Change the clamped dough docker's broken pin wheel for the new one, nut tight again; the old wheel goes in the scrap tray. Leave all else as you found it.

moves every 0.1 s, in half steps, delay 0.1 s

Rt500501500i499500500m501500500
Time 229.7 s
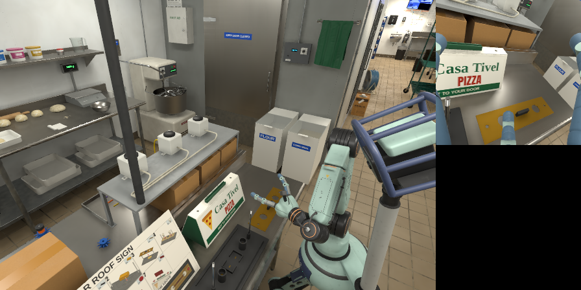C530 R558670448454507589588516544142t500418647i571541647m429541647e621608448

R498496499493504505500t500512500i490494500m510494500
R495492497482508515500
R492490498477510521500t500510499i491495499m509495499
R490488497474512522500t500507499i492495499m508495499
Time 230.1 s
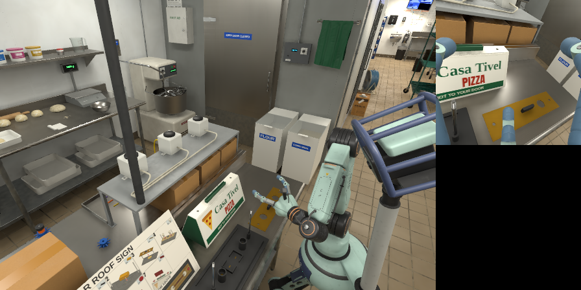C530 R557670448456511589588524540128t500428647i563536647m437536647e622608449

R490488497474512522500t500506500i496498500m504498500
R492488498474510522500i499500500m501500500
R492488498475510520500t500506502i485491501m515491501
R492488498475512520500t500501500i498499500m502499500
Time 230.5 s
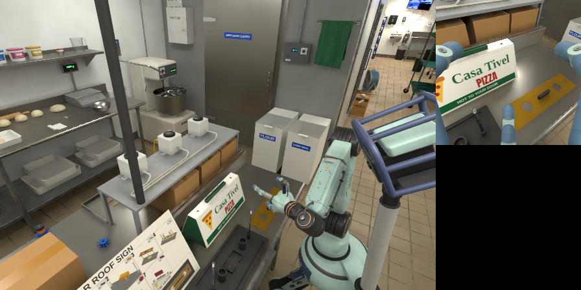C530 R555667447461522590585545526114t500436647i557533647m443533647e624608451

R492488498474512522500t500503500i493496500m507496500
R492488498476512523500t500499499i506503499m494503499
R492488498476512523500
R490488497474510522500
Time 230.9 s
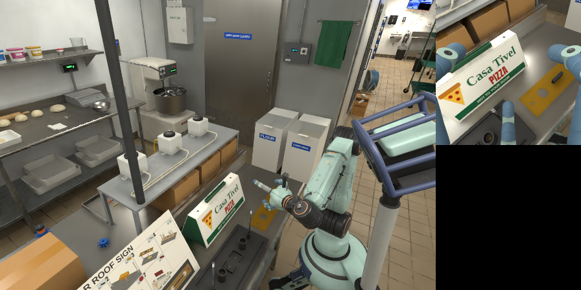C530 R554665447466534587577564505104t500438647i551530647m449530647e627608452

R492488498475510520500
R494488499475512520500
R492488498474512522500
R492488498474510522500
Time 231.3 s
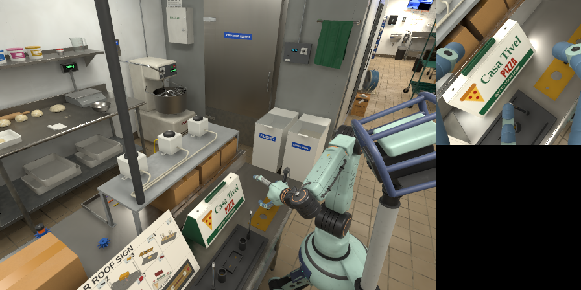C530 R552662446467546582565575485110t500437647i555531646m445531646e630609455

R492488498474510522500
R494488499474512522500
R492488498477512521500
R492488498477512521500
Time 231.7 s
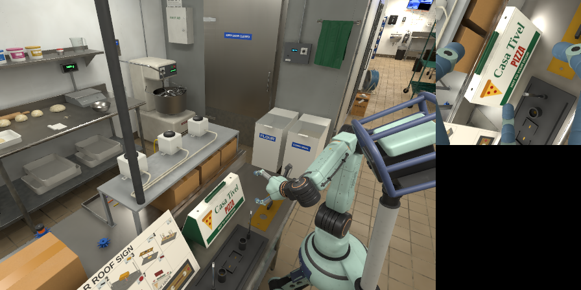C530 R550660446465555576551579467110t500437647i555531646m445531646e634609457

R492488498474512522500
R494490499474510522500
R494488499474510522500
R494488499474512522500
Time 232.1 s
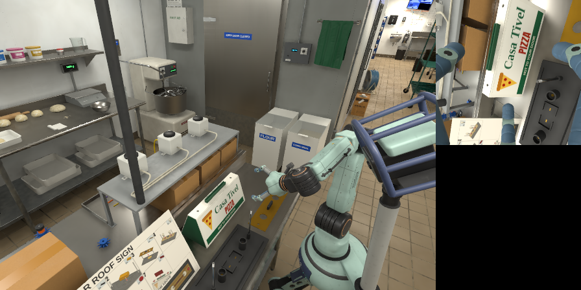C530 R548658445461563567532577445110t500437647i555531646m445531646e638610459

R492488498475512520500
R492488498475510520500
R494490499474510522500
R494490499474512522500
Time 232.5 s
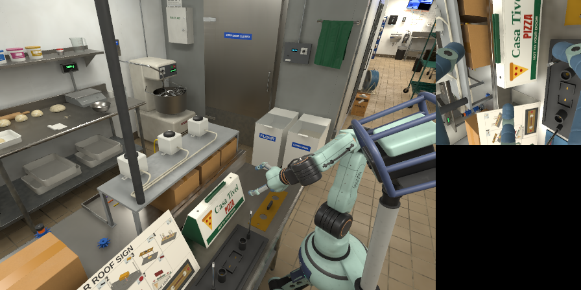C530 R546655444456569557515568429110t500437647i555531646m445531646e643611460

R496492500482508515500
R498496499493502508500
R500500500
R500500500500500500500
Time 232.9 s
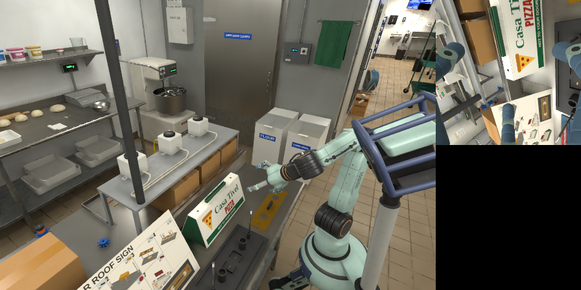C530 R546654444452571552505561421110t500437647i555531646m445531646e647612462

hold
B499500498
B497499493
B494499487
B491498480
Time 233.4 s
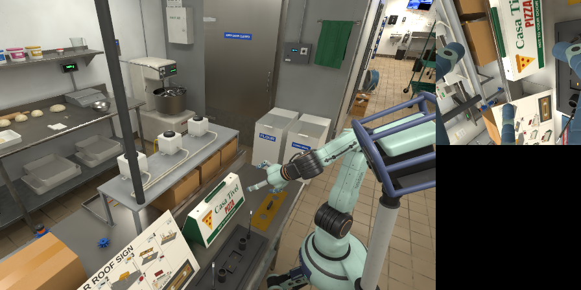C530 R546654445452571552504561421110t500437647i555531646m445531646e648612462

B487498472
B484497466
B482496461
B479496454
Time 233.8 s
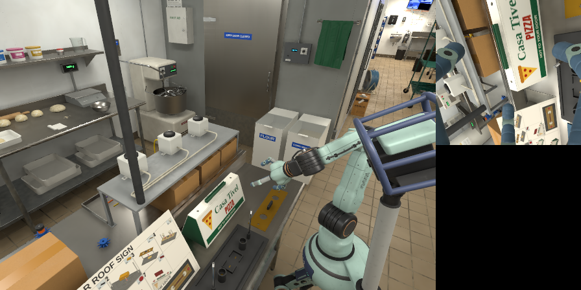C530 R552654452457571556498561421110t500437647i555531646m445531646e655612461

B477496448
B474496443
B472496438
B470495434
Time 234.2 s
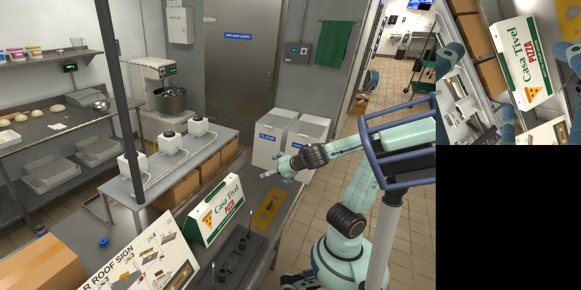C530 R565654465466571562486561422110t500437647i555531646m445531646e668612457

B468495431
B467495428
B465495423
R501500498 B464495421
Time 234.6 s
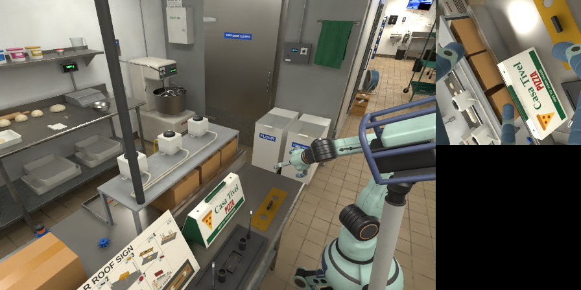C530 R583654477478571567472561426110t500437647i555531646m445531646e684612449

B463495420
B462495417
B462495416
B462494416
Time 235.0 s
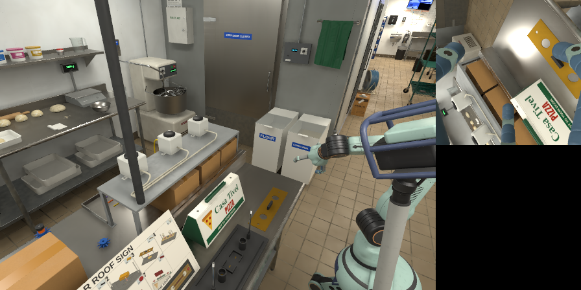C530 R609654487495571570455561435110t500437647i555531646m445531646e701612436

B462494417
B462495417
B462495418
B464495422
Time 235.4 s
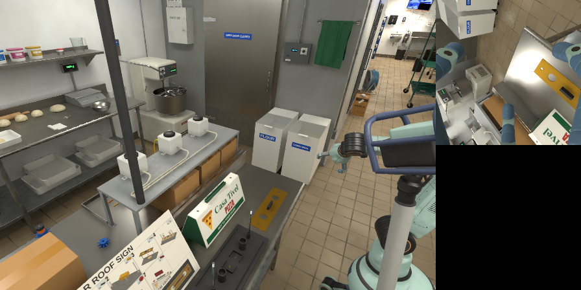C530 R643654491515571569438561451110t500437647i555531646m445531646e715612417

B466495425
B467495427
B469495431
B471495436
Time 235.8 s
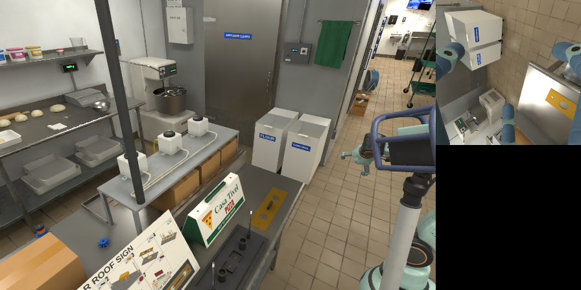C530 R670654487531571564428561467110t500437647i555531646m445531646e722612398

B472496439
B474496444
B477496449
B480496455
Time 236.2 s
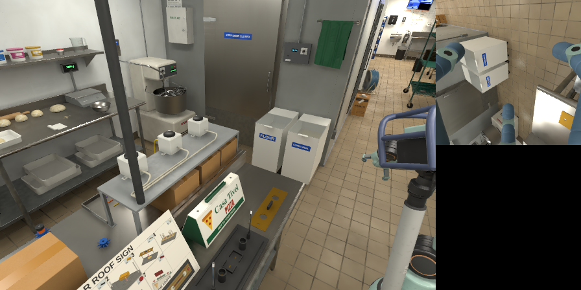C530 R690654479542571557423561481110t500437647i555531646m445531646e725612382

B482497461
B485497468
B488498474
B491498480
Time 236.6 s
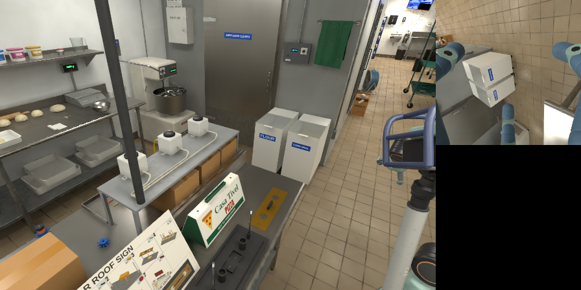C530 R701654473548571552422561490110t500437647i555531646m445531646e726612372

B494499487
B498499494
hold
hold
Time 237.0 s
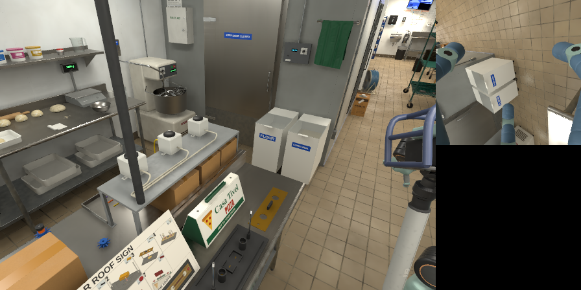C530 R706654469551571549421561494110t500437647i555531646m445531646e725612368

hold
hold
B501500500
B505498498
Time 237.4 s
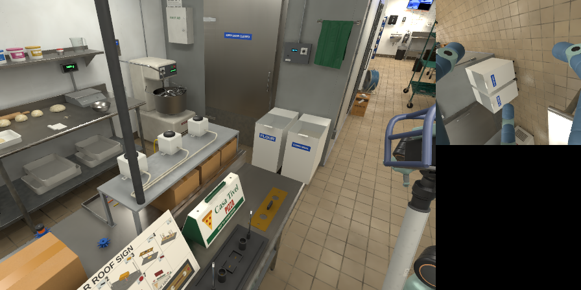C530 R706654469551571549421561494110t500437647i555531646m445531646e725612368

B512494496
B520490494
B527486492
B534483490
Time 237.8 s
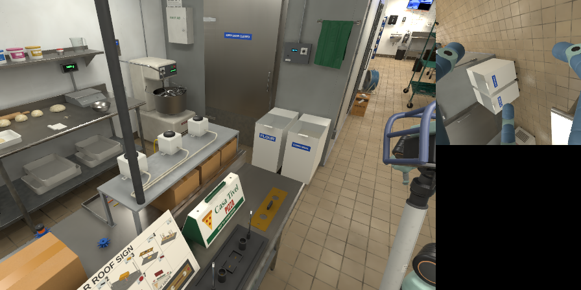C530 R709654474552570548421561495110t500437647i555531646m445531646e727612373

B540480488
B546477486
B550475485
B554473483
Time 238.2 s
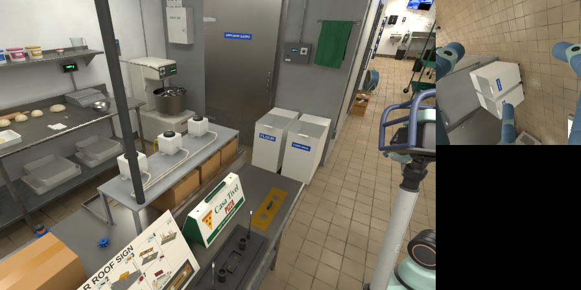C530 R719654491553571547421561498110t500437647i555531646m445531646e734612390

B557471482
B560469482
B561469482
B563468481
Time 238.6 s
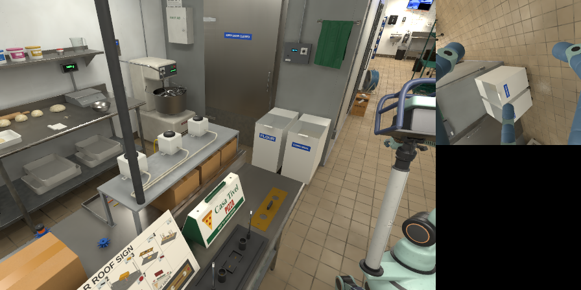C530 R736654516556571544421561502110t500437647i555531646m445531646e745612414

B561469481
B559470481
B558470482
B555472484
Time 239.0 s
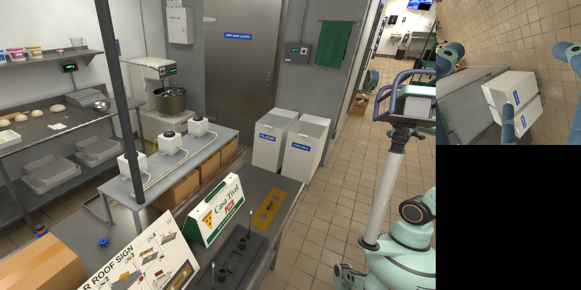C530 R755654542558571540421561507110t500437647i555531646m445531646e758612440

B552474485
B547477485
B541480487
B535483489
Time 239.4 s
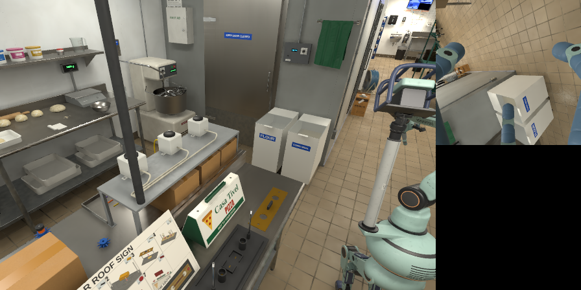C530 R772654564560571537422561510110t500437647i555531646m445531646e770612461

B529485491
B521489494
B514493496
B507497498
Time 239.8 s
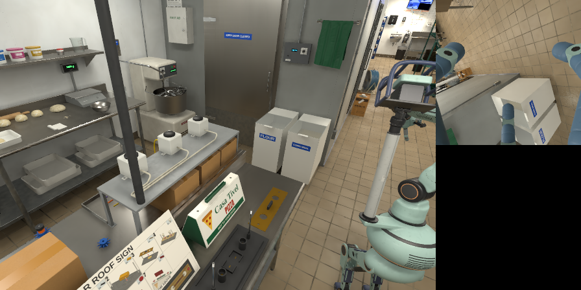C530 R782654575561571536422561512110t500437647i555531646m445531646e777612472

B503499501
B506500507
B512499513
B519498519
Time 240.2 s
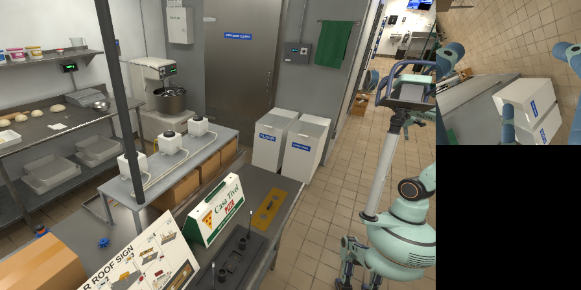C530 R783654577561571536422561512110t500437647i555531646m445531646e779612475

B526498524
B532497530
B537497535
B541497541
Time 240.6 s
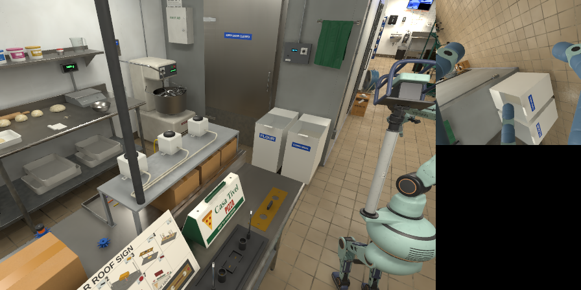C530 R780654589558571540421561507110t500437647i555531646m445531646e783612486

B546497546
B551497550
B556497554
B559497558
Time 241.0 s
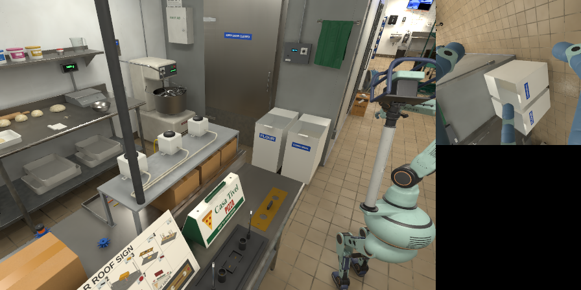C530 R773654610552571548421561496110t500437647i555531646m445531646e790612509

B562497561
B564497563
B567497566
B569497568
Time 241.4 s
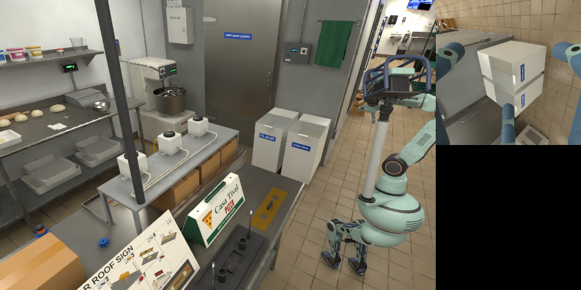C530 R758654637542571557423561481110t500437647i555531646m445531646e793612541

B572497570
B573497572
B573498572
B571498570
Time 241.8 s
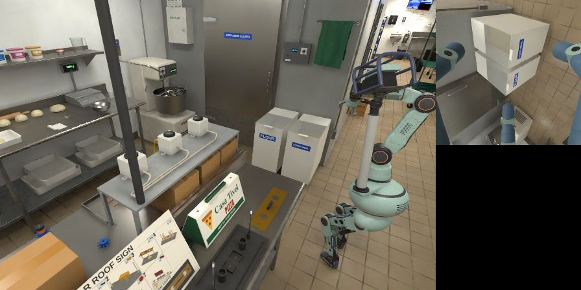C530 R738654661531571564428561467110t500437647i555531646m445531646e790612578

B571497569
B569497568
B569497568
B567497567
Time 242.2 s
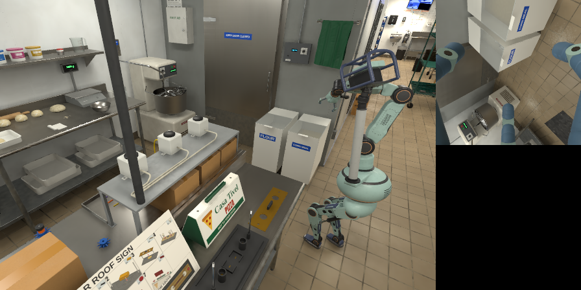C530 R706654686515571569438561451110t500437647i555531646m445531646e778612613

B564497563
B561497560
B558497557
B552497551
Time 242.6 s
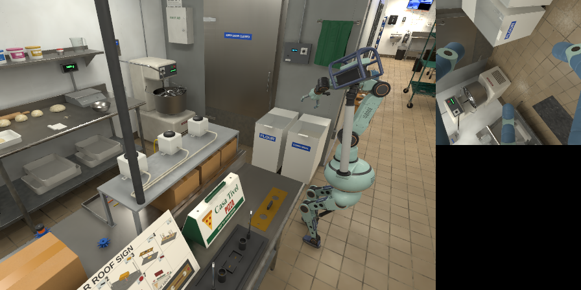C530 R676654700501571571449561440110t500437647i555531646m445531646e761612643

B548497547
B544497543
B539497539
B534498534
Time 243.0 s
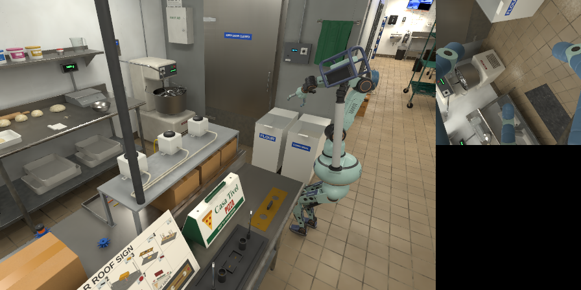C530 R652654706491571570459561433110t500437647i555531646m445531646e745612662

B528498528
B522498521
B516498515
B510499510
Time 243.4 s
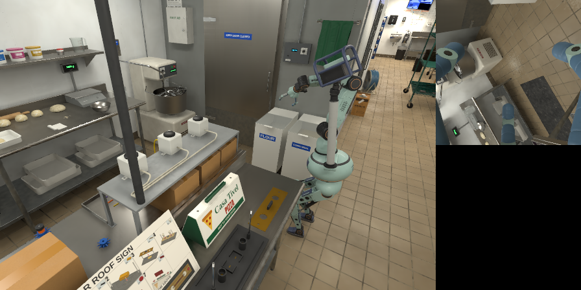C530 R637654708484571569465561429110t500437647i555531646m445531646e734612673

B504500505
B503499502
B506497501
B512496502
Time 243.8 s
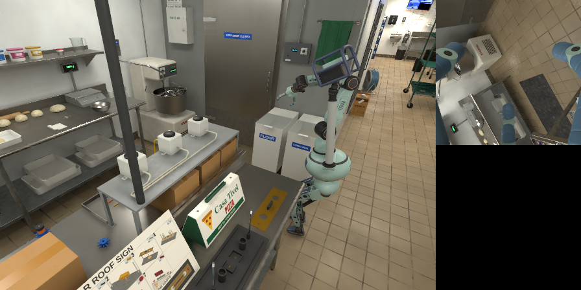C530 R634654708483571569466561429110t500437647i555531646m445531646e731612675

B517494504
B522492506
B528491507
B532489508
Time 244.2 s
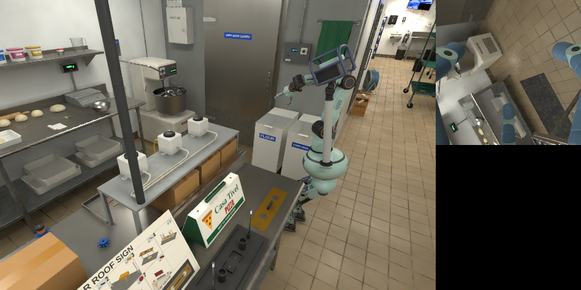C530 R628654713482571569467561428110t500437647i555531646m445531646e726612681

B536488509
B541486510
B545485510
B548483511
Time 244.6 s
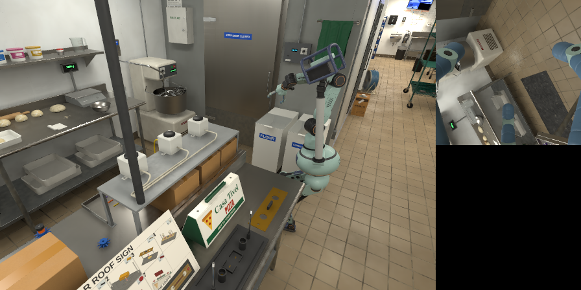C530 R615654723480571568469561427110t500437647i555531646m445531646e713612693

B551483513
B555482514
B558480514
B562479514
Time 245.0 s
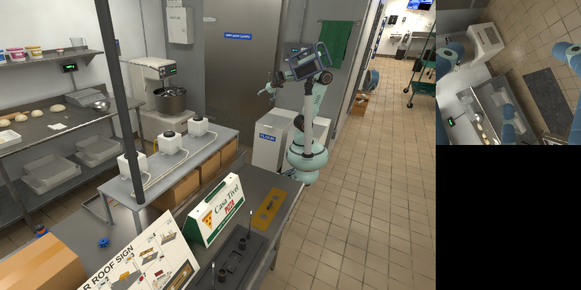C530 R596654736478571567472561426110t500437647i555531646m445531646e695612710

B563479515
B565478516
B566478516
B568477517
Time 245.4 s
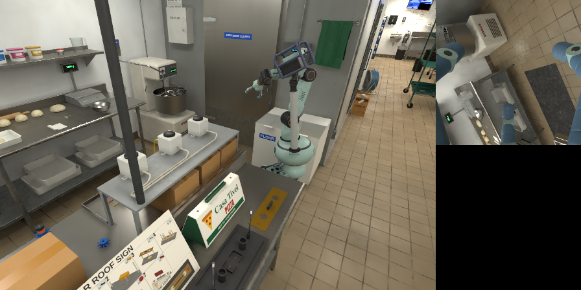C530 R574654750475571566475561425110t500437647i555531646m445531646e672612730

B569477517
B569477517
B569477516
B568477516
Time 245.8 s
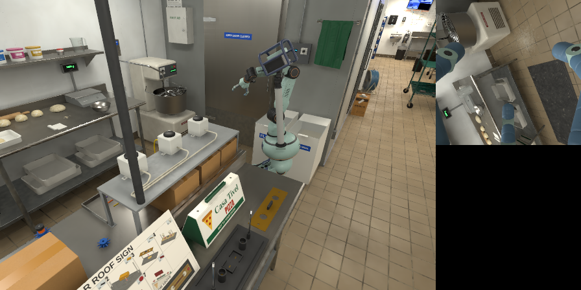C530 R544654767471571565479561424110t500437647i555531646m445531646e645612751

B567478516
B567478517
B565478516
B564478516
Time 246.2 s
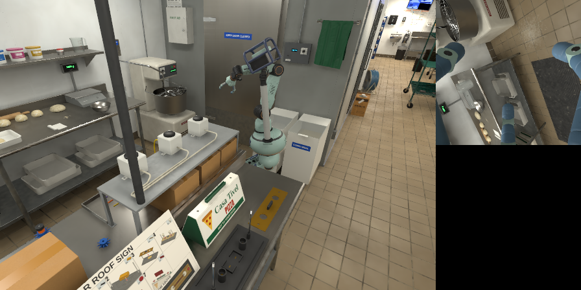C530 R515654781468571563483561423110t500437647i555531646m445531646e618612770

B562479515
B559481514
B556481513
B553482513
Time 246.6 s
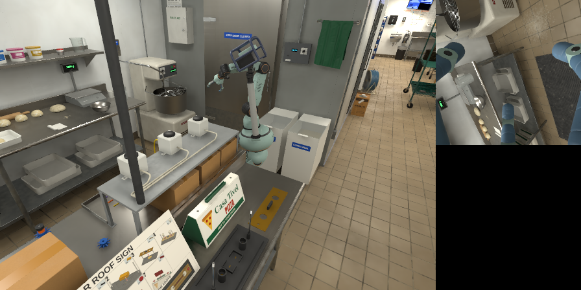C530 R489654792465571562487561422110t500437647i555531646m445531646e592612786

B550483512
B545485511
B541486510
B537487509
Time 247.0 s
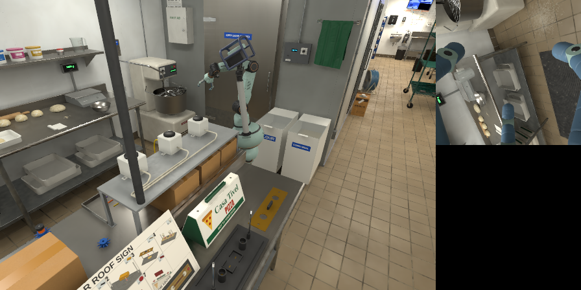C530 R467654801463571560490561422110t500437647i555531646m445531646e571612798

B534488508
B529490507
B523492506
B519494505
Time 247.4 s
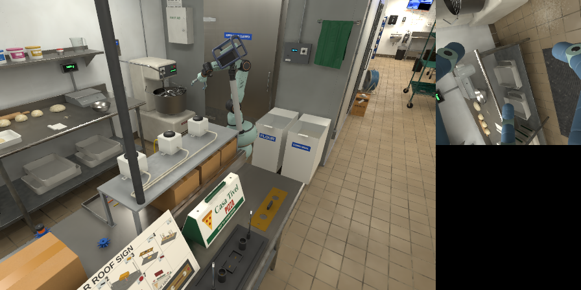C530 R454654806462571559491561421110t500437647i555531646m445531646e556612806

B514496503
B508497502
hold
hold
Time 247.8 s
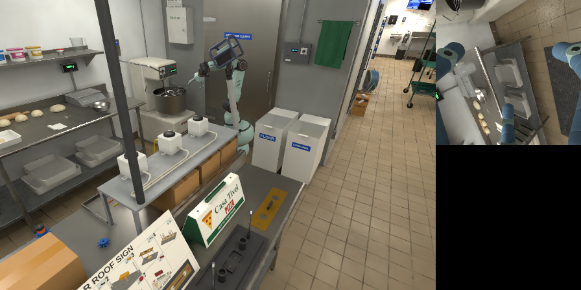C530 R447654808461571559492561421110t500437647i555531646m445531646e550612809

hold
hold
hold
hold
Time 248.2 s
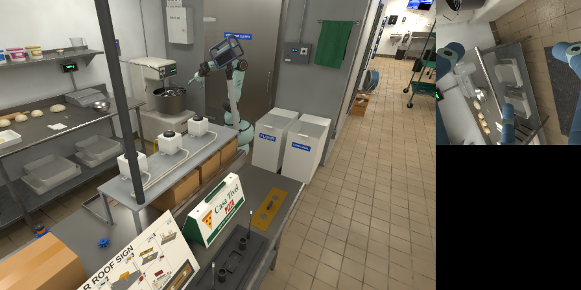C530 R447654808461571559492561421110t500437647i555531646m445531646e550612809

hold
B501500501
B504498504
B508495509
B513493515
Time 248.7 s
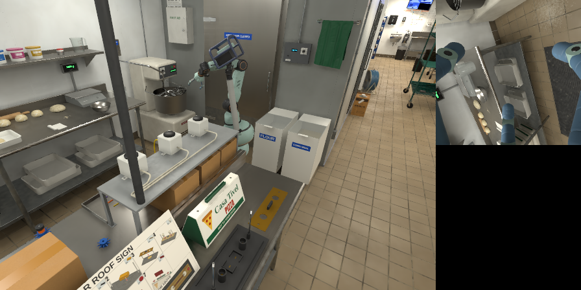C530 R446654807460571559493561421110t500437647i555531646m445531646e549612810

B518491520
B522489525
B526487530
B531484535
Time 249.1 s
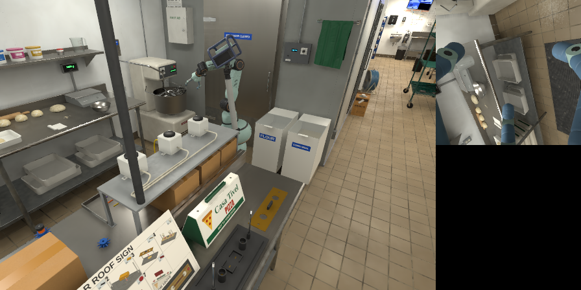C530 R438654808457571556497561421110t500437647i555531646m445531646e541612816

B535482539
B538481543
B542480547
B547478552
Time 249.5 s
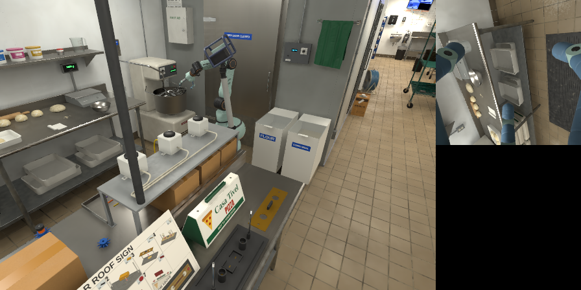C530 R425654807451571552505561421110t500437647i555531646m445531646e523612827

B550476556
B552475558
B555474562
B557474564
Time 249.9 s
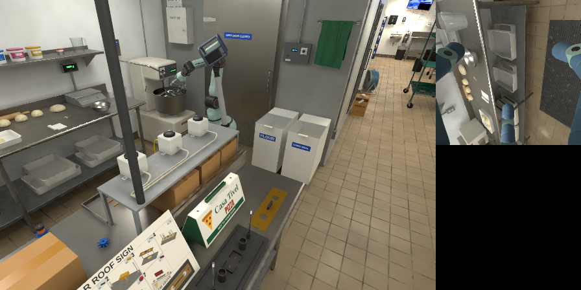C530 R400654802443571542520561424110t500437647i555531646m445531646e496612839

B560473567
B562472568
B564471571
B565470572
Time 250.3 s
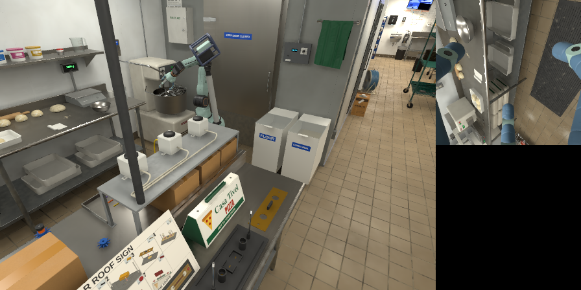C530 R375654791435571529535561429110t500437647i555531646m445531646e461612846

B565470573
B566470574
B567469575
B566470573
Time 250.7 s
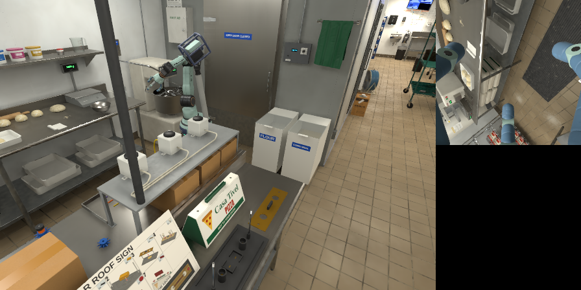C530 R350654773430570514550561439110t500437647i555531646m445531646e421612846

B566470573
B566470573
B564471571
B562471570
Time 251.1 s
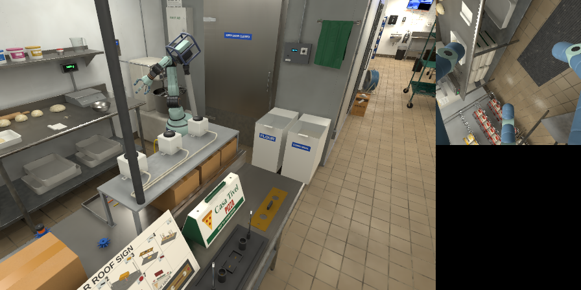C530 R330654750429571498563561452110t500437647i555531646m445531646e383612837

B561472569
B558473565
B556474563
B554475560
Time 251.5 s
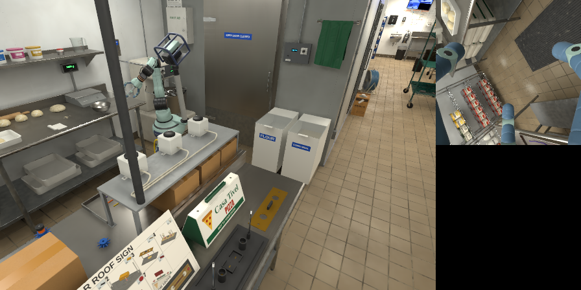C530 R316654724431571483571561466110t500437647i555531646m445531646e350612821

B552475558
B548476554
B544479549
B540481545
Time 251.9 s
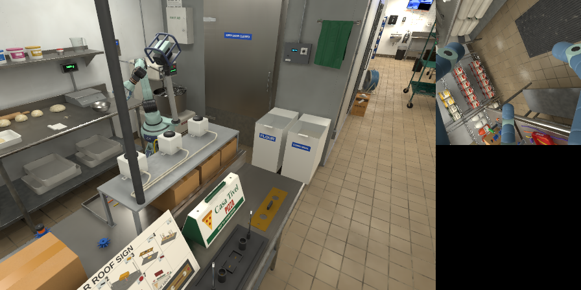C530 R309654701436571471576561480110t500437647i555531646m445531646e325612803

B537482542
B532483537
B529485532
B524488527
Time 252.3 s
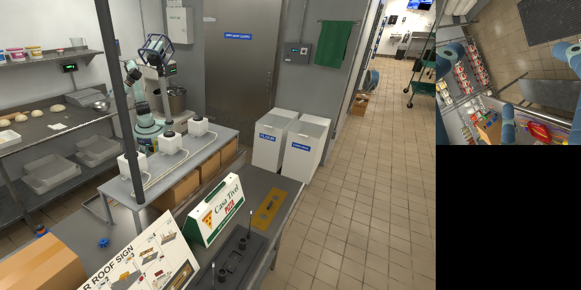C530 R306654684440571463578561490110t500437647i555531646m445531646e309612787

B520490523
B515492518
B511494513
B506497507
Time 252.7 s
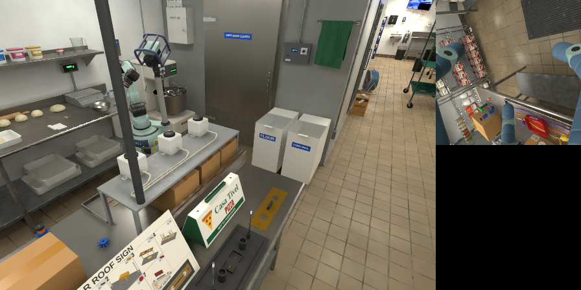C530 R306654674443571459579561495110t500437647i555531646m445531646e301612777

hold
hold
hold
hold
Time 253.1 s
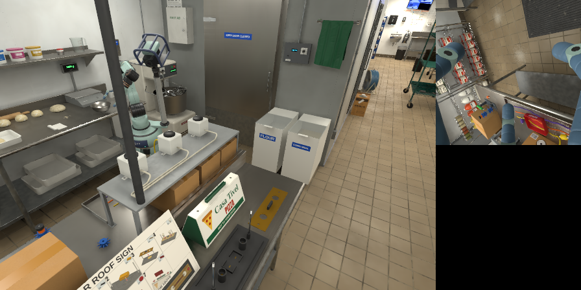C530 R306654672443571458579561496110t500437647i555531646m445531646e300612775

hold
hold
hold
B503499499
B510496496
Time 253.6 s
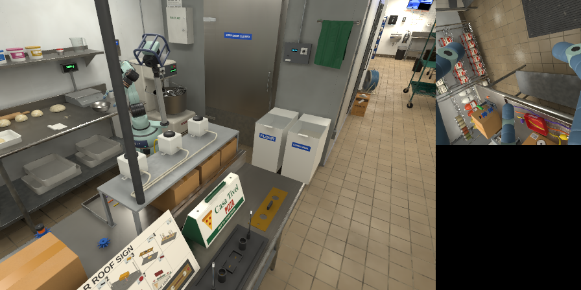C530 R306654672443571458579561496110t500437647i555531646m445531646e300612775

B520491492
B530487489
B539483486
B546480482
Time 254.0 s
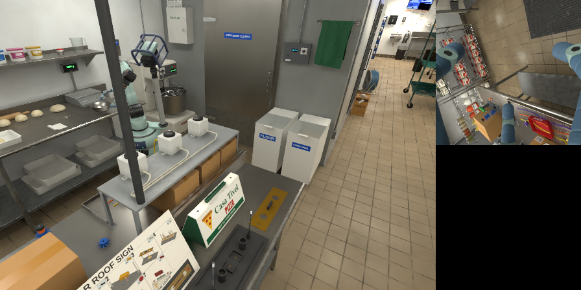C530 R301654665442571459579561495110t500437647i555531646m445531646e297612768

B551477480
B556475479
B559473477
B560473476
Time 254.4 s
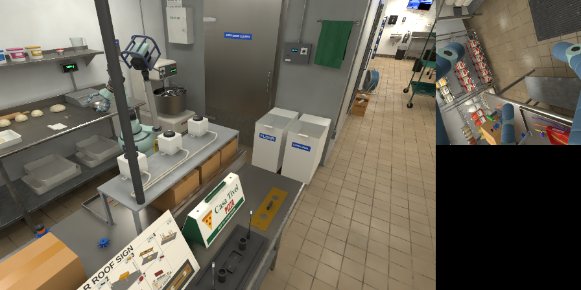C530 R288654648440571462578561491110t500437647i555531646m445531646e287612748

B560473477
B558474478
B555475479
B551477480
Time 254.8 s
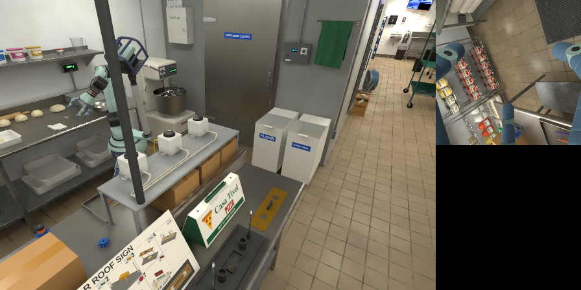C530 R264654621438571467578561485110t500437647i555531646m445531646e273612724

B545480482
B539483485
B531487488
B521491492
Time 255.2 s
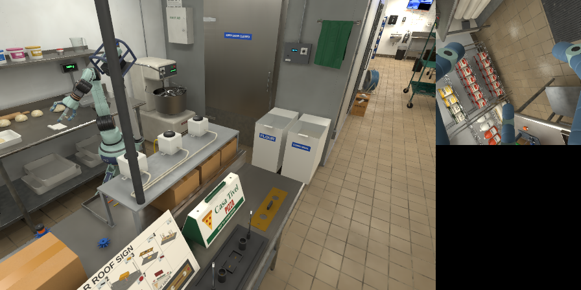C530 R247654605436571470577561480110t500437647i555531646m445531646e262612707

B512495495
B505498500
B505497506
B510495513
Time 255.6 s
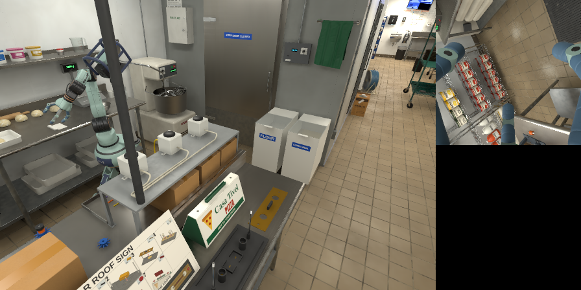C530 R242654600435571472576561479110t500437647i555531646m445531646e258612701

B518491521
B525488529
B531485536
B536483542
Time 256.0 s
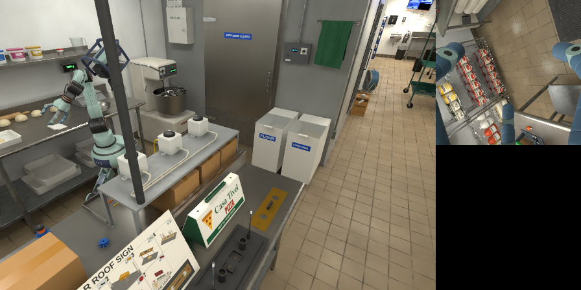C530 R241654594437570468577561483110t500437647i555531646m445531646e251612695

B541481549
B547479555
B551477560
B555476564
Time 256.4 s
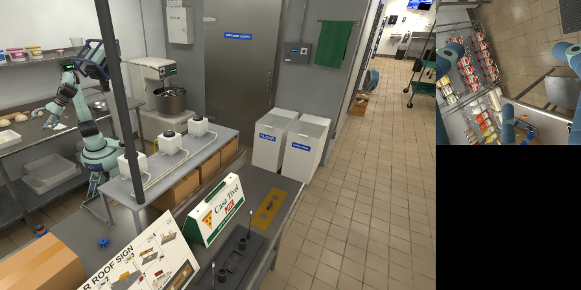C530 R240654574443570458579561495110t500437647i555531646m445531646e235612676

B559474569
B561474571
B563473574
B563473575
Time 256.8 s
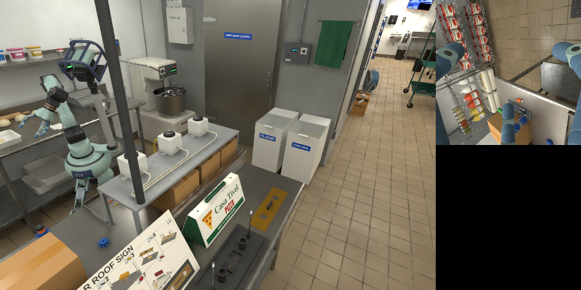C530 R244654546452571447578561512110t500437647i555531646m445531646e218612646

B564472576
B565472577
B566472577
B564473574
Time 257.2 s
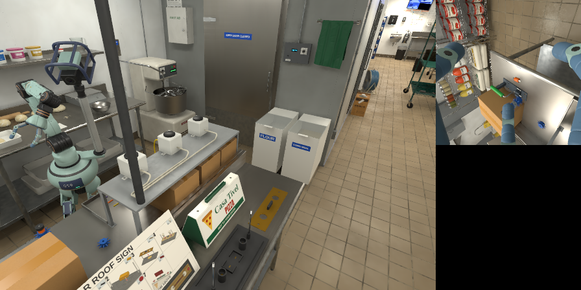C530 R253654522464571439574561527110t500437647i555531646m445531646e206612609

B561474571
B558475568
B554476564
B550478559
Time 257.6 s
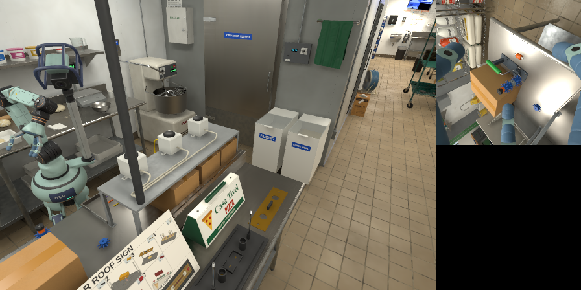C530 R271654495480571432565561545110t500437647i555531646m445531646e204612572

B546479555
B540481548
B535484542
B529486535
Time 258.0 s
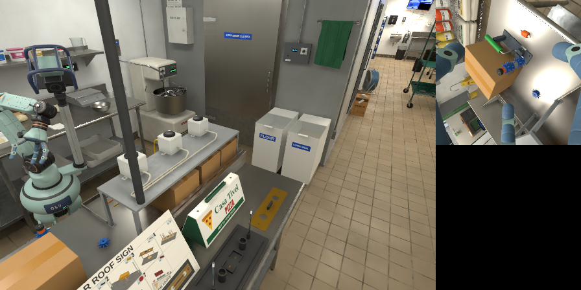C530 R285654480491571430557561554110t500437647i555531646m445531646e207612544

B523489528
B517492520
B511495513
hold
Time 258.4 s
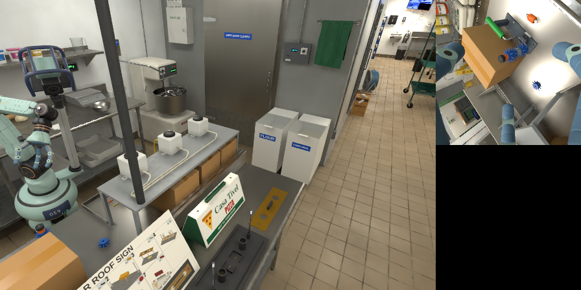C530 R296654472499571429551561560110t500437647i555531646m445531646e211612530

hold
hold
R507504488503512495500t500515500i489494500m511494500
R514508471506526490500
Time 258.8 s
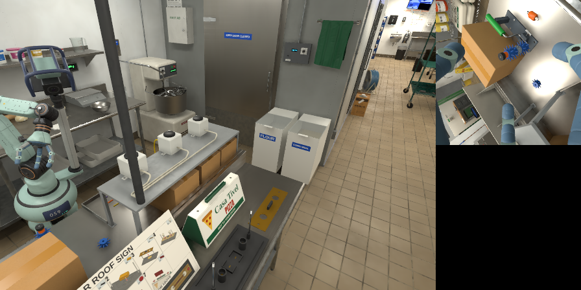C530 R297654472499571429551561561110t500437647i555531646m445531646e212612529

R518510467507532488500i489494500m511494500
R516508468506532485500t500503500i489494500m511494500
R514508467506534485500i489494500m511494500
R516508468506534485500t500502500i490494500m510494500
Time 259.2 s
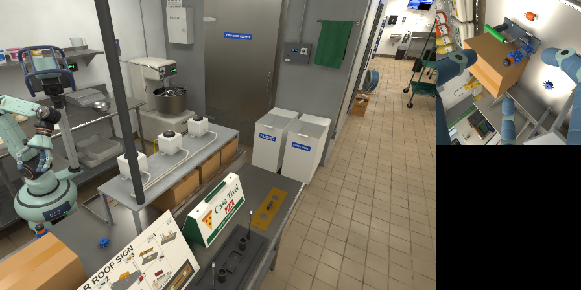C530 R300656466491574434568553550081t500452647i542524646m458524646e222609532

R518510467508532486500t500511500i490494500m510494500
R516508468507532488500t500512500i490494500m510494500
R514508467505532487500t500512500i491495500m509495500
R516508468506532485500t500512500i496498500m504498500
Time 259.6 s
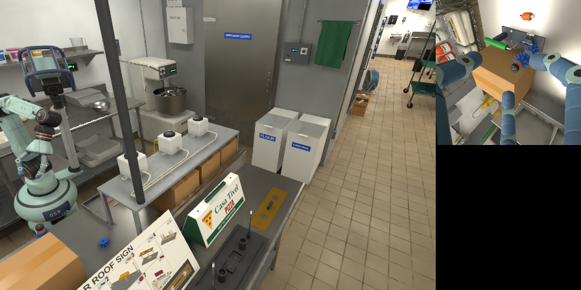C530 R304658459483580442584543533057t500460647i530517647m470517647e235608530

R516508468506532485500t500506500i497498500m503498500
R514510467505532487500t500505500i499499500m501499500
R515510465507534488500t500506498i490494497m510494497
R517508466508532486500t500501500i499500500m501500500
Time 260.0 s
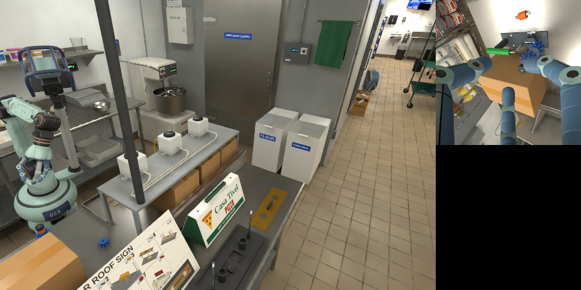C530 R307660452478584451594532513042t500470647i525514647m475514647e246608526

R516508468506532485500t500501500
R513510468505532487500t500499500
R514510467505532487500
R514512467506532485500
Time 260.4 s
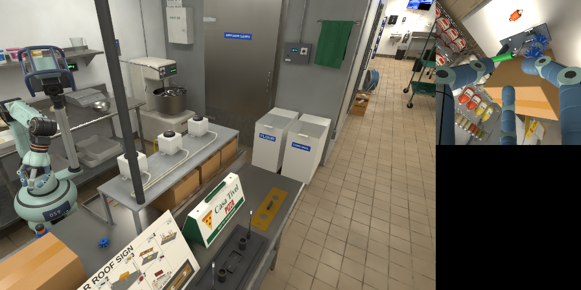C530 R310662445476589460597523492037t500472646i522513646m478513646e256610520

R514512467506532485500i501500500m499500500
R514514467507534488500
R513516468507532488500t500500501
R515516469506532485500
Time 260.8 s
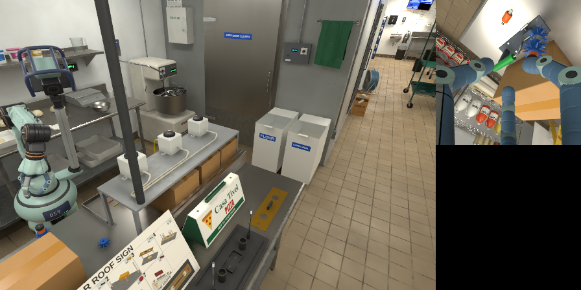C530 R314665437477593473593513466039t500472646i524514646m476514646e264613512

R511516472506532485500
R511520472506532485500
R512522470506532485500
R511522472507532488500
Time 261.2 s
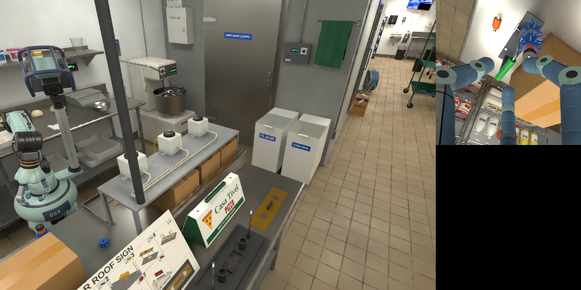C530 R317669431482597483583506444040t500472647i524514646m476514646e268617505

R510524474507534488500
R511526476506532485500
R508528477506532485500
R506530481506532485500
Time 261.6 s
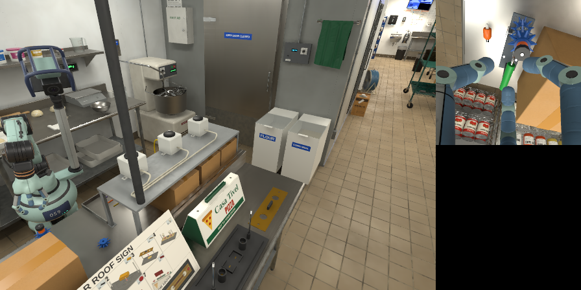C530 R320675426489599492567501425040t500472647i524514646m476514646e272620498

R506532481506532485500
R504530484507530488500
R503534490505520491500
R503534495502510497500
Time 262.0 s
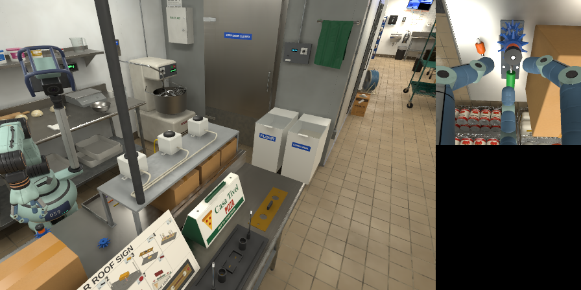C530 R321682422498600499547500412040t500472647i524514646m476514646e272623493

R500520500
R499506502
hold
hold
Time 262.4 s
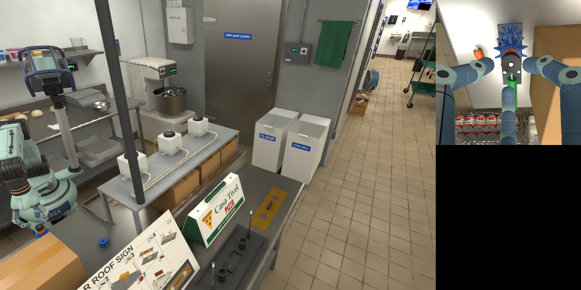C530 R322686421500600500542500409040t500472647i524514646m476514646e272623493

hold
hold
R503500499
hold
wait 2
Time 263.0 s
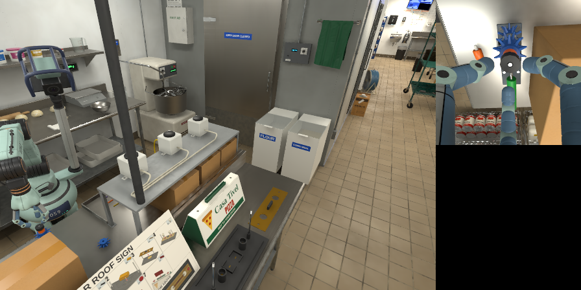C530 R322686421500600500543500410040t500472647i524514646m476514646e272623492

R500514500
R501528498
R501532498
R500530500
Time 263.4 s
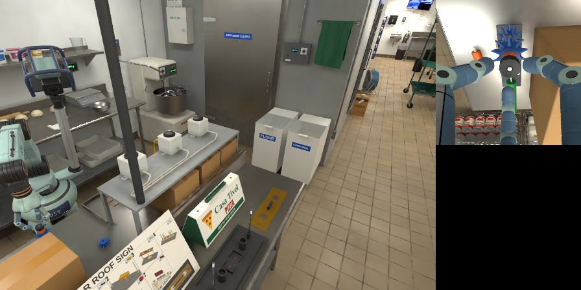C530 R322690421500600500543500410040t500472647i524514646m476514646e272623492

R500522500
R500516500
hold
hold
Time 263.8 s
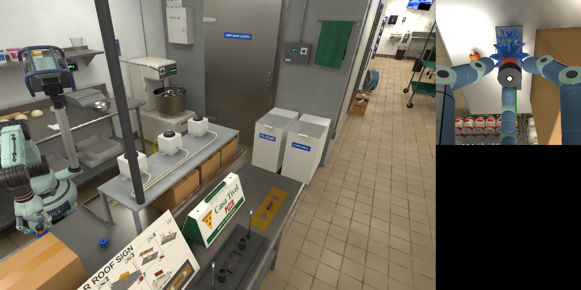C530 R322695421500600500543500410040t500472647i524514646m476514646e273624492

R500500500t500506500i496498500m504498500
hold
Rt500506500i496498500m504498500
Rt500506500i496498500m504498500
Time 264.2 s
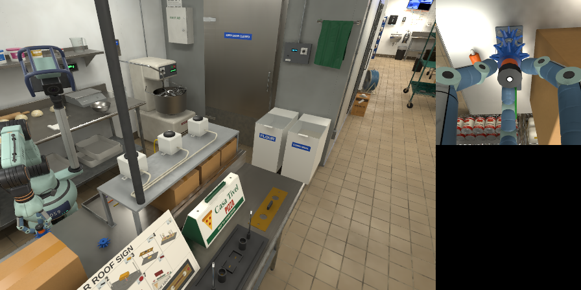C530 R322695421500600500543500410033t500477647i522513647m478513647e273624492

Rt500506500i496498500m504498500
Rt500506500i496498500m502499500
Rt500502499i499499499m502499499
Rt500509496i490494495m511494495
Rt500516491i481489489m520488489
Rt500520489i476486485m525486485
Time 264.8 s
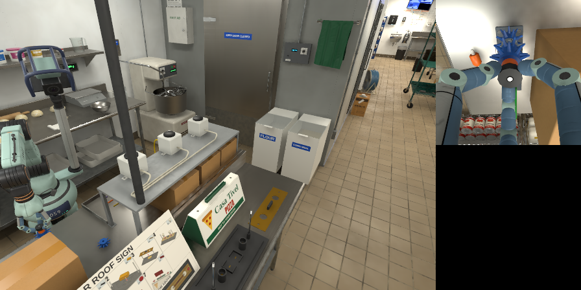C530 R322695421500600500543500410024t500482647i518511646m481511646e273624492

Rm524487486
Rm523487486
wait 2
R502498501500460500500
R502498501500418500500
R500498500500404500500i479484486m525490486
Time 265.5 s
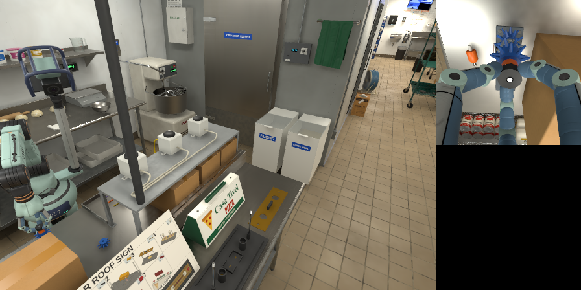C530 R322695421500600500561500421022t500484646i515513646m480507646e273624492

R498498499500404500500i483481487m528496486
R499498497500402500500i487478488m531499486
R501498498500400500500i487477488m531500486
R502498501500402500500
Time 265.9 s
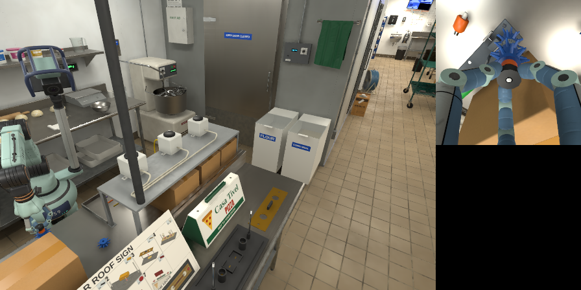C530 R322695421500600500598500482022t500483646i516511646m481508646e272623492

R503498504502402501500i479484486m525492486
R503498506502402501500
R503498506500404500500
R501498507500402500500
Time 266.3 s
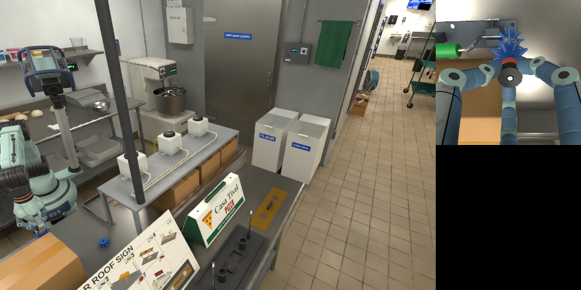C530 R322695420500600500585500553022t500483646i519508646m484510646e273624492

R501498507502404501500i477487486m522491487
R501498507502402501500
R501498507500402500500
R498498508500402500500
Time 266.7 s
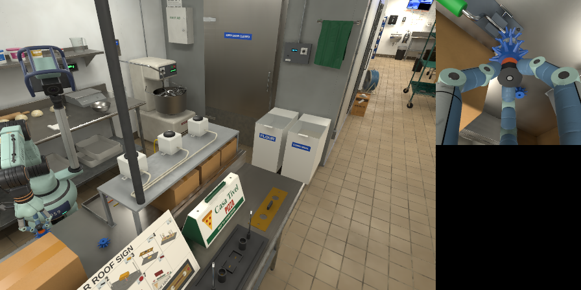C530 R322695420500600500536500593022t500483647i519509646m484510646e273624492

R498498508502410501500t500515493i482490490m517493491
R499498506502444501500t500505498i494496498m506498498
Rt500499500i501501500m499501500
R497500505500498500500t500497500i502502500m497502500
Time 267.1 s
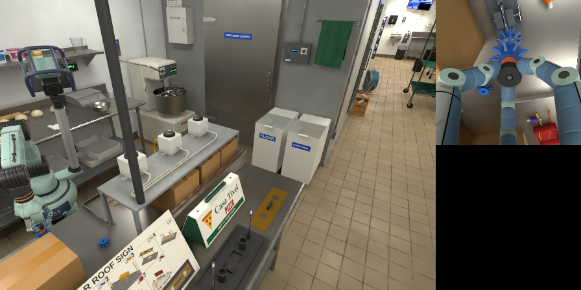C530 R322695420500600500475500597024t500481647i519508646m483509646e273624492

Rt500496500i504503500m496504500
Rt500494499i505504500m494505500
Rt500494499i502503500m497502501
Rt500496499
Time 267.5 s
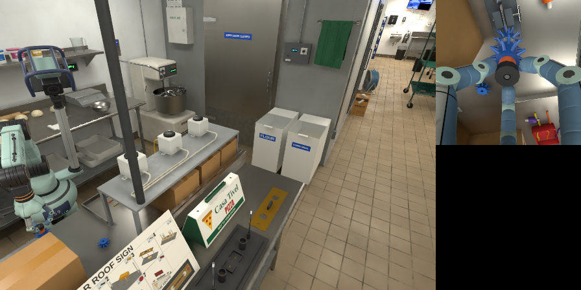C530 R322695421500600500475500597036t500475647i524512646m478513646e272623492

R500500500500508500500t500499500
R500500500500546500500t500501500
R500500500500586500500
R500500500500602500500t500501500m499500500
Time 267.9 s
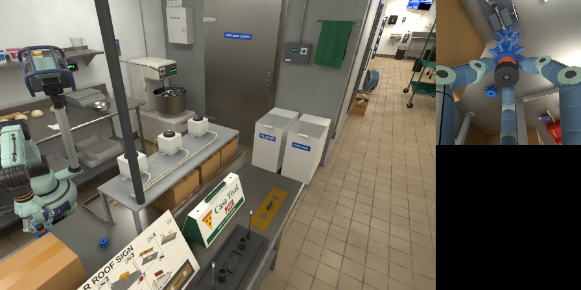C530 R322695421500600500499500600037t500473646i523513646m478513647e272623492

R500500500500604500500
R500500500500606500500
R500500500500606500500
R500500500500606500500
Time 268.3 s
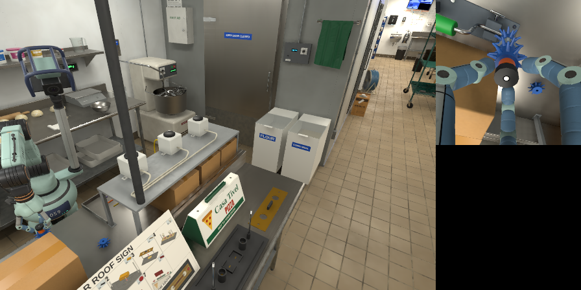C530 R322695421500600500571500570037t500473646i523513646m477513647e272623492

R500500500498606499500
R500500500498608499500
R500500500500606500500
R500500500500606500500
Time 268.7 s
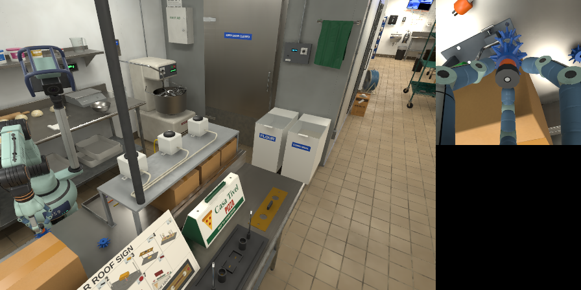C530 R322695421500600499600500496037t500473646i523513646m477513647e272623492

R500500500500608500500
R500500500499608497500
R500500500499606497500
R500500500500606500500
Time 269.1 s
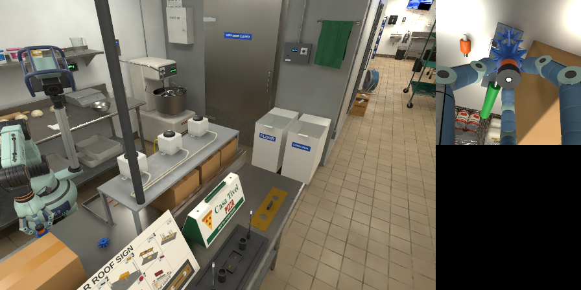C530 R322695421500600500573500432037t500473646i523513646m477513647e272623492

R500500500500606500500
R500500500500606500500
R500500500500606500500
R500500500498608499500
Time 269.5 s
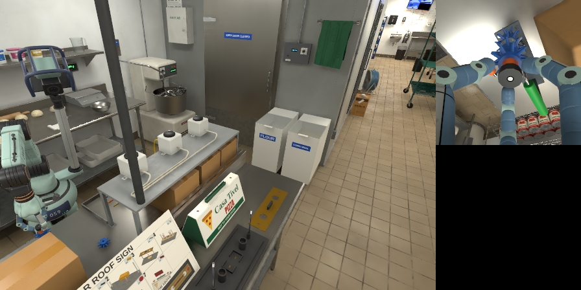C530 R322695421500600500501500400037t500473646i523513646m477513647e273623492

R500500500498606499500
R500500500500606500500
R500500500500608500500
R500500500498606499500
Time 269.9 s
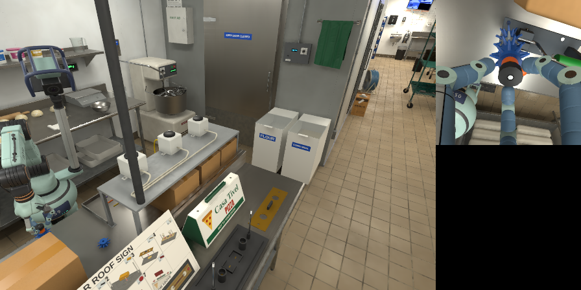C530 R322695421500600500428500431037t500473646i523513646m477513647e273624492

R500500500498606499500
R500500500500606500500
R500500500500608500500
R500500500498608499500
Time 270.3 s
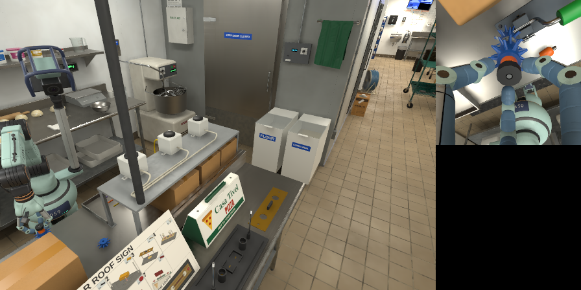C530 R322695421500600500401500514037t500473646i523513646m477513647e273624492

R500500500498600499500
R500500500500562500500
hold
hold
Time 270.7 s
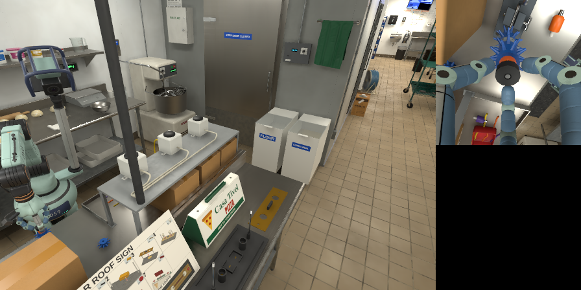C530 R322695421500600500424500566037t500473646i523513646m477513647e273623492

R500500500500500500500t500505500i496498500m505498500
hold
Rt500505500i496498500m505497500
Rt500499500i496498500m505497500
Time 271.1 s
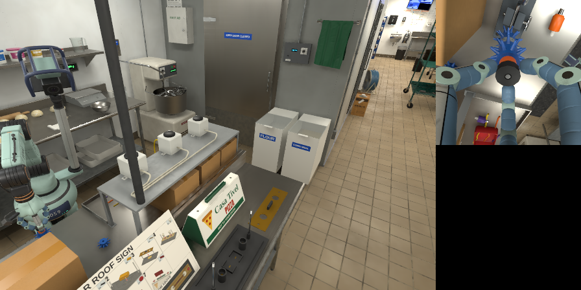C530 R322695421500600500425500567031t500477647i521512646m480512647e273624492

Rt500499500i496498500m505497500
Ri500501500m505497500
Rt500502499i498499499m502499499
R500500500t500509497i489494495m510494494
Rt500515494i482490490m517490489
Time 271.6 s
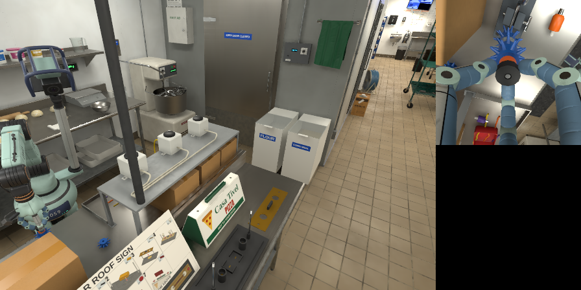C530 R322695421500600500425500567026t500477647i519511647m484509647e273624492

hold
Ri483491491m517491490
hold
hold
R500498500500454500500
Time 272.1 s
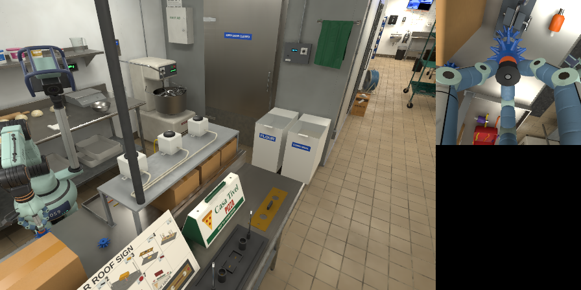C530 R322695421500600500425500566023t500479646i518510646m485508646e273624492

R500498500500410500500
R500498500500396500500t500513494i482489490m519492490
R500498500500394500500t500515493i480487488m521490488
R500498500500392500500t500516492i478486487m523489486
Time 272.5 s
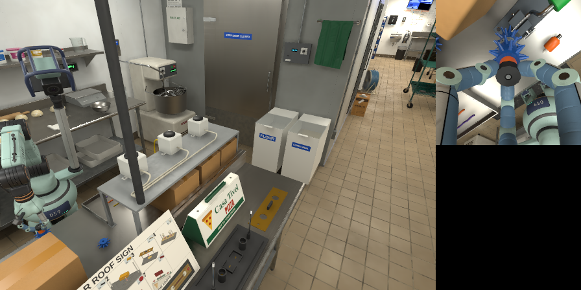C530 R322695421500600500402500519023t500479646i517511646m485508646e272623492

R502498501502394501500t500517492i477485486m524488485
R502498501502392501500m524489485
R502498501500392500500i477485485
R502498501500394500500
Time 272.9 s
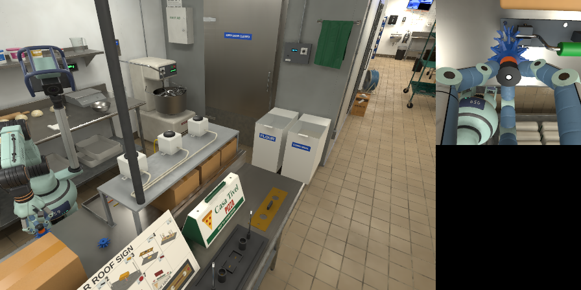C530 R322695421500600500419500442022t500480646i517511646m485508646e273624492

R502498501500394500500
R503498504502392501500
R503498504502392501500
R503498504502392501500
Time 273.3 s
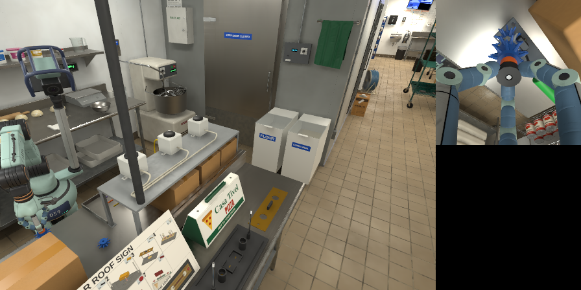C530 R322695421500600500486500401022t500481645i517512646m485508646e272623492

R503498504500392500500i478483485m525490485
R503498504500392500500
R502498505502394501500
R502498505502394501500
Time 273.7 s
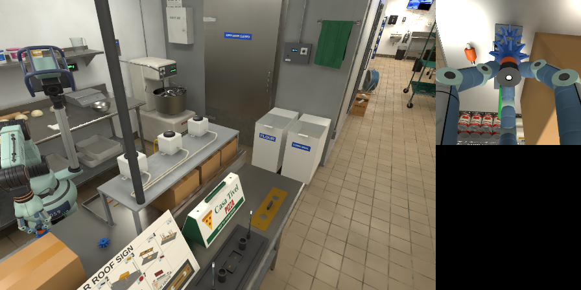C530 R322695420500600499563499422022t500481645i516512646m484509646e272623492

R502498505502392501500
R502498505502392501500
R500498504502394501500
R499498506500394500500m526491485
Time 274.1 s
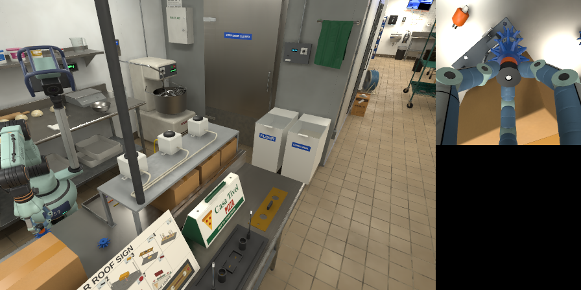C530 R322695420500600500600500492022t500480646i516512646m484508646e273624492

R499498506500394500500
R499498506501392503500
R499498506501392503500
R497498505502394501500
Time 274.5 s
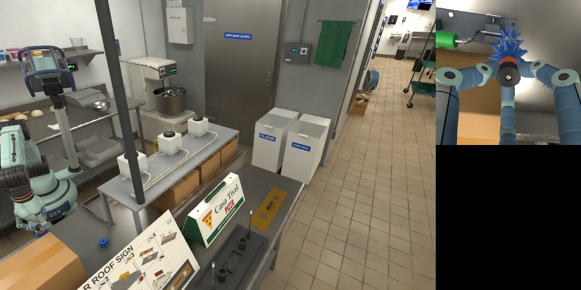C530 R322695420500600500574500567022t500480646i516511646m484508646e273624492

R498498503500394500500t499517492i479484486m527492484
R498498503500392500500
R496498503502400501500t499513494i483488490m520492489
R496498503502440501500t500505498i494496497m507498497
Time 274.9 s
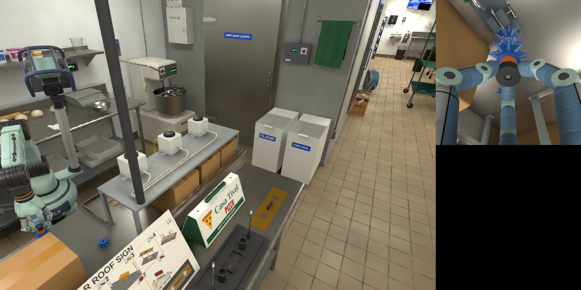C530 R323695421501600500502500600022t500480646i517510646m485508646e272623492

R497498501500478500500t500499500i500501500m499500500
R497498501t500497500i502502500m497502500
Rt500496500i504502500m496503500
hold
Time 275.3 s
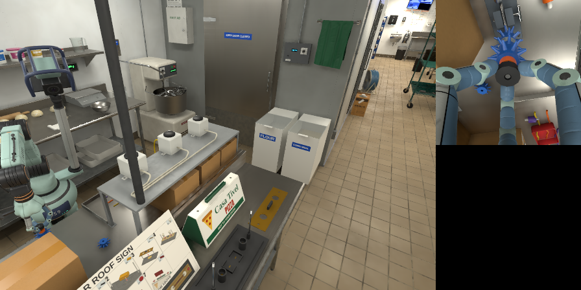C530 R322694421500600500475500597027t500477647i518512646m482509647e272623492

Ri502501500
Ri502501500m497502500
R500500500500508500500m497502500
R500500500500546500500m498502500
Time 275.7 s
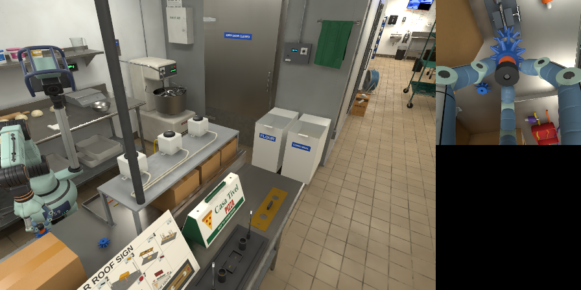C530 R322694421500600500475500597033t500474646i521513646m479511647e272623492

R500500500500586500500t500499500i501500500
R500500500500604500500
R500500500500606500500
R500500500500608500500
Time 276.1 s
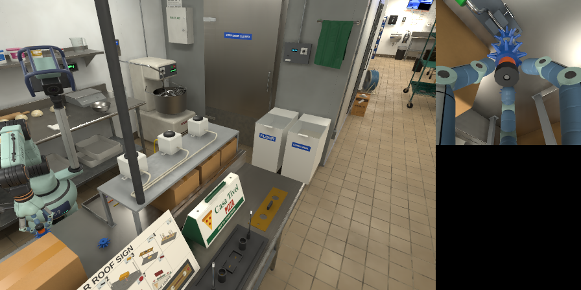C530 R322694421500600500528500596037t500474646i522514646m477513647e272623492

R500500500500606500500
R500500500500604500500
R500500500500606500500
R500500500500606500500
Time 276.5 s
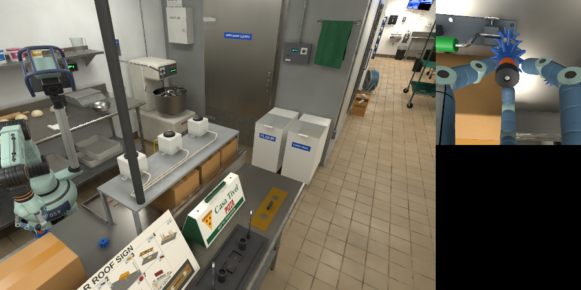C530 R322694421500600500589500545037t500473646i522514646m477513647e272623492

R500500500500606500500
R500500500500606500500
R500500500500606500500
R500500500498608499500
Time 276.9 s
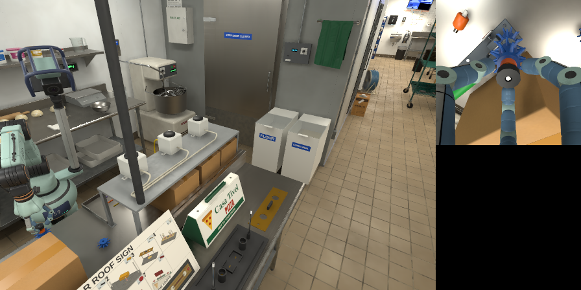C530 R322694421500600500594500467037t500473646i522514646m477513647e272623492

R500500500498606499500
R500500500500606500500
R500500500500608500500
R500500500500606500500
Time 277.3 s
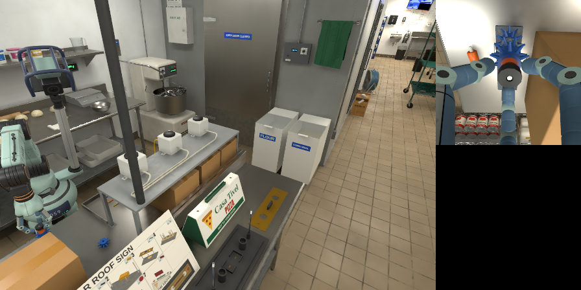C530 R322694421500600500549500413037t500473646i522514646m477513647e272623492

R500500500498608499500
R500500500498606499500
R500500500499606497500
R500500500501606498500
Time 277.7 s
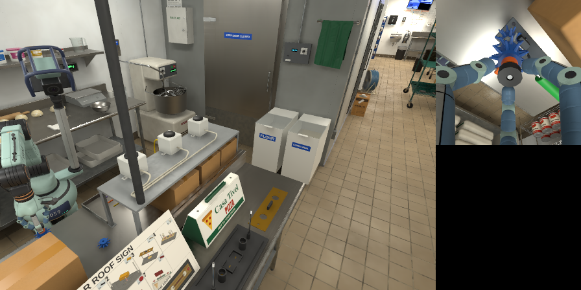C530 R322694421500600500461499408037t500473646i522514646m477513647e273623492

R500500500500606500500
R500500500500606500500
R500500500500606500500
R500500500500606500500
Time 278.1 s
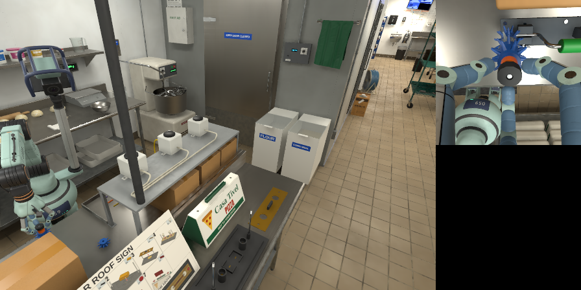C530 R322694421500600500410500456037t500473646i522514646m477513647e272623492

R500500500498608499500
R500500500498608499500
R500500500500598500500
R500500500500560500500
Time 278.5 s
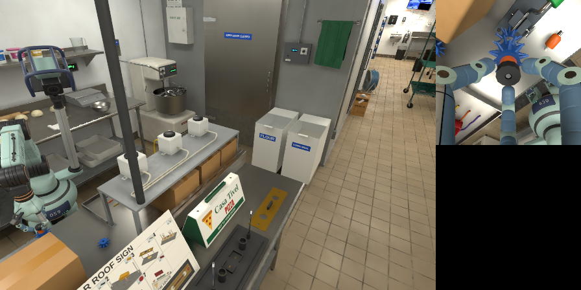C530 R322694421500600500406501535037t500473646i522514646m477513647e272623492

hold
hold
Rt500505500i497498500m504498500
hold
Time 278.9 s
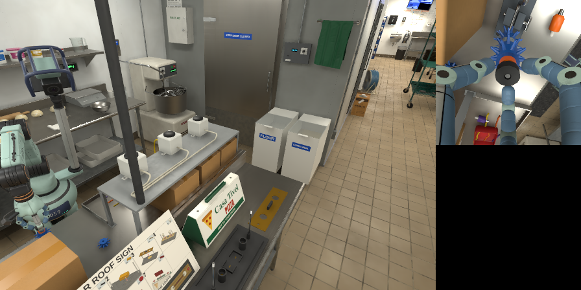C530 R322694421500600500425501566037t500473646i522514646m477513647e272623492

Ri497498500m504498500
Rt500499500i497498500m504497500
Rt500499500i497498500m504497500
Ri496497500m504497500
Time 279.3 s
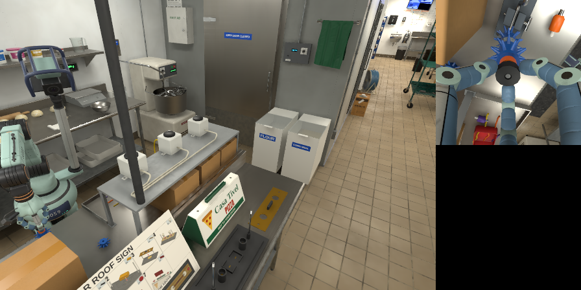C530 R322694421500600500425501566029t500477647i519512646m482511647e272623492

Ri501500500m505498500
Rt500505498i495497497m506497497
Rt500512495i486492492m514492491
Rt500515494i482490491m517490490
Rm516491490
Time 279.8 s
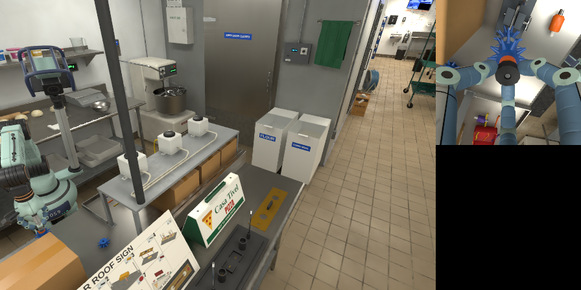C530 R322694421500600500425500566024t500478646i518510646m485508646e272623492

Rt500512495
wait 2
R500500500500456500500
R500498500500410500500
R500498500502396501500t500513494i483490491m518491490
R502500501502394501500t500515493i481488489m520490488
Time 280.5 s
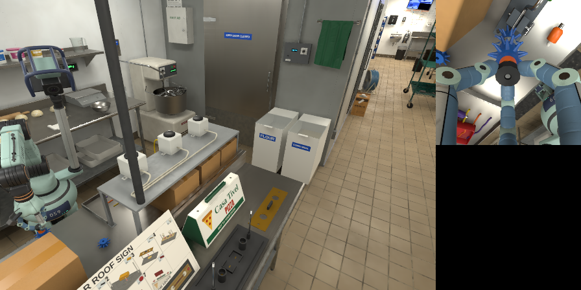C530 R322694421500600500408501538024t500478646i517511646m485508646e272623492

R502498501500394500500t500517492i479486487m522489486
R502498501500394500500t500517492i478485486m524488485
R502498501500392500500
R502498501500392500500
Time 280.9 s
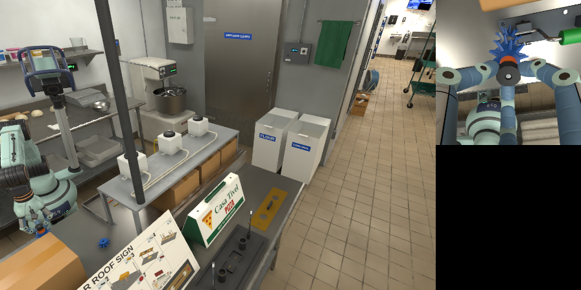C530 R322694421500600500405500470023t500479645i517511646m485508646e272623492

R501498503500394500500
R503498504500394500500
R503498504502392501500
R503498504502392501500m524489485
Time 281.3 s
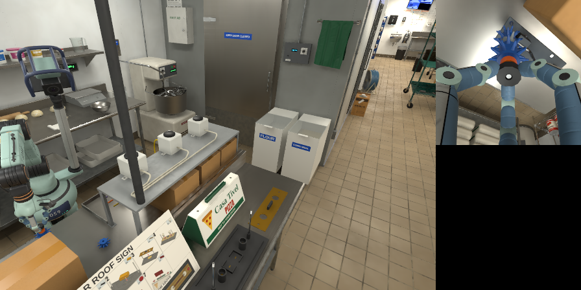C530 R322694421500600499467499406023t500480645i517512646m485508646e272623492

R503498504502394501500
R503498504500394500500
R503498504500392500500
R500498504502394501500
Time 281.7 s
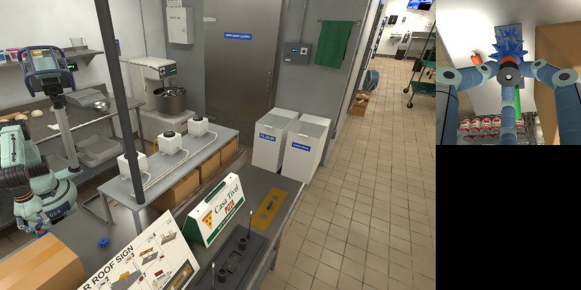C530 R322694420500600499546499411023t500480645i517512646m484509646e272623492

R500498504502392501500
R500498504502392501500
R500498504500394500500
R500498504500392500500
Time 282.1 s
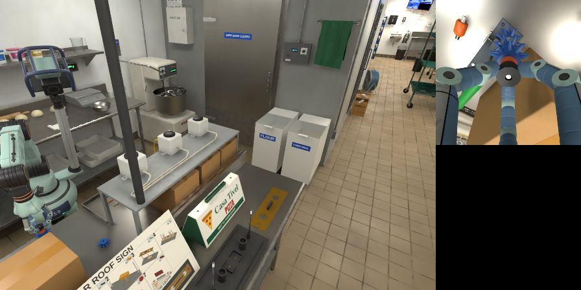C530 R322694420500600500596500472023t500480645i516512646m484509646e272624492

R500498504501392503500i479484486m525490485
R500498504501392503500
R500498504500394500500
R498498503500392500500m526490484
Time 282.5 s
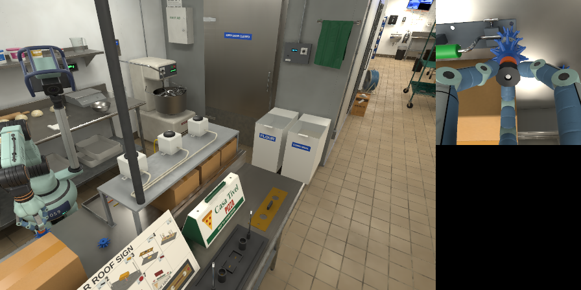C530 R322694420500600500586500550023t500479646i516511646m484509646e273624492

R498498503502392501500
R498498503502392501500
R498498503500392500500
R498498503500400500500t500513494i483489490m520492489
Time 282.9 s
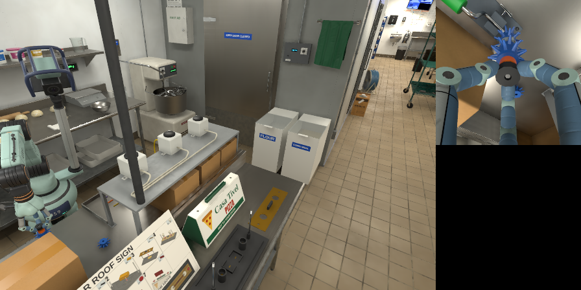C530 R322694421500600500523500597023t500479646i517510646m485509646e273624492

R499498502499438502500t500504498i494496497m507497497
R497498501500480500500t500499500i501501500m499501500
Rt500497500i502501500m497502500
R500500500500500500500t500497500i503502500m497503500
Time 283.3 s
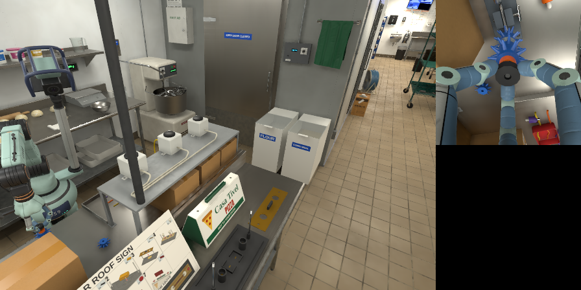C530 R322694421500600500475500597025t500478646i517511646m484508646e272623492

R500500500
Ri502501500m497502500
Ri502501500m496502500
R500500500500508500500i502501500
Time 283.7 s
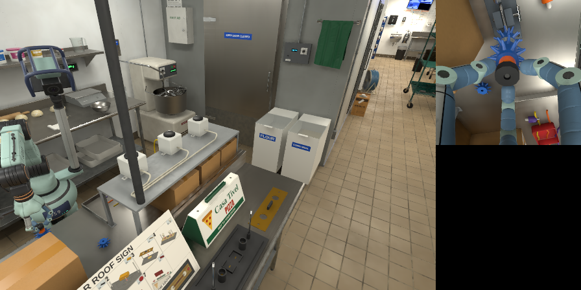C530 R322694421500600500475500597033t500474646i521513646m480511646e272623492

R500500500500546500500
R500500500500588500500m499501500
R500500500500608500500
R500500500500610500500
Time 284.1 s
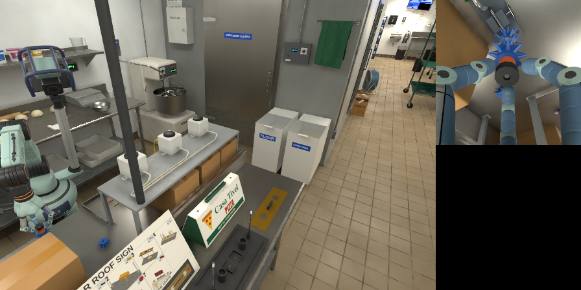C530 R322694421500600500519500598036t500474646i522513646m477513646e272623492

R500500500500610500500
R500500500500610500500
R500500500500610500500
R500500500498610499500
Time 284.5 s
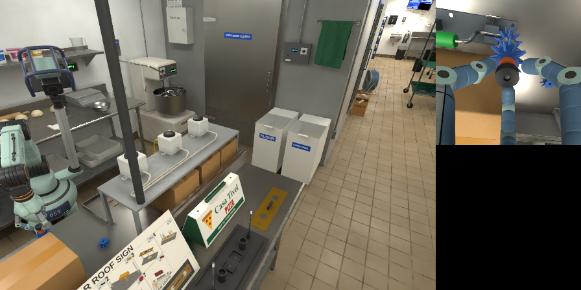C530 R322694421500600500586500551036t500474646i522513646m477513646e272624492

R500500500498610499500
R500500500500610500500
R500500500500610500500
R500500500500612500500
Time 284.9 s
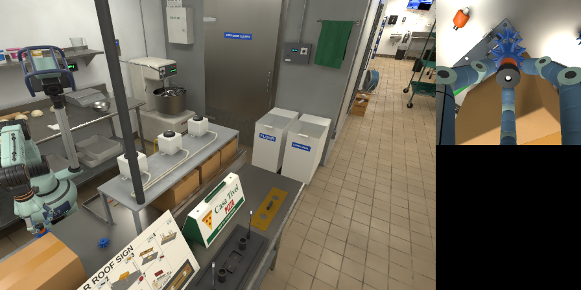C530 R322694421500600500596500470036t500474646i522513646m477513646e272623492

R500500500501610498500
R500500500499608497500
R500500500498610499500
R500500500500610500500
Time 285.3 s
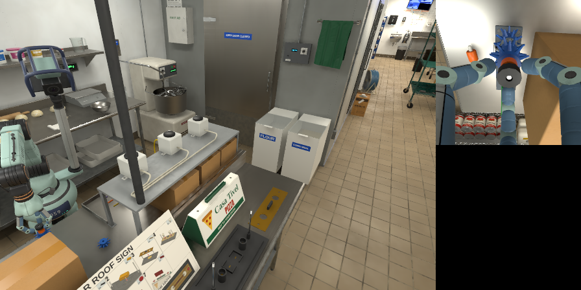C530 R322694421500600500542500409036t500474646i522513646m477513646e272623492

R500500500500608500500
R500500500500610500500
R500500500500610500500
R500500500498610499500
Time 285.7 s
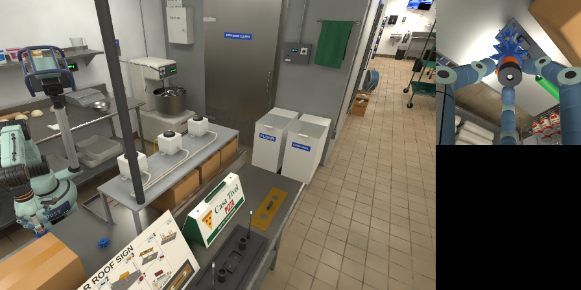C530 R322694421500600500461500408036t500474646i522513646m477513646e273623492

R500500500498610499500
R500500500500610500500
R500500500500608500500
R500500500498608499500
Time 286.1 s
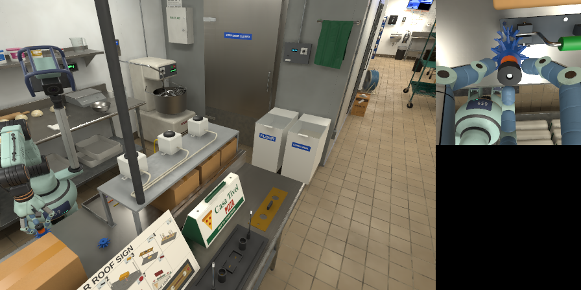C530 R322694421500600500405500468036t500474646i522513646m477513646e273624492

R500500500498608499500
R500500500500602500500
R500500500500564500500
R500500500500522500500
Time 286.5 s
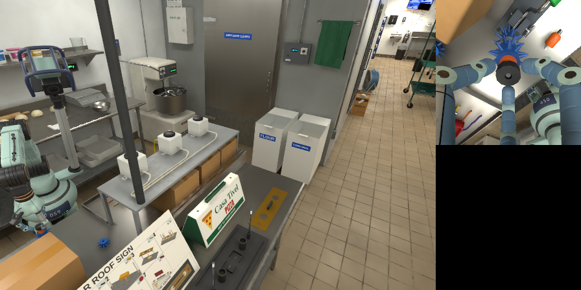C530 R322694421500600500409500542036t500474646i522513646m477513646e273624492

R500500500500504500500
R500500500t500504500i497498500m504498500
hold
Rm504498500
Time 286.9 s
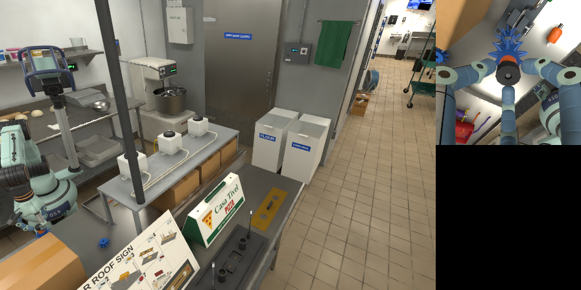C530 R322694421500600500411500546033t500476646i521513646m479512646e273624492

Rt500499500i497498500m504498500
Ri497498500m504498500
Rm504498500
Ri501500500m504497500
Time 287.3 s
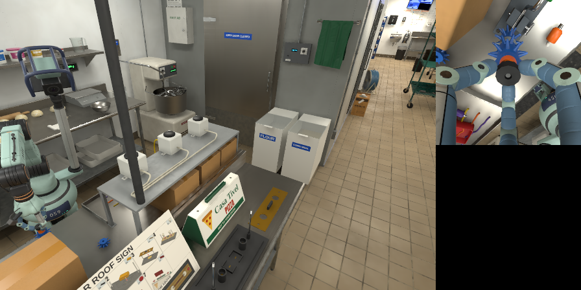C530 R322694421500600500411500546028t500476646i519511647m483510647e273623492

Rt500502500i497498499m503498499
Rt500507498i490494496m510494495
Rt500508497i488493495m511494494
Rt500508496i488493494m511493493
Rt500510496i486492493m514492492
Rt500511495i483491491m516491491
hold
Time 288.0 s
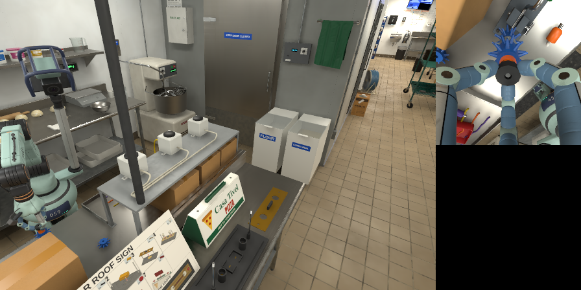C530 R322694421500600500411500546024t500478645i518510646m485509646e272623492

hold
R500498500500454500500
R500498500500408500500
R500498500500390500500t500511495i483489490m518492490
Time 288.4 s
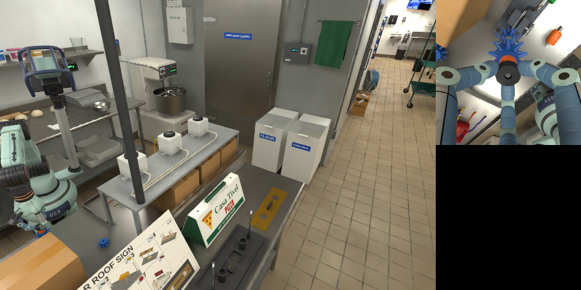C530 R322694421500600500406500533023t500479645i517511646m484508646e272623492

R502498501500390500500t500513494i481488488m520491488
R502498501500392500500t500515493i479486487m522490486
R502498501502390501500t500515493i478486486m523489486
R502498501502390501500i478485486
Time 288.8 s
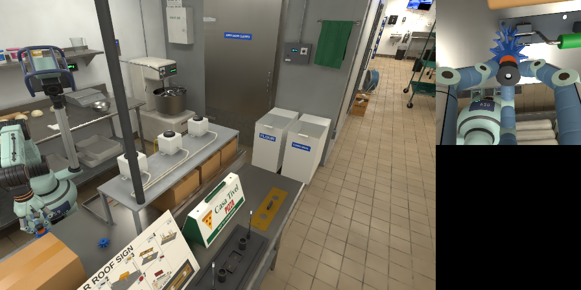C530 R322694421500600499408500462023t500479645i517511646m485508646e272623492

R503498502500390500500m523490486
R503498504500390500500m524490485
R503498504502390501500
R503498504502390501500
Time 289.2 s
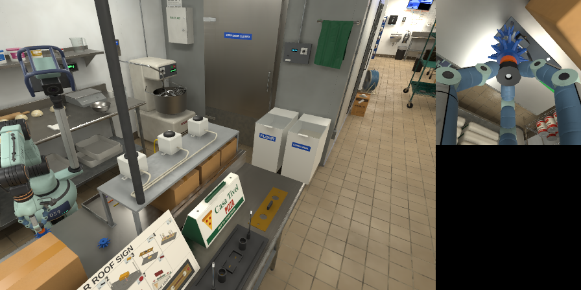C530 R322694420500600499476499403022t500480645i517511646m485508646e272623492

R503498504502388501500
R502498505502388501500
R502498505502390501500
R502498505502392501500m524490486
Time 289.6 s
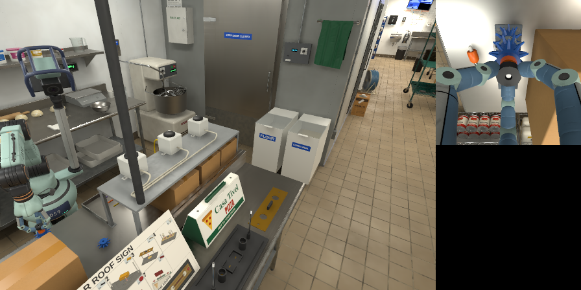C530 R322694420500600499557500418022t500480645i516511646m484509646e272623492

R502498505502392501500
R499498506502390501500
R499498506502390501500
R499498506500388500500i480484486m525491485
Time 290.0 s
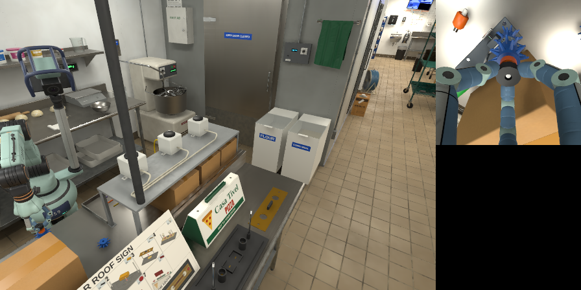C530 R322694420500600500599500486023t500480645i516511646m484508646e272624492

R499498506500388500500
R497498505501388503500
R498498503501390503500
R498498503502392501500m526492485
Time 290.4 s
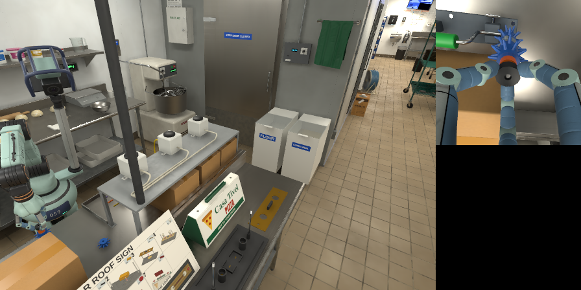C530 R322694420500600500576500565022t500480645i516511646m484508646e272623492

R496498503500390500500
R496498503500390500500
R496498503499396502500
R497496501499436502500
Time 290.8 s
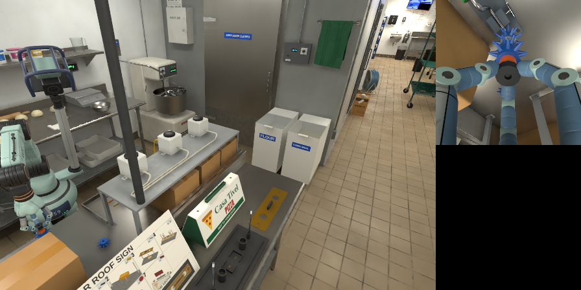C530 R322694421501600500503500600022t500479645i517510646m485508646e272623492

R497494501
Ri477486486
Rm523492487
hold
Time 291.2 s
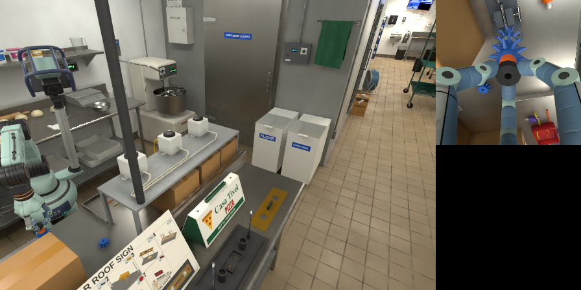C530 R322693421500600499475501597022t500479645i518509646m486509645e272623492

hold
R497480501
R497462505
R496460532500504500500i476487485
R498470561502506501500
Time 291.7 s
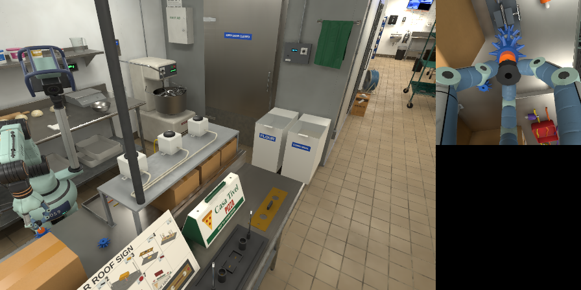C530 R322689421500600499475501597022t500479645i519509646m487509645e272623493

R499488584502506501500
R499504598500508500500
R497508601500508500500i475489485m521491487
R497510601503506499500
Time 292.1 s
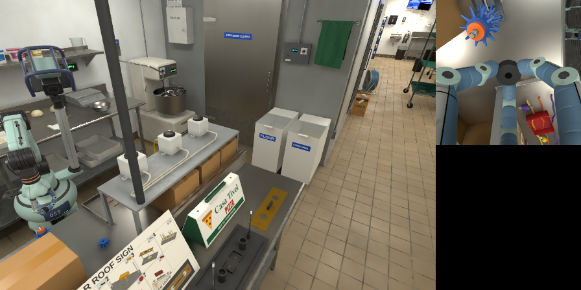C530 R322686436500600500479500598022t500479645i519509646m487509645e266615506

R497518597503506499500
R498528595500508500500
R498546586500508500500
R499564572502506501500
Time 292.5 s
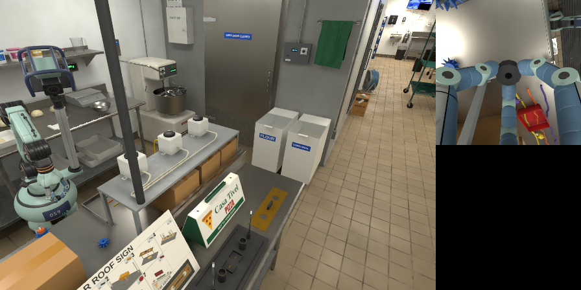C530 R321689458500600499485501599022t500479645i518509646m486509645e257610518

R500582550502506501500
R500592530501506498500
R498598515501508498500i474489485
R500598504501508498500
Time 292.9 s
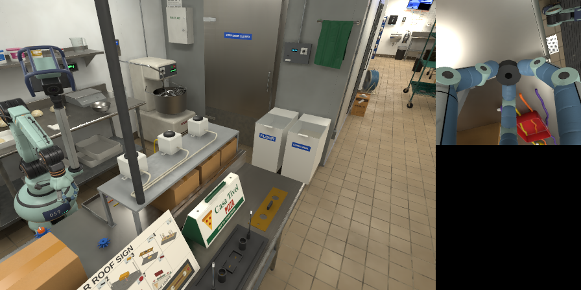C530 R320707472500600499490501600022t500479645i518509646m486509645e256610520

R500598500500506500500
R500594500500506500500
R500578500
R500558500500502500500
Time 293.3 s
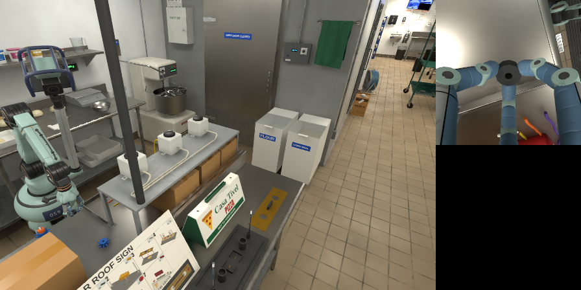C530 R320729473500600500496500600022t500480645i518510646m486509645e265613513

R500540500
R500522500t500511495i480491489m516493491
R500510500t500504499i493497497m506498498
Rt500499500i501500500m499501500
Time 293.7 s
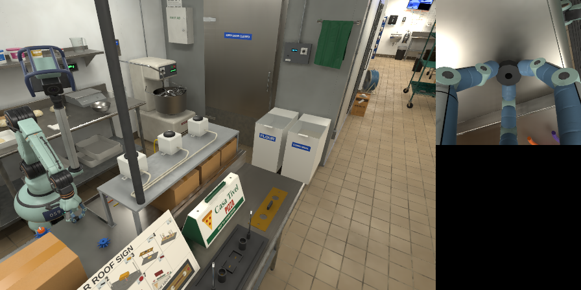C530 R320738473500600500497500600022t500480645i518510646m486509645e270615510

Rt500497500i503501500m498502500
Rt500495500i504502500m496502500
hold
Rt500498500i503502500m496503500
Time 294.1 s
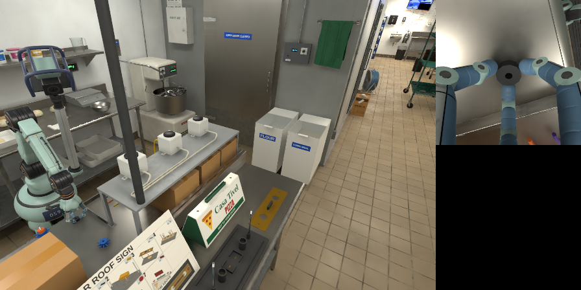C530 R320739473500600500497500600029t500476645i521511646m483510646e270616509

Rm495503500
Rt500499501
Rt500498501i501501500m496501500
hold
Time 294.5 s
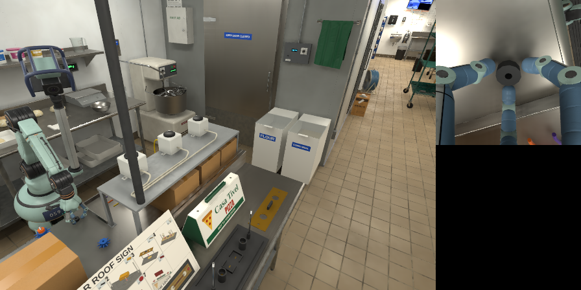C530 R320739473500600500497500600036t500474645i523513646m479513646e270616509

hold
R500478500500502500500
R500454500500504500500
R500428500500506500500
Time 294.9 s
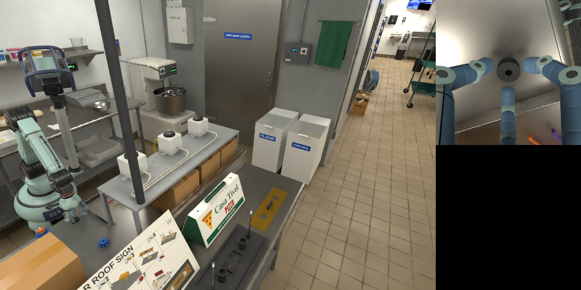C530 R320736473500600500498500600039t500473646i524514646m476514646e269615510

R500408500500508500500
R500396500500510500500
R498394499500510500500
R499394493500510500500
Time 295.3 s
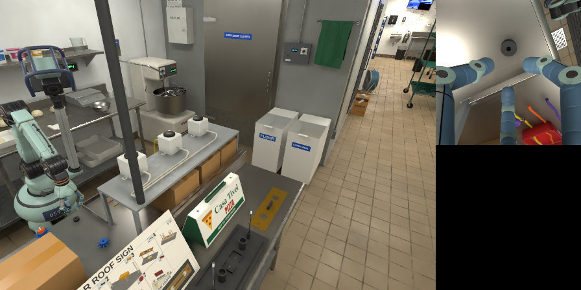C530 R320718473500600499503501600039t500472646i524514646m476514646e260611517

R501398482502510501500
R501408462502510501500
R502418439500510500500
R504440418500510500500
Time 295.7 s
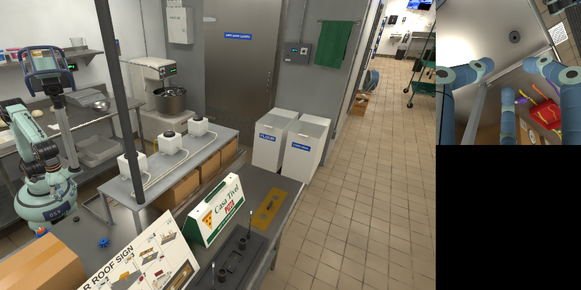C530 R320693467501600500512500599039t500472646i524514646m476514646e254609521

R504462402502510501500
R503480392500510500500t500503499i496498499m504498499
R503492392499508502500t500502500i498499500m502499500
R502494394499508502500t500503499i496498499m503499499
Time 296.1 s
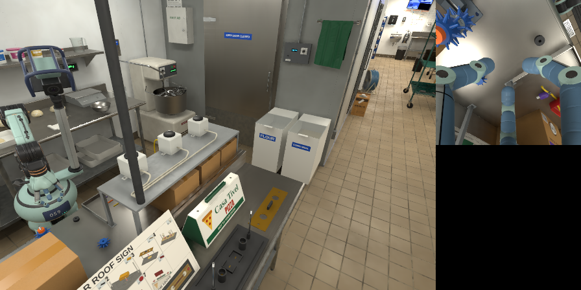C530 R321685445501600500519499598036t500474646i523513646m477513646e262613512

R504500395498510499500t500503499i496497498m504498499
R503520408498508499500t500501499i498499499m502499499
R502540426t500498501i502501501m499501501
R503552458497502501500t500496502i505503502m496502502
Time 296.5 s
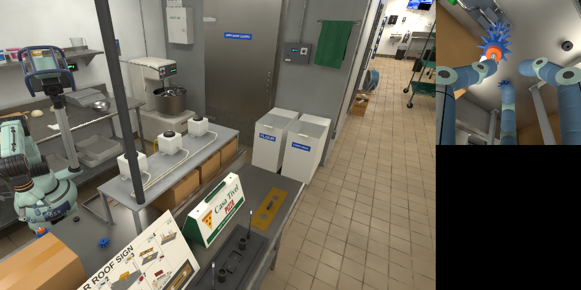C530 R322688424500600501525499597030t500476645i519511645m480511645e270621496

R501554487m496502502
R499538502
R499524502t500499500
R500512500
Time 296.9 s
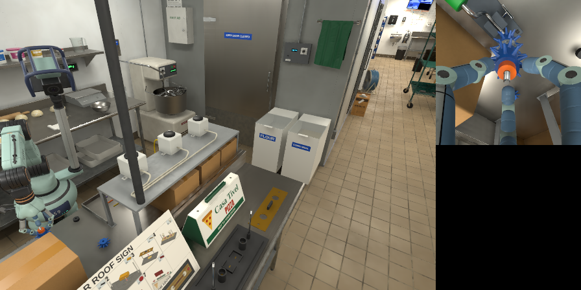C530 R322697421500600500525500597039t500473647i524514647m476513647e273624492

hold
hold
Rt500506500i496498500m505497500
hold
Rt500506500i496498500m505497500
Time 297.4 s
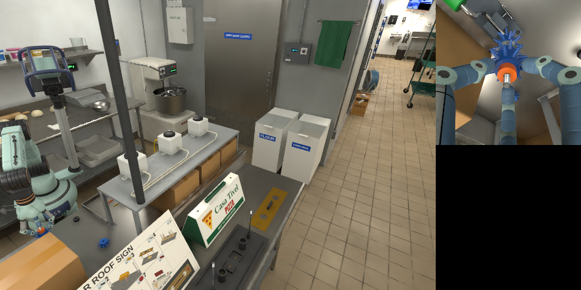C530 R322698421500600500525500597035t500475647i523513647m478512647e273624492

Rt500506500i496497500m505497500
Rt500505500i496497500m505497500
Rt500505500i495497500m505497500
Rt500501500i495498500m501499500
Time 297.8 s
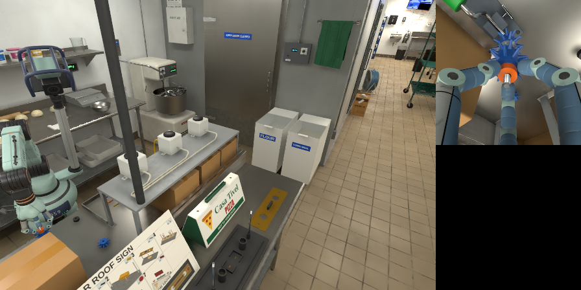C530 R322698421500600499525500597023t500481647i518510647m483509647e273624492

Ri495498500m501500499
Ri495497500
Rt500505498i497498498m506496497
Rt500509497i494496496m511494496
Rt500507497i495497496m509495496
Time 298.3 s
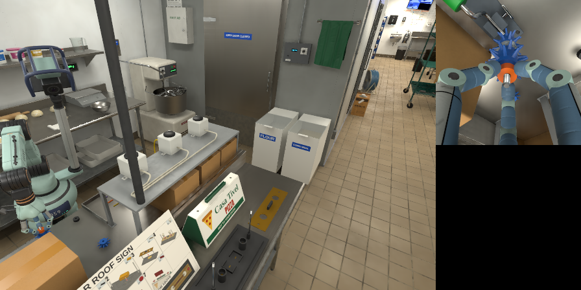C530 R322698421500600500525500597020t500481647i514508647m483509647e273624492

Rm507495497
hold
hold
R500482500
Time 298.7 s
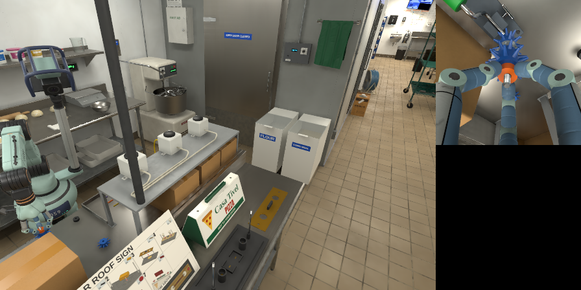C530 R322698421500600500525500597019t500482647i514508646m485509647e273624492

R500464500
R499450502t500507497
R502446508500498500500m507494496
R515458536500494500500i495496497m508494496
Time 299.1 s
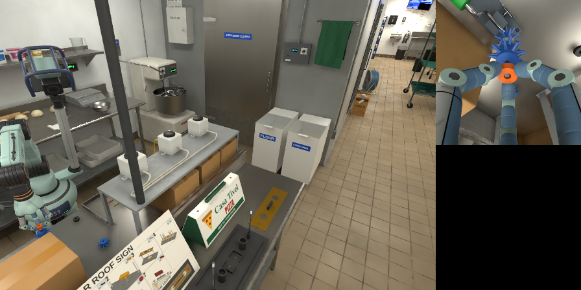C530 R322693421500600500525500597019t500482647i514508646m485509647e272623492

R526478565500492500500i494496497
R534496583502492501500
R537510587503490499500
R537524587501490498500t500508497i494495497
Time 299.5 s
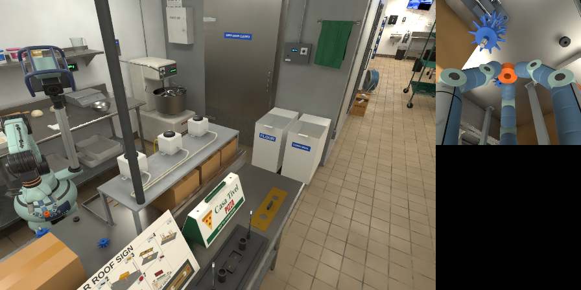C530 R326686431500600499521501598018t500482647i514508646m485509647e271619500

R534534583500490500500i493495497m509493496
R532550575500490500500
R526568560501490498500
R516584541503490499500m509493495
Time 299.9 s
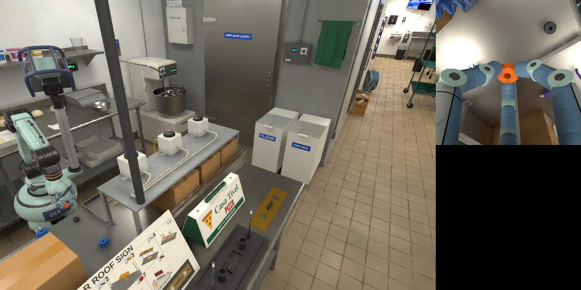C530 R334694451500600499512501599018t500482647i514508646m485509647e269616508

R510592524502490501500
R505596512500490500500
R503598504501490498500
R500598500501490498500
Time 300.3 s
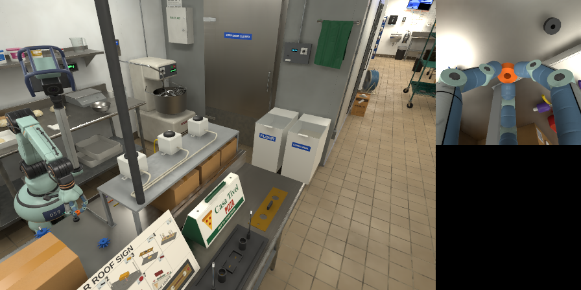C530 R337713458500600500505500600018t500482647i514508646m485509647e273618507

R500592500498490499500
R500576500498494499500
R500556500
R498536499
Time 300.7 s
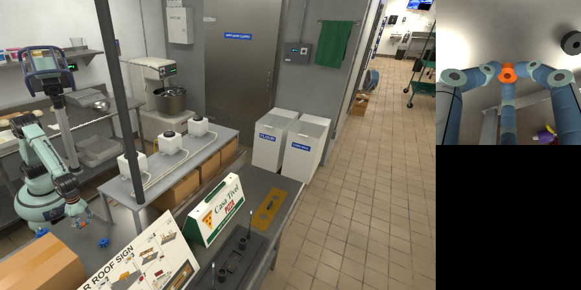C530 R337733458500600500498500600018t500482647i514508646m485509647e279622502

R500522500500500500500t500506497i495496497m506495496
R500510500t500502499i498499499m502498499
Rt500499500i501501500m499501500
Rt500497500i503502500m497502500
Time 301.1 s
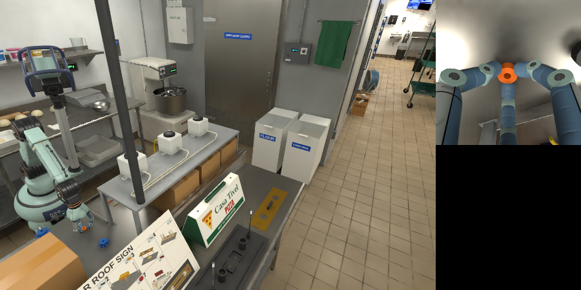C530 R337739458500600500498500600019t500482647i514508646m485509647e281624500

Rt500495500i504502500m496502500
Rt500492499i507504500m493504499
Rt500495499m495503499
Rt500498500i504502500m497502500
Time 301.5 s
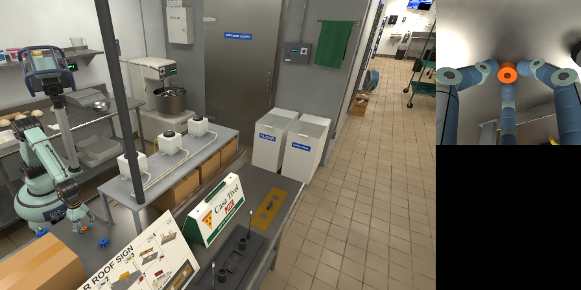C530 R337739458500600500498500600029t500477647i518511646m480511647e281624500

hold
hold
R500482500t500496500i504502500m497502500
R500460500500504500500
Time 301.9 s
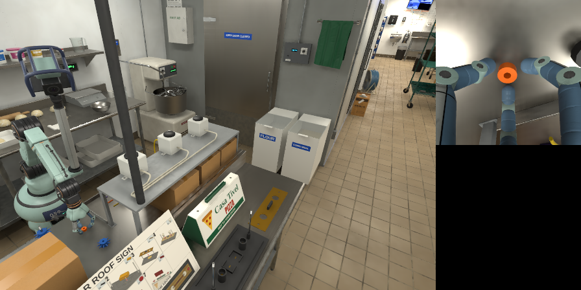C530 R337739458500600500498500600036t500474647i522513646m477513647e281624500

R500434500500506500500
R500416500500508500500
R500406500500510500500
R500402500500510500500
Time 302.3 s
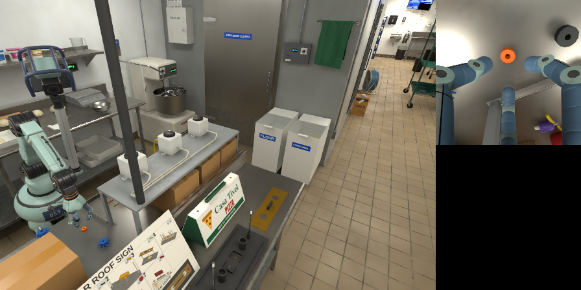C530 R337726458501600500502500600043t500470647i526515646m475515647e276620504

R499402497502510501500
R498402492502510501500
R492406477500510500500
R485416462500508500500
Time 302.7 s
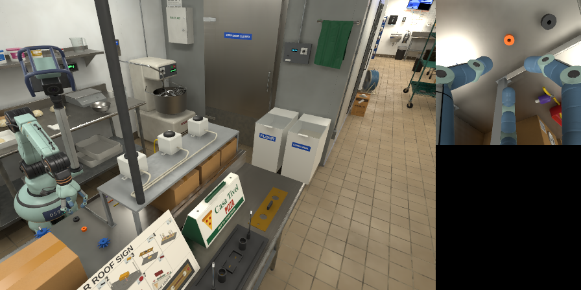C530 R336701457501600500511500599043t500470647i526515646m474515647e270616508

R476430441502508501500
R470448426501510503500
R467468415499510502500
R464482412500510500500
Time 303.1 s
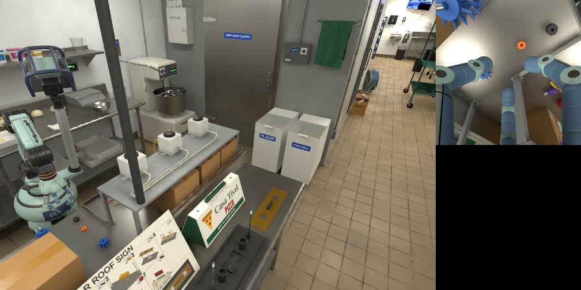C530 R331687443500600500518500598043t500470647i526515646m474515647e269617505

R462490408500510500500
R464500412499510502500
R475534438
R487564465
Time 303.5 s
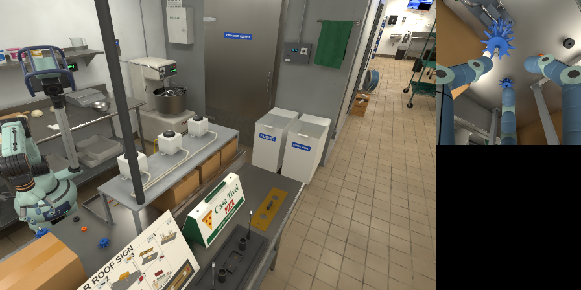C530 R324685425500600501525499597043t500470647i526515646m474515647e272622495

R496566486498500499500
R499550497
R499534502
R499522502
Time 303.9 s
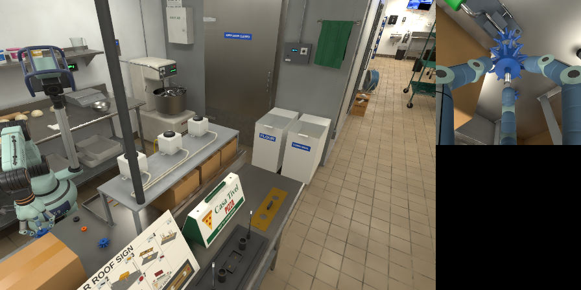C530 R322699421500600500525500597044t500470647i526515646m474515647e273624491

R500512500
hold
hold
Rt500506500i496498500m505497500
hold
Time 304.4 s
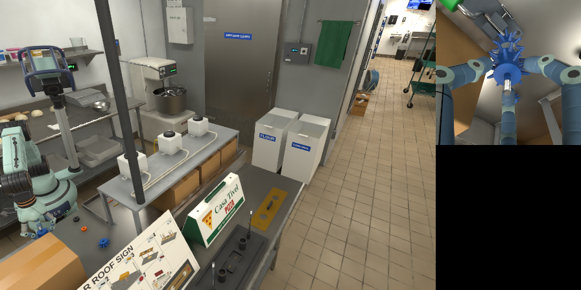C530 R322701421500600500525500597044t500470647i526515646m474515647e273624491

Rt500506500i496498500
Rt500506500i496498500m505497500
Rt500506500i496498500m505497500
Rt500500499i496498500m505497500
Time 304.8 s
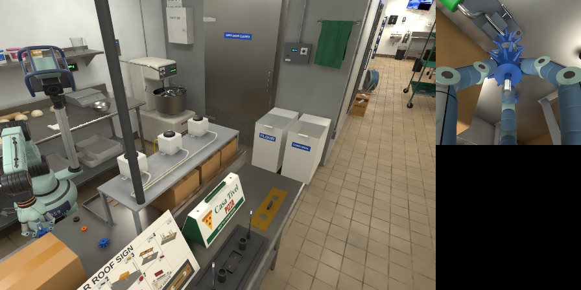C530 R322701421500600500525500597032t500477647i522512646m479512647e273624491

Rt500502499i499500500m502499499
Rt500508497i494497497m507496496
Rt500513496i489494495m512493494
Rt500515494i485491493m516490492
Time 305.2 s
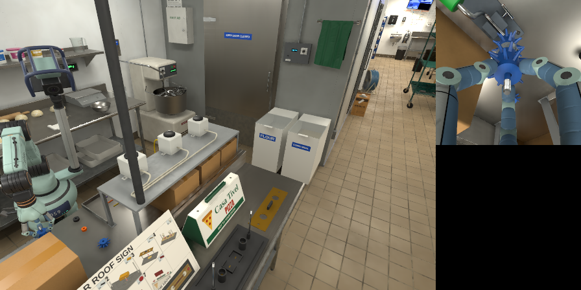C530 R322701421500600500525500597029t500477647i520511647m481511647e273624491

hold
Ri486492493
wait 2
R501480503
R501462503
R499448502
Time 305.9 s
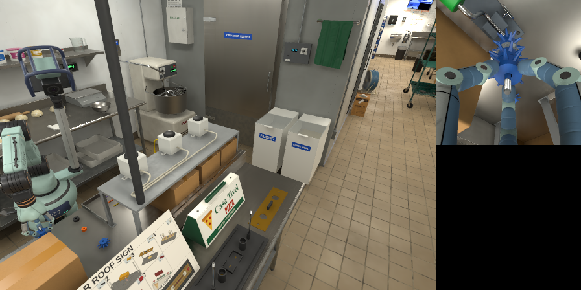C530 R322700421500600500525500597027t500479647i519510646m482511647e273624492

R499442502
R499438506
R497442517500498500500
R493466549500496500500
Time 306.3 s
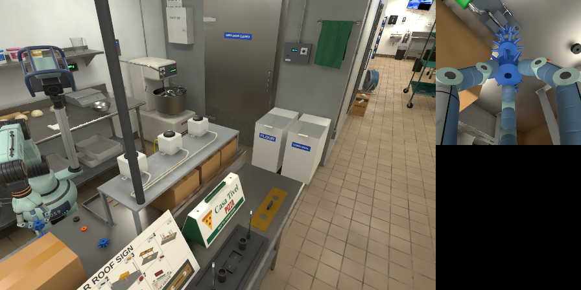C530 R322687421500600500525500597027t500479647i519511646m481511647e272623493

R489494581500496500500
R486516595502494501500
R485530592502494501500
R489552581500494500500
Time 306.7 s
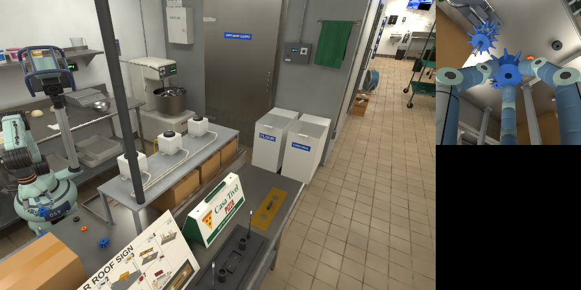C530 R320684434501600499522500597027t500479647i519511646m482511647e266616505

R492568569500494500500
R493584549502496501500
R495592529502496501500i486493493m515489492
R498598512500494500500
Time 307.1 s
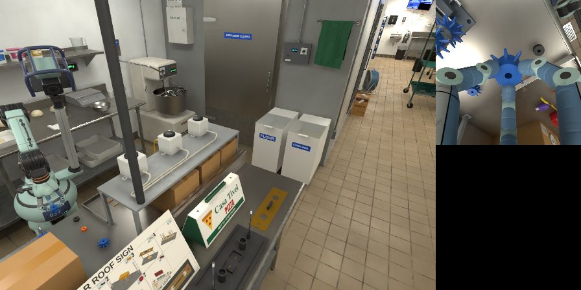C530 R317699451500600500518500598027t500479647i519511646m482511647e261612513

R500600504501494498500
R500596500501494498500
R500594500500494500500
R500578500
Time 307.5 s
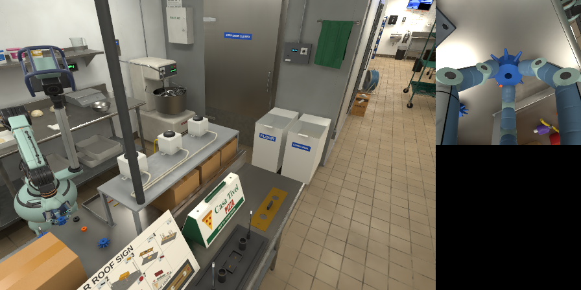C530 R317719453500600500514500599027t500479647i519511646m481511647e266615508

R500558500
R499538502
R500522500t500510496i490494495m512492494
R500512500t500503499i496498499m504497499
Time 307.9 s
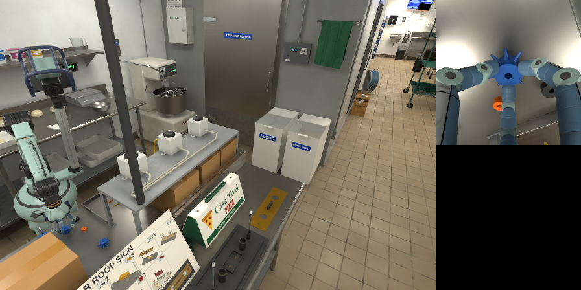C530 R317734453500600500512500599027t500479647i519511646m481511647e271618503

Rt500499500i501501500m499500500
Rt500497500i502502500m497502500
Rt500495500i504503500m495503500
Rt500492499i507504500m492504500
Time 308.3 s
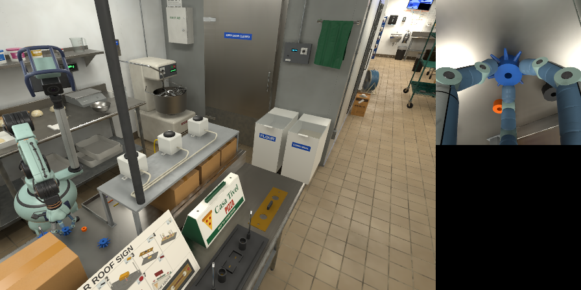C530 R317736453500600500512500599031t500477647i520512646m480512647e271618502

Ri508505500m492504500
Rt500497499i508504500m493504500
Ri506503500m495503500
Rt500501500i499499500m499501500
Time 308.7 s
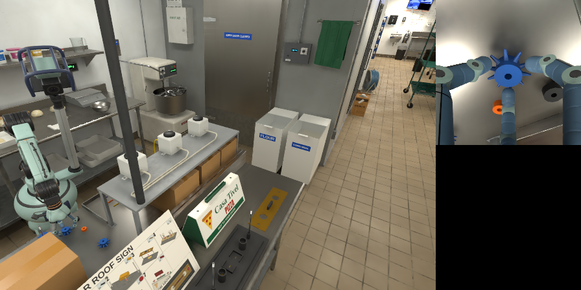C530 R317736453500600500512500599047t500469646i528516646m473516646e271618502

Rm502499500
Ri496498500
hold
hold
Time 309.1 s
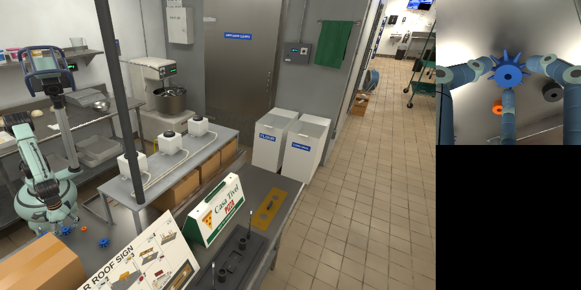C530 R317737453500600500512500599046t500470646i527516646m473516646e271618502

R500478500
R500454500500502500500
R498430499500504500500
R498410499500506500500
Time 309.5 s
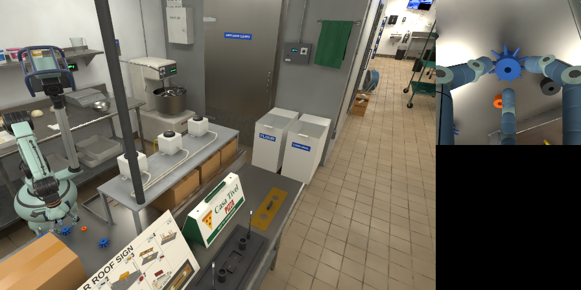C530 R317732453500600500513500599045t500470646i526515646m473516646e269617504

R500398500500506500500
R501396498500506500500
R503396490502506501500
R504400477502504501500
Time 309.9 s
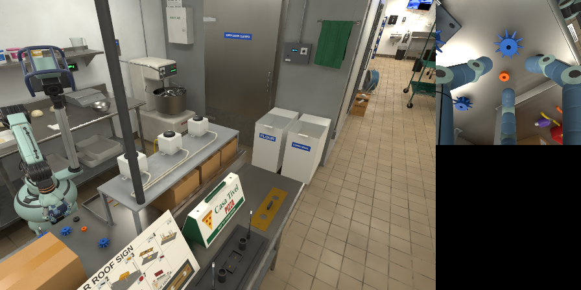C530 R317710453501600499517500599044t500470646i526515646m473516646e262613512

R507410454500504500500
R510424432500506500500
R513448415502506501500
R515468403502506501500
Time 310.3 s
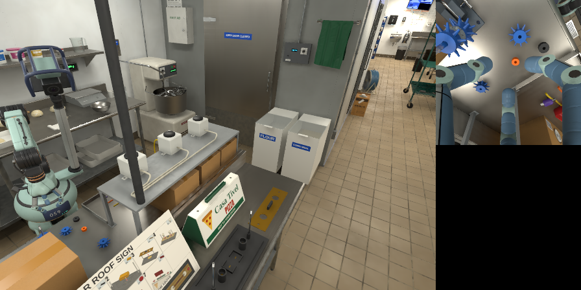C530 R318692446501600500520500598044t500470646i526515646m473516646e263613510

R516494401499506502500
R515520408
R507558442498502499500
R503586479
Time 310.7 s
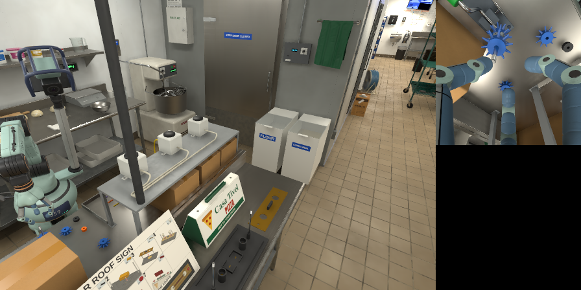C530 R322687424500600500525500597044t500470646i526515646m473516646e271622494

R501580498
R499564502
R500544500
R500526500
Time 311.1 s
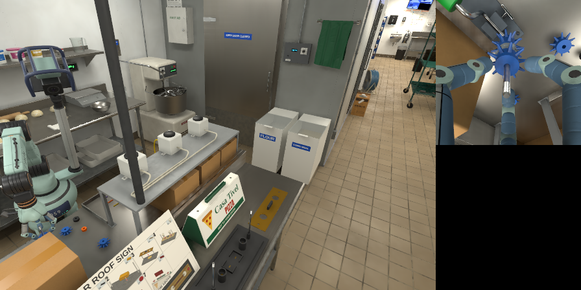C530 R322704421500600500525500597044t500470646i526515646m473516646e273624491

hold
R500502500
hold
Rt500504500i497498500m503498500
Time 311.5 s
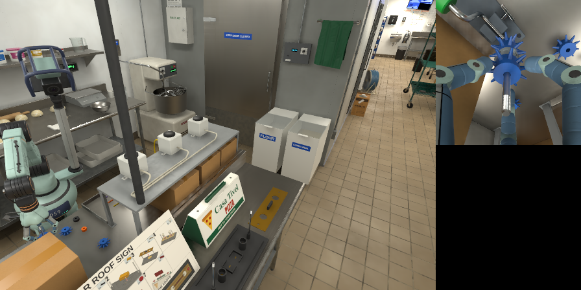C530 R322707421500600500525500597044t500470646i526515646m473516646e274625491

hold
Rt500504500i497498500m503498500
Rt500504500i497498500m503498500
Rt500504500i497498500m503498500
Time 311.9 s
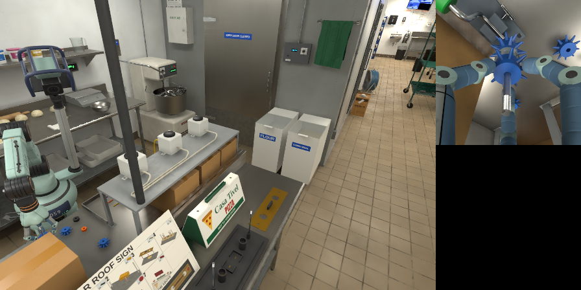C530 R322707421500600500525500597038t500474646i523514646m476514646e274625491

Rt500504500i497498500m503498500
Rt500499500i497498500m503498500
Ri497498500m503498500
R499500502i496498500m499500500
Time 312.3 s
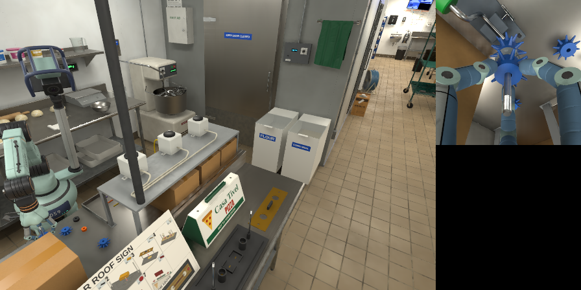C530 R322707421500600500525500597031t500476647i520511646m479512646e274625491

Rt500502500i499500500m501499500
Rt500506499i495498498m506497498
Rt500507498i494497497m508496497
Ri493496497
Rt500507497i492495496m509496496
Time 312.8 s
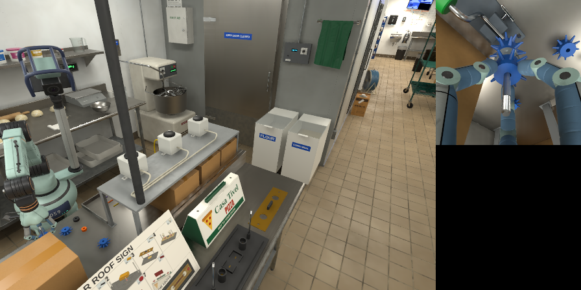C530 R322707421500600500525500597028t500477646i518510646m480511646e273625491

Rt500508497i491495496m510495496
hold
R500500500
R500490500
R500472500
R500456500
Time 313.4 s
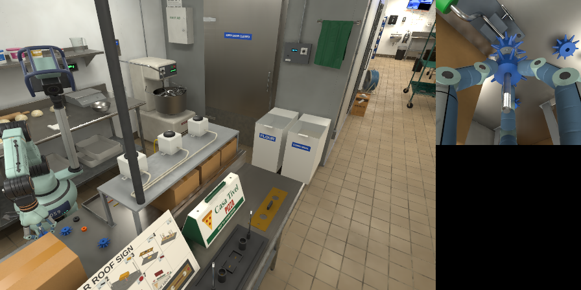C530 R322705421500600500525500597028t500477646i518510646m480511646e273625491

R500446500
R500442500
R500440500
R498440503
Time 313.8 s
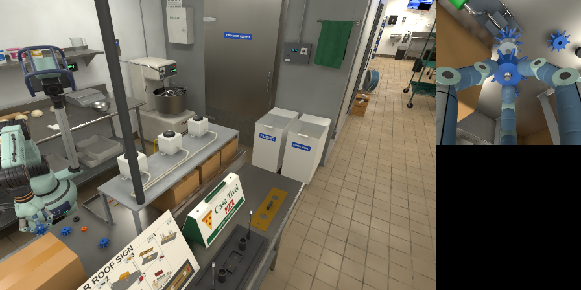C530 R322693421500600500525500597028t500478646i518510646m480511646e272623492

R493438508
R477454526502502501500
R453482552
R436508570
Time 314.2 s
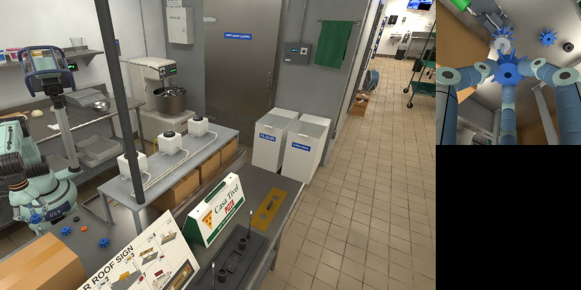C530 R318683425500600500526500597028t500478646i518510646m480511646e270621495

R433524575i490494495m511495495
R440540567500502500500t500509496i488494494m512494494
R448558556t500510495i487493493m513493493
R460574544t500511495i486492493m514493493
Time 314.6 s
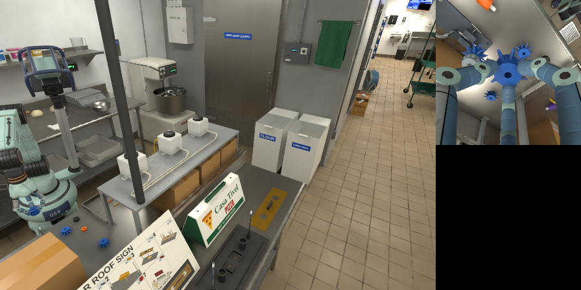C530 R304690440501600500527500596028t500478646i518510646m481511646e259612511

R472586530502502501500m514493494
R484596516
R494602506
R499600502
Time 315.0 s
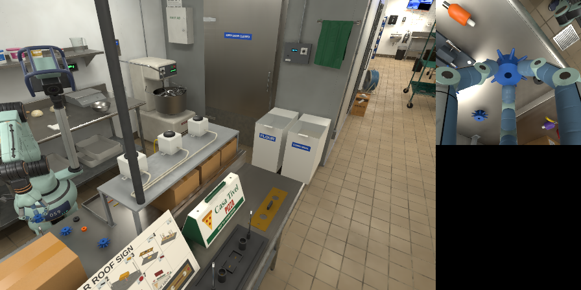C530 R299707446500600500528500596027t500478646i518510646m481511646e257611514

R500598500500502500500
R500586500
R500570500
R500550500
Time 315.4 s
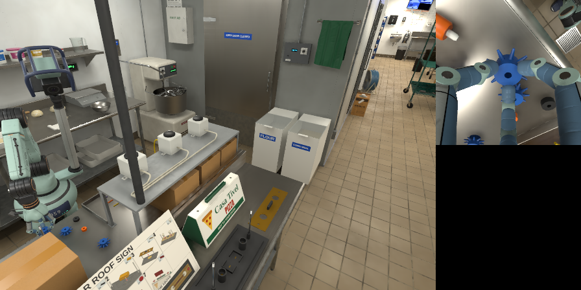C530 R299728446500600501529499596027t500478646i518510646m481511646e263614506

R500530500
R499516502t500505498i493496497m507496497
Rt500499500i499500500m501500500
Rt500498500i502501500m498501500
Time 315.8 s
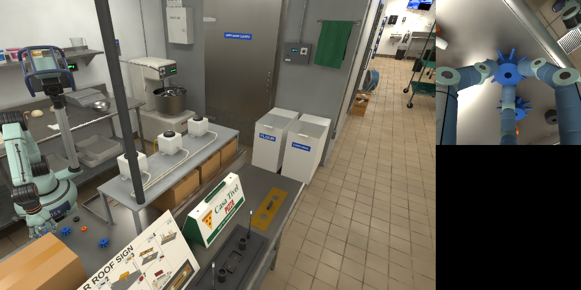C530 R299736446500600500529500596028t500478646i518510646m481511646e265616502

Rt500496500i504502500m497502500
Rt500495500i506504500m495503500
Rt500495500i506504500m495503500
hold
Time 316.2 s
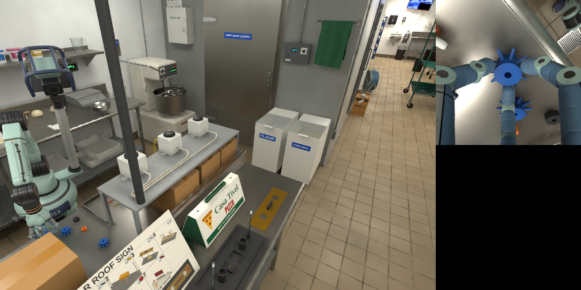C530 R299736446500600500529500596038t500472646i523513646m477514646e265616502

hold
hold
hold
R500480500
R500458500
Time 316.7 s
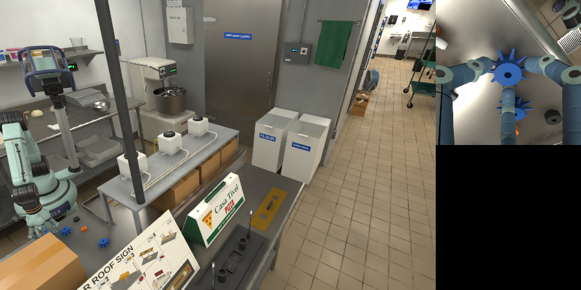C530 R299736446500600500529500596044t500470646i526515646m474515646e265616502

R500434500
R500414500
R500402500499498502500
R503400499
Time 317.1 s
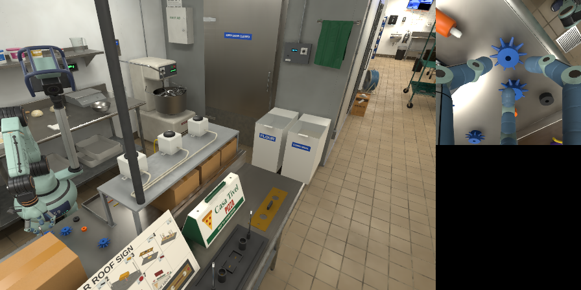C530 R299722446500600500529500596044t500470646i526515646m474515646e261613509

R507400495500498500500
R512402486
R525412471
R540424456502498501500
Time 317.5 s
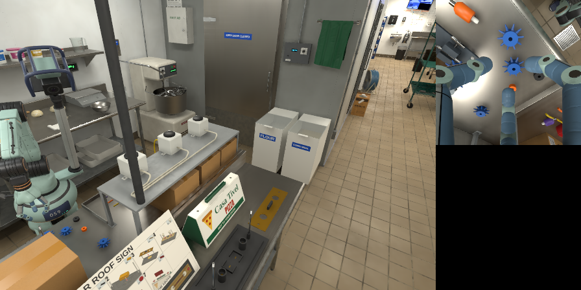C530 R300700445500600499527501596044t500470646i526515646m474515646e257611516

R555444441
R563462432500498500500
R568478423
R566498427
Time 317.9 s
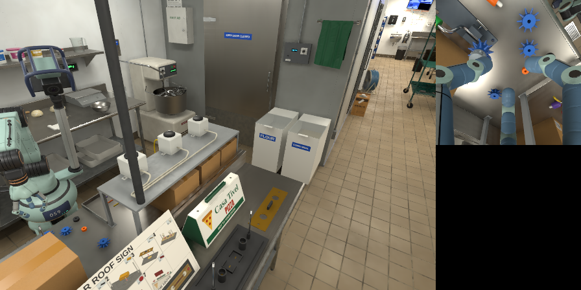C530 R311686433500600500526500597044t500470646i526515646m474515646e263615505

R551538446
R529576468
R512594486
R502596497
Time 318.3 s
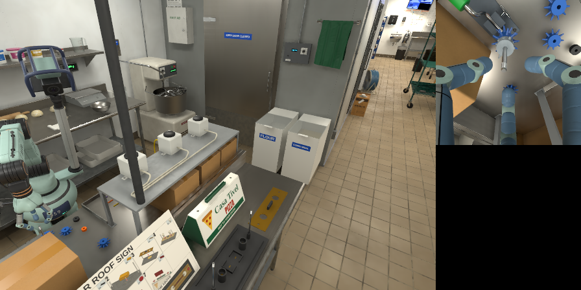C530 R321690422499600500526500597044t500470646i526515646m474515646e272623492

R500578500
R500556500
R500536500
R500522500
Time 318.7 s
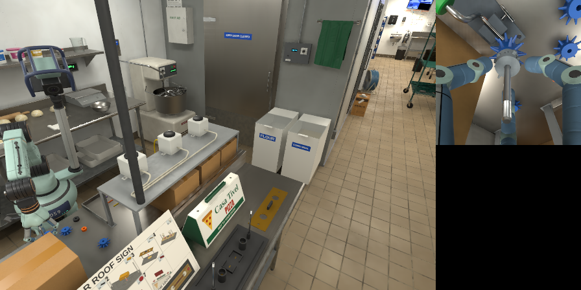C530 R322710421500600500526500597044t500470646i526515646m474515646e274625490

R499512502
hold
R500500500
Rt500504501i497498501m503498501
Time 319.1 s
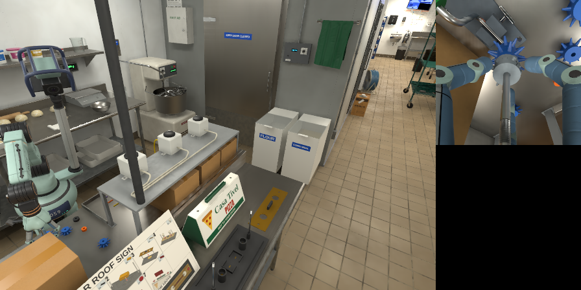C530 R322713421500600500526500597044t500470646i526515646m474515646e274626490

hold
Rt500504500i496498500m504498500
Rt500506500i495497500m505497500
Ri495497500m505497500
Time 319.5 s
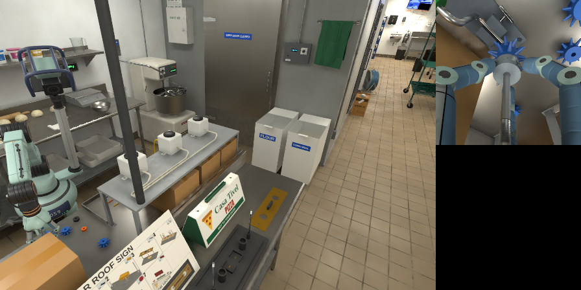C530 R322713421500600500526500597036t500474647i523513647m477513647e274626490

Rt500505500i495497500m505497500
R500500500t500499500i495497500m505497500
Rt500504498i496498498m504498498
Rt500509496i491495495m509495495
Rt500514494i486492492m514492492
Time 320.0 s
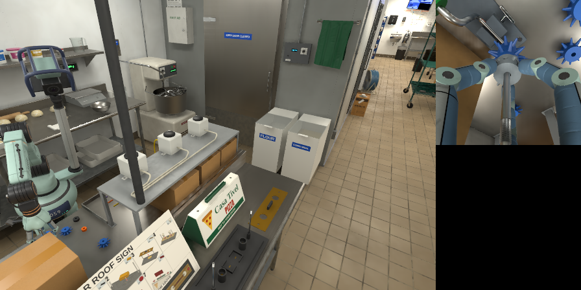C530 R322713421500600500526500597029t500476647i519511647m481511647e274626490

Rt500514494i485491492m515491492
Ri486491493
Rt500513495
hold
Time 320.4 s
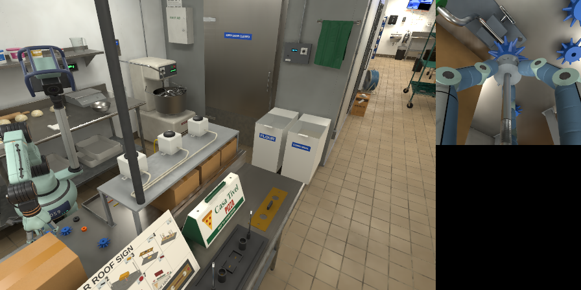C530 R322713421500600500526500597027t500478646i518511646m482511646e274626490

Rm514490492
R500496500
R500482500
R500464500
R499450502
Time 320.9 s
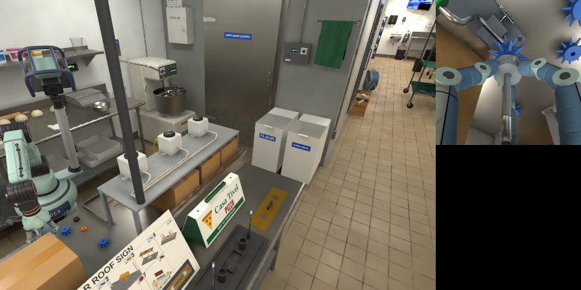C530 R322711421500600500526500597027t500478646i518511646m482511646e274625490

R500442500
R500440500
R500440500
R500440500
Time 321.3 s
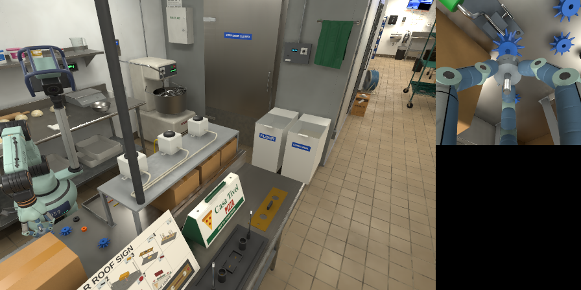C530 R322699421500600500526500597027t500478647i518511646m482511646e273624492

R501440503500498500500
R502442513496494495500
R504448530491490491500
R509474562488486484500
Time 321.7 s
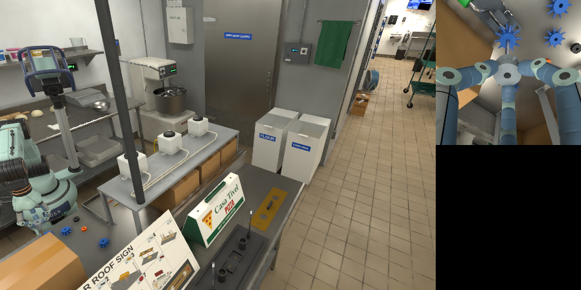C530 R322686422501600498524501597027t500478647i518511646m482511646e271622494

R512504589484482480500
R515516600482480479500
R516518603482480479500
R515520600482480479500
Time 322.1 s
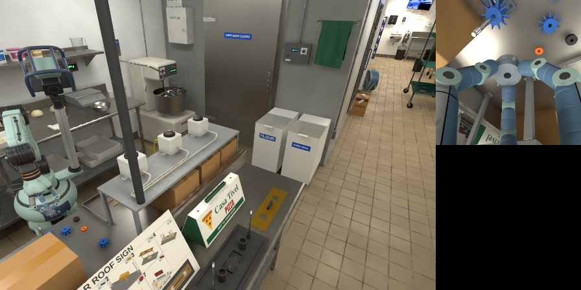C530 R325684436514598489514509599027t500478647i518511646m482511646e260612513

R517520601483480477500
R520520600483480477500i487490493m513489493
R525522596485480478500
R527524595484480480500
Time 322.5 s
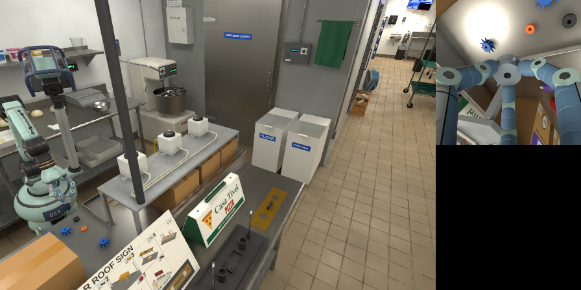C530 R330689461535591478500524597027t500478647i518511646m482511646e245608529

R530524594484480480500
R535524593486478481500
R539526590487478486500
R545526589491474500500
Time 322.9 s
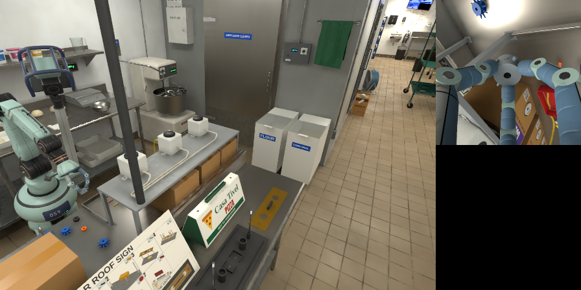C530 R337694481552581473490537593027t500478647i518511646m482510646e233608533

R549526589496470511500
R555528583498468515500
R557528579498468515500
R559528579497468517500
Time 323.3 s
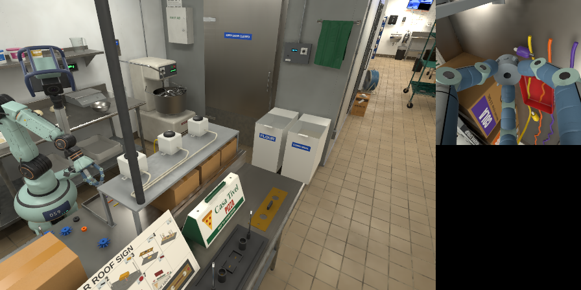C530 R345699499554582479472541587027t500478647i518511646m482510646e237608526

R560530577497468517500
R566532575498468515500
R565530573498468515500
R565530573498468515500
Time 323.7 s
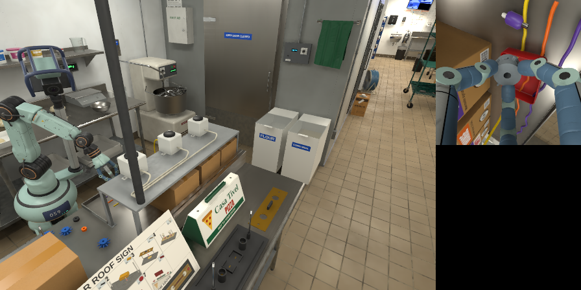C530 R360706518546588490445537575027t500478647i518511646m482510646e255609523

R565532573497468514500
R560538565497470514500
R551544556497472514500
R532546534499478511500
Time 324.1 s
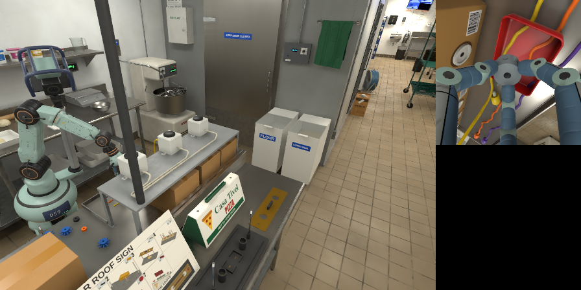C530 R372712533538592497427532560027t500478647i518511646m482510646e274614525

R515542515501484507500
R503524502501492503500
R500508500
Ri488489493
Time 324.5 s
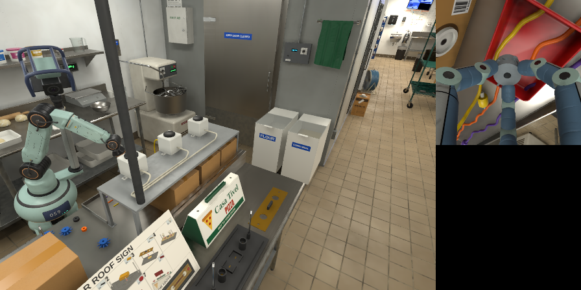C530 R378722539531595501416526548027t500478647i518511646m482510646e284619526

hold
hold
hold
Ri487490493m512489493
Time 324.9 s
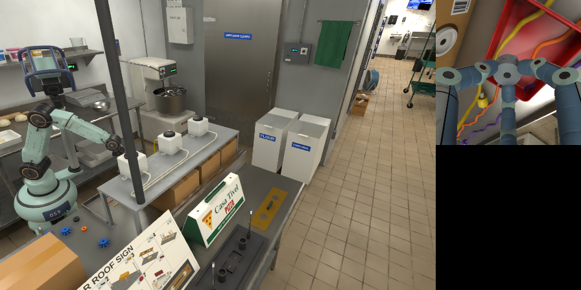C530 R378722539531595501416526548027t500478647i518510646m482510646e284619526

R497500501
hold
hold
hold
R498518499
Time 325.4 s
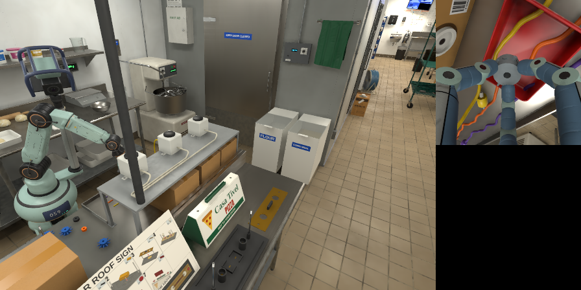C530 R377722540531595501416526548027t500478647i518510646m482510646e284619526

R497536498
R498546499
R500548500500498500500
R500536500
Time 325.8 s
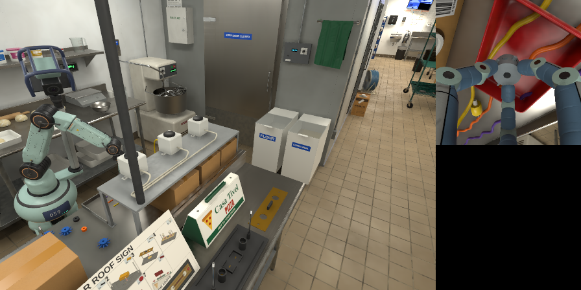C530 R377729539531595501416526548027t500478647i518510646m482510646e287620527

R498522499500500500500t500511496i491493495m509491495
R500510500t500504499i497498499m503497499
Rt500499500i501500500m499501500
Rt500497500i503502500m497502500
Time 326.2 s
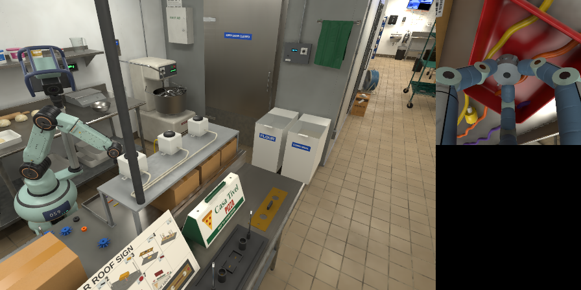C530 R377734539531595501416527548027t500477647i519510646m482510646e289622527

Rt500495500i504502500m496503500
Rt500493499i507504500m493504500
Rt500496499i505503500m495503500
hold
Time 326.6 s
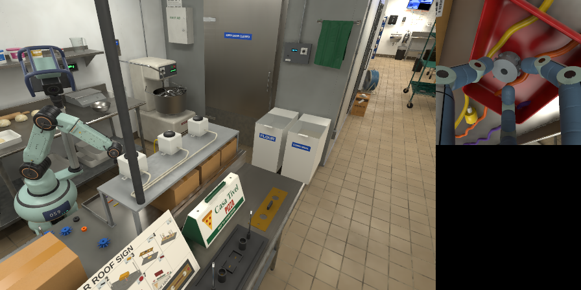C530 R377734539531595501416527548040t500470647i524513646m476514647e289622527

Ri501501500
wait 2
R500480500
R497458498500502500500
R487438491502512497500
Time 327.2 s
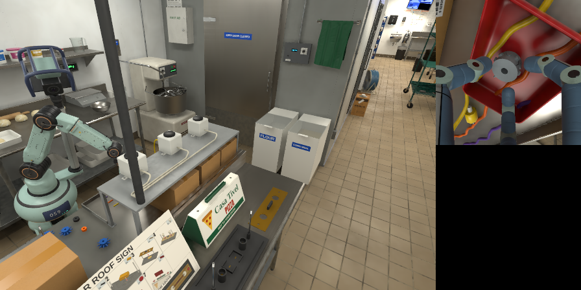C530 R377734539531595501416526548044t500470646i526514646m474515646e289621527

R473430478505522491500
R452446459506526490500
R433468440506528490500
R428484433506528490500
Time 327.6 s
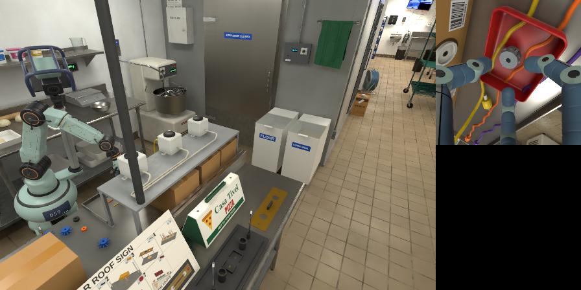C530 R371720534536593500425529559044t500470646i526514646m474515646e275615524

R427492430505530491500
R431496427505530491500
R435496423505528491500
R440496419505524498500
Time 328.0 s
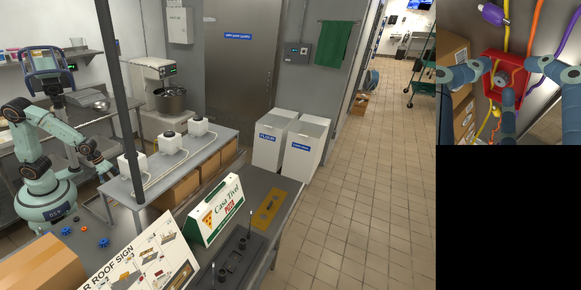C530 R355717518543590495443531576044t500470646i526514646m474515646e258610522

R444496416505522507500
R447496414505520512500
R451498411506518515500
R455500409506518515500
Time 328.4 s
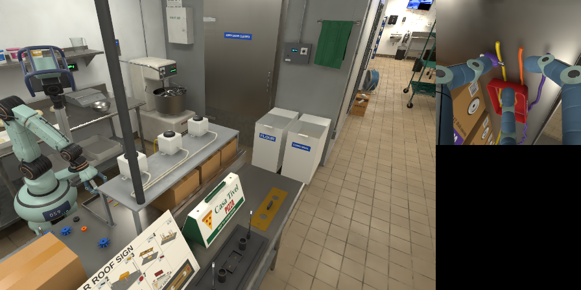C530 R344716502541591492455528585044t500470646i526515646m474515646e249608524

R458500406504518514500
R464500404504518514500
R472502402506518515500
R492504399507518513500
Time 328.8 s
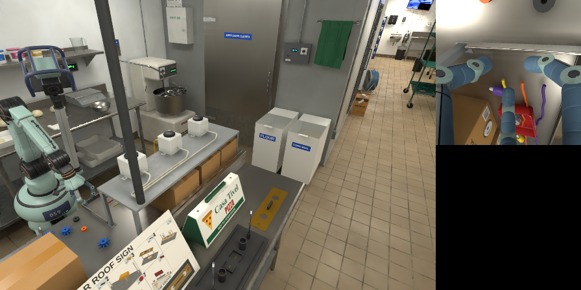C530 R334716482531595492465520591044t500470646i526515646m474515646e252609523

R512506399507518513500
R534510405504518514500
R555512416504518514500
R574512433505518512500
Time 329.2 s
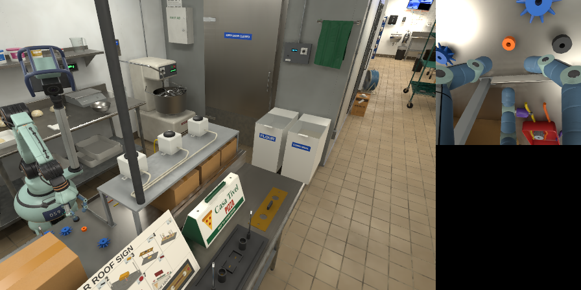C530 R334717460521598494476511596044t500470646i526515646m474515646e265614511

R586514445505518512500
R591514452505518512500
R594514458505518512500
R592516462504518509500
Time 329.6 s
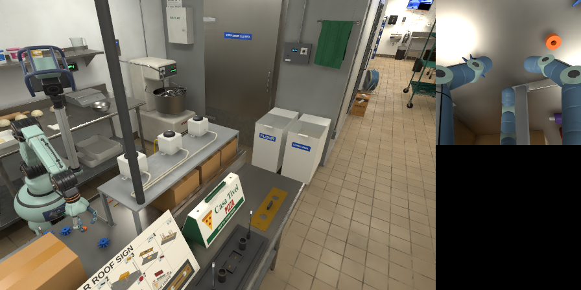C530 R352720445509600497490504599044t500470646i526515646m474515646e283626497

R584520464502516508500
R557528475503512506500
R530532487503508504500
R512518495
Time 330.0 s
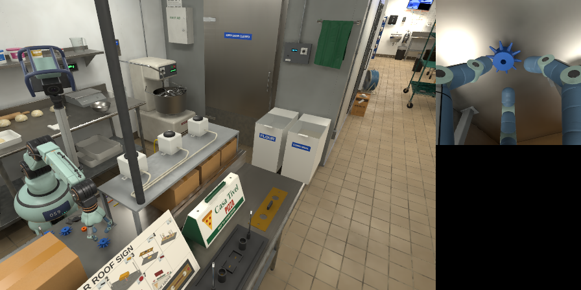C530 R369726438500600500502500600044t500470646i526515646m474515646e300645488

hold
R500500500
hold
R501502498
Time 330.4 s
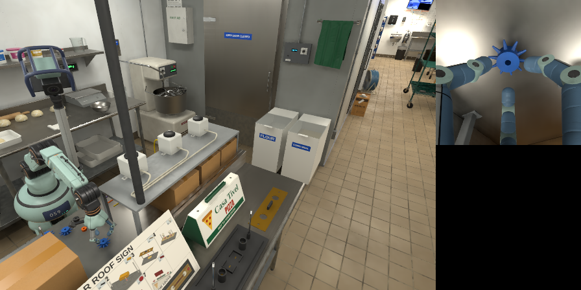C530 R371728438500600500503500600044t500470646i526515646m474515646e301648487

R500512500
R499524502
R501528503
R502528501
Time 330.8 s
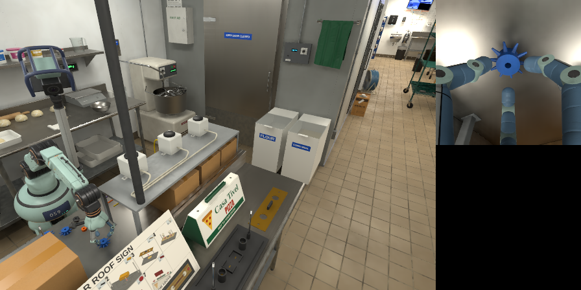C530 R371731438500600500503500600044t500470646i526515646m474515646e302648487

R500522500
R500516500
hold
hold
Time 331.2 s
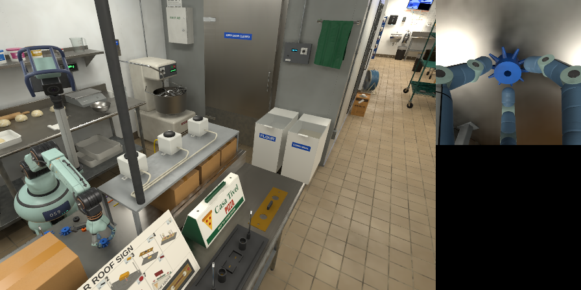C530 R371736438500600500503500600044t500470646i526515646m474515646e302649486

Rt500504500i496498500m504498500
hold
Rt500504500m504498500
Rt500504500i496498500m504498500
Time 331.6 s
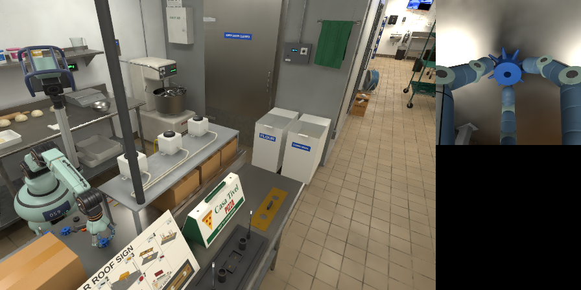C530 R371736438500600500503500600038t500473646i523513646m477514646e302649486

Rt500504500i496498500m504498500
Rt500504500i496498500m504498500
Rt500504500i496498500m504497500
Rt500502499i497498498m503498498
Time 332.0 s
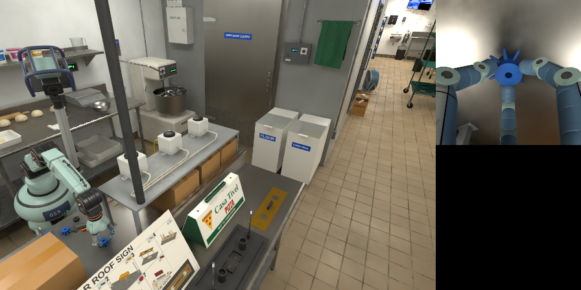C530 R371736438500600500503500600030t500477647i520512647m480512647e302649486

Rt500504498i495497497m506497497
hold
Rm505497498
Rt500503499
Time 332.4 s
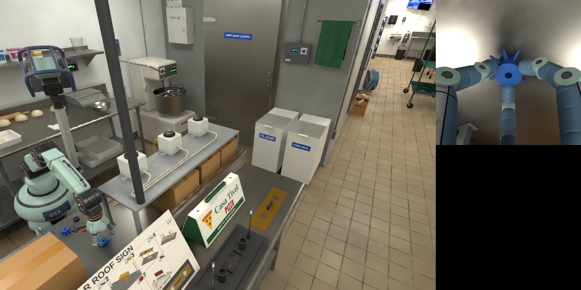C530 R371736438500600500503500600029t500477646i520511646m481511646e302649486

hold
R500498500
R500482500500502500500
R498462499
R496438500500504500500
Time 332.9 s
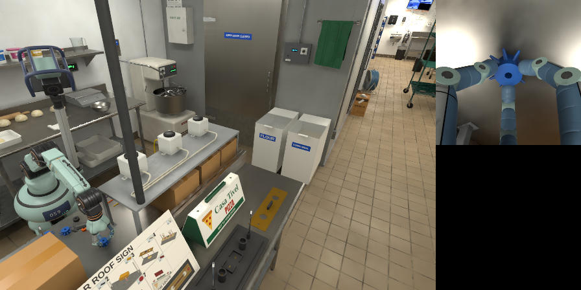C530 R371734438500600500504500600029t500477646i519511646m481511646e302649486

R493420501500506500500
R484410505500506500500
R474406506500506500500
R462410506502506501500
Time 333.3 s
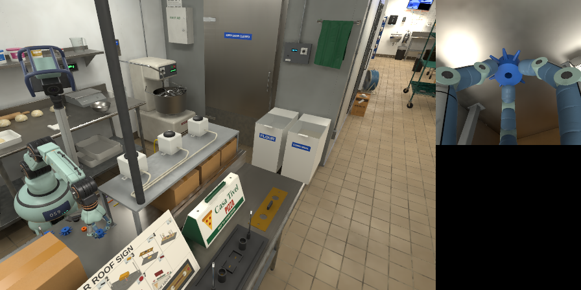C530 R369718438500600500507500600029t500477646i519511646m481511646e299643489

R455412507502506501500
R450416507500508500500
R446420502500508500500
R440426492501506503500
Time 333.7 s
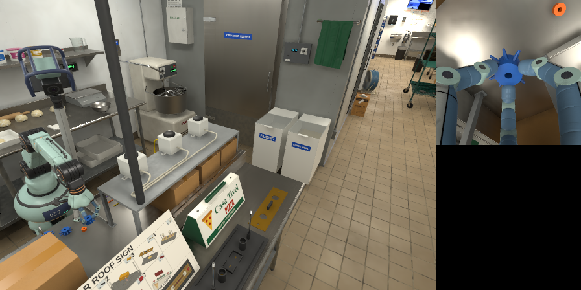C530 R359698439501600500513500599029t500477646i519511646m481511646e290633493

R433434481501506503500
R427448471502508501500
R422460464500508500500
R420474454500506500500
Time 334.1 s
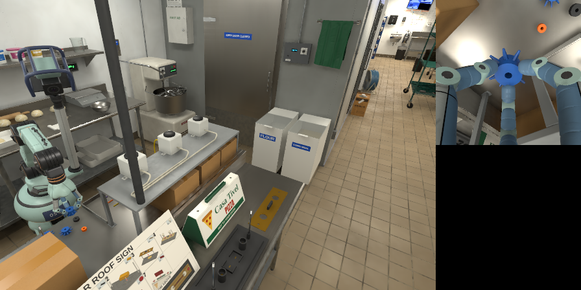C530 R345684436500600500518500598029t500477646i519511646m481511646e281626495

R420484447499506502500
R424498447501506503500
R433510452502506501500
R459524471500506500500
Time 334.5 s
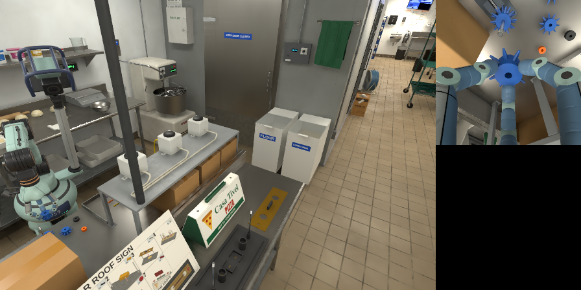C530 R327680424500600500523500597029t500477646i519511646m481511646e274624493

R483532489
R497522498
hold
Rt500504498i496499499
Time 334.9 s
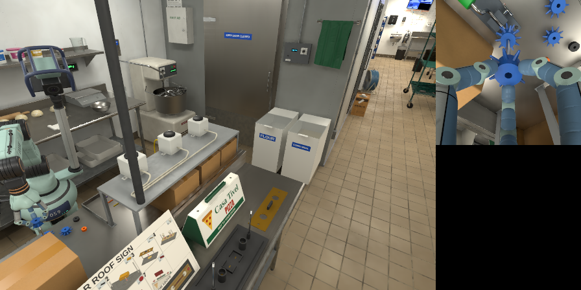C530 R322685420500600500525499597029t500477646i519511646m481511646e272624492

R500500500
hold
hold
hold
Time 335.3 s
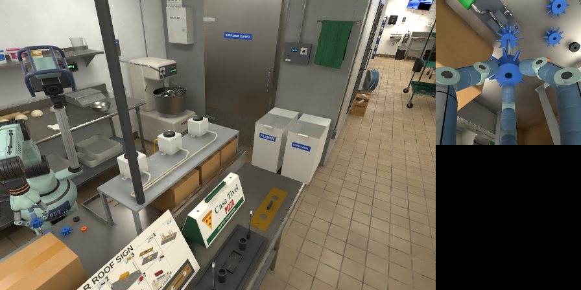C530 R322686420500600500525500597029t500478646i520511646m481511646e272623492

R503500499t500502499m504497498
Ri497498499
hold
hold
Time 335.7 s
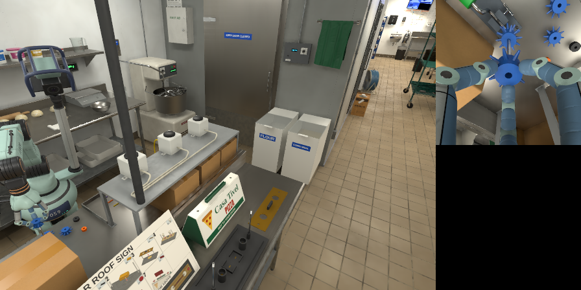C530 R322686420500600500525500597029t500477646i520511646m481511646e272624492

R499502502m503498499
R499506502
R500508500
R500510500
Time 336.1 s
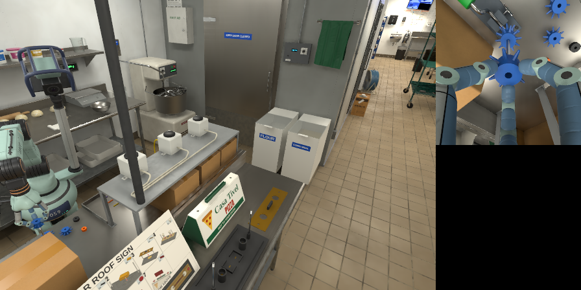C530 R322686420500600500525500597029t500477646i520511646m481511646e272624492

R500510500
R500510500
R500510500
R500510500
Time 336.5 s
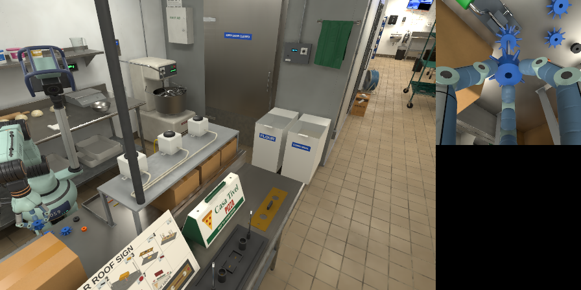C530 R322688420500600500525500597029t500477646i520511646m481511646e272624492

R500510500
R500510500
R500510500
R500510500
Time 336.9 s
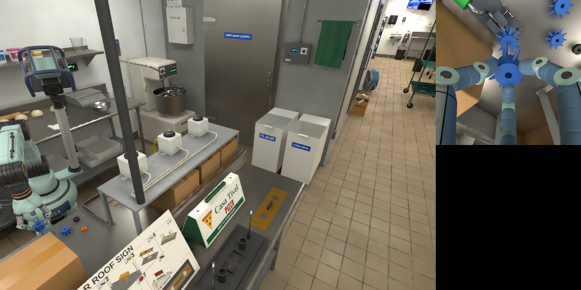C530 R322691420500600500525500597029t500477646i520511646m481511646e272624492

R500510500
R500510500
R500508500
hold
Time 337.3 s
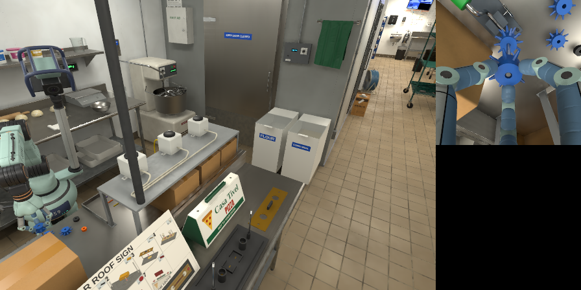C530 R322693420500600500525500597029t500477646i520511646m481511646e273624492

hold
hold
R500518500
R500538500
R500554500
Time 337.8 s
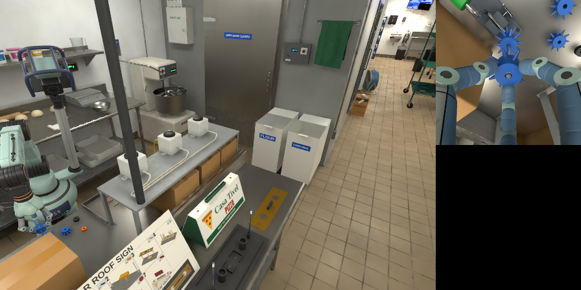C530 R322695420500600500525500597029t500477646i520511646m481511646e273624491

R500562500
R500558500
R500550500
R499536502
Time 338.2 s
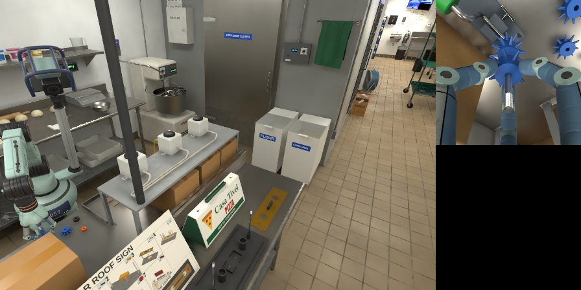C530 R322708420500600500525500597029t500477646i520511646m481511646e274625490

R499522502t500502500i497500499
R500510500t500501500i499500500m501499500
Rt500499500i501500500m499501500
Rt500497500i503501500m497502500
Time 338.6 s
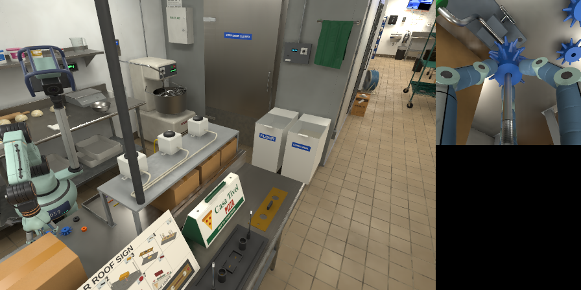C530 R322713421500600500525500597030t500477646i520511646m481511646e275626489

Rt500495500i505503500m495503500
Rm496502500
Rt500497500m496502500
Rt500498500i502501500
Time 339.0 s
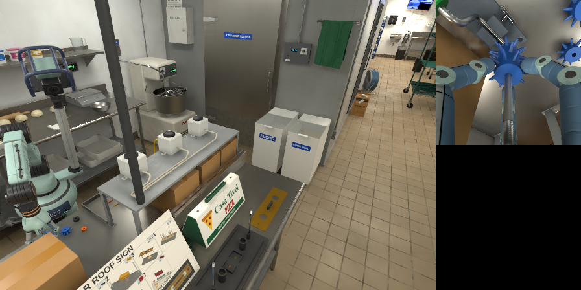C530 R322713420500600500525500597039t500472646i524513646m476514647e275626489

Ri501501500
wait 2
R500480500
R500454500
R500426500
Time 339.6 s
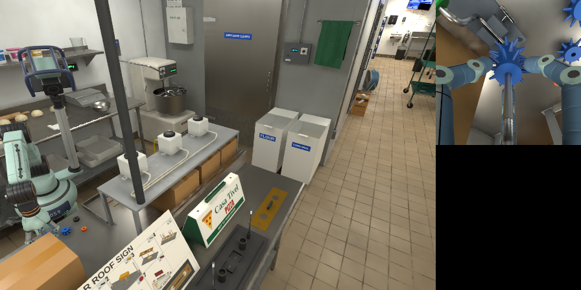C530 R322713420500600500525500597043t500470646i526515646m474515647e274626489

R499408502
R494398506
R484406516
R462444543
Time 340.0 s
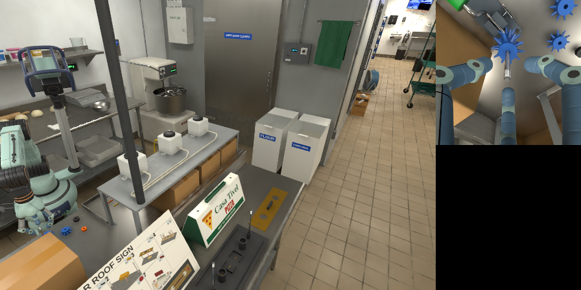C530 R322693421500600500525500597043t500470646i526515646m474515647e272623492

R440490567500502500500
R431518579
R433538575
R443558562501502503500
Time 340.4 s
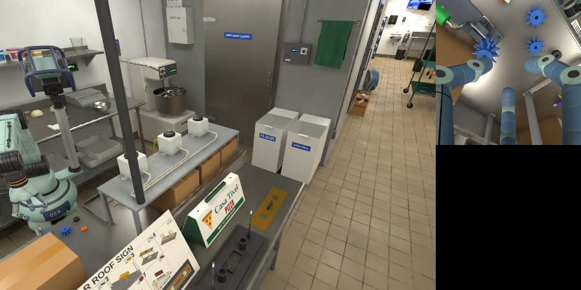C530 R310687434501600499526500596043t500470646i526515646m474515647e263614506

R454576550
R470592534502502501500
R483602518
R493602508500502500500
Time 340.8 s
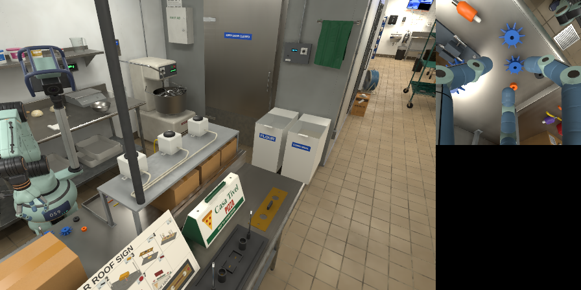C530 R300704445500600500528500596043t500470646i526515646m474515647e257611515

R499598502
R502580501
R500554500
R500528500
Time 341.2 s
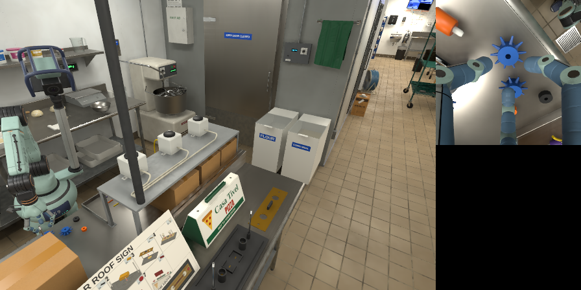C530 R299725446500600500529500596043t500470646i526515646m474515647e261614508

hold
hold
hold
hold
R500512500
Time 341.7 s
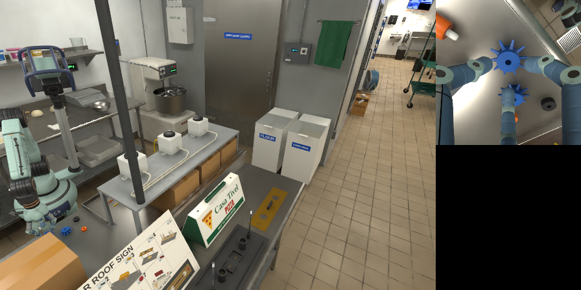C530 R299728446500600500529500596043t500470646i526515646m474515647e263614506

R499526502
R499530502
R499526502
R497520501
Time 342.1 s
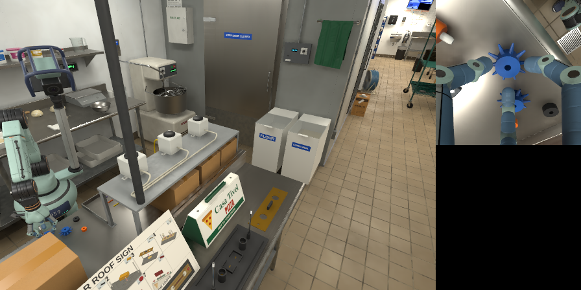C530 R299733446500600500529500596043t500470646i526515646m474515647e264615504

R500514500
R500508500
hold
hold
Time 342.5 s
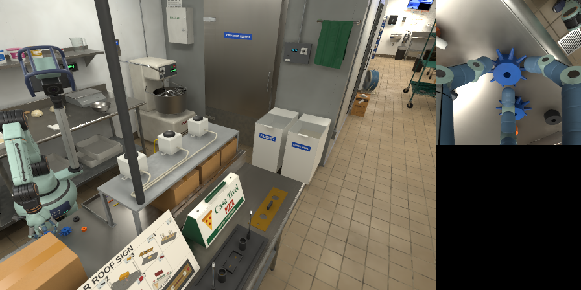C530 R299736446500600500529500596043t500470646i526515646m474515647e265616503

Rt500504500i496498500m504498500
hold
Rt500504500i496498500m504498500
Rt500504500i496497500m504498500
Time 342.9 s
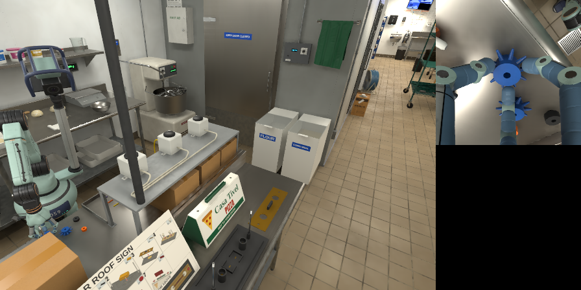C530 R299736446500600500529500596037t500474646i523513646m477513647e265616503

Rt500504500i496497500m504498500
Rt500504500i496497500m504497500
Rt500499500i496498500m500499500
Rt500502499i496498498m504497498
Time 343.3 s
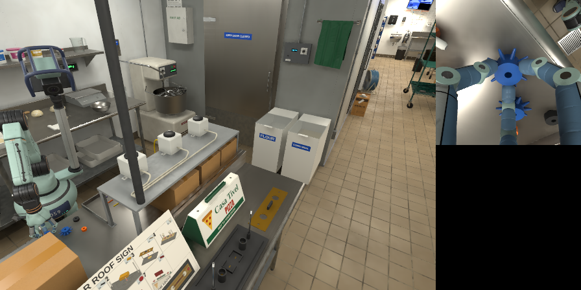C530 R299736446500600500529500596030t500477647i520511647m480512647e265616503

Rt500504498i495497497m506497497
Ri497498498m506498498
hold
Rm504498498
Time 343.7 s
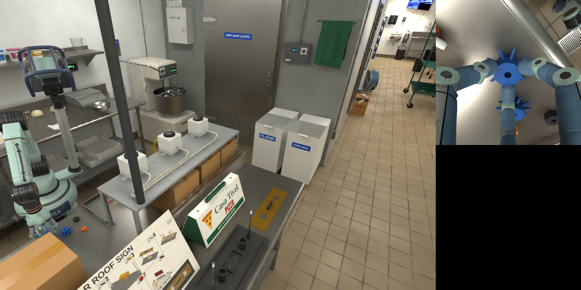C530 R299736446500600500529500596029t500477646i519511646m480511646e265616503

Ri496498498
R500498500m504497498
R500482500
R501462498
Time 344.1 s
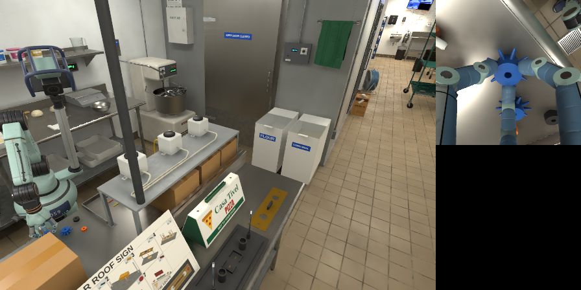C530 R299735446500600500529500596029t500477646i519511646m480511646e265616503

R500438500
R500420500i495497498m505497498
R500408500
R500406500
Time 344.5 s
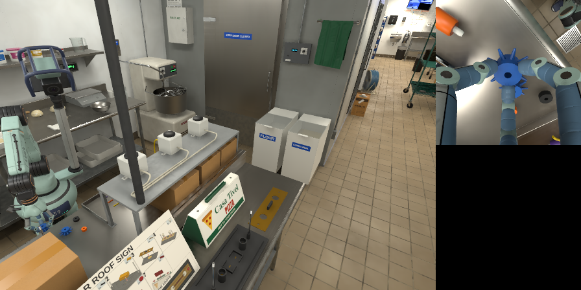C530 R299721446500600499529500596029t500477646i519511646m480511646e261613509

R501402498502498501500
R505404496
R514408487
R522414476500498500500
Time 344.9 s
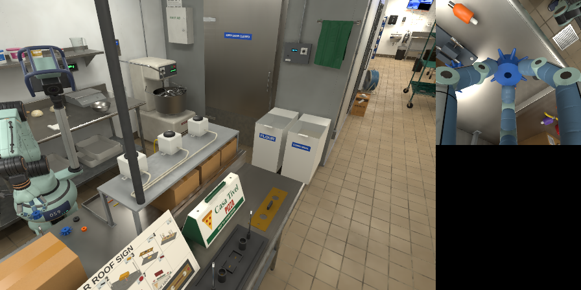C530 R299699445500600500528500596029t500477646i519511646m480511646e256610516

R536426460
R548442447
R558462436
R562478429500498500500
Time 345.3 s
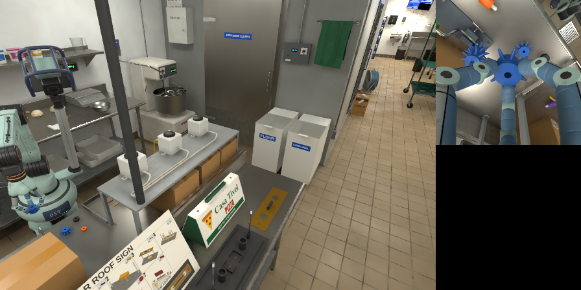C530 R308683436500600500527500596029t500477646i519511646m480511646e260612511

R562492429
R558504436
R540520456
R519530478
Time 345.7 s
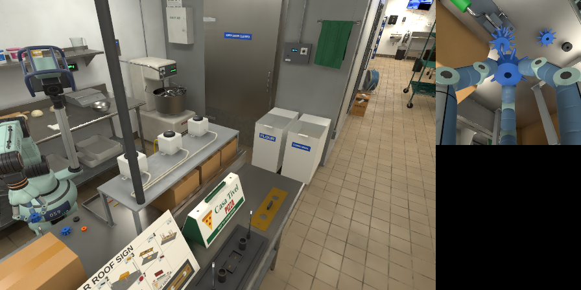C530 R321682422500600500526500597029t500477646i519511646m480511646e270621495

R506520494
hold
R500502500
hold
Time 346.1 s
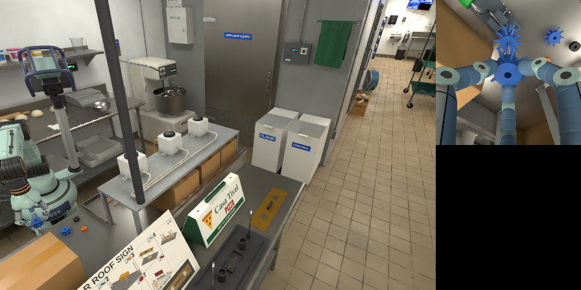C530 R322686421500600500526500597029t500477646i519511646m480511646e272624492

hold
R500502500
R500506500
R501508498
R499510497
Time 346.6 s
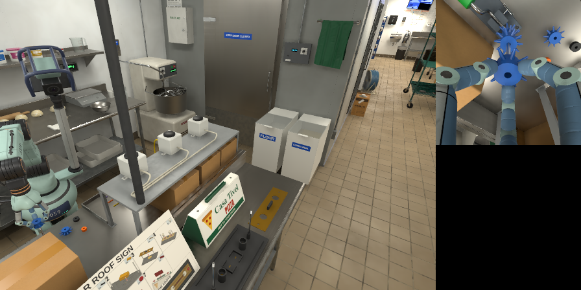C530 R322686421500600500526500597029t500477646i519511646m480511646e272624492

R498512499
R499510502
R500510500
R500510500
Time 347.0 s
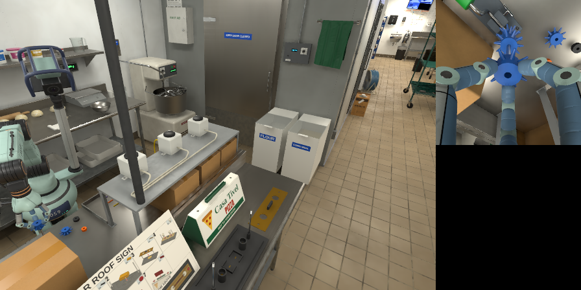C530 R322689420500600500526500597029t500477646i519511646m480511646e272624492

R500510500
R500510500
R500510500
R500510500t500504499i496497499
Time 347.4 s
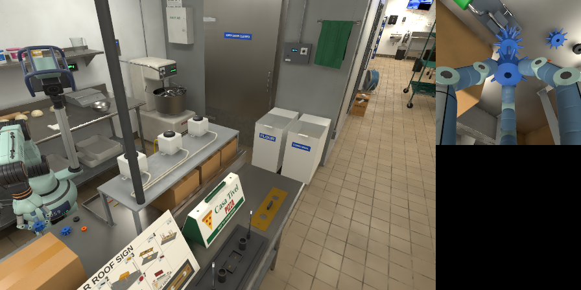C530 R322691420500600500526500597029t500477646i519511646m480511646e273624492

R500510500
R500510500
R500506500
hold
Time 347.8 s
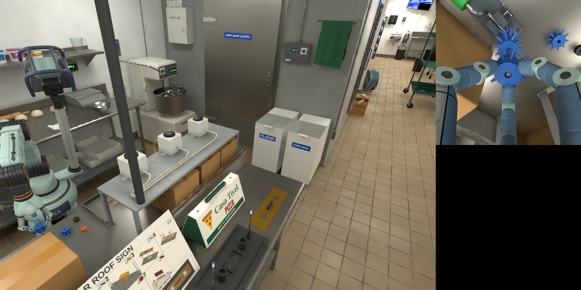C530 R322693420500600500526500597029t500477646i519511646m481511646e273624492

hold
R500520500
R500542500
R501552498
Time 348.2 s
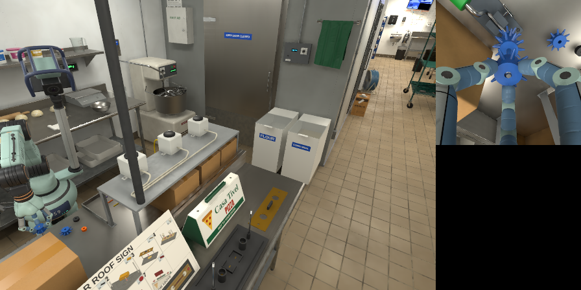C530 R322695420500600500526500597029t500477646i519510647m481511646e273624492

R500552500
R500540500
R500524500t500503499i496498498m503497499
R500512500t500501500i499499500m501499500
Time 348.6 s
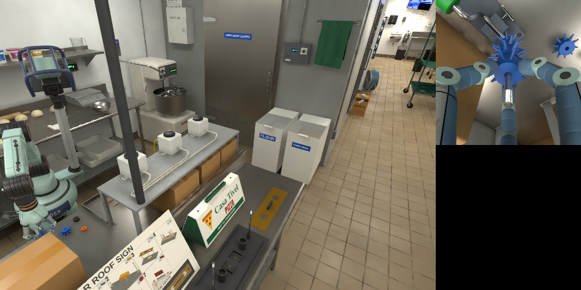C530 R322706420500600500526500597029t500477646i519511647m481511646e274625490

Rt500499500i501501500m499501500
Rt500497500i503502500m497502500
Rt500495500i505503500m496503500
Rt500494500i507504500m495503500
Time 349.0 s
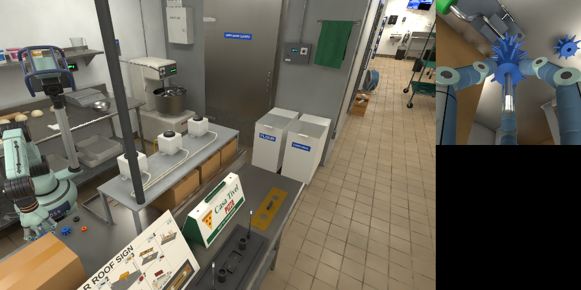C530 R322707420500600500526500597032t500476646i520511647m479512646e274625490

Rt500496500i507504500
Ri503502500m498501500
hold
hold
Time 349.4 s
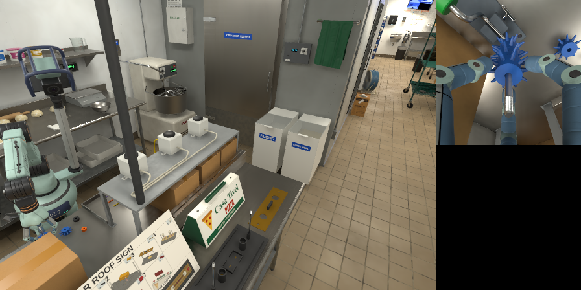C530 R322707420500600500526500597044t500470646i527515646m475515646e274625490

R500480500i499500500
R500458500
R500434500
R498418503
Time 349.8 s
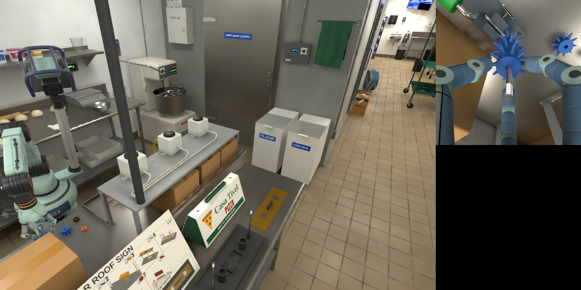C530 R322701420500600500526500597044t500470646i526515646m475515646e273625491

R496418523500498500500
R494436544
R489470569502496501500
R487506589502494501500
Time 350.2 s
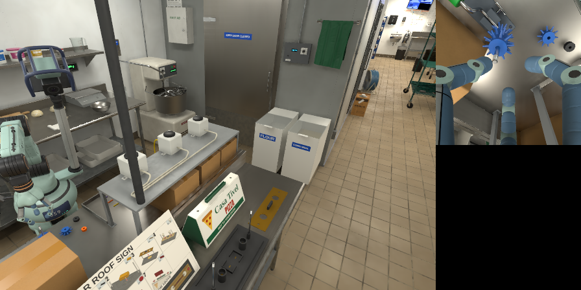C530 R321685427500600499525500597044t500470646i526515646m475515646e270621496

R487532593500494500500
R487546586500494500500
R489564569502492501500
R493580553502492501500
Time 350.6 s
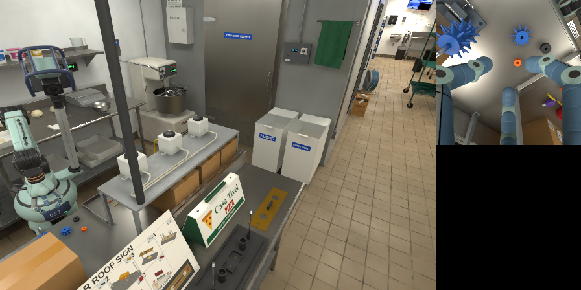C530 R318693447500600499520501598044t500470646i526515646m475515646e263613510

R496590532500494500500
R497598517500494500500
R499598506501494498500
R499590502501494498500
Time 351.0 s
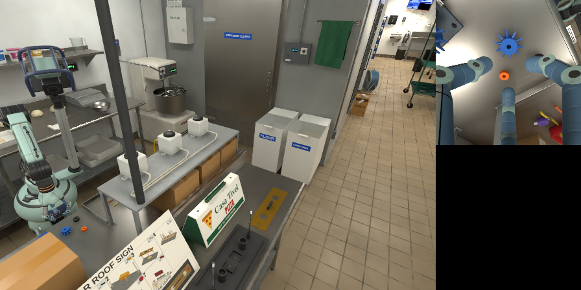C530 R317714453500600500515500599044t500470646i526515646m475515646e263613511

R500572500500496500500
R500550500500496500500
R500524500
hold
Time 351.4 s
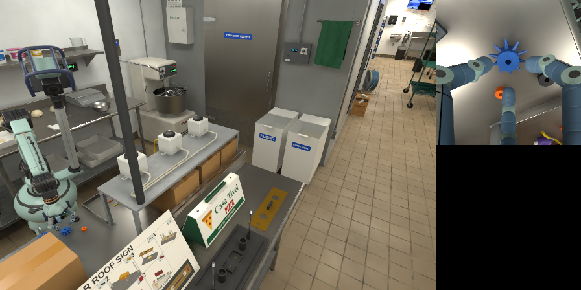C530 R317727453500600500512500599044t500470646i526515646m475515646e268616506

R500500500
hold
R500502500
R500512500
R499524502
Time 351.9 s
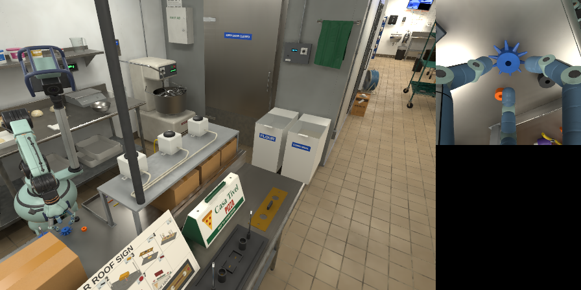C530 R317729453500600500512500599044t500470646i526515646m475515646e268616505

R501530503
R502528501
R500520500
R500514500
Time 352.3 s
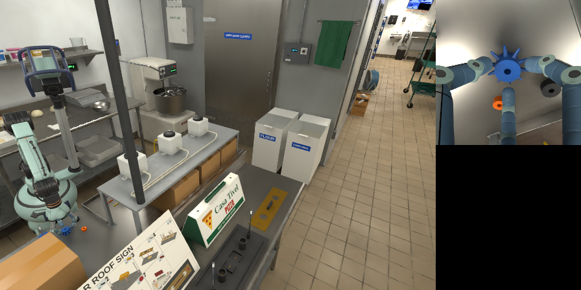C530 R317735453500600500512500599044t500470646i526515646m475515646e270618503

R500508500
hold
Rt500505500i496497500m504497500
hold
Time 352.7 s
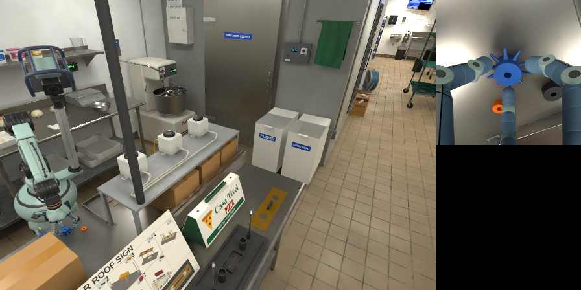C530 R317736453500600500512500599044t500470646i526515646m475515646e271618502

Rt500505500m504497500
Rt500505500i496498500m504498500
Rt500505500i496498500m504498500
Rt500505500i496498500m504498500
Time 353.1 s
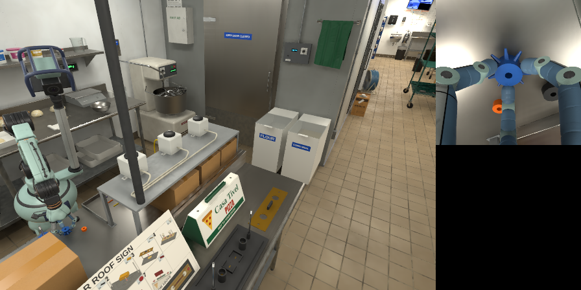C530 R317736453500600500512500599032t500477647i521512647m479512647e271618503

Rt500501500i499500500m501499500
Rt500503498i495497497m505497497
R500502500t500504498i494496497m506496497
Rt500505498m507496497
hold
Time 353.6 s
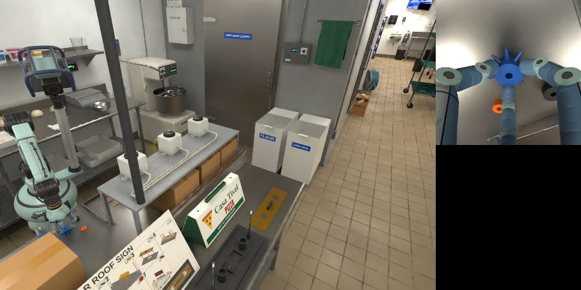C530 R317736453500600500512500599029t500478646i520511646m481511646e271618502

hold
R500480500500502500500i494497498
R500454500
R499426502500504500500
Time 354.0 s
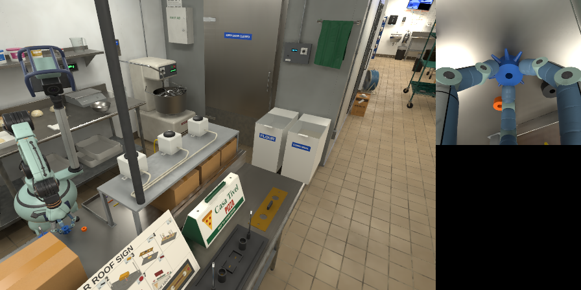C530 R317733453500600500513500599028t500479646i520511646m481511646e270618503

R500406500500504500500
R500396500500504500500
R501394498500506500500
R501394494502506501500
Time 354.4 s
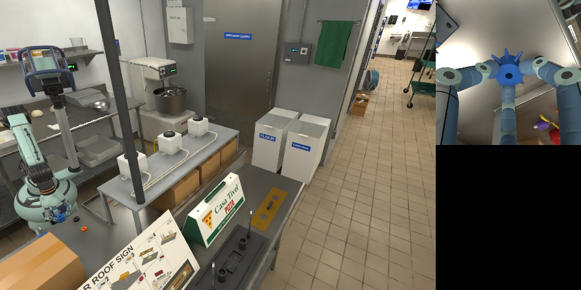C530 R317712453501600500516500599028t500479646i520511646m481511646e264613510

R502396485502506501500
R506406464
R509414443499504502500
R511438422499506502500
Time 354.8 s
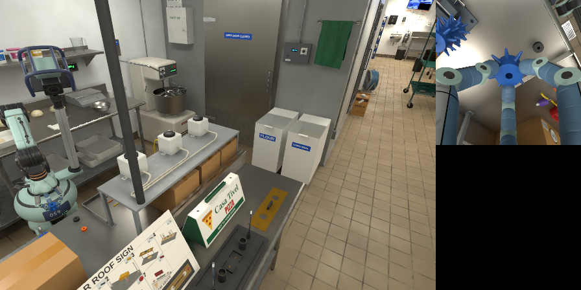C530 R318690448500600500519500598028t500479646i520511646m481511646e261612513

R515460408500506500500
R515480399500506500500
R513496402500504500500
R509518430500504500500
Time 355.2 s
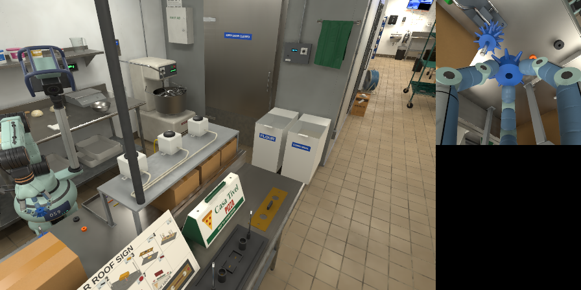C530 R321681428500600500524500597028t500479646i520511646m481511646e268618500

R505532462
R502522485
R500508496
hold
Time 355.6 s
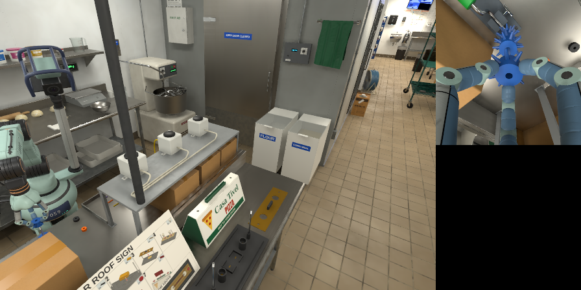C530 R322686420500600500525500597028t500479646i520511646m481511646e272624492

hold
hold
R502504501
R502506501
R503508499
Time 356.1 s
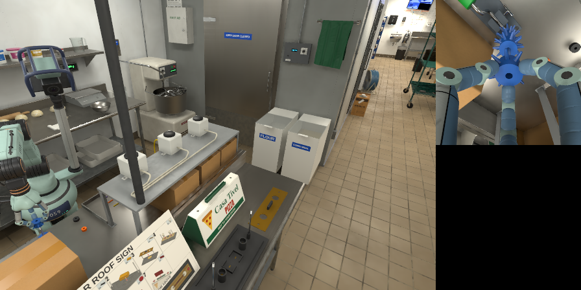C530 R322686420500600500525500597028t500479646i520511646m481511646e272624492

R501510498
R500512500i494498498m506495498
R499510502
R500510500
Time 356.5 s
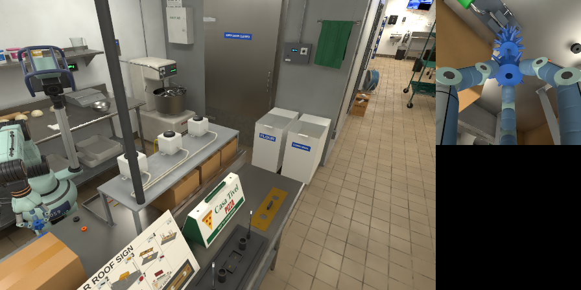C530 R322688420500600500525500597028t500479646i520512646m480511647e273624492

R500510500
R500510500
R500510500
R500510500
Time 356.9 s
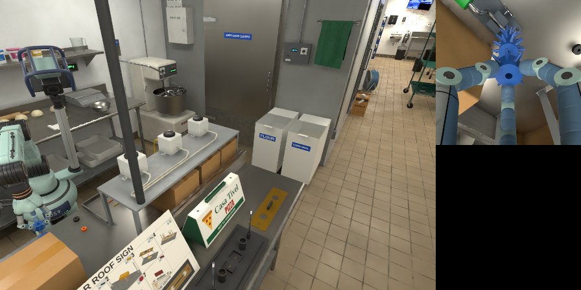C530 R322691420500600500525500597028t500479646i519512646m480511647e273624492

R500510500
R500510500
R500510500
hold
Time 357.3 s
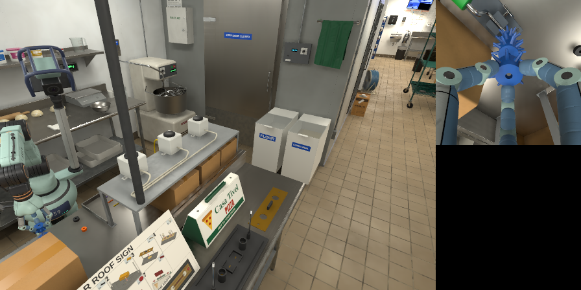C530 R322693420500600500525500597028t500479646i519512646m480511647e273624492

R500502500i495496498m507497497
hold
hold
R500512500
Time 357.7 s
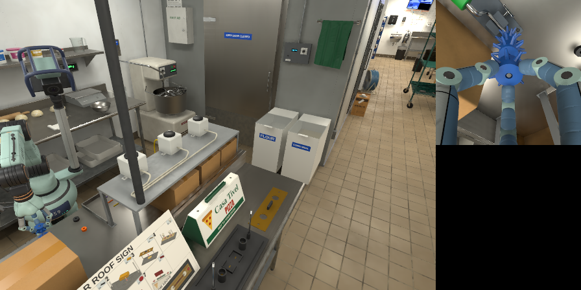C530 R322693420500600500525500597028t500479646i520511646m481511647e273624492

R500524500
R500530500
R500526500
R500520500
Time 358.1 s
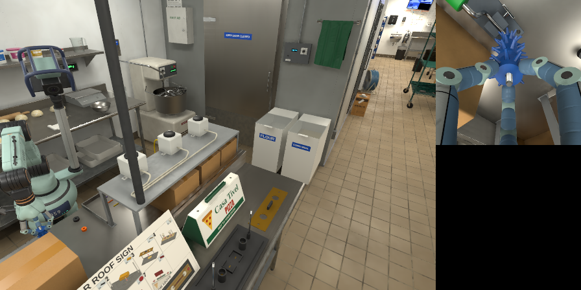C530 R322699420500600500525500597028t500479646i520511646m481511647e273624491

R500514500t500504499i496498499m505497498
R500508500t500501500i499499500m502499500
R500502500t500499500i501501500m499501500
Rt500497500i503502500m497502500
Rt500495500i504503500m495503500
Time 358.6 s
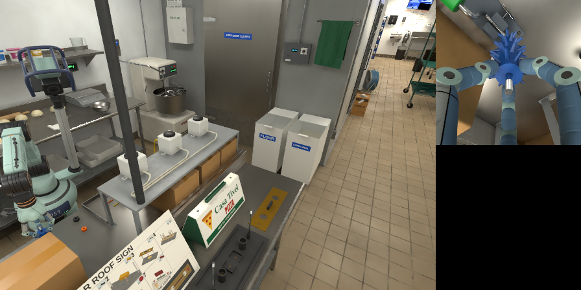C530 R322701420500600500525500597030t500478647i521511647m481512647e273624491

Rt500492500i506504500m493504500
Rt500495500i503502500m493503500
Rm496502500
Rm499500500
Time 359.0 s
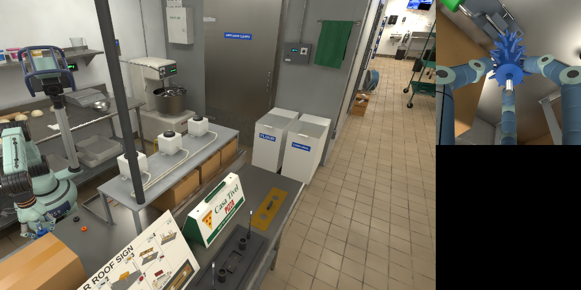C530 R322701420500600500525500597044t500471647i526515647m474515647e273624491

Rm501499500
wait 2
R500480500
R500456500
R502432505
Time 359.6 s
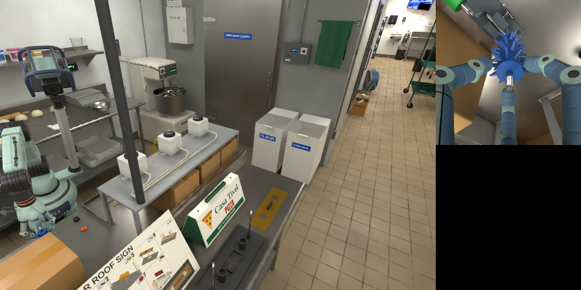C530 R322698420500600500525500597044t500470647i526515647m474515647e273624491

R506422517
R520446550500496500500
R532484582500492500500
R540506597500488500500
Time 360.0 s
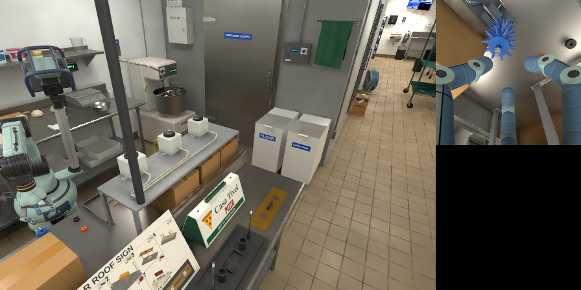C530 R325685428500600500523500597044t500470647i526515647m474515647e272622495

R539518595500488500500
R536534591502488501500
R532550582503490499500
R526570565501490498500
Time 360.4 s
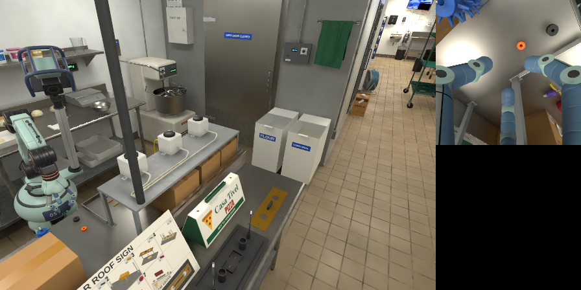C530 R333691449499600499514501599044t500470647i526515647m474515647e270617506

R518584546501488498500t500504500i496498500m504498500
R512598527502488501500t500504499i495498499m505498499
R505602512500488500500t500503500i497498500m504498500
R503602504501488498500t500503499i496498499m504498499
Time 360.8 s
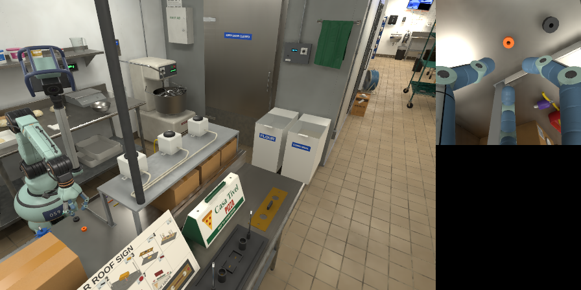C530 R337711458499600500506500600037t500474646i523513646m477513646e272617508

R500596500501490498500t500499500i501500500m499500500
R498576499500492500500t500500501i500500501m499500500
R500552500500494500500t500500501i501501501
R500526500
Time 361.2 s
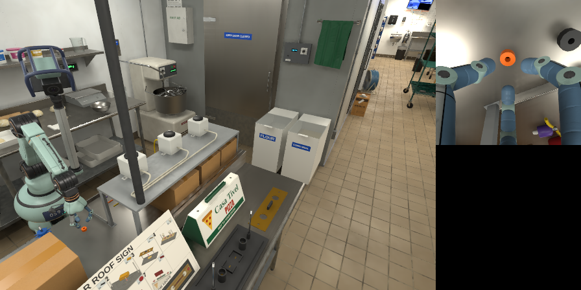C530 R337728458500600500499500600035t500474646i522513646m478512646e278621503

hold
hold
hold
R500512500
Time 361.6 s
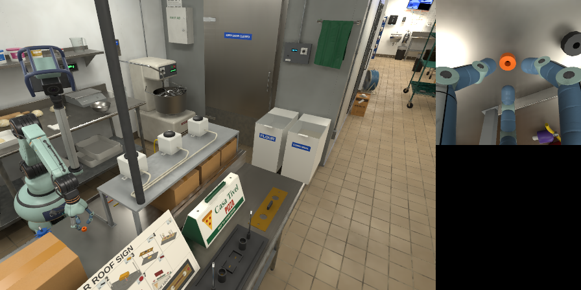C530 R337732458500600500498500600035t500475647i522513647m478512646e279622502

R502526501
R502530501
R500526500
R500520500
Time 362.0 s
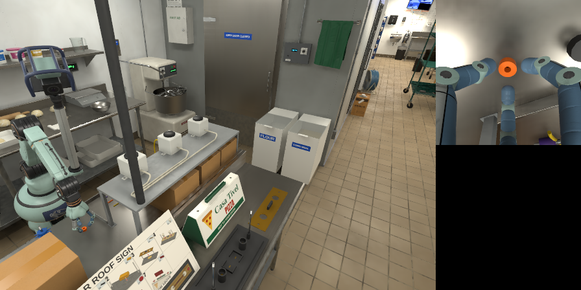C530 R337736458500600500498500600035t500475647i522513647m478512646e281623501

R500516500
hold
hold
Rt500506500i495497500m504498501
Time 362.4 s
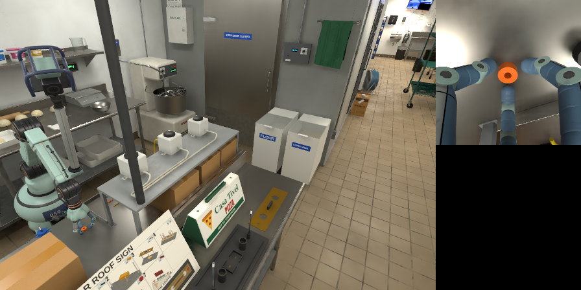C530 R337739458500600500498500600035t500475647i522513647m478512646e282624500

hold
Rt500506499i495497499m504498500
Rt500506500i495497500m505497500
Rt500506500i495497500m505497500
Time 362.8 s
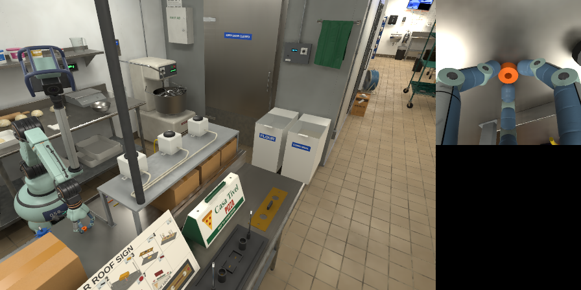C530 R337739458500600500498500600024t500481647i518510647m481510647e282624500

Rt500505500m505497500
Rt500502498i497498498m503498498
Rt500505497i493495496m507496496
Rt500507496i490494494m509495494
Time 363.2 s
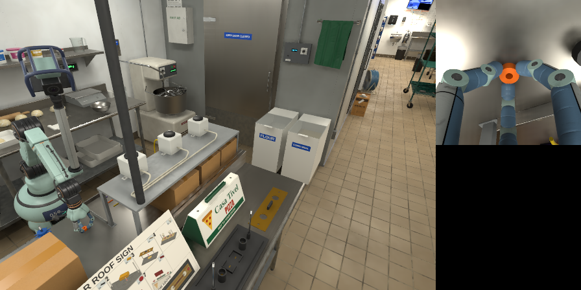C530 R337739458500600500498500600020t500484647i516510648m483509648e282624500

Rm509495496
Ri491495496m508496496
hold
hold
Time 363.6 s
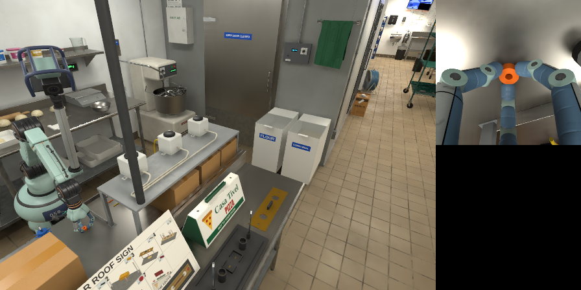C530 R337739458500600500498500600019t500484647i515509647m484509646e282624500

R500480500500502500500
R500458500500504500500
R500432500498506499500
R500412500500508500500
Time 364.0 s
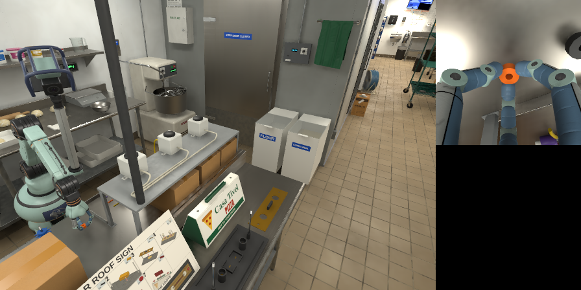C530 R337735458500600500500500600019t500484646i515509647m484509646e280623501

R500400500500508500500
R500400500500508500500
R499398497500510500500
R496398491502510501500
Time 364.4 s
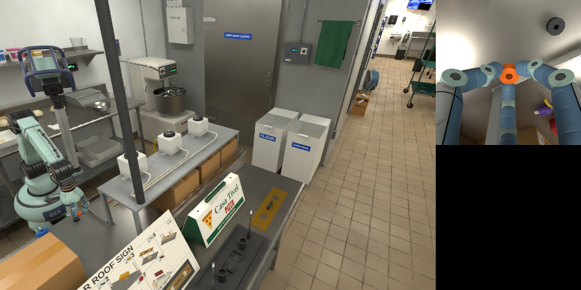C530 R337714458501600499506500600019t500484646i515509647m484509646e273617507

R490404476502510501500
R485414457500510500500
R476432436500510500500
R467450420499508502500m507495496
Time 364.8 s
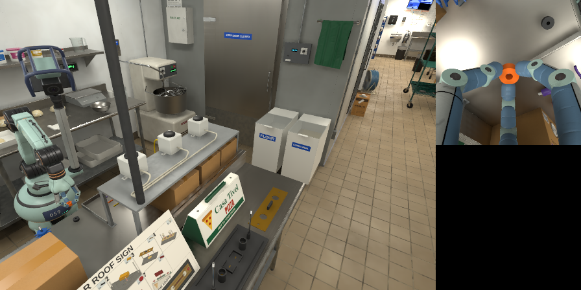C530 R334691451501600500514500599019t500484646i515509647m484509646e269616508

R463470411499508502500
R462486408500510500500
R462496408500510500500
R465502414500508500500
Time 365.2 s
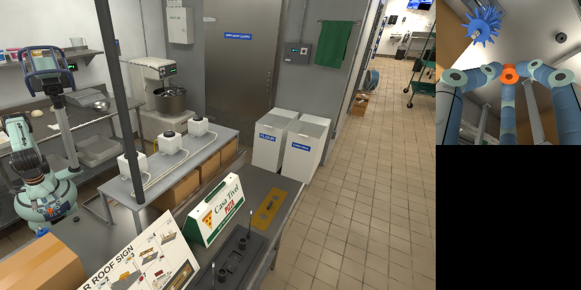C530 R326685431501600500521500598019t500484646i515509647m484509646e271619500

R477516442499506502500
R489530471497504501500
R496522491
R498506499500502500500
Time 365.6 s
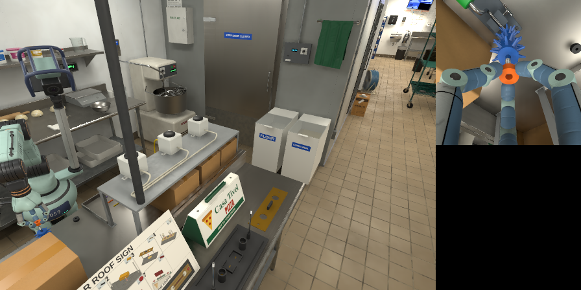C530 R322689420500600500525500597019t500484646i515509647m484509646e272623492

hold
hold
R500502500499500502500
R503504499499500506500
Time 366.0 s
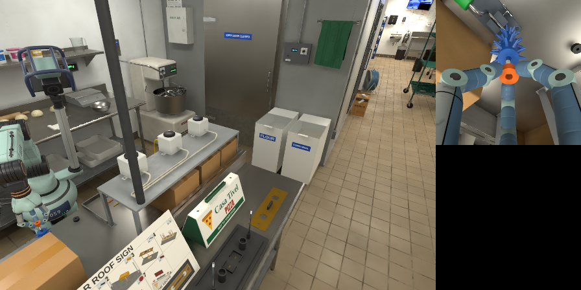C530 R322689420500600500526500597019t500484646i515509647m484509646e272623492

R505508498500500509500i491494495m507495497
R505512498501500507500
R500512500
R499510502
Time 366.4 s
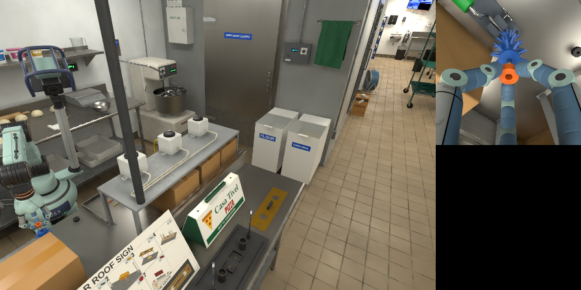C530 R323691420495600500526501597019t500484646i515509646m484508646e274625491

R500510500
R500510500
R500510500
R500510500
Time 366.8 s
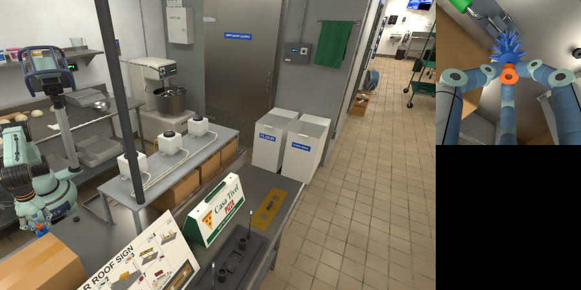C530 R322693420495600500526501597019t500484646i515509646m484508646e274625491

R500510500
R500510500
R500510500
R500510500
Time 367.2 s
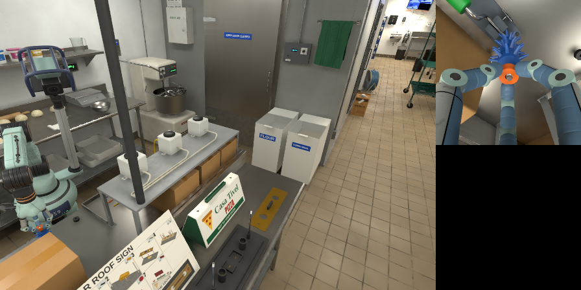C530 R322695420495600500526501597019t500484646i515509646m484508646e274625490

R500510500
hold
R500502500
hold
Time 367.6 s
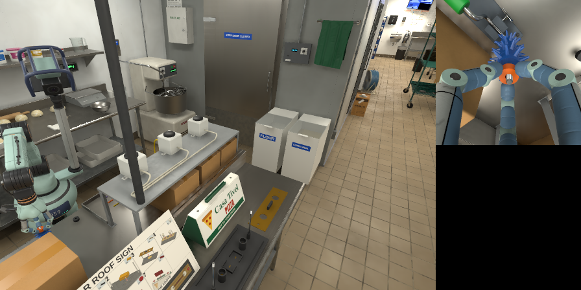C530 R322697420495600500526501597019t500484646i515509646m484508646e274625490

Ri492493496m508496497
R500502500
R500506500
R500510500t500506497i493495496m506497497
R500508500t500502499i497498499m502499499
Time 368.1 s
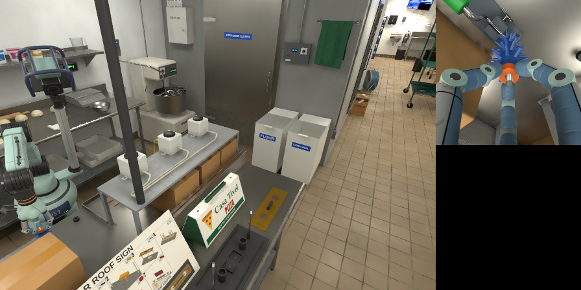C530 R322698420495600500526501597019t500484646i516508647m484509647e275625490

Rt500499500i500501500m499500500
Rt500497500i502502500m497501500
Rt500495500i504503500m495502500
Rt500492500i506504499m493504500
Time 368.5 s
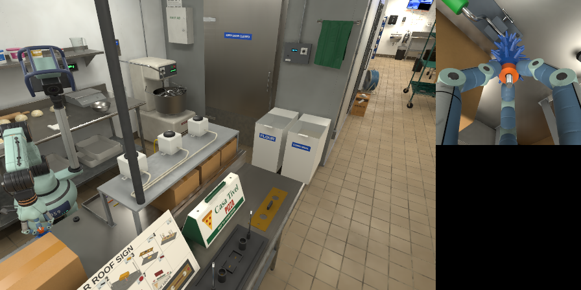C530 R322699420495600500526501597022t500482647i517509647m483509647e275625490

Rt500494500i505503500m496503500
hold
Ri501500500
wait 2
R500482500
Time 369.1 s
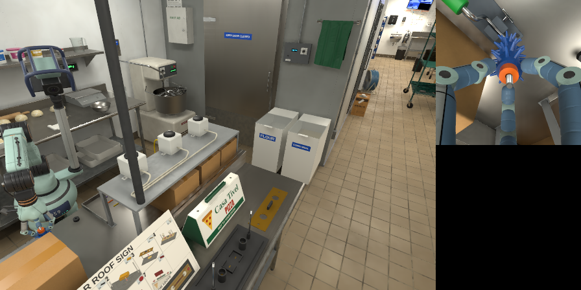C530 R322699420495600500526501597035t500475647i522513647m478513646e275625490

R501458503
R499438513
R500430530500498500500
R497456563501494498500
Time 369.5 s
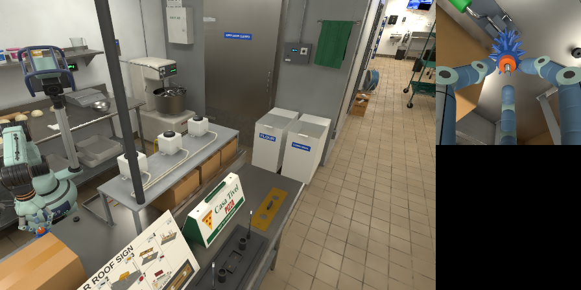C530 R322690421495600500526502597035t500475647i522512646m478513646e274624492

R495488591501492498500
R496506603501490498500
R497510604501490498500
R496512603503490499500
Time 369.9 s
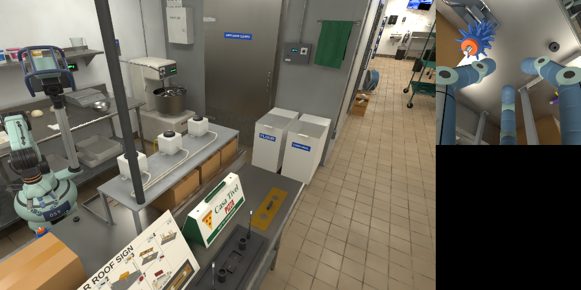C530 R322686439497600499520501598035t500475647i522512646m478513646e267616505

R495518600503490499500
R496532594501490498500
R496548585501490498500
R497568567503488499500
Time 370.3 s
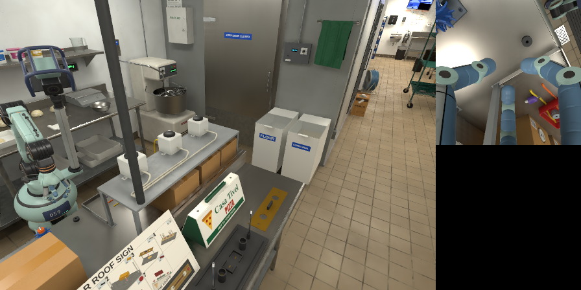C530 R321690461498600499513501599035t500475647i522512646m478513646e258610518

R499584547501490498500t500497500i502502500m498501500
R499596527501490498500
R499598511501490498500t500498500m498501500
R501598503501490498500
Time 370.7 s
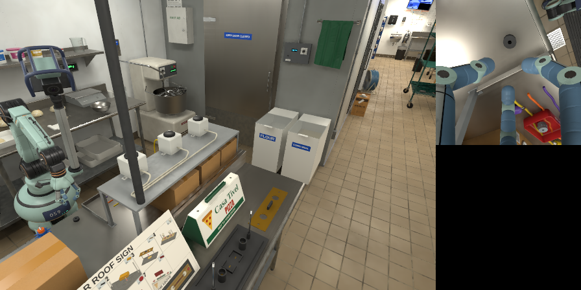C530 R320708472498600499504501600038t500472647i523514646m477513646e257610519

R500592500501490498500
R500572500501492498500
R500550500
R500526500499498497500
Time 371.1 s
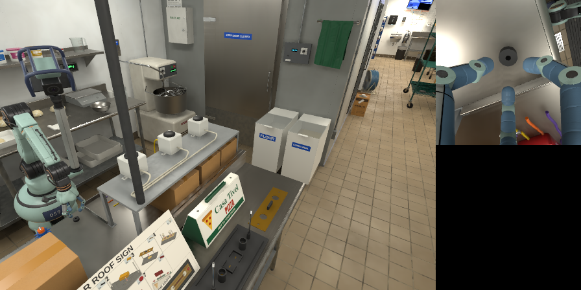C530 R320726473499600500498500600040t500472647i524514647m476514647e264613514

hold
hold
hold
R498512499
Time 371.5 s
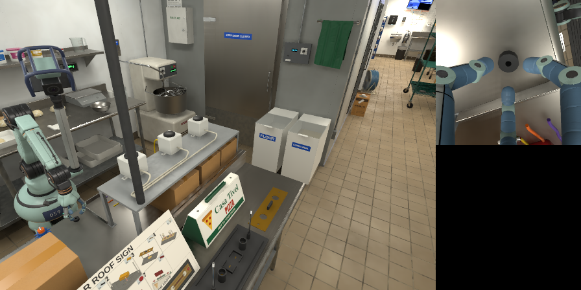C530 R320731473500600500496500600040t500472647i524514647m476514647e266613513

R497526501
R497528501
R500524500
R500522500
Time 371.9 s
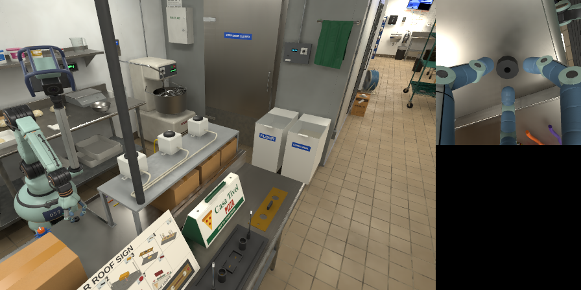C530 R320735473500600500496500600040t500472647i524514647m476514647e268614511

R500516500
R500508500
hold
hold
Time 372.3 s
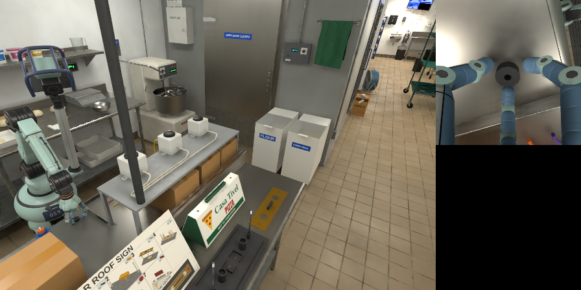C530 R320739473500600500496500600040t500472647i524514647m476514647e269615510

Rt500505500i496497500m504498500
hold
Rt500505500i496497500m504498500
Rt500505500i496498500m504498500
Rt500505500i496498500m504498500
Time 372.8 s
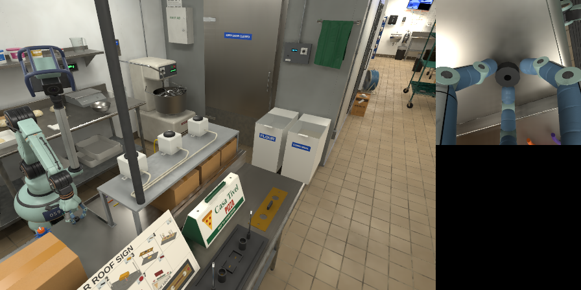C530 R320739473500600500496500600032t500477647i521512647m479512647e269615510

Rt500505500i496498500m504498500
Rt500501500i499499500m501499500
Rt500504498i494496497m506496497
Rt500508496i489493494m511493494
Rt500511494i486492492m514492492
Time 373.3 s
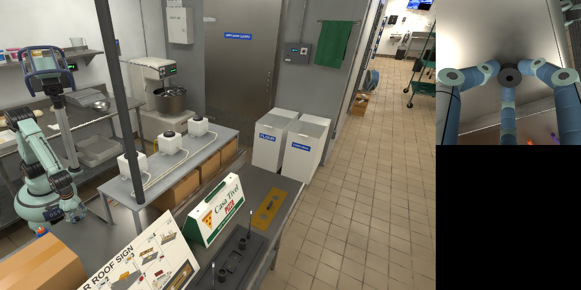C530 R320739473500600500496500600026t500480647i519511647m481511647e269615510

Rm513493493
hold
Rt500510496m513494494
hold
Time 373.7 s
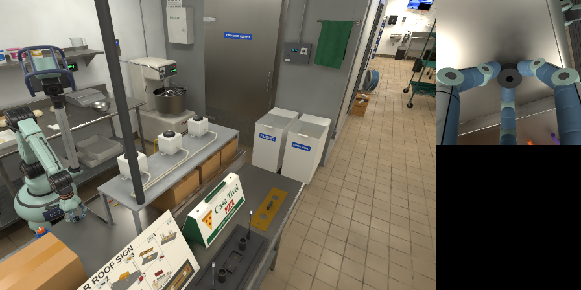C530 R320739473500600500496500600023t500481646i517510646m483509646e269615510

hold
R500480500500498500500
R500458500
R500432500500496500500
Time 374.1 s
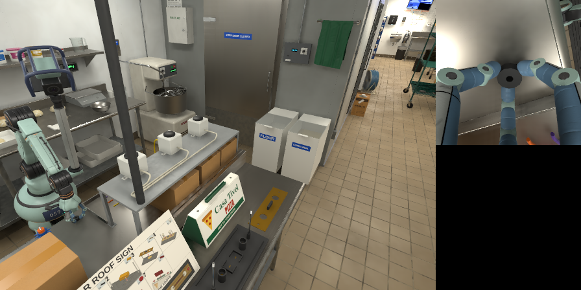C530 R320738473500600500496500600023t500481646i517510646m483510646e269615510

R500412500500494500500
R500402500500492500500
R500398500499492502500
R500398496501494503500
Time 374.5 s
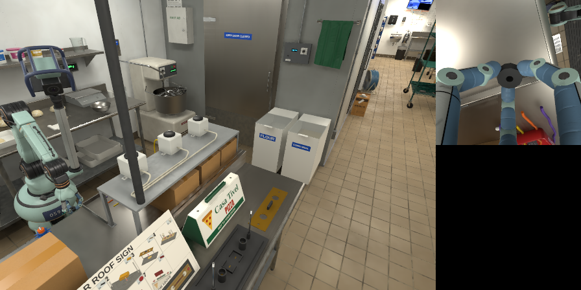C530 R320719473501600500492500600023t500481646i517510646m483510646e260611517

R501400489502494501500
R502406471502494501500
R504416452500494500500
R505434429500492500500
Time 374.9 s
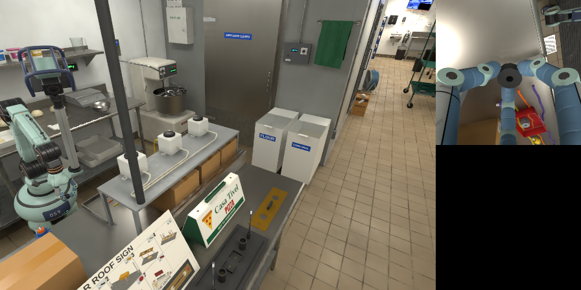C530 R320697470500600500487500599023t500481646i517510646m483510646e254609521

R505454413500492500500
R504474402500494500500
R504488397499494502500
R505494395499494502500
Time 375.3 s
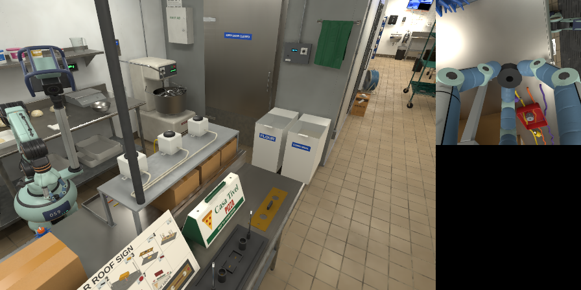C530 R321686452501600500481500598023t500481646i517510646m483510646e260612514

R506498398500494500500
R505500400500494500500
R503504408497494501500
R503518437497494501500
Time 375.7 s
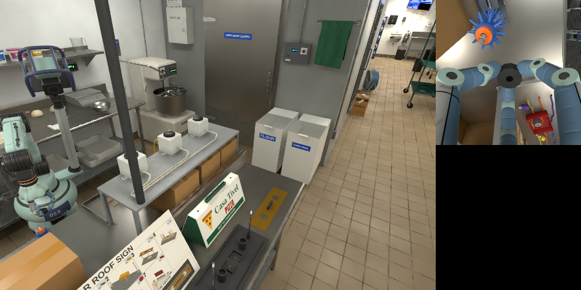C530 R322685432500600501477499597023t500481646i517510646m483510646e270619498

R503528470498496499500
R501522489i487492493m513495494
hold
hold
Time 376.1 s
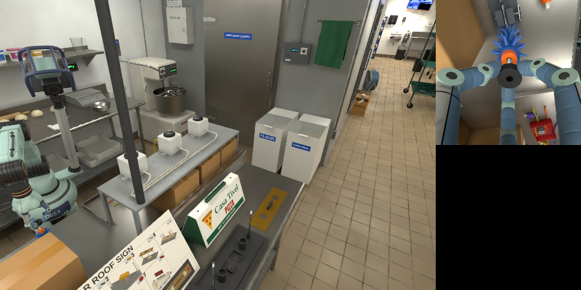C530 R323689420500600500474500596023t500481646i517510646m483510646e273624492

hold
R500500500
R498502499
R499506497
R499508497
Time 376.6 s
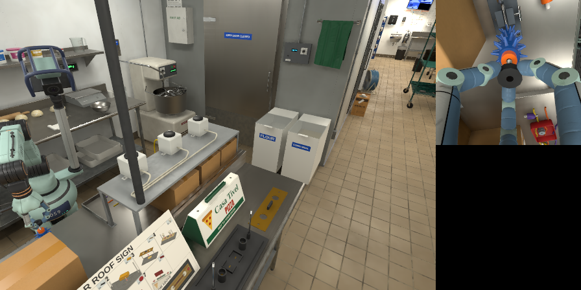C530 R322690420500600500474500596023t500482646i518510646m483510646e273624492

R500510500
R499510502
R499510502
R500510500
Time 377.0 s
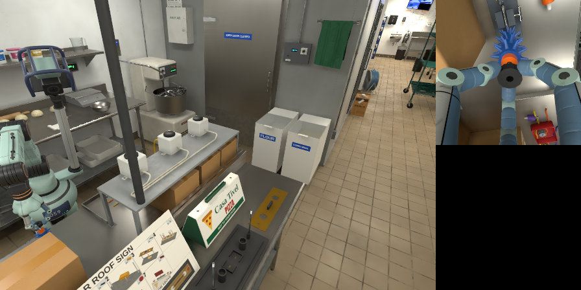C530 R322691420500600500474500596023t500482646i518510646m483510646e273624492

R501510498
R500512500
hold
R500504500
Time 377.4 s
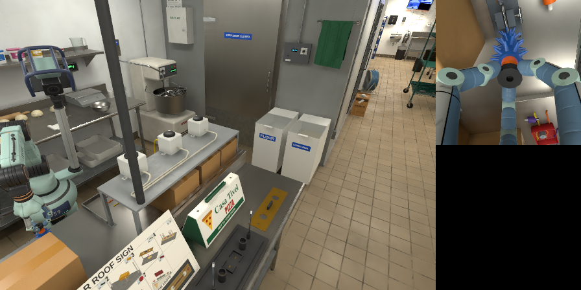C530 R322694420500600500474500596023t500482646i518510646m483510646e273624491

R500502500
hold
hold
R500502500500544500500t500515493i480489489m519490490
R499502502500588500500t500517491i476487486m522488487
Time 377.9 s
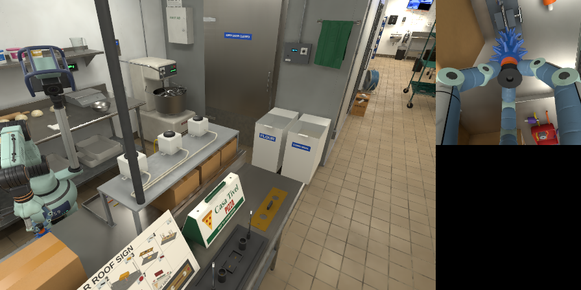C530 R322694420500600500478500598023t500482646i518510646m483511646e273624491

R499502502500604500500t500518491i476488485
R499502502500604500500
R501500503500606500500
R501500503500604500500
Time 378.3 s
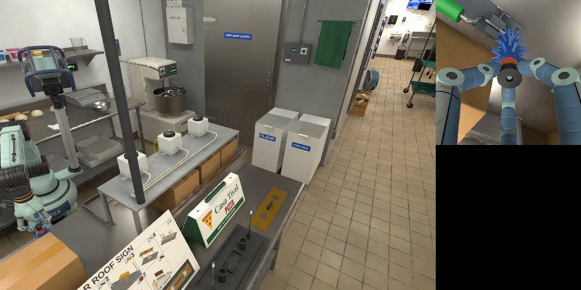C530 R322694420500600500553500585022t500482646i517509646m483509645e273624491

R501502503500606500500
R501502503498606499500
R503500504498606499500
R503500504501604498500
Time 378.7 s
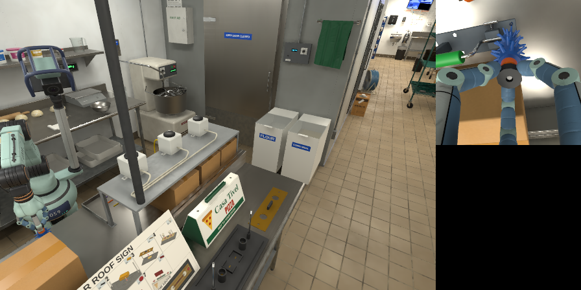C530 R322694420500600499598501520022t500482646i517509645m483509646e273624492

R503502504501604498500
R503500504500604500500
R503500502500604500500
R502502501498606499500
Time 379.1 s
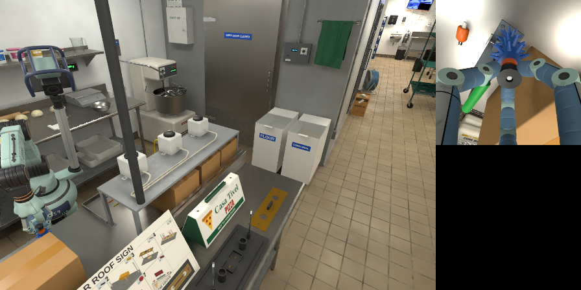C530 R322694421500600500588500453022t500482646i517510645m483509646e273624492

R502500501498606499500
R502500501498604499500
R502502501500604500500
R502502501500604500500
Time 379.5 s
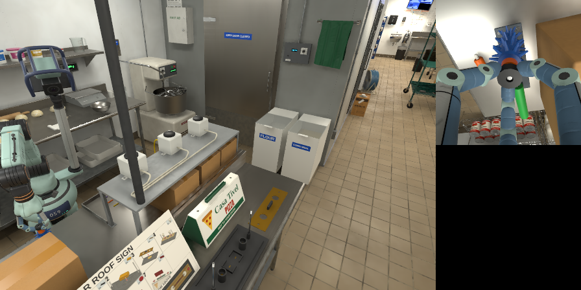C530 R322695421500600500527500404022t500482646i517510645m483509646e273624492

R501500498498606499500
R500500500498606499500
R500502500498606499500i477487486m523490487
R500502500498604499500
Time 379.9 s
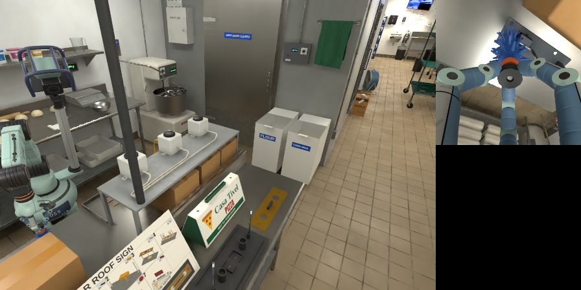C530 R322695421500600500450500413022t500482646i517510646m483510646e273624492

R498500499500604500500
R498502499500606500500
R498502499500604500500
R497502501498604499500
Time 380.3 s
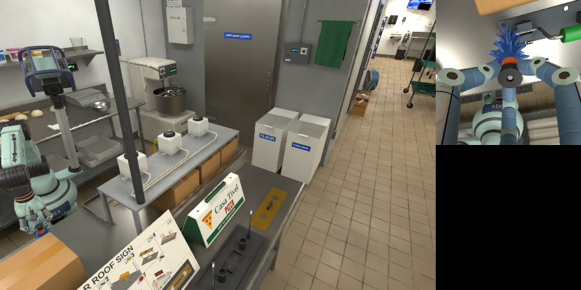C530 R323695421500600500401500485022t500482646i518509646m484510645e273624492

R497502501500606500500
R497502501500598500500t500513493i481491490m516492491
R497502501499560502500t500505498i493497498m505497498
R497502501499520502500t500499500i501501500m499501500
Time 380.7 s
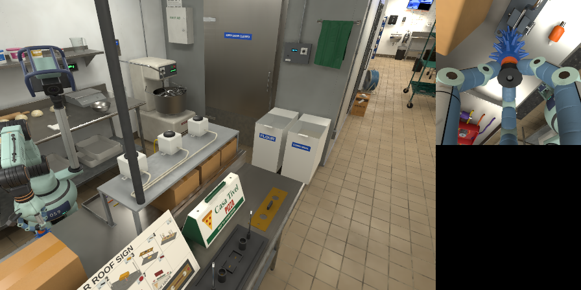C530 R323695421500600500416500555023t500481646i519509646m484510645e273624492

R497502501t500498500i502502500m497502500
Rt500496500i504503500m496503500
hold
Ri501501500
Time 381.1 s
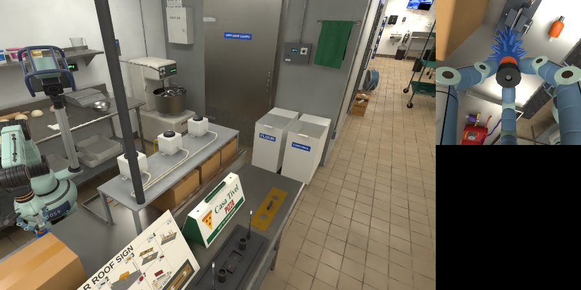C530 R322695421500600499419500558030t500477646i522511646m481512646e273624492

hold
R500500500500492500500t500499500i500501500m499500500
R500500500502454501500t500498500m498500500
R500498500502414501500i500501500
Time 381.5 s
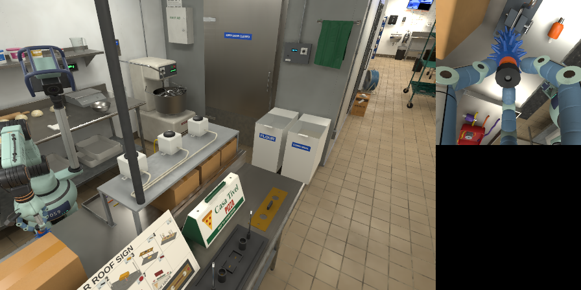C530 R322695421500600500415500552033t500476646i522512646m479513646e273624492

R500500500501394498500i500501500m498501501
R500500500501392498500t500499500
R500500500500390500500
R500500500500390500500
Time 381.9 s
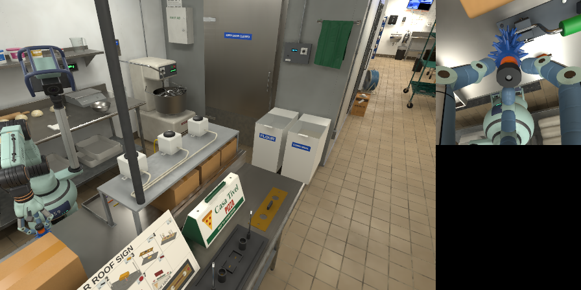C530 R322695421500600500403500476036t500474646i522513646m477513647e273624492

R500500500500390500500
R500500500502392501500
R500498500502390501500
R500500500500390500500
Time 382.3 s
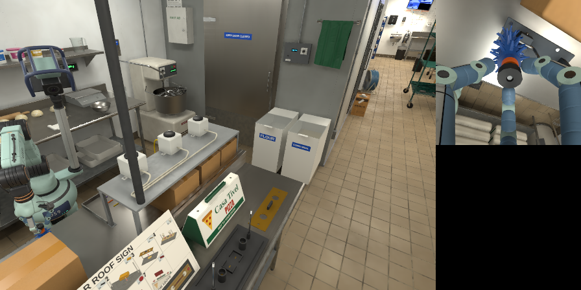C530 R322695421500600500452500412037t500474646i522513646m477514647e273624492

R500500500500390500500
R500500500500390500500
R500500500500392500500
R500500500500392500500
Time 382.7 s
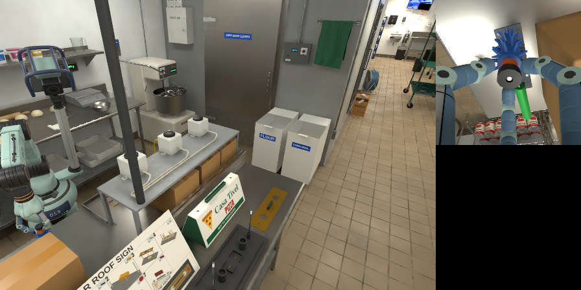C530 R322695421500600500523500403037t500474646i522513646m477514647e273624492

R500500500502392501500
R500500500501390503500
R500500500500390500500
R500498500500388500500
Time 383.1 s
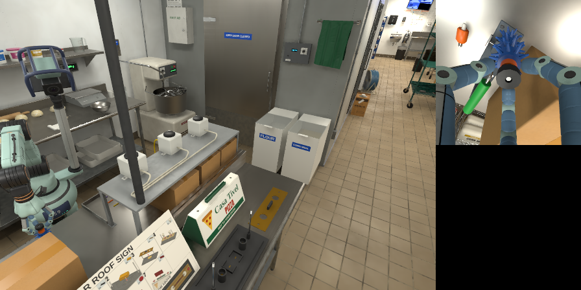C530 R322695421500600500587500451037t500474646i522513646m477514647e273624492

R500498500500390500500
R500500500502390501500
R500500500502390501500
R500500500500392500500
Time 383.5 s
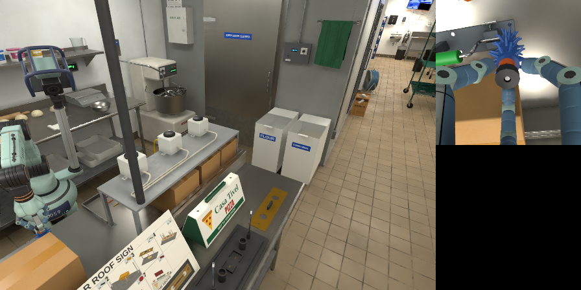C530 R322694421500600500591500542037t500474646i522513646m477514647e273624492

R500500500500390500500
R500500500500398500500
R500500500500436500500
R500500500500478500500
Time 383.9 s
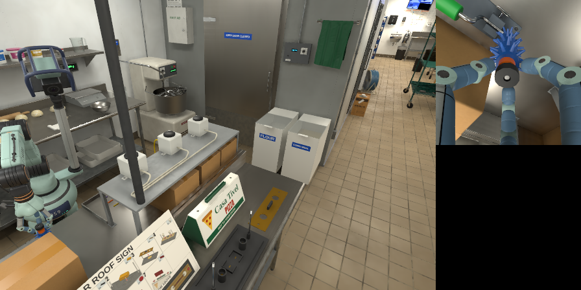C530 R322694421500600500536500593037t500474646i522513646m477514647e273624492

hold
Rt500504500i496498500m504497500
hold
Rt500504500m505497500
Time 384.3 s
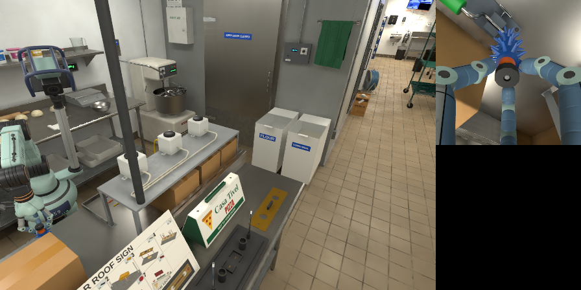C530 R322694421500600500533500594033t500476646i521512646m479512647e273624492

Rt500504500i496498500m505497500
Rt500505500i496498500m505497500
Rt500499500i496498500m501500499
Rt500502499i499499499m503498498
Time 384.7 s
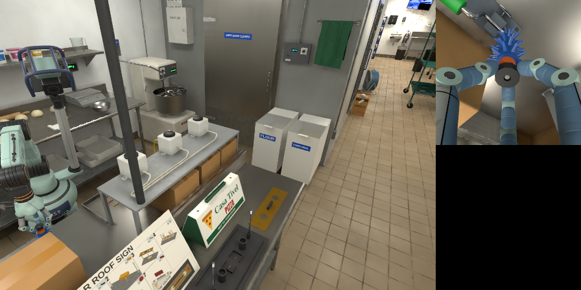C530 R322694421500600500533500594026t500478647i517510647m482511647e273624492

Rt500509496i491494495m512493494
Rt500516493i483490490m520488489
Ri484491491m518489490
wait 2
R500500500500546500500
R500500500500592500500
R500500500500606500500t500515493i484490491m517488490
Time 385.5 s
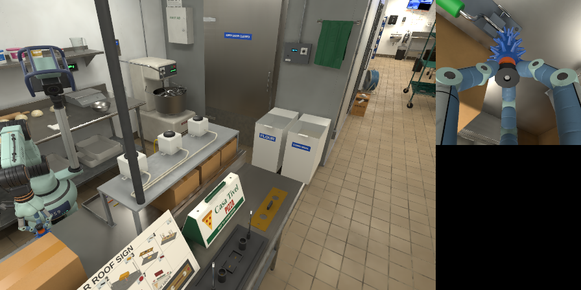C530 R322695421500600500546500589023t500480646i516509646m484510646e273624492

R500500500500610500500t500517492i482489489m520486488
R499500502500610500500t500519491i479488487m522485486
R497500501500608500500i478487486m523484485
R497500501500610500500i479487487
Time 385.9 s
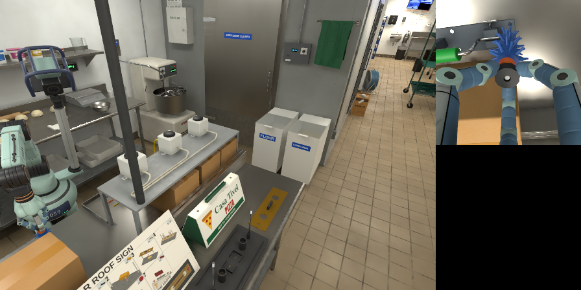C530 R322695421500600500596500526022t500480646i515509645m484510646e273624492

R499500502500612500500
R499500502500610500500
R499500502500608500500
R498500503500610500500
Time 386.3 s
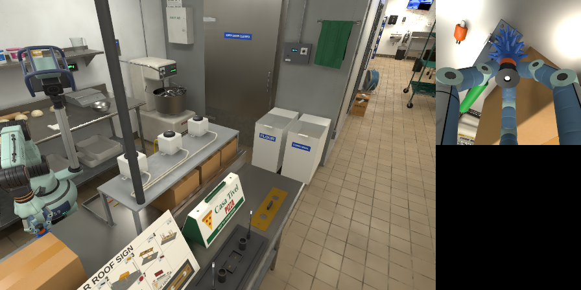C530 R322695420500600500584500446022t500480646i515510645m484510646e273624492

R498500503500610500500
R498500503500608500500
R498500503500608500500i479485486m522483485
R498500503500610500500
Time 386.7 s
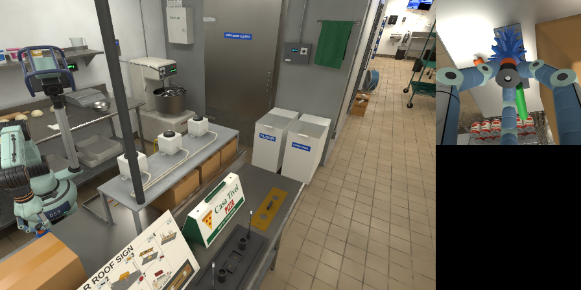C530 R322695420500600500517500402022t500481646i515510646m484511646e273624492

R500500504500612500500
R500500504498610499500
R500500504498608499500
R500500504500610500500
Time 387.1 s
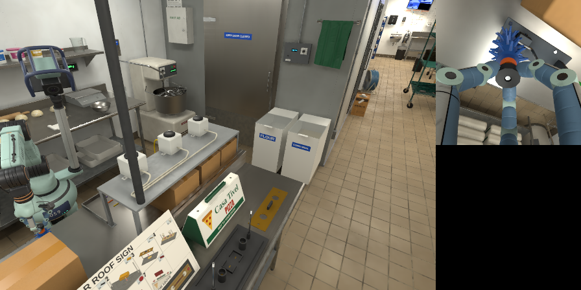C530 R322695420500600500439500421022t500481646i516510646m484511646e273624492

R501500503500610500500
R501500503500610500500
R503500504500610500500
R503500504500608500500m521482486
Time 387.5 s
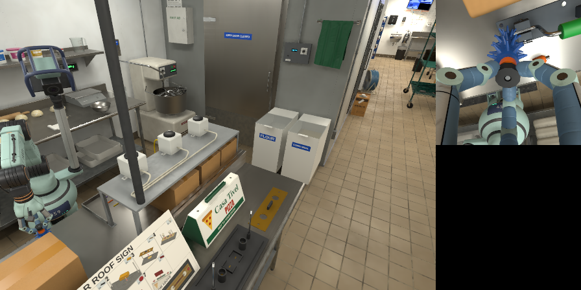C530 R322695420500600500402500482022t500480646i516509646m484511646e273624492

R501500503498602499500t500514493i483489490m517487490
R502500501498564499500t500505498i494496497m506495497
R502500501500524500500t500499500i501501500m499501500
Rt500497500i502502500m497502500
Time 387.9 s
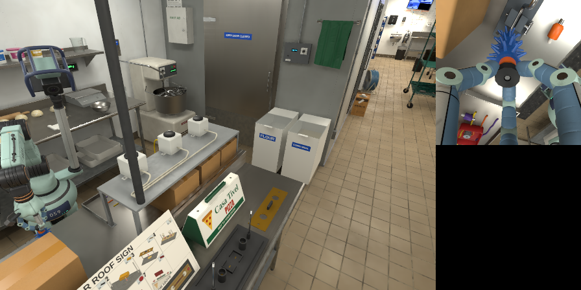C530 R322695421500600500418500557023t500479646i516509646m484510646e272623492

R502500501t500496500i504503500m496502500
Rt500495500i505503500m494502500
Rt500497500
hold
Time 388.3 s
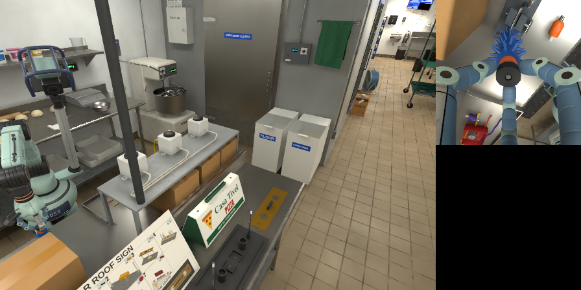C530 R322695421500600500419500558032t500475647i521512646m480513647e273624492

R500500500500492500500m499500500
R500500500500454500500
R500500500500412500500
R500500500500394500500
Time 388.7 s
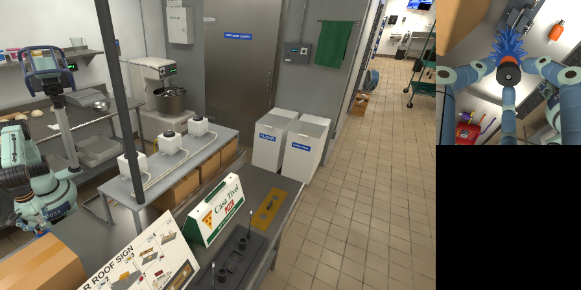C530 R322695421500600500415500552037t500474646i523513646m477514647e273624492

R500500500502392501500
R500500500502390501500
R500500500500390500500
R500500500500390500500
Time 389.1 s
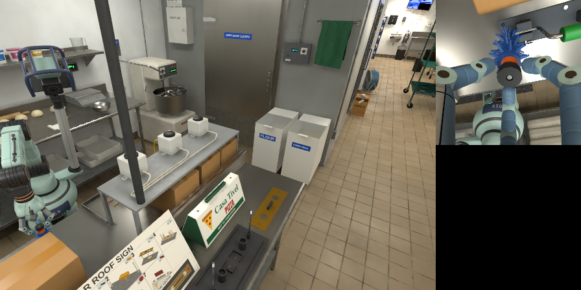C530 R322695421500600500406500466037t500474646i523513646m477514647e273624492

R500500500500392500500
R500500500502392501500
R498500499502392501500
R500500500500390500500
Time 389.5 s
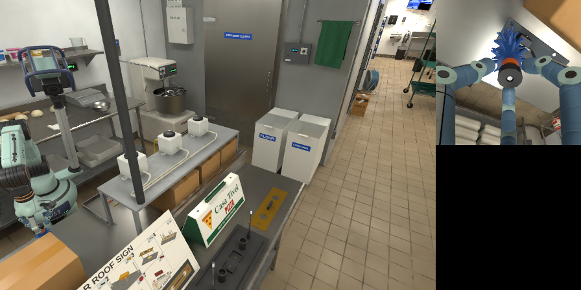C530 R322695421500600500462500408037t500474646i523513646m477514647e273624492

R500500500500392500500
R500500500502392501500
R500500500502392501500
R500500500500390500500
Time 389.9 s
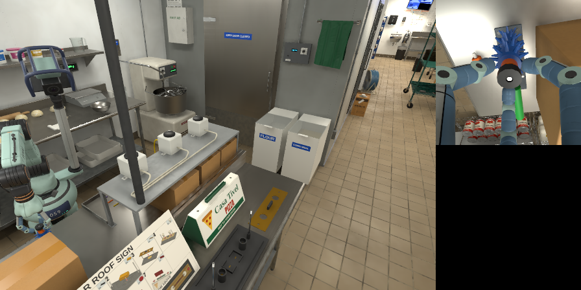C530 R322695421500600500543500410037t500474646i523513646m477514647e273624492

R500500500500390500500
R500500500502390501500
R500500500502390501500
R500500500500390500500
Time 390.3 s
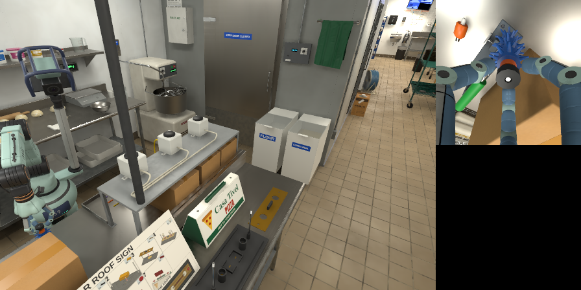C530 R322695421500600500596500471037t500474646i523513646m477514647e273624492

R500500500500392500500
R500500500500392500500
R500500500500390500500
R500500500500390500500
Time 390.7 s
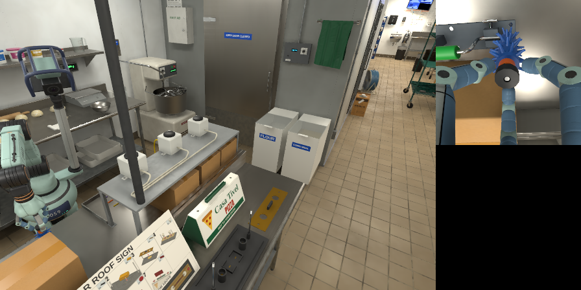C530 R322695421500600500591500541037t500474646i523513646m477514647e273624492

R500500500500398500500
R500500500500438500500
hold
R500500500499498502500
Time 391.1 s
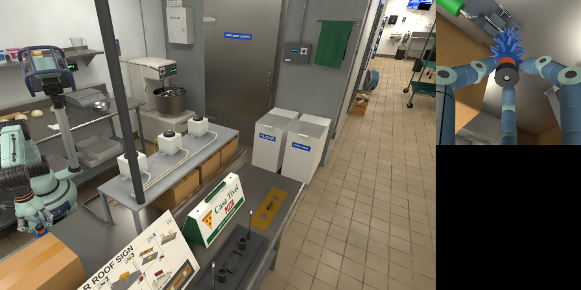C530 R322695421500600500534500594037t500474646i523513646m477514647e272624492

Rt500505500i496498500m504497500
R500500500500500500500
Rt500505500m504497500
Rt500500501i496498500m505497500
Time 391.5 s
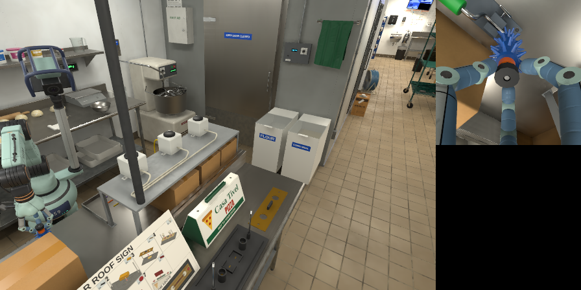C530 R322695421500600500533500594031t500477647i521512646m480512647e273624492

Rt500499500i496498500
Rm501500500
Rt500503499i499499500m502499499
Rt500510496i491494495m511494494
Rt500516494i484490491m518490490
Ri483490491m518489490
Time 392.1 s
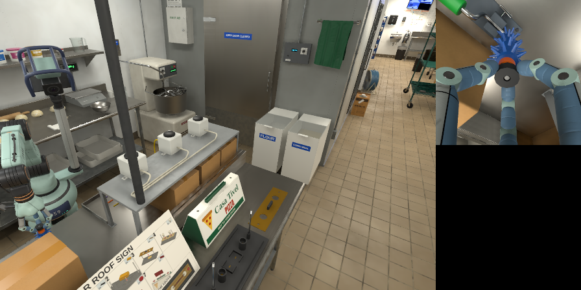C530 R322695421500600500533500594025t500478647i517510646m483510647e273624492

Ri484491491
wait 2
R500500500500546500500
R500500500500592500500
R500500500500608500500t500514494i483491491m518489490
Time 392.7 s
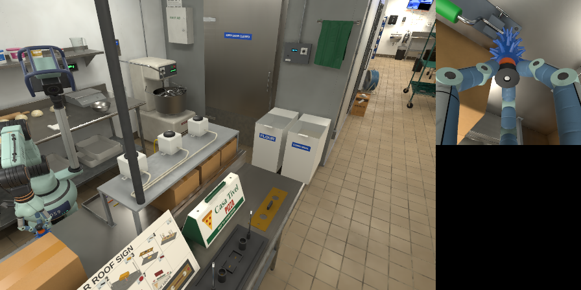C530 R322695421500600500554500584023t500480646i516510646m484510646e273624492

R500500500500610500500t500516492i481489489m520487488
R500500500498610499500t500518491i479488487m523486486
R499500502498610499500t500519491i478488486m524485485
R499500502500608500500i477488486m523485485
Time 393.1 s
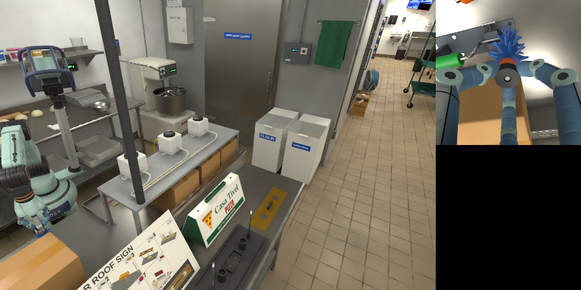C530 R322695421500600499599500516022t500480646i516510646m484510646e273624492

R499500502501608498500t500518491
R499500502500610500500
R499500502500612500500
R499500502500610500500
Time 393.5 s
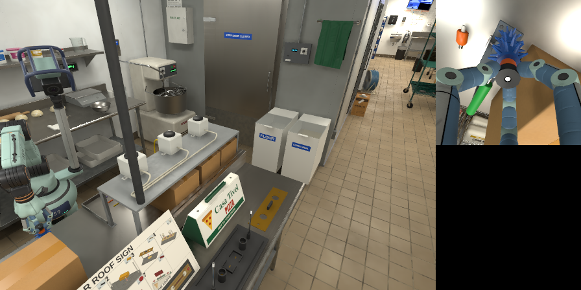C530 R322695421499600500579500438022t500481646i516511646m484511646e273624492

R499500502498610499500
R499500502498610499500
R498500503500610500500
R498500503501610498500
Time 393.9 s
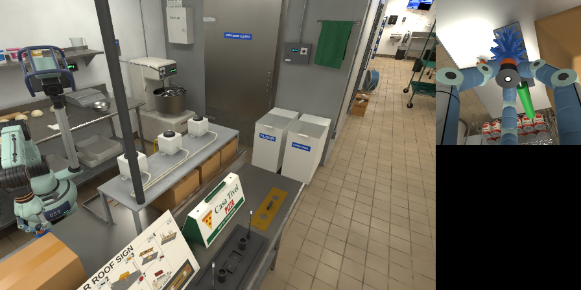C530 R322695420500600500507500400022t500481646i516511646m485511646e273624492

R499500502498610499500
R501500503500610500500
R501500503500610500500
R501500503500608500500m522482485
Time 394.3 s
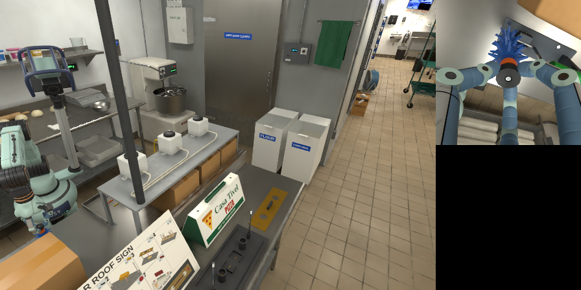C530 R322695420500600500430500428022t500481646i516511646m485511646e273624492

R501500503498608499500
R501500503498610499500
R501500503500610500500
R501500503500608500500
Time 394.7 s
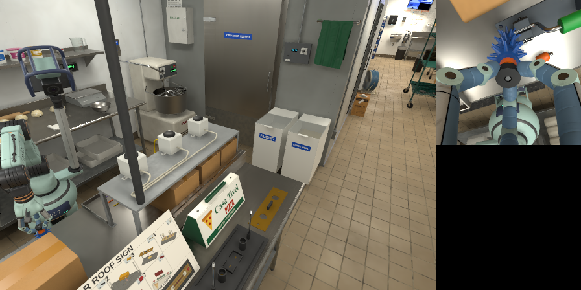C530 R322695420500600500400500493022t500481646i516510646m485511646e273624492

R501500503500600500500t500514494i482491490m516487490
R501500503500562500500t500505498i493497497m506495497
R502500501500522500500t500499500i501501500m499501500
Rt500497500i502502500m497502500
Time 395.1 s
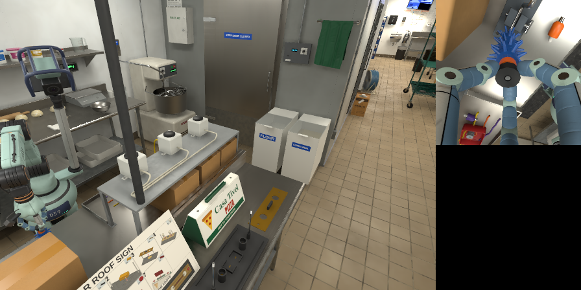C530 R322695421500600500418500558024t500479646i518510646m485511646e273624492

Rt500496500i503503500m496502500
Rt500495500i504503500m493502500
Rt500497500m494501500
Ri502501500
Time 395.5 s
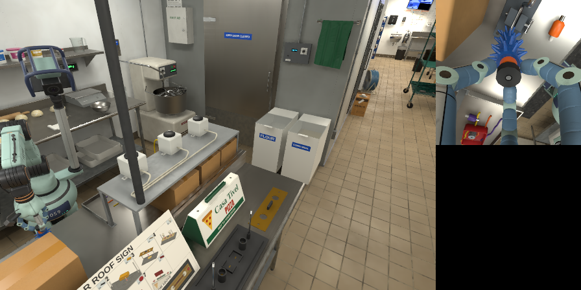C530 R322695421500600500419500558034t500475646i521513646m480514646e273624492

R500500500500492500500i501500500
R500500500500454500500
R500500500500412500500
R500500500500396500500
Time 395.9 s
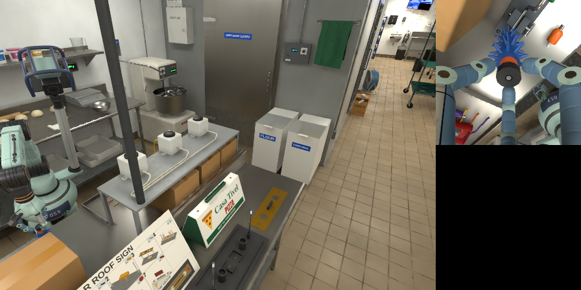C530 R322695421500600500407500537037t500474646i523514646m477514646e273624492

R500500500500390500500
R500500500500390500500
R500500500502390501500
R500500500502390501500
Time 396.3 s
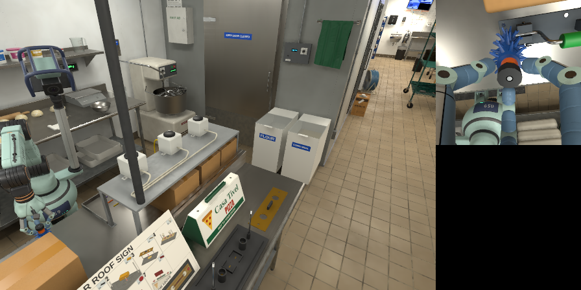C530 R322695421500600500410500456037t500474646i523513646m477514646e273624492

R500500500500392500500
R500500500500392500500
R500500500502392501500
R500500500502392501500
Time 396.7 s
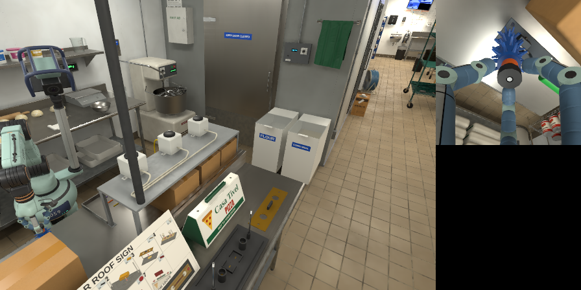C530 R322695421500600500471500404037t500474646i523513646m477514646e273624492

R498500499500390500500
R498500499500390500500
R500500500502392501500
R502500501502392501500
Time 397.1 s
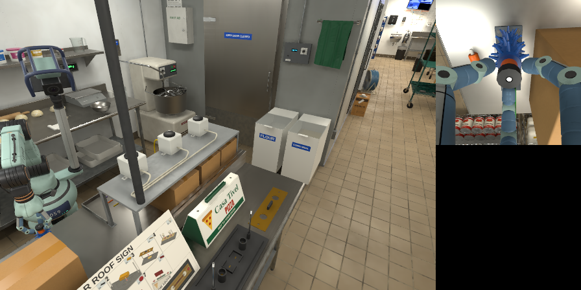C530 R322695421500600500552500415037t500474646i523513646m477514646e273624492

R500500500500390500500
R500500500500390500500
R500500500500392500500
R500500500502392501500
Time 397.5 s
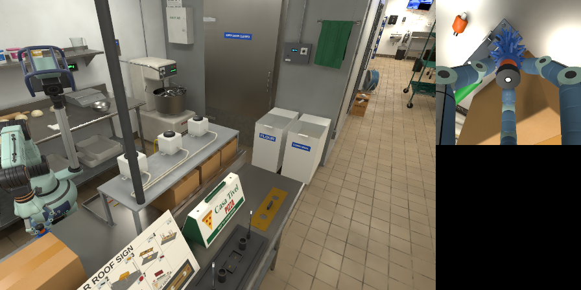C530 R322695421500600500596500471037t500474646i523513646m477514646e273624492

R500500500502390501500
R500500500500392500500
R500500500500390500500
R500500500500390500500
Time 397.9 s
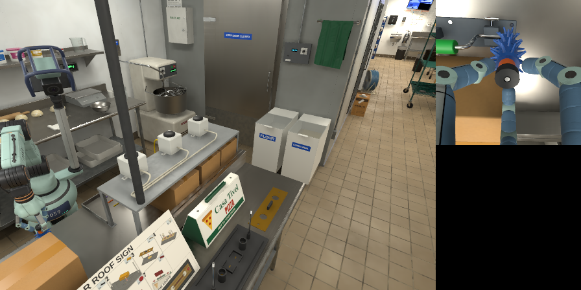C530 R322695421500600500586500551037t500474646i523513646m477514646e273624492

R500500500500400500500
R500500500500438500500
R500500500500478500500
hold
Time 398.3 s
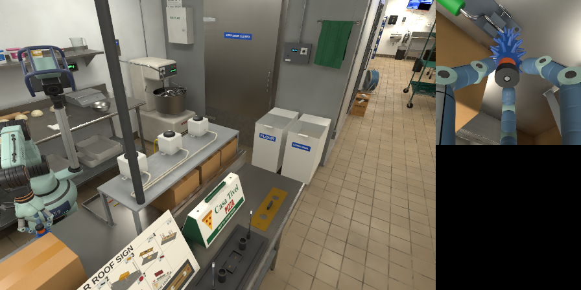C530 R322695421500600500533500594037t500474646i523513646m477514646e273624492

Rt500505500i496498500m503497500
hold
Ri496498500m504498500
Rt500499500i496497500m504498500
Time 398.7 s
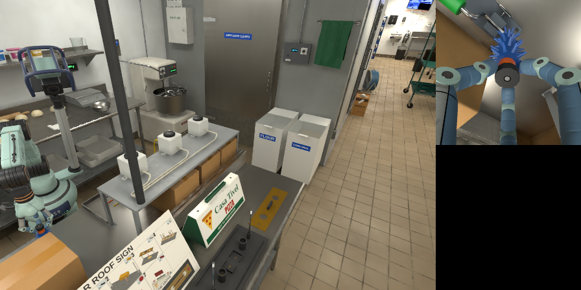C530 R322695421500600500533500594031t500477647i520512646m479511646e273624492

Rt500499500i496497500m504498500
Ri496497500m504498500
Rt500501500i499500500m501500500
Rt500509497i491495495m509495495
Rt500516493i482490489m518490489
Rt500520490i476487484m523487485
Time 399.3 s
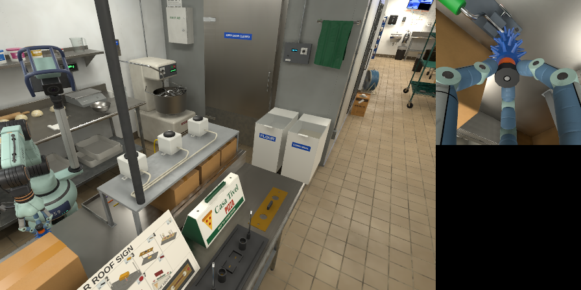C530 R322695421500600500533500594025t500478647i517509646m483510646e273624492

Ri477487486
hold
hold
Rt500517492i478488486
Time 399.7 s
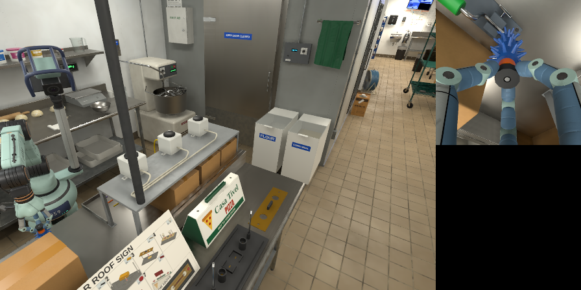C530 R322695421500600500533500594023t500479646i516509646m484509646e273624492

hold
R502496501
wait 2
R500496500500540500500
R500498500500582500500
R500498500498598499500i477490486
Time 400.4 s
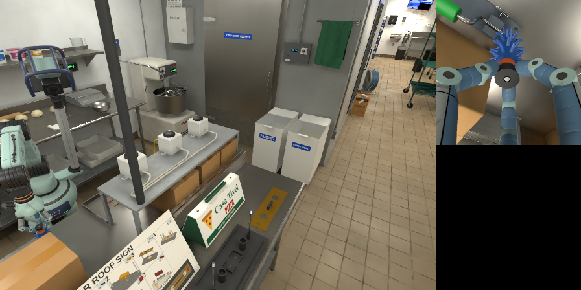C530 R322695421500600500544500590023t500479646i516508646m484510646e273624492

R500496500498598499500
R500496500500598500500
R500498500500598500500
R499498502500598500500
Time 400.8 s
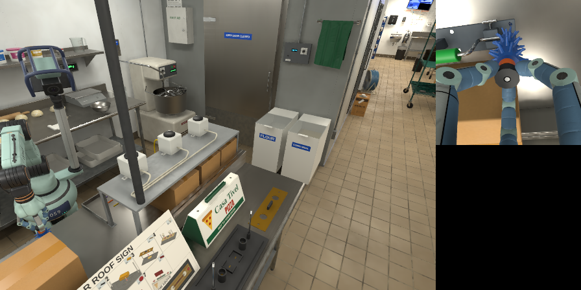C530 R322695421500600500593500536023t500479646i516508646m484510645e273624492

R499496502500598500500
R499498502500598500500
R499498502500598500500
R499496502500598500500
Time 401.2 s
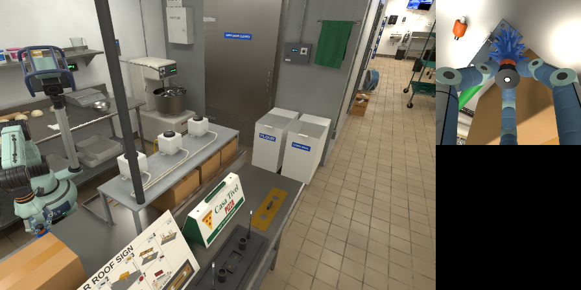C530 R322695421500600500589500455023t500480646i516509646m484510646e273624492

R499498502500600500500
R498498503498598499500i476490486m522485486
R498496503498600499500
R498498503500600500500
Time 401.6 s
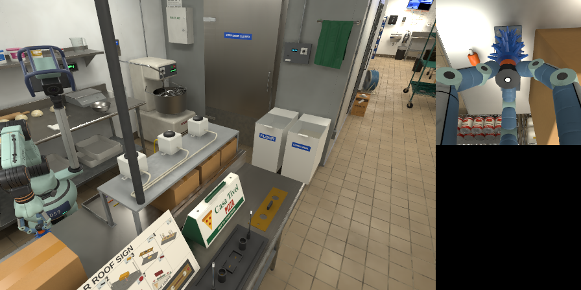C530 R322695420500600500535500406023t500480646i516509646m484511646e273624492

R499498502500596500500
R499498502500580500500
R498498503500562500500
R498498503500554500500
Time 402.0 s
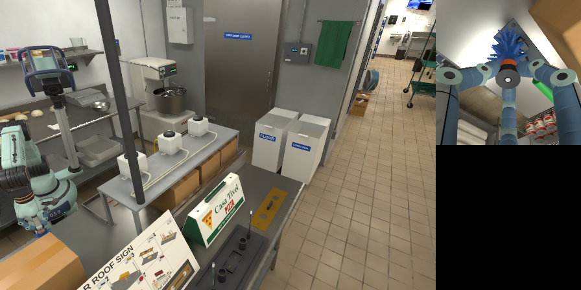C530 R322695420500600500471500404023t500480646i516509646m484511646e273624492

R500498504500552500500
R500498504500552500500i475492486
R501498503500554500500
R501498503500554500500i473494486m519482486
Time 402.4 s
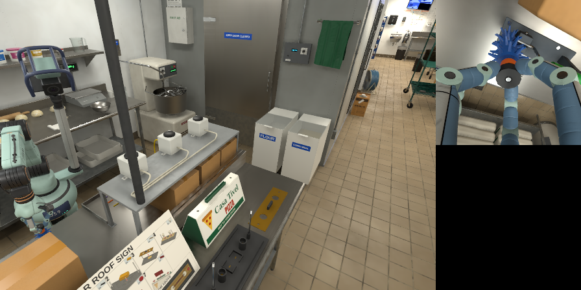C530 R322695420499600500436500423022t500481645i518507646m486513646e273624492

R501498503500552500500i472496486m518480486
R501498503500552500500
R501498503498552499500t500514493i470498485m516478486
R501498503498540499500
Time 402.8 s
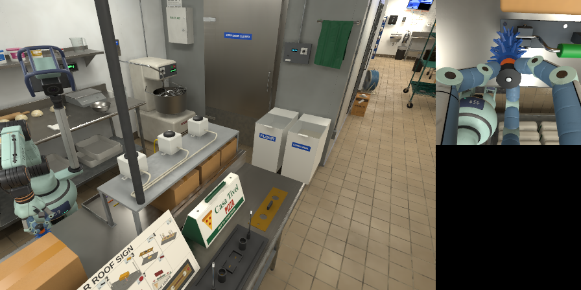C530 R322695420499600500413499450022t500481645i519506646m487514645e273624492

R500498504501526498500i470500485m515476486
R501498503503520499500i469500484m514474485
R501498503500518500500
R501498503500518500500t501515492m512473486
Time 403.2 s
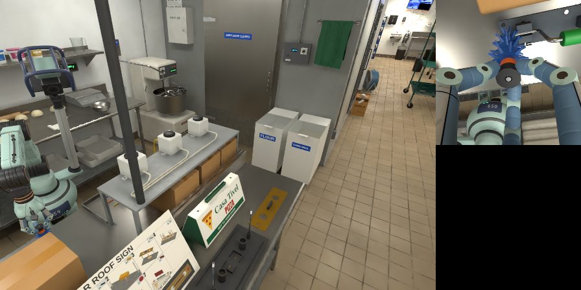C530 R322695420500600500404500472022t500481645i518507646m490515645e273624492

R502500501500494500500
Rt501516492i469500484m510471486
hold
hold
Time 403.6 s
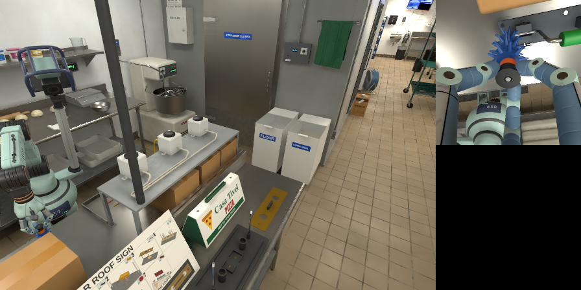C530 R322695420500600500405500470022t500480645i516509646m489515645e273624492

Rt501516493m510470486
Rt501509496i483497493m508484493
Rt500501500i498500500m501498500
Rt500498500i502501500m498501500
R502500501t500496500i503502500m496501500
R500500500502502501500t500493500i505504499m491501500
R499500502i506504499m490501500
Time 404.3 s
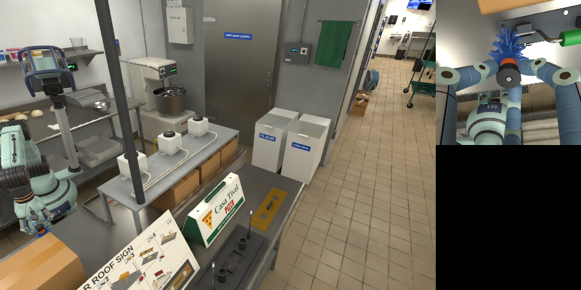C530 R322695421500600500404500471029t500477646i519511646m487517645e273624492

Rt500497501i505503500m490498501
Ri503501501m494497501
R500492500i501500501
R501472498
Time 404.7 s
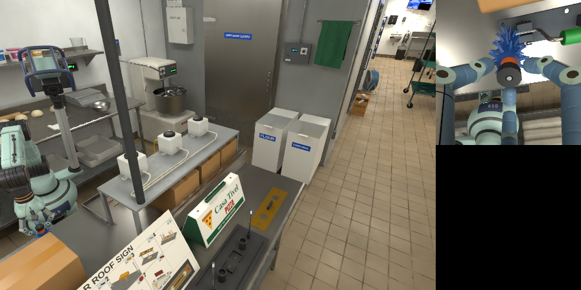C530 R322695421500600500404500471040t500473647i524514646m476515646e273624492

R498448503493500496500t500489500i509505500m490505500
R491432511483500489500t500477500i520511500m480511500
R481428526476498482500t500477500i520511500m480511500
R469438544470498479500
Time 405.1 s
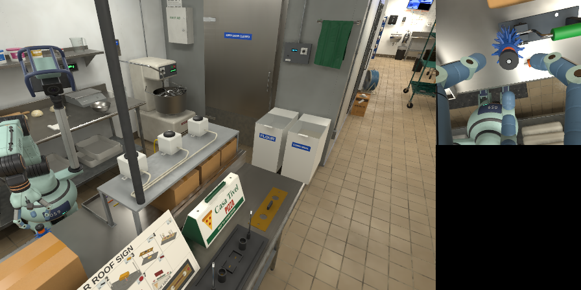C530 R322685421504600494404502471059t500462647i532518647m468519647e269620497

R460454560470500479500
R453466568470500479500t500498500
R451476571470498479500i501501500
R451482571470498479500
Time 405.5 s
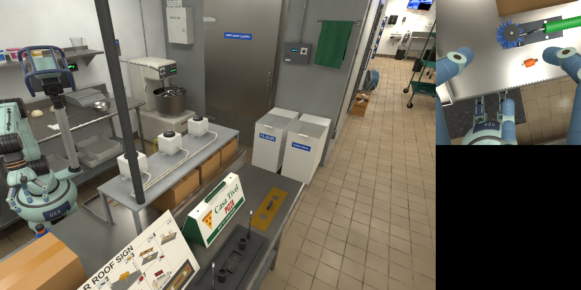C530 R312673434522593470406512468089t500448647i545526647m455526647e253609522

R450482570470500479500
R450482570469500481500
R455486564473500483500
R464488553478500486500
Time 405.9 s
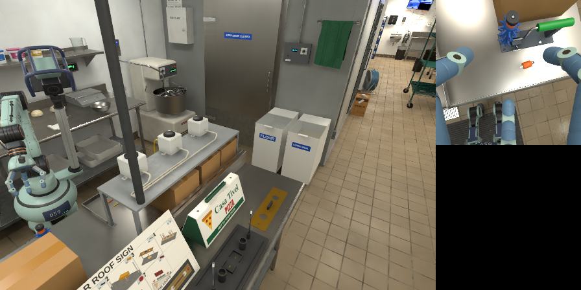C530 R302669449536578449409519464089t500447647i546526647m455526647e234609550

R476492535487500491500
R490498515
R499500502500500500500
R501500498
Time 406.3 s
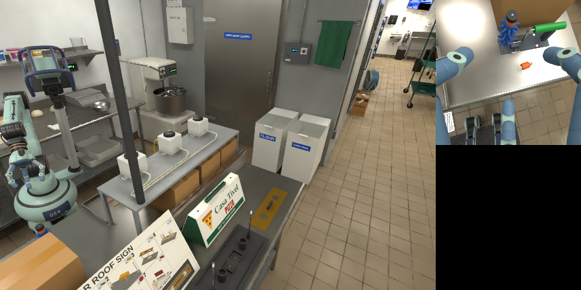C530 R297667455541571443410522463089t500447647i546526647m455526647e225614564

hold
hold
hold
hold
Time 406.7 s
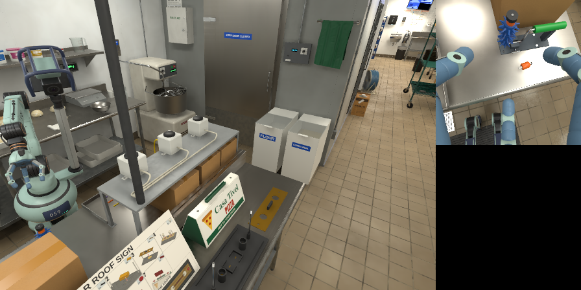C530 R297667455541571443410522463089t500447647i546526647m455526647e225614564

hold
hold
hold
hold
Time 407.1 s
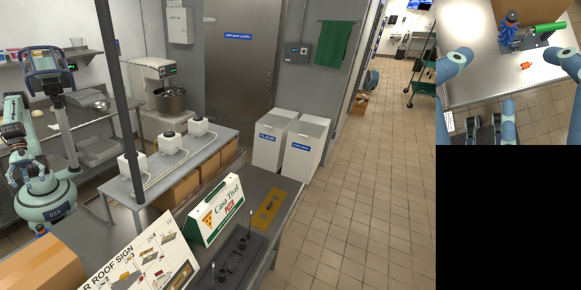C530 R298667455541571443410522463089t500447647i546526647m455526647e226614564

hold
hold
hold
hold
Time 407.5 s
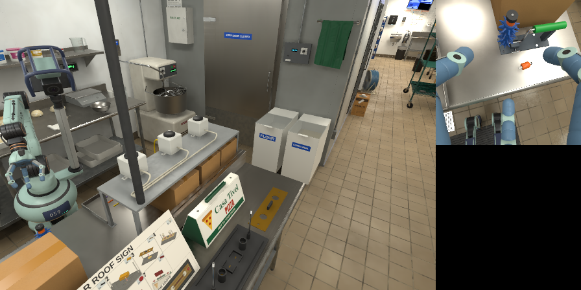C530 R298667455541571443410522463089t500447647i546526647m455526647e226614564

done
